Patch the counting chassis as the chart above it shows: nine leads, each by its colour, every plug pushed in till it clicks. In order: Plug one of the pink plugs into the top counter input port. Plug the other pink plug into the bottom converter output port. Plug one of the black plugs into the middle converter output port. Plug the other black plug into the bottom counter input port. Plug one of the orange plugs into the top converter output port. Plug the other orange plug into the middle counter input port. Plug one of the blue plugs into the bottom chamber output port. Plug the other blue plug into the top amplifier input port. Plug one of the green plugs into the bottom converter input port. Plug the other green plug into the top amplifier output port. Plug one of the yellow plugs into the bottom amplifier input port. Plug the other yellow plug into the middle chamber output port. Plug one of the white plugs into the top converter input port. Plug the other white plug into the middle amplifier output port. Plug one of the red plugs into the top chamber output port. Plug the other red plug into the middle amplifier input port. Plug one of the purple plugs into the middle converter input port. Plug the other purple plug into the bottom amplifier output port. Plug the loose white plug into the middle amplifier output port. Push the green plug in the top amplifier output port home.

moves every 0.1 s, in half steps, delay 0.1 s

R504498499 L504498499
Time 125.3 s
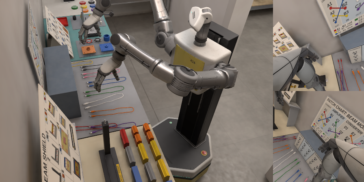C544 R438718586500600500422500438103t509490633i525612635m507613635r489613631e525648652 L469720490500600500578500562104t509510633i525388635m506387635r489387631e553674446

Ri499500500m500498500
Ri497500500m499479498r500489501
Ri494500500m498453484r499455493
Ri493500499m500442458r499437468
Rm501459454r500447443
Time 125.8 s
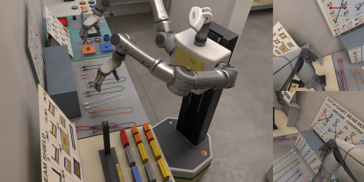C544 R438718586500600500422500438088t509490633i520612635m505576626r488582629e525648652 L469720490500600500578500562104t509510633i525388635m506387635r489387631e553674446

Rm502483467r501476450
Rr501495477
Rm500499493r501499493
Rr500500497
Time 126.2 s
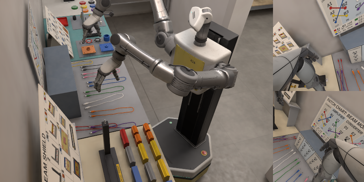C544 R438718586500600500422500438073t509490633i517612634m507547585r489543575e525648652 L469720490500600500578500562104t509510633i525388635m506387635r489387631e553674446

Rm500500497
Rr500501498
Rt500502501i499498501
Rt501506501i500491502 L515498492
Rt502509501i500487502 L534498481500498500500
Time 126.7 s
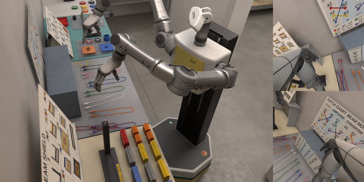C544 R438718586500600500422500438073t509490633i517612634m507547581r489544571e525648652 L469720490500600500578500562104t509510633i525388635m506387635r489387631e553674446

Rt502510500i500487500 L560496466500494500500
Rt501507500i500490498 L580496453500492500500
Ri500491495 L593496445500492500500
Rt501502498i500491492 L597496444500492500500
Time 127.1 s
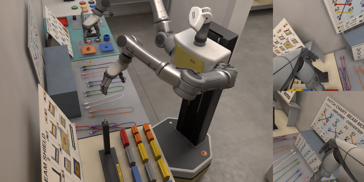C544 R438718586501600500422500438053t511502635i516596635m507547581r489544571e525648652 L479720484500600500576500565104t509510633i525388635m506387635r489387631e561673438

Rt501506499i500491490 L597496444500492498500
Rt502509496i500491493 L597496444500490498500
Rt502510493i500490496 L597496442500490498500
Rt503510490i501490499 L597496442502490498500
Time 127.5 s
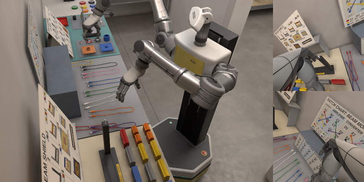C544 R438718586500600500422500438041t512508633i517583624m507547581r489544571e525648653 L499719472499600500572501569104t509510633i525388635m506387635r489387631e577672426

Rt503510492i501495500 L599496442502492498500
Rt502510495i501495500 L599494442500492498500
Rt501508498i500496500 L599496442499492496500
Rt501506500 L597496444499490496500
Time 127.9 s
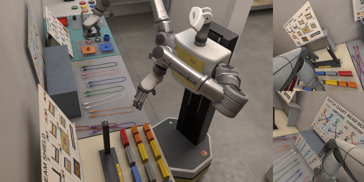C544 R438718586501600500422500438023t515521622i518574624m507547581r489544571e525648653 L519719461499600500568501573104t509510633i525388635m506387635r489387631e598673416

Rt501505500 L597496444500490498500
Rt500503500 L597496442500490498500
Rt500499500 L599496442500492498500
Rt500504499i501494498m500500498r500500499 L599496442500492498500
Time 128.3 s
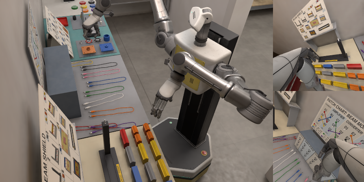C544 R438718586501600500422500438015t516528622i518571624m507547581r489544571e525648653 L539718449499600500563501578104t509510633i525388635m506387635r489387631e621675412

Rt500501500i500499500m500500499r501500500 L599496444500492498500
Rt500503499i500498499 L597496442500490498500
Rt500501501i499503501m500500501r500500501 L597496442500490500500
L597496444500490500500
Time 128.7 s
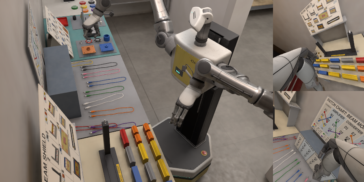C544 R438718586500600500422500438012t516529622i518569623m507547579r490544571e525648653 L559718437500600500558500582104t509510633i525388635m506387635r489387631e649678414

L597496444500490498500
L595496444500492498500
L595496444500492500500
L595496444500490500500e602516581
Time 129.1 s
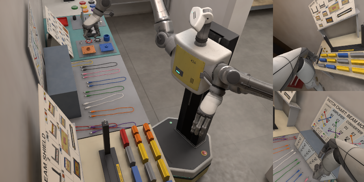C544 R438718586500600500422500438012t516530623i518571624m507547580r489544572e524648653 L579717426500600500553500585104t509510633i525388635m506387635r489387631e676682427

L596496446500490500500e585522577
L590498447500492500500e573522573
L577498455500492500500
L558498468
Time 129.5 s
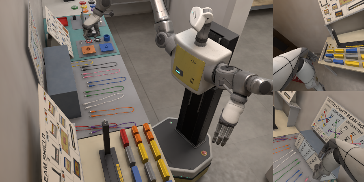C544 R438718586500600500422500438012t516530623i518571624m507547580r489544572e524648652 L598717414499600500547500588104t509510633i525388635m506387635r489387631e695686444

L536498481498496498500
hold
hold
L500498502500500500500
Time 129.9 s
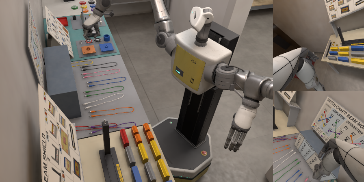C544 R438718586500600500422500438012t516530623i518571624m507547580r489544572e524648652 L607717409500600500545500589104t509510633i525388635m506387635r489387631e700687451

hold
hold
hold
R505496503 L503496504
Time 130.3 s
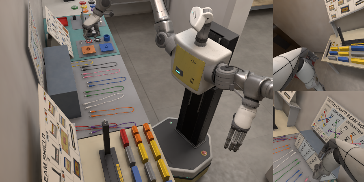C544 R438718586500600500422500438012t516530623i518571624m507547580r489544572e524648652 L606717409500600500545500589104t509510633i525388635m506387635r489387631e700687451

hold
hold
hold
hold
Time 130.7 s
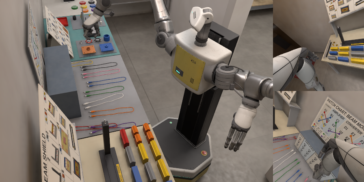C544 R438717586500600500422500438012t516530623i518571624m507547580r489544572e525648653 L607716410500600500545500589104t509510633i525388635m506387635r489387631e701687451

R501500504
R503504510504496501500
R507514519508488501500
R510524531514478502500
R512534543521470503500
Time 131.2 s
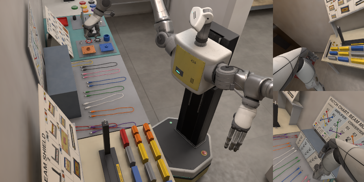C544 R439719589500600504425502434012t516530623i518571624m507547580r489544572e525649653 L607716410500600500545500589104t509510633i525388635m506387635r489387631e701687451

R513544551525462503500e490534532
R516556556529452502500e483544539 L502498502
R516566560535442501500e479550537
R516574560538432501500e474552534
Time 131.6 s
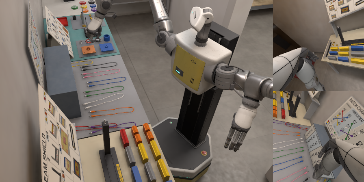C544 R441730600493597521448514416012t516530623i518571624m507547580r489544572e523656660 L607716410500600500545500589104t509510633i525388635m506387635r489387631e701687451

R516580558540422500500e468558533
R514584555542412498500e460562530
R511586547542404498500e455564524
R507586539544398496500e450564515
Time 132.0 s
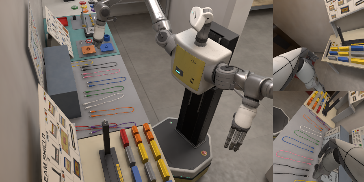C544 R443746612473589538501540408012t516530623i518571624m507547580r489544572e517667667 L607716410500600500545500589104t509510633i525388635m506387635r489387631e700687451

R504582530544392494500e442562506
R497574519543388490500e437560499
R491566509543384488500e434554487
R486558502544384486500e433546479
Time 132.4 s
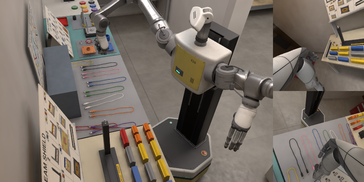C544 R442763617447579531563561451012t516530623i518571624m507547580r489544572e507680669 L606716410500600500545500589104t509510633i525388635m506387635r489387631e701687451

R483546496544386484500e433536471
R479532493546392482500
R479522491546398480500
R476512489545406478500e443512455
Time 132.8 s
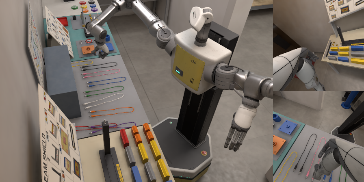C544 R437772615440580509578555531012t516530623i518571624m507547580r489544572e494687664 L606716410500600500545500589104t509510633i525388635m506387635r489387631e701687451

R474502489545416478500e447506455
R472490490546422480500e453496454
R477488493544434480500e462492461
R479484495538448485500e469490464
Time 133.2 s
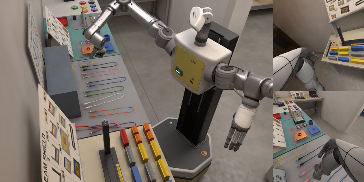C544 R432773613451587501549526583012t516530623i518571624m507547580r489544572e484689656 L606716410500600500545500589104t509510633i525388635m506387635r489387631e701687451

R483482496533458487500e476490469
R488484498527468488500e483488476
R490488499519478491500
R494492501512488496500
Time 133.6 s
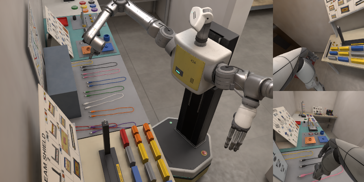C544 R429770612459591507524503597012t516530623i518571624m507547580r489544572e479687649 L607716410500600500545500589104t509510633i525388635m506387635r489387631e701687451

hold
hold
hold
R496520499
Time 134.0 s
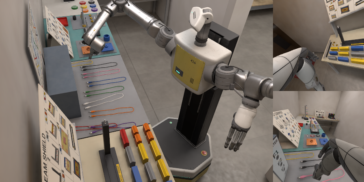C544 R428769612459591509521500598012t516530623i518571624m507547580r489544572e479686648 L607716410500600500545500589104t509510633i525388635m506387635r489387631e701687451

R487544496
R479570493
R473584492
R471592492
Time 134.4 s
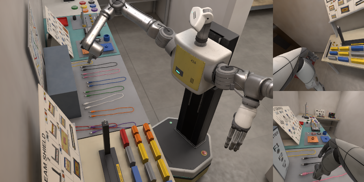C544 R425780611459591510521499598012t516530623i518571624m507547580r489544572e474689643 L607716410500600500545500589104t509510633i525388635m506387635r489387631e701687451

R473588492498500502500e458534445
R481570493
R487548496
R494524499498500500500
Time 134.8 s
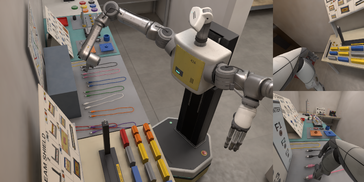C544 R420797609458590510522500598012t516530623i518571624m507547580r489544572e466695633 L606716410500600500545500589104t509510633i525388635m506387635r489387631e701687451

hold
hold
hold
hold
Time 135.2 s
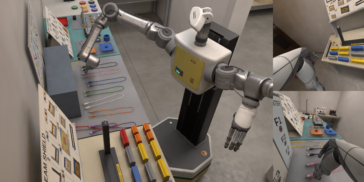C544 R419799609458590509521500598012t516530623i518571624m507547580r489544572e465697632 L607716410500600500545500589104t509510633i525388635m506387635r489387631e701687451

hold
hold
R500498500
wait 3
R490516514496496501500
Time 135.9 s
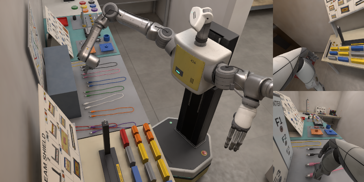C544 R419799609458590509521500598012t516530623i518571624m507547580r489544572e465697632 L607716410500600500545500589104t509510633i525388635m506387635r489387631e701687451

R477532523490494501500
R475540526490494501500
R483540521492494501500
R491536511
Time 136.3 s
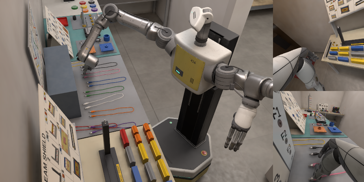C544 R414806612458591503518506598012t516530623i518571624m507547580r489544572e465699633 L607716410500600500545500589104t509510633i525388635m506387635r489387631e701687451

R499528506
R501516508506500499500
R498508512514500498500
R499502508512500498500
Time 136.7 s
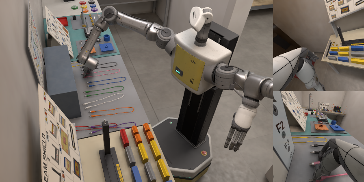C544 R413811614458591504517504598012t516530623i518571624m507547580r489544572e464702632 L607716410500600500545500589104t509510633i525388635m506387635r489387631e701687451

hold
R502502502
hold
Rt500500499
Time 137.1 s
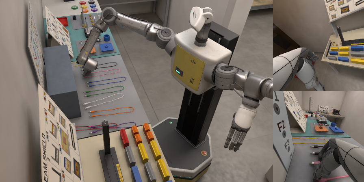C544 R413811615459591507517500599012t516531623i518571624m507547580r489544572e463703630 L607716410500600500545500589104t509510633i525388635m506387635r489387631e701687451

R502502502
R502504502
hold
Rt500500501
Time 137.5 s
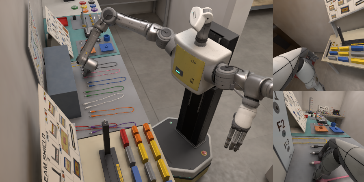C544 R413812615458591507517500599012t516531622i518571623m507547580r489544572e463703630 L607716410500600500545500589104t509510633i525388635m506387635r489387631e701687451

R500502500
Ri500500501
hold
Rt500501500i500499500
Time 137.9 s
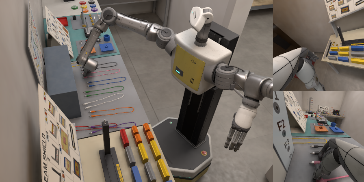C544 R413812615459591507517500599011t517531622i518571623m507547580r489544572e463704630 L607716410500600500545500589104t509510633i525388635m506387635r489387631e701687451

Rt501504500i501495500
hold
Rt500504500
Rt501504500i500496500
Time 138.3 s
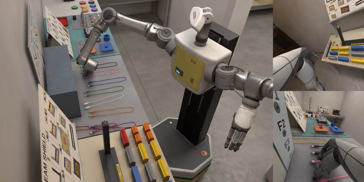C544 R413812615459591507517500599006t517535622i519567623m507547580r489544572e463704630 L607716410500600500545500589104t509510633i525388635m506387635r489387631e701687451

Ri500496501
Rt501504501i500496501
Rt500499500i499500500
Rt500509497i501492496m500500499r500500498
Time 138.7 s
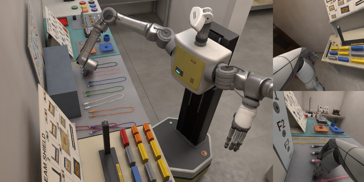C544 R413812615458591507517500599001t518538622i519563624m507547580r489544572e463704630 L607716410500600500545500589104t509510633i525388635m506387635r489387631e701687451

Rt502518492i504483490m500500496r500500497
Rt503525488i505477485r500500497
Rt502523489i501479487m500500497r500500497
Rt503525488i496482489m500500497r500500497
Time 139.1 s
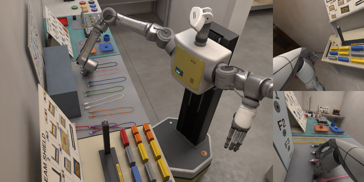C544 R413812615459591507517500599000t518540621i525559621m507547576r489544569e463704630 L607716410500600500545500589104t509510633i525388635m506387635r489387631e701687451

Rt502520492i500484492m500500497r500500497
Rt502520492m500500497r500500497
Rt503522490i502482490m500500497r500501497
R502498502t503524488i501479487m500500497r500501497
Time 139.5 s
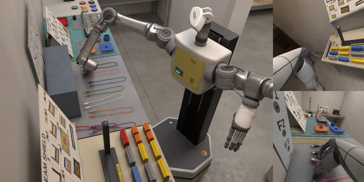C544 R413812615459591507517500599000t518540622i523560622m507547573r489544565e463704630 L607716410500600500545500589104t509510633i525388635m506387635r489387631e701687451

R513486504t503524488m500500497r500501497
R521470505t504524488m500501497
R519446507500496500500t503520491i503484491r500501498
R509430507500488500500t502514494i501489495m500501498r500501498
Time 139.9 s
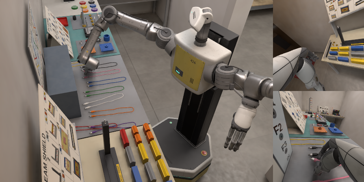C544 R416808616459591507517500599000t518540622i520560622m507548569r489545561e464702632 L606716410500600500545500589104t509510633i525388635m506387635r489387631e701687451

R491422505500478500500t503517492i503486493r500501499e531456538
R473420506500468500500t503520491i503484491
R460418505500462500500t503522489i503481489r500501500
R458418506500462502500t504524488i502479487
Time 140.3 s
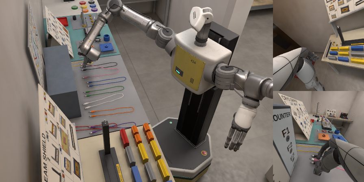C544 R412792617458591499498500600000t518540622i522560623m507548567r489546560e471693641 L607716410500600500545500589104t509510633i525388635m506387635r489387631e701687451

R462420503500464502500t504524488
R464428505500466502500t504526487i503478487
R464448499500474502500t504523489i504480489
R465472497500484502500t504524488i504479488
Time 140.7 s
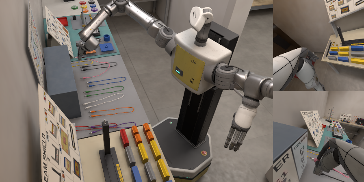C544 R404776617460591489473500596000t518541622i519560622m507548567r489547560e480688652 L607716410500600500545500589104t509510633i525388635m506387635r489387631e701687451

R477490495t504525487i505478487
Rt504521490i504482490
Rt503516493i503487494m500501499r500500499
Rt502512495i501491496
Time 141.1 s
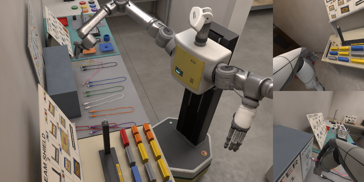C544 R400775616460591487469500595000t518540622i519560623m507548567r489547560e481688652 L606716410500600500545500589104t509510633i525388635m506387635r489387631e701687451

Ri501491496
Rm500500501r500500501
hold
hold
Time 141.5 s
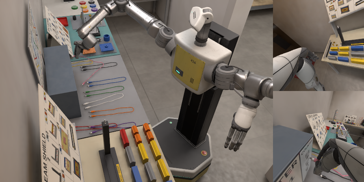C544 R400774616460591487469500595000t518541622i519561623m507549567r489547560e481688652 L607716410500600500545500589104t509510633i525388635m506387635r489387631e701687451

R498498502
R493500505
R488500504500500498500
R490500499
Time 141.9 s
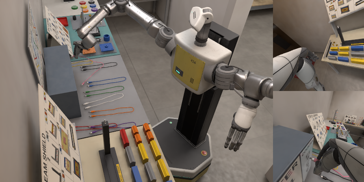C544 R399775616460591487469500595000t518541622i519561623m507549567r489547560e481688652 L607716410500600500545500589104t509510633i525388635m506387635r489387631e701687451

R492498497
R492498497
R492496497
Rt502515493i502487493
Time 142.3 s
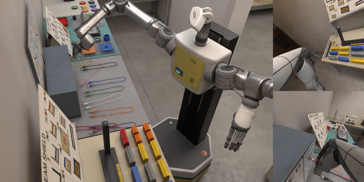C544 R397775616461591487469500595000t518540622i519561623m507549567r489547560e479688650 L607716410500600500545500589104t509510633i525388635m506387635r489387631e701687451

Rt503517492i503485492
Rt503520490i504482490
Rt503523489i504480488
Rt504525487i504478486
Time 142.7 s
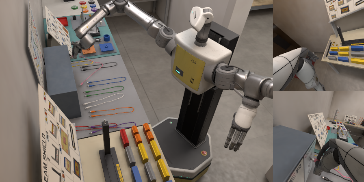C544 R397775616461591487469500595000t518540622i519561623m507549568r489547560e479688650 L607716410500600500545500589104t509510633i525388635m506387635r489387631e701687451

Rt504526486
R496496499t504526486
R493494493t504526486i505478486
R489492491t504526486
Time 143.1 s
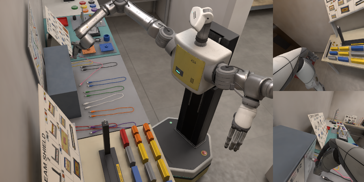C544 R397775615461591487469500595000t518540622i519560623m507549568r489547560e479688650 L607716410500600500545500589104t509510633i525388635m506387635r489387631e701687451

R483494492t504526486
R483496494t504526486
Rt504526486
Rt504526486
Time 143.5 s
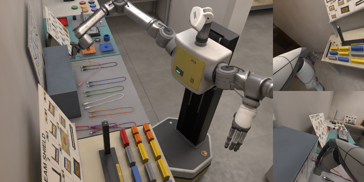C544 R395774614461591487469500595000t518540622i519560623m507549568r489547560e478689648 L607716410500600500545500589104t509510633i525388635m506387635r489387631e701687451

R494498497498500502500t504526486i505478487
Rt504526486
Rt504526486
Rt504526486
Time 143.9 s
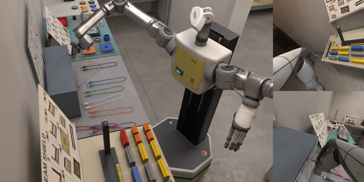C544 R395774614460591487469500595000t518540622i519560623m507549568r489547560e478689648 L607716410500600500545500589104t509510633i525388635m506387635r489387631e701687451

Rt504526486
Rt503523488i504481489
R496498499t501510496i501492496
R500498500t500499500i500500501
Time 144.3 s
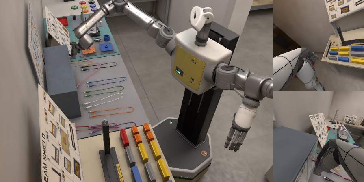C544 R395774614460591487469500595000t518540622i519560623m507549568r489547560e478689648 L607716410500600500545500589104t509510633i525388635m506387635r489387631e701687451

Ri500501500
R502498500t500499500
Rt500499500i500501500
Rt500498500i500502500
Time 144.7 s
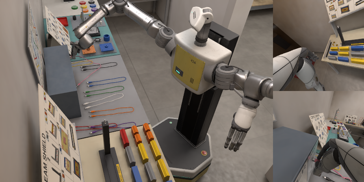C544 R395774614460591487469500595001t518539622i519562623m507549568r489547560e478688649 L606716410500600500545500589104t509510633i525388635m506387635r489387631e701687451

Rt499494500i499506500m500499502r500499502
Rt499492500i499510500m500499506r500498506
Rt499494500i499507500m500499506r500497507
Rm500500506r500498507
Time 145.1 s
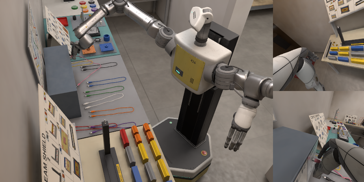C544 R395774614460591487469500595010t517532622i518570623m507548571r489545564e478688649 L607716410500600500545500589104t509510633i525388635m506387635r489387631e701687451

Rm500500506r500499505
R504498501m500499505
Rm500499504r500500502
hold
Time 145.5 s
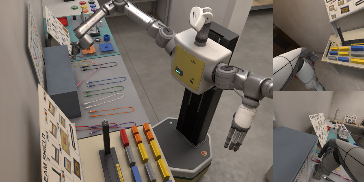C544 R395774614460591487469500595012t516531622i518571623m507547578r489544570e478688649 L607716410500600500545500589104t509510633i525388635m506387635r489387631e701687451

hold
R510478503
R520458501500498500500
R535448487500496500500
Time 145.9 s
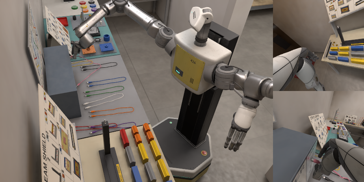C544 R396772615460591487469500595012t516531622i518571623m507547580r489544571e479688650 L606716410500600500545500589104t509510633i525388635m506387635r489387631e701687451

R548454465500492500500
R556466438500486500500
R562478421500484500500
R562490411500482500500e487488480
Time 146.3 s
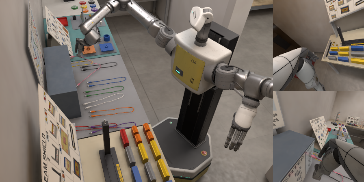C544 R406763606461590484462500592012t516531622i518571623m507547580r489544571e484687654 L607716410500600500545500589104t509510633i525388635m506387635r489387631e701687451

R561504413500482498500
R543536430500486498500
R525574448500490498500
R504598471
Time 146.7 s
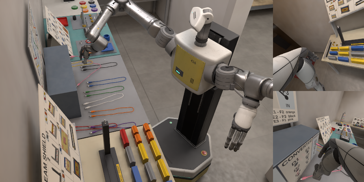C544 R417767590463591480452500588012t516531622i518571623m507547580r489544571e480685649 L607716410500600500545500589104t509510633i525388635m506387635r489387631e701687451

R492604487
R488604498
R488596500e458532447
R492576499
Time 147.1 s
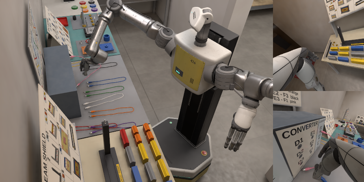C544 R415789586464591479451500587012t516531622i518571623m507547580r489544571e470690638 L606716410500600500545500589104t509510633i525388635m506387635r489387631e701687451

R496552499
R498528500
hold
hold
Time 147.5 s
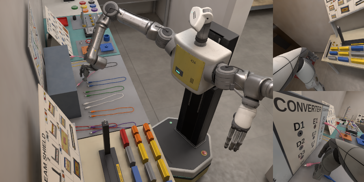C544 R414799586464591479451500587012t516531622i518571623m507547580r489544571e465695632 L607716410500600500545500589104t509510633i525388635m506387635r489387631e701687451

hold
R493508495497500508500
R484520488492498515500
R479528483489498520500
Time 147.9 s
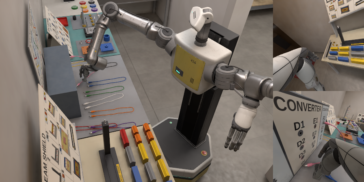C544 R413800585460589478451500587012t516531622i518571623m507547580r489544571e465695631 L607716410500600500545500589104t509510633i525388635m506387635r489387631e701687451

R477530483489500520500
R480532487491500519500
R486534490492500515500
R493532495
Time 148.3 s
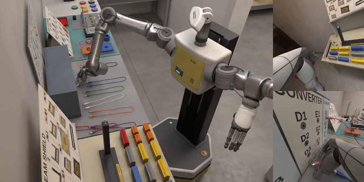C544 R408807581449581471450500587012t516531622i518571623m507547580r489544571e462701626 L607716410500600500545500589104t509510633i525388635m506387635r489387631e701687451

R500526498
R502514500500500502500
hold
hold
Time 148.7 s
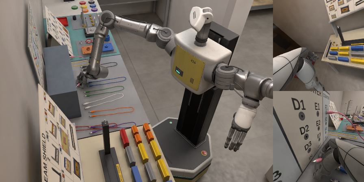C544 R407811580447580470450500587012t516531622i518571623m507547580r489544571e460706623 L607716410500600500545500589104t509510633i525388635m506387635r489387631e701687451

R501502504
Rt500501501i500499501
Rt500504501i500496501
hold
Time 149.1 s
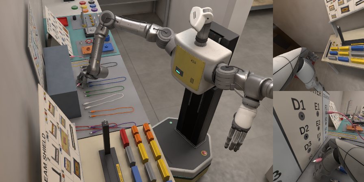C544 R407811581447580470450500587011t516531622i518571624m507547580r489544571e460706623 L607716410500600500545500589104t509510633i525388635m506387635r489387631e701687451

R500502502t501505500i501495500
Rt501505500i501494500
Rt501505500
Rt500501500i500499500
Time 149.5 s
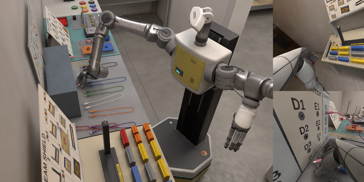C544 R407811581447580470450500587003t517537622i519565624m507547580r489544571e460706623 L607716410500600500545500589104t509510633i525388635m506387635r489387631e701687451

Rt501510497i502489495m500500499r500500499
Rt502520492i504480489m500500497r500500497
Rt503527487i505474484m500500496r500500497
Rt503526487i505477486r500500497
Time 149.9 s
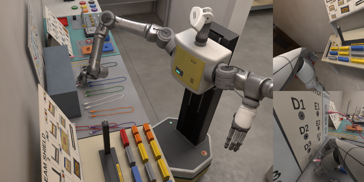C544 R407812581447580470450500587000t518540622i519561622m507547578r489544569e460706623 L607716410500600500545500589104t509510633i525388635m506387635r489387631e701687451

Rt503526487m500500497r500500497
Rt503526487m500500497r500500497
Rt503526487m500500497r500501497
Rt503526487m500500497r500501497
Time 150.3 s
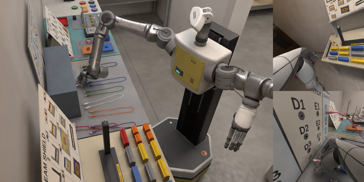C544 R407812581447580470450500587000t518540622i519560622m507547574r489544565e460706623 L607716410500600500545500589104t509510633i525388635m506387635r489387631e701687451

Rt503526487m500500497r500501497
R503496504t503526487m500500497r500501497
R506484511t503526487m500501497
R509470521t502524488i504480488r500501499
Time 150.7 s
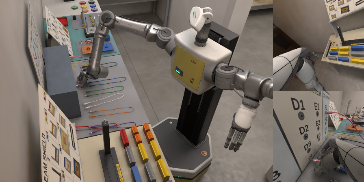C544 R407811581447580470450500587000t518540622i519560622m507547570r489545561e460706624 L607716410500600500545500589104t509510633i525388635m506387635r489387631e701687451

R512454531500504500500t502518492i503484492m500501498r500501499e519464532
R512448541500510500500t501512495i502489496m500501498r500501498
R505452552500520500500t501513494i502489495r500501499
R498466561500528500500t501516493i502486493
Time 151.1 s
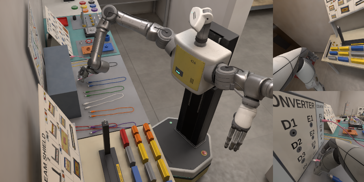C544 R409802588446580473455500589000t518540622i520561623m507549567r489546559e464700630 L607716410500600500545500589104t509510633i525388635m506387635r489387631e701687451

R486482546500524500500t502519492i503483491
R478494527500516500500t502521490i504481489m500500501
R483498510t502520491i504482490
Rt501515494i502488494m500501500
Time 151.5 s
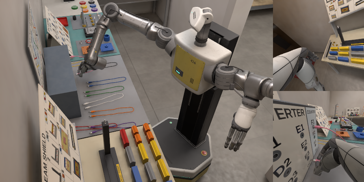C544 R406799597443580481469500595000t518540623i519560622m507549567r489547560e466698634 L607716410500600500545500589104t509510633i525388635m506387635r489387631e701687451

R502498500t501512495i502490495m500500499
Rt501512495
R500500500t501512495
R492500499t501512495m500500501
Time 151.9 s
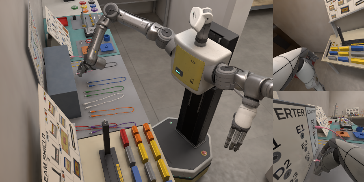C544 R405799597443580481469500595000t518540623i519561623m507549567r489547560e466698634 L607716410500600500545500589104t509510633i525388635m506387635r489387631e701687451

R486502500t501512495
R486500500t501512495
R490498499t501512495
R492498497t501512495
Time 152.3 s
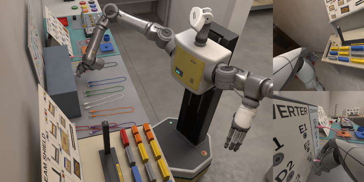C544 R403800596443580481469500595000t518540623i519561623m507549567r489547560e465699633 L606716410500600500545500589104t509510633i525388635m506387635r489387631e701687451

R492498497t501512495
R494498499t501512495
R496498499t501515494i502487494r500500501
Rt502517492i503485492
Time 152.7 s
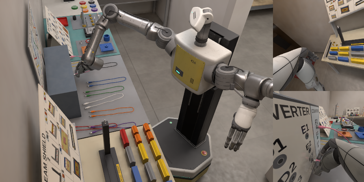C544 R401800596443580481469500595000t518540623i519560622m507549568r489547560e465699632 L607716410500600500545500589104t509510633i525388635m506387635r489387631e701687451

Rt502520491i504483490
R498498498t503524488i505480487
R495496497t503526487i505478486
R491494493t503526487
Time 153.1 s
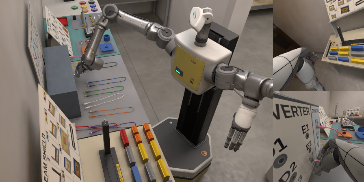C544 R401800596443580481469500595000t518540622i519560622m507549568r489547560e465699632 L607716410500600500545500589104t509510633i525388635m506387635r489387631e701687451

R487494492t503526487
R483496492t503525487
Rt503525487
Rt503525488
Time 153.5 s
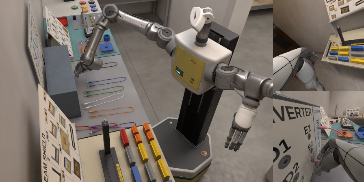C544 R400799595443580481469500595000t518540622i519560622m507549568r489547560e465699631 L607716410500600500545500589104t509510633i525388635m506387635r489387631e701687451

R492498497500500500500t503525488
R494498497t503525488
Rt503525487
Rt502520492i504482490
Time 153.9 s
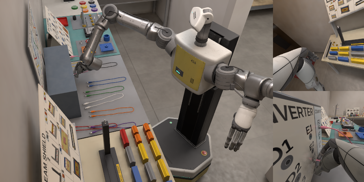C544 R400799595443580482469500595000t518540622i519560622m507549568r489547560e464699631 L607716410500600500545500589104t509510633i525388635m506387635r489387631e701687451

R496498499t500507498i501493497
R500498498t500499500i500500501
Ri500501500
R502500500t500499500i500501500
Rt500499500i500501500
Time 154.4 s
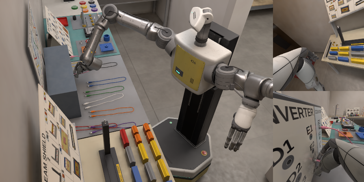C544 R399799595443580482469500595001t518539622i519562623m507549568r489547560e464699631 L607716410500600500545500589104t509510633i525388635m506387635r489387631e701687451

Rt500497500i500503500
Rt499492500i499507500m500499504r500499503
Ri499510500m500498507r500499506
Ri499506501m500498508r500499506
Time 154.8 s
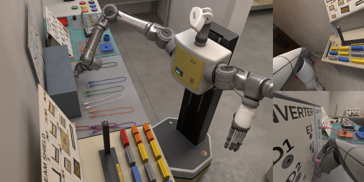C544 R400799595443580481469500595008t517534622i519567623m507548570r489546562e464699631 L607716410500600500545500589104t509510633i525388635m506387635r489387631e701687451

Rm500499507r500499506
R505492503m500500505r500498505
R515478506i500499500m500500504
R528466514500502498500r500499502
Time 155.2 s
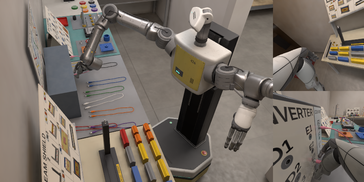C544 R400798595443580481469500595012t516530622i518571624m507547578r489544570e465699632 L606716410500600500545500589104t509510633i525388635m506387635r489387631e701687451

R543466534499506494500e525474537
R550478556501510490500
R551500574502514486500
R548518584503518481500
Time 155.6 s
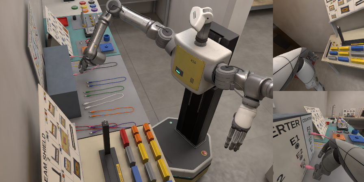C544 R409793603446583484473501596012t516530622i518571624m507546580r489543571e470694639 L607716410500600500545500589104t509510633i525388635m506387635r489387631e701687451

R544524587503520481500
R541522579504518483500
R533516562504514485500
R524510543503510490500
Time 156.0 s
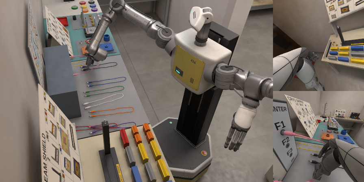C544 R418798621455589493486501599012t516530622i518571624m507546580r489543571e476694648 L606716410500600500545500589104t509510633i525388635m506387635r489387631e701687451

R511504521
R505500507
hold
hold
R489508495500508500500
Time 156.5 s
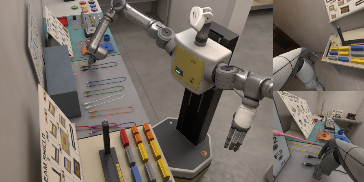C544 R420799625458591495489500599012t516530622i518571624m507546580r489543571e477694650 L606716410500600500545500589104t509510633i525388635m506387635r489387631e701687451

R475520491500516500500
R464530489502520500500e456520447
R464532489502520500500e458522445
R473532492500516500500e465524452
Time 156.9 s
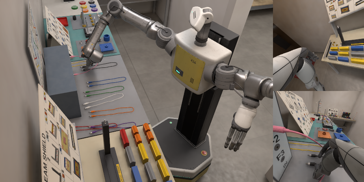C544 R414804623458591500500500600012t516530622i518571624m507546580r489543571e472697644 L606716410500600500545500589104t509510633i525388635m506387635r489387631e701687451

R483532496500512500500
R494528499
R500524498
R500512500
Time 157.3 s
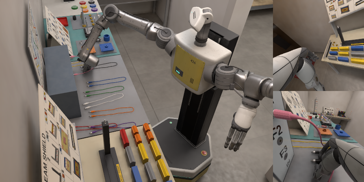C544 R411811622458591504508499600012t516530622i518571624m507546580r489543571e466701636 L607716410500600500545500589104t509510633i525388635m506387635r489387631e701687451

hold
hold
hold
Rt500503500i500497500
Rt500504500i500495500
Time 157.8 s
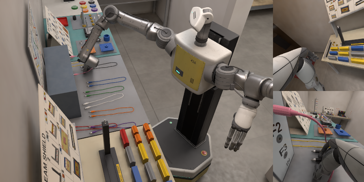C544 R411812622458591504508499600011t516531622i518571623m507546580r489543571e466702635 L607716410500600500545500589104t509510633i525388635m506387635r489387631e701687451

hold
Rt501504501i501496501
Rt500504501i500496501
Rt501504500i501496500
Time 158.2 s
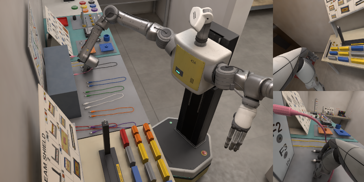C544 R411812622458591504508499600005t517535622i518566623m507546580r489543571e466702635 L607716410500600500545500589104t509510633i525388635m506387635r489387631e701687451

Rt501505500i501495500
Rt501505499i501495498
Rt501514495i502486493m500500497r500500498
Rt503524489i504477486r500500497
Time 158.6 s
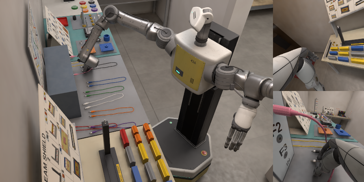C544 R411812622458591504508499600000t518538622i519563624m507546580r489543571e466702635 L607716410500600500545500589104t509510633i525388635m506387635r489387631e701687451

Rt503527487i505475484m500500496r500500497
Rt503526487i505477485m500500497r500500497
Rt503526487m500500497r500500497
Rt503526487m500500497r500500497
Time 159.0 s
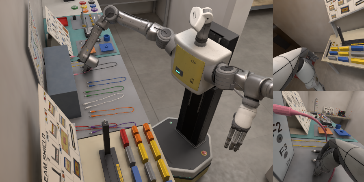C544 R411812622458591504507500600000t518539622i520560622m507547576r489544568e466702635 L607716410500600500545500589104t509510633i525388635m506387635r489387631e701687451

Rt503526487m500500497r500501497
Rt503526487m500500497r500501497
R506494503t503526487m500500497r500501497
R517482504t503526487m500500497r500501497
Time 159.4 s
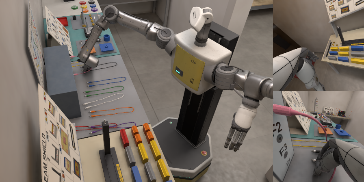C544 R411812622458591504507499600000t518540622i520560622m507547572r489544564e466702635 L607716410500600500545500589104t509510633i525388635m506387635r489387631e701687451

R523466503t502524489i504479487m500501497
R522450501500498500500t502519492i503484491r500501498
R512442482500490500500t501513495i502488495m500501498r500501498
R496442456500478500500t501516493i502485492m500501499r500502499
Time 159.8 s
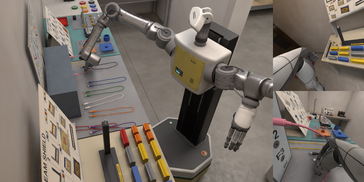C544 R414806622458591503507500600000t518540622i520560623m507548568r489546561e469698639 L606716410500600500545500589104t509510633i525388635m506387635r489387631e701687451

R485446433500470500500t502519491i503483490r500501500
R479448424500466500500t502518492i501483490
R480448426500466500500t501513495i497489494m500501499
R481450432500468500500t501513495m500501500
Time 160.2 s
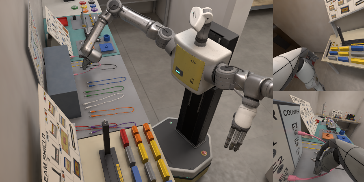C544 R412794610458591495487500599000t518540622i521560623m507548567r489547560e471694641 L607716410500600500545500589104t509510633i525388635m506387635r489387631e701687451

R478462444498476502500t501513495e494486483
R474480461498484502500t501513495m500500501
R479494479t501513495
R489500493500498500500t501513495
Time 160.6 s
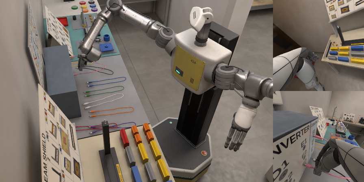C544 R407787598460591488470500595000t518540623i519560623m507549567r489547560e470691638 L607716410500600500545500589104t509510633i525388635m506387635r489387631e701687451

Rt501513495
Rt501513494
Rt501513494
Rt501513495
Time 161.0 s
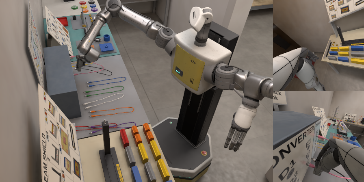C544 R406787597460591487469500595000t518540623i519560623m507549568r489547560e469691637 L607716410500600500545500589104t509510633i525388635m506387635r489387631e701687451

Rt501513495
R496498501t501513495
R486498500t501513495
R482498500t501513495
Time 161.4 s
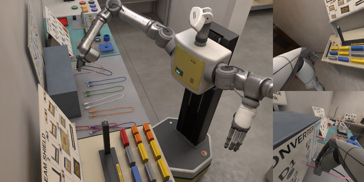C544 R405787597460591487469500595000t518540623i519560623m507549568r489547560e469691637 L607716410500600500545500589104t509510633i525388635m506387635r489387631e701687451

R488498498t501513494
R492498497t501513494
R494498499t501513494
R494496501t502515494i503487493
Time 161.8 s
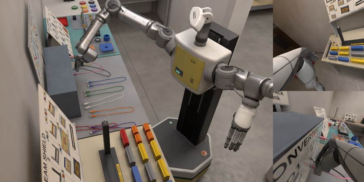C544 R402787596460591487469500595000t518540623i519560623m507549568r489547560e468692636 L607716410500600500545500589104t509510633i525388635m506387635r489387631e701687451

R496496501t502517493i503485492
Rt502520491i503483489
Rt502522489i502480487
Rt503526487i504478485
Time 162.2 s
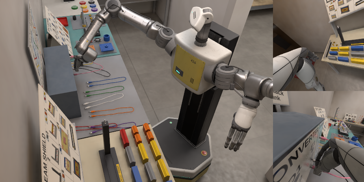C544 R402787596460591487469500595000t518540623i520560624m507549568r489547560e468692635 L607716410500600500545500589104t509510633i525388635m506387635r489387631e701687451

Rt503527486i505476484
Rt503527486
R496496499t503527486
R493494495t503527486
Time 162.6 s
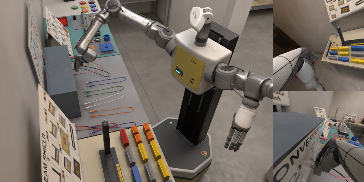C544 R402787596460591487469500595000t518540623i519559624m507549568r489547560e468692635 L607716410500600500545500589104t509510633i525388635m506387635r489387631e701687451

R489494493t503527486
R485494492t503527486
R485494494t503527486
R487496494t503527486
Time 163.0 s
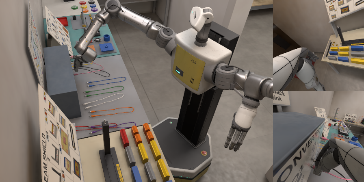C544 R401787596460591488469500595000t518540623i519559624m507549568r489547560e468692634 L607716410500600500545500589104t509510633i525388635m506387635r489387631e701687451

Rt503527486
R494496497t503527486
Rt503527486
Rt503527486
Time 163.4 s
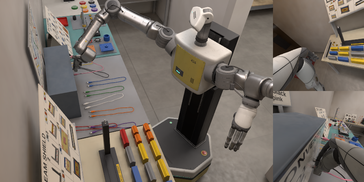C544 R400787595460591488469500595000t518540623i519559624m507549568r489547560e467692634 L607716410500600500545500589104t509510633i525388635m506387635r489387631e701687451

Rt503525488i505478485
R496496499t501512495i502489494
R500496498t500499500i500499500
R502498500i500501500
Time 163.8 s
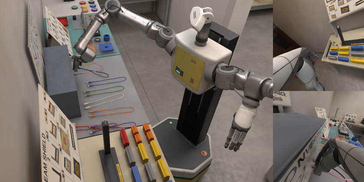C544 R400786595460591487469500595000t518540623i519560624m507549568r489547560e467692634 L607716410500600500545500589104t509510633i525388635m506387635r489387631e701687451

R502498500t500499500
Rt500499500i500501500
Rt500498500i500502500
Rt499494500i499506500m500499502r500499502
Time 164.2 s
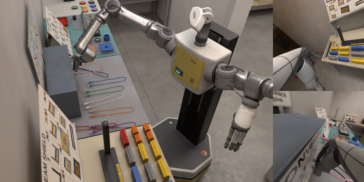C544 R400786595460591487469500595001t518538623i519561624m507549568r489547560e468692634 L607716410500600500545500589104t509510633i525388635m506387635r489387631e701687451

Rt499492499i499511499m500499506r500498505
Rt499494500i499509500m500499506r500499505
Ri499504500m499500506r500499506
Rt500499500m499500506r500499506
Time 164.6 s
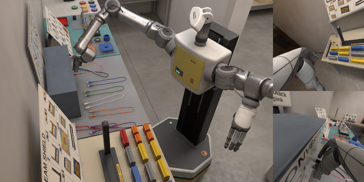C544 R400786595460591487469500595012t517531622i518571623m507548573r489545564e468692634 L607716410500600500545500589104t509510633i525388635m506387635r489387631e701687451

Ri500499500m500499505
Rm500499504r500499503
Rr500499502
hold
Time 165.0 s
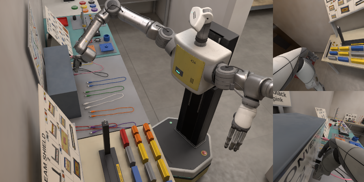C544 R400786595460591487469500595012t516530622i518571624m507547579r489544570e468692634 L607716410500600500545500589104t509510633i525388635m506387635r489387631e701687451

hold
hold
hold
R513480504
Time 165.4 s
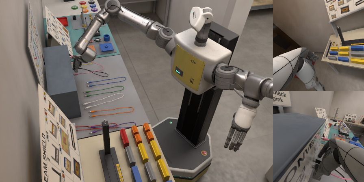C544 R400786595460591487469500595012t516530622i518571624m507547580r489543571e468692634 L607716410500600500545500589104t509510633i525388635m506387635r489387631e701687451

R520464511498500500500
R521468535498502502500
R518490560499504504500
R509520580499506504500
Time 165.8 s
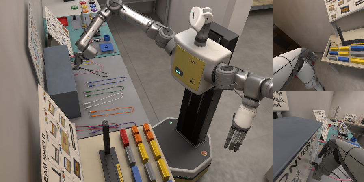C544 R403781598459590487469500595012t516530622i518571624m507547580r489543571e471690640 L607716410500600500545500589104t509510633i525388635m506387635r489387631e701687451

R500542591499506504500
R499554595499506506500
R499554593499508506500
R500548573499514510500
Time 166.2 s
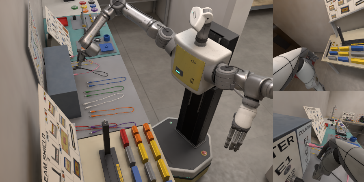C544 R403788615456589488473500596012t516530622i518571624m507547580r489543571e476692648 L607716410500600500545500589104t509510633i525388635m506387635r489387631e701687451

R502538546498518514500e486512486
R505530520497522519500
R505524503497522519500
R504526499498518514500
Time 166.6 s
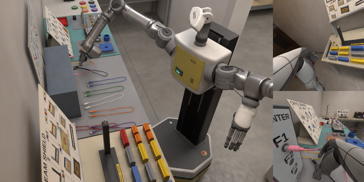C544 R403797626446584492485500599012t516530622i518571624m507547580r489543571e475694647 L607716410500600500545500589104t509510633i525388635m506387635r489387631e701687451

R504528499499512508500
R502518502
hold
R502498500
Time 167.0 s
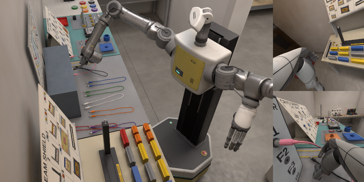C544 R403802626440580496494500600012t516530622i518571624m507547580r489543571e471698642 L606716410500600500545500589104t509510633i525388635m506387635r489387631e701687451

hold
hold
hold
hold
R500498500
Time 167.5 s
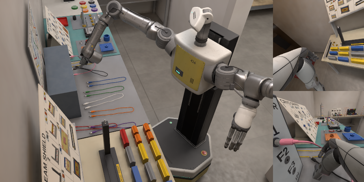C544 R403802626440580496494500600012t516530622i518571624m507547580r489543571e471698642 L607716410500600500545500589104t509510633i525388635m506387635r489387631e701687451

hold
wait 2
R491504505504504501500
R478510513508510501500
R468516517512514500500
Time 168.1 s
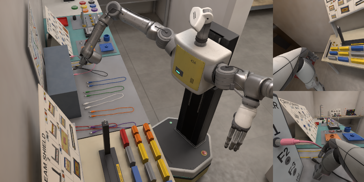C544 R401803627440580499496498600012t516530622i518571624m507547580r489543571e470698641 L607716410500600500545500589104t509510633i525388635m506387635r489387631e701687451

R468518517512516500500
R476522513510512501500
R485524510508508501500
R495524505
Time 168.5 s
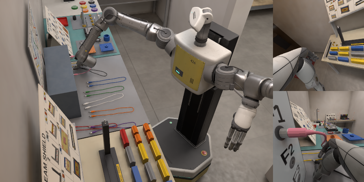C544 R395807630440579511505490599012t516530622i518571624m507547580r489543571e465704633 L606716410500600500545500589104t509510633i525388635m506387635r489387631e701687451

R500520502500500500500
R499512494496500501500
R497504490492500501500
R496504486486500502500
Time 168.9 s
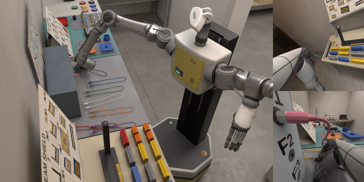C544 R394811630440579511507491599011t517532622i518571624m507547580r489543571e463708631 L607716410500600500545500589104t509510633i525388635m506387635r489387631e701687451

R496506486484500500500
R499504490488500500500
R499502496t499497502
R500502498498498500500
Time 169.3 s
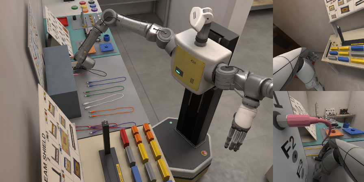C544 R394812628440580505507500600011t517532621i518571623m507547580r489543571e464707632 L607716410500600500545500589104t509510633i525388635m506387635r489387631e701687451

hold
Rt499497501
Rt499496501
R498502500
R496500501t499496502
R494498501t500501501i500498500
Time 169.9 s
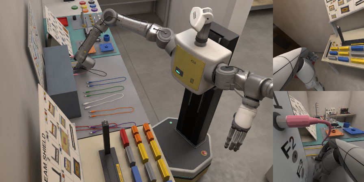C544 R394811628440580504506500600011t517532622i518571623m507547580r489543571e464707632 L607716410500600500545500589104t509510633i525388635m506387635r489387631e701687451

R494500503t500504500i500495500
Rt501505500
Rt501505500i501495500
Rt501504500i501495500
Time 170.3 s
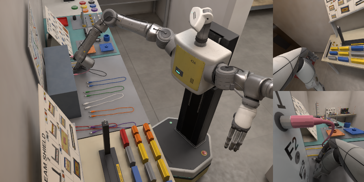C544 R393811628440580504506500600006t517534622i518567624m507547580r489543571e464707632 L607716410500600500545500589104t509510633i525388635m506387635r489387631e701687451

Rt501505500i501495500
Rt501504500i500495500
Rt500501500i500499500
Rt501511496i502488494m500500498r500500498
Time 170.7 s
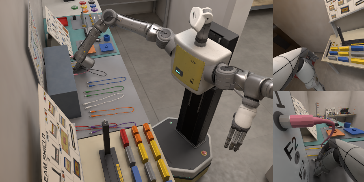C544 R393812628440580504506500600000t518539622i519563624m507547580r489543571e464707632 L607716410500600500545500589104t509510633i525388635m506387635r489387631e701687451

Rt502521491i504479488m500500496r500500497
Rt502522490i504478487r500500497
Rt502520491i504481489m500500497r500500497
Rt502518493i503484491m500500497r500500497
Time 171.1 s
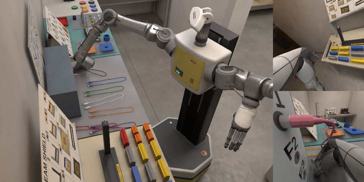C544 R393812628440580504506500600000t518540622i520560623m507547576r489543569e464707632 L607716410500600500545500589104t509510633i525388635m506387635r489387631e701687451

R502500500t501513495i502488494m500500497r500500497
Rt502515494i503486493m500500497r500500497
R500502500t502518492i504484491m500500497r500501497
R504498499t502521491i503481489m500500497r500501497
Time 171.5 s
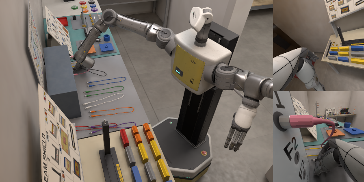C544 R393812628440580504506500600000t518540622i520560623m507547573r489543565e464707632 L607716410500600500545500589104t509510633i525388635m506387635r489387631e701687451

R514482496t503523489i504479487m500500497
R523466491500498500500t503525488i505478486m500501497r500501498
R532454483500492500500t502519491i504482490r500501498
R536454471500484500500t502521491i504481489m500501499
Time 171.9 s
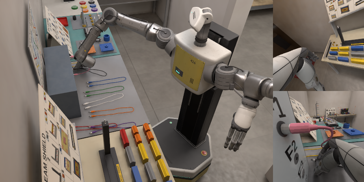C544 R395808627440580503506500600000t518540622i519560623m507547569r489545562e465704634 L606716410500600500545500589104t509510633i525388635m506387635r489387631e701687451

R537464461500474500500t503524489i505478487m500501499r500502499
R536478453500464500500t503526487i505476485e517474520
R536486451500462500500t503527486i505476484
R527488458500466500500t503527486i505475484
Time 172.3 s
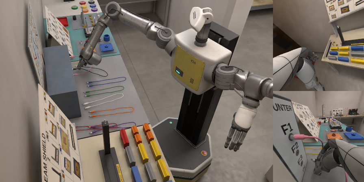C544 R402801619440580493488500599000t518540623i519560623m507549567r489547560e469698640 L607716410500600500545500589104t509510633i525388635m506387635r489387631e701687451

R503490481500476500500t503527486
R480494503498486500500t503527486i505476484
R468498519t503524488i504478486
R470498520500498502500t502519491i503483490
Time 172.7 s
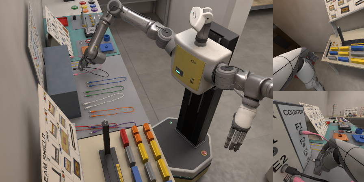C544 R404799613443580482470500595000t518540623i520560624m507549567r489547560e472696643 L607716410500600500545500589104t509510633i525388635m506387635r489387631e701687451

R484498512t502520491i503482490
Rt501514494i502487493
Rt502514494
Rt502514494
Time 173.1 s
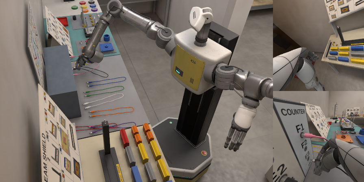C544 R399800616442579481469500595000t518540623i520560624m507549567r489547560e472696643 L606716410500600500545500589104t509510633i525388635m506387635r489387631e701687451

R502498502t502514494
Rt502514494
R502498502t502514494
Rt502514494
R502498502t501514494
Rt501514494
Rt501514494
Rt501514494
R496496501500500498500t501514494
R488494500t501514494
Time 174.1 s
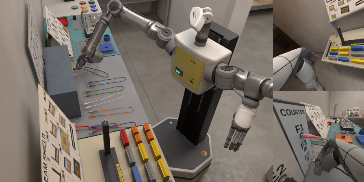C544 R400800616442579482469500595000t518540623i519560624m507549567r489547560e472696644 L607716410500600500545500589104t509510633i525388635m506387635r489387631e701687451

R486494498t501514494
R490496497t501514494
R492498497t501514494
R494498497t501514494
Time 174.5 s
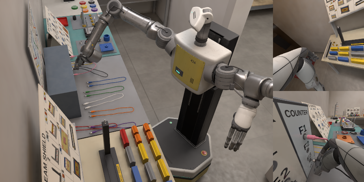C544 R397799615443580481469500595000t518540623i519560624m507549567r489547560e471696643 L606716410500600500545500589104t509510633i525388635m506387635r489387631e701687451

R496498499t502515494
Rt502517493i503485492
Rt502520491i504482490
Rt502523489i504480487
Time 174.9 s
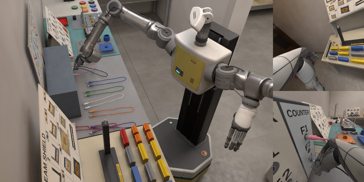C544 R396799615443580481469500595000t518540623i519560624m507549567r489547560e471697642 L607716410500600500545500589104t509510633i525388635m506387635r489387631e701687451

Rt503526487i505477485
Rt503527486i505476484
Rt503528486i505475483
R497496496t504528486
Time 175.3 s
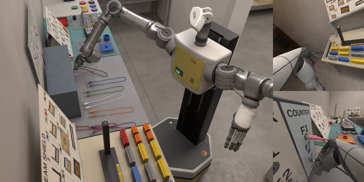C544 R396799615443580481469500595000t518540623i519560624m507549567r489547560e471697642 L607716410500600500545500589104t509510633i525388635m506387635r489387631e701687451

R493496493t503528485
R487496492t503528485
R483496490t503528485
Rt503528485
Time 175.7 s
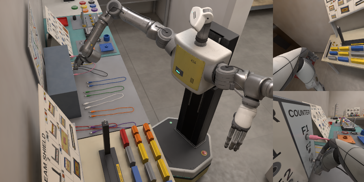C544 R395799615443580482469500595000t518541623i519560624m507549567r489547560e471697642 L607716410500600500545500589104t509510633i525388635m506387635r489387631e701687451

R487496492t504528485
Rt504528485i506474482
R491498495t504528485
Rt504528485
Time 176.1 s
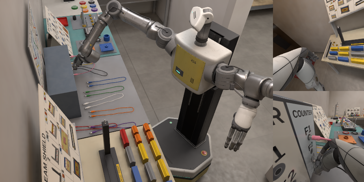C544 R394799614443580482469500595000t518541623i519560624m507549567r489547560e470697641 L607716410500600500545500589104t509510633i525388635m506387635r489387631e700687451

Rt504528485
R495498497t503527486i506475483
R497498496t502520490i504482488m500500502r500499503
R502498498t500503497i501498496m500499507r500497507
Rt499492499i499509499m500499511r500498506
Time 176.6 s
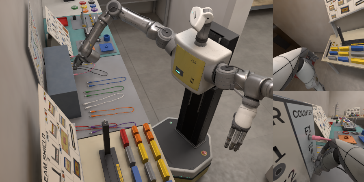C544 R394799614443580482469500595000t518540623i519560624m507549568r489547561e470697641 L607716410500600500545500589104t509510633i525388635m506387635r489387631e701687451

R502498500t498489499i498511500m500499509r500498508
Rt498488501i498511502m500500506
Rt499495501i499505501
Ri500501500
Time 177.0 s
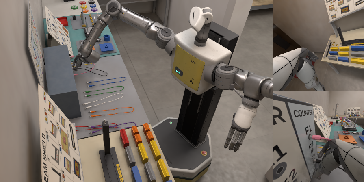C544 R394799614443580481469500595012t516531622i518571623m507547579r489544570e470697641 L606716410500600500545500589104t509510633i525388635m506387635r489387631e701687451

Rt500501500i500499500
R506496501
R521492505i500499500
R538488511t500501500
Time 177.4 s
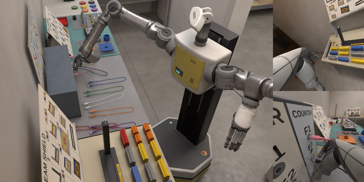C544 R395799614443580481469500595013t516530622i518572624m507547580r489544571e470697641 L606716410500600500545500589104t509510633i525388635m506387635r489387631e701687451

R549478516
R553466517
R551446515
R546426514500498498500
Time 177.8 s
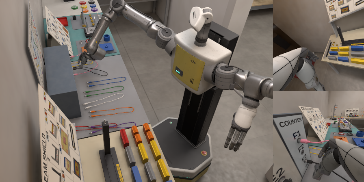C544 R405793617443580482469500595012t516531622i518571624m507547580r489544571e476694648 L607716410500600500545500589104t509510633i525388635m506387635r489387631e701687451

R540408513
R536396511
R536392499502500498500
R538400481501500496500
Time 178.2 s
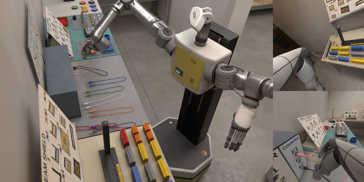C544 R413774620444580481468500595012t516531622i518571624m507547580r489544571e490689661 L607716410500600500545500589104t509510633i525388635m506387635r489387631e701687451

R539426448501498494500
R541456418501498494500
R543480399501498494500
R542494393501498494500e430488433
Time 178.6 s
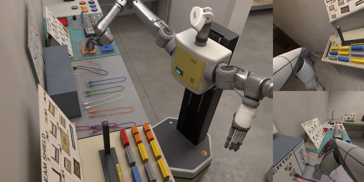C544 R422761608447583482468500595012t516531622i518571624m507547580r489544571e494688664 L607716410500600500545500589104t509510633i525388635m506387635r489387631e701687451

R540498392501498494500e424482420
R540496392503496495500
R542500391503496494500
R542500393501498494500
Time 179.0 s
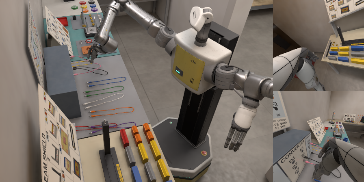C544 R430760586450585482466500594012t516531622i518571624m507547580r489544571e479685648 L606716410500600500545500589104t509510633i525388635m506387635r489387631e701687451

R542500393501498494500e440486389
R542500391501498494500
R542498391501498494500
R542498393501498492500
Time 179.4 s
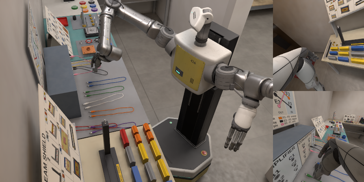C544 R439760563454587483465500594012t516531622i518571624m507547580r489544571e467682626 L607716410500600500545500589104t509510633i525388635m506387635r489387631e701687451

R540498396501496492500
R540500396501496494500e481488377
R540504396501498494500e494476368
R536512398501498494500e504474370
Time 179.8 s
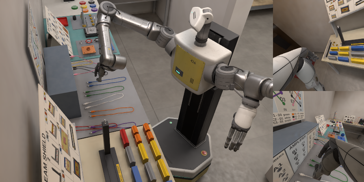C544 R448761541458589484463500593012t516531622i518571624m507547580r489544571e461681601 L607716410500600500545500589104t509510633i525388635m506387635r489387631e701687451

R525542416501498496500e503502387
R512572438499498496500
R498596468
R488608489
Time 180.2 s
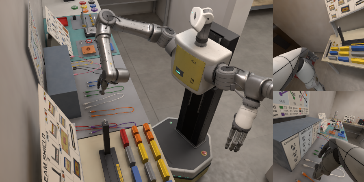C544 R452771524461591485463500593012t516531622i518571624m507547580r489544571e461682577 L607717409500600500545500589104t509510633i525388635m506387635r489387631e701687451

R484608500
R486602500500498500500
R490582499
R492558501
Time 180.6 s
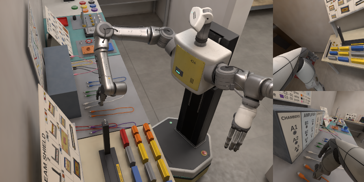C544 R449793523461591485462499593012t516531622i518571624m507547580r489544571e458696570 L607716410500600500545500589104t509510633i525388635m506387635r489387631e701687451

R495528505
hold
R501500504
hold
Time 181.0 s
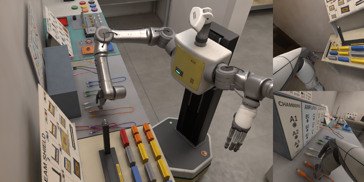C544 R449799523461591484462500593012t516531622i518571624m507547580r489544571e458702568 L607716410500600500545500589104t509510633i525388635m506387635r489387631e701687451

hold
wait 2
R499500504
hold
hold
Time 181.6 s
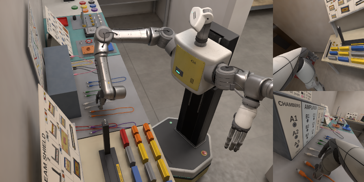C544 R448799523461591484462500593012t516531622i518571624m507547580r489544571e458702568 L607716409500600500545500589104t509510633i525388635m506387635r489387631e701687451

R500498502
hold
R494504501498500500500
R482516498494500499500
R469526496492502497500
R463532495490502497500
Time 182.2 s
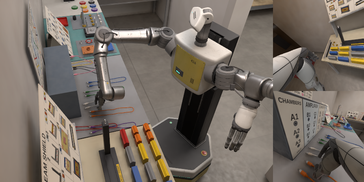C544 R446801522462591482462502593012t516531622i518571624m507547580r489544571e458703569 L607716409500600500545500589104t509510633i525388635m506387635r489387631e701687451

R469532496492500497500
R482530498
R492526501
R498524502498500500500
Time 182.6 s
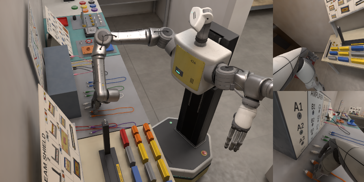C544 R440808521463590478463507593012t516531622i518571624m507547580r489544571e457707570 L607716410500600500545500589104t509510633i525388635m506387635r489387631e701687451

R501518506502500502500
R500510512511500505500e505506477
R500504514513500504500
hold
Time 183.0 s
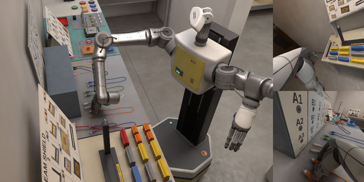C544 R440811522462591482463502593012t516531622i518570623m507547580r489544571e457710568 L607716410500600500545500589104t509510633i525388635m506387635r489387631e701687451

R501502506502500502500
hold
hold
hold
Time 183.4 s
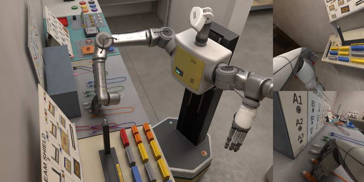C544 R440811523461590484463500593012t516531622i518570623m507547580r489544571e457710567 L607716410500600500545500589104t509510633i525388635m506387635r489387631e701687451

Rt500503500i500497500
Rt501505500i501496500
Ri501495500
Rt501504500i501496500
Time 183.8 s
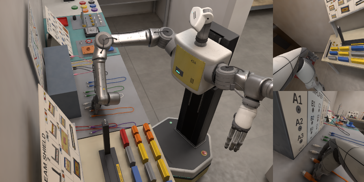C544 R440812523461591484463500593007t517534622i518568623m507547580r489544571e457710567 L607716409500600500545500589104t509510633i525388635m506387635r489387631e701687451

Rt501504500i500496500
Rt501504500i500496500
Rt501504501i500496501
Rt500503499i500497499
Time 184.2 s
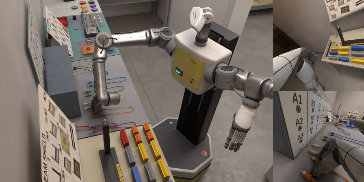C544 R440812523461591484463500593001t518538622i519564623m507547580r489544571e457710567 L607716409500600500545500589104t509510633i525388635m506387635r489387631e701687451

Rt501513495i502487493m500500498r500500498
Rt503524489i505477486m500500496r500500497
Rt503525489i505477486r500500497
Rt502519492i504482490m500500497r500500497
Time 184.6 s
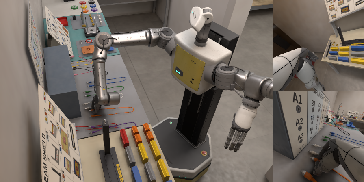C544 R440812523461591484463500593000t518540621i519561622m507547577r489544569e457710566 L607716409500600500545500589104t509510633i525388635m506387635r489387631e701687451

Rt502518493i504483491m500500497r500500497
Rt502519492i504482490m500500497r500500497
Rt501516494i503484492m500500497r500501497
Rt501513495i502488494m500500497
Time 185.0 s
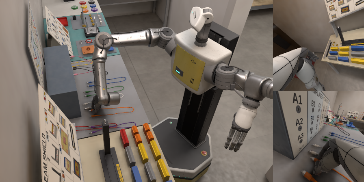C544 R440812523461591484463500593000t518541622i519561623m507547573r489544565e457710566 L607716409500600500545500589104t509510633i525388635m506387635r489387631e701687451

R505494503t500509497i501491496m500500499r500501499
R515480504t500505499i499495498m500500501r500500501
R523460507t500504499i501496499m500500503r500500502
R527438508t500505498i501495498
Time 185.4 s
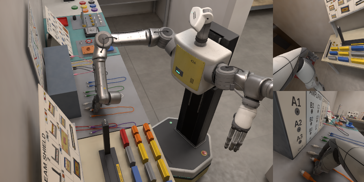C544 R442809523461591484463500593000t518540622i519561623m507547572r489545564e457709567 L607716409500600500545500589104t509510633i525388635m506387635r489387631e701687451

R529422508t500507497i501493497m500500501
R531406508t501508497i501492497m500500499r500500499
R530396512t501509497
R525392519t501509497i502491496
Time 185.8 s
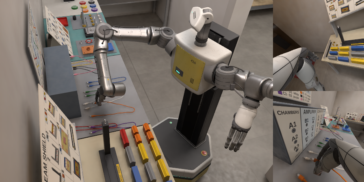C544 R448792525460590484462500593000t518540622i519561624m507547573r489545565e458698571 L607716409500600500545500589104t509510633i525388635m506387635r489387631e701687451

R511404537500502500500t501511496i502490495
R488426562500504500500t501512495i502489494
R465454586t501513495i502488494e507462592
R451480596502504498500t501513495e507476598
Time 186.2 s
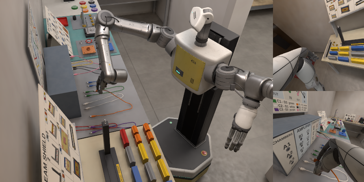C544 R449774534460590484464501593000t518540623i519560624m507547573r489545564e459686582 L607716409500600500545500589104t509510633i525388635m506387635r489387631e701687451

R445494598t502514494i503487493
R443498597500504500500t501515494i502486493
R443500599t502515493i502486492m500501498r500501499
R443500599t502516493i502485492r500501498
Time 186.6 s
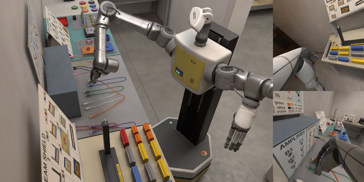C544 R437773554461591485466501594000t518540623i519560624m507547573r489545564e461682604 L607716410500600500545500589104t509510633i525388635m506387635r489387631e701687451

R443498599500502502500t502517492i503484491e526498587
R445498598500504502500t502518492i497484490
R445498596t503519491i496484490
R445500596
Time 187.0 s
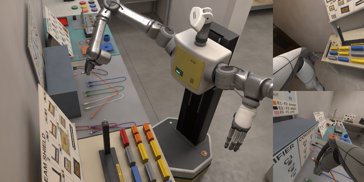C544 R424773574461591485467501594000t518540623i519560624m507548571r489546563e466682624 L607716410500600500545500589104t509510633i525388635m506387635r489387631e701687451

R444498594502504502500t504521490i504482489
R446498592t504522489i504481488
R450500578500502500500
R456504548t504523488i504480487m500500499
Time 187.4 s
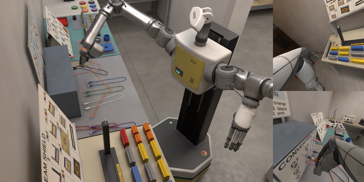C544 R412774593460591487469500595000t518540623i519560624m507548571r489546562e473685639 L607716410500600500545500589104t509510633i525388635m506387635r489387631e701687451

R467504521t504524488
Rt504525487i504479486r500500499
Rt504524487m500500499
Rt504520490i503482489m500500498r500501498
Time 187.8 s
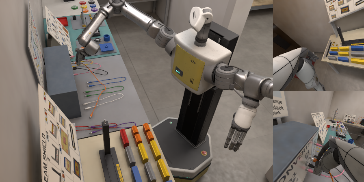C544 R406775597461591487469501595000t518540623i520560624m507548570r489546562e474686642 L606716410500600500545500589104t509510633i525388635m506387635r489387631e701687451

R502498502500502502500t503514493i501488493m500501497
Rt503514494i502488494m500501498
hold
hold
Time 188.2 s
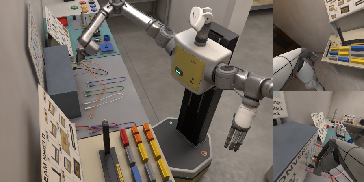C544 R406774597460591487470500595000t518540623i519560624m507549567r489546560e474686641 L607716410500600500545500589104t509510633i525388635m506387635r489387631e701687451

hold
R496500499500498500500
R490504497e492496485
R488504498
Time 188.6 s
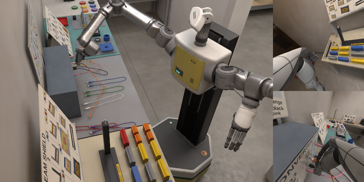C544 R406775597460591487469500595000t518540623i520560624m507549567r489546560e474686641 L607716410500600500545500589104t509510633i525388635m506387635r489387631e701687451

R490500497
R492498499
R494496497t503516493i501487493m500500501
Rt504518492i502484491
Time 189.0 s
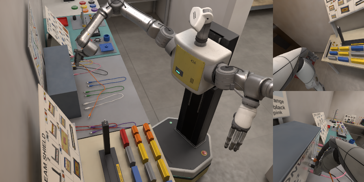C544 R404775597460591487469500595000t518540623i520560624m507549567r489546560e472685639 L607716410500600500545500589104t509510633i525388635m506387635r489387631e701687451

R496498499t504521490i503482489
Rt505523488i505480487
Rt505526486i505478485
Rt505528485i505475483
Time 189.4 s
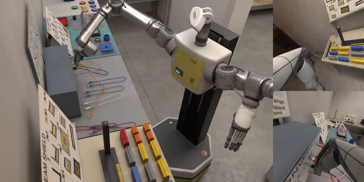C544 R403775596460591487469500595000t518540623i519560624m507549568r489546560e472686639 L607716410500600500545500589104t509510633i525388635m506387635r489387631e701687451

R498498498
Rt505528485
R502498500t505527485
R506498501
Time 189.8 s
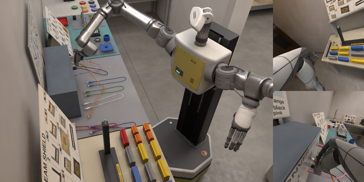C544 R403775597460591487469500595000t518541623i520561624m507549568r489546560e472686639 L607716410500600500545500589104t509510633i525388635m506387635r489387631e701687451

R510498503
R512498502
hold
Rt505522489i504479487m500500499
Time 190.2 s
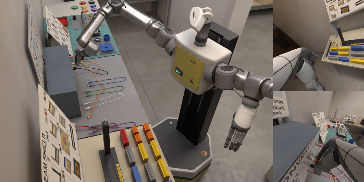C544 R405775597460591487469500595000t518541623i520561624m507549568r489546560e473685640 L607716410500600500545500589104t509510633i525388635m506387635r489387631e701687451

Rt504516493i502484491m500500498r499501498
Rt504513494i502488493m500500499r500501499
Rt504513494
Rt504513494i499487492
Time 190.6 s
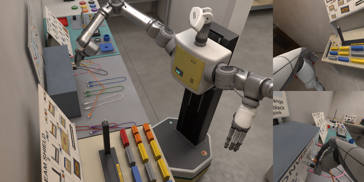C544 R405775597460591487469500595000t518541623i522561624m507549566r489547559e473685640 L607716410500600500545500589104t509510633i525388635m506387635r489387631e701687451

R504498501t504513494m500500501r500499501
Rt504514494i502488493
Rt504514494
Rt504514494
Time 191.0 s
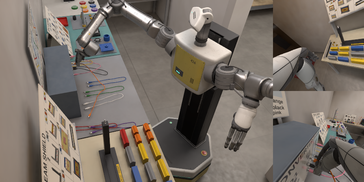C544 R405775597460591487469500595000t518540623i519560624m507549567r489547560e473685640 L607716410500600500545500589104t509510633i525388635m506387635r489387631e701687451

Rt504514494
Rt504514494
Rt504514494
Rt504514494
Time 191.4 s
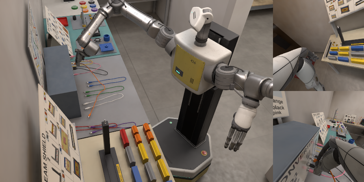C544 R405775597460591487469500595000t518540623i519560624m507549567r489546560e473685640 L607716410500600500545500589104t509510633i525388635m506387635r489387631e701687451

R500498502t504514494
R497498505t504514494
R495498505t504514494i502489494
R492498501t504515493
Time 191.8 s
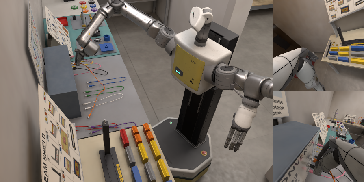C544 R405775597460591487469500595000t518540623i519560624m507549567r489546560e473686640 L607716410500600500545500589104t509510633i525388635m506387635r489387631e701687451

R492498499t504515493
R492498499t505515493i503488494
R494498497t505518492i503485492
Rt505520490i503482489
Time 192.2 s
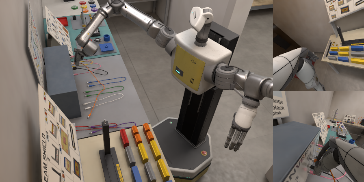C544 R404775597460591487469500595000t518540623i520561624m507549567r489546560e473686640 L607716410500600500545500589104t509510633i525388635m506387635r489387631e701687451

Rt505522489i502479486
Rt506525487i503476484
Rt506527485i504474482
Ri505475483
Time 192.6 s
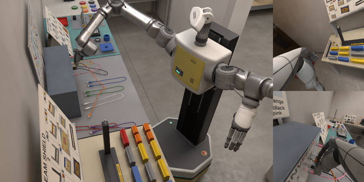C544 R403775597460591487469500595000t518540623i520561624m507549567r489546560e472686639 L607716410500600500545500589104t509510633i525388635m506387635r489387631e701687451

hold
R502500502
R506500503
R511500505t506527486i505477485
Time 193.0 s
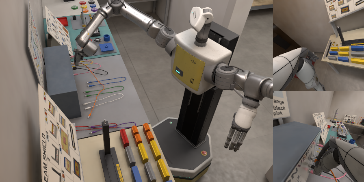C544 R403775597460591487469500595000t518540623i519561624m507549567r489546560e472686639 L607716410500600500545500589104t509510633i525388635m506387635r489387631e701687451

R513498506t506521490i504482489m500500499r500501499
R511496505t505516493i503487493
Rt505514494i502488494
Rt505514494
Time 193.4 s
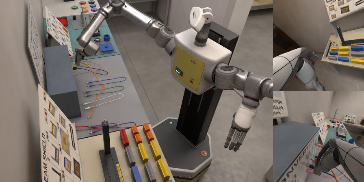C544 R405775598460591487469500595000t518540623i520561624m507549567r489547559e473686641 L607716410500600500545500589104t509510633i525388635m506387635r489387631e701687451

Rt505513494i501487493m500500501r500499501
Rt505513494
Rt505513494
Rt505514494
R497490496t505514494
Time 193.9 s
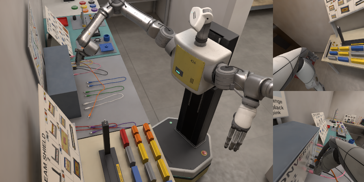C544 R405775598460591487469500595000t518540623i519561624m507549567r489546560e473686641 L607716410500600500545500589104t509510633i525388635m506387635r489387631e701687451

R495484491t505513494
R493486491t505514494
R491492495t505514494
R492496497t505514494i502488493
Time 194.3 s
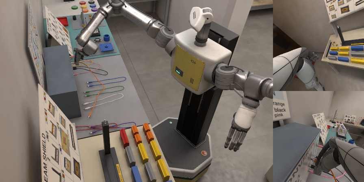C544 R404773596460591487469500595000t518540623i519561624m507549567r489546560e473685640 L607716410500600500545500589104t509510633i525388635m506387635r489387631e701687451

R492498499t505514494
R494498499t505516493i503485492
Rt506519491i504483490
Rt505521489i504480488
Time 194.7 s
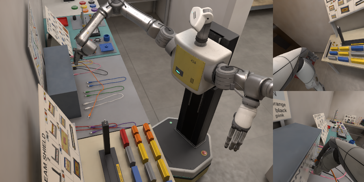C544 R403773596460591487469500595000t518540623i519561624m507549567r489546560e472685639 L607716410500600500545500589104t509510633i525388635m506387635r489387631e701687451

Rt506524487i505478486
R498500498500500500500t506527485i506475483
R495500497
R491502495
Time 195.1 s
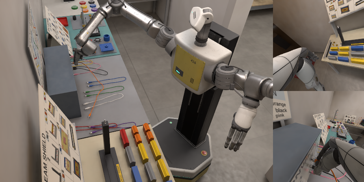C544 R403773596460591487469500595000t518540623i519561624m507549567r489546560e472685639 L607716410500600500545500589104t509510633i525388635m506387635r489387631e701687451

R487500494
R483500492
R483500492
hold
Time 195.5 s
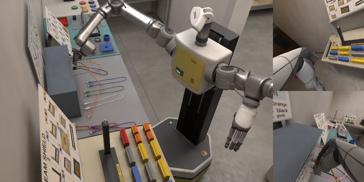C544 R401773595460591487469500595000t518540623i519561624m507549567r489546560e471686637 L607716410500600500545500589104t509510633i525388635m506387635r489387631e701687451

hold
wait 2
R498500498t504519492i504483490
R500500500t501505498i501496498
R502500500t500499500i500501500
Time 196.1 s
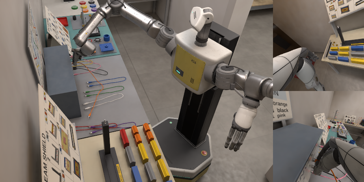C544 R401773595460591487469500595000t518540623i519561624m507549567r489546560e471686637 L607716410500600500545500589104t509510633i525388635m506387635r489387631e700687451

hold
Rt500498500i500501500
Rt500498500i500501500
Rt499496500i499504500
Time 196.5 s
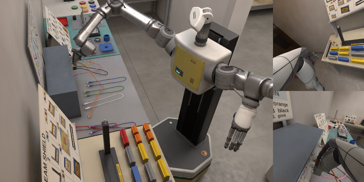C544 R401773595460591487469500595001t518539623i519563624m507549568r489546560e471686637 L607716410500600500545500589104t509510633i525388635m506387635r489387631e701687451

Rt499493500i499508500m500499505r500498504
Rt499492500i499510500m500499506r500499506
Ri499505500m499500506r500499507
Ri500501500m499500506r500499506
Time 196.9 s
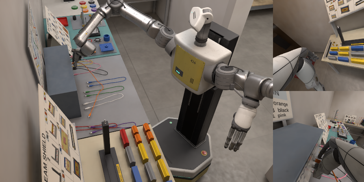C544 R401774595460591487469500595012t517532623i518572624m507548573r489545565e471686637 L607716410500600500545500589104t509510633i525388635m506387635r489387631e701687451

R504494501m500499506r500499505
R513478504m500500502r500499503
R523460503m500500502
R534452483500492500500m500500502
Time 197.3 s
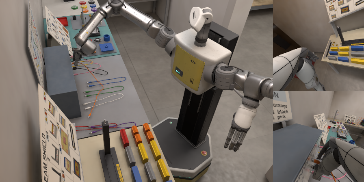C544 R402771595460591487469500595013t516530623i518571624m507548578r489544571e472685639 L606716410500600500545500589104t509510633i525388635m506387635r489387631e701687451

R545458458500484500500m500500502r500500501
R551472428500476500500m500499501e498482486
R552488410500472500500
R553494400500470500500
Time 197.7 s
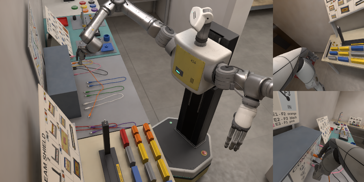C544 R412764585462591482457500590013t516530623i518571624m507547580r489544571e475682641 L607716410500600500545500589104t509510633i525388635m506387635r489387631e701687451

R553494402500468500500
R553492404500468500500
R553494404500468498500e479486448
R553494402500468498500e480480442
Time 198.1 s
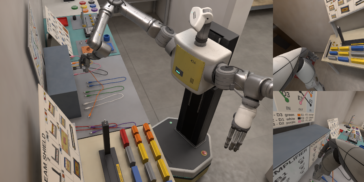C544 R423763564466591474438499578013t516530623i518571624m507547580r489544572e471680632 L607716410500600500545500589104t509510633i525388635m506387635r489387631e701687451

R553494402498468500500e482482440
R553494402498468500500e481486438
R551494404500468498500e481488436
R551496402500468498500e482490430
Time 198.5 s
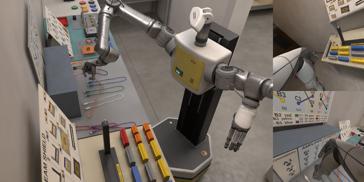C544 R434762543473591468422499562013t516530623i518571624m507547580r489544572e467676620 L607716410500600500545500589104t509510633i525388635m506387635r489387631e701687451

R547508405498468500500e484494426
R535538420498474500500e480512426
R520570441498480500500
R504596467
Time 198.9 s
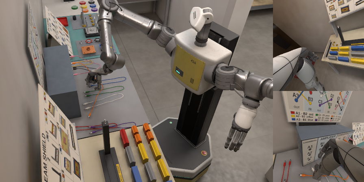C544 R443767524480591463411499545013t516530623i518571624m507547580r489544572e463676604 L607716409500600500545500589104t509510633i525388635m506387635r489387631e701687451

R490608487498496498500
R484608498
R484602502
R488582504e487552467
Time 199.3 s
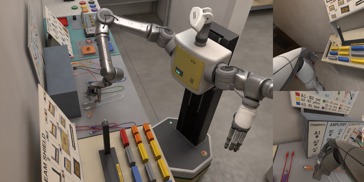C544 R442789520483591462409500542013t516530623i518571624m507547580r489544572e458688593 L607716410500600500545500589104t509510633i525388635m506387635r489387631e701687451

R492558503
R494530503
hold
hold
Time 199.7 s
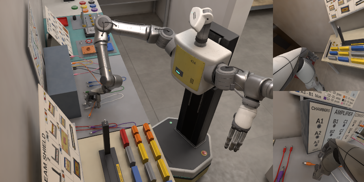C544 R440799520482591462409500542013t516530623i518571624m507547580r489544572e456696589 L607716409500600500545500589104t509510633i525388635m506387635r489387631e701687451

hold
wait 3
R498498502
hold
hold
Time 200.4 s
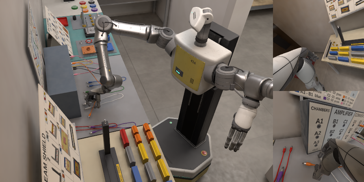C544 R440799520482591462409500542013t516530623i518571624m507547580r489544572e456696589 L607716410500600500545500589104t509510633i525388635m506387635r489387631e701687451

hold
R497512490
R493524477
R489534467500500502500
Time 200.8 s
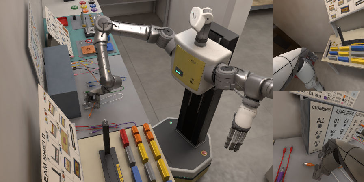C544 R439801518482591462409500542013t516530623i518571624m507547580r489544572e456697588 L607716410500600500545500589104t509510633i525388635m506387635r489387631e701687451

R489536467500502502500
R493534477
R497530490
R498526500
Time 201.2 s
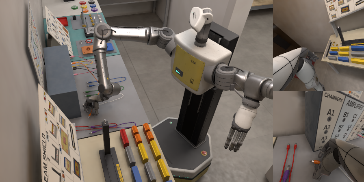C544 R437808512481591462410499543013t516530623i518571624m507547580r489544572e455703580 L607716409500600500545500589104t509510633i525388635m506387635r489387631e701687451

R500522502
R500512502
hold
Rt500500501
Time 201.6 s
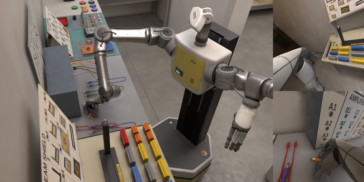C544 R437811512481591462410499543012t516530622i518571624m507547580r489544572e455707579 L607716410500600500545500589104t509510633i525388635m506387635r489387631e701687451

Rt500500501
Rt500501500i500498500
Rt501505500i501495500
hold
Ri500495500
Rt501504501i500496501
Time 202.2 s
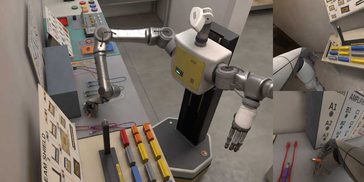C544 R437812512481591462410499543006t517534622i519567623m507547580r489544572e455707579 L607716409500600500545500589104t509510633i525388635m506387635r489387631e701687451

Ri500496501
Rt500504501i500496501
Rt500501500i500499500
Rt501509496i502491495m500500499r500500498
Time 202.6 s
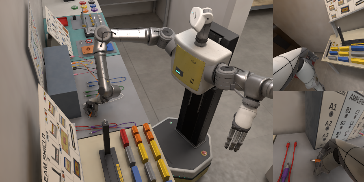C544 R437812512481591462410499543001t518538622i519563624m507546580r489544572e455707579 L607716410500600500545500589104t509510633i525388635m506387635r489387631e701687451

Rt502519492i504482489m500500497r500500497
Rt503526488i505476485m500500496r500500497
Rt503524489i505478486r500500497
R501500504t503525489m500500497r500500497
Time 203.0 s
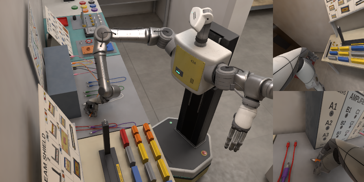C544 R437812512481591462410499543000t518540621i519561622m507547577r489544569e455707579 L607716409500600500545500589104t509510633i525388635m506387635r489387631e701687451

Rt503524489m500500497r500500497
Rt503524488m500500497r500500497
Rt503524488m500500497r500501497
R501498506t503524488m500500497r500501497
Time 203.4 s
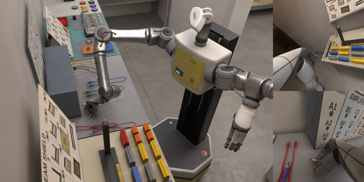C544 R437812512481591462410499543000t518540622i519560622m507547573r489544565e455707579 L607716409500600500545500589104t509510633i525388635m506387635r489387631e701687451

R504486514t503524488i505479487m500500497r500501497
R507468523t503524488m500501497
R510442527t502520491i504483491r500501498
R516424526500502500500t501514494i502488494m500501498r500501498
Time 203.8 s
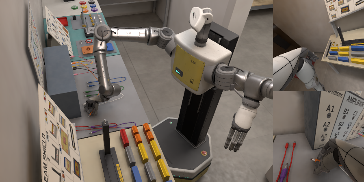C544 R438809514481591462410499543000t518540622i519560622m507547569r489545562e455705581 L607716409500600500545500589104t509510633i525388635m506387635r489387631e701687451

R521406519500504500500t501513495i502489495m500501498e510436529
R528394512500506500500t501516493i503486493m500501499r500501499e514428526
R532388510500506500500t501518492i503484491e518428526
R534388511500506498500t502520490i504481489r500501500e520430531
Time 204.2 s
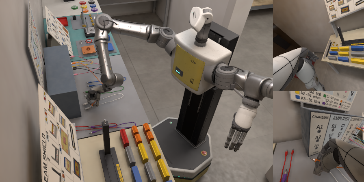C544 R442791518480590462411499545000t518540622i520561623m507548567r489546560e457692588 L607716410500600500545500589104t509510633i525388635m506387635r489387631e701687451

R531390518500506498500t502523489i502479487
R524394527502510500500t503524488i503478486
R505416554502516500500t503524487
R485442583500520500500t503524487
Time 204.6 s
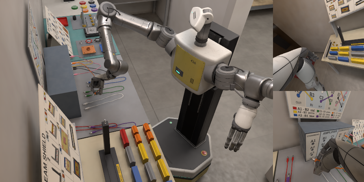C544 R448768522478590463413499550000t518541622i519561623m507549567r489547560e461678596 L607716410500600500545500589104t509510633i525388635m506387635r489387631e701687451

R468472601500524498500t503524487
R460490608500524498500t503524487e523502590
R458498609502524500500t502522489i504480488e524506586
R458498607502524502500t501518491i503484491e526510583
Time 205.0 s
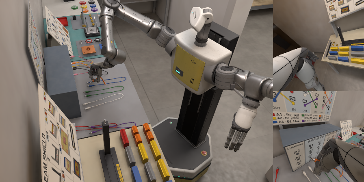C544 R442761541473591467422500563000t518541622i519561623m507549567r489547560e466676615 L607716410500600500545500589104t509510633i525388635m506387635r489387631e701687451

R458498607500526502500t502521490i504481489e529514581
R458500607500526500500t502520490i503482489e531518578
R458498607500524500500t502520490i502481489e536514574
R458498607502524500500t502520490i504482489e536516568
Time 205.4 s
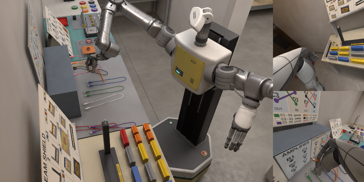C544 R433761563468591472434500576000t518541622i519561623m507549567r489547560e472678634 L607716410500600500545500589104t509510633i525388635m506387635r489387631e701687451

R458498607502526500500t501516493i503486493e535520564
R458500607500526502500t501515493i503487493e536520558
R458500607500524502500t501512495i502490495
R458500605500524502500t501511495
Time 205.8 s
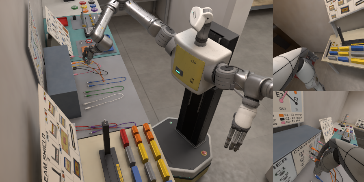C544 R423761585464591478449500586000t518541622i522561623m507549567r489547560e480682648 L607716410500600500545500589104t509510633i525388635m506387635r489387631e701687451

R458506603502524500500t501514493i500487493
R459522597502524500500t501512495i500490495
R463552572500518502500t501514493i501487493
R470582543500512502500t502517492i503485492
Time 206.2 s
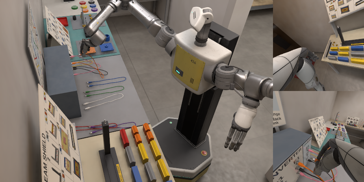C544 R414763606461591485464500593000t518540622i519561623m507549567r489547560e486686656 L607716410500600500545500589104t509510633i525388635m506387635r489387631e701687451

R478600515t502520490i504483490e453504452
R482600502t502522488i504480488
R476568505t503524487i505478486
R468538517t503526487i505476485
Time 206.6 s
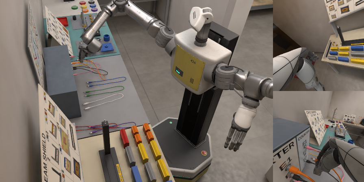C544 R407782612460591487469500595000t518540622i519561623m507549567r489547560e479687649 L606716410500600500545500589104t509510633i525388635m506387635r489387631e701687451

R467512523t503526487
R471502522t503526487
R482498513t503524488i505477486
Rt502519491i503482490
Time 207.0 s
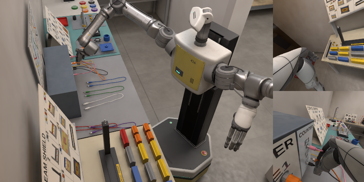C544 R401787616460591487469500595000t518541622i519560623m507549567r489547560e476689646 L607716410500600500545500589104t509510633i525388635m506387635r489387631e701687451

Rt501514494i502487493m500501499r500500499
Rt501513495i502488494
Rt501513495m500500501r499500500
Rt501513495m500499501r500500501
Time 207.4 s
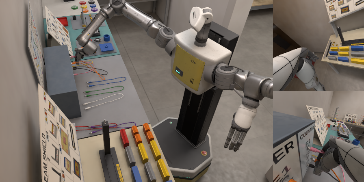C544 R400787616460591487469500595000t518540623i519560624m507550566r489547559e476689646 L607716410500600500545500589104t509510633i525388635m506387635r489387631e701687451

R502498500t501514494
Rt501514494
Rt501514494
Rt501514494
Rt501514494
Rt501514494
R498496498t501514494
R492496497t501514494
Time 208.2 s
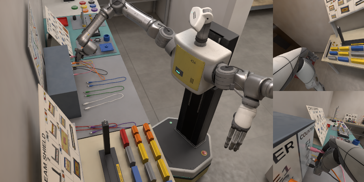C544 R400787616460591487469500595000t518540623i519560624m507549567r489547560e476689646 L607716410500600500545500589104t509510633i525388635m506387635r489387631e701687451

R488496498t501514494
R488498498t501514494
R490498497t501514494
R492498499t501514494
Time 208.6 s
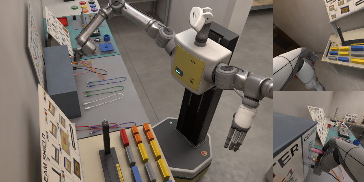C544 R397787615460591487469500595000t518540623i519560624m507549567r489547560e475689644 L607716410500600500545500589104t509510633i525388635m506387635r489387631e701687451

R494498499t502515494i503486493
Rt502518492i503484491
Rt502520491i503481489
Rt503523489i502478486
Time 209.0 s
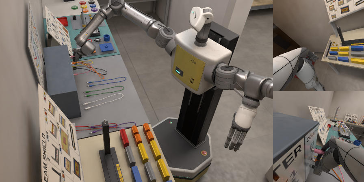C544 R396787615460591487469499595000t518541623i522560624m507549567r489547560e474690643 L607716410500600500545500589104t509510633i525388635m506387635r489387631e701687451

Rt503525487i503476484
Rt503528485i504474482
Rt503528485
R503498504t504528485
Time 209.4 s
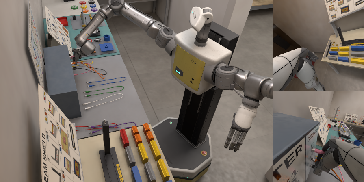C544 R396787615460591487469500595000t518540623i519560624m507549567r489547560e474690643 L607716410500600500545500589104t509510633i525388635m506387635r489387631e701687451

R506498503t503528485
R511498505t503528485
R515498506t503526487i505477485
R511498505t502520490i503481489
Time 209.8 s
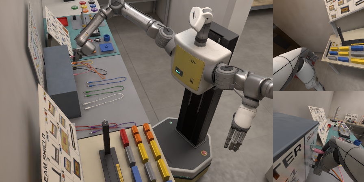C544 R397787615460591487469500595000t518540623i520560624m507549567r489547560e474689644 L606716410500600500545500589104t509510633i525388635m506387635r489387631e701687451

Rt502515494i503486493m500501499r500500499
Rt501514494i502487493
R502498500t502514494r499500500
Rt502515494m500500501r500500501
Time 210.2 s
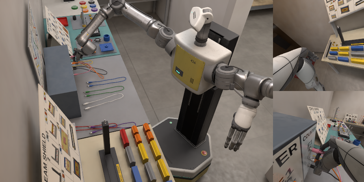C544 R398787616460591487469500595000t518540623i524559624m507549567r489547559e475689645 L607716410500600500545500589104t509510633i525388635m506387635r489387631e701687451

Rt502515493
Rt502516493m500499501
R500498502t502516493i503486493
R499502504t502516493
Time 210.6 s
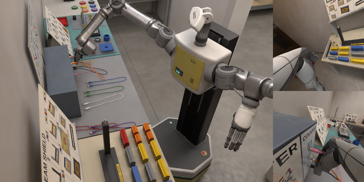C544 R398787616460591487469500595000t518540624i519560624m507549567r489547560e475689645 L607716410500600500545500589104t509510633i525388635m506387635r489387631e701687451

R497502505498500498500t502516493
R494500501t502515493
R492498499500500500500t502515493
R492498497t502515493
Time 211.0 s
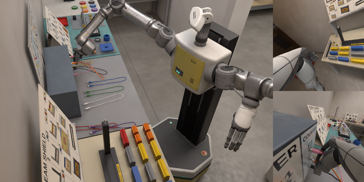C544 R397788616460591486469501595000t518540623i522559625m507548568r489547560e475690645 L607716410500600500545500589104t509510633i525388635m506387635r489387631e701687451

Rt502517493i500485491
Rt502520491i501482489
Rt503522489i501480487
Rt503525488i501478485
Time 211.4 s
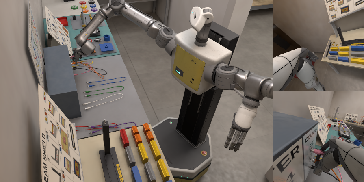C544 R396787616460591487469500595000t518540623i522559625m507548568r489547560e474690644 L607716410500600500545500589104t509510633i525388635m506387635r489387631e701687451

Rt504528485i505475482
Rt504530484i505473481
R502500502t504530484
R506500503t504530484
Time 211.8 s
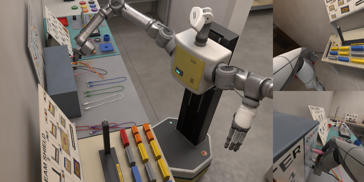C544 R396787616460591487469500595000t518539624i520559625m507548568r489547560e474690644 L607716410500600500545500589104t509510633i525388635m506387635r489387631e701687451

R511500505t504530484
R511498505t504530484
R508498503t503527487i504476484
Rt502521490i503481488m500501499r500500499
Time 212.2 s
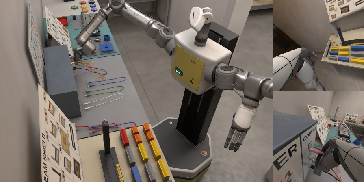C544 R397788616460591487469500595000t518540624i520560625m507548568r489547560e475690645 L606716410500600500545500589104t509510633i525388635m506387635r489387631e701687451

Rt502516493i502485492
Rt502516493
Rt502516493
R502496502t502516493m500499501r500500501
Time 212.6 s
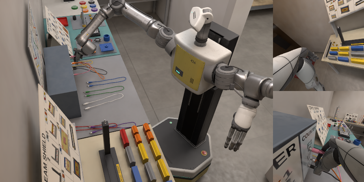C544 R398788616460591487469500595000t518540624i520560625m507549567r489547559e475690645 L606716410500600500545500589104t509510633i525388635m506387635r489387631e701687451

R500488498t502516493
R497482494t502516493
R495486495t502516493
R493494495t502516493i502484491
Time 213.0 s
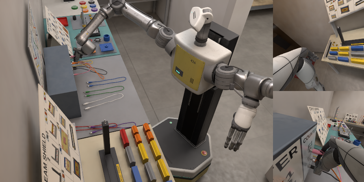C544 R397786616460591487469500595000t518541624i520560625m507548568r489547560e475689645 L606716410500600500545500589104t509510633i525388635m506387635r489387631e701687451

R491498495t502516493
R492498497t502518492i502483490
R494496497t503520490i503481488
Rt503523489i503478486
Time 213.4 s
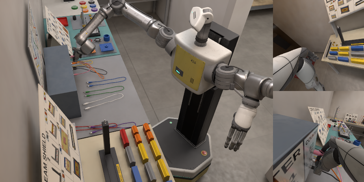C544 R397786616460591487469500595000t518541624i520560625m507549568r489547560e475689645 L607716410500600500545500589104t509510633i525388635m506387635r489387631e701687451

Rt503525487i503476484
Rt504528485i506474482
Rt504530483i506472479
Rt504530483
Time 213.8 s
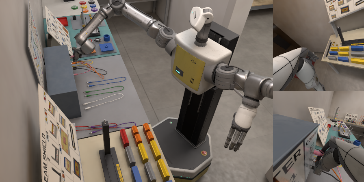C544 R396785615460591487469500595000t518540624i519560625m507549568r489547560e475689645 L607716410500600500545500589104t509510633i525388635m506387635r489387631e701687451

R502498500t504531483i506472480
R506498501t504531483
R510498503t504531483
R512498502t504530483
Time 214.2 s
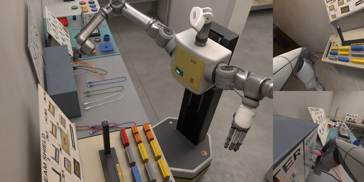C544 R397785615460591487469500595000t518541624i519560625m507549568r489547560e475689645 L606716410500600500545500589104t509510633i525388635m506387635r489387631e701687451

R510498503t503527485i505474482
Rt503522489i504479487m500501499r500500499
Rt502516493i503484491
Rt502516493
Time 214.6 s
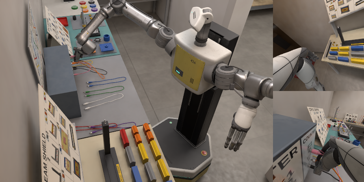C544 R398785616460591487469500595000t518541624i519560625m507549567r489547560e476689646 L607716410500600500545500589104t509510633i525388635m506387635r489387631e701687451

Rt502516493
Rt502517492m500499501r500500501
R504498501t502517492
R510498503t502517492
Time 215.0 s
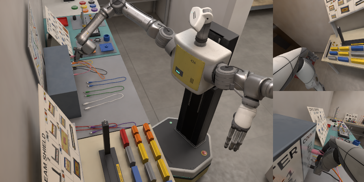C544 R398785616460591487469500595000t518540624i519560625m507549567r489547559e476689646 L606716410500600500545500589104t509510633i525388635m506387635r489387631e701687451

R515498506t502517492
R517496506t502517493
R517496504t502517493
R510498503t502517492
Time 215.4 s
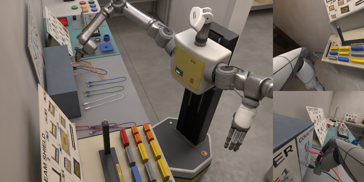C544 R400785617460591487469500595000t518540624i519560625m507548568r489547560e477689648 L607716410500600500545500589104t509510633i525388635m506387635r489387631e701687451

Rt502517492
Rt502517492
Rt502517492
R496498501t502517492
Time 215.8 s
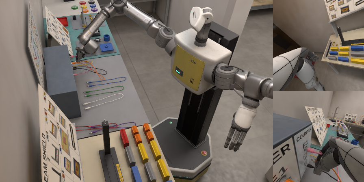C544 R402785617460591487469500595000t518540624i519560625m507548568r489547560e478689648 L607716410500600500545500589104t509510633i525388635m506387635r489387631e701687451

R479502497t502517492e483498476
R469504494t502517492
R473502496t502517492
R488500500t503519491i504482489
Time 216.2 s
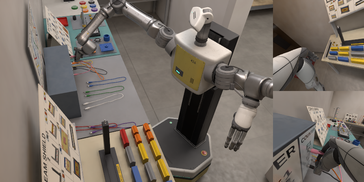C544 R398786616460591487469500595000t518540624i519560625m507548568r489547560e475689645 L607716410500600500545500589104t509510633i525388635m506387635r489387631e701687451

R494498499500500502500t502517492i503484491
R494496497t503519491i504482489
Rt503522489i505479487
Rt503525488i504477485
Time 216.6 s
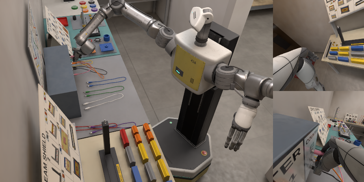C544 R396786616460591487469500595000t518540624i519560625m507548568r489547560e474689644 L607716410500600500545500589104t509510633i525388635m506387635r489387631e701687451

R496498501t504528486i506475483
Rt504530484i506473481
Rt504531483i506472480
Rt504531483
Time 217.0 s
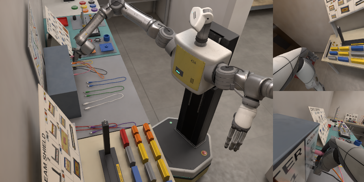C544 R396786616460591487469500595000t518540624i519560625m507548568r489547560e474689644 L607716410500600500545500589104t509510633i525388635m506387635r489387631e701687451

R496498499t504531483
R491496495t504531483
R487496492t504531483
R483496490t504531483
R481496491t504531483
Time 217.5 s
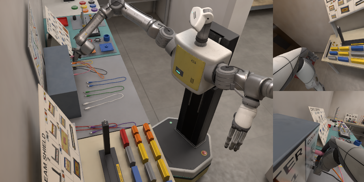C544 R395786615460591487469500595000t518540624i519560625m507549567r489547560e474689643 L607716410500600500545500589104t509510633i525388635m506387635r489387631e701687451

R481496493t504531483
Rt504531483
R485498494500500500500t504531483
Rt504531483
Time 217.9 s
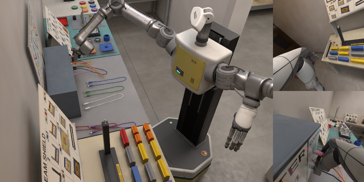C544 R395786615460591487469500595000t518540624i519559625m507549567r489547560e473689642 L607716410500600500545500589104t509510633i525388635m506387635r489387631e700687451

R491498495t504531483
R497496496t504531483
R499496496t504531483
R495496497t504531483
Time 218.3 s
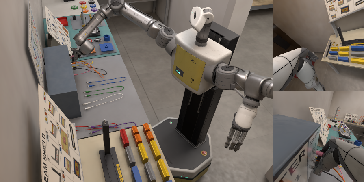C544 R395786615459590487469500595000t518540624i519559625m507549567r489547560e473689643 L607716410500600500545500589104t509510633i525388635m506387635r489387631e700687451

R491496493t504531483
R485496492t504531483
R483496492t504531483
R483496492t504531483
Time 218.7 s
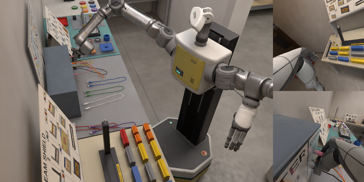C544 R395786615460591487470500595000t518540624i519559625m507549567r489547560e473689642 L607716410500600500545500589104t509510633i525388635m506387635r489387631e700687451

Rt504531483
Rt504531483
Rt504531483
Rt504531483
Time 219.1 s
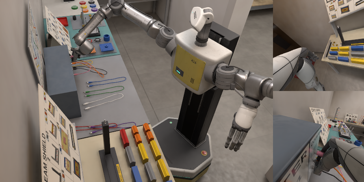C544 R394785615460591487469500595000t518540624i519559625m507549567r489547560e473689642 L607716410500600500545500589104t509510633i525388635m506387635r489387631e700687451

Rt504531483
R493502495t504531483
R502504498t504531483
R502506500t504531483
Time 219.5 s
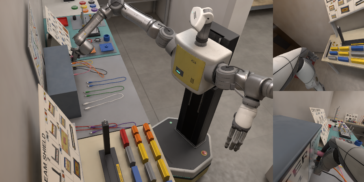C544 R394786614459590487469500595000t518540624i519559625m507549567r489547560e473689642 L607716410500600500545500589104t509510633i525388635m506387635r489387631e700687451

R498506498t504531483
R491502495t504531483
R487502494t504531483
R485502494t504531483
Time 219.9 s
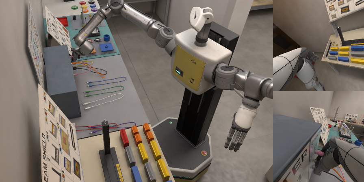C544 R394786614459590487469500595000t518540624i519559625m507549567r489547560e473690642 L607716410500600500545500589104t509510633i525388635m506387635r489387631e700687451

R485502494t504531483
Rt504531483
Rt504531483
Rt504530485
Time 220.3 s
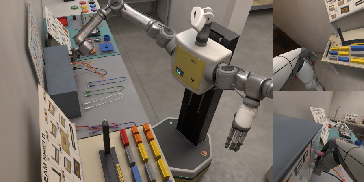C544 R393786614459590487469500595000t518540624i519559625m507549567r489547560e473690641 L607716410500600500545500589104t509510633i525388635m506387635r489387631e700687451

R492502497t503526486i505477483m500500502r500499501
R498502498t501512493i502491492m500498504r500498505
R500502500t499496498i499507498m500497509r500497510
R502502500t499491499i499512499m500498511
Rt498489499i498513500m500500511r500499506
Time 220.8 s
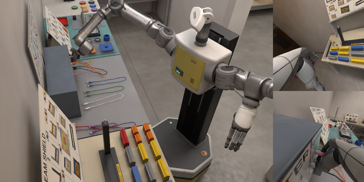C544 R393786614459590487469500595000t518539623i519560623m506548570r489545565e473690642 L607716410500600500545500589104t509510633i525388635m506387635r489387631e701687451

Ri499508501m500501509
Rt500498500i500501500m501500507
Ri500499500m500501506
Rm500500506
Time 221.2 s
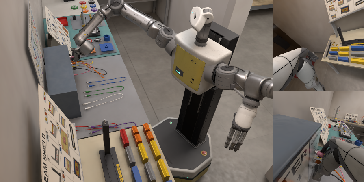C544 R394786614459590487469500595014t516529622i518572624m506547578r489544571e473690642 L607716410500600500545500589104t509510633i525388635m506387635r489387631e701687451

Rm500500506
hold
Ri500499500
R500506498
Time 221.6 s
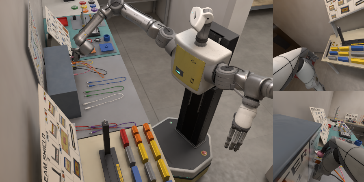C544 R394786614459590487469500595013t516530622i518572623m507547581r489544571e473690642 L607716410500600500545500589104t509510633i525388635m506387635r489387631e701687451

R504512497i499500500
R504514497502500498500t500504500i500497500m500500501
R502508498t501505500i501495500m500500499
Rt501505500
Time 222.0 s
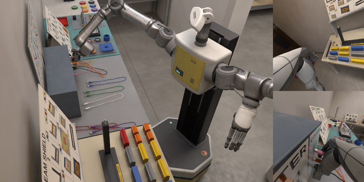C544 R395788614460591487469500595012t516531622i518571624m507547583r489544571e472690642 L607716410500600500545500589104t509510633i525388635m506387635r489387631e701687451

Rt501505500i501495500
Rt501505500i500495500
Rt501505500i500495500
Rt501505500i500495500
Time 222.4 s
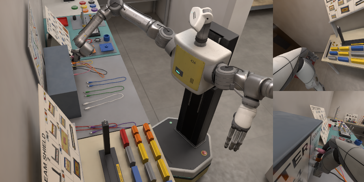C544 R395788614460591488469500595002t518538622i519565624m507547580r489544571e472690641 L607716410500600500545500589104t509510633i525388635m506387635r489387631e701687451

Rt501505498i501494497
Rt502516494i503484492m500500497r500500497
Rt503525488i505476485
Rt503527487i506474484m500500496r500500497
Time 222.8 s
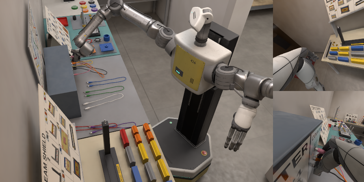C544 R395788614460591488469500595000t518540622i519563624m507547579r489544571e472690641 L606716410500600500545500589104t509510633i525388635m506387635r489387631e701687451

Rt503526487m500500497r500500497
Rt503525488m500500497r500500497
Rt503525488m500500497r500500497
Rt503525488m500500497r500501497
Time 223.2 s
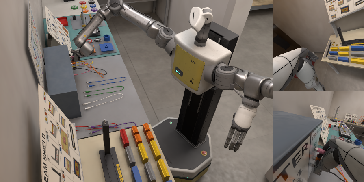C544 R395788614460591488469500595000t518542621i519562623m507547575r489544566e472690641 L606716410500600500545500589104t509510633i525388635m506387635r489387631e701687451

Rt503525488m500500497r500501497
Rt503525488m500500497r500501497
Rt503525488m500500497
Rt503525488m500501497r500501498
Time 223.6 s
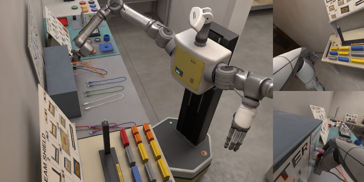C544 R395788614460591488469500595000t518542621i519562623m507547571r489545562e472690641 L606716410500600500545500589104t509510633i525388635m506387635r489387631e701687451

Rt503525488
Rt503525488r500501499
R500496500t503525488m500501499
R498494498t503525488
R494494497t503525488
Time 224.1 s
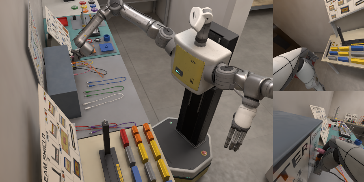C544 R395788614460591488469500595000t518542621i519562623m507548568r489546560e472690641 L607716410500600500545500589104t509510633i525388635m506387635r489387631e701687451

R487494494t503525488
R485496494t503525488
Rt503525488
Rt503526488
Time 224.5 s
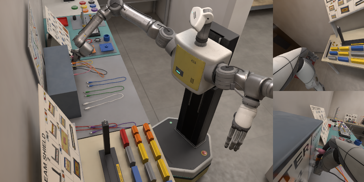C544 R394788614460591488470499595000t518541621i519561623m507549568r489546560e472690640 L607716410500600500545500589104t509510633i525388635m506387635r489387631e701687451

Rt503526488
Rt503525488
R491494495t502522490i504479487m500499502r500500501
R495494497t500508496i502492494m500499506r500498505
R495496497t499494500i500505499m500497509r500497508
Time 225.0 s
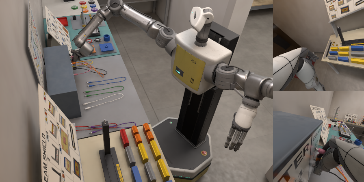C544 R394788614460591488470499595000t518541621i519562624m507548568r489546561e472690640 L607716410500600500545500589104t509510633i525388635m506387635r489387631e700687451

R498496498t498489501i498509500m500499509r500499506
Rt498488501i498509501m500500507r500499506
R504496501t499493501i499508501m500500502r500500504
Rt500498500i500502500m499500502
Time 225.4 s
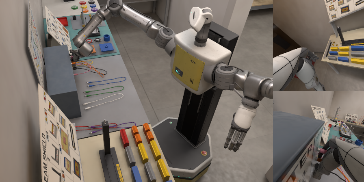C544 R393788613460591488469500595012t516531622i518571624m507547579r489543570e472690641 L606716410500600500545500589104t509510633i525388635m506387635r489387631e701687451

Ri500499500
Rt500501500
hold
R506496501
R523492507
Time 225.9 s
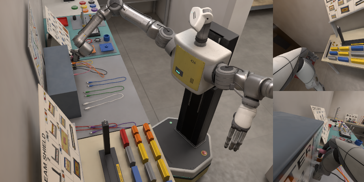C544 R394788613460591488469500595012t516530622i518572624m506546580r489544571e472690641 L606716410500600500545500589104t509510633i525388635m506387635r489387631e701687451

R540486515498498500500
R551476517
R553466519
R551448515
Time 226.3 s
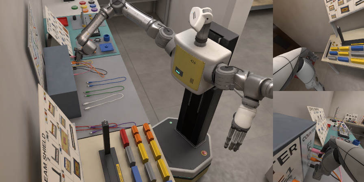C544 R400785616460591487469500595012t516530622i518572624m506546580r489544571e477689647 L606716410500600500545500589104t509510633i525388635m506387635r489387631e701687451

R546430514
R543410506
R544406494
R554426464502498500500
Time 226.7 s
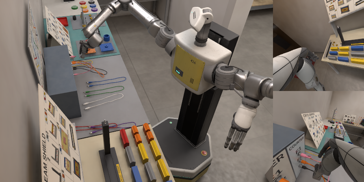C544 R410772618460591486468500595012t516530622i518572624m506546580r489544571e488688659 L607716410500600500545500589104t509510633i525388635m506387635r489387631e701687451

R563452433502496500500
R567478412500496498500
R566492406500496498500
R568500406500496498500e449476440
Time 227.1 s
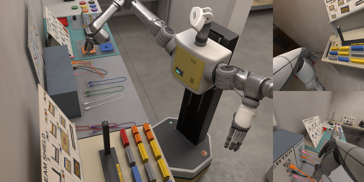C544 R422761607460591486466500594012t516531622i518572624m506546580r489544571e490687660 L607716410500600500545500589104t509510633i525388635m506387635r489387631e700687451

R569500404500496500500e444470429
R569498404500496500500e442468419
R568500406500496498500e443470409
R568498406500496498500e444474401
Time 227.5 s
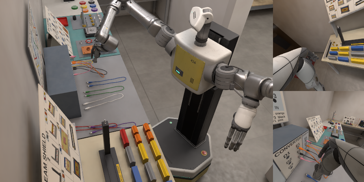C544 R436761588460590485464500593012t516531622i518572624m506546580r489544571e479682647 L607716410500600500545500589104t509510633i525388635m506387635r489387631e701687451

R569500404500496498500e444476387
R570502406500496498500
R567502404500496498500
R566508404500496498500
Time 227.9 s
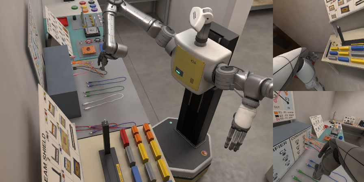C544 R450761568460590484462500592012t516531622i518572624m506546580r489544571e469677625 L607716410500600500545500589104t509510633i525388635m506387635r489387631e701687451

R560522411500496498500
R543556429e469524379
R521588451498498498500e472546401
R501608476e474564429
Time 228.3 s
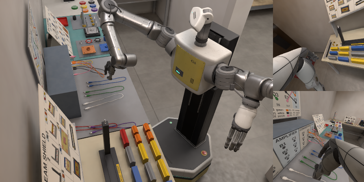C544 R462766551461590484460499592012t516531622i518572624m506546580r489544571e462678598 L607716409500600500545500589104t509510633i525388635m506387635r489387631e701687451

R489612491
R486608498
R488602500
R490582499
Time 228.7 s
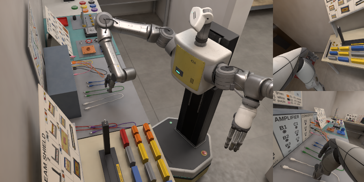C544 R461788547461591483460500591012t516531622i518572624m506546580r489544571e457692586 L607716410500600500545500589104t509510633i525388635m506387635r489387631e701687451

R494556499
R498528500
hold
hold
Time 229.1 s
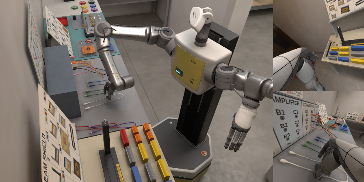C544 R459801546461591483459500591012t516531622i518572624m506546580r489544571e455702582 L607716409500600500545500589104t509510633i525388635m506387635r489387631e701687451

hold
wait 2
R499500504
hold
hold
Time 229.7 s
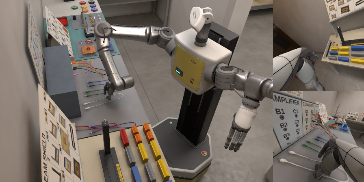C544 R459801546462591483459500591012t516531622i518572624m506546580r489544571e455702582 L607716409500600500545500589104t509510633i525388635m506387635r489387631e701687451

hold
R485512496t500502500i500498500
R472524490t500504499i500495498m500501500r500500499
R466534489t500501500i500498500r500499500
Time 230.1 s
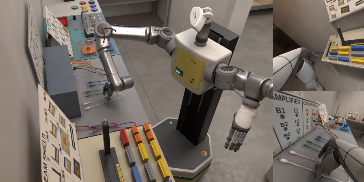C544 R457803546461591483459500591011t517531622i518571624m506546580r489544571e455702582 L607716410500600500545500589104t509510633i525388635m506387635r489387631e701687451

R470534490t500504499i501496498r500500499
R483532494t500499501i500500501r500500501
R494524499
R500514502
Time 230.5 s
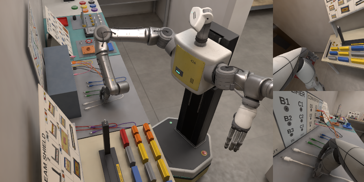C544 R452810543462591483459500591008t517534622i518569623m506547580r489543571e455707581 L607716409500600500545500589104t509510633i525388635m506387635r489387631e701687451

R502504500500500500500t500499500
R510502484500502500500e503504475
R520502467500506500500e506512455
R530502451500508500500e508516442
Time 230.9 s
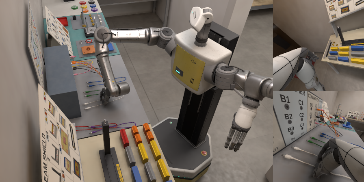C544 R453811541461591483460500592008t517534622i518570624m506547580r489543572e455708579 L607716410500600500545500589104t509510633i525388635m506387635r489387631e701687451

R533502443500510500500t500497501
R534502441500512500500
R534502441500512500500i499499499
R536502440500510498500t499496501
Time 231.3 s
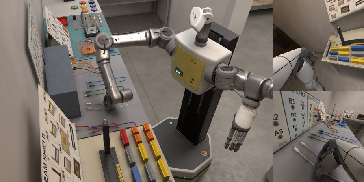C544 R460811530460591487468499595008t517534621i518570624m506547580r489543572e457712567 L607716409500600500545500589104t509510633i525388635m506387635r489387631e701687451

R534502443498510498500
R529502450498510500500t499496502i500499500
R523498461500508500500t499496502
R515480478t499495502
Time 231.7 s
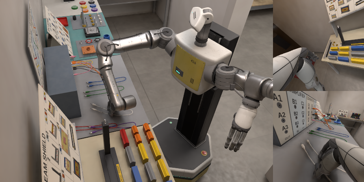C544 R466811519459591490475500597008t517534622i518569623m506547580r489543572e461716556 L607716409500600500545500589104t509510633i525388635m506387635r489387631e701687451

R507462491
R502450500t500499500
R501454504t501502499
R500472502t501503499
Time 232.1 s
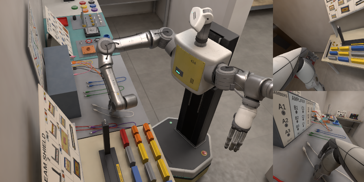C544 R467804517459591490475500597012t516529623i518569624m506547580r489543572e461712554 L607716409500600500545500589104t509510633i525388635m506387635r489387631e701687451

R500490502
hold
hold
R495500509498506500500t500499500i500502500
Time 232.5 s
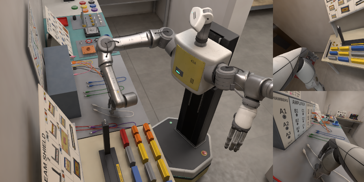C544 R467801517459591490475500597010t517532622i518569624m506547580r489543572e461710555 L607716409500600500545500589104t509510633i525388635m506387635r489387631e701687451

R490500514498512500500
R480500519500520500500
R477500523500524500500t500499500
R475500526500526502500
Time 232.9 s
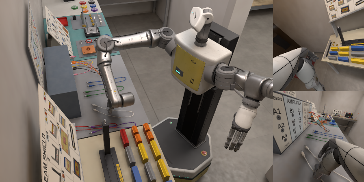C544 R464801519458591494486500599012t516531622i518571624m506547580r489543572e460711557 L607716410500600500545500589104t509510633i525388635m506387635r489387631e701687451

R475498524500524502500
R480498519500520500500
R488498514498514500500
R495500509
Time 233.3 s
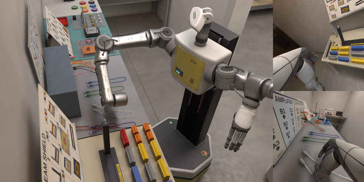C544 R460801524458591501502500600012t516531622i518571624m506547580r489543572e459712561 L607716409500600500545500589104t509510633i525388635m506387635r489387631e701687451

hold
R498500502500500500500
hold
R498500502
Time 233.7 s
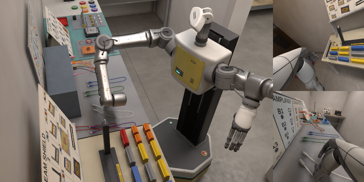C544 R459802524457590501503500600012t516531622i518571624m506547580r489543572e459712562 L607716409500600500545500589104t509510633i525388635m506387635r489387631e701687451

R486510504t500501500i500499500
R470524504
R464534505
R466534505502500498500
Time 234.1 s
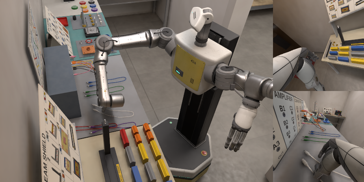C544 R455805524457590501504500600011t516531622i518571624m506547580r489543572e458713563 L607716409500600500545500589104t509510633i525388635m506387635r489387631e701687451

R480530503
R494524503
R502514502498500502500
R502504500498498502500
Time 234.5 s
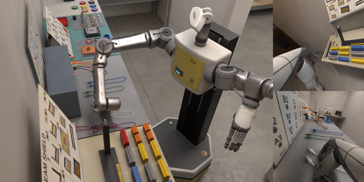C544 R451811524458591502504499600011t517532622i518571624m506547580r489543572e459718562 L607716409500600500545500589104t509510633i525388635m506387635r489387631e701687451

R503502490500492500500t500499500
R503502477500486498500
R506502467500480500500
R507502461498476500500t499497501i499499500
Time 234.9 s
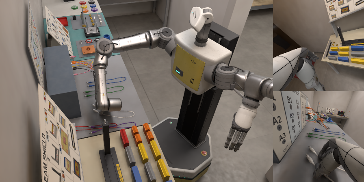C544 R452811521458591499497499600010t517533621i518571624m506547580r489543572e459718560 L607716410500600500545500589104t509510633i525388635m506387635r489387631e701687451

R506502457498476500500
R506502457500476500500t499497502
R506502459500474500500
R505502461498474500500t499497502
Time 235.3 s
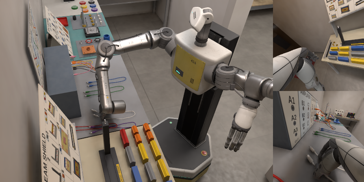C544 R453811512459591492480499598010t517533622i518571624m506547580r489543572e461717555 L607716410500600500545500589104t509510633i525388635m506387635r489387631e701687451

R505502465498478500500
R504498471500484500500t499495501i500498500
R504482483500490500500t499495501
R501462494
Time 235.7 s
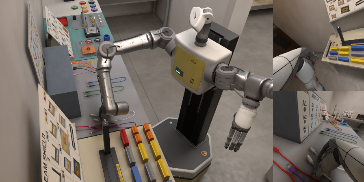C544 R454811505460591487467499594012t516531623i518570624m506547580r489543572e463716551 L607716409500600500545500589104t509510633i525388635m506387635r489387631e701687451

R500450502t500499500i500500499
R501454504t500502499i500501500
R500472502t501503499
hold
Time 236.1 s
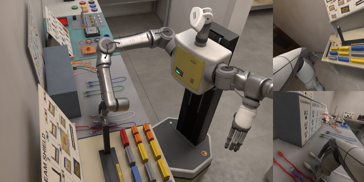C544 R454802505460591486466500594013t516529623i518571623m506547580r489543572e463710552 L607716410500600500545500589104t509510633i525388635m506387635r489387631e701687451

R500498502
hold
R501498506
R495498525
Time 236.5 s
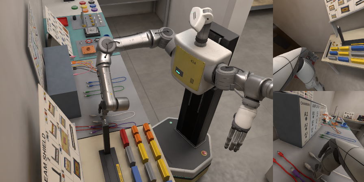C544 R454801505460591486466500594012t516531622i518571624m506547580r489543572e463709552 L607716409500600500545500589104t509510633i525388635m506387635r489387631e701687451

R488498548
R482498577500502500500
R481498596
R478496606500504500500
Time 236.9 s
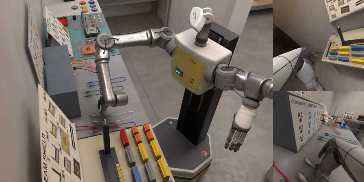C544 R452801516460591486466500594012t516531622i518571624m506547580r489543572e460707559 L607716409500600500545500589104t509510633i525388635m506387635r489387631e701687451

R476496606e483478583
R476496606500504500500e488476586
R477496608e492478590
R477496610e497482593
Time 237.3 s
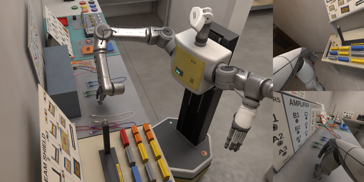C544 R446801538460591486468500595012t516531622i518571624m506547580r489543572e456703577 L607716410500600500545500589104t509510633i525388635m506387635r489387631e701687451

R477496608502504500500e500480591
R477496608
R477496608500504500500t500499500
R477496608
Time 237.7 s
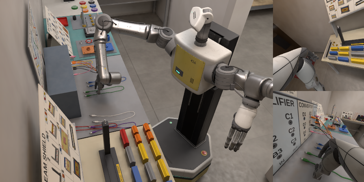C544 R441800560460591487470500595012t516531622i518571624m506547580r489543572e456698597 L607716410500600500545500589104t509510633i525388635m506387635r489387631e701687451

R477496608
R478496604500502500500
R481496597502504500500
R484496577
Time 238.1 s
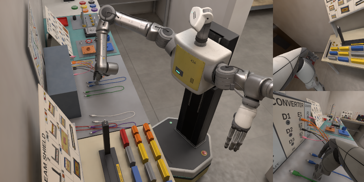C544 R436800582460591487471501596012t516530622i518571624m506547580r489543572e460695619 L607716410500600500545500589104t509510633i525388635m506387635r489387631e701687451

R490498556500502502500e520490540
R494498529
hold
hold
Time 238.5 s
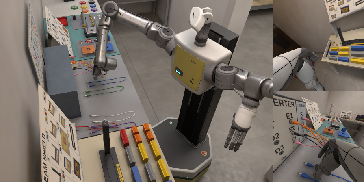C544 R433799591459590488472500596012t516530622i518571624m506547580r489543572e465693629 L607716410500600500545500589104t509510633i525388635m506387635r489387631e701687451

R502500502
R500502502
R490510499496502499500
R477520497492502497500
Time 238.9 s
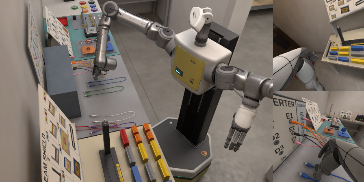C544 R433800591459591488472500596012t516530622i518571624m506547580r489543572e465693629 L607716410500600500545500589104t509510633i525388635m506387635r489387631e701687451

R467530496487502496500
R467534496487504496500
R478532499492504497500
R490526501
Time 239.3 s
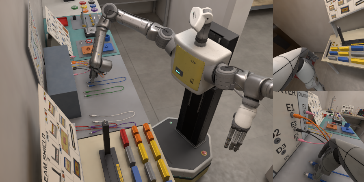C544 R427806590462591482475509597012t516530622i518571624m506547580r489543572e464696629 L607716410500600500545500589104t509510633i525388635m506387635r489387631e701687451

R498522500498500500500
R500520502
R501512508504500501500
R500504512510500503500
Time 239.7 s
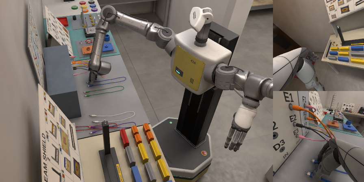C544 R426811590462590481476509597012t516530622i518570623m506547580r489543572e463699627 L607716410500600500545500589104t509510633i525388635m506387635r489387631e701687451

R498504514513500504500
R498506514513500504500t500501500
R500506512510500503500
R499504506
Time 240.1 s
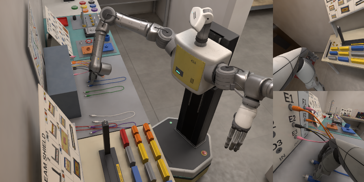C544 R425811593459591488475501597012t516530622i518571624m506547580r489543572e461700625 L607716410500600500545500589104t509510633i525388635m506387635r489387631e701687451

hold
hold
Ri499501501
hold
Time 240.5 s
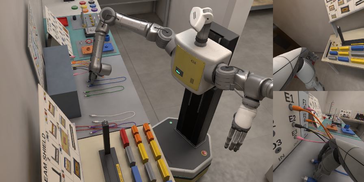C544 R425812593459591490475500597011t517531622i518570623m506547580r489543572e461700624 L607716410500600500545500589104t509510633i525388635m506387635r489387631e701687451

Rt500501501i500499501
Rt500504501i500496501
hold
R500504502t501505500i501495500
Rt501505500i501495500
Rt501505500i501495500
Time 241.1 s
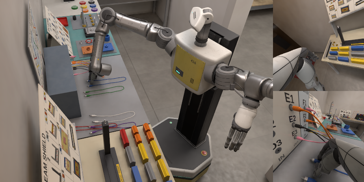C544 R425812593459591490475500597005t517535622i518567624m506547580r489543572e461701624 L607716410500600500545500589104t509510633i525388635m506387635r489387631e701687451

Rt501504500i500495500
Rt500501500i500499500
Rt501510496i502490495m500500498r500500498
Rt502520491i504481489m500500496r500500497
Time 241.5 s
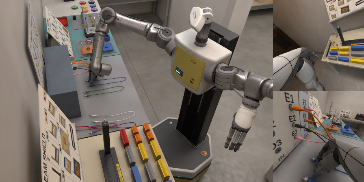C544 R425812593459591490475500597000t518539622i519563624m506547580r489543572e461701624 L607716410500600500545500589104t509510633i525388635m506387635r489387631e701687451

Rt503525488i505477485r500500497
Rt502524489i504478486m500500497r500500497
Rt503524489m500500497r500500497
Rt502524489m500500497r500500497
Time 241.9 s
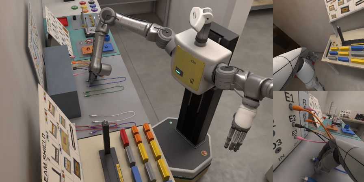C544 R425812593459591490475500597000t518541621i519561622m507547576r489543568e461701624 L607716410500600500545500589104t509510633i525388635m506387635r489387631e701687451

Rt502524489i504478487m500500497r500500497
Rt502524489m500500497r500501497
R505498503t502524489m500500497r500501497
R513486504t502524489m500500497r500501497
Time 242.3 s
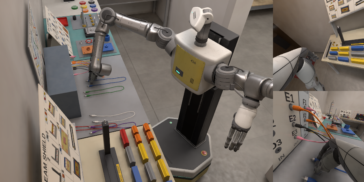C544 R425812593459591490475500597000t518541621i519561622m507547572r489544564e461701624 L607716410500600500545500589104t509510633i525388635m506387635r489387631e701687451

R521472503t502524488m500501497
R525456494t502521489i504481488r500501498
R523454477500498500500t501516493i503485492m500501498r500501498e503474495
R514466442t501515493i503486492r500501499
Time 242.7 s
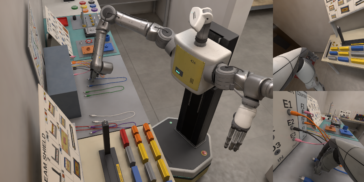C544 R429807593459591490475500597000t518541622i519561623m507548568r489545561e463698626 L606716410500600500545500589104t509510633i525388635m506387635r489387631e701687451

R506484410500498500500t501518492i503484491r500501499
R504492395500498500500t501515493i502486492
R504494395500498500500t501510496i500491496
R506492396500498500500t501510496
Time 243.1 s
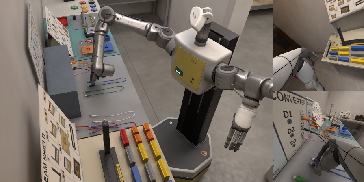C544 R431802577459591489474500596000t518541622i521561623m507549567r489546560e459697615 L607716410500600500545500589104t509510633i525388635m506387635r489387631e701687451

R506490396500496500500t501510495
R506490396t501513494i500488494m500500501e489508407
R504492396t501511495i501490495
R504492395498496500500t501510495i501491495
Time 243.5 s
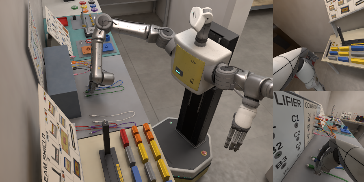C544 R432801555460591489472499596000t518541622i520561623m507549567r489546560e456699596 L607716410500600500545500589104t509510633i525388635m506387635r489387631e701687451

R504492396t501513494i502488494
R502492401498496500500t501516493i502486492
R500494411t502519492i503484491
R491498437t502521490i504482489
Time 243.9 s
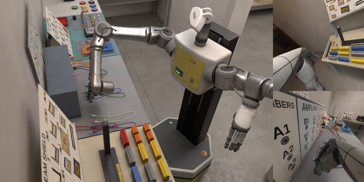C544 R433799533460591488470499595000t518540622i519561623m507549568r489546560e456702579 L607716409500600500545500589104t509510633i525388635m506387635r489387631e701687451

R483502464t502523488i504479487
R486504488t502524487i503478486
Rt502522489i503481488
Rt501516492i502486492m500501499r500501500
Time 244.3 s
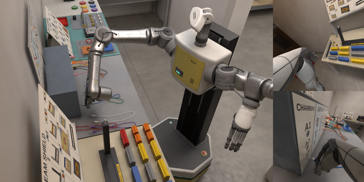C544 R430799523460591488470499595000t518541622i520561623m507549568r489546560e457704571 L607716409500600500545500589104t509510633i525388635m506387635r489387631e701687451

R500498502t501510495i501491495r500501499
R498498500t501510496i501491496
R492498499500498500500t501511495r500500501
R486498500t501511495m500499500
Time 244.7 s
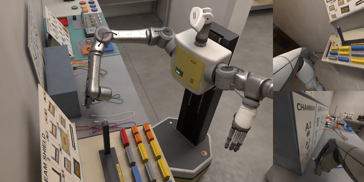C544 R430799523460591487470500595000t518540622i519561623m507549567r489547559e457704571 L607716409500600500545500589104t509510633i525388635m506387635r489387631e701687451

R486498500t501511495
R488498500t501511496
R490498497t501511496
R490498497t501511495m500500501
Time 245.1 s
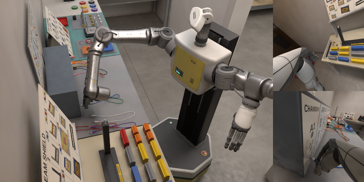C544 R427799522460591487469500595000t518540622i519561623m507549567r489547560e457704571 L607716410500600500545500589104t509510633i525388635m506387635r489387631e701687451

R492500499t501513494i502489494
R494500501t502516492i503486492
Rt502519491i504484491
Rt502521490i503481489
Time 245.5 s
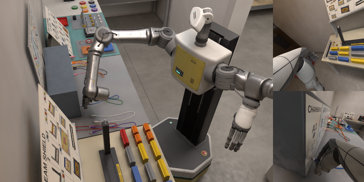C544 R427799522460591487469500595000t518541622i520561623m507549568r489547560e457704571 L607716410500600500545500589104t509510633i525388635m506387635r489387631e701687451

Rt503524488i505479487
Rt503524487i505478486
R496498501t503524487
R492498499t503524487
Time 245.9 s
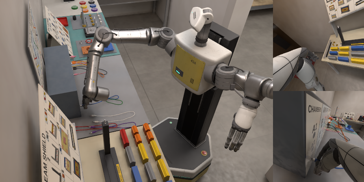C544 R426799522460591487469500595000t518541622i519561623m507549568r489547560e457704571 L607716409500600500545500589104t509510633i525388635m506387635r489387631e701687451

R488496498t503525487
R483496496t503525487
R481498495t503524487
R483498496498500502500t503524487
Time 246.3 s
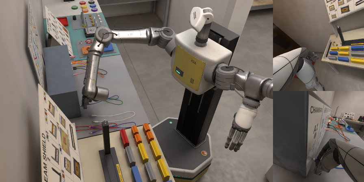C544 R426799522460591488469499595000t518541622i519561623m507549568r489547560e457705571 L607716410500600500545500589104t509510633i525388635m506387635r489387631e701687451

Rt503524487
Rt503524488
Rt503524488
Rt501515493i503486492
R494498501t500503499i500497499
R498498500t500499500i500501500
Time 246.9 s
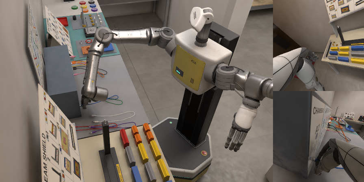C544 R425799521460591487469500595000t518541622i520561623m507549568r489547560e457705570 L607716410500600500545500589104t509510633i525388635m506387635r489387631e701687451

R500498502
Rt500499500i500501500
Rt500498500i500501500
Rt499495500i499504500
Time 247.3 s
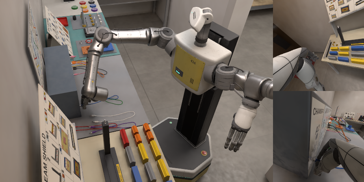C544 R425799521460591487469500595000t518539622i519563623m507549568r489547560e457704571 L607716409500600500545500589104t509510633i525388635m506387635r489387631e701687451

R500500502t499491500i499509500m500499505r500498504
Rt499493500m500498508r500499505
Ri499504501m500498508r500499506
R507488505m500500506r500499506
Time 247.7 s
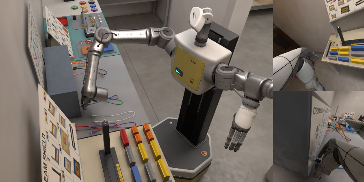C544 R425799521460591487469500595011t517531622i518571623m507547574r489546564e457704570 L607716409500600500545500589104t509510633i525388635m506387635r489387631e701687451

R513472508m500501504
R521458519500502498500m500500502r500498504
R524454539500508498500m500500502
R521462564500516500500
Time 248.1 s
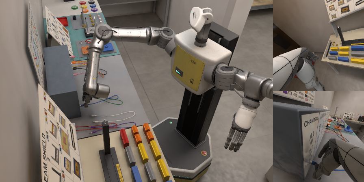C544 R428793524460591487470500595012t516531622i518571624m507547579r489544570e457701573 L607716409500600500545500589104t509510633i525388635m506387635r489387631e701687451

R514478587500524500500
R510488602500528500500e497486565
R509492606500528498500e499488569
R509490606502528498500e502490572
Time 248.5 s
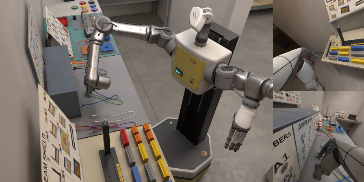C544 R431789542458590493485501599012t516531622i518571624m507547580r489543571e456696585 L607716410500600500545500589104t509510633i525388635m506387635r489387631e701687451

R509490606502530500500e504494572
R508492604500530500500e508492572
R508498604500528500500
R505516594502526500500
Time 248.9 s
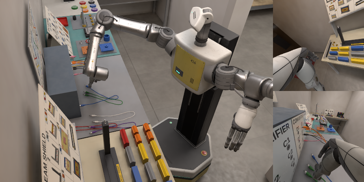C544 R432787563458591501506501600012t516531622i518571624m507547580r489543571e457694601 L607716410500600500545500589104t509510633i525388635m506387635r489387631e701687451

R498544575502520500500
R494558545502514498500
R495554519
R497534505500502500500
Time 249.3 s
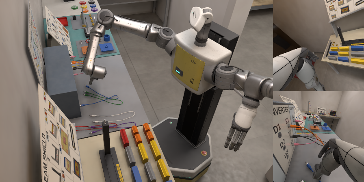C544 R431796576459591508518500598012t516531622i518571624m507547580r489543571e458697610 L607716410500600500545500589104t509510633i525388635m506387635r489387631e701687451

R500514502
hold
hold
hold
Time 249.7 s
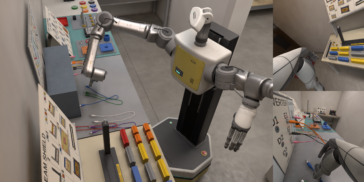C544 R431799577459591508519500598012t516531622i518571624m507547580r489543571e457700609 L607716410500600500545500589104t509510633i525388635m506387635r489387631e701687451

R488512504
R475524506
R467534509
R465536509
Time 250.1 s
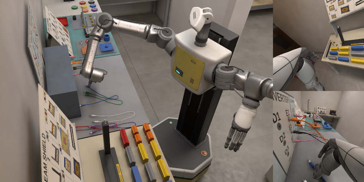C544 R427803577459591508519500598012t516531622i518571624m507547580r489543571e457702608 L607716410500600500545500589104t509510633i525388635m506387635r489387631e701687451

R475534508
R488528504
R498524502
R500520500
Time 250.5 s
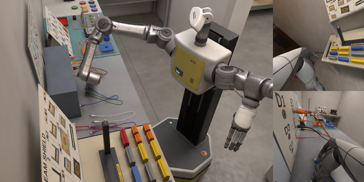C544 R423810578459591508519500598012t516531622i518571624m507547580r489543571e456707606 L607716410500600500545500589104t509510633i525388635m506387635r489387631e701687451

R500512502
hold
Rt500500501
hold
Ri500499501
Rt501504501i501496501
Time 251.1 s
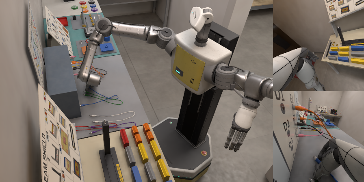C544 R423812578459591508519500598011t517531622i518571623m507547580r489543571e455708605 L607716410500600500545500589104t509510633i525388635m506387635r489387631e701687451

hold
Rt501505500i500495500
Rt501505500i500495500
Rt501505500i500495500
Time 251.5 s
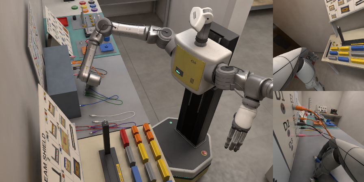C544 R423812578459591508519500598004t517535622i519566623m507547580r489543571e455708605 L607716410500600500545500589104t509510633i525388635m506387635r489387631e701687451

Rt500501500i500496500
Rt500507497i501493496m500500499r500500499
Rt501517493i503484491m500500497r500500497
Rt503525489i505478486m500500496
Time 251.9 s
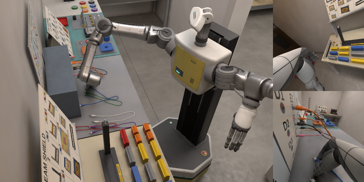C544 R423812578459591508519500598000t518539621i519562622m507547579r489543571e455708605 L607716410500600500545500589104t509510633i525388635m506387635r489387631e701687451

Rt502523490r500500497
Rt502523490i505478487m500500497r500500497
Rt502522490m500500497r500500497
Rt502522490m500500497r500500497
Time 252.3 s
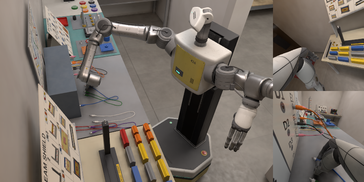C544 R423812578459591508519500598000t518541621i519561622m507547575r489543566e455709605 L607716410500600500545500589104t509510633i525388635m506387635r489387631e701687451

Rt502523490m500500497r500501497
Rt502523490m500500497r500501497
R502496500t502523490m500500497r500501497
R509484495t502523490m500501497r500501498
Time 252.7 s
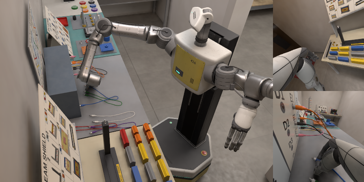C544 R423812578459591508519500598000t518541621i519561622m507547571r489544563e455709605 L607716410500600500545500589104t509510633i525388635m506387635r489387631e701687451

R518466485t501521490i504480488r500501498e501476494
R520446473500494500500t501515494i503485492m500501498r500501498
R517430461500486500500t500510496i502490495m500501498r500501498
R508422442500476500500t500513495i502487493r500502499
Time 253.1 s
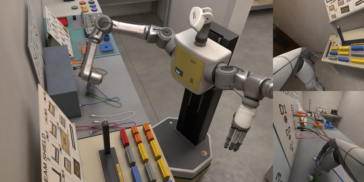C544 R426804574458591506516500599000t518541621i520561623m507548568r489546560e456704605 L607716410500600500545500589104t509510633i525388635m506387635r489387631e701687451

R502422427500468500500t501516493i503484491r500501500
R499420417500462500500t501519492i503482490
R499420417500462500500t501516493i503485491
R497420420500462502500t500511496i502490495
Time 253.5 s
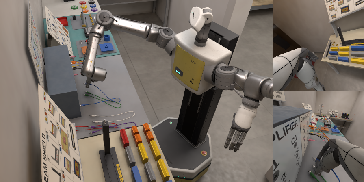C544 R426787558458591496492500600000t518541621i520561623m507549567r489547559e457695601 L607716410500600500545500589104t509510633i525388635m506387635r489387631e701687451

R496428426500464502500t500509497i499491496
R488450443500474500500t500509497m500500501
R481474462500484500500t501509496e503484477
R483490482t501511495i502489494
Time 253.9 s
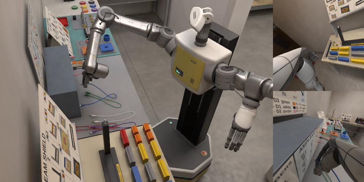C544 R425775544460591488471500596000t518540622i519562623m507549567r489547559e458687597 L607716410500600500545500589104t509510633i525388635m506387635r489387631e701687451

R493496495t501510496i502490495
Rt501509497
Rt501509497
Rt501509497
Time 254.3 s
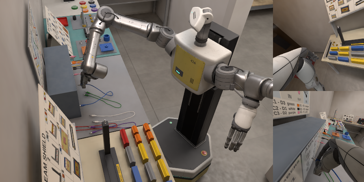C544 R423774542460591487469500595000t518540622i519562623m507549568r489547559e459686595 L607716410500600500545500589104t509510633i525388635m506387635r489387631e701687451

R498500502t501510496
R490500499t501510496
R484500498t501510496
R486498498t501509497
R490498499t501509497
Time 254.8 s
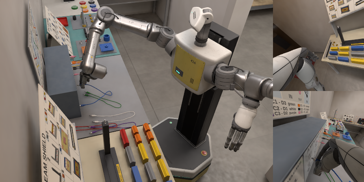C544 R421775541460591487469500595000t518540621i519562623m507549568r489547559e459686595 L607716410500600500545500589104t509510633i525388635m506387635r489387631e701687451

R490498499t501509497
R492500499t501511496i502489494
R494500499t501513495i502487493r500500501
Rt501516494i503485492
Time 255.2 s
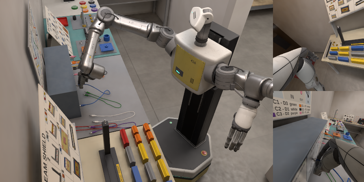C544 R420774541460591487469500595000t518540622i519561623m507549568r489547559e458687594 L607716410500600500545500589104t509510633i525388635m506387635r489387631e701687451

Rt502518492i504482490
Rt502521491i504480488
Rt502523489i504478486
Rt502524488i505477485
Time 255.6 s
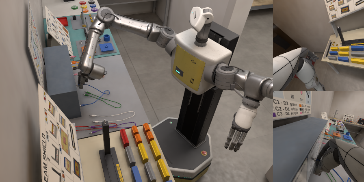C544 R419775541460591487469500595000t518541621i519561623m507549568r489547560e458687594 L607716410500600500545500589104t509510633i525388635m506387635r489387631e701687451

R494498501t503524488
R492498501t502524488
R488498500t503525488
R484500498t503525488
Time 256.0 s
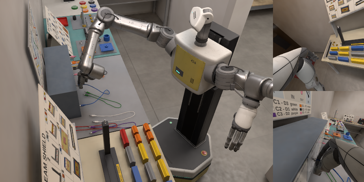C544 R419774541460591487469500595000t518541621i519561623m507549568r489547560e458687594 L607716410500600500545500589104t509510633i525388635m506387635r489387631e701687451

R483500496498500502500t503525488i505478486
R486500498t503525488
Rt502525488
Rt502525488
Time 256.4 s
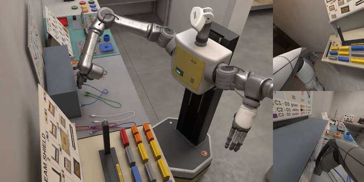C544 R418774540459590487469500595000t518541621i519561622m507549568r489547560e458687594 L607716410500600500545500589104t509510633i525388635m506387635r489387631e701687451

Rt502525488
R494500501t501514494i503487493
R496500503t500501500i500498500
R498500502t500499500i499500500
R500500502i499501500
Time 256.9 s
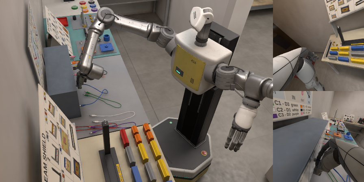C544 R418774540459590487469500595000t518540622i521561623m507549568r489547560e458687594 L607716410500600500545500589104t509510633i525388635m506387635r489387631e701687451

Rt500500499i500501500
Rt500499500
Rt499496500i499504500
Rt499492501i499508500m500499505r500498505
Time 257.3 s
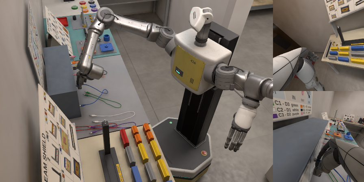C544 R417774540459590487469500595001t518538621i519563623m507549568r489547560e458687594 L607716410500600500545500589104t509510633i525388635m506387635r489387631e701687451

Rt499492500i499509500m500498508r500497507
Rt499496500i499505500m500499509r500497507
Rm500500506r500499505
R503498504m500500504r500500504
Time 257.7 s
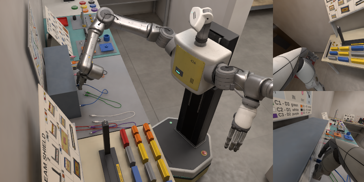C544 R417775540459590487469500595012t516531622i518572623m507547576r489544568e458687594 L607716410500600500545500589104t509510633i525388635m506387635r489387631e701687451

Rm500500503
hold
hold
R511478505i500499501
R521458509
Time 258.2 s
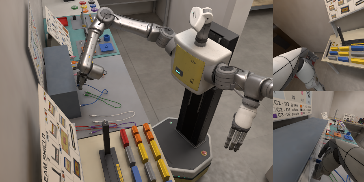C544 R418774540459590487469500595012t516531622i518572623m507547580r489544571e458687594 L607716410500600500545500589104t509510633i525388635m506387635r489387631e701687451

R538448525499506504500i500499500
R552454541497514510500
R567468559497520519500
R570488569497524523500
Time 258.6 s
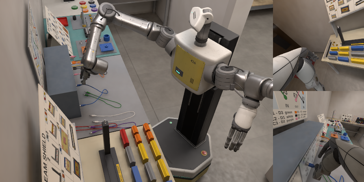C544 R425765545455589487473500596012t516531622i518571624m507547580r489544571e460682600 L607716410500600500545500589104t509510633i525388635m506387635r489387631e701687451

R557528563497524521500e497512505
R537568547498520516500
R511598525
R495608507
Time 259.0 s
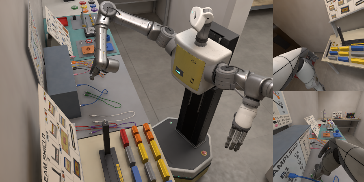C544 R435769557441580492488501599012t516531622i518571623m507547580r489544571e460684602 L607716410500600500545500589104t509510633i525388635m506387635r489387631e701687451

R488606498
R488598500
R492578499
R494554501e494534475
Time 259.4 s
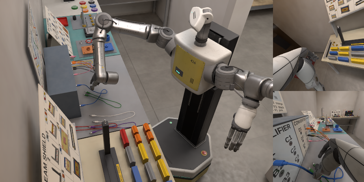C544 R433792557440580494490500599012t516531622i518571623m507547580r489544571e456697595 L607716409500600500545500589104t509510633i525388635m506387635r489387631e701687451

R498528500
hold
hold
Rt500500501
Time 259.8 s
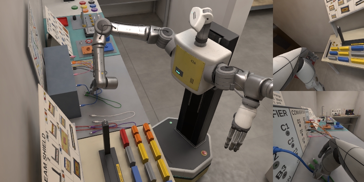C544 R433799557440580494489500599012t516531622i518571623m507547580r489544571e455702592 L607716410500600500545500589104t509510633i525388635m506387635r489387631e701687451

R499500504
R487508510506502501500
R476516517512504502500
R467522523516506502500
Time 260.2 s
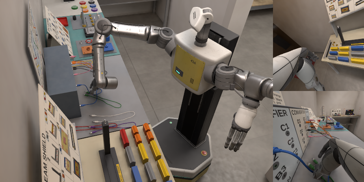C544 R432800558440580495490498599012t516531623i518571623m507547580r489544571e455702591 L607716410500600500545500589104t509510633i525388635m506387635r489387631e701687451

R463522525518504502500
R465522523518504502500
R470522516516504502500
R485512494510504503500
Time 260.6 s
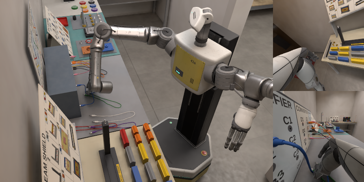C544 R424804563440579507493486599012t516531623i518571623m507547580r489544571e455707588 L607716410500600500545500589104t509510633i525388635m506387635r489387631e701687451

R500502472504502501500t500499499
R511498462
R509498466
R505506481
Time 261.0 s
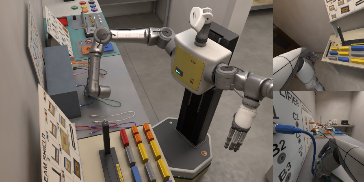C544 R423806559439578512495481598012t516530622i518571623m507547580r489544571e455710581 L607716410500600500545500589104t509510633i525388635m506387635r489387631e701687451

R503516494
R502524502
R500522502
R498518498494500499500i500499500
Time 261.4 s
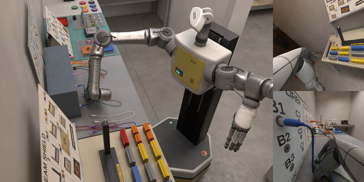C544 R424808556439578512495481598012t517531621i518571623m507547580r489544571e455713578 L607716410500600500545500589104t509510633i525388635m506387635r489387631e701687451

R495514493488500500500t500501501i501496498m500500499r500500499
R493512491486500500500t499502501i501494498m500500496r500500497
R491510491486500500500t499500502
R493506491488500500500t499501501i500497500m500500497r500500497
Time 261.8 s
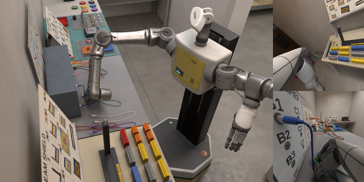C544 R424810553439579507495488599007t517534620i519568622m507547578r489544570e455714579 L607716410500600500545500589104t509510633i525388635m506387635r489387631e701687451

R496504488488498500500t499502501i500497500m500500497r500500497
R496506486488498500500t500501500m500500497r500500497
R496508488488500498500i500498500m500500497r500501497
R495506495492500499500
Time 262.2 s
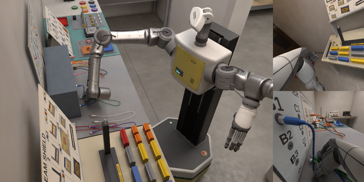C544 R423811550439579499495497600006t517535621i518567622m507547574r489544566e455713581 L607716410500600500545500589104t509510633i525388635m506387635r489387631e701687451

R498504498t500499501i500499501m500500501r500501500
Ri500500501r500500502
Rt500498501m500500503r500499503
Rm500500503r500499503
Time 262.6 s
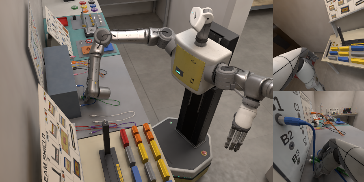C544 R423811550440580497495500600005t517535621i519566622m507547574r489545565e455713582 L607716410500600500545500589104t509510633i525388635m506387635r489387631e701687451

hold
Rm500500502r500500502
R498502500
R500490502m500500502
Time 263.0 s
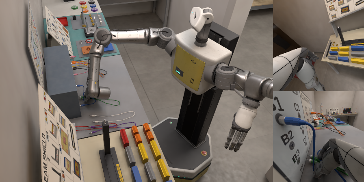C544 R423811549440580497495500600006t517535621i519566622m507547576r489544568e455713582 L607716410500600500545500589104t509510633i525388635m506387635r489387631e701687451

R503474508r500500501
R509462519
R516456530
R522456545t500498500i500503500m499500502r500499502
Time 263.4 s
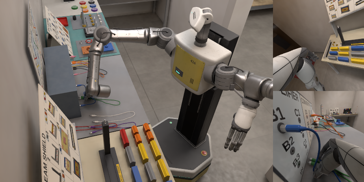C544 R423807551440580497495500600007t517533622i519567623m507547578r489544569e454709585 L606716409500600500545500589104t509510633i525388635m506387635r489387631e701687451

R526458555t499497500i499504500
R528460557
R528464555
R523470547e507470539
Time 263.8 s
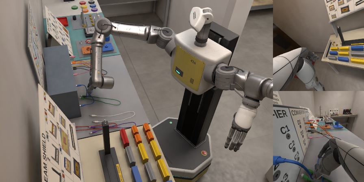C544 R428798561440580496494501600011t516531622i518570623m506547580r489543571e455702596 L607716410500600500545500589104t509510633i525388635m506387635r489387631e701687451

R517476536
R509486519
hold
hold
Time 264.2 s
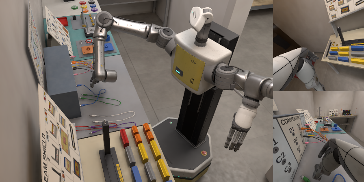C544 R432793568440580496494501600012t516530622i518571623m506547580r489543571e457697603 L607716410500600500545500589104t509510633i525388635m506387635r489387631e701687451

R502500502
hold
hold
R489512495500496500500
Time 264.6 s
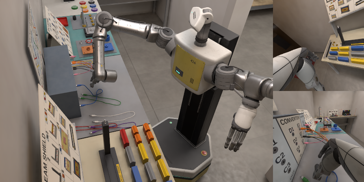C544 R432793568440580497495500600012t516530622i518571623m506547580r489543571e457697602 L607716410500600500545500589104t509510633i525388635m506387635r489387631e701687451

R478524489500490500500
R469534482500486500500
R467536480500484500500
R465540481500484500500
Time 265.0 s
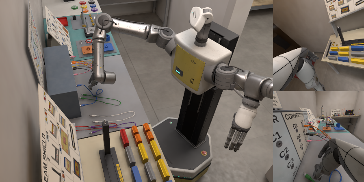C544 R428798566440580493489500599012t516530622i518571623m506547580r489543571e456700600 L607716410500600500545500589104t509510633i525388635m506387635r489387631e701687451

R469538480500486500500
R479530477498488500500
R491522477498492500500
R498518484
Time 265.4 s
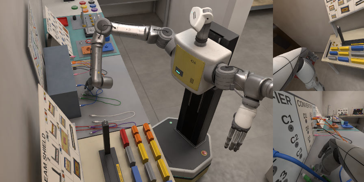C544 R422806561441580488479500598012t516530622i518571623m506547580r489543571e455705596 L607716410500600500545500589104t509510633i525388635m506387635r489387631e701687451

R501520496
R502522502
R500522502
R500512502
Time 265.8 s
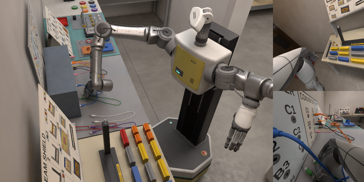C544 R421810558441580487478500598012t516530622i518571623m506547580r489543571e454708594 L607716410500600500545500589104t509510633i525388635m506387635r489387631e701687451

hold
hold
Rt500503500i501497499m500500499r500501499
Rt500509498i501491497m500500497r500500497
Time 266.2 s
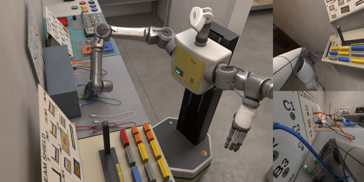C544 R421812558441580486478500597012t516531621i518570623m506547580r489543571e454709593 L607716410500600500545500589104t509510633i525388635m506387635r489387631e701687451

Rt501517495i503483493m500500496r500500497
Rt502524491i504477488m500500496r500500497
R500500502t502522492i504481490m500500497r500500497
Rt502521492i503481490m500500497r500500497
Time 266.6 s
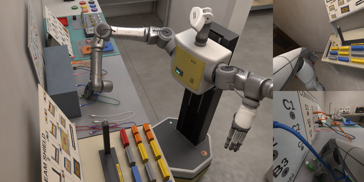C544 R421812558441580486478500597000t518539620i520561620m506547576r489543568e454709593 L607716410500600500545500589104t509510633i525388635m506387635r489387631e701687451

Rt502521491m501500497r500500497
Rt502522490i504479488m500500497r500501497
Rt502523490m500500497r500501497
Rt502523490m500500497r500501497
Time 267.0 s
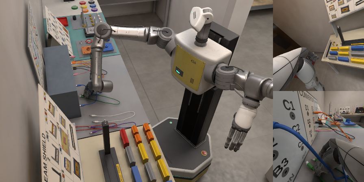C544 R422812558441580487478500598000t518540621i520561622m507547572r489544564e454709593 L607716410500600500545500589104t509510633i525388635m506387635r489387631e701687451

Rt502523490i504478487m500501497r500501498
R502498502t502523490
R512484500t502523489m500501499r500502499
R520466501t502524489i504477486m500501499
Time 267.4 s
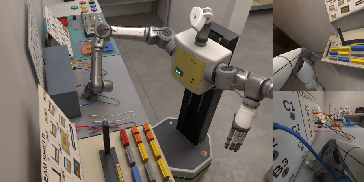C544 R422811558441580487478500597000t518540621i520561623m507548568r489545561e454709593 L607716410500600500545500589104t509510633i525388635m506387635r489387631e701687451

R521446507t502519492i503481490r500501499
R511442523500498500500t501515494i502485492m500501499e508454527
R486456557500496500500t502519492i503482490
R463474582500492500500t502520491i504481489
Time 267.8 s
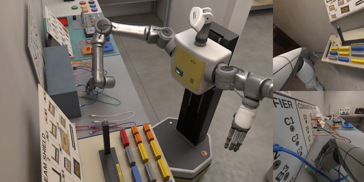C544 R425802560441580486477500597000t518540622i519561623m507549567r489547560e455702597 L607716410500600500545500589104t509510633i525388635m506387635r489387631e701687451

R453486595500490500500t502518492i504483490
R452494587500490500500t501513494i502488493
R456500559t501515493i503486492
R463502527500496500500t502518492i504483490
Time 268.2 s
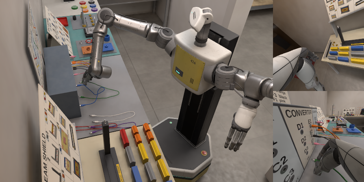C544 R416799577443580482471500596000t518540622i519560623m507549567r489547560e459696615 L607716410500600500545500589104t509510633i525388635m506387635r489387631e701687451

R481502509t502520490i504481488
R496500503t502521490i504480488
Rt501516493i503485491
R502498502500500502500t501512495i502489494
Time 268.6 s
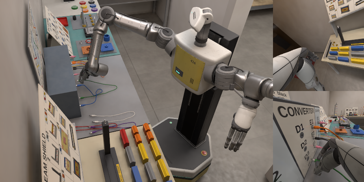C544 R411800580443580481469500595000t518540622i519560623m507549567r489547560e460696618 L606716409500600500545500589104t509510633i525388635m506387635r489387631e701687451

R500498502t501511495
Rt501512495
Rt501512495
hold
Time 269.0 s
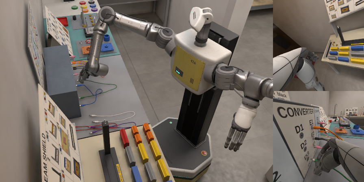C544 R411799580443580481469500595000t518540622i520560623m507549567r489547560e460697618 L607716410500600500545500589104t509510633i525388635m506387635r489387631e701687451

R502498500
hold
hold
hold
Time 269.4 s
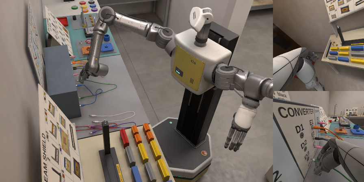C544 R411799580443580481469500595000t518540622i519560623m507549567r489547560e460697618 L607716410500600500545500589104t509510633i525388635m506387635r489387631e701687451

R494498499
R489498495
R487498496
R490498497
R492498499
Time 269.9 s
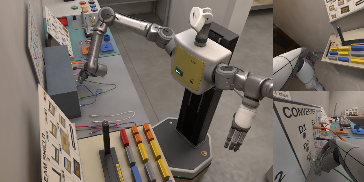C544 R409799579443580482469500595000t518540622i519560623m507549567r489547560e460697617 L607716410500600500545500589104t509510633i525388635m506387635r489387631e701687451

R492498497
Rt502515494i503487493
R494498499t502517493i503484491m500500501
Rt503520491i503482489
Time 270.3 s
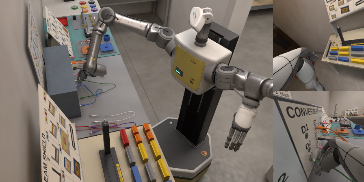C544 R408799579443580482469500595000t518540622i520561624m507549567r489547560e459697617 L607716410500600500545500589104t509510633i525388635m506387635r489387631e701687451

Rt503522489i502479486
Rt504525488i504477485
Rt504526486i506476484
Rt504526486
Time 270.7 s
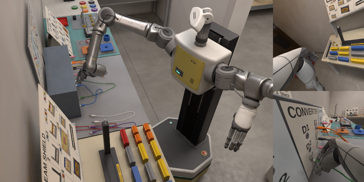C544 R407799579443580482469500595000t518540622i519560623m507549568r489547560e459697617 L607716410500600500545500589104t509510633i525388635m506387635r489387631e701687451

R494498499t504526486
R490496497t504526486i505477484
R483496496t504526487
R481496495t504526487e496498486
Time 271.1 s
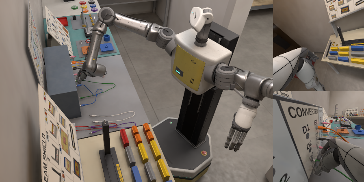C544 R407799579443580482469500595000t518540622i519560623m507549568r489547560e459697616 L607716410500600500545500589104t509510633i525388635m506387635r489387631e701687451

Rt504526487
Rt504526487
Rt504526487
Rt504526487
Rt502517493i503484491
R496500501t501504498i501496498
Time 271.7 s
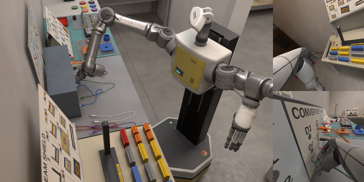C544 R406799578443580482469500595000t518540622i519560623m507549568r489547560e459697615 L607716410500600500545500589104t509510633i525388635m506387635r489387631e701687451

R498500500t500499500i500501500
R500500500
Rt500499500i500501500
R502500502t500498500i500501500
Rt499496500i499504500
Rt499492500i499509500m500499504r500498504
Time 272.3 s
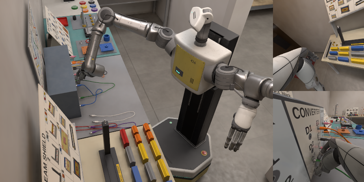C544 R405799578443580481469500595001t518538622i519562623m507549568r489547560e459697615 L607716410500600500545500589104t509510633i525388635m506387635r489387631e701687451

Ri499509500m500498508r500499506
Ri499505500m500498508r500499507
Rm500500506r500499506
R506490503m500500504r500499505
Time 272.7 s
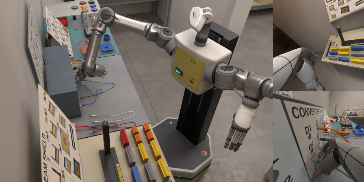C544 R406799578443580482469500595012t516531622i518571623m507547575r489545566e459697616 L607716410500600500545500589104t509510633i525388635m506387635r489387631e701687451

R517476506m500500503r500499503
R529468504502496498500r500499502
R539468493503492494500
R543484474505484489500m500500501
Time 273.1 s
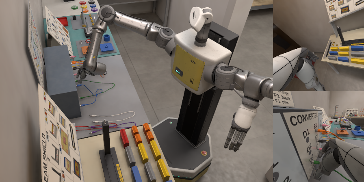C544 R409795579443580481468500595012t516530622i518571623m507547579r489544571e461694618 L607716410500600500545500589104t509510633i525388635m506387635r489387631e701687451

R540506454506478485500
R536524442508474483500
R533530443508476483500e486504454
R529526450506478485500
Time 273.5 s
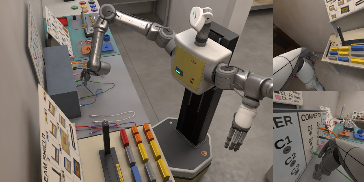C544 R418796570454586478455499589012t516530622i518571623m507547580r489543571e460693616 L607716410500600500545500589104t509510633i525388635m506387635r489387631e701687451

R523516462505482489500
R517510477503488492500
R507504491
hold
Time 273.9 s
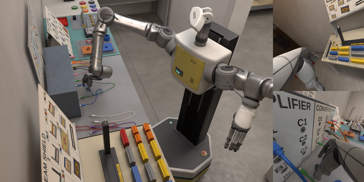C544 R423800562465591476444500583012t516530622i518571623m507547580r489543571e458693609 L607716410500600500545500589104t509510633i525388635m506387635r489387631e701687451

hold
hold
R488510489
R477520477500498502500
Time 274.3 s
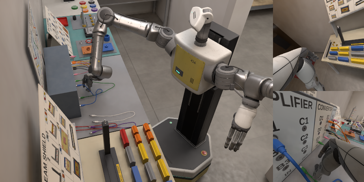C544 R423801562466591476444500583012t516530622i518571623m507547580r489543571e458693609 L607716410500600500545500589104t509510633i525388635m506387635r489387631e701687451

R471528468
R475526463500498500500
R489518461
R503508465
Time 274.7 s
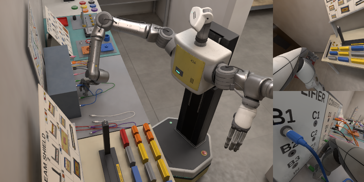C544 R418806555466591476443500582012t516530622i518571623m507547580r489543571e456698602 L607716410500600500545500589104t509510633i525388635m506387635r489387631e701687451

R507510479
R505516493
R502522502
R501522504
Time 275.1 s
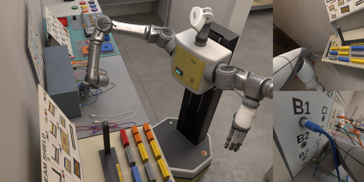C544 R418809550466591476443500582012t516530622i518571623m507547580r489543571e455701597 L607716410500600500545500589104t509510633i525388635m506387635r489387631e701687451

R500514502
hold
Rt500502500i500498500
Rt500506499i501493498m500500497r500501497
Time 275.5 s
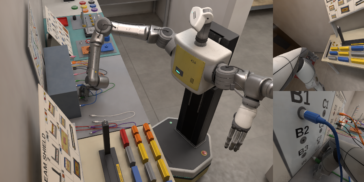C544 R418812550465591476443500582012t516531622i518571623m507547580r489543571e455703596 L607716410500600500545500589104t509510633i525388635m506387635r489387631e701687451

Rt501512497i502488496r500500497
Rt502519494i504481492m500500496r500500497
Rt502523491i504480489m500500497r500500497
Rt501516495i502486494m500500497r500500497
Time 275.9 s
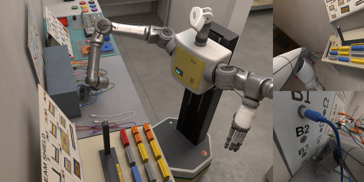C544 R418812550466591476443500582000t518540620i520562620m507547577r489543568e455703596 L607716410500600500545500589104t509510633i525388635m506387635r489387631e701687451

Rt500510498i500491497m500500497r500500497
Rt500507498i500493498m500500497r500501497
Rt500510497i501491497m500500497r500501497
Rt501513496i502488495m500500497r500501497
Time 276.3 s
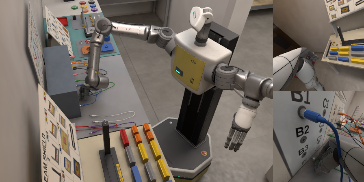C544 R418812550466591476443500582000t518540621i519562621m507547573r489544565e455703596 L607716410500600500545500589104t509510633i525388635m506387635r489387631e701687451

R502498502t501515495i503485493m500500497r500501497
R511488505t502518493i504482491m500501498
R517474508t502521490i504480488m500501498r500501499
R520458513t502517493i503484492r500502499
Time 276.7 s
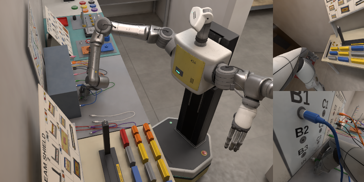C544 R419811550466591476443500582000t518541621i520561622m507547569r489545561e455702597 L607716410500600500545500589104t509510633i525388635m506387635r489387631e701687451

R519446520t501512496i502489495m500501498e509460525
R508436529500504500500t501511496i502490496
R497430537500512500500t501514495i502487494
R494418531500522500500t502517493i503484492
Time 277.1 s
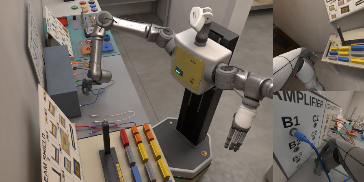C544 R422801554465591476443500582000t518540622i519561623m507548567r489547560e457694603 L607716410500600500545500589104t509510633i525388635m506387635r489387631e701687451

R498408518500528500500t502520491i504482489m500500501
R501404510500530500500t502522490i504480488
R501414506500528500500t503524488i504478486
R490440503500522500500t503525487i505477485e507476495
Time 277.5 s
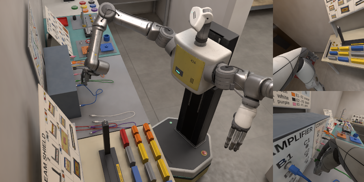C544 R421783559461590482459500591000t518540622i520560623m507548567r489547560e461686610 L607716410500600500545500589104t509510633i525388635m506387635r489387631e701687451

R480470499502514500500t503525487e502486484
R484488498t503523489i505479487
R494496499t502518492i504484491m500501499
Rt501513495i502489494r500500499
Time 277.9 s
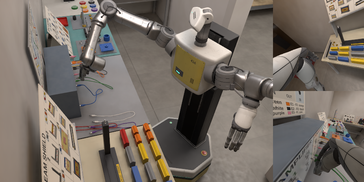C544 R418775559460591487469500595000t518540622i519560623m507548568r489547560e462682609 L607716410500600500545500589104t509510633i525388635m506387635r489387631e701687451

Rt501512495i502490495
Rt501512495
Rt501512495r500500501
R496498501t501512495m500499501
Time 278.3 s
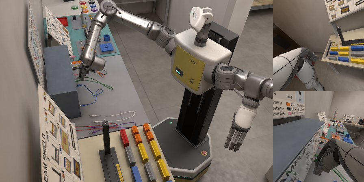C544 R418774559460591487469499595000t518540622i519560623m507549567r489547559e462682609 L607716410500600500545500589104t509510633i525388635m506387635r489387631e701687451

R490498499498500500500t501512495
R486498498t501512495
R488498500t501512495
R490498497t500512495
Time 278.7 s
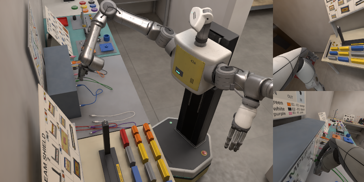C544 R416774558460591487469500595000t518540622i519560623m507548568r489547560e462682609 L607716410500600500545500589104t509510633i525388635m506387635r489387631e701687451

R490498497t500512495
R490498499t500513494i502489494
Rt501516493i503486492
Rt501519491i503484490
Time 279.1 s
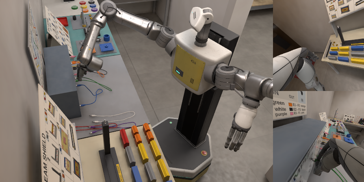C544 R415774558460591487469500595000t518540622i519560623m507548568r489547560e461683608 L607716410500600500545500589104t509510633i525388635m506387635r489387631e701687451

Rt502521490i504482489
Rt502523489i503479487
Rt502526487i503477485
Rt502526486
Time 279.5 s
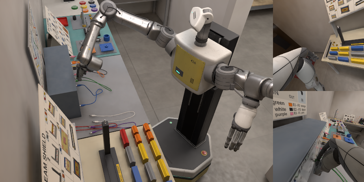C544 R414774558460591487469500595000t518540622i519560623m507548568r489547560e461683608 L607716410500600500545500589104t509510633i525388635m506387635r489387631e701687451

R496498501t502526486
R494498497t502526486
R489496495t502526486
R485496494t502526487
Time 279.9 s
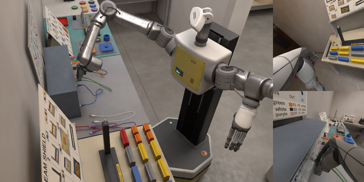C544 R414774558460591487469500595000t518540622i519560623m507548568r489547560e461683608 L607716410500600500545500589104t509510633i525388635m506387635r489387631e701687451

R483498494t502526487
Rt502526487
Rt502526487
Rt502526487
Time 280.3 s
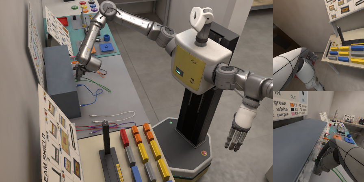C544 R413774557460591487469500595000t518541622i519560623m507548568r489547560e461683607 L607716410500600500545500589104t509510633i525388635m506387635r489387631e701687451

Rt502526486
R494498499t501514494i503488493
R498498500t500499500i500499500
R500498500i499500500
Rt500499500i499501500
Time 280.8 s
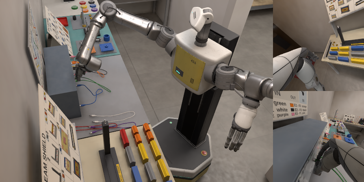C544 R413774557460591487469500595000t518540622i520561623m507548568r489547560e461683607 L607716410500600500545500589104t509510633i525388635m506387635r489387631e701687451

Rt500499500i500501500
R502500502t500499500i500501500
Rt499494500i499505500m500500501
Rt499492500i498510500m500499506r500498505
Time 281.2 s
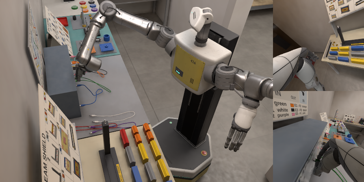C544 R413774557460590487469500595001t518538622i519563623m507548568r489547560e461683607 L607716410500600500545500589104t509510633i525388635m506387635r489387631e701687451

Ri498510500m500498508r500497507
Ri499504500m500498508r500497507
Rm500500506r500499506
Rm500501504r500499504
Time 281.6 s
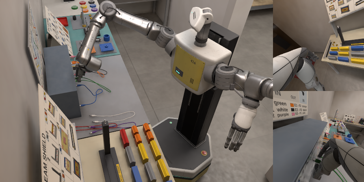C544 R413774557460591487469500595012t516531622i518572623m507546576r489544567e461683607 L607716410500600500545500589104t509510633i525388635m506387635r489387631e701687451

Rr500500503
hold
Rm500500501r500500501
R503498504
R503494504
R511478505
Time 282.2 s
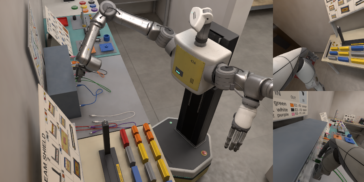C544 R413774557460590487469500595012t516531622i518571623m507547580r489544571e461683607 L607716410500600500545500589104t509510633i525388635m506387635r489387631e701687451

R517462510
R521454533
R518458560500502498500
R510472587
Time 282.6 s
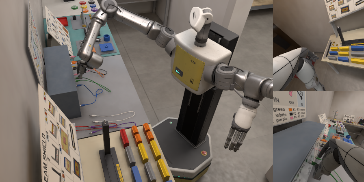C544 R416768560459590486469500595012t516531622i518571623m507547580r489543571e463680613 L607716409500600500545500589104t509510633i525388635m506387635r489387631e701687451

R500486603
R497494611502500500500e541504593
R497494611e547508592
R499494611e554514596
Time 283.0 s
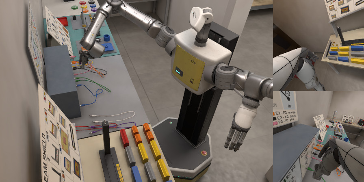C544 R417764580460591487469500595012t516531622i518571623m507547580r489543571e471679632 L607716410500600500545500589104t509510633i525388635m506387635r489387631e701687451

R499494611
R499494611
R499494611
R499494611
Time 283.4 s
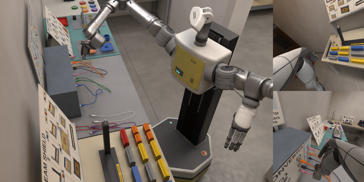C544 R416763603460591487469500595012t516531622i518571623m507547580r489543571e483684652 L607716410500600500545500589104t509510633i525388635m506387635r489387631e701687451

R499492611
R499492611
R499494611e572538557
R497506607e565540548
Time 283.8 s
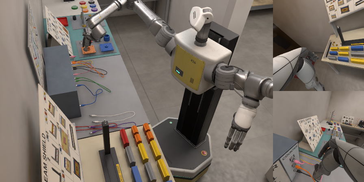C544 R415762626461591487469500595012t516531622i518571623m507547580r489543571e498690668 L607716410500600500545500589104t509510633i525388635m506387635r489387631e701687451

R496522600
R492554572
R487584540e478480485
R486600512e444462461
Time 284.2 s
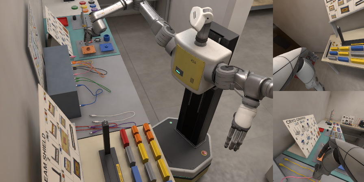C544 R413767645461591487469500595012t516531622i518571623m507547580r489543571e508696675 L607716410500600500545500589104t509510633i525388635m506387635r489387631e701687451

R486606500e424466446
R487606494
R489598491
R493578493
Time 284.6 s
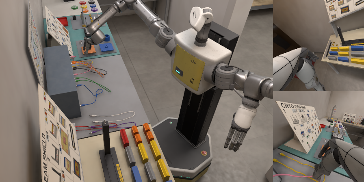C544 R409789647460591487469500595012t516531622i518571623m507547580r489543571e495690665 L606716410500600500545500589104t509510633i525388635m506387635r489387631e701687451

R497554496
R500528498e480512487
hold
hold
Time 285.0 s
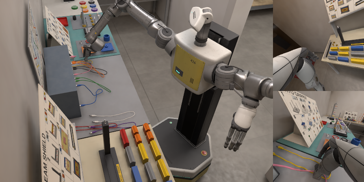C544 R408801646460591487469500595012t516531622i518571623m507547580r489543571e485693658 L606716410500600500545500589104t509510633i525388635m506387635r489387631e701687451

hold
hold
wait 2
R502498498
hold
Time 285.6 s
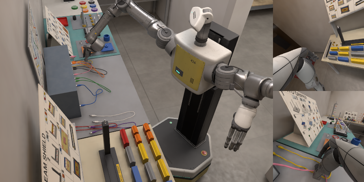C544 R408802646460591487469500595012t516531622i518571623m507547580r489543571e485693658 L606716410500600500545500589104t509510633i525388635m506387635r489387631e701687451

hold
hold
R487510496t500502500i500499500
R473524492t501505499i501496499m500500499r500500499
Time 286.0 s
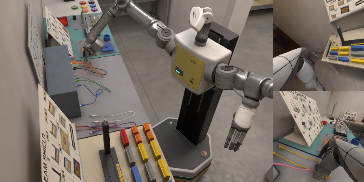C544 R408802646460591487469500595012t516531622i518571623m507547580r489543571e485693658 L606716410500600500545500589104t509510633i525388635m506387635r489387631e701687451

R464534491t500501500i500499500m499500500r500500499
R469534494500498502500t500499500r500500501
R483528496m500500501r500500501
R498522500
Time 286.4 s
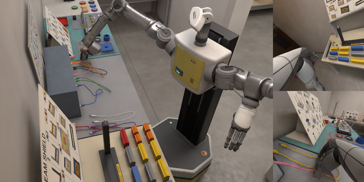C544 R401808644460591487469500595009t517533622i518570623m506547580r489543571e478697652 L606716410500600500545500589104t509510633i525388635m506387635r489387631e701687451

R502512502
R506504501
R521500507
R540500513
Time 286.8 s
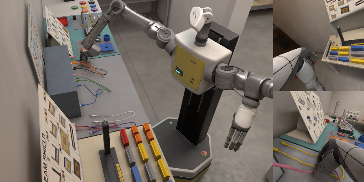C544 R401811644460591487468500595010t517532622i518570623m507547580r489543572e476699650 L607716410500600500545500589104t509510633i525388635m506387635r489387631e701687451

R557500518
R566500521t500499501
R567500521t500498501
R567500521
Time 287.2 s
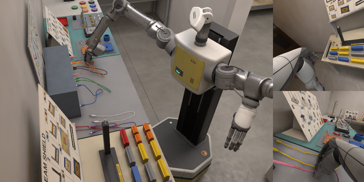C544 R411811647459590487469500595010t517532622i518570623m507547580r489543572e481696655 L607716410500600500545500589104t509510633i525388635m506387635r489387631e701687451

R569502521
R569502521
R567500521
R567500521
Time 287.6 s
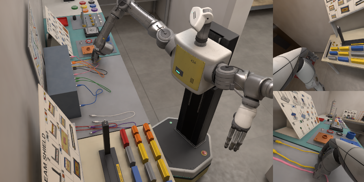C544 R424811651459590487469500595011t517531622i518570623m507547580r489543572e488694661 L607716410500600500545500589104t509510633i525388635m506387635r489387631e701687451

R567500521
R569500521
R569500521
R567500519
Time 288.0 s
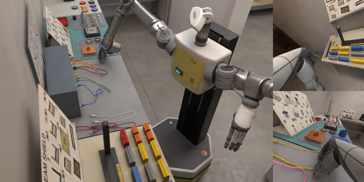C544 R438811655460590487469500595011t516531622i518570623m507547580r489543572e495691666 L607716410500600500545500589104t509510633i525388635m506387635r489387631e701687451

R559502518
R546498514
R530480510
R513460504
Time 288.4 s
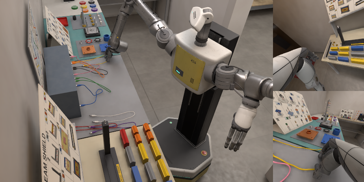C544 R449811659460590487469500595011t516531622i518570623m507547580r489543572e500689669 L607716410500600500545500589104t509510633i525388635m506387635r489387631e700687451

R504450501t500501500
R502454500e551482519
R502472500
hold
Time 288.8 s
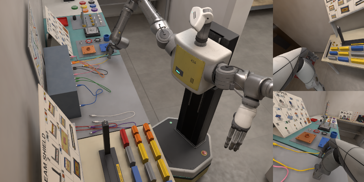C544 R451802659460591487469500595011t516531623i518570623m507547580r489543572e510685673 L607716410500600500545500589104t509510633i525388635m506387635r489387631e700687451

hold
hold
hold
hold
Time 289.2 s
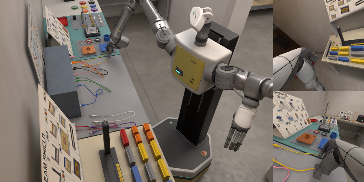C544 R450801659460591487469500595011t516531623i518570623m507547580r489543572e511684673 L606716410500600500545500589104t509510633i525388635m506387635r489387631e700687451

hold
R502500502
hold
hold
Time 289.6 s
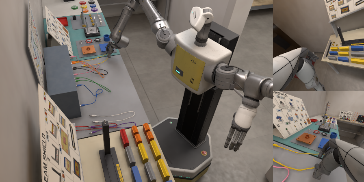C544 R451801659460591487469500595011t516531623i518570623m507547580r489543572e511684673 L607716410500600500545500589104t509510633i525388635m506387635r489387631e700687451

hold
R483496494t500499499
R462496485500496500500
R438496476500494500500t500499500
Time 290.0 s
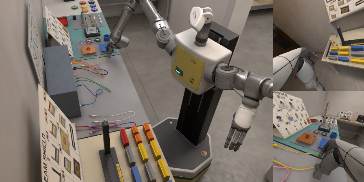C544 R449801659460591487469500595011t517531622i518570623m507547580r489543572e511685673 L607716410500600500545500589104t509510633i525388635m506387635r489387631e700687451

R421494470500492500500
R412492466500492500500
R410492464500492500500
R412492466500492500500
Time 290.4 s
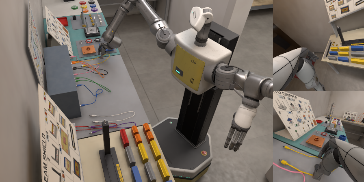C544 R434800653461591485464500593012t516530622i518570623m507547580r489543572e503687670 L606716410500600500545500589104t509510633i525388635m506387635r489387631e700687451

R421492470500492502500
R438494476498492502500
R457494484
R479494493
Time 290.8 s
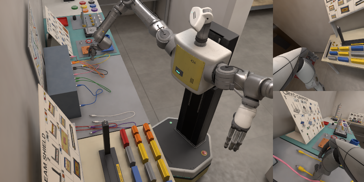C544 R417800646462591482459500591012t516530622i518570623m507547580r489543572e494690665 L606716410500600500545500589104t509510633i525388635m506387635r489387631e701687451

R494496497
hold
hold
R491512493502502500500
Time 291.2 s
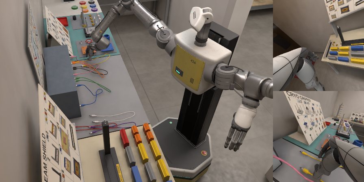C544 R414799645462590482458500591012t516530622i518570623m507547580r489543572e492691664 L607716410500600500545500589104t509510633i525388635m506387635r489387631e701687451

R478526485502504500500
R470534476500506500500
R472534470500506500500e450522460
R487522465
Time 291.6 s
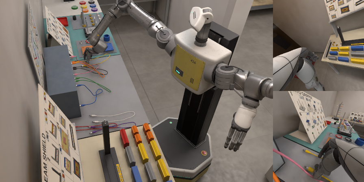C544 R410805641461591483461500592012t516530622i518570623m507547580r489543572e486694660 L606716410500600500545500589104t509510633i525388635m506387635r489387631e701687451

R501508465
R509510481
R507516493
R502522500
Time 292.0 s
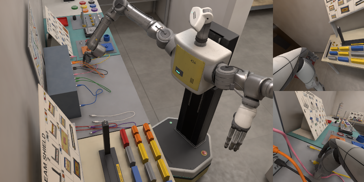C544 R409808636461591484462500592012t516530622i518570623m507547580r489543572e481697655 L607716410500600500545500589104t509510633i525388635m506387635r489387631e701687451

R500522500
R502512500
R504504501
Ri500501500
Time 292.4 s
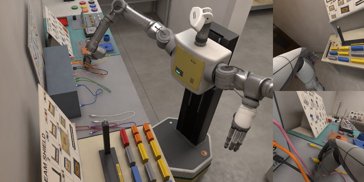C544 R409812635461591484462500592011t516531622i518570623m507547580r489543572e479699653 L607716410500600500545500589104t509510633i525388635m506387635r489387631e701687451

R502502502
R500502502
R496500501i500500501
R492498499
hold
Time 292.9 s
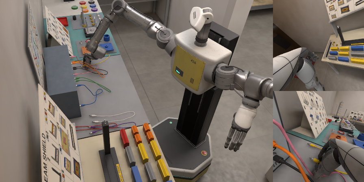C544 R409812636461591484462500592012t516531622i518571624m507547580r489543572e479699653 L607716410500600500545500589104t509510633i525388635m506387635r489387631e701687451

R498498498
hold
Rt500503500i500496500
Rt501505500i501494500
Rt501505500
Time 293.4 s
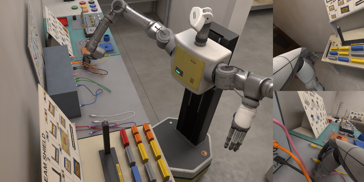C544 R408811635461591484462500592011t516531622i518570624m507547580r489543572e478699653 L606716410500600500545500589104t509510633i525388635m506387635r489387631e701687451

Rt501505500i501494500
Rt501505500i500494500
Rt501505500i500494500
Rt500502500i500497500
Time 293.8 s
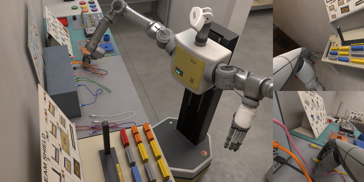C544 R408811635461591484461500592001t517537622i519563624m507547580r489543572e478699653 L607716410500600500545500589104t509510633i525388635m506387635r489387631e701687451

Rt501511496i502489494m500500498r500500498
Rt502521491i504480488m500500496r500500497
Rt503528486i506474482r500500497
Rt503527487m500500497r500500497
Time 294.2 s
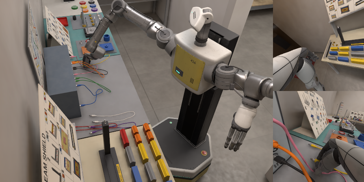C544 R408811635461591484461500592000t518539622i519560624m507547578r489544570e478699653 L607716410500600500545500589104t509510633i525388635m506387635r489387631e701687451

R502500502t503527487m500500497r500500497
Rt503527487m500500497r500500497
Rt503527487m500500497r500500497
Rt503527487m500500497r500501497
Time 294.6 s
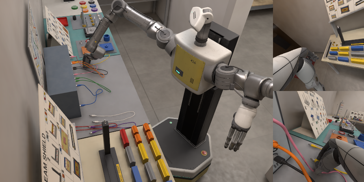C544 R408811635461591484461500592000t518540622i519559623m507547574r489544566e478699653 L607716410500600500545500589104t509510633i525388635m506387635r489387631e701687451

R500502502t503527486m500500497r500501497
R506494503t503527486m500500497r500501497
R517480506t503527487m500500497
R522460511t503527487m500501498r500501498
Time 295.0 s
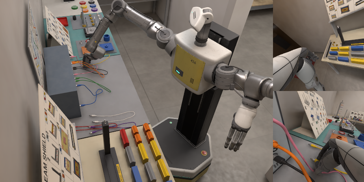C544 R408811635461591484462500592000t518540622i519559623m507547570r489545562e479699653 L607716410500600500545500589104t509510633i525388635m506387635r489387631e701687451

R521442521t503527487
R531444532500502500500t503527486m500501499r500502499
R554464543500504500500t503527486
R581484545500504500500t503527486
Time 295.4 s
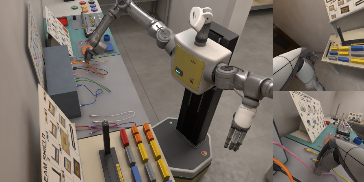C544 R413802640461591484462500593000t518540622i519559623m507548568r489546560e487693660 L607716410500600500545500589104t509510633i525388635m506387635r489387631e701687451

R599496541500506500500t503527487
R607498528500506500500t503527487
R611494511500506500500t503527486
R602484482500506500500t503527486e543488522
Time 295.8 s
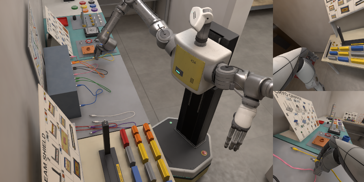C544 R432800648460591486466500594000t518540622i519559623m507548568r489547560e499688668 L607716410500600500545500589104t509510633i525388635m506387635r489387631e701687451

R583474444t503527486
R557468415500502498500t503527486
R537466400t503527486
R524466394t503527486
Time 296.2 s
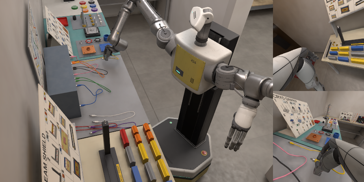C544 R449795639460591487468499595000t518540622i519559623m507548568r489547560e504687670 L607716410500600500545500589104t509510633i525388635m506387635r489387631e700687451

R519466390t503527487
R519470390t503527487
R519476388t503527486
R519484386t503527486e399522411
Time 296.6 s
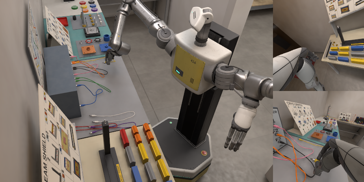C544 R454788617460591487469499595000t518540622i519559623m507548568r489547560e492690663 L606716410500600500545500589104t509510633i525388635m506387635r489387631e700687451

R518490384t503527486
R516492385t503527486
R516496385t503527486
R516500385t503527486
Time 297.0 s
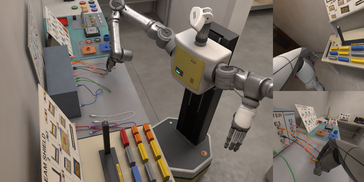C544 R458786594460591487469499595000t518540622i519559623m507548568r489547560e472695643 L606716410500600500545500589104t509510633i525388635m506387635r489387631e701687451

R517500387t503527486
R515498387t503527486e451514363
R509492388t503527486e466484357
R493480392t503527486e483460373
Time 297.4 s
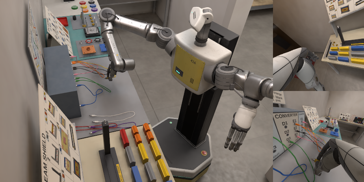C544 R462785570460591488469499595000t518540622i519559623m507548568r489547560e459700616 L607716410500600500545500589104t509510633i525388635m506387635r489387631e701687451

R474462403t503527486e499444403
R453446422t503527487e509442446
R436436444t503527487e512452486
R424432458t503527487e511462507
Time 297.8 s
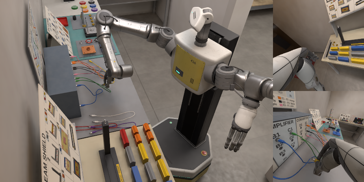C544 R457779549460591488469499595000t518540622i519559623m507548568r489547560e457690595 L607717409500600500545500589104t509510633i525388635m506387635r489387631e701687451

R418434465t503527486e509468509
R423470470t503527486
R436532476t503527486
R453580484t503527486
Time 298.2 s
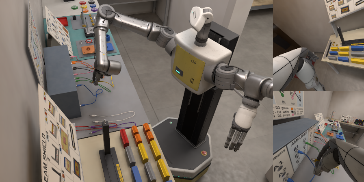C544 R441767541461591488469500595000t518540622i519559623m507548568r489547560e459684595 L607716410500600500545500589104t509510633i525388635m506387635r489387631e701687451

R471606494t503527486
R484612500498500502500t503527486
R488610502t503527486
R481586507t503527486
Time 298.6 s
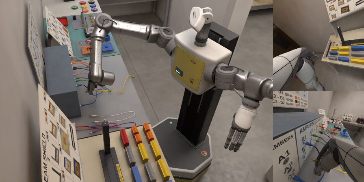C544 R433787538461591488469499595000t518540622i519559623m507548568r489547560e456696589 L607716409500600500545500589104t509510633i525388635m506387635r489387631e701687451

R470554516t503527486
R465524525t503527486
R465508527t503527486
R475500522t503527486
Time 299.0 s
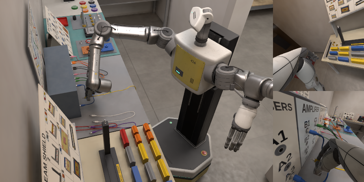C544 R428799540460591488469499595000t518540622i519559623m507548568r489547560e455704588 L607716409500600500545500589104t509510633i525388635m506387635r489387631e701687451

R487498512t503527486e501494506
Rt503527486
Rt503527486
Rt503527486
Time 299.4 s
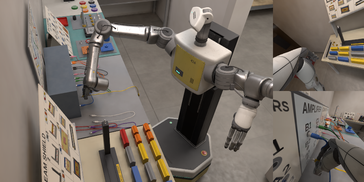C544 R424799542460591487469500595000t518540622i519559623m507548568r489547560e455703590 L607716410500600500545500589104t509510633i525388635m506387635r489387631e701687451

Rt503527486
Rt503527486
R496500503t503527486
R488500500t503527486
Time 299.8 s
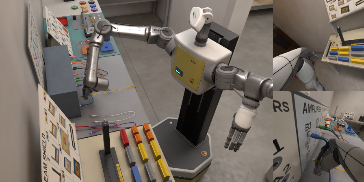C544 R424799542460591487469500595000t518540622i519559623m507548568r489547560e455703590 L607716410500600500545500589104t509510633i525388635m506387635r489387631e701687451

R484500500t503527486
R486500500t503527486
R490500499t503527486
R490498497t503527486
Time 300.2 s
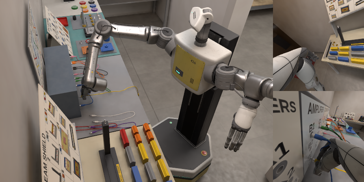C544 R421800542460591487469500595000t518540622i519559623m507548568r489547560e455703590 L607716410500600500545500589104t509510633i525388635m506387635r489387631e701687451

R492498497t503527487
Rt503527487
R494500501t503527487
Rt503527487
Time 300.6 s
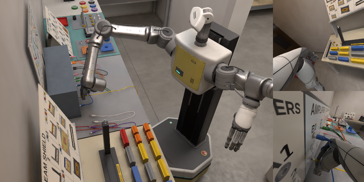C544 R420799541460591487469500595000t518540622i519559623m507548568r489547560e455704589 L607716410500600500545500589104t509510633i525388635m506387635r489387631e701687451

Rt503527487
Rt503527487
Rt503527487
R494498499t503527487
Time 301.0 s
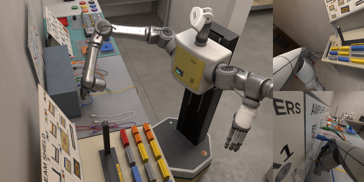C544 R420799541460591487469500595000t518540622i519559623m507548568r489547560e455704589 L607716410500600500545500589104t509510633i525388635m506387635r489387631e701687451

R492496499t503527487
R488496498t503527487
R483498496t503527487
R483498494t503527487
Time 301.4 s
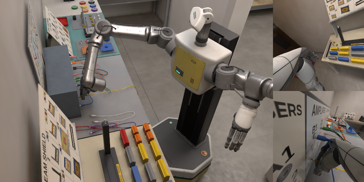C544 R420799541460591487469500595000t518540622i519559623m507548568r489547560e455703589 L607716410500600500545500589104t509510633i525388635m506387635r489387631e701687451

Rt503527487
Rt503527487
R492500499t503527487
Rt503527487
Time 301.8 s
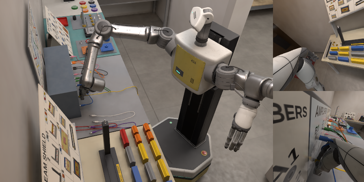C544 R419799541459590487469500595000t518540622i519559623m507548568r489547560e455704589 L607716410500600500545500589104t509510633i525388635m506387635r489387631e701687451

Rt503527487
Rt503527487
R494498499t503523489i505479487m500500501r500499501
R498498500t501510495i502492494m500499506r500498505
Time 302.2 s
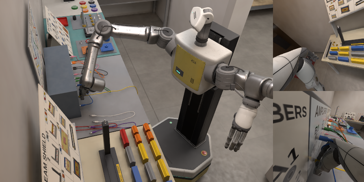C544 R419799541459590487469500595000t518540622i519559623m507548568r489547560e455704589 L607716410500600500545500589104t509510633i525388635m506387635r489387631e701687451

R500500500t499495499i499507499r500498507
R500500502t499491500i499511500m499499509r500497508
R500498502t498490501i498512501r500499507
Ri499507501m500500506r500499504
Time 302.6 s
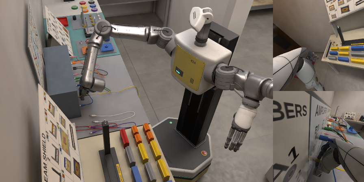C544 R419799541459590487469500595004t517536621i519565622m507547574r489544567e455704589 L607716409500600500545500589104t509510633i525388635m506387635r489387631e701687451

Rt500498500i500502500m500500502
Ri500499500m500500502
hold
hold
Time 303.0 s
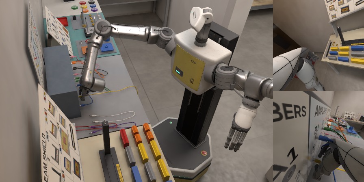C544 R419799541459590487469500595013t516530622i518572623m507547580r489543571e455704589 L607716410500600500545500589104t509510633i525388635m506387635r489387631e701687451

hold
hold
hold
hold
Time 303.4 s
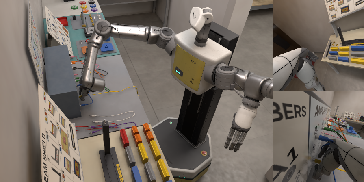C544 R419799541459590487469500595012t516530622i518571624m507547580r489543571e455704589 L607716410500600500545500589104t509510633i525388635m506387635r489387631e701687451

hold
hold
hold
hold
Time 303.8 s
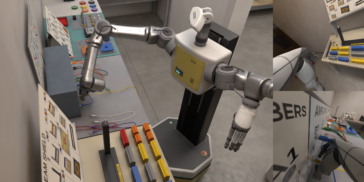C544 R419799541459590487469500595012t516530622i518571624m507547580r489543571e455704589 L607716410500600500545500589104t509510633i525388635m506387635r489387631e701687451

hold
hold
hold
hold
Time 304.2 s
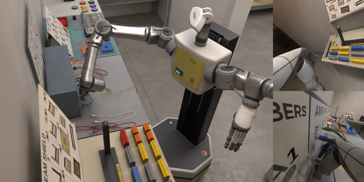C544 R419799541459590487469500595012t516530622i518571624m507547580r489543571e455704589 L607716410500600500545500589104t509510633i525388635m506387635r489387631e701687451

hold
hold
hold
hold
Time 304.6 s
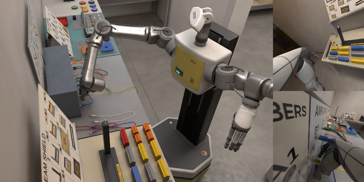C544 R419799541459590487469500595012t516530622i518571624m507547580r489543571e455704589 L607716410500600500545500589104t509510633i525388635m506387635r489387631e701687451

hold
hold
hold
R513502504
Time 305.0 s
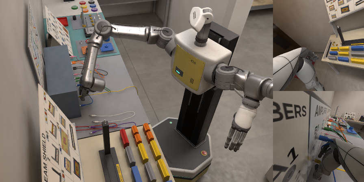C544 R419799541459590487469500595012t516530622i518571624m507547580r489543571e455704589 L607716410500600500545500589104t509510633i525388635m506387635r489387631e701687451

R525506509
R532512512500500498500
R532516512
R528520510
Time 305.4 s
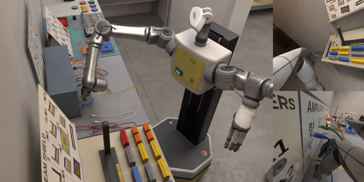C544 R423800542460591487469500595012t516530622i518571624m507547580r489543571e455704590 L607716410500600500545500589104t509510633i525388635m506387635r489387631e701687451

R519520507
R509514505
R503504504
hold
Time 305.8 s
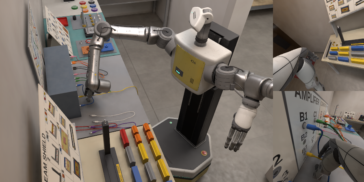C544 R427804543460591487469500595012t516530622i518571624m507547580r489543571e455706589 L607716410500600500545500589104t509510633i525388635m506387635r489387631e701687451

Rt500501500i500498500
Rt501505500i501495500
hold
Rt501505500i501495500
Rt501504500i500495500
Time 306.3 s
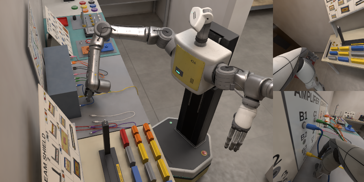C544 R427804543460591487469500595007t517534622i519568624m507547580r489543571e455706590 L607716410500600500545500589104t509510633i525388635m506387635r489387631e701687451

Rt501504500i500495500
Rt501504500i500495500
Rt501504500i501495500
Rt501504500i501495500
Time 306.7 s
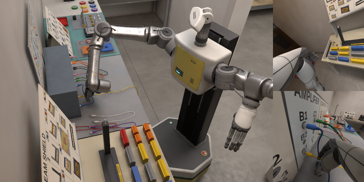C544 R427804543460591487469500595000t518539622i519562624m507547580r489543571e455706590 L607716410500600500545500589104t509510633i525388635m506387635r489387631e701687451

Rt501504501i501495500
Rt500504500i500495499
Rt501505500i500495499
Rt501506500i500495499
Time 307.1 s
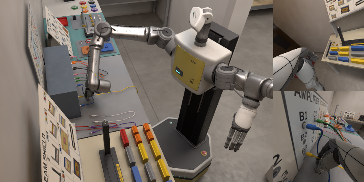C544 R427804543460591487469500595000t518543623i520557624m507547580r489543571e455706590 L607716410500600500545500589104t509510633i525388635m506387635r489387631e701687451

hold
Rt501504498i501496498
Rt502513494i503487492m500500498r500500498
Rt503522488i505479485m500500496r500500497
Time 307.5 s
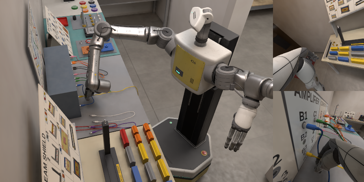C544 R427804543460591487469500595000t519545623i519557625m507547580r489543571e455706590 L607716410500600500545500589104t509510633i525388635m506387635r489387631e701687451

Rt504528484i507473480r500500497
R505498503t503528484i506474480m500500497r500500497
R523494509t503527485m500500497r500500497
R545490518t503527485m500500497r500500497
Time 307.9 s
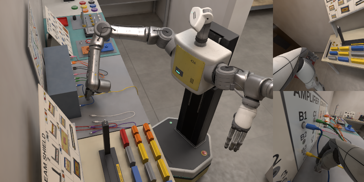C544 R427804544460591487469500595000t519547622i520556624m507547576r489543567e455706590 L607716410500600500545500589104t509510633i525388635m506387635r489387631e701687451

R562486526500502500500t503527485m500500497r500500497
R573480528500504500500t504527485m500500497r500501497
R577470532500508500500t504527485m500500497r500501497e503480508
R575460534500514498500t504527485m500500497
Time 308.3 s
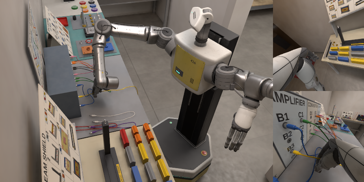C544 R440801549460591487470500596000t519547622i520556624m507547572r489544563e455704593 L607716410500600500545500589104t509510633i525388635m506387635r489387631e701687451

R573448534500520498500t504527485m500500497r500501498
R571440535502524500500t504527485m500501498
R568436537502526500500t504527485m500501498r500501499
R562432538502526498500t504527485m500501499r500502499e508458515
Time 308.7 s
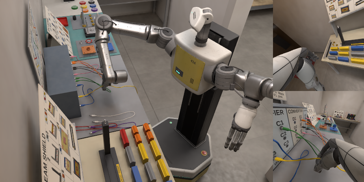C544 R455790556458591493484500599000t519547622i520556624m507548569r489545561e456699596 L607716410500600500545500589104t509510633i525388635m506387635r489387631e701687451

R554428541500528498500t504527485m500501499e514444516
R548426542500528500500t504527485e519434518
R542426545502528500500t504527485e520438528
R537424545502526498500t504527485e524444539
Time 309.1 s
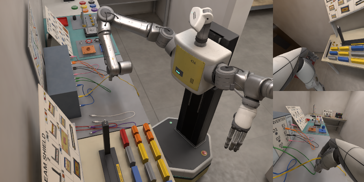C544 R466775565457590500502501600000t519547622i520556624m507549568r489547560e458688600 L607716410500600500545500589104t509510633i525388635m506387635r489387631e701687451

R531426546502526498500t504527485e525452549
R525428547502526500500t504527484e529450550
R518434546500522500500t504527484e532458554
R514438544500518500500t504527484e530470558
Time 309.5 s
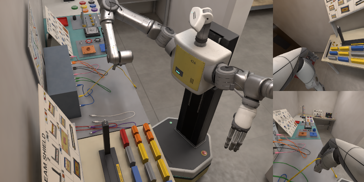C544 R472760574459591508520501598000t519546622i520556624m507549568r489547560e464677610 L607716410500600500545500589104t509510633i525388635m506387635r489387631e701687451

R510444545502514500500t504527484
R504448546502510500500t504527485
R500452544500510500500t504527485
R498456543500510500500t504527485
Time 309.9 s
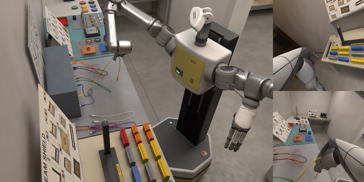C544 R473749583460591511529501596000t519546622i520556624m507549568r489547560e470673624 L607716410500600500545500589104t509510633i525388635m506387635r489387631e701687451

R497460539502508502500t504527485
R498466533502506502500t504527485e523494537
R501476520t504527484e517492520
R503488510t504527484
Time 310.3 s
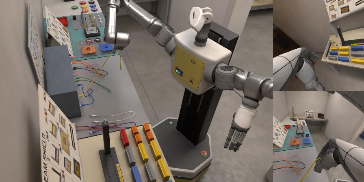C544 R472742590461591514534500594000t519546622i520555624m507549568r489547560e476673635 L606716410500600500545500589104t509510633i525388635m506387635r489387631e701687451

Rt504527485
Rt504527485
Rt504527485
Rt504527485
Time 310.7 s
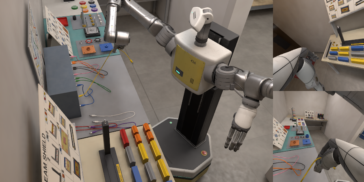C544 R472741591461591514534500594000t519546622i520555624m507549568r489547560e477672636 L607716410500600500545500589104t509510633i525388635m506387635r489387631e701687451

Rt504527485
Rt504527485
Rt504527485
Rt504527485
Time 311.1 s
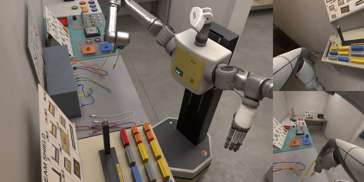C544 R472742591461591514534500594000t519546622i520555624m507549568r489547560e477672636 L607716410500600500545500589104t509510633i525388635m506387635r489387631e701687451

Rt504527485
Rt504527485
Rt504527485
Rt504527485
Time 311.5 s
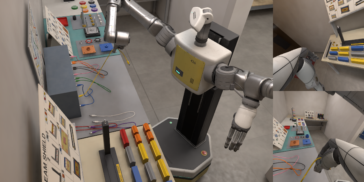C544 R472742591461591514534500594000t519546622i520556624m507549568r489547560e477672636 L607716410500600500545500589104t509510633i525388635m506387635r489387631e701687451

Rt504527485
Rt504527485
Rt504527485
Rt504527485
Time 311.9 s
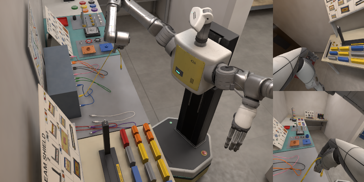C544 R472742591461591514534500594000t519546622i520555624m507549568r489547560e477672636 L607716410500600500545500589104t509510633i525388635m506387635r489387631e701687451

Rt504527485
Rt504527485
Rt504527485
Rt504527485
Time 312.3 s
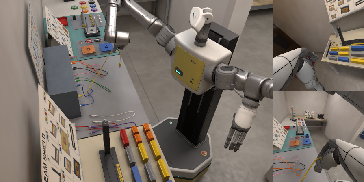C544 R472742591461591514534500594000t519546622i520556624m507549568r489547560e477672636 L607716410500600500545500589104t509510633i525388635m506387635r489387631e701687451

Rt504527485
Rt504527485
Rt504527485
Rt504527485
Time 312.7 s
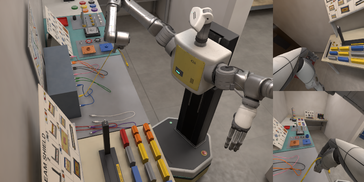C544 R472742591461591514534500594000t519546622i520555624m507549568r489547560e477672636 L607716410500600500545500589104t509510633i525388635m506387635r489387631e701687451

Rt504527485
Rt504527485
Rt504527485
Rt504527485
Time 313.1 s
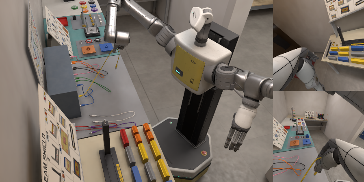C544 R472742591461591514534500594000t519546622i520555624m507549568r489547560e477672636 L607716410500600500545500589104t509510633i525388635m506387635r489387631e701687451

Rt504527485
Rt504527485
Rt504527485
Rt504527485
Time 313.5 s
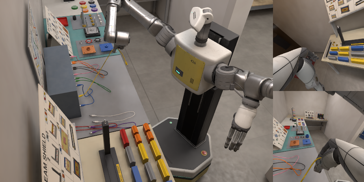C544 R472742591461591514534500594000t519546622i520555624m507549568r489547560e477672636 L607716410500600500545500589104t509510633i525388635m506387635r489387631e701687451

Rt504527485
Rt504527485
Rt504527485
Rt504527485
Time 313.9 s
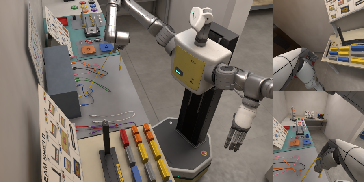C544 R472742591461591514534500594000t519546622i520555624m507549568r489547560e477672636 L607716410500600500545500589104t509510633i525388635m506387635r489387631e701687451

Rt504527485
Rt504527485
Rt504527485
Rt504527485
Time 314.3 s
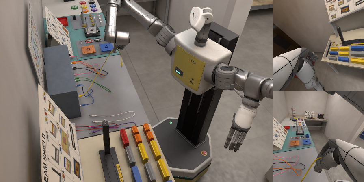C544 R472742591461591514534500594000t519546622i520555624m507549568r489547560e477672636 L607716410500600500545500589104t509510633i525388635m506387635r489387631e701687451

Rt504527485
Rt504527485
Rt504527485
Rt504527485
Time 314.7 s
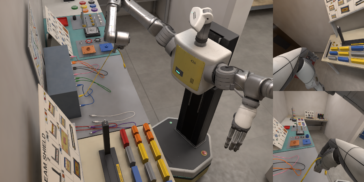C544 R472742591461591514534500594000t519546622i520555624m507549568r489547560e477672636 L607716410500600500545500589104t509510633i525388635m506387635r489387631e701687451

Rt504527485
Rt504527485
Rt504527485
Rt504527485
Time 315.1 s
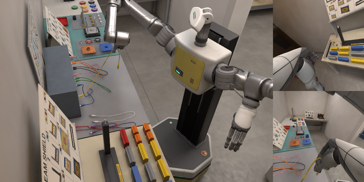C544 R472742591461591514534500594000t519546622i520555624m507549568r489547560e477672636 L607716410500600500545500589104t509510633i525388635m506387635r489387631e701687451

Rt504527485
Rt504527485
Rt504527485
Rt504527485
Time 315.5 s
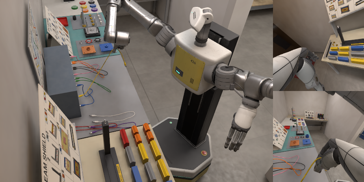C544 R472742591461591514534500594000t519546622i520555624m507549568r489547560e477672636 L607716410500600500545500589104t509510633i525388635m506387635r489387631e701687451

Rt504527485
Rt504527485
Rt504527485
Rt504527485
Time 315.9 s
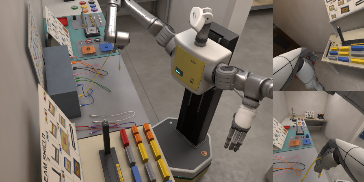C544 R472742591461591514534500594000t519546622i520555624m507549568r489547560e477672636 L607716410500600500545500589104t509510633i525388635m506387635r489387631e701687451

Rt504527485
Rt504527485
Rt504527485
Rt504527485
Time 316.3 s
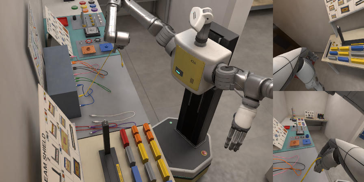C544 R472742591461591514534500594000t519546622i520555624m507549568r489547560e477672636 L607716410500600500545500589104t509510633i525388635m506387635r489387631e701687451

Rt504527485
Rt504527485
Rt504527485
Rt504527485
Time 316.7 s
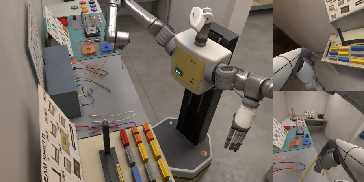C544 R472742591461591514534500594000t519546622i520555624m507549568r489547560e477672636 L607716410500600500545500589104t509510633i525388635m506387635r489387631e701687451

Rt504527485
Rt504527485
Rt504527485
Rt504527485
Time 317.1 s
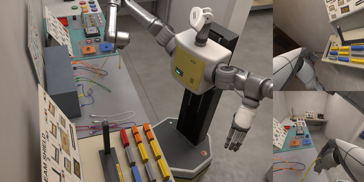C544 R472742591461591514534500594000t519546622i520555624m507549568r489547560e477672636 L607716410500600500545500589104t509510633i525388635m506387635r489387631e701687451

Rt504527485
Rt504527485
Rt504527485
Rt504527485
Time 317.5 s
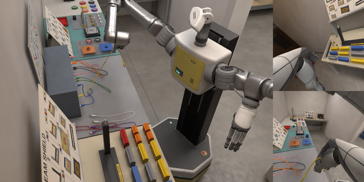C544 R472742591461591514534500594000t519546622i520555624m507549568r489547560e477672636 L607716410500600500545500589104t509510633i525388635m506387635r489387631e701687451

Rt504527485
Rt504527485
Rt504527485
Rt504527485
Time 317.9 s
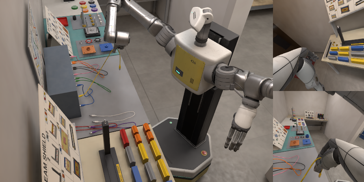C544 R472742591461591514534500594000t519546622i520555624m507549568r489547560e477672636 L607716410500600500545500589104t509510633i525388635m506387635r489387631e701687451

Rt504527485
Rt504527485
Rt504527485
Rt504527485
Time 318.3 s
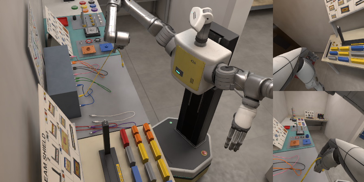C544 R472742591461591514534500594000t519546622i520555624m507549568r489547560e477672636 L607716410500600500545500589104t509510633i525388635m506387635r489387631e701687451

Rt504527485
Rt504527485
Rt504527485
Rt504527485
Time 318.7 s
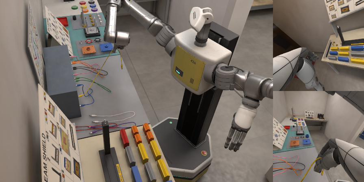C544 R472742591461591514534500594000t519546622i520555624m507549568r489547560e477672636 L607716410500600500545500589104t509510633i525388635m506387635r489387631e701687451

Rt504527485
Rt504527485
Rt504527485
R497510510t504527485
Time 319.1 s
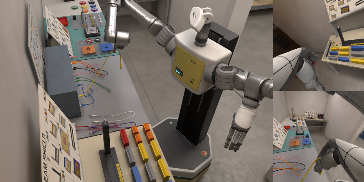C544 R472742591461591514534500594000t519546622i520555624m507549568r489547560e477672636 L607716410500600500545500589104t509510633i525388635m506387635r489387631e701687451

R489528522500502500500t504527485
R484540530t504527485
R480546533500504502500t504527485
R480550533t504527485
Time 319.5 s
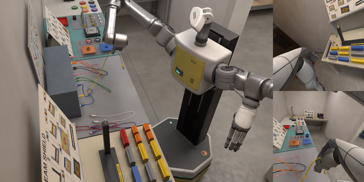C544 R469748595461591515535500594000t519547622i520556624m507549568r489547560e477675639 L607716410500600500545500589104t509510633i525388635m506387635r489387631e701687451

R480550533t504527485
R485552526500502500500t504527485
R490554517t504527485
R503550494500502500500t504527485e475502465
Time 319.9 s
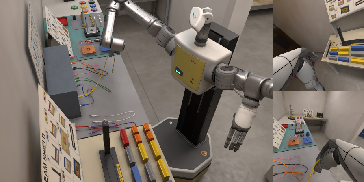C544 R465759601461591516537499593000t519547622i520556624m507549568r489547560e477680642 L607716410500600500545500589104t509510633i525388635m506387635r489387631e701687451

R517540465t504527485e461496437
R529530446t504527485e455494419
R534526439498500500500t504527485e458500413
R534526439t504527485e461504408
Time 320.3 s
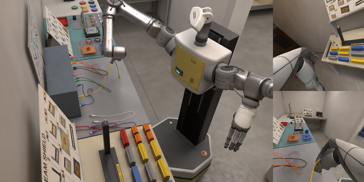C544 R469768593460590517538499593000t519547622i520556624m507549568r489547560e470680630 L606716410500600500545500589104t509510633i525388635m506387635r489387631e701687451

R534528441t504527485e463512410
R534532439t504527485e465516408
R532534437t504527485e470520403
R532536437t504527485e476524402
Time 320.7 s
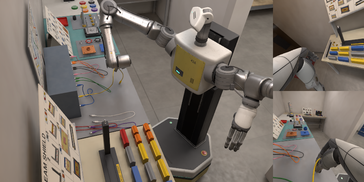C544 R476774580460590517538500593000t519547622i520556624m507549568r489547560e462682611 L607716410500600500545500589104t509510633i525388635m506387635r489387631e701687451

R532538437t504527485
R532540437t504527485
R532540439t504527485
R530542439t504527485
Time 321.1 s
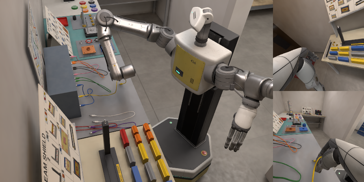C544 R482782567460590517538499593000t519547622i520556624m507549568r489547560e458688590 L607716409500600500545500589104t509510633i525388635m506387635r489387631e701687451

R528542442t504527485
R527544444t504527485
R527542446t504527485
R525544450t504527485e511538430
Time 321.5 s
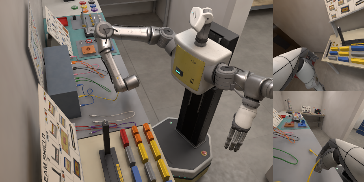C544 R488792555460590517538499593000t519547622i520556624m507549568r489547560e458697573 L607716409500600500545500589104t509510633i525388635m506387635r489387631e701687451

R526546452t504527485
R523546450t504527485
R523544450t504527485
R522540457t504527485
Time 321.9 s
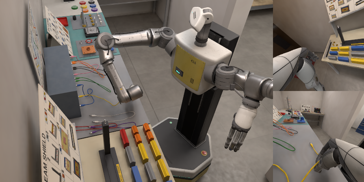C544 R493801544460590517538499593000t519547622i520556624m507549568r489547560e460706558 L607716409500600500545500589104t509510633i525388635m506387635r489387631e701687451

R519534465t504527485
R511522480t502519490i504481486m500500502r500499501
R501508496t498498498i500501496r500498505
R497502506t496477501i497522500m500499506r500497509
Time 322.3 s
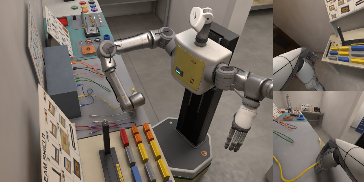C544 R496808537460590517538499593000t519546622i520556624m507549569r489546561e463713550 L607716409500600500545500589104t509510633i525388635m506387635r489387631e701687451

R495500509t496478501i496526501m500498510r500499508
R495500509t496477501i497523502r500499506
R495500509i499510500m500500506
R497500508r500499502
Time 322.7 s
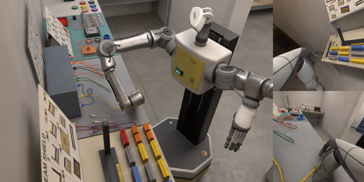C544 R495808538461590516538500593025t515522623i516582624m507547578r489544570e463713551 L607716410500600500545500589104t509510633i525388635m506387635r489387631e701687451

R497500508
R497500508
R495500509
R495500507
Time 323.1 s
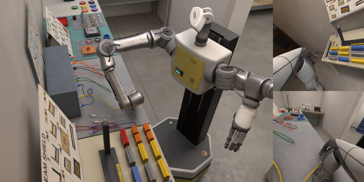C544 R495808540461590516538500593030t514519622i516583624m507547580r489543571e462713552 L607716409500600500545500589104t509510633i525388635m506387635r489387631e701687451

R497502506
R497502508
R495500509
R494486513500502500500
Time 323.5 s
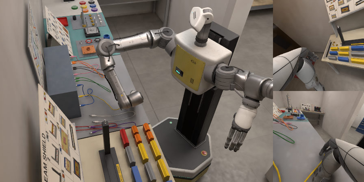C544 R494809541461590516538500593030t514518622i516583624m507547580r489543571e462713553 L607716409500600500545500589104t509510633i525388635m506387635r489387631e701687451

R491468519500504500500t500502500i500499500
R487454526500506500500t501505500i500496500
R484448532500508500500t502508500i501492500
R480444547500512500500t501510500i501490500
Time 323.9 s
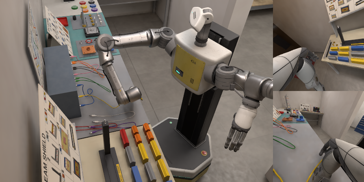C544 R492802545461591517540500592026t515522622i516581624m507547580r489543571e460708559 L607716409500600500545500589104t509510633i525388635m506387635r489387631e701687451

R478442562500518500500i501495500
R480450561500518500500i501495500
R485462553502516500500t500503499i501495499
R490478532502510500500t500501500i500499500
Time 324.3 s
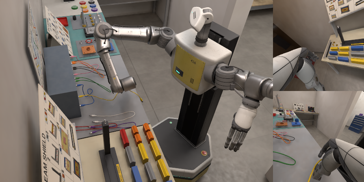C544 R487791556463591521550501586013t516530623i518572624m507547580r489543571e457699574 L607716410500600500545500589104t509510633i525388635m506387635r489387631e701687451

R496490513i499500500
Rt500499500i500501500
hold
hold
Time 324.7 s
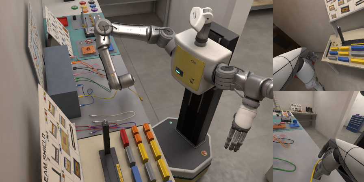C544 R486789558464591523553500585012t516531622i518571624m507547580r489543571e457697580 L607716409500600500545500589104t509510633i525388635m506387635r489387631e701687451

R501500504
hold
R499500506
hold
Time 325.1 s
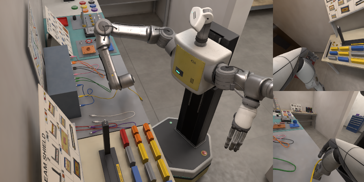C544 R486789559464591523553500585012t516530622i518571623m507547580r489543571e457697580 L607716410500600500545500589104t509510633i525388635m506387635r489387631e701687451

R499500504
hold
hold
R500500500t501502500i500498500e503496492
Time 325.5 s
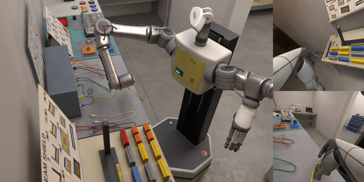C544 R486789559464591523553500585012t516530622i518571623m507547580r489543571e456697580 L607716409500600500545500589104t509510633i525388635m506387635r489387631e701687451

R500500498t501505500i500495500
R501500496
R501500496t501505500i501495500
R499502496t501505500i501495500
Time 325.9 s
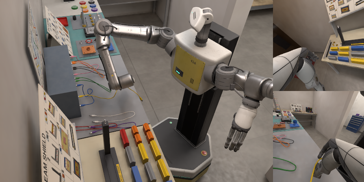C544 R486789558464591523553500585006t517535622i518567624m507547580r489543571e457696579 L607716409500600500545500589104t509510633i525388635m506387635r489387631e701687451

R499502496
R499502496t501505500i500495500
R499500496t501505500i500495500
R493498495498492500500i500495500
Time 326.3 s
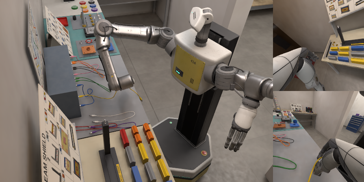C544 R486790557464591523553500585000t518540622i519561624m507547580r489543571e457697578 L607716409500600500545500589104t509510633i525388635m506387635r489387631e701687451

R485496494498486500500t501505500i501495500
R479494493500480500500t501504500i501495499
R477494493500478500500t501505500i501495499
R477494493500478502500t501505500i501495498
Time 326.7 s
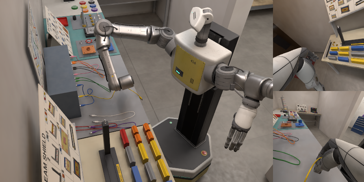C544 R483789555462591518543500590000t519545623i520557624m507547580r489543571e457696576 L607716410500600500545500589104t509510633i525388635m506387635r489387631e701687451

R475494491500478502500t500503500i500497499
R475492491500478500500t501511495i502489494m500500499r500500498
R477492491500478500500t503521488i504479486m500500496r500500497
R477494491500478500500t504528483i506473480r500500497
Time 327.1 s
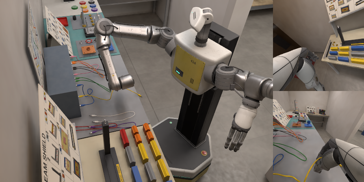C544 R477788552460591512529500596000t519546623i521556624m507547579r489543570e458694575 L607716409500600500545500589104t509510633i525388635m506387635r489387631e701687451

R477494491500478502500t504528484i505474480m500500497r500500497
R477494491498478502500t504527485m500500497r500500497
R477494491498478500500t504527485i506475481m500500497r500500497
R476496489500478500500t504527485m500500497r500500497
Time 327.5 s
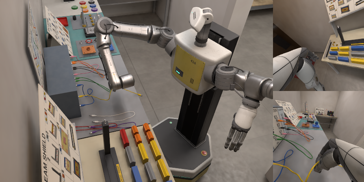C544 R472787549458591505513500599000t519546622i520555624m507547575r489543566e458691575 L607716409500600500545500589104t509510633i525388635m506387635r489387631e701687451

R478498485500478500500t504527485m500500497r500501497
R481504478500476500500t504527485m500500497r500501497
R484508474500476500500t504527485m500500497r500501497
R486512470500476502500t504527485m500500497r500501498e504500471
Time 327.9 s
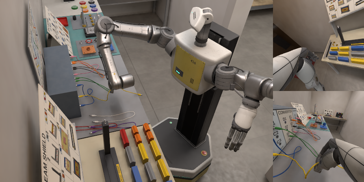C544 R468788545458591499496500600000t519546622i520555624m507547571r489544563e459690574 L607716410500600500545500589104t509510633i525388635m506387635r489387631e701687451

R487514467498476502500t504527485m500501498e506500469
R489516463498476500500t504527485m500501498r500502499
R489516463500478500500t504527485
R489518463500476500500t504527485
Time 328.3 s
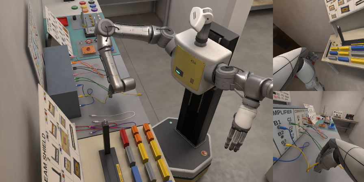C544 R465791537459591492480500598000t519546622i520555624m507548568r489546561e460691568 L607716409500600500545500589104t509510633i525388635m506387635r489387631e701687451

R491520463498476500500t504527485
R493520465498476500500t504527485
R493520463498478500500t504527485
R495522462498478500500t504527485
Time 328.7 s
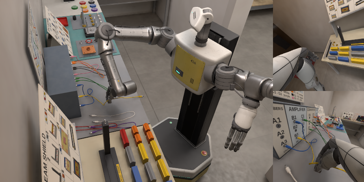C544 R463795528461591485463500593000t519546622i520555624m507549568r489547560e461693562 L607716409500600500545500589104t509510633i525388635m506387635r489387631e701687451

R497524464500478500500t504527485
R501524464500478500500t504527485
R501524464498480500500t504527485
R501526464498480500500t504527485
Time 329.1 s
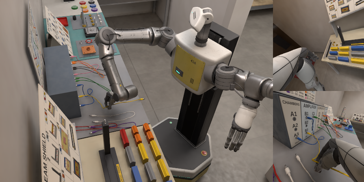C544 R463801520464591479450500586000t519546622i520555624m507549568r489547560e463696556 L607716409500600500545500589104t509510633i525388635m506387635r489387631e701687451

R501526464500480500500t504527485
R502524467500480500500t504527485
R500520474498484500500t504527485
R500510486498490500500t504527485
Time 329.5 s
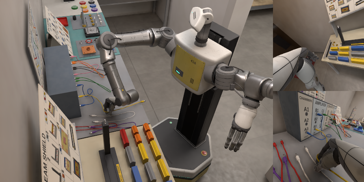C544 R463806512467591474438500578000t519546622i520555624m507549568r489547560e464700551 L607716409500600500545500589104t509510633i525388635m506387635r489387631e701687451

R501502496t504527485
Rt504527485
Rt504527485
Rt504527485
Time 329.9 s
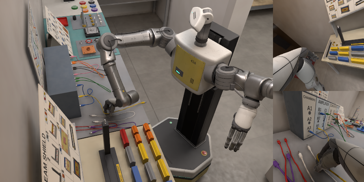C544 R463807510468591473436500577000t519546622i520555624m507549568r489547560e465701550 L607716410500600500545500589104t509510633i525388635m506387635r489387631e701687451

Rt504527485
Rt504527485
R500498500t504527485
Rt504527485
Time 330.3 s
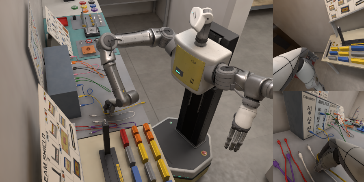C544 R463807510468591473436500577000t519546622i520555624m507549568r489547560e465701550 L607716409500600500545500589104t509510633i525388635m506387635r489387631e701687451

Rt504527485
Rt504527485
Rt504527485
Rt504527485
R494498489t504527485
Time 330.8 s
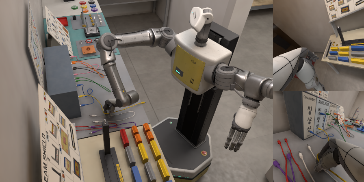C544 R463807510468591473436500577000t519546622i520555624m507549568r489547560e465701550 L607716409500600500545500589104t509510633i525388635m506387635r489387631e701687451

R490496471t504527485
R486494458t504527485
R484492454t504527485
R483492452t504527485
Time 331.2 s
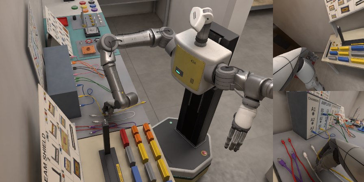C544 R462807505468591473436500577000t519546622i520555624m507549568r489547560e466701547 L607716409500600500545500589104t509510633i525388635m506387635r489387631e701687451

R484494454t504527485
R484494458t504527485
R487494461t504527485
R490494473t504527485
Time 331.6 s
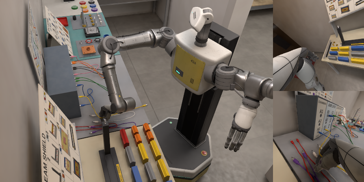C544 R459806495468591473436500577000t519546622i520555624m507549568r489547560e468702543 L607716410500600500545500589104t509510633i525388635m506387635r489387631e701687451

R492496487t504527485
Rt504527485
Rt504527485
Rt504527485
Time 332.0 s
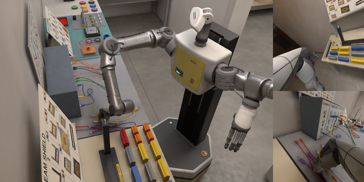C544 R457805491468591473436500577000t519546622i520555624m507549568r489547560e469703542 L607717409500600500545500589104t509510633i525388635m506387635r489387631e701687451

Rt504527485
Rt503525487i505477484m500500501
Rt499508499i501493497m499500503r500499503
R500500502t495479509i498521508m500497506r500497507
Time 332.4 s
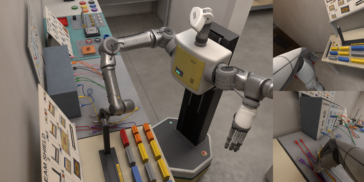C544 R457805491468591473436500577000t519546622i520556624m507548568r489547560e469703542 L607716409500600500545500589104t509510633i525388635m506387635r489387631e701687451

Rt494466509i497533508m500499510r500498507
Rt494469507i497533507r500499506
Rt497481501i499519502m499501506r500499505
Rt498489500
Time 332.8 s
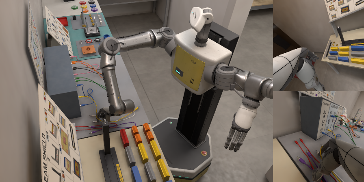C544 R457805491468591473436500577036t513516632i516589633m507547578r489544569e469703542 L607716409500600500545500589104t509510633i525388635m506387635r489387631e701687451

Rr500500502
Rt500497499i500501500
hold
Rt500501500
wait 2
R501500504
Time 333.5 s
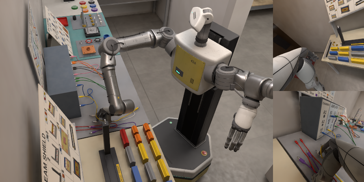C544 R457805491468591473436500577044t512509632i516592633m506547580r489544572e469703542 L607716409500600500545500589104t509510633i525388635m506387635r489387631e701687451

hold
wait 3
R502500502
hold
R501500504
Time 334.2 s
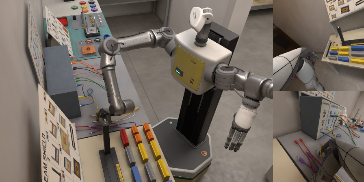C544 R457806491468591473436500577044t512509632i516592633m506547580r489544572e469703542 L607716409500600500545500589104t509510633i525388635m506387635r489387631e701687451

hold
R501500504
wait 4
R501500504
hold
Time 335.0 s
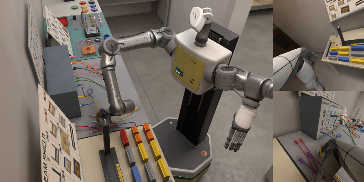C544 R457806491468591473436500577044t512509632i516592633m506547580r489544572e469703542 L607716409500600500545500589104t509510633i525388635m506387635r489387631e701687451

hold
R503492504
R505474505500504500500
R510458511500508500500e504468501
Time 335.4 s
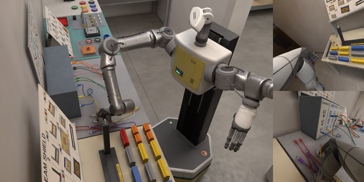C544 R458805492468591473436500577044t512509632i516592633m506547580r489544572e468703542 L607716409500600500545500589104t509510633i525388635m506387635r489387631e701687451

R515448518500514502500
R521448523500520500500
R526452527500526500500
R528458530500530500500
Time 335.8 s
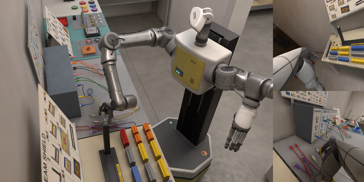C544 R461795495465590476445500584044t512509632i516592633m506547580r489544572e469696543 L607716409500600500545500589104t509510633i525388635m506387635r489387631e701687451

R530460530502532500500
R528464528502530500500
R521472523500524500500
R515480518500518500500
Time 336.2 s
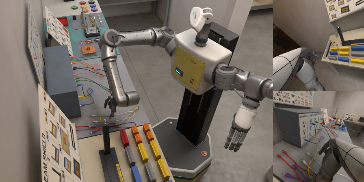C544 R467787501460590485464500593044t512509632i516592633m506547580r489544572e469692544 L607716409500600500545500589104t509510633i525388635m506387635r489387631e701687451

R508488511
hold
hold
hold
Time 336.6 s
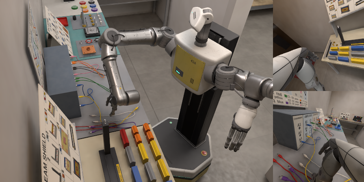C544 R468785503459590487469500595044t512509632i516592633m506547580r489544572e469692545 L607716409500600500545500589104t509510633i525388635m506387635r489387631e701687451

hold
hold
hold
hold
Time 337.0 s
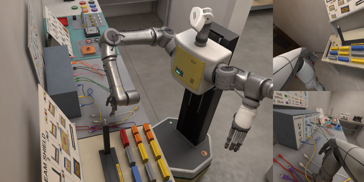C544 R468785503459590487469500595044t512509632i516592633m506547580r489544572e469692545 L607716409500600500545500589104t509510633i525388635m506387635r489387631e701687451

hold
hold
R505500503500508500500t501503497i500497497
R511502505500518500500t502506494i500494494
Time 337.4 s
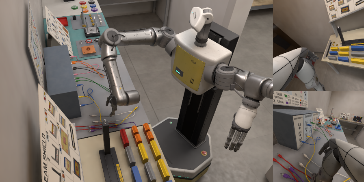C544 R468785503459590487469499595044t512509632i516592633m506547580r489544572e469692545 L607716409500600500545500589104t509510633i525388635m506387635r489387631e701687451

R517504508500528500500t502509491i500491491
R519506509500534500500t502510493i500491493
R519508509498536500500t502510496i501490496
R519508509498538500500t501507499i501490500
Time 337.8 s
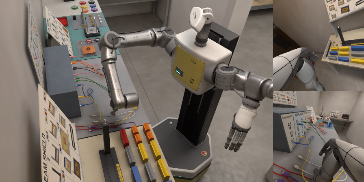C544 R471786504457590496490499599027t515520623i516581624m506547580r489544572e469695543 L607716409500600500545500589104t509510633i525388635m506387635r489387631e701687451

R522508511500538498500i501495500
R522508511500538498500t500503500i500495500
R522506511500538500500t500503500i500497500e501516494
R520508511500538500500t500503500e507500489
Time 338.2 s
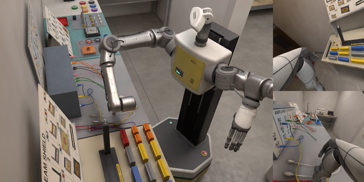C544 R476788506458591507517500598018t516526622i517573624m506547580r489544572e469700542 L607716409500600500545500589104t509510633i525388635m506387635r489387631e701687451

R519506509500538500500t500500499i500499500e505502491
R521506509500538498500t500506499i501493498m500500499r500500499
R519508509498540498500t500501500i500499500m500500501r499500500
R518508512498540500500t500503500i500497499m500500501r500500499
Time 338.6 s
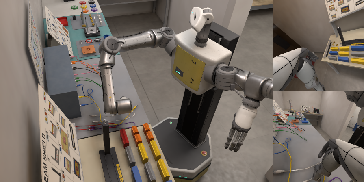C544 R480790508462590519544500590012t516530622i518569623m506547579r489544571e469701541 L607716409500600500545500589104t509510633i525388635m506387635r489387631e701687451

R520506511500538500500i500502500r500500501
R522506511500538498500i500501500
R520506511498538498500
R518508512498538500500
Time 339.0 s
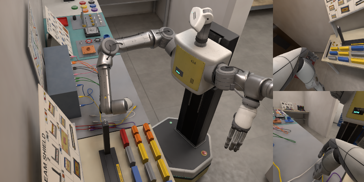C544 R485791511469591529567500574012t516531622i518571623m506547580r489544572e467706544 L607716409500600500545500589104t509510633i525388635m506387635r489387631e701687451

R518508512500538500500
R520506511500538500500r500500499
R520506511500538498500
R520506511498538498500
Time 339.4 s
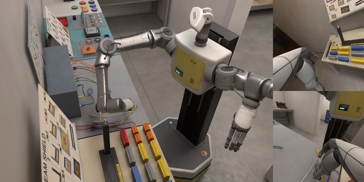C544 R489793513477590536585501553012t516531622i518571624m506547580r489544571e464709549 L607716409500600500545500589104t509510633i525388635m506387635r489387631e701687451

R518508514498540498500
R518508514500540500500
R518506514500538500500
R518506514500538498500
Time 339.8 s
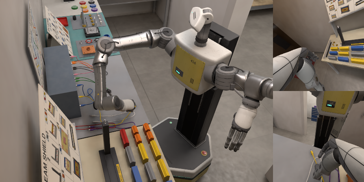C544 R493795515488590541596501527012t516531622i518571624m506547580r489544571e461712556 L607716410500600500545500589104t509510633i525388635m506387635r489387631e701687451

R518506512498538498500
R518508514498540500500
R518508514498538500500
R518506514500538498500
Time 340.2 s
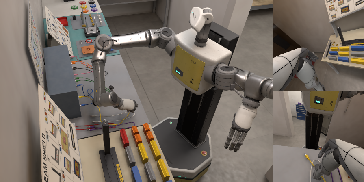C544 R498797517499591542600501499012t516531622i518571624m506547580r489544571e458713565 L607716409500600500545500589104t509510633i525388635m506387635r489387631e701687451

R518506514500538498500
R520506513498540498500
R518506514498538500500
R516506514498534500500
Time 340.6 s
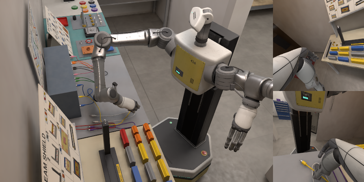C544 R502798519512591541596500472012t516531622i518571624m506547580r489544571e455715575 L607716409500600500545500589104t509510633i525388635m506387635r489387631e701687451

R514504510500528500500
R511502509500520498500
R507502505500512498500
hold
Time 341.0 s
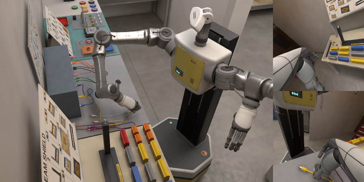C544 R505799521519591538589500455012t516531622i518571624m506547580r489544571e454715583 L607716409500600500545500589104t509510633i525388635m506387635r489387631e701687451

R500498502498500500500
hold
hold
hold
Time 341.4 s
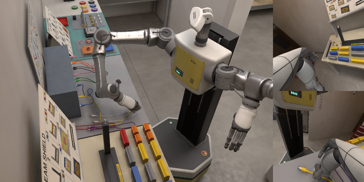C544 R505799521519591537589500454012t516531622i518571624m506547580r489544571e454715584 L607716409500600500545500589104t509510633i525388635m506387635r489387631e701687451

hold
hold
hold
hold
hold
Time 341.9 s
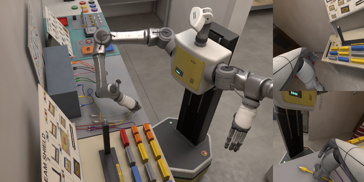C544 R505799521519591537589500454012t516531622i518571624m506547580r489544571e454715584 L607716409500600500545500589104t509510633i525388635m506387635r489387631e701687451

hold
R501512520500498500500
R501524538500494500500
R501530552500492500500
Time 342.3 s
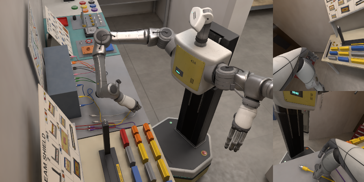C544 R505801523519591538589500455012t516531622i518571624m506547580r489544571e454716585 L607716409500600500545500589104t509510633i525388635m506387635r489387631e701687451

R501532552500490500500
R502534542500492500500
R502534528
R500530514500498500500
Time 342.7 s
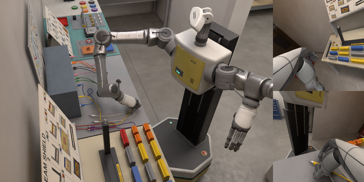C544 R505808532517591539592500461012t516531622i518571624m506547580r489544571e454719589 L607716410500600500545500589104t509510633i525388635m506387635r489387631e701687451

R501524504
R500514502
hold
Rt500499501
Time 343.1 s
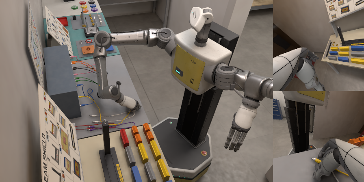C544 R505812533516591539592500461011t517531621i518571623m506547580r489544571e454722589 L607716409500600500545500589104t509510633i525388635m506387635r489387631e701687451

hold
Rt500500501i500500501
Rt501504501i500496501
hold
Ri500496500
Rt501504500i500495500
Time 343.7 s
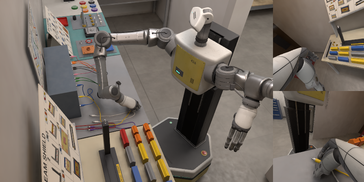C544 R505812533516591539592500461006t517534622i519568623m506547580r489544571e454722589 L607716409500600500545500589104t509510633i525388635m506387635r489387631e701687451

Rt501504500
Ri500496500
R500502502t500504501i500496501
Rt500499500i500500501
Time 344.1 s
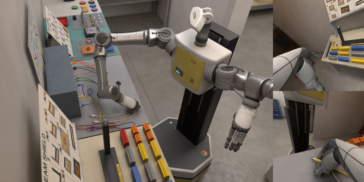C544 R505812533516591539592500461001t518538622i519564623m506547580r489544571e454722589 L607716409500600500545500589104t509510633i525388635m506387635r489387631e701687451

Rt501509497i502491496m500500498r500500499
Rt502518492i504483490m500500496r500500497
Rt503525488i505477485r500500497
Rt502523489i505479486m500500497r500500497
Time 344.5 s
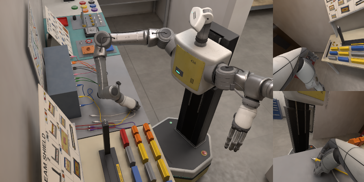C544 R505812533516591539592500461000t518540621i519561622m507547577r489544569e454722589 L607716409500600500545500589104t509510633i525388635m506387635r489387631e701687451

Rt503524489i505478487m500500497r500500497
Rt502524489m500500497r500500497
Rt502524489m500500497r500500497
Rt502524489m500500497r500501497
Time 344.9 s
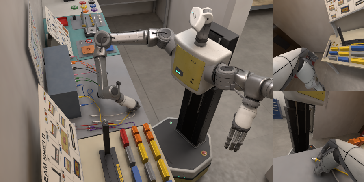C544 R505812533516591539592500461000t518541621i519561622m507547574r489544565e454722589 L607716410500600500545500589104t509510633i525388635m506387635r489387631e701687451

Rt502524489m500500497r500501497
R500498500t502524489m500500497r500501497
R495486493t502524489m500501497r500501498
R490470483t503524489
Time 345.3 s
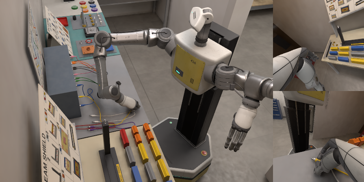C544 R505811533516591539592500461000t518541621i519561622m507547570r489545562e454722589 L607716410500600500545500589104t509510633i525388635m506387635r489387631e701687451

R485456482500494500500t502519491i504483490m500501498r500501499
R484452486500484500500t501513494i503488494m500501498r500501498
R481462495500474500500t501510496i502491496
R480476505500466500500t501511495i502490495m500501500
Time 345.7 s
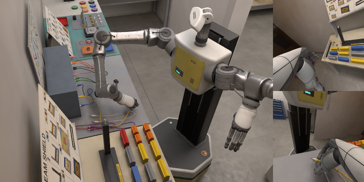C544 R501803529513591539595500468000t518541622i520561623m507548567r489546560e454717587 L607716410500600500545500589104t509510633i525388635m506387635r489387631e701687451

R479484509500460500500t501514494i501487493r500501500
R479486509500458500500t501517492i502485491
R479486509502460500500t502519491i503483490r500500501
R481486511502460500500t502522489i503480488
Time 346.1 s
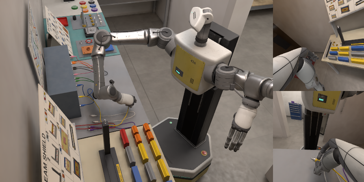C544 R496800531502591541600500495000t518541622i521561623m507549567r489547559e455715580 L607716409500600500545500589104t509510633i525388635m506387635r489387631e701687451

R479484511500460502500t503524488i504478486
R479486511500460502500t503524487
R479486511500458502500t503524487
R479486511502458500500t503524487
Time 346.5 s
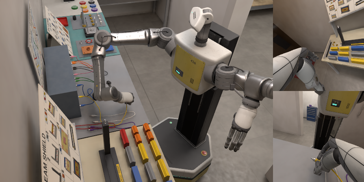C544 R492797532490591540597500524000t518541622i519561623m507549567r489547560e456712575 L607716409500600500545500589104t509510633i525388635m506387635r489387631e701687451

R480484513502460500500t503524488
R480484513500460500500t503524488
R480486513500460502500t503524488
R480486513500460502500t503524487
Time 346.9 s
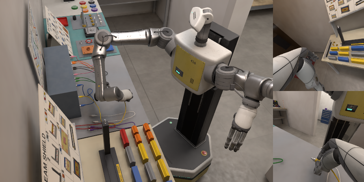C544 R487794534480591536586500551000t518541622i519561623m507549567r489547560e457709570 L607716409500600500545500589104t509510633i525388635m506387635r489387631e701687451

R479486511500460502500t503524487
R479486511500460500500t503524487
R480484513502460500500t503524488
R480484513502460500500t503524488
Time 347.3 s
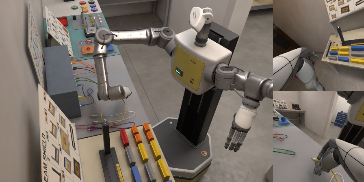C544 R482791536470591528568500573000t518541622i519561623m507549567r489547560e458705568 L607716409500600500545500589104t509510633i525388635m506387635r489387631e701687451

R480484513500460502500t503524488e505472493
R480486513500460502500t503524488e507472491
R480486513500460500500t503524488i505479487
R480486513500460500500t503524488
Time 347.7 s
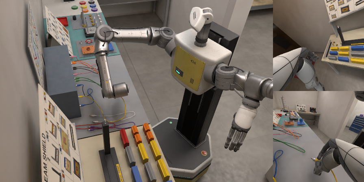C544 R477788538463591519544500590000t518541622i519561623m507549567r489547560e459699567 L607716409500600500545500589104t509510633i525388635m506387635r489387631e701687451

R478484513500462500500t503524487
R478484513500462502500t503524487
R478484513500460502500t502522489i504480488
R478486513500460500500t502523488
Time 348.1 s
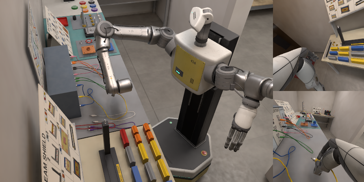C544 R472785539459591507517500599000t518541622i519561623m507549567r489547560e459694569 L607716410500600500545500589104t509510633i525388635m506387635r489387631e701687451

R478486513500462500500t503524487i505479486
R476484513500462500500t502522489i503480488
R465484507500460502500t502518491i503484491
R449484497500462502500t501515493i502487493
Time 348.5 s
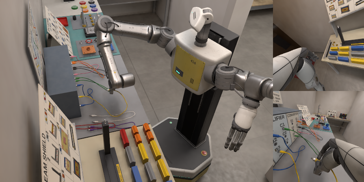C544 R467783541459591495489500599000t518541622i520561623m507549567r489547560e459689574 L607716409500600500545500589104t509510633i525388635m506387635r489387631e701687451

R427482480500470500500t502518491i503484491e505474522
R408484462500480500500t502521490i504482490
R398486451500490502500t502523488i504480488
R402494447t503524487i505479487
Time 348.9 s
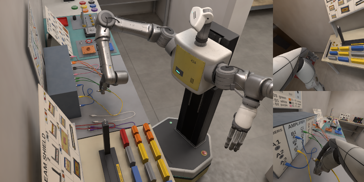C544 R450780534461591488469500595000t518541622i519561623m507549567r489547560e460684579 L607716410500600500545500589104t509510633i525388635m506387635r489387631e701687451

R413512451t503524487
R428530461t503524487
R446538477t503524487
R462534489t503524487
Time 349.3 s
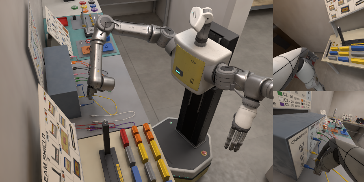C544 R433783525461591488469499595000t518541622i519561623m507549567r489547560e459688574 L607716409500600500545500589104t509510633i525388635m506387635r489387631e701687451

R481520497t503524487
R496506501498500500500t503524487
R502500502t502522488i504480488
Rt501517492i503485492r500501499
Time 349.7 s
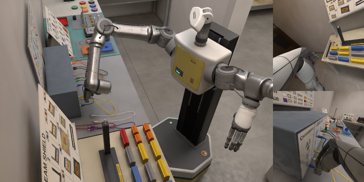C544 R430787523461591487469500595000t518541622i519561623m507549567r489547560e459692572 L607716410500600500545500589104t509510633i525388635m506387635r489387631e701687451

Rt501511495i502491496m500500499
Rt500510495
R494500501t501510495
R488500498498500502500t501510495m500500501r500499501
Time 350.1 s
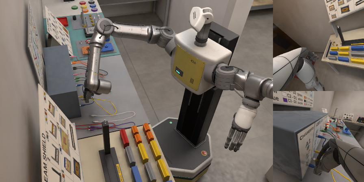C544 R430787523460591487469500595000t518541622i520561623m507549566r489548559e459692572 L607716409500600500545500589104t509510633i525388635m506387635r489387631e701687451

R483498496t501511495i501492496
R485498496t501511495
R488498498t501511496
R490500499t501511495
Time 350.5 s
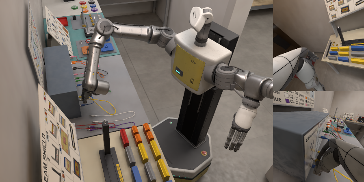C544 R427787522460591487469500595000t518541622i520561623m507549567r489547560e459692572 L607716409500600500545500589104t509510633i525388635m506387635r489387631e701687451

R490498499t501512495i501490495
Rt501514494i502487494
Rt502517492i503485492
Rt502520490i504483490
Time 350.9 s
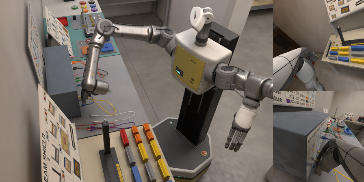C544 R426787522460591487469500595000t518541622i519561623m507549567r489547560e459693572 L607716410500600500545500589104t509510633i525388635m506387635r489387631e701687451

Rt502522489i503480488
Rt503524487i503478486
Rt503524488
R494498501t503524488
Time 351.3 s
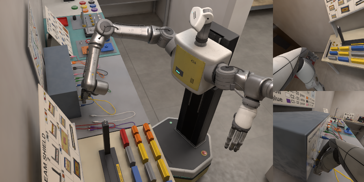C544 R426787522460591487469500595000t518541622i519561623m507549567r489547560e459693571 L607716409500600500545500589104t509510633i525388635m506387635r489387631e701687451

R492498499t503524488
R485498496t503524487
R481498497t503524487
R481498497t503524487
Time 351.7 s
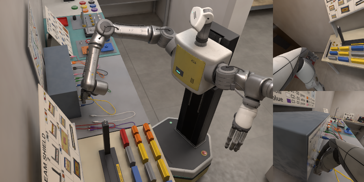C544 R425787521460591487469500595000t518541622i519561623m507549567r489547560e459693571 L607716410500600500545500589104t509510633i525388635m506387635r489387631e701687451

Rt503523488
Rt503523488
R490498499t503523489
Rt502521490i504480488
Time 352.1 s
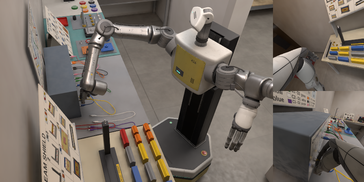C544 R424787521460591487469500595000t518541622i519561623m507549567r489547560e459694571 L607716410500600500545500589104t509510633i525388635m506387635r489387631e701687451

R494498499t501510496i502490495
R496498501t500500499i501500500
R498500502t500499500i500501500
R500500502t500499500
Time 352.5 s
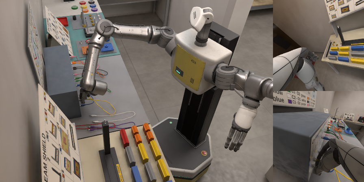C544 R424787521460590487469500595000t518540621i520562623m507549567r489547560e459693571 L607716409500600500545500589104t509510633i525388635m506387635r489387631e701687451

Rt500499500i500501500
Rt500498500i500502500
Rt499493500i499506500m500499502r500499502
Rt498492501i498509501m500498507r500498505
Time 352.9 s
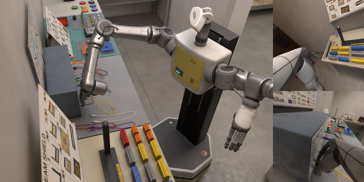C544 R424787521460590487469500595002t518539621i519564623m507549568r489547560e459693571 L607716409500600500545500589104t509510633i525388635m506387635r489387631e701687451

Rm500498508r500497507
Ri499503501m500499508r500498507
R507484507m500500506r500499506
R517464508t500499500i500499500
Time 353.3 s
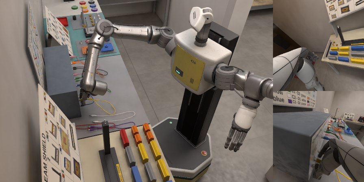C544 R424787521460591487469500595012t516531622i518572624m507547577r489543568e459693571 L607716409500600500545500589104t509510633i525388635m506387635r489387631e701687451

R535452503500506500500e510466497
R552450495500514500500m500500501r500500501e512470484
R568462483502524498500e511486466
R579476471502532498500
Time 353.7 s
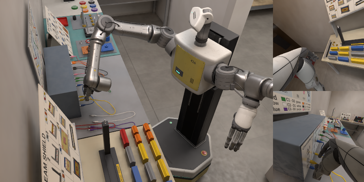C544 R432777521458590489475500597012t516531622i518571624m507547580r489543571e460687571 L607716410500600500545500589104t509510633i525388635m506387635r489387631e701687451

R584488464502538500500
R582498464500538500500
R568528468500532498500
R545564478500524498500
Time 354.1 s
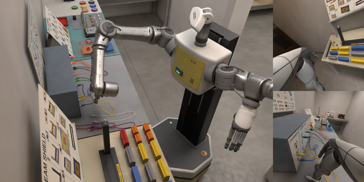C544 R449776514457590500500500600012t516530622i518571624m507547580r489543571e463689560 L607717409500600500545500589104t509510633i525388635m506387635r489387631e701687451

R520590485500514498500
R499594492500506500500
R492578499
R494556501498500500500
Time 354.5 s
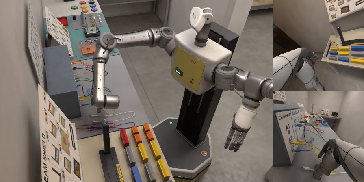C544 R452794511458591505509499600012t516530622i518571624m507547580r489543571e464702551 L607716409500600500545500589104t509510633i525388635m506387635r489387631e701687451

R496530503
hold
hold
hold
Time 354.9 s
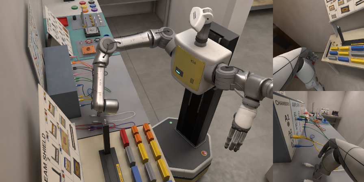C544 R451799511458591504509500600012t516530622i518571624m507547580r489543571e464707550 L607716410500600500545500589104t509510633i525388635m506387635r489387631e701687451

R486510504
R472524504
R464534505500502500500
R462534505
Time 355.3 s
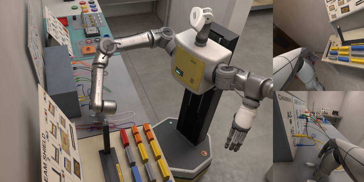C544 R448803511458591504509500600012t516530622i518571624m507547580r489543571e464709550 L607716409500600500545500589104t509510633i525388635m506387635r489387631e701687451

R473534506
R486530504498500500500
R496526503
R501520504
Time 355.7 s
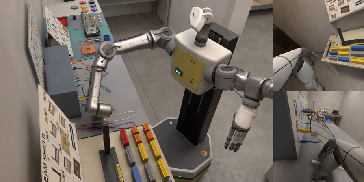C544 R443810511458591505510500599012t516530622i518571624m507547580r489543571e464715549 L607716409500600500545500589104t509510633i525388635m506387635r489387631e701687451

R501512504
hold
hold
hold
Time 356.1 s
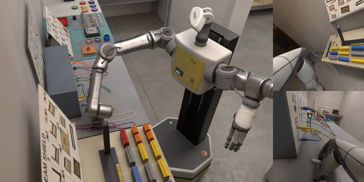C544 R443812512458591504510500599012t516531622i518571623m507547580r489543571e464716549 L607716410500600500545500589104t509510633i525388635m506387635r489387631e701687451

hold
hold
Rt500503500i500497500
Rt501504500i501496500
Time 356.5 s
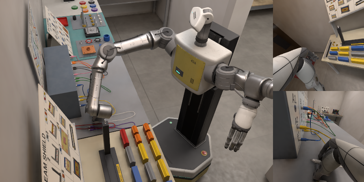C544 R443812512458591504510500599012t516531622i518571623m507547580r489543571e464716549 L607716409500600500545500589104t509510633i525388635m506387635r489387631e701687451

R500502502
Rt500504501i500496501
Rt501504501i500496501
Ri500496501
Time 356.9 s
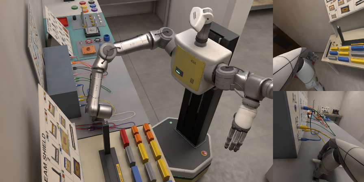C544 R443812511458591504510500599005t517535622i519566623m507547580r489543571e464717549 L607716409500600500545500589104t509510633i525388635m506387635r489387631e701687451

Rt501505500i501495500
Rt501505500i501495500
Rt500501500i500499500
Rt501510496i501490495m500500499r500500498
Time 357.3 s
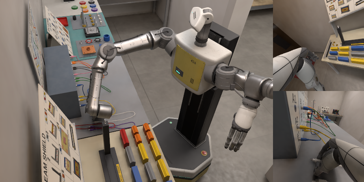C544 R443812511458591504510500599000t518539623i519563624m507547580r489543571e464716549 L607716409500600500545500589104t509510633i525388635m506387635r489387631e701687451

Rt502519491i503481489m500500497r500500497
Rt503526487i505476484m500500496r500500497
Rt503525488i505478485r500500497
Rt503526488i504478486m500500497r500500497
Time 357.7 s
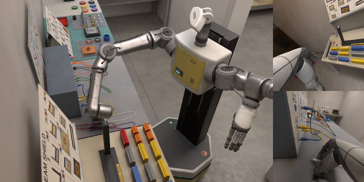C544 R443812511458591504510500599000t518540622i520560622m507547576r489543568e464717549 L607716409500600500545500589104t509510633i525388635m506387635r489387631e701687451

Rt503525488m500500497r500500497
Rt503525488m500500497r500501497
Rt503525488m500500497r500501497
Rt503525488m500500497r500501497
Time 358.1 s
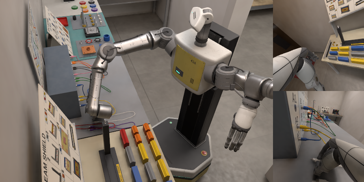C544 R443812511458591504510500599000t518540622i519560622m507547573r489544564e464717549 L607716409500600500545500589104t509510633i525388635m506387635r489387631e701687451

R506492503t503525488m500500497r500501497
R516478502t503525488i505479487m500501497
R524456501t502523489i504481489r500501498
R529436502t502518493i503486493m500501498r500501498
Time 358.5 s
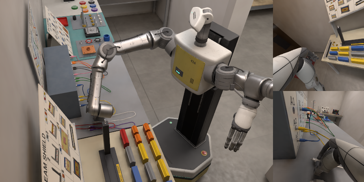C544 R445809511458591504510500599000t518540622i519560622m507547569r489545561e464715549 L607716409500600500545500589104t509510633i525388635m506387635r489387631e701687451

R531420506t501513495i502490496m500501498r500501499e499440510
R529406508500498500500t501516494i501487494r500501500
R530396510t502518491i500484491
R530394512500498498500t502521490i502482489
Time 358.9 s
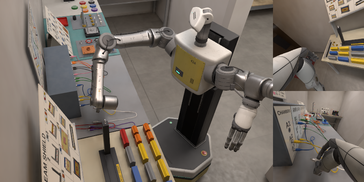C544 R451792512458591503509501600000t518540622i519561623m507549567r489546560e463703552 L607716409500600500545500589104t509510633i525388635m506387635r489387631e701687451

R530394514502498498500t503523488i505480487m500500501e512416516
R528394516502496500500t503525487i505478486e520408513
R514402530502494500500t503525487e515418532
R494418555502492500500t503525487
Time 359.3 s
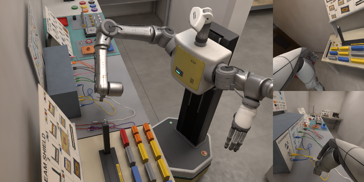C544 R457770515458591502506501600000t518540622i519560622m507549568r489547560e465685557 L607716409500600500545500589104t509510633i525388635m506387635r489387631e701687451

R470444577500490500500t503525487
R454472591500488500500t503525487
R442492595502486500500t503525487
R442498595502486500500t503525487
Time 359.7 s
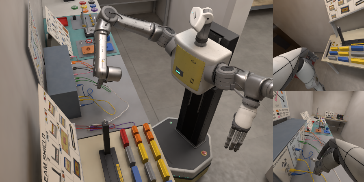C544 R450761531458591498497501600000t518540622i519560622m507549568r489547560e464675574 L607716410500600500545500589104t509510633i525388635m506387635r489387631e701687451

R442498595502486500500t503525487
R443498597500486500500t503525487e506492600
R443498597500486500500t503525487
R443498597500484500500t503525487
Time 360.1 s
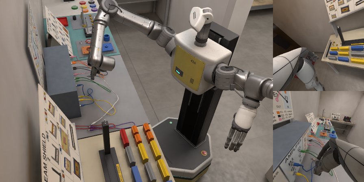C544 R437761549459591494487501599000t518540622i519560622m507549568r489547560e463673596 L607716409500600500545500589104t509510633i525388635m506387635r489387631e701687451

R441498597500484502500t503525487
R440498595502486502500t503525487
R440502595502486502500t503525487
R442506593500486502500t503525487
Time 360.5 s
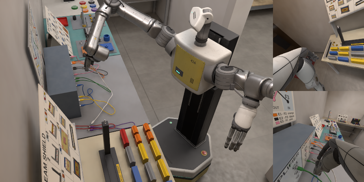C544 R425761569460591490476500597000t518540622i519560622m507549568r489547560e467674618 L607716410500600500545500589104t509510633i525388635m506387635r489387631e701687451

R452528575500488502500t503525487
R464560543t503525487
R470568514t503525487
R471552498t503525487
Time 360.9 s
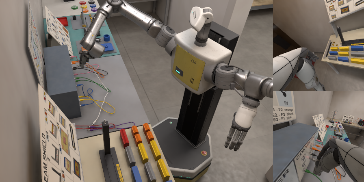C544 R415769581460591487469500595000t518541622i519560622m507549568r489547560e470679631 L607716410500600500545500589104t509510633i525388635m506387635r489387631e701687451

R479526493t503525487
Rt503525487
Rt502523489i504481489
Rt502518492i503486493m500500499r500501499
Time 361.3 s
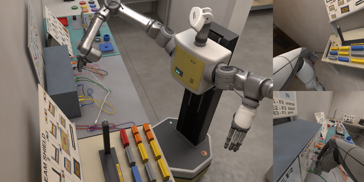C544 R411774580460591487469500595000t518541622i519560622m507549568r489547560e467682627 L606716410500600500545500589104t509510633i525388635m506387635r489387631e701687451

Rt501512495i502491496
R500500500t501512495
Rt501512495
R502500500t501512495r500499501
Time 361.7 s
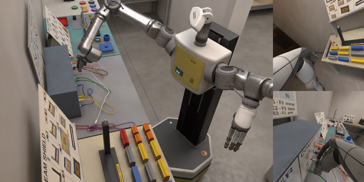C544 R411774580460591487469500595000t518540622i520561623m507549567r489547559e467682627 L607716410500600500545500589104t509510633i525388635m506387635r489387631e701687451

hold
hold
hold
hold
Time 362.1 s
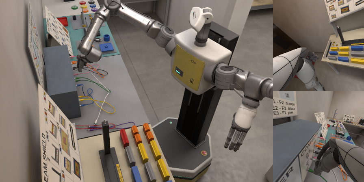C544 R411775580460591487469500595000t518540622i520561623m507549567r489547560e467682627 L607716410500600500545500589104t509510633i525388635m506387635r489387631e701687451

hold
hold
R492498501500498500500
R486496502
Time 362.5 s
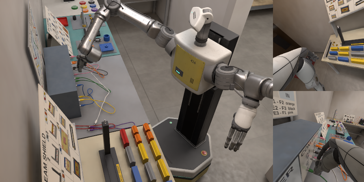C544 R411775580460591487469500595000t518540622i520561623m507549567r489547560e467682626 L607716410500600500545500589104t509510633i525388635m506387635r489387631e701687451

R486496502
R490498499498500500500
R490498497
R490498497
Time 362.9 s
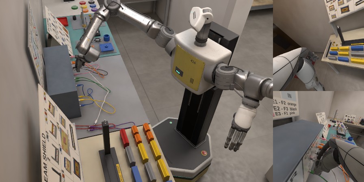C544 R408774580460591486469500595000t518541622i520561623m507549567r489547560e467682626 L607716410500600500545500589104t509510633i525388635m506387635r489387631e701687451

Rt501513494i501489495m500500501
Rt502516493i502486493
Rt502518492i503484492
Rt503521490i504482490
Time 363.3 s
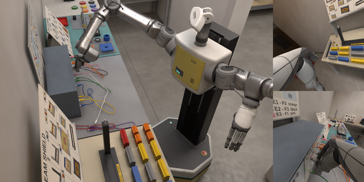C544 R408774580460591486469501595000t518541622i519561623m507549568r489547560e467682626 L607716410500600500545500589104t509510633i525388635m506387635r489387631e701687451

R496498501t503524487i505479487
R494498499t503525487i505478486
R491498495t503525487
R487498494t503525487
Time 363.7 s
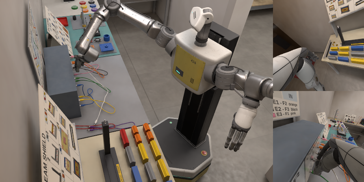C544 R407774579460591486469501595000t518541622i519561623m507549568r489547560e467683625 L607716410500600500545500589104t509510633i525388635m506387635r489387631e701687451

R483500494t503525487
Rt503525487
Rt503525487
R492500499t503525487i504478487
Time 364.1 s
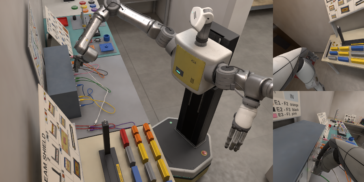C544 R406774579460591486469500595000t518541622i519561622m507549568r489547560e466683624 L607716410500600500545500589104t509510633i525388635m506387635r489387631e701687451

Rt503525487
Rt502520491i503483491
R496500499t501507497i501494497
R498500500t500499500i499500500
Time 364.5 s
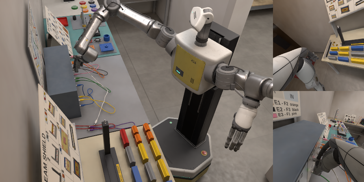C544 R406774579460591486469500595000t518541622i521561623m507549568r489547560e466683624 L607716410500600500545500589104t509510633i525388635m506387635r489387631e701687451

R500500500i499500500
R502500502t500499500i499501500
Rt500499500
Rt499497500i499503500
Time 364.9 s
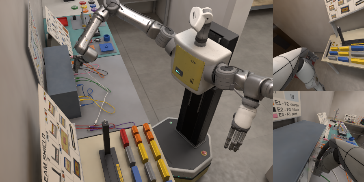C544 R406774578460591486469501595001t518539622i519562623m507549568r489547560e466683625 L606716410500600500545500589104t509510633i525388635m506387635r489387631e701687451

Rt499493500i499508500m500499504r500499503
Rt499492500i499509500m500499506r500499506
Rt499495500i499506500m500500506r500499506
Ri500502501m500500507r500499506
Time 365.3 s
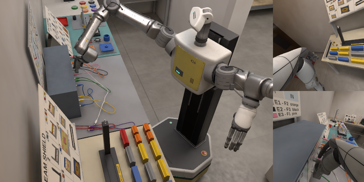C544 R406774578460591486469501595011t517532622i518571623m507548572r489545564e466683625 L607716410500600500545500589104t509510633i525388635m506387635r489387631e701687451

R503496504m500500506r500499505
Rm500499505r500498504
hold
R502498502
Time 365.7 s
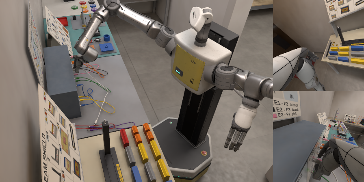C544 R406774579460591486469501595012t516531622i518571624m507547580r489543571e466683625 L607716410500600500545500589104t509510633i525388635m506387635r489387631e701687451

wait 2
R511478505
R523460503500498500500
R538452483500490500500e513478508
R549458457502482500500
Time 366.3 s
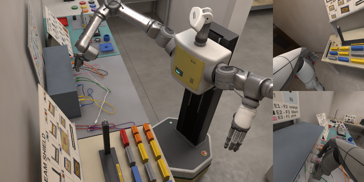C544 R408770579460591486468501595012t516531622i518571624m507547580r489543571e468681628 L606716410500600500545500589104t509510633i525388635m506387635r489387631e701687451

R555472430502472500500
R559486415500464500500
R558494409500462500500
R558494409500462500500e490482457
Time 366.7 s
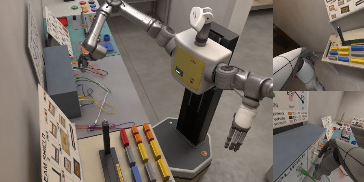C544 R419764566463591480451500587012t516531622i518571624m507547580r489543571e469677625 L607716410500600500545500589104t509510633i525388635m506387635r489387631e701687451

R560492409498462500500e491480451
R560492409498462500500
R560492409500462498500
R558494409500460498500
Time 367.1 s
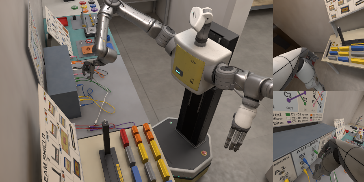C544 R432763546469590470429499571012t516531622i518571624m507547580r489543571e467674616 L607716410500600500545500589104t509510633i525388635m506387635r489387631e701687451

R558494409498460498500e494486444
R558494411498462500500
R558496409498462500500
R554506412500462500500
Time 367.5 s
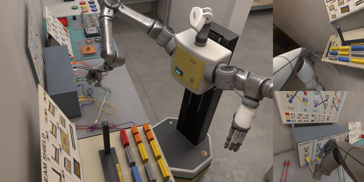C544 R445762527479591463413500549012t516531622i518571624m507547580r489543571e465671604 L607716410500600500545500589104t509510633i525388635m506387635r489387631e701687451

R538540426500468498500
R521572445498478498500e481538434
R502598471498488498500e476558443
R491608491e475566453
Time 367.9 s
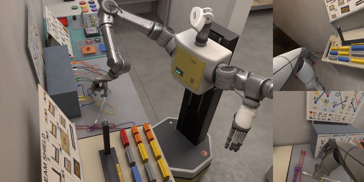C544 R454769511488591460404500528012t516531622i518571624m507547580r489543571e463674590 L607716409500600500545500589104t509510633i525388635m506387635r489387631e701687451

R484608500e476572461
R484600500e481570464
R486580502
R490558503
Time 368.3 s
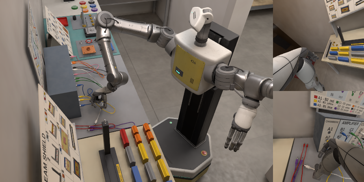C544 R451791508490591460403501526012t516531622i518571624m507547580r489543571e458688580 L607716410500600500545500589104t509510633i525388635m506387635r489387631e701687451

R495530505
hold
hold
hold
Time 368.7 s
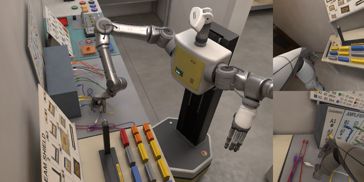C544 R450799508489591459403500526012t516531622i518571624m507547580r489543571e457694578 L607716410500600500545500589104t509510633i525388635m506387635r489387631e701687451

R500500502
hold
R498500502
R498500502
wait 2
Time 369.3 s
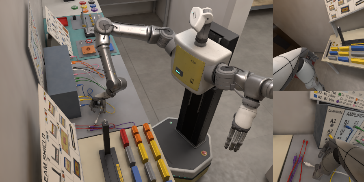C544 R450799508489591459403500526012t516531622i518571624m507547580r489543571e457694578 L607716409500600500545500589104t509510633i525388635m506387635r489387631e701687451

hold
R497510490
R493524477
R489534465500498502500
R489534465
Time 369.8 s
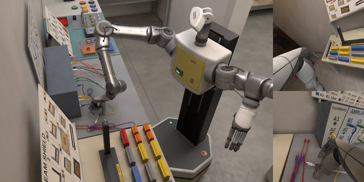C544 R449803505489591459403500526012t516531622i518571624m507547580r489543571e457697576 L607716410500600500545500589104t509510633i525388635m506387635r489387631e701687451

R493532477
R497528490
R500526498
R500522502
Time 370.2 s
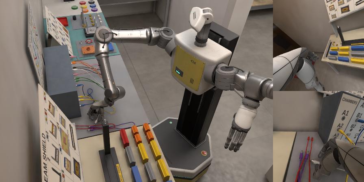C544 R447810500489591460403500525012t516531622i518571624m507547580r489543571e457703570 L607716409500600500545500589104t509510633i525388635m506387635r489387631e701687451

R500512502
hold
Rt500500501
Ri499500500
Ri499499500
Rt500503500i500496500
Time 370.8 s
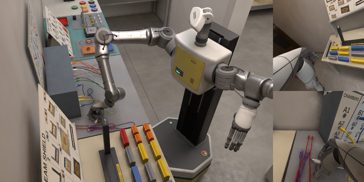C544 R447812500489591459403499525011t517531622i518571623m507547580r489543571e457705569 L607716410500600500545500589104t509510633i525388635m506387635r489387631e701687451

Rt501504501
Ri501496501
Rt500504501i500496501
Rt500504500i500496500
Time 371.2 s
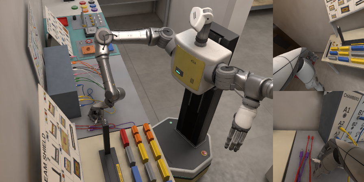C544 R447812500489591459403499525005t517535622i519567624m507547580r489543571e457705569 L607716409500600500545500589104t509510633i525388635m506387635r489387631e701687451

Rt501505500i500495500
Rt501505500i501495500
Rt499500500i500499500
Rt501509496i502491495m500500499r500501499
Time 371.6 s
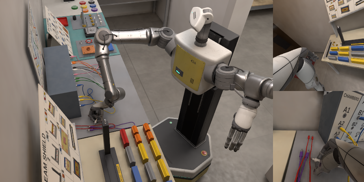C544 R447812500489591459403499525000t518539622i519563624m507547580r489543571e457705569 L607716410500600500545500589104t509510633i525388635m506387635r489387631e701687451

Rt502519491i504482489m500500497r500500497
Rt503525488i505477485m500500496r500500497
Rt503524489i505478487r500500497
Rt503524489m500500497r500500497
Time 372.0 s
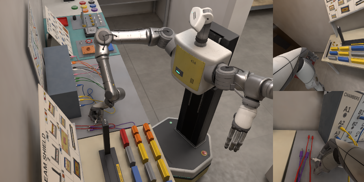C544 R447812500489591459403499525000t518541621i519561622m507547576r489543568e457705569 L607716409500600500545500589104t509510633i525388635m506387635r489387631e701687451

Rt502519492i504482490m500500497r500500497
Rt501513495i503487494m500500497r500500497
Rt501512496i502488495m500500497r500501497
Rt501515494i502486492m500500497r500501497
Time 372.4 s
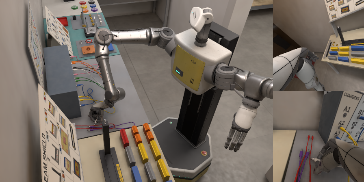C544 R447812500489591459403499525000t518541621i520562623m507547573r489544564e457705569 L607716409500600500545500589104t509510633i525388635m506387635r489387631e701687451

R501496504t501518493i502483490m500500497r500501497
R504484514t502520491i504481489m500500497r500501498
R507466523t502519491m500501498e500470516
R510444527t501514494i502487493m500501498r500501499e502454526
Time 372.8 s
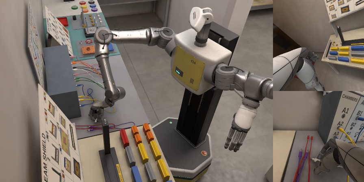C544 R448810501489591459403499525000t518541621i519561623m507547569r489545561e457704570 L607716409500600500545500589104t509510633i525388635m506387635r489387631e701687451

R515426524t501511496i502489495m500501498r500501499e504444530
R523408519500504500500t501514494i503487493m500501499r500502499e508434529
R528396512500508500500t501517493i503484491e513428524
R532392510500508500500t502519491i503482489e517426524
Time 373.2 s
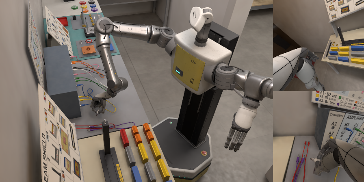C544 R452794506488590459404499527000t518541622i521562623m507548567r489547560e458693576 L607716410500600500545500589104t509510633i525388635m506387635r489387631e701687451

R532390510500508498500t502521490i501480487e520428528
R530388514500508498500t503524488i500478486r500499500e524428529
R525392523502512500500t503524488
R505414540502522500500t503525488
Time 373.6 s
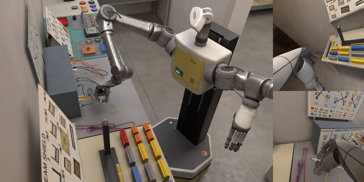C544 R458771508486590460406500533000t518541621i520561622m507549567r489547560e462677582 L607716409500600500545500589104t509510633i525388635m506387635r489387631e701687451

R486438556500532500500t503525488
R469468567500538498500t503525488
R459488572500540500500t503524488
R456500573502542500500t503524488
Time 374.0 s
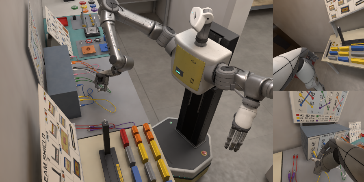C544 R454760520477590464415500553000t518541622i520561622m507549567r489546560e465670591 L607716410500600500545500589104t509510633i525388635m506387635r489387631e701687451

R456500573502542500500t503524488e500504530
R456500573500540500500t503524488e500504532
R456498573500540500500t503524488
R455500571500540500500t503522489i504479488
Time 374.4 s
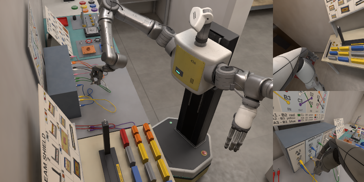C544 R444761535468590472434500575000t518541622i520561622m507549567r489546560e465671599 L607716409500600500545500589104t509510633i525388635m506387635r489387631e701687451

R455502571502540500500t503518492i503483491
R453508569502540502500t502513495i502488494m500500499r500501500
R455522567500538502500t502511496i502490496
R460556550500528500500
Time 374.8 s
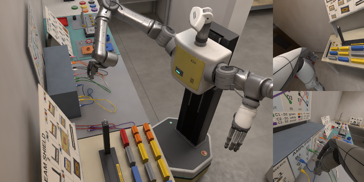C544 R434762549461591482458500591000t518541622i519562623m507549567r489547560e464674606 L607716410500600500545500589104t509510633i525388635m506387635r489387631e701687451

R468586531500518500500m500500501e479544477
R475602511t502512495i502488494e476548457
R480596503t502515494i502485492
R475568509500500500500t502518492i503481489
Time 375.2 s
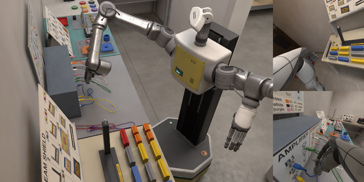C544 R427780555460591487469500595000t518541622i519562624m507549567r489547560e461682604 L607716410500600500545500589104t509510633i525388635m506387635r489387631e701687451

R469534520t502521491i504479488
R465510525t503523489i505477486
R469502522t502519492i503482490
R480500515t501514494i501487493m500500499
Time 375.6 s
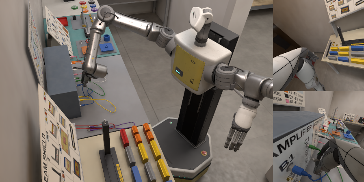C544 R420787558460591487469500595000t518541622i520561623m507549568r489547560e459688603 L607716410500600500545500589104t509510633i525388635m506387635r489387631e701687451

Rt501513495i502488494
Rt501513495
Rt501513495
R500498502t501513495m500500501
Rt501513495
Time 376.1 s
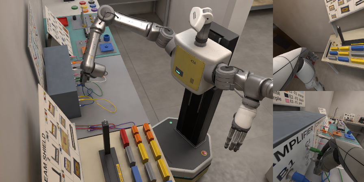C544 R418787559460591487469500595000t518540622i519561624m507549567r489547560e459688604 L607716410500600500545500589104t509510633i525388635m506387635r489387631e701687451

R500498502t501513495
Rt501513495
Rt501513495
Rt501513495
Rt501513495
Rt501513495
R498498500t501513495
R490496497t501513495
R486496498t501513495
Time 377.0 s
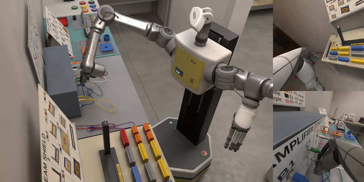C544 R418787559460591487469500595000t518540623i519561624m507549568r489547560e459688604 L607716410500600500545500589104t509510633i525388635m506387635r489387631e701687451

R488498498t501513495
R492500499t501513495
R490500499t501513495
R490498499t502516493i503485492
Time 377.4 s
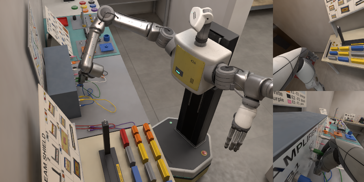C544 R416787558460591487469500595000t518540623i519561624m507549568r489547560e459688604 L607716410500600500545500589104t509510633i525388635m506387635r489387631e701687451

Rt502519491i504483490
R494500499t502521490i504480488
Rt503523489i505478487
Rt503526488i505476485
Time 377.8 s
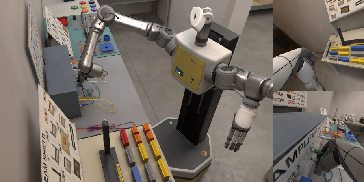C544 R415787558460591487469500595000t518541622i519561623m507549568r489547560e459689603 L607716410500600500545500589104t509510633i525388635m506387635r489387631e701687451

Rt503527487i505475484
R494500499t503527487
R492500497t503527486
R487500496t503527486
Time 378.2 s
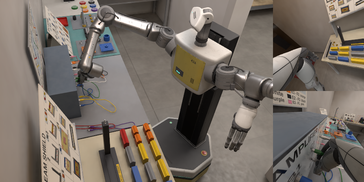C544 R415787558460591487469499595000t518541622i520561623m507549568r489547560e459689603 L607716410500600500545500589104t509510633i525388635m506387635r489387631e701687451

R483500494t503527487
R483498494t503527487
Rt503527487
R490500497t503527486
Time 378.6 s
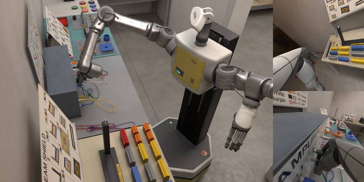C544 R414787557460591487469499595000t518541622i519561623m507549568r489547560e458689603 L607716410500600500545500589104t509510633i525388635m506387635r489387631e701687451

Rt503527486
Rt503526487r500499500
R494498499t502522489i504480487m500499502r500499502
R498498498t500507496i501493495m500499506r500497506
R500500500t499493499i499507499m499498511r500498507
Rt499490500i499510500r500499506
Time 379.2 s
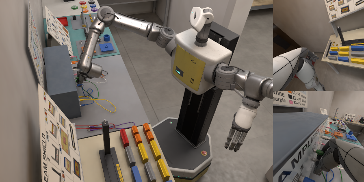C544 R414787557460591487469499595000t518541622i519561623m507548570r489546562e458689603 L607716410500600500545500589104t509510633i525388635m506387635r489387631e701687451

Rt498489501i498511501m500500507r500499506
Rt499493501i499508502
Rt500498500i499505501r500499503
hold
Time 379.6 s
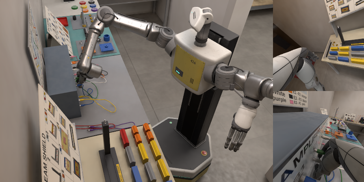C544 R413787557460591487469500595013t516530622i518572623m507547580r489544570e458689603 L607716410500600500545500589104t509510633i525388635m506387635r489387631e701687451

Rt500501500
R502498502
R517496508i500500501
R534492513i500499500
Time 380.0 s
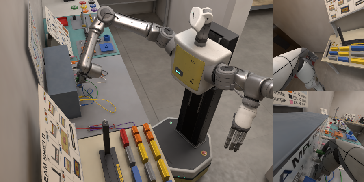C544 R414787557460591487469500595014t516530622i517574624m507547580r489543571e458689603 L607716410500600500545500589104t509510633i525388635m506387635r489387631e701687451

R545482518498500500500i500498500
R549472517t500498500i500499499
R549454516t499495500i500503500e515466522
R546438514t498491500i499507500e518464528
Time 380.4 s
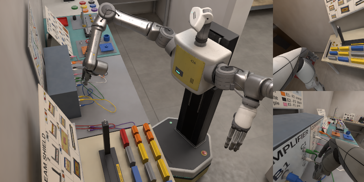C544 R423782561460590486469500595014t516529622i517573624m507547580r489543571e460686608 L607716410500600500545500589104t509510633i525388635m506387635r489387631e701687451

R544418508502502500500t498489501i499510501e522458529
R538408501502504500500t498489504i499511504e521460523
R536420469t497487508i500510507e512462484
R537446432500504498500t498491508i500506507
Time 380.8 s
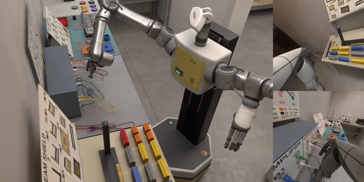C544 R431765561459590487470500595033t514517625i516585627m507547580r489543571e465678614 L607716410500600500545500589104t509510633i525388635m506387635r489387631e701687451

R538474406500506498500t498492505i500505505
R536490396502506500500t500499502
R534498396502504500500
R534498396500504500500t500501500
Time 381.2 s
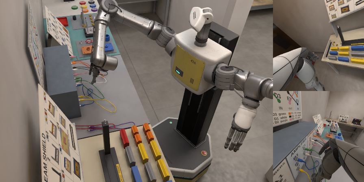C544 R439761542459591489473499596044t512509632i516592633m507547580r489543571e463674598 L606716409500600500545500589104t509510633i525388635m506387635r489387631e701687451

R536500398498504500500
R536500398498504500500e509508392
R534500398
R532500399498502500500
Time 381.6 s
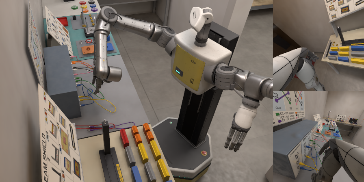C544 R447761520459591491477499597044t512509632i516592633m507547580r489543571e464676574 L607716410500600500545500589104t509510633i525388635m506387635r489387631e701687451

R526508397498504500500
R512520399498504500500
R486540415
R461560435498500500500
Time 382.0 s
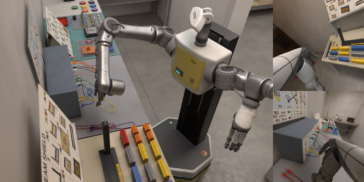C544 R451764498459591492480499598044t512509632i516592633m507547580r489543571e468681553 L607716409500600500545500589104t509510633i525388635m506387635r489387631e701687451

R441572456
R431578469
R428580478
R429580480
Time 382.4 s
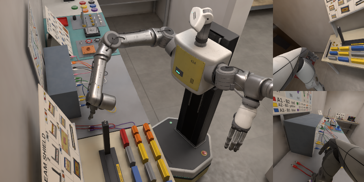C544 R439779488459591492480499598044t512509632i516592633m507547580r489543571e470694542 L607716410500600500545500589104t509510633i525388635m506387635r489387631e701687451

R429576480
R431572479
R443558484
R458542492
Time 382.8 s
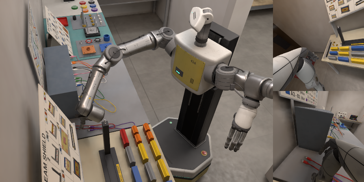C544 R426795483459591492480499598044t512509632i516592633m507547580r489543571e472710535 L607716409500600500545500589104t509510633i525388635m506387635r489387631e701687451

R475522497
R488508504
hold
hold
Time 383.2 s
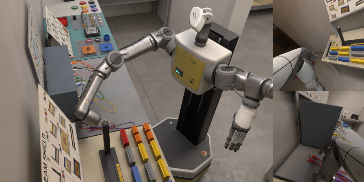C544 R421799481459591492480500598044t512509632i516592633m507547580r489543571e475718532 L607716409500600500545500589104t509510633i525388635m506387635r489387631e701687451

R485508494
R472518484500502500500
R469522480
R474520485498502500500
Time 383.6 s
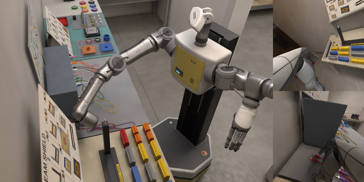C544 R418802479459591492481500598044t512509632i516592633m507547580r489543571e477722529 L607716410500600500545500589104t509510633i525388635m506387635r489387631e701687451

R483520494
R494522501
R501522504
R502520502
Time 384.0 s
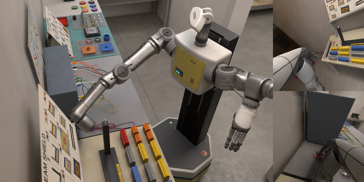C544 R415807477459591492481501598044t512509632i516592633m507547580r489543571e485732523 L607716410500600500545500589104t509510633i525388635m506387635r489387631e701687451

R503506490499498504500
R505500489e541512472
R506502501500500500500t500502498i500498499e525498478
R506502511t501509500i501491500m500500499r500500499e510494486
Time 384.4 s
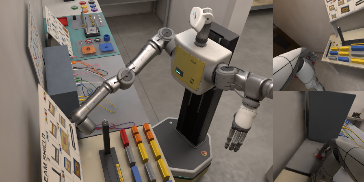C544 R415809474458590490480501598044t512509632i516592633m507547580r489543571e491737519 L607717409500600500545500589104t509510633i525388635m506387635r489387631e701687451

R506502511t501520498i501480498m500500497r500500497e505500493
Rt502528495i503472494m500500496
Rt501522495i501483495r500500497
Rt501522495i501493498m500500497r500500497
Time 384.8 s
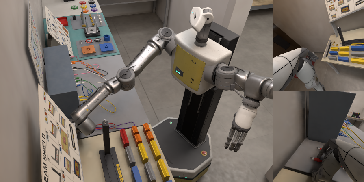C544 R416809474459591491480501598024t513517631i519568629m507547577r489543568e493736517 L607717409500600500545500589104t509510633i525388635m506387635r489387631e701687451

Rt501503494i498512496m500500504r500500503
Rt502505489i498516495m500499503
Rt501500492i498517498m500500504
Rt500500499i499513504
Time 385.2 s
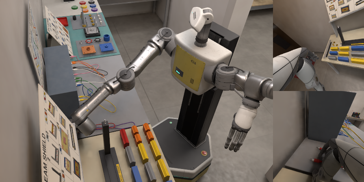C544 R415810474459591491481501598028t514518625i517578624m507546579r489543571e493736517 L607716409500600500545500589104t509510633i525388635m506387635r489387631e701687451

Rt498494506i499509507
Rt499495505
Ri500502502
Rt500498500
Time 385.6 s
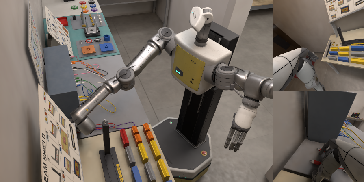C544 R415809475458591491481501598039t513513628i516590631m507547580r489543571e492736517 L607716409500600500545500589104t509510633i525388635m506387635r489387631e701687451

Rt500499500
hold
hold
R501496504500498502500t501504495i500496496e486498512
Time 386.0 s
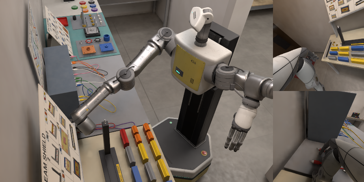C544 R415809475459591491481501598039t513513628i516590631m507547580r489543571e493736517 L607716410500600500545500589104t509510633i525388635m506387635r489387631e701687451

R501496506500494502500t502508494i500493493e457498536
R499498510500490500500t502510495i501490494e446494548
R500500514502488500500t502509498i501490497
R501498510500490498500i501490499
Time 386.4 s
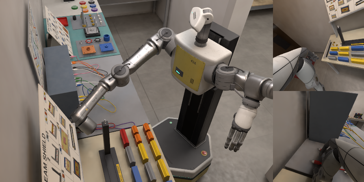C544 R415809475458590490476500597026t515521623i517581624m507547580r489543571e485735524 L607716409500600500545500589104t509510633i525388635m506387635r489387631e701687451

R503496506500490498500i501494500
R499498508500490500500t501502500i501495500
R499500508500490500500t500503500
R499500506500490500500t501504500
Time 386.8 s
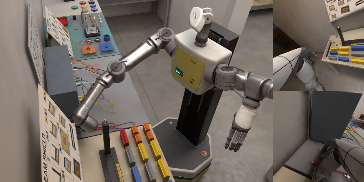C544 R415809476459590487469500595017t516526622i518572624m507547580r489543571e479734529 L607716409500600500545500589104t509510633i525388635m506387635r489387631e701687451

R499498506502490500500t500502499i500497499
R501500506500492500500t500508498i501491497m500500497r500501498
R501502504t500502499i500499499m499500500r500500501
R501506504t500501501i499503501r500500501
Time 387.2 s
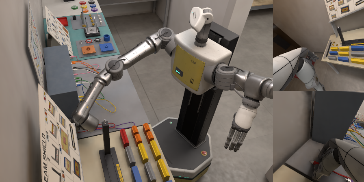C544 R414810477460590485463499593008t517532621i519566622m507547579r489544570e476733533 L607716409500600500545500589104t509510633i525388635m506387635r489387631e701687451

R500506502m500500502
R501506504t500499501
R501504504
R503504504
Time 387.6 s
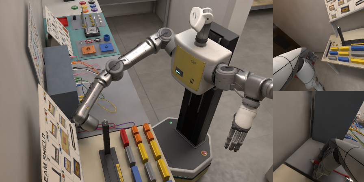C544 R414811476460590485463499593012t516531622i518571624m507547580r489543572e476734533 L607716409500600500545500589104t509510633i525388635m506387635r489387631e701687451

hold
hold
hold
Rt501504500i501496500
Rt501505500i501495500
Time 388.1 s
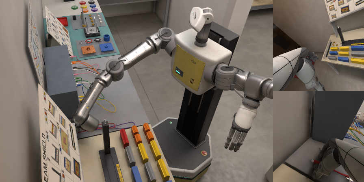C544 R414811476460590485463499593011t516531622i518571624m507547580r489543572e476734533 L607716409500600500545500589104t509510633i525388635m506387635r489387631e701687451

hold
R501500504t501504500i500495500
Rt501504500i500496500
Ri500496500
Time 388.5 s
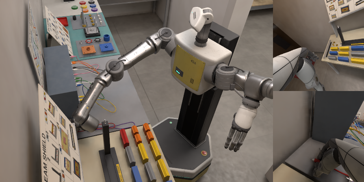C544 R414812477460590485463499593003t517537622i519565623m507547580r489543572e476734533 L607716409500600500545500589104t509510633i525388635m506387635r489387631e701687451

Rt501504500i501496500
Rt500505499i501495498m500500499r500500499
Rt501514494i502486492m500500497r500500497
R500500502t502523489i504478486m500500496
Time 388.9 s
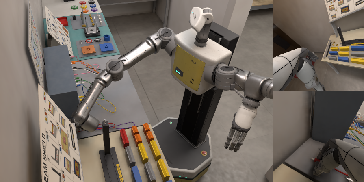C544 R414812477460590485463499593000t518539622i519562623m507547580r489543571e476734533 L607716409500600500545500589104t509510633i525388635m506387635r489387631e701687451

Rt502518492i504483490r500500497
Rt501512496i502488495m500500497r500500497
Rt501510497i502491496m500500497r500500497
Rt501510497m500500497r500500497
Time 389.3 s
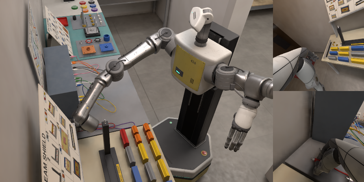C544 R414812477460590485463499593000t518540621i519561623m507547575r489544567e476734533 L607716409500600500545500589104t509510633i525388635m506387635r489387631e701687451

Rt501513495i503487494m500500497r500501497
Rt501516494i502485492m500500497r500501497
R507490505t501518492i502482490m500500497r500501497
R517476508t501515494i502485492m500500497r500501497
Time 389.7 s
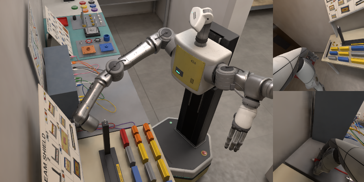C544 R414811477460590485463499593000t518540622i519561623m507547571r489544563e476734533 L607716409500600500545500589104t509510633i525388635m506387635r489387631e701687451

R520460515t501514494i503487493m500501497
R519446524t501516493i503486492r500501499
R517440538t502518492i504484491r500502499
R522442554t502521490i502481488m500501499
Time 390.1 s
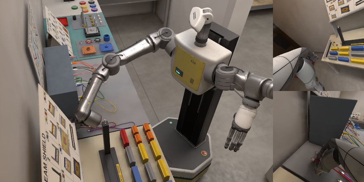C544 R418803480460590484463500593000t518541622i522561623m507548568r489546561e471728539 L607716409500600500545500589104t509510633i525388635m506387635r489387631e701687451

R538442555t503523489i504479487
R561440546t503524488i505478486
R580438537t503524487
R585436533t503524487e491444523
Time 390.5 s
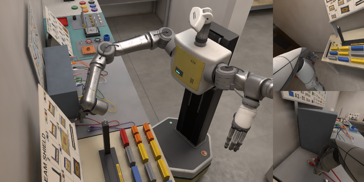C544 R428791490459590484463500593000t518541622i519561623m507549567r489547560e463718551 L607716410500600500545500589104t509510633i525388635m506387635r489387631e701687451

R584438535t503524487e501420506
R580438537t503524487e508406501
R562442554t503524487e508404515
R534450574502504498500t503524487e505412536
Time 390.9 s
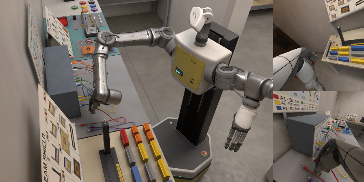C544 R445779497459590484462500593000t518541622i519561623m507549567r489547560e462702556 L607716409500600500545500589104t509510633i525388635m506387635r489387631e701687451

R496464589502508498500t503524487e497434555
R460482592502508498500t503524487e489464570
R442494589502508498500t503524487
R437498583502508498500t503524487
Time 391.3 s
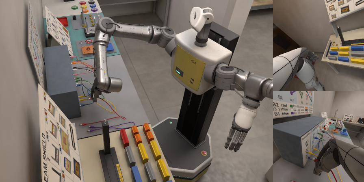C544 R442773515459590485466500594000t518541622i519561623m507549567r489547560e461688567 L607716410500600500545500589104t509510633i525388635m506387635r489387631e701687451

R444500562t502519491i504483491
R454504535t501514494i502488494m500501499r499500499
R470504514500502500500t501512495i502490495m500500499
R486502504t501511495i502491496
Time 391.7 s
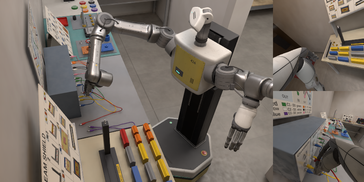C544 R431774525459591487469500595000t518540622i519561623m507549567r489547559e459688579 L607716410500600500545500589104t509510633i525388635m506387635r489387631e701687451

Rt501511495m500500501r500500501
Rt501511495m500500501
Rt501511496
Rt501511495
Rt501511495
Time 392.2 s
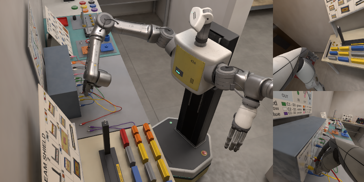C544 R430774525459590487470500595000t518540622i520561623m507549567r489547560e459688580 L607716410500600500545500589104t509510633i525388635m506387635r489387631e701687451

hold
R498500500
R493500493
R488500487
R486500490
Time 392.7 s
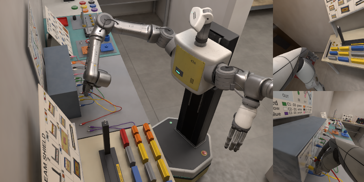C544 R429774524459591487469500595000t518540622i520561623m507549567r489547560e459688579 L607716410500600500545500589104t509510633i525388635m506387635r489387631e701687451

R490500497500498500500
R490498499
R490498499t501513494i501489495
Rt502515493i502487493
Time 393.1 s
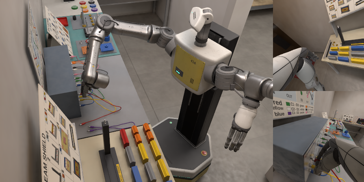C544 R427775522460591487469499595000t518540622i520561623m507549567r489547560e459689577 L607716409500600500545500589104t509510633i525388635m506387635r489387631e701687451

R494500501t502518491i503485491
Rt503521490i504482490
Rt503523488i504480488
Rt503525487i504479486
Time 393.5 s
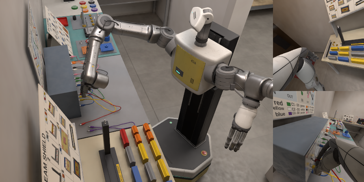C544 R426775522460591487469499595000t518540622i519561623m507549567r489547560e459689577 L607716409500600500545500589104t509510633i525388635m506387635r489387631e701687451

Rt503525487
R494498501t503524487
R492496499t503524487
R488496498t503524487
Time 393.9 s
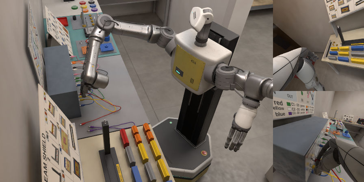C544 R426775522460591487469499595000t518541622i520561623m507549567r489547560e459689577 L607716410500600500545500589104t509510633i525388635m506387635r489387631e701687451

R483496496t503524487
R481496497t503524487i504478487
R484498498t503524487
Rt503525487i504479487
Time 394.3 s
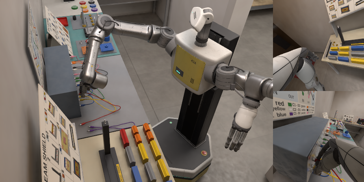C544 R425774522460591488469499595000t518541622i520561623m507549567r489547560e459690577 L607716410500600500545500589104t509510633i525388635m506387635r489387631e701687451

Rt503524488i505478486
Rt503524488
Rt503524488
Rt503524488
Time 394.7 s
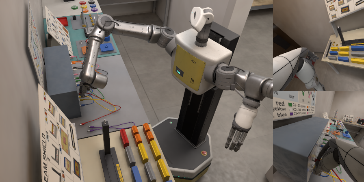C544 R425774522460591487469499595000t518540622i519561623m507549567r489547560e459690577 L607716410500600500545500589104t509510633i525388635m506387635r489387631e701687451

R492498499t501514494i502487493
R496498501t500501500i500499500
R498500502t500499500i500501500
R501500504
Rt500499500i500501500
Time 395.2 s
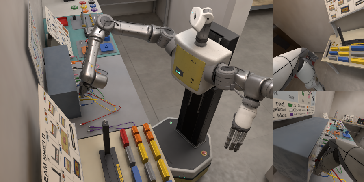C544 R425774521460591487469499595000t518539622i519561623m507549567r489547560e459689577 L607716409500600500545500589104t509510633i525388635m506387635r489387631e701687451

Rt500499500i500501500
Rt499495500i499505500
Rt499491500i499510500m500499505r500498505
Ri499508501m500498508r500499505
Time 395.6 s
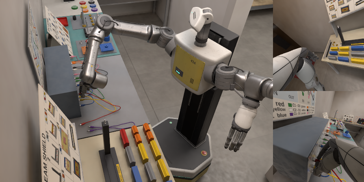C544 R425774522460591487469499595002t518537622i519563623m507549567r489547560e459689577 L607716409500600500545500589104t509510633i525388635m506387635r489387631e701687451

Rt499496500m500499509r500499506
Rm499500506r501499505
R502498502m499500505r501499505
Rr500498504
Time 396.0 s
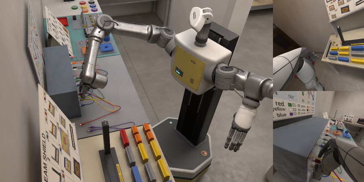C544 R425774522460591487469499595013t516530622i518571624m507547577r489545567e459689577 L607716409500600500545500589104t509510633i525388635m506387635r489387631e701687451

Rm500500502
hold
Ri500499500
R503496504
R509482507
R517464508
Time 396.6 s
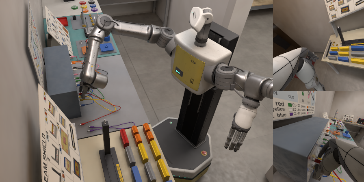C544 R425774522460591487469499595012t516530622i518571624m507547580r489543571e459689577 L607716409500600500545500589104t509510633i525388635m506387635r489387631e701687451

R532452498500502500500
R548452483
R565464461
R573478444500500498500
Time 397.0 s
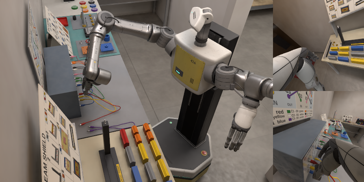C544 R432766521459590487469500595012t516530622i518571624m507547580r489543571e460684578 L607716410500600500545500589104t509510633i525388635m506387635r489387631e701687451

R572500434e517500421
R563522431e526496408
R533552443e521516416
R500576460
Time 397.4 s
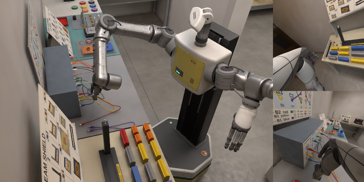C544 R446765508460591487469500595012t516530622i518571624m507547580r489543571e464683563 L607716409500600500545500589104t509510633i525388635m506387635r489387631e701687451

R475594477
R464596485498500500500
R460592487
R464586487
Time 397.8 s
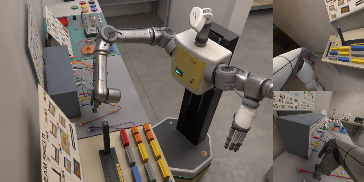C544 R443783500460591488470499595012t516530622i518571624m507547580r489543571e465694552 L607716410500600500545500589104t509510633i525388635m506387635r489387631e701687451

R472570490
R479550497
R488526502
hold
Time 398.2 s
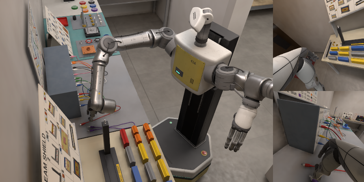C544 R437798497460591488470500595012t516530622i518571624m507547580r489543571e465705548 L607716409500600500545500589104t509510633i525388635m506387635r489387631e701687451

R498498502
hold
R498500500
R490510497
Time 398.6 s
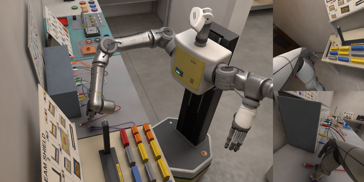C544 R437799497460591487470500595012t516530622i518571624m507547580r489543571e465706548 L607716410500600500545500589104t509510633i525388635m506387635r489387631e701687451

R479522491
R468532486
R466536485
R474534489
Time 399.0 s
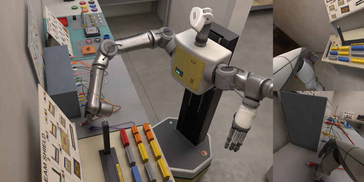C544 R433803495460591487470500595012t516530622i518571624m507547580r489543571e466711546 L607716409500600500545500589104t509510633i525388635m506387635r489387631e701687451

R485530496498498500500
R496526501
R500522502
R500514502
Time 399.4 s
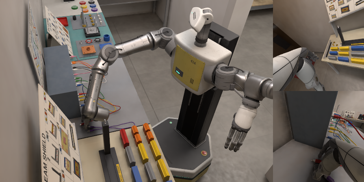C544 R429810493460591487469500595012t516530622i518571624m507547580r489543571e467717543 L607716409500600500545500589104t509510633i525388635m506387635r489387631e701687451

hold
hold
Rt500500501
hold
Rt500504501i500496501
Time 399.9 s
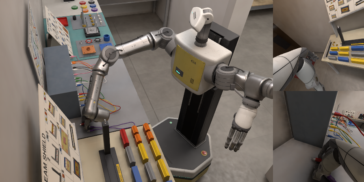C544 R429812493460591487469500595012t516530622i518571623m507547580r489543571e467718543 L607716410500600500545500589104t509510633i525388635m506387635r489387631e701687451

hold
Rt501505500i500495500
Rt501505500i501495500
Rt501505500i501495500
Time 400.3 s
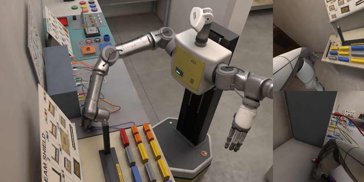C544 R429812493460591487469500595006t517534622i518567624m507547580r489543571e467718543 L607716409500600500545500589104t509510633i525388635m506387635r489387631e701687451

Ri500496500
Rt500501500
Rt501508497i501492496m500500499r500500499
Rt501517493i503484491m500500497r500500497
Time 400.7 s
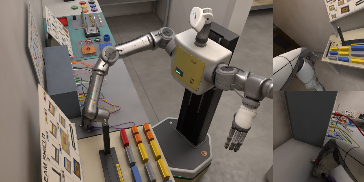C544 R429812493460591487469500595001t518538622i519563623m507547580r489543571e467718543 L607716409500600500545500589104t509510633i525388635m506387635r489387631e701687451

Rt503525488i505477485m500500496
Rt503524489i505478487r500500497
Rt502524489m500500497r500500497
Rt502524489m500500497r500500497
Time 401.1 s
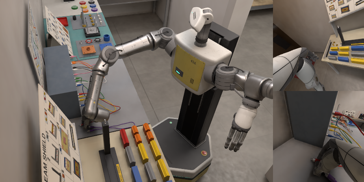C544 R429812493460591486469500595000t518540621i519560621m507547576r489543568e467718543 L607716409500600500545500589104t509510633i525388635m506387635r489387631e701687451

Rt502524488m500500497r500501497
Rt502524488m500500497r500501497
R501498504t502524488m500500497r500501497
R509484509t502524488m500500497r500501497
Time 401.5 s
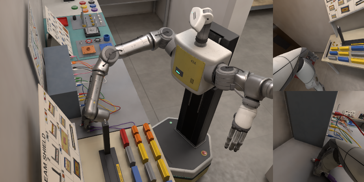C544 R429812493460591486469500595000t518540621i519560621m507547572r489544564e467718543 L607716409500600500545500589104t509510633i525388635m506387635r489387631e701687451

R520468513t502523490i504481490m500500497
R527446517t501518492i503485493m500501497r500501498
R533428518t501516493i502488494r500501499
R537410519t501518491i503485492m500501499r500501499
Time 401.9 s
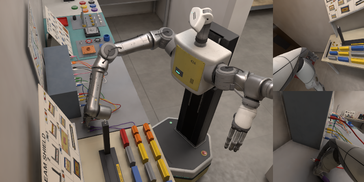C544 R432806495460591486469501595000t518540622i519560622m507547568r489545561e466712546 L607716409500600500545500589104t509510633i525388635m506387635r489387631e701687451

R543400520t502521490i504482490
R545396522t502523488i504480488
R545394522t502524487i504479487
R544394526t503526487i505478487
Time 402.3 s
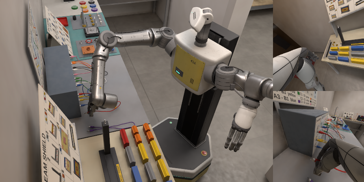C544 R441787499460590486468501595000t518540622i519560622m507548567r489546560e464697552 L607716409500600500545500589104t509510633i525388635m506387635r489387631e701687451

R541396535t502526487e509426533
R522410556t502526487
R501430579t503525487
R477458598t503525487
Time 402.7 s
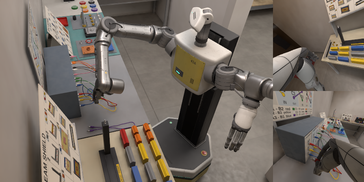C544 R448766506460590486468501595000t518541622i519560622m507548567r489546560e465682561 L607716409500600500545500589104t509510633i525388635m506387635r489387631e701687451

R460482606t503525487
R452502608t503525487
R451518602t502525487
R458548576t502524488i504480488
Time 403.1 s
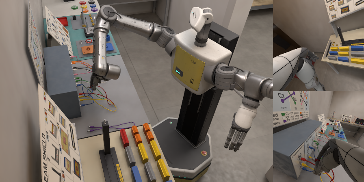C544 R441761527460591486469501595000t518541622i519560622m507548567r489546560e462677582 L607716410500600500545500589104t509510633i525388635m506387635r489387631e701687451

R466580549t502524488i504479488e484538518
R475600522t502522489i504481490e482552484
R479602507t502524488i504479488e482558470
R475576509t502525487i504478487
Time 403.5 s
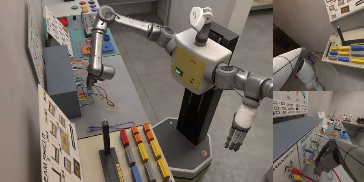C544 R433776538460591487469500595000t518540622i520560623m507548567r489546560e459684589 L607716410500600500545500589104t509510633i525388635m506387635r489387631e701687451

R466540519t502525486
R465514525t502525486
R469502524t502525486
R478498515t502524488i504480488
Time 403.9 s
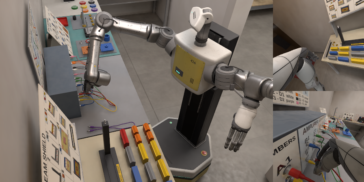C544 R426787540460591487469500595000t518541622i520560623m507548567r489546560e457691589 L607716410500600500545500589104t509510633i525388635m506387635r489387631e701687451

Rt502519492i503483491m500501499r500501499
Rt501513495i502488494
Rt501512495i502489495
Rt501512495
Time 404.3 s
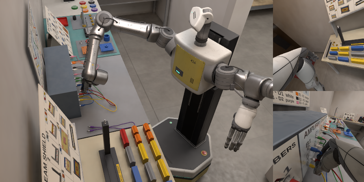C544 R423787542460591487469500595000t518540622i519560623m507549567r489547559e457691590 L607716409500600500545500589104t509510633i525388635m506387635r489387631e701687451

Rt501512495m500499501r500500501
Rt501513495
R492498501500500502500t501513495
R486498502t501513495i502488494
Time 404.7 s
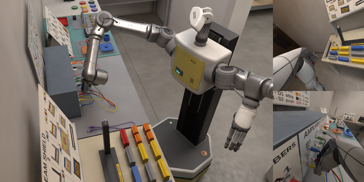C544 R423787542460591487469500595000t518541623i519560623m507548567r489547560e457691590 L607716410500600500545500589104t509510633i525388635m506387635r489387631e701687451

R486498500t501513495
R488498500t501513494
R490498499t501513494
R490498499t501513494
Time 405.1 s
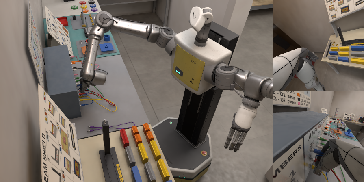C544 R421787542460591487469500595000t518541623i519560623m507548567r489547560e457691590 L607716410500600500545500589104t509510633i525388635m506387635r489387631e701687451

Rt502516493i503486493r500499500
Rt502519492i503483491
Rt503521490i504481489
Rt503524488i502478486
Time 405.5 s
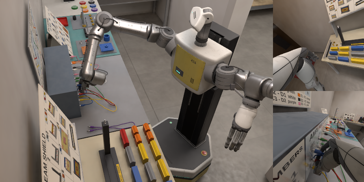C544 R420787542460590487469500595000t518541623i522560624m507548567r489546560e457691590 L607716410500600500545500589104t509510633i525388635m506387635r489387631e701687451

R496500501t503526487i503476484
Rt504528485i506475483
Rt504528485
R496498501t504528485
R492496499t504528485
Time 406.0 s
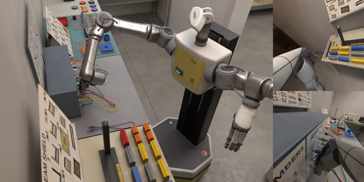C544 R420787541459590487469500595000t518540623i519560624m507548567r489546560e457691590 L607716410500600500545500589104t509510633i525388635m506387635r489387631e701687451

R487496496t504528485
R483498496t504528485
Rt504528485
Rt504528485
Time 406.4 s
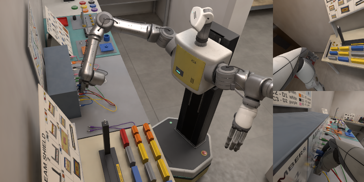C544 R419786541460591487469500595000t518540623i519560624m507548567r489546560e457691589 L607716410500600500545500589104t509510633i525388635m506387635r489387631e701687451

R492498499t504528485
Rt504528485
Rt503527486i505476484
R496498501t501516492i503485491m500499503r500499503
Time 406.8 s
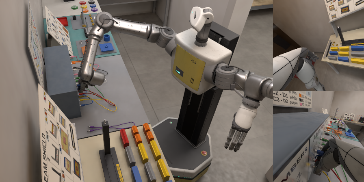C544 R418786541459590487469500595000t518541623i519560624m507548567r489546560e457692589 L607716410500600500545500589104t509510633i525388635m506387635r489387631e701687451

R500498502t499500497i500501497m500499508r500499507
R500498502t498490499i498510499m500498509r500498509
R500498502t498489500i497512500m500499510r501498508
Rt498490501i497511502m500500506
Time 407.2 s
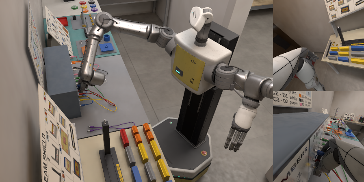C544 R418786540459590487469500595004t517536621i519566622m507546575r489544568e457691589 L607716409500600500545500589104t509510633i525388635m506387635r489387631e701687451

Rt499497501i499504501m500501506
Rm500502505r500500501
Rt500501500i500498500
hold
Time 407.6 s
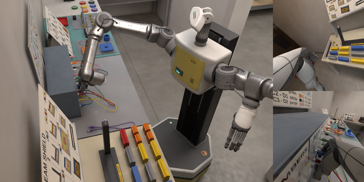C544 R419786540459590487469500595013t516530623i517573624m507547583r490543571e457691589 L607716410500600500545500589104t509510633i525388635m506387635r489387631e701687451

hold
R513496508
R532492514500500498500m499500500
R547482518m500500499
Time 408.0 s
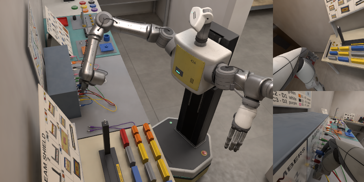C544 R420786541459590487469500595013t516531622i518571624m507548584r490543571e457691590 L607716409500600500545500589104t509510633i525388635m506387635r489387631e701687451

R551472517m500500498
R549454517t499496500i499504500m500500498
R547434516502502500500t499493500i499507500m500499498e515456520
R544416508502504500500t498490500i499510500e518448516
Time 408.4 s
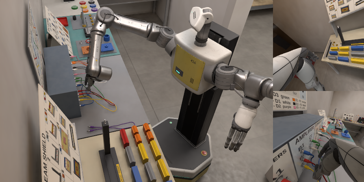C544 R430779545460591487469500595015t516529622i517573624m507548582r490543571e458687594 L607716410500600500545500589104t509510633i525388635m506387635r489387631e701687451

R542406494500506500500t498489502i499510502
R541422464500508500500t497488506i499511506
R543452429500510500500t497487509i500508508
R543480401502512498500t497489507i500507506
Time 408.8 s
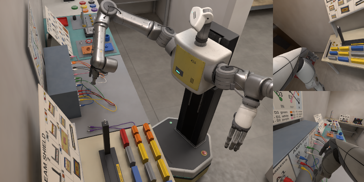C544 R439762541459590488473500596036t513515627i516587628m507547581r490543571e462677596 L607716410500600500545500589104t509510633i525388635m506387635r489387631e701687451

R542492393502512498500t499496503i500504503
R542498393500510498500t500499500e516504379
R542500397498510500500t500499500e530492379
R541502399498510500500t500501500e532500384
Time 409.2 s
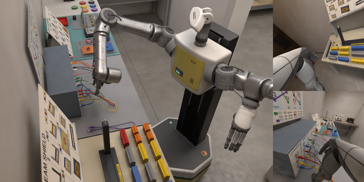C544 R448761519459591493481499598045t512508632i516593633m507547581r490543571e463677573 L606717409500600500545500589104t509510633i525388635m506387635r489387631e701687451

R539508400498510500500e539506386
R528534413498510500500e536524396
R515566433498506500500e523550416
R499594462e506570441
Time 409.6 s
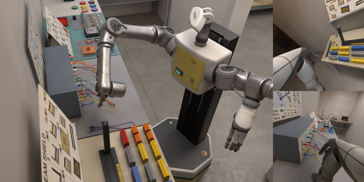C544 R455766499458591496489499599044t512509632i516593633m507547581r490543571e471678549 L607717409500600500545500589104t509510633i525388635m506387635r489387631e701687451

R488606486498500498500
R484608500
R486604502
R488588502
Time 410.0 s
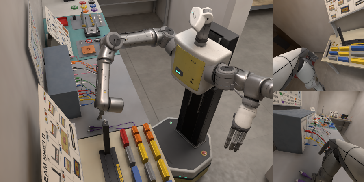C544 R453787495459591497490499600044t512509632i516593633m507547581r490543571e472693539 L607716410500600500545500589104t509510633i525388635m506387635r489387631e701687451

R490566501
R492536503
R499514504
hold
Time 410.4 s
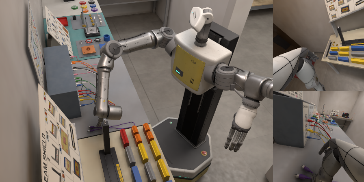C544 R451799494459591496490500599044t512509632i516593633m507547581r490543571e472704536 L607716409500600500545500589104t509510633i525388635m506387635r489387631e701687451

hold
R485508508
R471518512500500502500
R468522515
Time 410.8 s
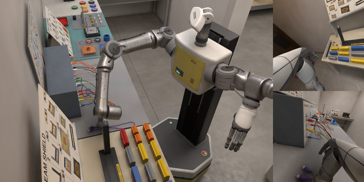C544 R449801495459591496490500599044t512509632i516593633m507547581r490543571e471705537 L607716409500600500545500589104t509510633i525388635m506387635r489387631e701687451

R473520512
R485520508
R495522505
R501524504
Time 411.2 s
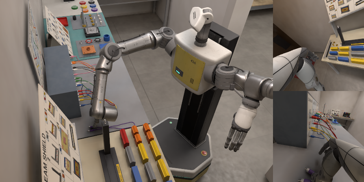C544 R445805496458591496490500599044t512509632i516593633m507547581r490543571e470708538 L607716410500600500545500589104t509510633i525388635m506387635r489387631e701687451

R501522504
R499512508
R498506514t500501498i500498498
R496506517t500504500i500496500
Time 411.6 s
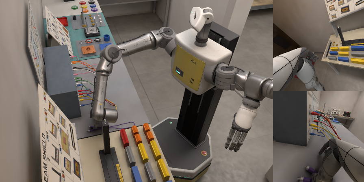C544 R445809497458590495490500599045t512509632i516593633m507547581r490543571e471711537 L607716409500600500545500589104t509510633i525388635m506387635r489387631e701687451

R496508515t501514499i501487499m500500497r500500497
R497510510t502525496i502477496
R497514508t503529494i503476494m500500496r500500497
R497514508502500500500t502528492i503479493m500500497r500500497
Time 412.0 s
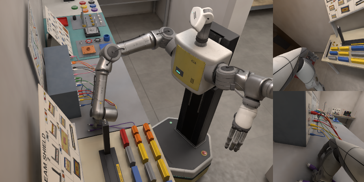C544 R444809499458590495490501599020t515524629i517574630m507547578r490543569e470711539 L607716409500600500545500589104t509510633i525388635m506387635r489387631e701687451

R497510506t500517495
Rt498503499i500499498r500500499
R502504502t498493499i499509499m500500502r500500503
R502504500t497484498i497516498m500499504r500500505
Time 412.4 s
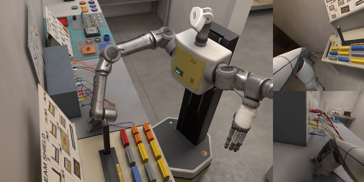C544 R444811499458590495490500599000t518539625i519563625m507547575r490544567e469712539 L607716409500600500545500589104t509510633i525388635m506387635r489387631e701687451

R504502497t500500498i499501499
R503502495i501493499m500501503
R503502495t500499499i500498500
R501500496t499492500i499505500m500501501
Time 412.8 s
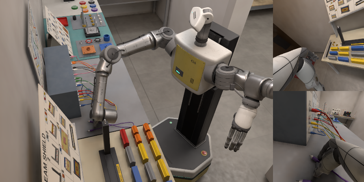C544 R444812498458591496490500599003t517537622i519565623m507547580r490543571e470713538 L607716409500600500545500589104t509510633i525388635m506387635r489387631e701687451

R501500496t499497500i499501500
R501500496t499497500i499503500
R501502496t500498500
R502502498i499503500
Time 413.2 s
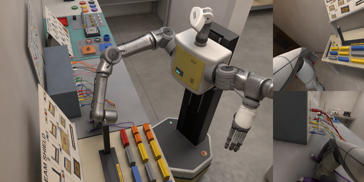C544 R444812497458591496490500599010t517532622i518569623m507547580r490544571e471713537 L607716410500600500545500589104t509510633i525388635m506387635r489387631e701687451

Rt499497501i499502501
Rt500498501
Rt500503500i500496499m500500499r500500499
Rt500508498i501492497m500500496r500500497
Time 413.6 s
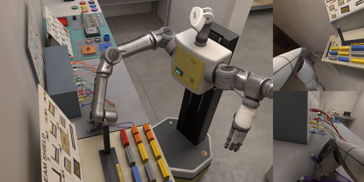C544 R444812497458591496490500599012t516530622i518571623m507547580r490544571e471714537 L607716409500600500545500589104t509510633i525388635m506387635r489387631e701687451

Rt501510498i502491497
Rt499497501i499504501m500500502r500500501
Ri499507503m500500502
R498498502m500500502
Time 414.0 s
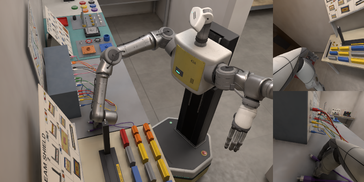C544 R444812497458591496490500599004t517536621i519567622m507547579r490543570e471714537 L607716409500600500545500589104t509510633i525388635m506387635r489387631e701687451

R494498503t499494502m500500501
R488498504i499503501
R484498504
R486498504
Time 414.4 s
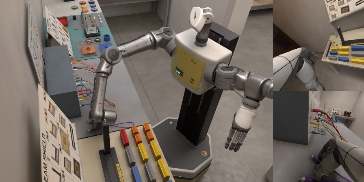C544 R443811497458591496490500599013t516530622i518571624m507547580r490544571e471714537 L607716409500600500545500589104t509510633i525388635m506387635r489387631e701687451

Ri500499500
Ri500499500
Rt500501500
Rt501505500i501496500
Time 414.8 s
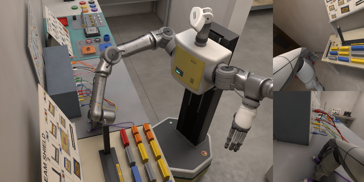C544 R442811497458591496490500599014t516529623i518571624m507547580r490544571e470714538 L607716409500600500545500589104t509510633i525388635m506387635r489387631e701687451

R500500502t501506500i501495500
Rt501506500i501495500
Rt501505500i500495500
Rt501505500i500495500
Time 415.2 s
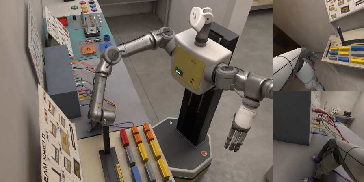C544 R442811497458591496490500599005t517535622i519566624m507547580r490544571e470714537 L607716409500600500545500589104t509510633i525388635m506387635r489387631e701687451

Rt501505500i500495500
Rt501505500i501495500
Rt501508497i502492496m500500499r500500499
Rt502517492i504483490m500500497r500500497
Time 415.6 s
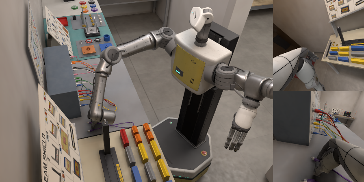C544 R442811497458591496490500599000t518539623i519563625m507547580r490544571e470714537 L607716410500600500545500589104t509510633i525388635m506387635r489387631e701687451

Rt503526486i505476483m500500496
R500500502t503524488i501478485r500500497
Rt503522490i496481488m500500497r500500497
R500502502t503521491i502481489m500500497r500500497
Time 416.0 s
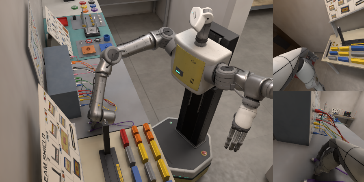C544 R441811497458591496490500599000t518540622i520561623m507547576r490544568e470714537 L607716409500600500545500589104t509510633i525388635m506387635r489387631e701687451

Rt503523489i504479487m500500497r500500497
Rt503525487i505477485m500500497r500501497
Rt503525487m500500497r500501497
R508492503t503525487m500500497r500501497
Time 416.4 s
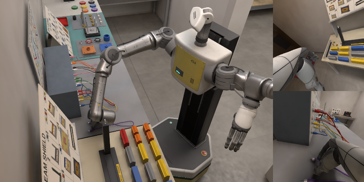C544 R442811497458591496490500599000t518541622i519561623m507547572r490544564e471714537 L607716409500600500545500589104t509510633i525388635m506387635r489387631e701687451

R521476503t503525488m500500497
R527450502t503524488i504478486m500501498r499501498
R529430504t502519492i503482490m500501498
R531412506500498500500t503522490i504480488r500502499
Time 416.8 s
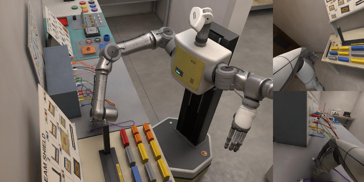C544 R446805497458590495489500599000t518541622i520561623m507548569r489545561e470709538 L607716409500600500545500589104t509510633i525388635m506387635r489387631e701687451

R532400510t503524488i504478485m500501499
R530392512t504525487i504476484r500501500e506418517
R530390512t504525487i505477485
R528390516502500500500t504525487
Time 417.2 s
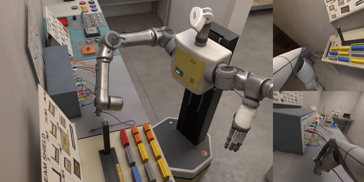C544 R452784498458590494488501599000t518541622i519561623m507549567r489547560e470694542 L607716410500600500545500589104t509510633i525388635m506387635r489387631e701687451

R527392520502498500500t504525487
R510408545500496500500t504525487
R490430574500496500500t504525487
R469460595502494500500t504525487
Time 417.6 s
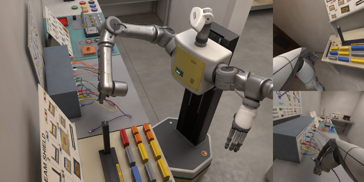C544 R456764505457590493486501599000t518541622i519561623m507549567r489547560e471678551 L607717409500600500545500589104t509510633i525388635m506387635r489387631e701687451

R458484605502494500500t504525487
R452496608502494498500t504525487
R452498608502494500500t504525487e485486599
R454498607502494500500t504525487e492486600
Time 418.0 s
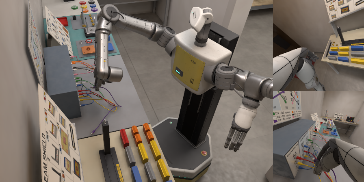C544 R447761526458591491481500598000t518541622i519561623m507549567r489547560e466671571 L607716410500600500545500589104t509510633i525388635m506387635r489387631e701687451

R456498605500494500500t504525487e496492602
R454498605500494500500t504525487e500498605
R454500607500494500500t504525487e507500606
R454500607502494500500t504525487
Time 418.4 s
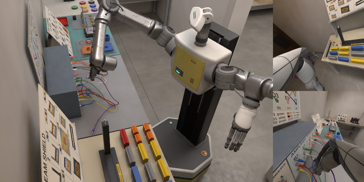C544 R437761547459591489476501597000t518541622i519561623m507549567r489547560e465669594 L607716410500600500545500589104t509510633i525388635m506387635r489387631e701687451

R454498605502494502500t504525487
R453508601500494502500t504525487e515528609
R455522597500494502500t504525487e516538601
R460550576500496502500t504525487
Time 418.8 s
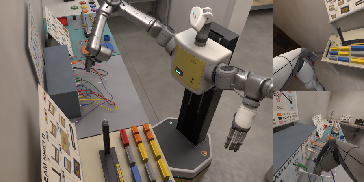C544 R427762568460591487471501596000t518541622i519561623m507549567r489547560e468672617 L607716410500600500545500589104t509510633i525388635m506387635r489387631e701687451

R468580547500496500500t504525487
R476598517t504526487e472554484
R480600503t504526486
R476576505500500502500t504525486
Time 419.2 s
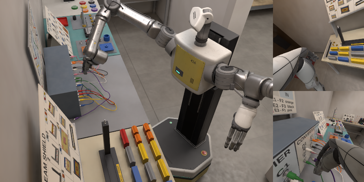C544 R420779576460591486469500595000t518541622i519561623m507549567r489547560e467681624 L607716410500600500545500589104t509510633i525388635m506387635r489387631e701687451

R468542517t503526487i505476484
R465514523t503526487
R469502524t503525487i505476485
R478498515t502520491i503481489m500500499r500500499
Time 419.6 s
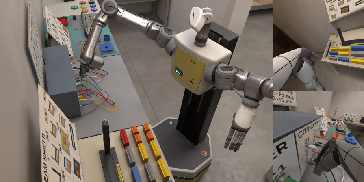C544 R413787579460590487469500595000t518541622i519561623m507549567r489547560e464687622 L607716410500600500545500589104t509510633i525388635m506387635r489387631e701687451

R491500505t501515494i502486493
Rt501513495i502488494
Rt501513495
Rt501513495m500500501r500500501
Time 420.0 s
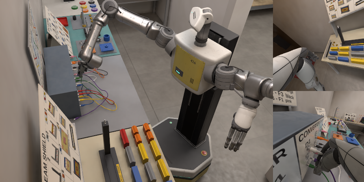C544 R411787580459590487469500595000t518541623i519561624m507549567r489547559e464687623 L607716410500600500545500589104t509510633i525388635m506387635r489387631e701687451

Rt502513494i502487493
Rt501514494
Rt501514494
R498498500t501513494
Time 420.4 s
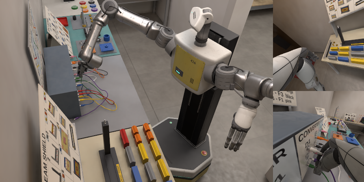C544 R411787580459590487469500595000t518541623i521561624m507549567r489547560e464687623 L607716410500600500545500589104t509510633i525388635m506387635r489387631e701687451

R494498499t501513494
R492498499500502498500t501513494
R492498499t501513494
R492498499500500500500t501513494
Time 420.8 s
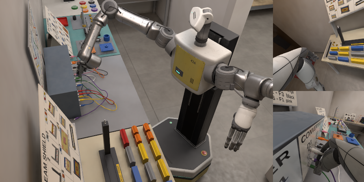C544 R410787580460591487470500595000t518541623i521560624m507549567r489547560e464687622 L607716410500600500545500589104t509510633i525388635m506387635r489387631e701687451

R492498499t501513494
R492498499t501515494i501486493
Rt502518492i502484491
Rt502520491i503482489
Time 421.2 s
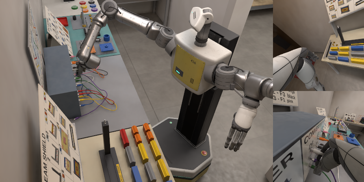C544 R409787580460591487469500595000t518540623i519560624m507549567r489547560e463688621 L607716410500600500545500589104t509510633i525388635m506387635r489387631e701687451

Rt503523489i505479487
Rt503526487i505477485
R496498501t504528485i506475483
R492496499t504528485
R485494496t504528485
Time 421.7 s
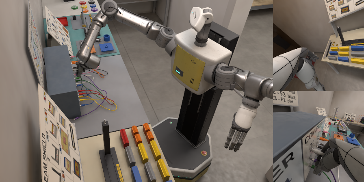C544 R408787580460591487469500595000t518540623i519560624m507549567r489547560e463688621 L607716410500600500545500589104t509510633i525388635m506387635r489387631e701687451

R481496497t504528485
R481496497t504528485
R483496496t504529485
Rt504529485
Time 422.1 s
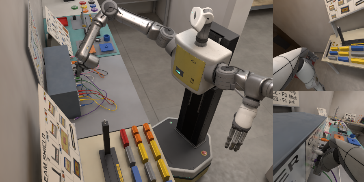C544 R407786579460591487469500595000t518540623i519559624m507549567r489547560e463688620 L607716410500600500545500589104t509510633i525388635m506387635r489387631e701687451

Rt504529485
Rt504529485
Rt504529485
Rt504528486
R494498499t503524488i505480486m500499502r500499501
R498498500t501509495i502494495m500498504r500498505
R500498502500500500500t499494499i499508499m500499510r501496508
Rt499490499i499511500m500499507r500499507
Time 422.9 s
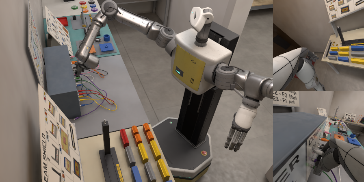C544 R407786579460591487469500595000t518540623i519560623m507548569r489546562e463688620 L607716410500600500545500589104t509510633i525388635m506387635r489387631e701687451

R500496502t498489500i498512501m500500508r500499506
Rt499493500i498509501m499500506r500500504
R502498502t500498501i499506501m499501507
Rt500501501
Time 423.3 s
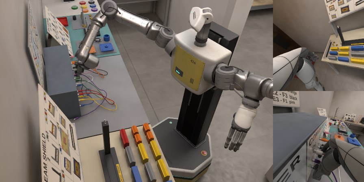C544 R407786579460591487469500595013t516530622i518572623m507546579r489544570e463688621 L607716410500600500545500589104t509510633i525388635m506387635r489387631e701687451

Ri499501500m500501500
R502498502t500501500i500499500m500500498
R517496508i500498500
R536490513i500497500m500500499
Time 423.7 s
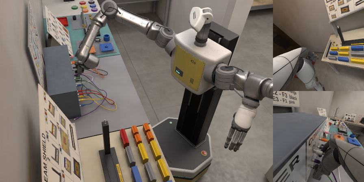C544 R407786579460591487469500595014t516530623i517575624m506547581r489543571e463688621 L607716410500600500545500589104t509510633i525388635m506387635r489387631e701687451

R549480517i500497500
R555468517
R553446515i500498500e525472537
R546426514500502500500
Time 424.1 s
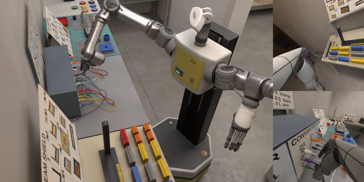C544 R417781582460591487469500595013t516531622i517572624m506547581r489543571e466685627 L607716410500600500545500589104t509510633i525388635m506387635r489387631e701687451

R544410500500504500500
R544406484500508498500
R543428448502510498500
R543464413502510500500e470474413
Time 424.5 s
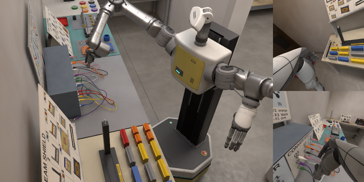C544 R426763581459590488473501596012t516531622i518572624m506547581r489543571e472679635 L607716410500600500545500589104t509510633i525388635m506387635r489387631e701687451

R539488390502510500500e457480379
R539496386500512500500e462486372
R543498387500512498500e468492371
R544498391500510498500
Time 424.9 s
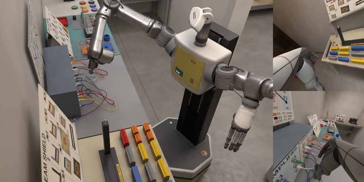C544 R434761560458590492480500598012t516531622i518572624m506547581r489543571e466675614 L606717409500600500545500589104t509510633i525388635m506387635r489387631e701687451

R543498389500510498500
R541500389498510500500
R541502389498510500500
R540504392500510500500e509506378
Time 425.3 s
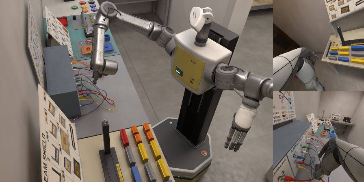C544 R444761537458591495488499599012t516531622i518572624m506547581r489543571e462676588 L607716410500600500545500589104t509510633i525388635m506387635r489387631e701687451

R533526401498508498500e519506376
R522554414498506500500e515526391
R507584447498504500500e501556423
R493604477e491574451
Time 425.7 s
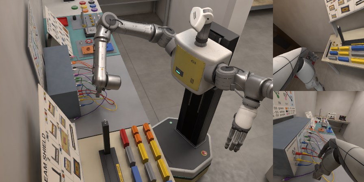C544 R450768517458591499494499600012t516531622i518572624m506547580r489543571e465679564 L607716409500600500545500589104t509510633i525388635m506387635r489387631e701687451

R483612496e489576467
R484610500e492574471
R488590500
R490566501
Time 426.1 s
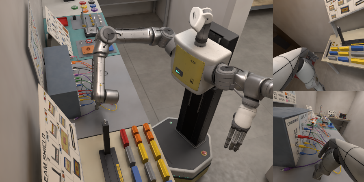C544 R447791514458591499495499600012t516531622i518572624m506547580r489543571e464694555 L607716410500600500545500589104t509510633i525388635m506387635r489387631e701687451

R494536503
R499514504
hold
hold
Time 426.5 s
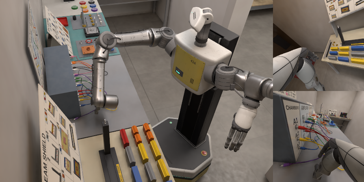C544 R446798514458591498495500600012t516531622i518572624m506547580r489543571e463700552 L607716409500600500545500589104t509510633i525388635m506387635r489387631e701687451

R486510500
R469524496
R459534496
R455536494
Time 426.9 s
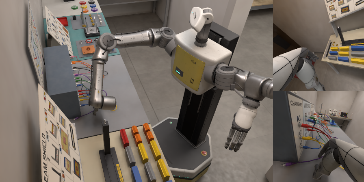C544 R442801513458591498495500600012t516531622i518572624m506547580r489543571e463703552 L607716409500600500545500589104t509510633i525388635m506387635r489387631e701687451

R461536495498500500500
R469534496
R484530498
R494524501
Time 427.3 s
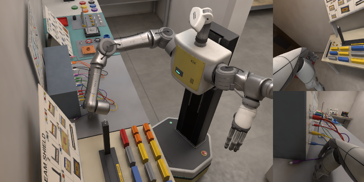C544 R434809512458591498495500600012t516531622i518572624m506547580r489543571e463710550 L607716409500600500545500589104t509510633i525388635m506387635r489387631e701687451

R500514502
R504504501
R524502495
R545502490i500499500
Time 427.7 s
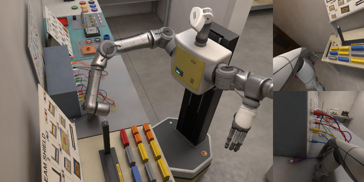C544 R435811511458591498495500600012t516531622i518571624m506547581r489543571e464712550 L607716410500600500545500589104t509510633i525388635m506387635r489387631e701687451

R563502485
R571502484
R574500482
R572500482
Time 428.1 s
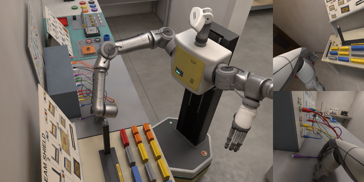C544 R447811508457590497494500600012t516531622i518570623m506547581r489543571e465712546 L607716409500600500545500589104t509510633i525388635m506387635r489387631e701687451

R563500485
R553498489
R530478496
R504456501i499500501
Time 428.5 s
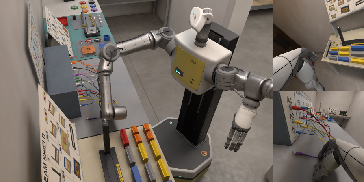C544 R459811505458591498494500600012t516531622i518571624m506547581r489543571e468712541 L607716409500600500545500589104t509510633i525388635m506387635r489387631e701687451

R469448512500498500500i499500500
R448456521500496500500
R442466522500496500500
R452476519
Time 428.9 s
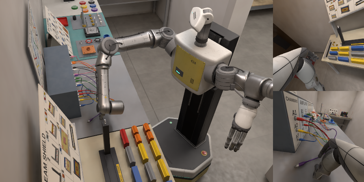C544 R452801507458591497493500600012t516531622i518571624m506547581r489543571e466705545 L607716410500600500545500589104t509510633i525388635m506387635r489387631e701687451

R473486512500498500500
R493494505
R500498502
hold
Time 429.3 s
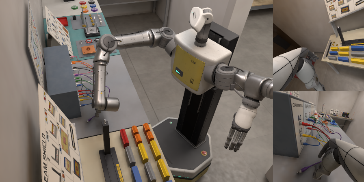C544 R447799509458591496491500600012t516531622i518571624m506547581r489543571e465703549 L607716409500600500545500589104t509510633i525388635m506387635r489387631e701687451

hold
hold
hold
hold
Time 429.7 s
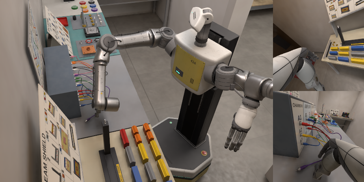C544 R447799509458591496491500600012t516531622i518571624m506547581r489543571e465703549 L607716409500600500545500589104t509510633i525388635m506387635r489387631e701687451

hold
hold
hold
hold
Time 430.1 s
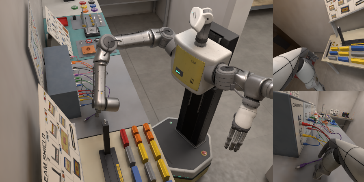C544 R447799509458591496491500600012t516531622i518571624m506547581r489543571e465703549 L607716409500600500545500589104t509510633i525388635m506387635r489387631e701687451

R498498502500492500500
R497498505500484500500
R493498507500476500500
R491498507500470500500e499480508
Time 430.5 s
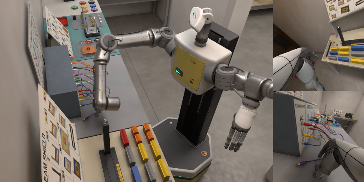C544 R447799509458591493484500599012t516531622i518571624m506547581r489543571e464702550 L607716409500600500545500589104t509510633i525388635m506387635r489387631e701687451

R489498506500466500500
R489498506500464500500
R489500508500464500500
R489498508500464500500
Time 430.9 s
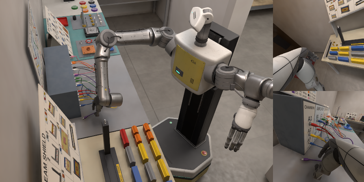C544 R444799509461591483460500592012t516531622i518571624m506547581r489543571e464697553 L607716409500600500545500589104t509510633i525388635m506387635r489387631e701687451

R489496508498464500500
R491498505498468500500
R493498505500474500500
R497498505500482500500
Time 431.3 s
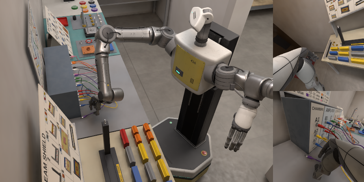C544 R442799510467591474439500579012t516531622i518571624m506547581r489543571e462694558 L607716410500600500545500589104t509510633i525388635m506387635r489387631e701687451

R497498505500490500500
hold
hold
hold
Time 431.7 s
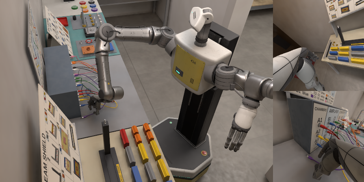C544 R442799510469591472434500575012t516531622i518571624m506547581r489543571e462692560 L607716409500600500545500589104t509510633i525388635m506387635r489387631e701687451

hold
hold
hold
hold
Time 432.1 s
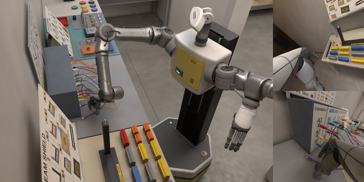C544 R442799510469591472434500575012t516531622i518571624m506547581r489543571e462692560 L607716409500600500545500589104t509510633i525388635m506387635r489387631e701687451

hold
hold
hold
hold
R498502500499508504500
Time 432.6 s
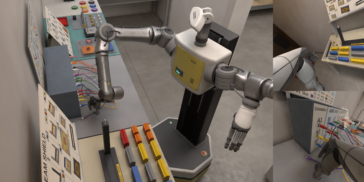C544 R442799510469591472434500575012t516531622i518571624m506547581r489543571e462692560 L607716409500600500545500589104t509510633i525388635m506387635r489387631e701687451

R494508499495514507500
R492512499495518509500
R492512499495520509500
R492510499495522511500
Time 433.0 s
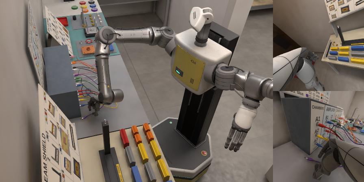C544 R440801509462588474442499581012t516531622i518571624m506547581r489543571e462695557 L607716409500600500545500589104t509510633i525388635m506387635r489387631e701687451

R490510499493522511500
R492512499495520509500
R492512499495520509500
R490512497495520511500
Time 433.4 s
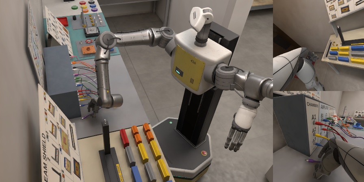C544 R438803509452585477455499589012t516531622i518571624m506547581r489543571e463700553 L607716409500600500545500589104t509510633i525388635m506387635r489387631e701687451

R490512497493520511500
R486514498495518509500
R482518500495516507500
R478522501
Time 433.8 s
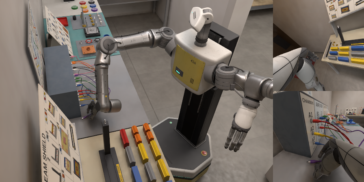C544 R435806508444580482468499595012t516531622i518571624m506547581r489543571e464706549 L607716409500600500545500589104t509510633i525388635m506387635r489387631e701687451

R476522501498504502500
R478522501
R480518503
R488510502
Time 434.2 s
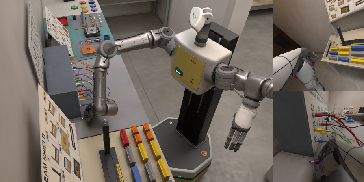C544 R430811507442579483472500596012t516531622i518571624m506547581r489543571e464711548 L607716409500600500545500589104t509510633i525388635m506387635r489387631e701687451

hold
hold
hold
R496502501t500499501
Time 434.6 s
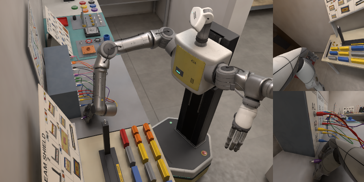C544 R429811507442579483471500596011t517531622i518571623m506547581r489543571e464712548 L607716410500600500545500589104t509510633i525388635m506387635r489387631e701687451

R494500499t500501500i500499500
Rt501504500i501495500
R498500502
Rt500504500
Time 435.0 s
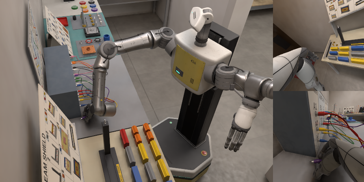C544 R428811507442579483471500596008t517533622i518568623m506547581r489543571e464712548 L607716409500600500545500589104t509510633i525388635m506387635r489387631e701687451

Rt500504500i500495500
Rt501504500
Rt500504500i500495500
Rt500503499i500496498m500500499
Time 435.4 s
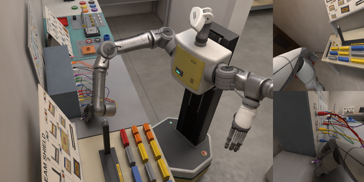C544 R428811507442579483471500596002t518537622i519564624m506547580r489543571e464712548 L607716409500600500545500589104t509510633i525388635m506387635r489387631e701687451

Rt501514495i503486493m500500497r500500497
Rt503523490i505477487m500500496
Rt502523490i504478487r500500497
Rt502518493i503484492m500500497r500500497
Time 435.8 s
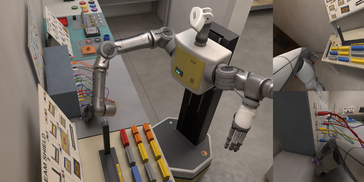C544 R428812507442579483471500596000t518540622i520560622m507547577r489543569e464712548 L607716409500600500545500589104t509510633i525388635m506387635r489387631e701687451

R500500502t501512495i502489495m500500497r500500497
Rt501511496i502490496m500500497r500500497
R500502502t501513495i502489495m500500497r500500497
Rt501515494i502486493m500500497r500501497
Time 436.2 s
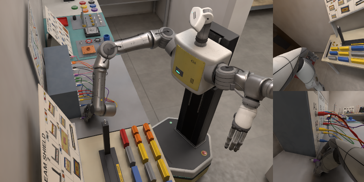C544 R428811507442579482471500596000t518540622i520560623m507547573r489544565e464712548 L607716409500600500545500589104t509510633i525388635m506387635r489387631e701687451

R502500502t502518492i503484491m500500497r500501497
R512492502t502520490i504482489m500500497
R527480502t502523489i504480487m500501497r500501498
R535458503t502522489i504481488
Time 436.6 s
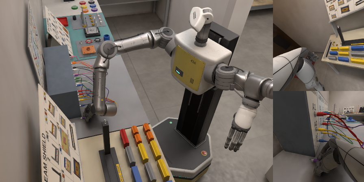C544 R430811507442579482471500596000t518540622i519560622m507547570r489545562e464712548 L607716409500600500545500589104t509510633i525388635m506387635r489387631e701687451

R539440505t502518492i503484491m500501498r500501499
R538418509t502520490i503482489r499502499e503434510
R534400509t503523489i504480487e506418515
R530390510t503525487i504478485
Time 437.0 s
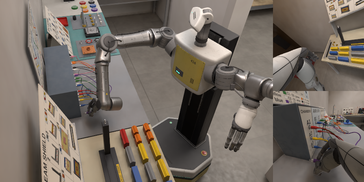C544 R437797508442579482471500596000t518540622i520560623m507548567r489547560e465702549 L607716409500600500545500589104t509510633i525388635m506387635r489387631e701687451

R530388510t503525487
R530390514t503526487i505477485
R527392520t503526487
R516404542t503526487
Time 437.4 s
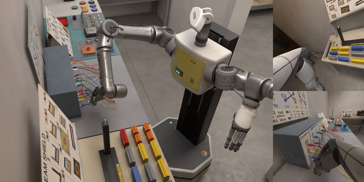C544 R444774510442579482471500596000t518540622i519560622m507548567r488547560e466684555 L607716409500600500545500589104t509510633i525388635m506387635r489387631e701687451

R499422569502500500500t503526487
R481452594t503526487
R468480605500500500500t503526487
R463496612500500500500t503526487e492486602
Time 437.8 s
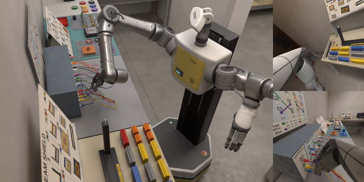C544 R443761525442579482470500595000t518540622i519560623m507548567r488547560e466672571 L607716410500600500545500589104t509510633i525388635m506387635r489387631e701687451

R461500612t503526487e496490604
R462508606t503526487e498500599
R463524600500500500500t503526487e498512587
R468556575t503526487
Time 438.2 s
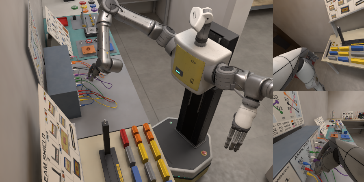C544 R434762547442579481470500595000t518540622i519560623m507548567r488547560e465670593 L607716410500600500545500589104t509510633i525388635m506387635r489387631e701687451

R472586544t503523489i505479487
R478606517t503526487i505477485
R482610500t503526487
R485610496t503526487e474572443
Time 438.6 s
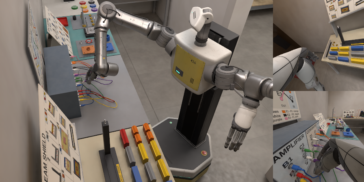C544 R428781555442580481470500595000t518540622i519560623m507548567r488547560e461679597 L607716410500600500545500589104t509510633i525388635m506387635r489387631e701687451

R486600498t503526487
R477570507t503526487i505476485
R468538519t503526487e492536515
R463512525t503526487e495526539
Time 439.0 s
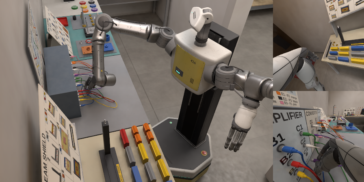C544 R423798555442579482470500595000t518540623i519560623m507548567r488547560e457693589 L607716409500600500545500589104t509510633i525388635m506387635r489387631e701687451

R467504525t503527486e499512535
R480498515t503525488i505478486e500504518
R493498505t503522489i504480488
Rt502517493i503485492m500501499r500500499
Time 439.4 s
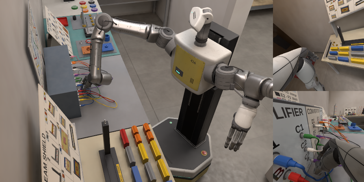C544 R418799559442580481470500595000t518540623i519560623m507548567r488547560e456695595 L607716410500600500545500589104t509510633i525388635m506387635r489387631e701687451

Rt501513495i502488495
R500500502502498500500t501513495m500501500
R500498502506484499500t501514494i502488494m500500501r500500501
R498498502510470497500t502514494i503487493
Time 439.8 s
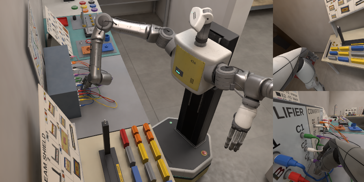C544 R418799559443580482468499595000t518540623i519560624m507549566r488547559e456696595 L607716410500600500545500589104t509510633i525388635m506387635r489387631e701687451

R499498504514464496500t502514494
R501498504516464496500t501514494e503492522
R500498502514464496500t501514494e503500536
R498498502514464496500t502514494
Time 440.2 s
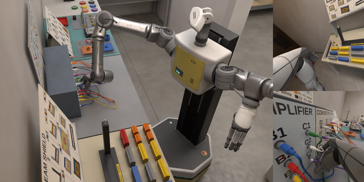C544 R418799559450584476445491583000t518540623i522560624m507549567r488547560e457693599 L607716410500600500545500589104t509510633i525388635m506387635r489387631e701687451

R499498504514462496500t502514494
R498496502513462494500t502514494e509492533
R498496502513464494500t502514494e508498545
R498498502514464496500t502514494
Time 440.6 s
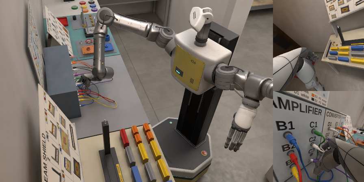C544 R418799559461588473425486565000t518540623i522560624m507549567r488547560e458692606 L607716410500600500545500589104t509510633i525388635m506387635r489387631e701687451

R498498502514462496500t502515493i500486492e510500543
R498498502514462496500t502514494i500487493
R496496503514464496500t501515493i499486492e512502543
R498496500514464496500t502514494i498487493e512502543
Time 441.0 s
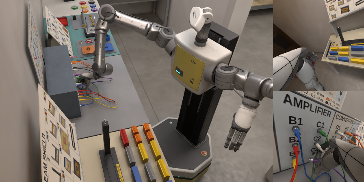C544 R418799559470592473410483541000t518540623i523560624m507549567r488547560e460691615 L607716410500600500545500589104t509510633i525388635m506387635r489387631e701687451

R498498502513464494500t502515493i500486492e514504544
R498498502513462494500t502515494i503487493e516504542
R498498500513462494500t502517492i503485491e516500540
R498498500514462496500t502520491i503482489e513504535
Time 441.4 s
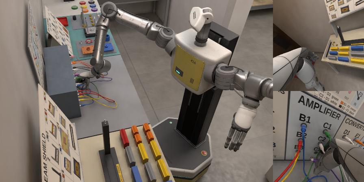C544 R418800559480595477402483514000t518540623i520560624m507549567r488547560e463692624 L607716410500600500545500589104t509510633i525388635m506387635r489387631e701687451

R496496499514462496500t503523489i503480487
R493496495513462494500t503525487i503478485e508498515
R493498493513462494500t503528486i504476483
R493498493513462494500t504530484i506475482e505500509
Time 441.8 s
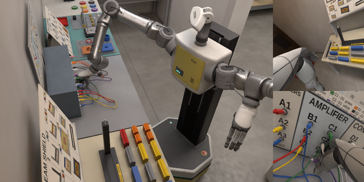C544 R418799560488598482402485487000t518539623i519558624m507549567r488547560e466692630 L607716410500600500545500589104t509510633i525388635m506387635r489387631e701687451

R492498489515462492500t504530484e502496502
R494498487517460492500t504531484i506475481e499492492
R496500482519460491500t504532484i506475481e496490486
R497500478519458491500t504532484e490490475
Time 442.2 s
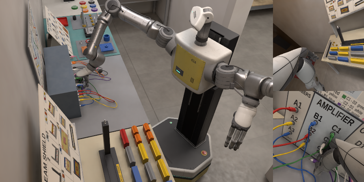C544 R418799562494599488408489461000t518538624i519557625m507549567r488547560e468692634 L607716411500600500545500589104t509510633i525388635m506387635r489387631e700687451

R498500474521458491500t504532483e487486467
R498500468521460491500t504533483i506475480e482490460
R497500464515472494500t504532483e483494464
R491500463t504532483e481500462
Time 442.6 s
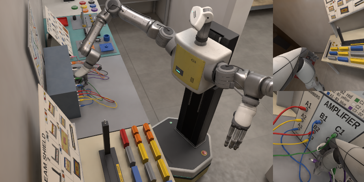C544 R417799564498600495419495441000t518539624i519557625m507549567r489547560e468691635 L607716411500600499545501589104t509510633i525388635m506387635r489387631e700687451

R487502463t504532483e483500468
R485504468t504532483e484504470
Rt504532483
Rt504532483
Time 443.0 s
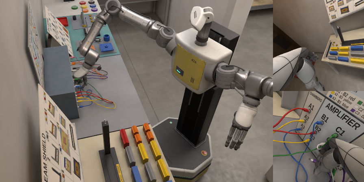C544 R416799562497600494422494438000t518539624i519557625m507549567r489547560e468692635 L607716411500600499545501589104t509510633i525388635m506387635r489387631e700687451

Rt504532483
Rt504532483
R488504473t504532483
R495504477t504532483
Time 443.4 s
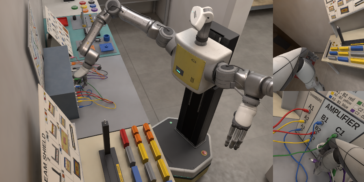C544 R416799562497600493422494438000t518539624i519557625m507549567r489547560e468693635 L607716411500600499545501589104t509510633i525388635m506387635r489387631e700687451

R503504477t504532483e489500479
R511504480t504533483e492502487
R518504481t504533483e492500485
Rt504533483e489498481
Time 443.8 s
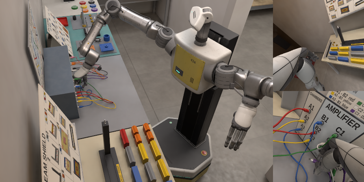C544 R416799562496600494422493438000t518539624i519557625m507549567r488547560e468693637 L607716410500600500545500589104t509510633i525388635m506387635r489387631e701687451

R515502480t504533483i506474480
Rt504533483
Rt504533483
Rt504533482
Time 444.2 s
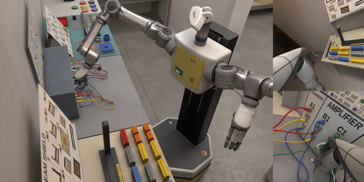C544 R418799562499600496421497438000t518539624i519557625m507549567r488547560e468693637 L606716410500600500545500589104t509510633i525388635m506387635r489387631e701687451

R509498477510494499500t504533482
R510496466514492498500t504533482
R509494460516492496500t504533482
R505494461t504533482
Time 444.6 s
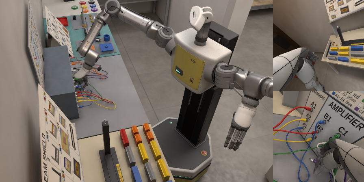C544 R418799561500600499422500438000t518539624i519557625m507549567r488547560e468693636 L606716411500600500545500589104t509510633i525388635m506387635r489387631e701687451

R494496473512494498500t504533482
R488494486t504533482
R486492486t504533482
Rt504533482
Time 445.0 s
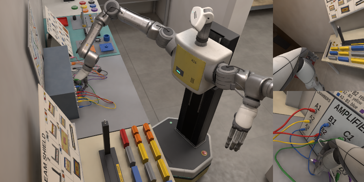C544 R419800558499600501424500435000t518539624i519557625m507549567r488547560e466693632 L607716410500600500545500589104t509510633i525388635m506387635r489387631e701687451

Rt505533482
Rt505533482
Rt505533482
R494492487t505533482
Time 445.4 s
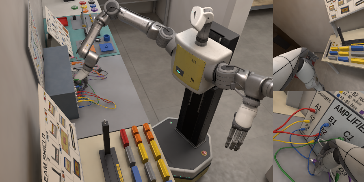C544 R418800558498600501424499435000t518539624i520557625m507549567r488547560e466693632 L607716410500600500545500589104t509510633i525388635m506387635r489387631e701687451

R507492491t505533482
R522492495t505533482
R534494499t505533482
R543496506505504495500t504532482i506473479
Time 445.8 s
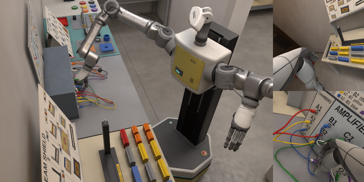C544 R420799558500600502424501435000t518539624i519558625m507549567r488547560e467693633 L606716410500600500545500589104t509510633i525388635m506387635r489387631e701687451

R544494512502506498500t504532482
R540496513500510500500t504532482
R532498512500516502500t504532482
R526498511498518502500t504532482
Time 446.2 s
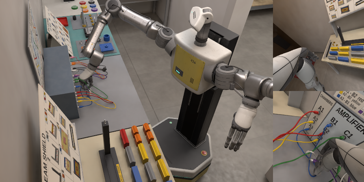C544 R428799560501600502421502439000t518539624i519558625m507549567r488547560e469692637 L607716410500600500545500589104t509510633i525388635m506387635r489387631e701687451

R522498511496520503500t504532482
R520498511496518503500t504532482
R520498511496516501500t504532482
R516496510496514501500t504530484i505475481
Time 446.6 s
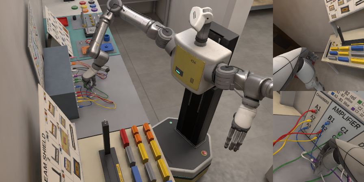C544 R432799562500600499414500450000t518539624i519558625m507549567r488547560e471693641 L607716410500600500545500589104t509510633i525388635m506387635r489387631e701687451

Rt504532482i506473479
Rt504529485i505476482
Rt503523489i504481487m500500499r500500499
Rt503518492i503486491
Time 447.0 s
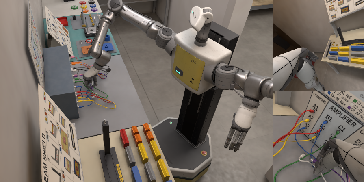C544 R433798563500600497411499454000t518539624i520558625m507549567r488547560e472693642 L607716410500600500545500589104t509510633i525388635m506387635r489387631e701687451

R502500502500502500500t503518492
R503500504498508502500t502518492m500500501
R503498504494514503500t502518492r500500501
R501496504492518503500t502518492
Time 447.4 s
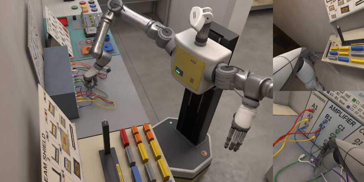C544 R433799564499600497410498457000t518540624i519559625m507549567r488547559e472693642 L607716410500600500545500589104t509510633i525388635m506387635r489387631e701687451

R500496502492518503500t502518492
R503498504494518503500t502518492
R503498504494518503500t502518492
R503500504494518503500t502518492
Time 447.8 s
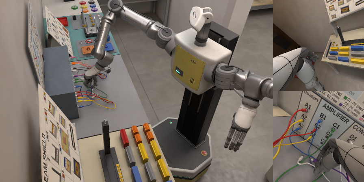C544 R433798564497600492405494470000t518540624i519559625m507549567r488547560e472694643 L607716410500600500545500589104t509510633i525388635m506387635r489387631e701687451

R501500504493518505500t502518492
R501498504493518505500t502518492
R503498504494518503500t502518492
R503498504494518503500t502518492e495500493
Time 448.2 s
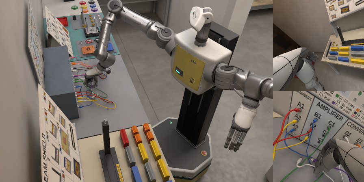C544 R433798564493599487402491483000t518540624i519559625m507549567r488547560e471696643 L607716410500600500545500589104t509510633i525388635m506387635r489387631e701687451

R503498504492518503500t502518492
R503498504492518503500t502518492
R501498504494518503500t502518492
R501498504494518503500t502518492
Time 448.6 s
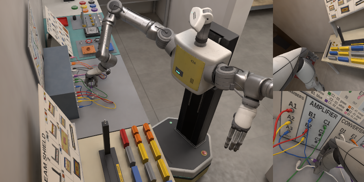C544 R433798565489598483401488496000t518540624i519559625m507549567r488547560e471696642 L607716410500600500545500589104t509510633i525388635m506387635r489387631e701687451

R503498504494518503500t502518492
R503498504493518505500t502518492
R503498504493518505500t502518492
R503500504494518503500t502518492
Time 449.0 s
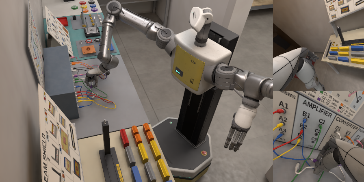C544 R433798565484597480401486510000t518540624i519559625m507549567r488547560e470698640 L607716410500600500545500589104t509510633i525388635m506387635r489387631e701687451

R503500504494518503500t502518492
R503498504494516503500t502518492
R503498504492516503500
R501498504492518503500
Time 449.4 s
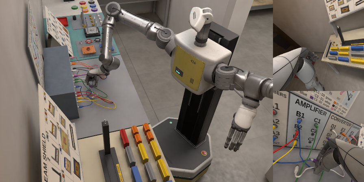C544 R433798566480596478404485522000t518540624i519559625m507549567r488547560e468699639 L607716410500600500545500589104t509510633i525388635m506387635r489387631e701687451

R501500504494518503500
R500498502494518503500
R502498502492518503500
R503498504492518503500
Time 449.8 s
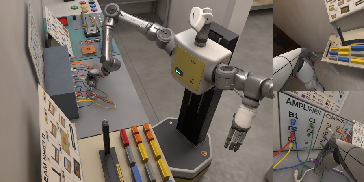C544 R432798566475594476408485536000t518540624i519559625m507549567r488547560e467701637 L607716410500600500545500589104t509510633i525388635m506387635r489387631e701687451

R503500504494518503500
R503500504494518503500
R502500502494518503500
R502498502492518503500e489502479
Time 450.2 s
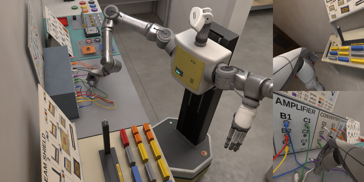C544 R432798567470592475414485548000t518540624i519559625m507549567r488547560e466703635 L607716410500600500545500589104t509510633i525388635m506387635r489387631e701687451

R501498504493518505500
R501498504495518505500
R503500504494518503500
R502498502494518503500
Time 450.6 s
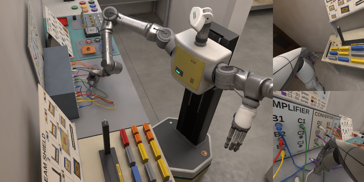C544 R432798567465590475421486560000t518540624i519559625m507549567r488547560e464704632 L607716410500600500545500589104t509510633i525388635m506387635r489387631e701687451

R502498502494518503500
R500500502494516503500
R498500500492516503500
R496500501492516503500
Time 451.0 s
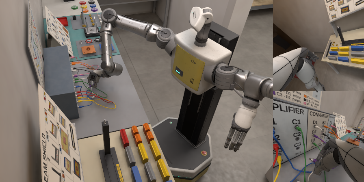C544 R432798567460588475429487569000t518540624i519559625m507549567r488547560e462706629 L607716410500600500545500589104t509510633i525388635m506387635r489387631e701687451

R496500499494516503500
R496500499496514503500
R495500497494514503500
R494500497494514503500
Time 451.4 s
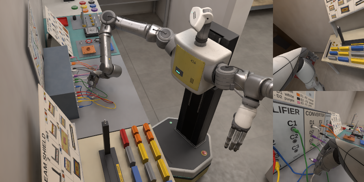C544 R431798567456586476437489577000t518540624i519559625m507549567r488547560e461708627 L607716410500600500545500589104t509510633i525388635m506387635r489387631e701687451

R494500497494516503500
R496500499494516501500
R494500499494514501500
R494500499494514503500
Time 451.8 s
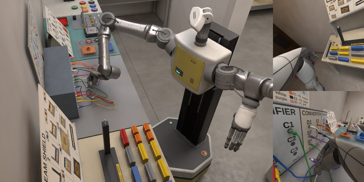C544 R429798566452585478447492584000t518540624i519559625m507549567r488547560e460710624 L607716410500600500545500589104t509510633i525388635m506387635r489387631e701687451

R496500499494514503500
R496500499494514503500
R494500497494516503500
R494500497494516503500
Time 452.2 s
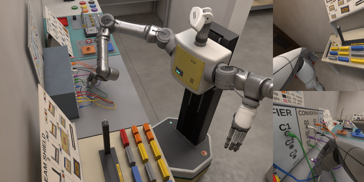C544 R428798565448583479456495589000t518540624i519559625m507549567r488547560e459712622 L607716410500600500545500589104t509510633i525388635m506387635r489387631e701687451

R495500497494514503500
R496500499494514503500t502518492
R494500499494514503500t502518492
R494500499494514503500t502518492
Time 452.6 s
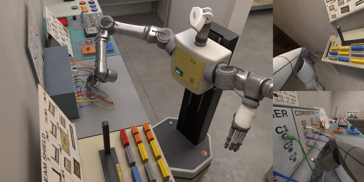C544 R426799565445581482466498594000t518540624i519559625m507549567r488547560e458714619 L607716410500600500545500589104t509510633i525388635m506387635r489387631e701687451

R496498499494512503500t502518492
Rt502518492
Rt502518492
Rt502518492
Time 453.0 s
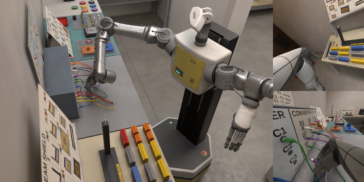C544 R425799564442580483472500596000t518540624i519559625m507549567r488547560e458715618 L607716410500600500545500589104t509510633i525388635m506387635r489387631e701687451

Rt502518492
R494500501t502518492
R477500497t502518492
R466500491t502518492
R469500482t502518492
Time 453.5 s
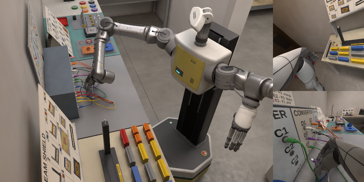C544 R422799563442580483472500596000t518540624i519559625m507549567r488547560e458715618 L607716410500600500545500589104t509510633i525388635m506387635r489387631e701687451

R480500474t502518492
R494500469t502518492
R502498471t502518492
R504498483t502518492
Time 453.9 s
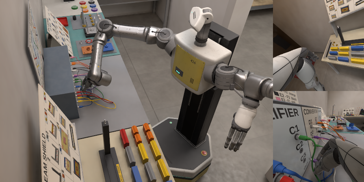C544 R419799558443580483472500596000t518540624i519559625m507549567r488547560e457716613 L607716410500600500545500589104t509510633i525388635m506387635r489387631e701687451

Rt502518492
Rt502518492
Rt502518492
Rt502518492
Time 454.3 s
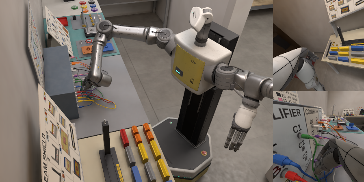C544 R419799556442580483472500596000t518540624i519559625m507549567r488547560e456717612 L607716410500600500545500589104t509510633i525388635m506387635r489387631e701687451

R496500501t502518492
R488504500t502518492
R484506498t502518492
R486502498t502518492
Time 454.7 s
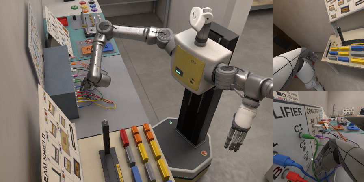C544 R417800556442580483472500596000t518540624i519559625m507549567r488547560e456717611 L607716410500600500545500589104t509510633i525388635m506387635r489387631e701687451

R490500499500498500500t502518492
R492498499t502518492
Rt502518492
Rt502519491i503483490
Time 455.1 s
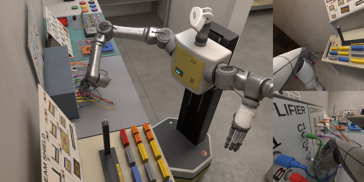C544 R415800556443580483471500596000t518540624i519559625m507549567r488547560e456717611 L607716410500600500545500589104t509510633i525388635m506387635r489387631e701687451

Rt503522490i504481488
Rt503524488i504478486
R498498498t503527486i504476483
Rt504529484i505474481
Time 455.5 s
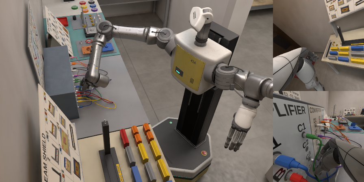C544 R415800556443580483471500596000t518540624i519559625m507549567r488547560e456717611 L607716410500600500545500589104t509510633i525388635m506387635r489387631e701687451

Rt504532482i506472479
Rt504532482
Rt504532482
R494498499t504532482
R488498498t504532482
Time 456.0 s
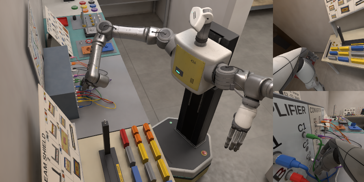C544 R415800556443580483471500596000t518540624i519559625m507549567r488547560e456717611 L607716410500600500545500589104t509510633i525388635m506387635r489387631e701687451

R488498498t504532482
Rt504532483
Rt504532483
Rt504532483
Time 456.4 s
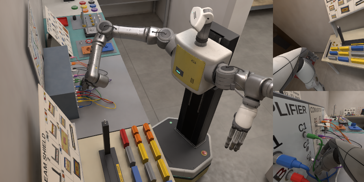C544 R415800555443580483471500596000t518540624i519559625m507549567r488547560e456718611 L607716410500600500545500589104t509510633i525388635m506387635r489387631e701687451

Rt504532483
Rt504532483
R494496501t504532483
R500496502t504532483
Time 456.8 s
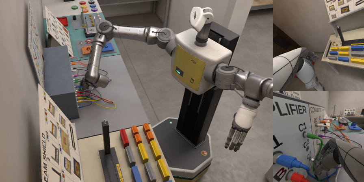C544 R415800555443580483471500596000t518540624i519559625m507549567r488547560e456718611 L607716410500600500545500589104t509510633i525388635m506387635r489387631e701687451

R506498503t504532482
R510498503t504531482
Rt504529484i506474481
Rt503524488i504479486m500500499r500500499
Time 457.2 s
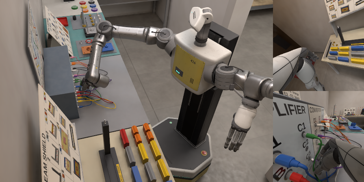C544 R415800556443580483471500596000t518540624i519559625m507549567r488547560e456717611 L606716409500600500545500589104t509510633i525388635m506387635r489387631e701687451

R502498502t502518492i503484491
Rt502517492i503485491
Rt502518492
Rt502518492m500500501
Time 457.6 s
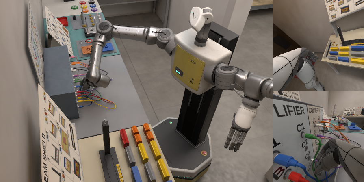C544 R416800556443580483471500596000t518540624i519559625m507549566r488547559e456717611 L607716410500600500545500589104t509510633i525388635m506387635r489387631e701687451

Rt502518492r500500501
R503502506t502518492
R501504508500502500500t502518492
R497502506t502518492
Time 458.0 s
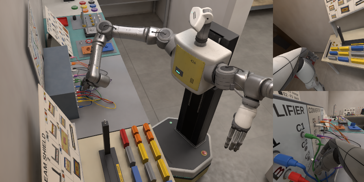C544 R416800556443580483471500596000t518540624i519559625m507549567r488547560e456718611 L607716410500600500545500589104t509510633i525388635m506387635r489387631e701687451

R494500501t502518492
R492500499t502518492
R494500499t502517492
Rt502519491i503483490
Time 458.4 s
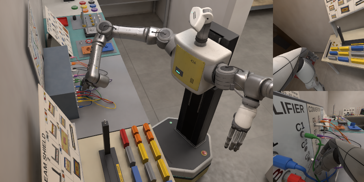C544 R415801556443580483472500596000t518540624i519559625m507549567r488547560e456718611 L607716410500600500545500589104t509510633i525388635m506387635r489387631e701687451

Rt503522490i504481488
R494498499t503524488i504478486
Rt504526486i504476483
R498498502t504529484i505474481
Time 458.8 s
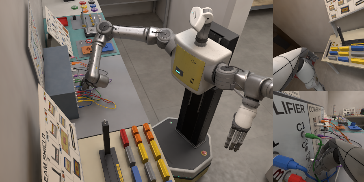C544 R415801556443580483472500596000t518540624i520559625m507549567r488547560e456718611 L607716410500600500545500589104t509510633i525388635m506387635r489387631e701687451

Rt504531482i506472479
Rt504532483
Rt504532483
R505500505t504532483
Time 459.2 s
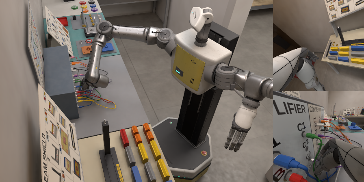C544 R415801556443580483472500596000t518540624i519559625m507549567r488547560e456718611 L607716410500600500545500589104t509510633i525388635m506387635r489387631e701687451

R507500507t504532482
R507502507t504532482
R503502506t504529485i506474482
R499502504t503523488i504479486m500500499r500500499
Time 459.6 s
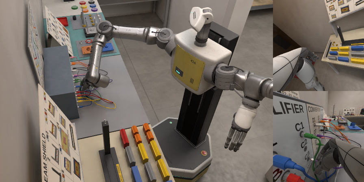C544 R415801557442580483472500596000t518540624i519559625m507549567r488547560e456718611 L607716410500600500545500589104t509510633i525388635m506387635r489387631e701687451

R494500501t502518492i503484491
R492498499t502517492
R492498499t502517492
R492498499t502520491i503482489m500500501
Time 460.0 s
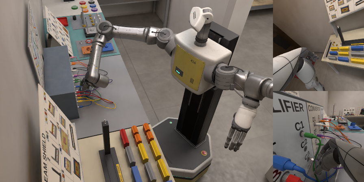C544 R415801557443580483472500596000t518540624i520559625m507549567r488547559e456718611 L607716410500600500545500589104t509510633i525388635m506387635r489387631e701687451

R494498499498500502500t503523489i504479487r500500501
Rt503525487i504477485
R494498499t504528486i505475483
Rt504531483i506472480
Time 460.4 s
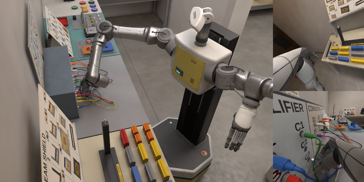C544 R415801557442580483472500596000t518540624i519559625m507549567r488547560e456718611 L607716410500600500545500589104t509510633i525388635m506387635r489387631e701687451

R502498502t504531483
R508496503t504531482
R510492499t504531482
R507486495t504526486i505476484r500500499
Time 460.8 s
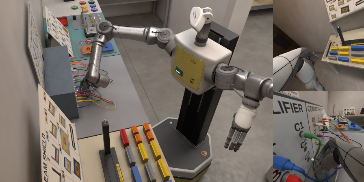C544 R415801557442580483472500596000t518540624i519559625m507549567r488547560e456718612 L607716410500600500545500589104t509510633i525388635m506387635r489387631e701687451

R501488494t503521491i504481489m500500499
R495494497t502517492i503484491
R490498497t502518492
R490498497t502518492m500500501
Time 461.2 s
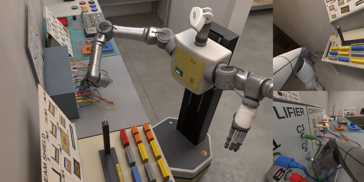C544 R416800556442580483472500596000t518540624i519559625m507549567r488547559e456717611 L607716410500600500545500589104t509510633i525388635m506387635r489387631e701687451

Rt502519491i503483490r500500501
Rt503522490i504481488
Rt503524488i504478486
Rt504526487i504476484
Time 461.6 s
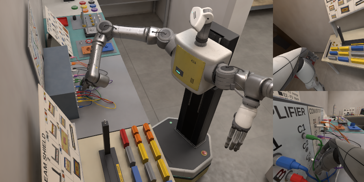C544 R415800556442580483472500596000t518540624i520559625m507549568r488547560e456718611 L607716410500600500545500589104t509510633i525388635m506387635r489387631e701687451

Rt504530484i505473481
R496498501t504531482i506472479
R503498504t504531483
R508498503t504531483
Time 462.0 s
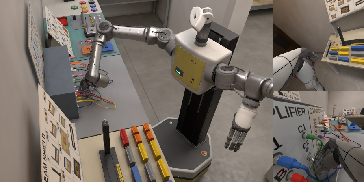C544 R415800555442580483472500596000t518540624i519559625m507549568r488547560e456718611 L607716410500600500545500589104t509510633i525388635m506387635r489387631e701687451

R508502501t504531483i506473480
Rt504526487i505477485m500500499r500500499
Rt503520491i504482489
R502500502t502517492i503484491
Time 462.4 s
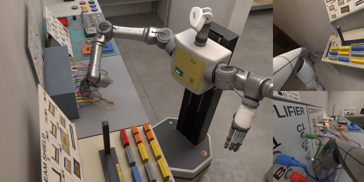C544 R416800555442580483472500596000t518540624i519559625m507549567r488547560e456718611 L607716410500600500545500589104t509510633i525388635m506387635r489387631e701687451

Rt502517492
Rt502517492
Rt502517492m500500501r500500501
Rt502517492
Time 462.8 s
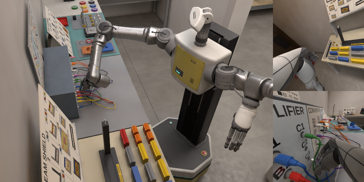C544 R416800555442580483472500596000t518540624i520559625m507549567r488547559e456718611 L607716410500600500545500589104t509510633i525388635m506387635r489387631e701687451

R500498500t502517492
R496498501t502517493
R492498499t502517493
R490498499t502517493
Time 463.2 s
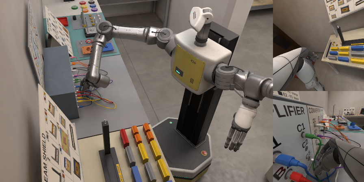C544 R415800555442580483472500596000t518540624i520559625m507549568r488547560e456718611 L607716410500600500545500589104t509510633i525388635m506387635r489387631e701687451

R492498499t502519492i502483490
Rt503521490i503481488
Rt503524488i503478486
Rt503526487i503476484
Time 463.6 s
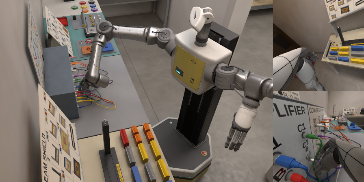C544 R415800556442580483472500596000t518541624i521559625m507549568r488547560e456718611 L607716410500600500545500589104t509510633i525388635m506387635r489387631e701687451

Rt504529485i505474482
Rt504531483i506472479
Rt504531483
R498494500t504531483
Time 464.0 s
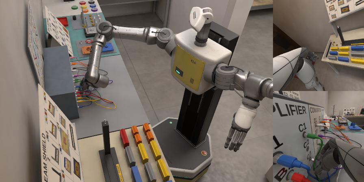C544 R415800555442580483472500596000t518541624i519559625m507549568r488547560e456718610 L607716410500600500545500589104t509510633i525388635m506387635r489387631e701687451

R498490500t504531483
R498488498t504531483
R494490497t504531482
R492492497t504531482
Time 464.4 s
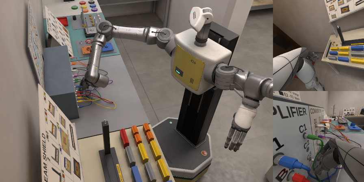C544 R415799555443580483472500596000t518541624i519559625m507549568r488547560e456717611 L607716410500600500545500589104t509510633i525388635m506387635r489387631e701687451

Rt504531482
Rt504531483
Rt504531483
Rt504531483
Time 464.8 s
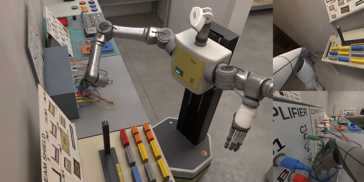C544 R414799555443580483472500596000t518541624i519559625m507549568r488547560e456717611 L607716410500600500545500589104t509510633i525388635m506387635r489387631e701687451

Rt504531483
R494496499t504531483
R490496497t504531483
R483494496t504531483
R483494496t504531483
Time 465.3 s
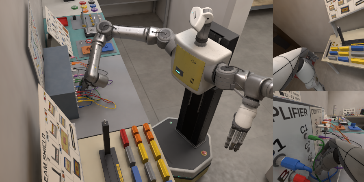C544 R414799555443580483472500596000t518541624i519559625m507549568r488547560e456717610 L607716410500600500545500589104t509510633i525388635m506387635r489387631e701687451

Rt504531483
R490498497t504531483
Rt504531483
Rt504529485
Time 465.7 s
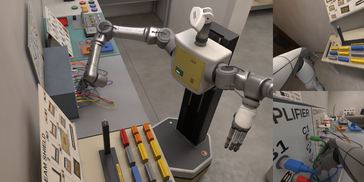C544 R413799555443580483472500596000t518541624i519559625m507549568r488547560e456717610 L607716410500600500545500589104t509510633i525388635m506387635r489387631e701687451

R496498499t503524487i505478484m500499502r501499502
R500498500t501508494i502494493m500499504r501498505
R502498500t499493498i499509498m500497508r501496508
Rt498489499i498511499m500499509r500499506
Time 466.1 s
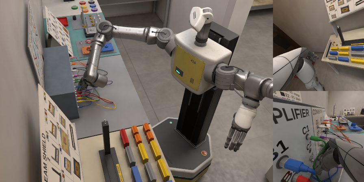C544 R413799555442580483472500596000t518541623i519561624m507548570r489545564e456717610 L607716410500600500545500589104t509510633i525388635m506387635r489387631e701687451

Rt498488500i498512500r500499506
Rt498491500i499506500m500501505
Rt499494500i500501500
hold
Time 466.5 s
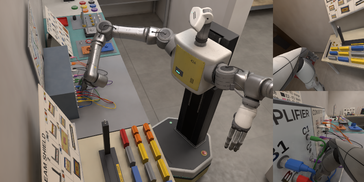C544 R413798554442580483472500596015t516529622i518572623m507547579r489544571e456717610 L607716410500600500545500589104t509510633i525388635m506387635r489387631e701687451

Rt500499500
hold
R505498503t500501500
R521494507t500502500
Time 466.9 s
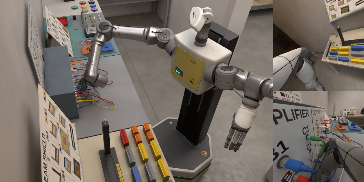C544 R413799555442580483472500596016t516527622i518571623m507547580r489544571e456717610 L607716410500600500545500589104t509510633i525388635m506387635r489387631e701687451

R538490511
R548480514502500500500t500503500e501482510 Le497500496
R551470515502498500500t500498500i500503500
R547468516502492498500t499496500i499505500
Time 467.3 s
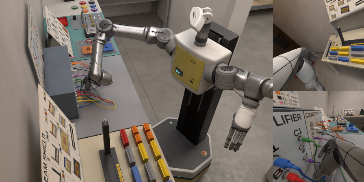C544 R421796557442580483472500596014t516529622i518571623m507547580r489544571e456715612 L607716410500600500545500589104t509510633i525388635m506387635r489387631e701687451

R538472515501486496500
R526482513503478495500
R517492510505474495500
R513498508505472495500
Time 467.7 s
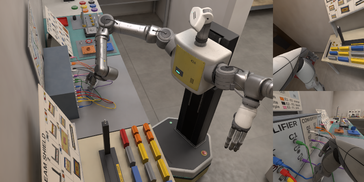C544 R428791559446581478460499592020t516525622i517576623m507547580r489544571e458710618 L607716410500600500545500589104t509510633i525388635m506387635r489387631e701687451

R511498507503472495500
R511498507504472497500
R511498509504472497500
R511498509503472495500
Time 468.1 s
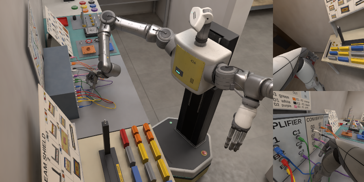C544 R430791560454584470442497582020t516525622i517576623m507547580r489544571e460707624 L607716410500600500545500589104t509510633i525388635m506387635r489387631e701687451

R511498509503472495500
R513498506503472495500
R513496506503472495500
R511496507503472495500
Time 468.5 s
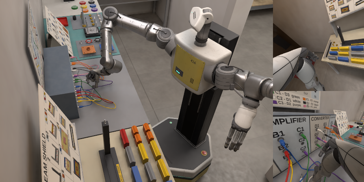C544 R433791561463586464427497568020t515525622i517576623m507547580r489544571e464704631 L607716410500600500545500589104t509510633i525388635m506387635r489387631e701687451

R511498507503472495500
R511498509503472495500
R511498509503472495500
R511498507503472495500
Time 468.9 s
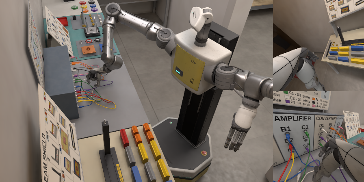C544 R435791562473588461415498552020t515525622i517576623m507547580r489544571e468701638 L607716410500600500545500589104t509510633i525388635m506387635r489387631e701687451

R513498506503472495500
R513498506503472495500
R511498507504474497500
R509498505502476498500
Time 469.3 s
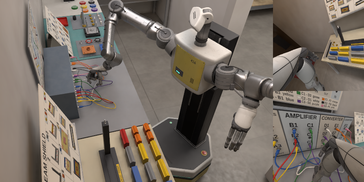C544 R438791563484590459406499534020t515525622i517576623m507547580r489544571e472698645 L607716410500600500545500589104t509510633i525388635m506387635r489387631e701687451

R507496505502482498500
R505496503502490498500
hold
hold
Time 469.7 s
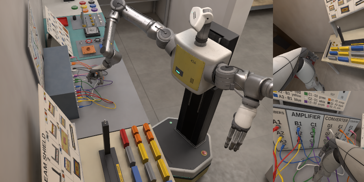C544 R439791563490591460403500524020t515525622i517576623m507547580r489544571e476696648 L607716410500600500545500589104t509510633i525388635m506387635r489387631e701687451

hold
hold
R502500500
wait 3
R497518492t500503500i500497500e483506482
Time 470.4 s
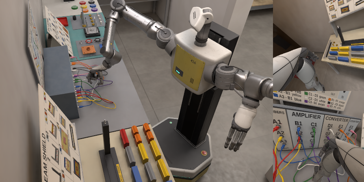C544 R439791563490591459403500524020t515525622i517576623m507547580r489544571e475696648 L607716410500600500545500589104t509510633i525388635m506387635r489387631e701687451

R492538483t501505500i501495500e471520468
R489552477498500500500e467530462
R489556477t500503499i500497499m500500499e466534460
R493548481t501511497i502489496m500500497r500500498
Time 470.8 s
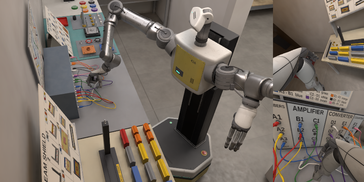C544 R438798560490591459403500523014t516529622i518572623m507547580r489544571e471700643 L607716410500600500545500589104t509510633i525388635m506387635r489387631e701688451

R496540484500500500500t500501500i500498500m499500500r499500500
R498532488t500507499i501493498m500500499r500500498
R499528490t499495502i499505502m500500502r500500501
R499526492i499505502
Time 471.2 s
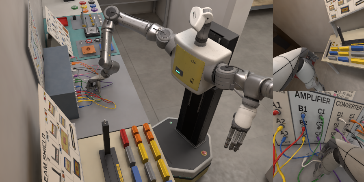C544 R436807556490590458403500523006t517534621i519567622m507547579r489544570e466706637 L607716410500600500545500589104t509510633i525388635m506387635r489387631e701687451

R499522492i499507502
R499512496i499504501
hold
R500502502
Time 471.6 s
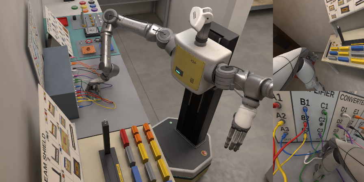C544 R436811554490590459403500523012t516531622i518572623m507547580r489544571e464709634 L607716410500600500545500589104t509510633i525388635m506387635r489387631e701687451

hold
Rt500501500i500500501
Rt501505500i501496500
hold
R502502502t501505500i501495500
Rt501504500i500496500
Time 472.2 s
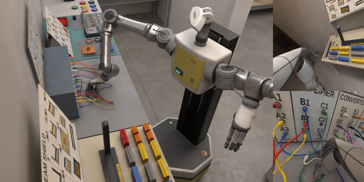C544 R436812554490590459403500523007t517534622i518569623m507547580r489544571e464709634 L607716410500600500545500589104t509510633i525388635m506387635r489387631e701687451

Rt501504500i500496500
Rt501504500i500496500
Rt501504500i500496500
Rt501504501i500496501
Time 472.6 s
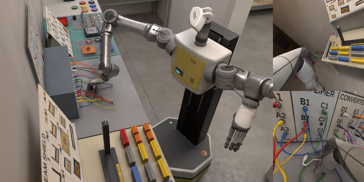C544 R436812554490590459403500523001t518539622i519565623m507547580r489544571e464709634 L607716410500600500545500589104t509510633i525388635m506387635r489387631e701687451

Rt500504501i500496501
Rt500504500i500496500
Rt501505500i501495500
Rt501505500i501495500
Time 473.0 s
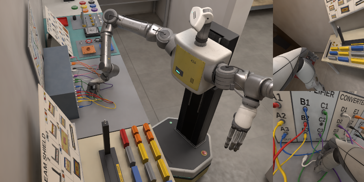C544 R436812554490590459403500523000t519544623i519560624m507547580r489544571e464709634 L607716410500600500545500589104t509510633i525388635m506387635r489387631e701687451

Rt501505500
Rt500502499i500499499
Rt502512494i502489494m500500498r500500499
Rt503522488i504479487m500500496r500500497
Rt504528484i506473482
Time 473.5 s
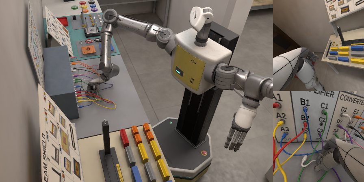C544 R436812554490590459403500523000t519546623i520559624m507547580r489544571e464709634 L607716410500600500545500589104t509510633i525388635m506387635r489387631e701687451

Rt504528484m500500497r500500497
Rt504528483m500500497r500500497
Rt504528483m500500497r500500497
Rt504529482i506474481m500500497r500500497
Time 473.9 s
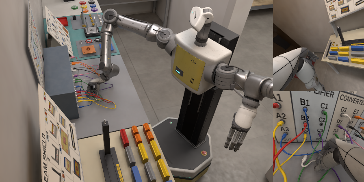C544 R436811554490590458403500523000t519547623i519558624m507547575r489544567e464709634 L607716410500600500545500589104t509510633i525388635m506387635r489387631e701687451

Rt504529483m500500497r500501497
Rt504529483m500500497r500501497
R502500502t504529483m500500497r500501497
R502490502t504529483m500500497r500501498
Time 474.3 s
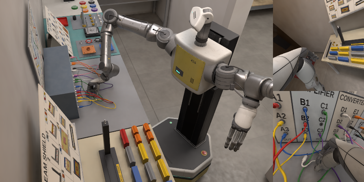C544 R436811554490590458403500523000t519547623i519558624m507548571r489545563e464709634 L607716410500600500545500589104t509510633i525388635m506387635r489387631e701687451

R504476501500502500500t504529482m500501497
R515470504500508500500t504527484i506476483r500501499
R527472506500514500500t503522488i504480487m500501498r500501498
R532476510500516500500t502516492i503485491
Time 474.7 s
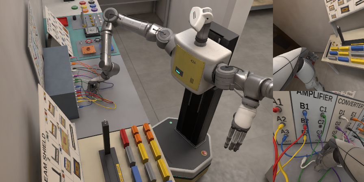C544 R437808555489591459403500526000t519547624i519558625m507548568r489546561e465707635 L606716410500600500545500589104t509510633i525388635m506387635r489387631e701687451

R531478508500516500500t503519490i504483489r500501499
R529480508500516500500t503522488i504480487
R527482506500514500500t503524486i505478485m500500501r500500501
R517490504t504527484i506476483
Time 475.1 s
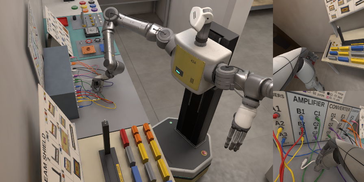C544 R443803556484590460407500537000t519546624i519558625m507549567r489547559e465707635 L607716410500600500545500589104t509510633i525388635m506387635r489387631e701687451

R506496501t504529482i506474480
Rt504527484i506476483
Rt503522488i504480487m500500499r500501499
R503498504500502500500t502516492i503485492
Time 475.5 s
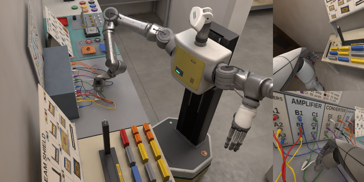C544 R445802557483590461408500540000t519547624i519558625m507549567r489547560e465707635 L607716410500600500545500589104t509510633i525388635m506387635r489387631e701687451

R513494508500508500500t502515492i503486492
R524492513500514500500t502515492
R533490518500518500500t502516492m500500501r500499501
R537488519500520500500t502519491i503484490e492500487
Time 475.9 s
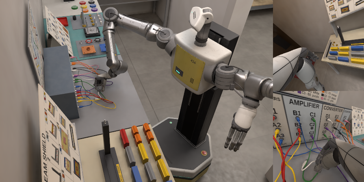C544 R447801558481590462411500545000t519546624i519557625m507549566r489548559e465707634 L607716410500600500545500589104t509510633i525388635m506387635r489387631e701687451

R542492525500520500500t503521489i504481488
R548498528500518500500t503524487i505479486
R551508533502512500500t504526484i505476483
R547516534t504529482i506474481
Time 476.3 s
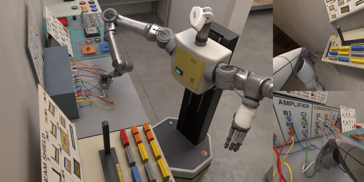C544 R456800563476590465417500556000t519547624i520558625m507549567r489547560e464708633 L607716410500600500545500589104t509510633i525388635m506387635r489387631e701687451

R547522536t504530482i506473480
R545524534t504525486i505478485
R534530528t503520490i504483489m500501499r500501499
R523534517t502519490m500500499
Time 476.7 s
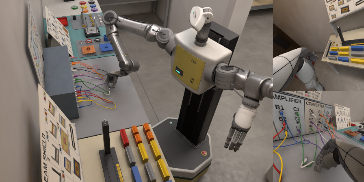C544 R465804571475591466419500558000t519546624i520557625m507549567r489547560e464712634 L607716410500600500545500589104t509510633i525388635m506387635r489387631e701687451

R509534509t502517492i503486492
R503528504t502516492m500500501
R502518502t501508495i502493495m500499503r500498503
Rt499493498i500506498m500497506r500496507
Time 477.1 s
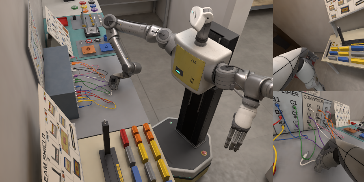C544 R468811573476591466419500558000t519546624i519557625m507549567r489548559e464718633 L607716410500600500545500589104t509510633i525388635m506387635r489387631e701687451

Rt497483499i498515499m499498512r500497511
Rt497481499i497517500m499500511r500498509
Ri498512501m499501509
Rt499492500i499507500m500501503
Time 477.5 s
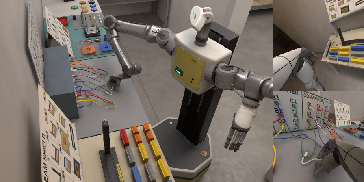C544 R468812573475591466419500558008t517533622i518569623m507546578r489543570e463719633 L607716410500600500545500589104t509510633i525388635m506387635r489387631e701687451

Rt499495500
Rm500500499
Rt500499500i500501500
Rt500508499i501492498m500500497r500501498
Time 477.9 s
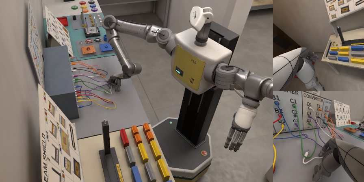C544 R468812573476591466419500558019t516526621i517575623m507547581r489543571e463719633 L607716410500600500545500589104t509510633i525388635m506387635r489387631e701687451

Rt501517496i502484494m500500496r500500497
Rt502525493i504477490r500500497
Rt499495502i499506503m500500502r500500502
R500494502i497515507m500500503r500500503
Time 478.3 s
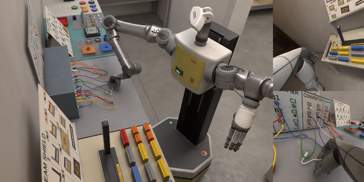C544 R468812573476591466419500558000t518541618i520560618m507547577r489543569e463719633 L607716410500600500545500589104t509510633i525388635m506387635r489387631e701687451

R500484502t497484504i497518507e498484498
R504476497t499494501i499505501m500500501e491464479 Le497504496
R504470497t500501500i500498499e475434437
R504468497500508500500e470428411
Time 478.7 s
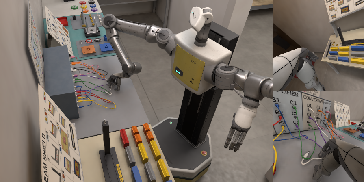C544 R468809573476591465419500558017t516528622i517576624m507547580r489543571e463716631 L607716410500600500545500589104t509510633i525388635m506387635r489387631e701687451

R505470495500516500500t501510498i502490497m500500498r500500498e474444411
R511478492502522500500t500501500i500498500m500500501r500500499e480480428
R515488490502524500500t500506499i501494499m500500499e484508442
R515494490502526500500t499496501i499503501m500500501r500500501
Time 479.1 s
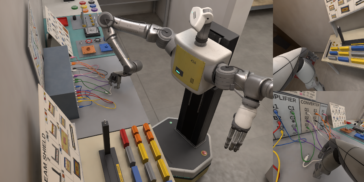C544 R469803571472590467424500565007t517534621i518568622m507547579r489543570e458705616 L607716409500600500545500589104t509510633i525388635m506387635r489387631e701687451

R515494490500526500500
R515494490500524500500
R515494490500524500500
R513494490500524500500e494510456
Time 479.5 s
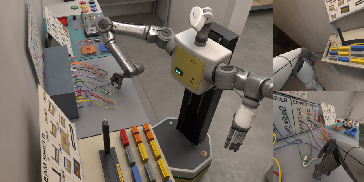C544 R472802569467591473437500578012t516531622i518571623m507547580r489543571e456709607 L607716410500600500545500589104t509510633i525388635m506387635r489387631e701687451

R513494490500524500500e495498446
R513494490500524498500e497488446
R514494488500524498500e497486448
R513492488500524500500e498492456
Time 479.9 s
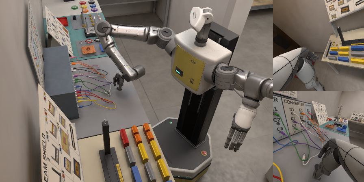C544 R474801567463591479452500588012t516530622i518571623m507547580r489543571e455709597 L607716410500600500545500589104t509510633i525388635m506387635r489387631e701687451

R513494490500524500500e500496460
R511494492500522500500e501494465
R509496493500516500500e500490472
R506496497500510498500e502492486
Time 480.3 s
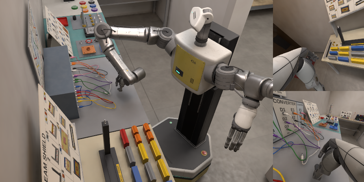C544 R477799565460590486468500595012t516530622i518571623m507547580r489543571e454708588 L607716410500600500545500589104t509510633i525388635m506387635r489387631e701687451

hold
R500498502
R500500502500500500500
R500500502
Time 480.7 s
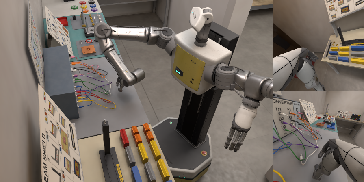C544 R478799565460591488472500596012t516530622i518571623m507547580r489543571e455707587 L607716410500600500545500589104t509510633i525388635m506387635r489387631e701687451

R486508504500502500500
R469518508500506500500
R455528510500508500500
R449532511500508500500
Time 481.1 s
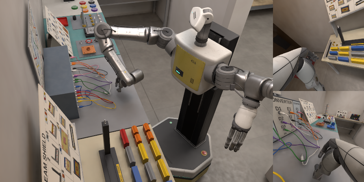C544 R475801565459591489474500597012t516530622i518571623m507547580r489543571e455707589 L607716409500600500545500589104t509510633i525388635m506387635r489387631e701687451

R451532511500508502500
R459532510498506502500
R475528508498504500500
R491524505
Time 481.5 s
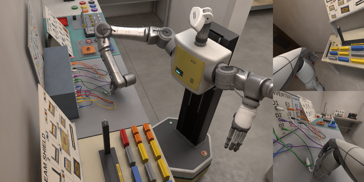C544 R465808566458591491479500598012t516530622i518571623m507547580r489543571e454709593 L607716410500600500545500589104t509510633i525388635m506387635r489387631e701687451

R500516502
hold
R516504502500498500500
R533504504500494500500t500503500i501496499m500500499r500500499
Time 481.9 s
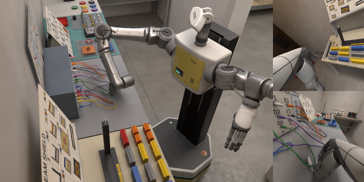C544 R463811567458591492480500598012t516531622i518572623m507547580r489543571e454711594 L607716410500600500545500589104t509510633i525388635m506387635r489387631e701687451

R547504504500492500500t500507499i501492498m500500497r500500497
R551502505500492500500t501510498i502490497m500500496
R549502505500492500500t499496501i499503501m500500502r500500501e500520468
R545498504500492500500t499492502m500500502
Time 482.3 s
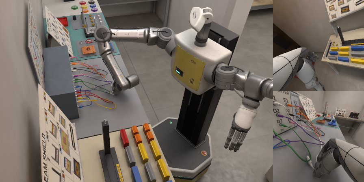C544 R471811567459590489476500597002t518538620i519565621m507547577r489543569e454714590 L607716409500600500545500589104t509510633i525388635m506387635r489387631e701687451

R531480502t498489503
R514460500500502500500t499492502m500501501r500500501
R504458497500512500500t500497501
R503472492500522500500t500501500
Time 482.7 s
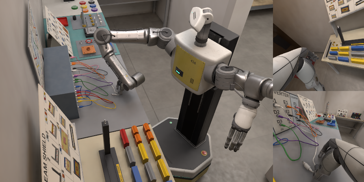C544 R477808567459590488473500596014t516529623i518571623m507547579r489543571e454714587 L607716409500600500545500589104t509510633i525388635m506387635r489387631e701687451

R504484487500528500500t500503499
R504488485500530500500
R504488485500530500500
R504488485500528498500
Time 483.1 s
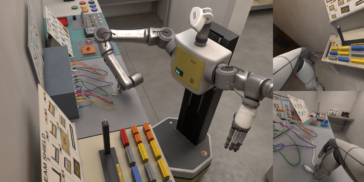C544 R478803565457590496491500600013t516530622i518571623m507547580r489543571e454712586 L607716409500600500545500589104t509510633i525388635m506387635r489387631e701687451

R504488485500528498500
R504488487500530500500
R503490490500526500500
R501492492500520500500
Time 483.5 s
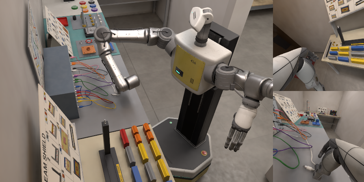C544 R479800562458591506512500599013t516530622i518571623m507547580r489543571e454712586 L607716410500600500545500589104t509510633i525388635m506387635r489387631e701687451

R501494496498512500500
hold
hold
hold
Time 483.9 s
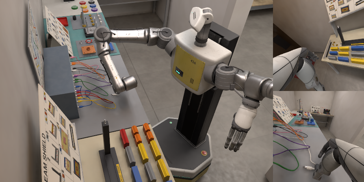C544 R479799561459591509522500597013t516530622i518571623m507547580r489543571e454712586 L607716409500600500545500589104t509510633i525388635m506387635r489387631e701687451

hold
hold
R501500504
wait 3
R496504503500492500500
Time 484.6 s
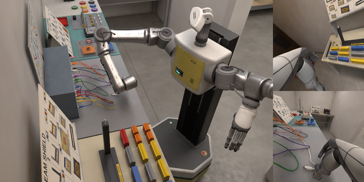C544 R479799561459591509522500598013t516530622i518571623m507547580r489543571e454712586 L607716410500600500545500589104t509510633i525388635m506387635r489387631e701687451

R492508501500484500500e501494490
R492510501500480500500
R492510501500478500500
R490510501500476500500
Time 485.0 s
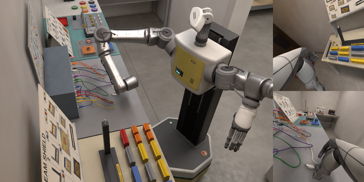C544 R478801561458591505511500599013t516530622i518571623m507547580r489543571e454712585 L607716409500600500545500589104t509510633i525388635m506387635r489387631e701687451

R490510501500476500500
R490510501500476500500
R490510501500476500500
R490510501500476500500
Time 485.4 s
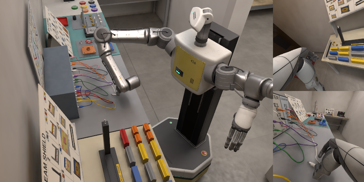C544 R476804560458591497493500600013t516530622i518571623m507547580r489543571e454712584 L607716410500600500545500589104t509510633i525388635m506387635r489387631e701687451

R490510501500476502500
R490510501500476502500
R492512501500478500500
R494518501500482500500
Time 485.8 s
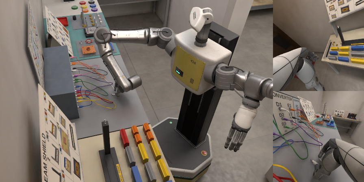C544 R473806559459591490476499597013t516530622i518571623m507547580r489543571e455712583 L607716409500600500545500589104t509510633i525388635m506387635r489387631e701687451

R494522503500486500500
R496524503
R498524502
R500516502
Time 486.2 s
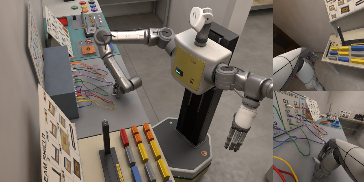C544 R472811559460591487468499595013t516530622i518571623m507547580r489543571e455714583 L607716410500600500545500589104t509510633i525388635m506387635r489387631e701687451

hold
Rt500502500i500497500
Rt500507499i501493498m500500497r500500497
Rt501512497i502487495
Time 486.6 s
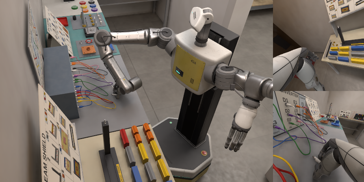C544 R472812559460591487468499595011t517532621i518570623m507547580r489543571e455715582 L607716409500600500545500589104t509510633i525388635m506387635r489387631e701687451

Rt502520493i504481491m500500496r500500497
Rt502522492i504480490m500500497r500500497
Rt501518494i503484493m500500497r500500497
Rt500513497i501488496m500500497r500500497
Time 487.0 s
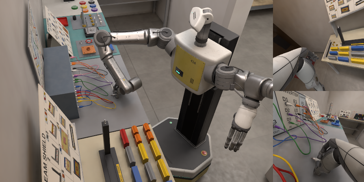C544 R472812559460591487469499595000t518540619i520561620m507547575r489543567e455716582 L607716409500600500545500589104t509510633i525388635m506387635r489387631e701688451

Rt500511497i502489496m500500497r500501497
Rt501514495i503487494m500500497r500501497
Rt501517493i503485491m500500497r500501497
R502498502t502519491i503482489m500500497
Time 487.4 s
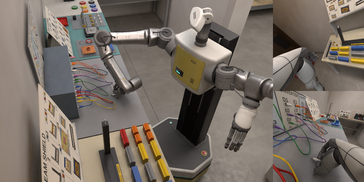C544 R472812559460591487468499595000t518540620i521561621m507547571r489544563e455715582 L607716409500600500545500589104t509510633i525388635m506387635r489387631e701687451

R512484502t502520491i502481488m500501497r500501498
R523466503t502520491i502481489
R529444508t501515494i502486493m500501498r500501498
R526428513498502500500t501510497i502491496m500501498r500501498e503452506
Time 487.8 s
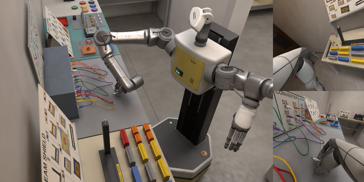C544 R476807560460591487468499595000t518540621i520561621m507548568r489545561e455714582 L607716409500600500545500589104t509510633i525388635m506387635r489387631e701688451

R502418516500506500500t501513496i502488495m500501499r500501499
R469414512500506500500t501516494i503486493
R436422501500504500500t502518492i504483490m500500501
R414432490t502517493i503484491
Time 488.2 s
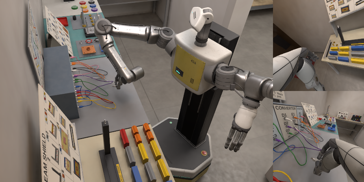C544 R474791562460591488471500596000t518541621i521561622m507549567r489546559e455701588 L607716409500600500545500589104t509510633i525388635m506387635r489387631e701687451

R403436483t501514494i501486492
R403436481t501515493
R405436483t502518492i504483490r500500501
R403438483t502520490i504481488
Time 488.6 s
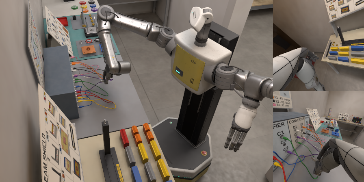C544 R454777558460591488472500596000t518541621i519561622m507549567r489547559e459688602 L607716410500600500545500589104t509510633i525388635m506387635r489387631e701687451

R401440481t503523489i505479486e515468520
R403450481t502523489
R415496483t503524489i505477486
R429548486t503524489
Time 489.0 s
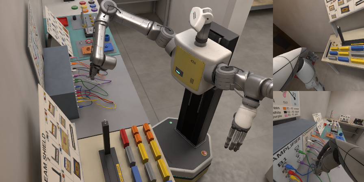C544 R434767553460591488472500596000t518541621i519561622m507549567r489547560e462682608 L607716410500600500545500589104t509510633i525388635m506387635r489387631e701688451

R452588490t503524488
R471600498t503524488
R475576511t503524488
R469542522t503524488
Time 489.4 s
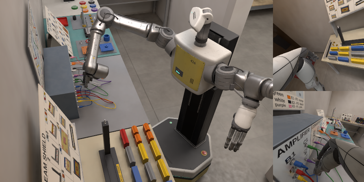C544 R424784551460591489472500596000t518540622i519561623m507549567r489547560e458690602 L606716409500600500545500589104t509510633i525388635m506387635r489387631e701687451

R465516527t503525488
R469506524t503523489i505479487
R480500515t502518492i504484491m500500499r500501499
Rt501512496i502489495
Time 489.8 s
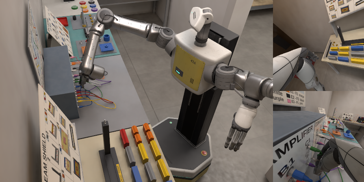C544 R417787556459591488472500596000t518540622i519561623m507549567r489547560e458693604 L607716410500600500545500589104t509510633i525388635m506387635r489387631e701688451

Rt501511496
Rt501512496
Rt501512495m500500501r500499500
Rt501512495
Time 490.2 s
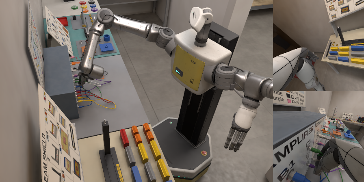C544 R417787556459591488472500596000t518540622i519561623m507549566r489547559e458693605 L607716410500600500545500589104t509510633i525388635m506387635r489387631e701688451

R498498500t501512495
R492496497t501512495r500500501
R489496495t501512495
R490496497t501512495e498496488
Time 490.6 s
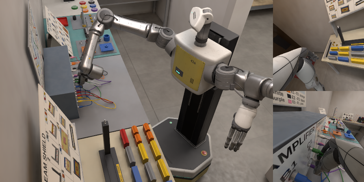C544 R415787555459591488471500596000t518540622i519561623m507549567r489547560e458694604 L607716410500600500545500589104t509510633i525388635m506387635r489387631e701688451

R490498499t501512495
R490498499t501512495
R492500499500500500500t501514495i502487494
Rt502516493i503485492
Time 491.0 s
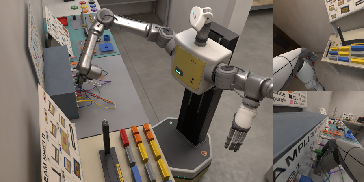C544 R414787555459591488472500596000t518540622i519561623m507549567r489547560e457693603 L607716410500600500545500589104t509510633i525388635m506387635r489387631e701687451

Rt502519492i504482490
Rt502522490i504480488
Rt503524488i505478486
R494498499t503527486i505475484
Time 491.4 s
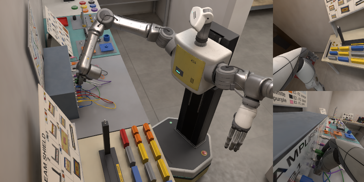C544 R414787555459591488472500596000t518541622i519561623m507549567r489547560e457693603 L607716410500600500545500589104t509510633i525388635m506387635r489387631e701687451

R492498499t503527486
R488498498t503527486
R483498496t503527486i505475483
R483498494t503527486
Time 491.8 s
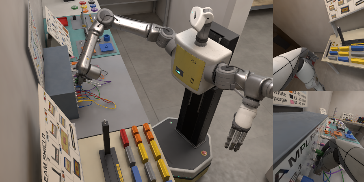C544 R413787555460591488472500596000t518541623i519560624m507549567r489547560e457693602 L607716410500600500545500589104t509510633i525388635m506387635r489387631e701687451

Rt503527486
Rt503527486
Rt503527486
Rt503527486
R494498499t503524488i505478486m500499501
R498498500t501511494i502490493m500499505r500498504
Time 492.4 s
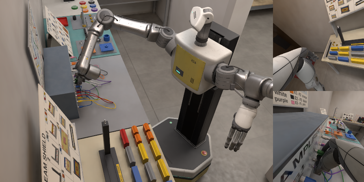C544 R412787554459591488472500596000t518541623i519561624m507549567r489547560e457694602 L607716410500600500545500589104t509510633i525388635m506387635r489387631e701687451

R500498500t499495499i500505499m500498510r500499506
Rt499490500i499510500m500499507r500497508
R500498502t498488500i498511501m500500505r500498507
Rt499492501m500500505r500499505
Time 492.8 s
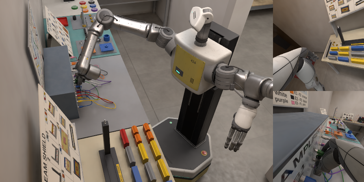C544 R412787554459590488472500596002t518537622i519565623m507547574r489545566e457693602 L607716409500600500545500589104t509510633i525388635m506387635r489387631e701687451

Rt500497500i500502500m500500509
Ri500499500m500500509r500500501
Rt500501500
Rm500501503
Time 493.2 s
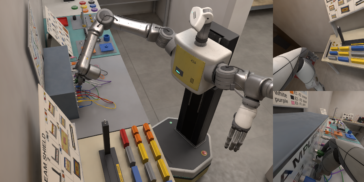C544 R412786554459590488472500596013t516530622i518572624m507546582r489544571e457693602 L607716410500600500545500589104t509510633i525388635m506387635r489387631e701687451

Rm500501502
R513496506
R532492510500500498500m500500501
R544482514m500500499
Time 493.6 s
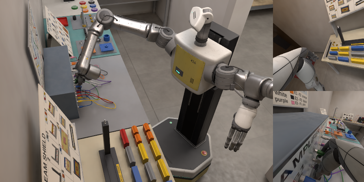C544 R413786554459591488472500596012t516531622i518571624m507547585r489543571e457693603 L607716410500600500545500589104t509510633i525388635m506387635r489387631e701687451

R549472516m500499498
R544460514m500499498
R538450513m500500498
R525440509m500500498
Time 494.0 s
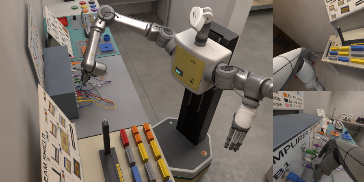C544 R422781557460591488472500596012t516531622i518571624m507546583r489543571e459689607 L607716410500600500545500589104t509510633i525388635m506387635r489387631e701687451

R511436505
R488448498m500500498
R467468492
R456488490m500501499
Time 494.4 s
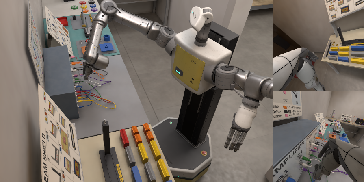C544 R424769558460591488472500596012t516531622i518571624m507546581r489543571e462684612 L607716410500600500545500589104t509510633i525388635m506387635r489387631e701687451

R458498490
R471500494e498498484
hold
R500498502
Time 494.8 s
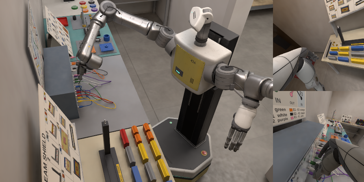C544 R416768556460591489472500596012t516531622i518571624m507547580r489543571e461684609 L606716410500600500545500589104t509510633i525388635m506387635r489387631e701687451

hold
hold
R496510501
R492524499
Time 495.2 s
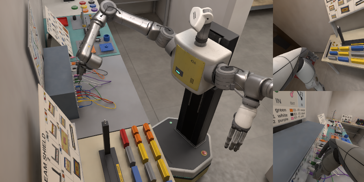C544 R416768556460591488472500596012t516531622i518571624m507547580r489543571e461683609 L607716410500600500545500589104t509510633i525388635m506387635r489387631e701687451

R488532498
R488534498498500502500
R494524499
hold
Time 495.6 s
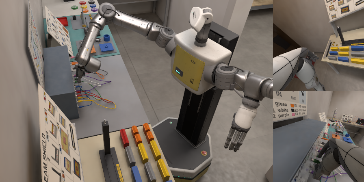C544 R413774555460591488472500596012t516531622i518571624m507547580r489543571e460687607 L607716410500600500545500589104t509510633i525388635m506387635r489387631e701687451

hold
Rt500501500i500499500
R500498502t501504500i501496500
Rt501505500i501495500
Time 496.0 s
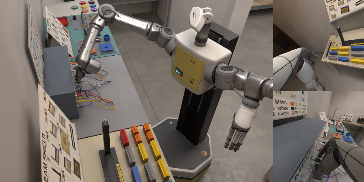C544 R413775555459591488472500596012t516531622i518571624m507547580r489543571e459687606 L607716410500600500545500589104t509510633i525388635m506387635r489387631e701687451

Rt501505500i501495500
Rt501505500i500495500
Rt501505500i500495500
Rt501505500i500495500
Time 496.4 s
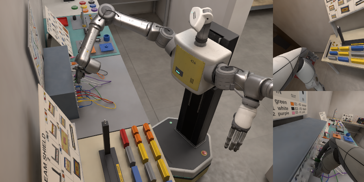C544 R413775555459591488472500596003t517537622i519565624m507547580r489543571e459687606 L607716410500600500545500589104t509510633i525388635m506387635r489387631e701687451

Rt500501499i500498499
Rt501511496i502489494m500500498r500500498
Rt502520490i504480487m500500496r500500497
Rt503526487i506476484r500500497
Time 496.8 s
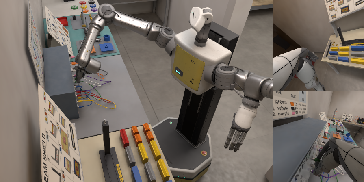C544 R413775555459591488472500596000t518539622i519563624m507547580r489543571e459687606 L607716410500600500545500589104t509510633i525388635m506387635r489387631e701687451

Rt503525488m500500497r500500497
Rt502524489i504476485m500500497r500500497
Rt502524489m500500497r500500497
Rt502524489m500500497r500500497
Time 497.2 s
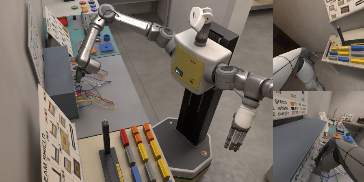C544 R413775555459591488472500596000t518541621i519562623m507547575r489543567e459687606 L607716410500600500545500589104t509510633i525388635m506387635r489387631e701687451

Rt502524489m500500497r500501497
Rt502524489m500500497r500501497
Rt502524489m500500497r500501497
Rt502524489m500500497r500501498
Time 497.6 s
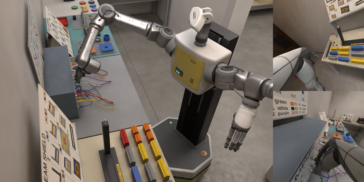C544 R413775555459591488472500596000t518541621i520562623m507547571r489544563e459687606 L607716410500600500545500589104t509510633i525388635m506387635r489387631e701687451

Rt502524489m500501498
Rt502524489m500501498r500502499
Rt502524489
Rt502524489
Rt502524489
R502496500t502524489
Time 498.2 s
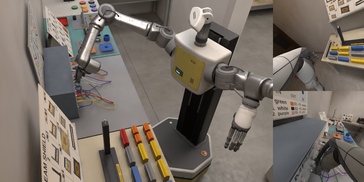C544 R413775555459591488472500596000t518541621i520562623m507548568r489547560e459687606 L607716410500600500545500589104t509510633i525388635m506387635r489387631e701687451

Rt502524489
Rt502523489
Rt503523489
Rt503523489
Rt503523489
R500498500t503523489
R496498499t503523489
R492498497t503523489
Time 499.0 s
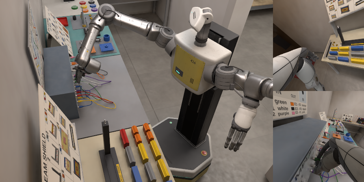C544 R413775555459591488472500596000t518541621i520562623m507548567r489547560e459687606 L607716410500600500545500589104t509510633i525388635m506387635r489387631e701687451

R487498496t503523489
Rt503523489
Rt503523489
Rt503523489
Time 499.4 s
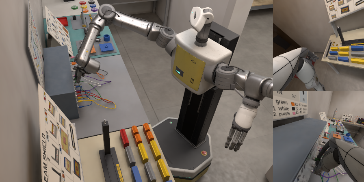C544 R412775554460591488472500596000t518541621i520562623m507548567r489547560e459688605 L607716410500600500545500589104t509510633i525388635m506387635r489387631e701687451

Rt503523489
R494500499t502516494i503483491
R498500500t500504499i500496499
R500500502t500499500i501500500
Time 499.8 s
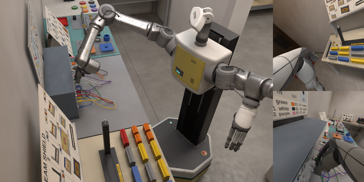C544 R412775554459591488472500596000t518541621i519562623m507548567r489547560e459688605 L607716410500600500545500589104t509510633i525388635m506387635r489387631e701687451

R500498502i501500500
R502500502t500499499i501500499
Ri500500499
Rt500497500i500503499
Rt499492501i499506500m500499505r500498504
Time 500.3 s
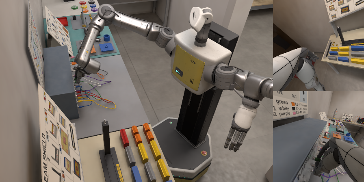C544 R412775554459590488472500596001t518539621i519565623m507548567r489547560e459688606 L607716410500600500545500589104t509510633i525388635m506387635r489387631e701687451

Ri499507500m500499506r500499506
Ri499504501m500500508r500499506
R500498502i499501500m500500507r500499506
R507486505m499500506r500498505
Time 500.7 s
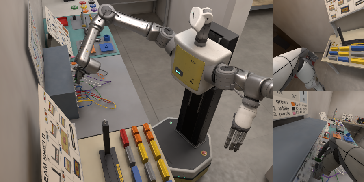C544 R412775554459591488472500596011t517532622i518572623m507547574r489545566e459688606 L607716410500600500545500589104t509510633i525388635m506387635r489387631e701687451

R513468506
R526454511
R536448513m500500501r500500501
R553450519
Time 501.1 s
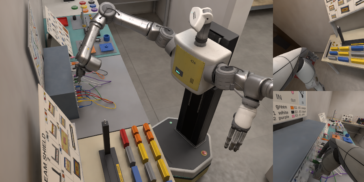C544 R415770555459590488472500596012t516531622i518571623m506547579r489543571e461685609 L607716410500600500545500589104t509510633i525388635m506387635r489387631e701687451

R566454523
R574460526
R576462526e518476528
R576462526
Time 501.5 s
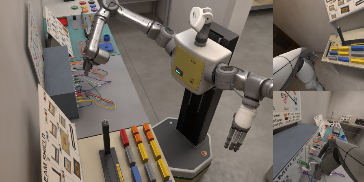C544 R428760559459590487471500596012t516531622i518572623m507547580r489543571e464680617 L607716410500600500545500589104t509510633i525388635m506387635r489387631e701687451

R574464524
R564470522
R547478516
R528488510
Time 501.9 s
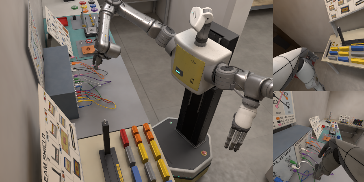C544 R442753564459590487471500596012t516531622i518572623m507547580r489543571e468676623 L607716410500600500545500589104t509510633i525388635m506387635r489387631e701687451

R511494505
hold
hold
hold
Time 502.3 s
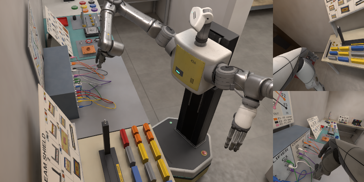C544 R446752565459590488472500596012t516531622i518572623m507547580r489543571e469675624 L607716410500600500545500589104t509510633i525388635m506387635r489387631e701687451

hold
hold
hold
hold
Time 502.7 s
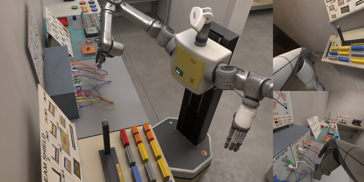C544 R446752565459591488472500596012t516531622i518572623m507547580r489543571e469675624 L607716410500600500545500589104t509510633i525388635m506387635r489387631e701687451

hold
hold
hold
hold
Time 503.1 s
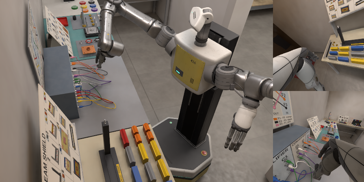C544 R446752565459591488472500596012t516531622i518572623m507547580r489543571e469675624 L607716410500600500545500589104t509510633i525388635m506387635r489387631e701687451

done
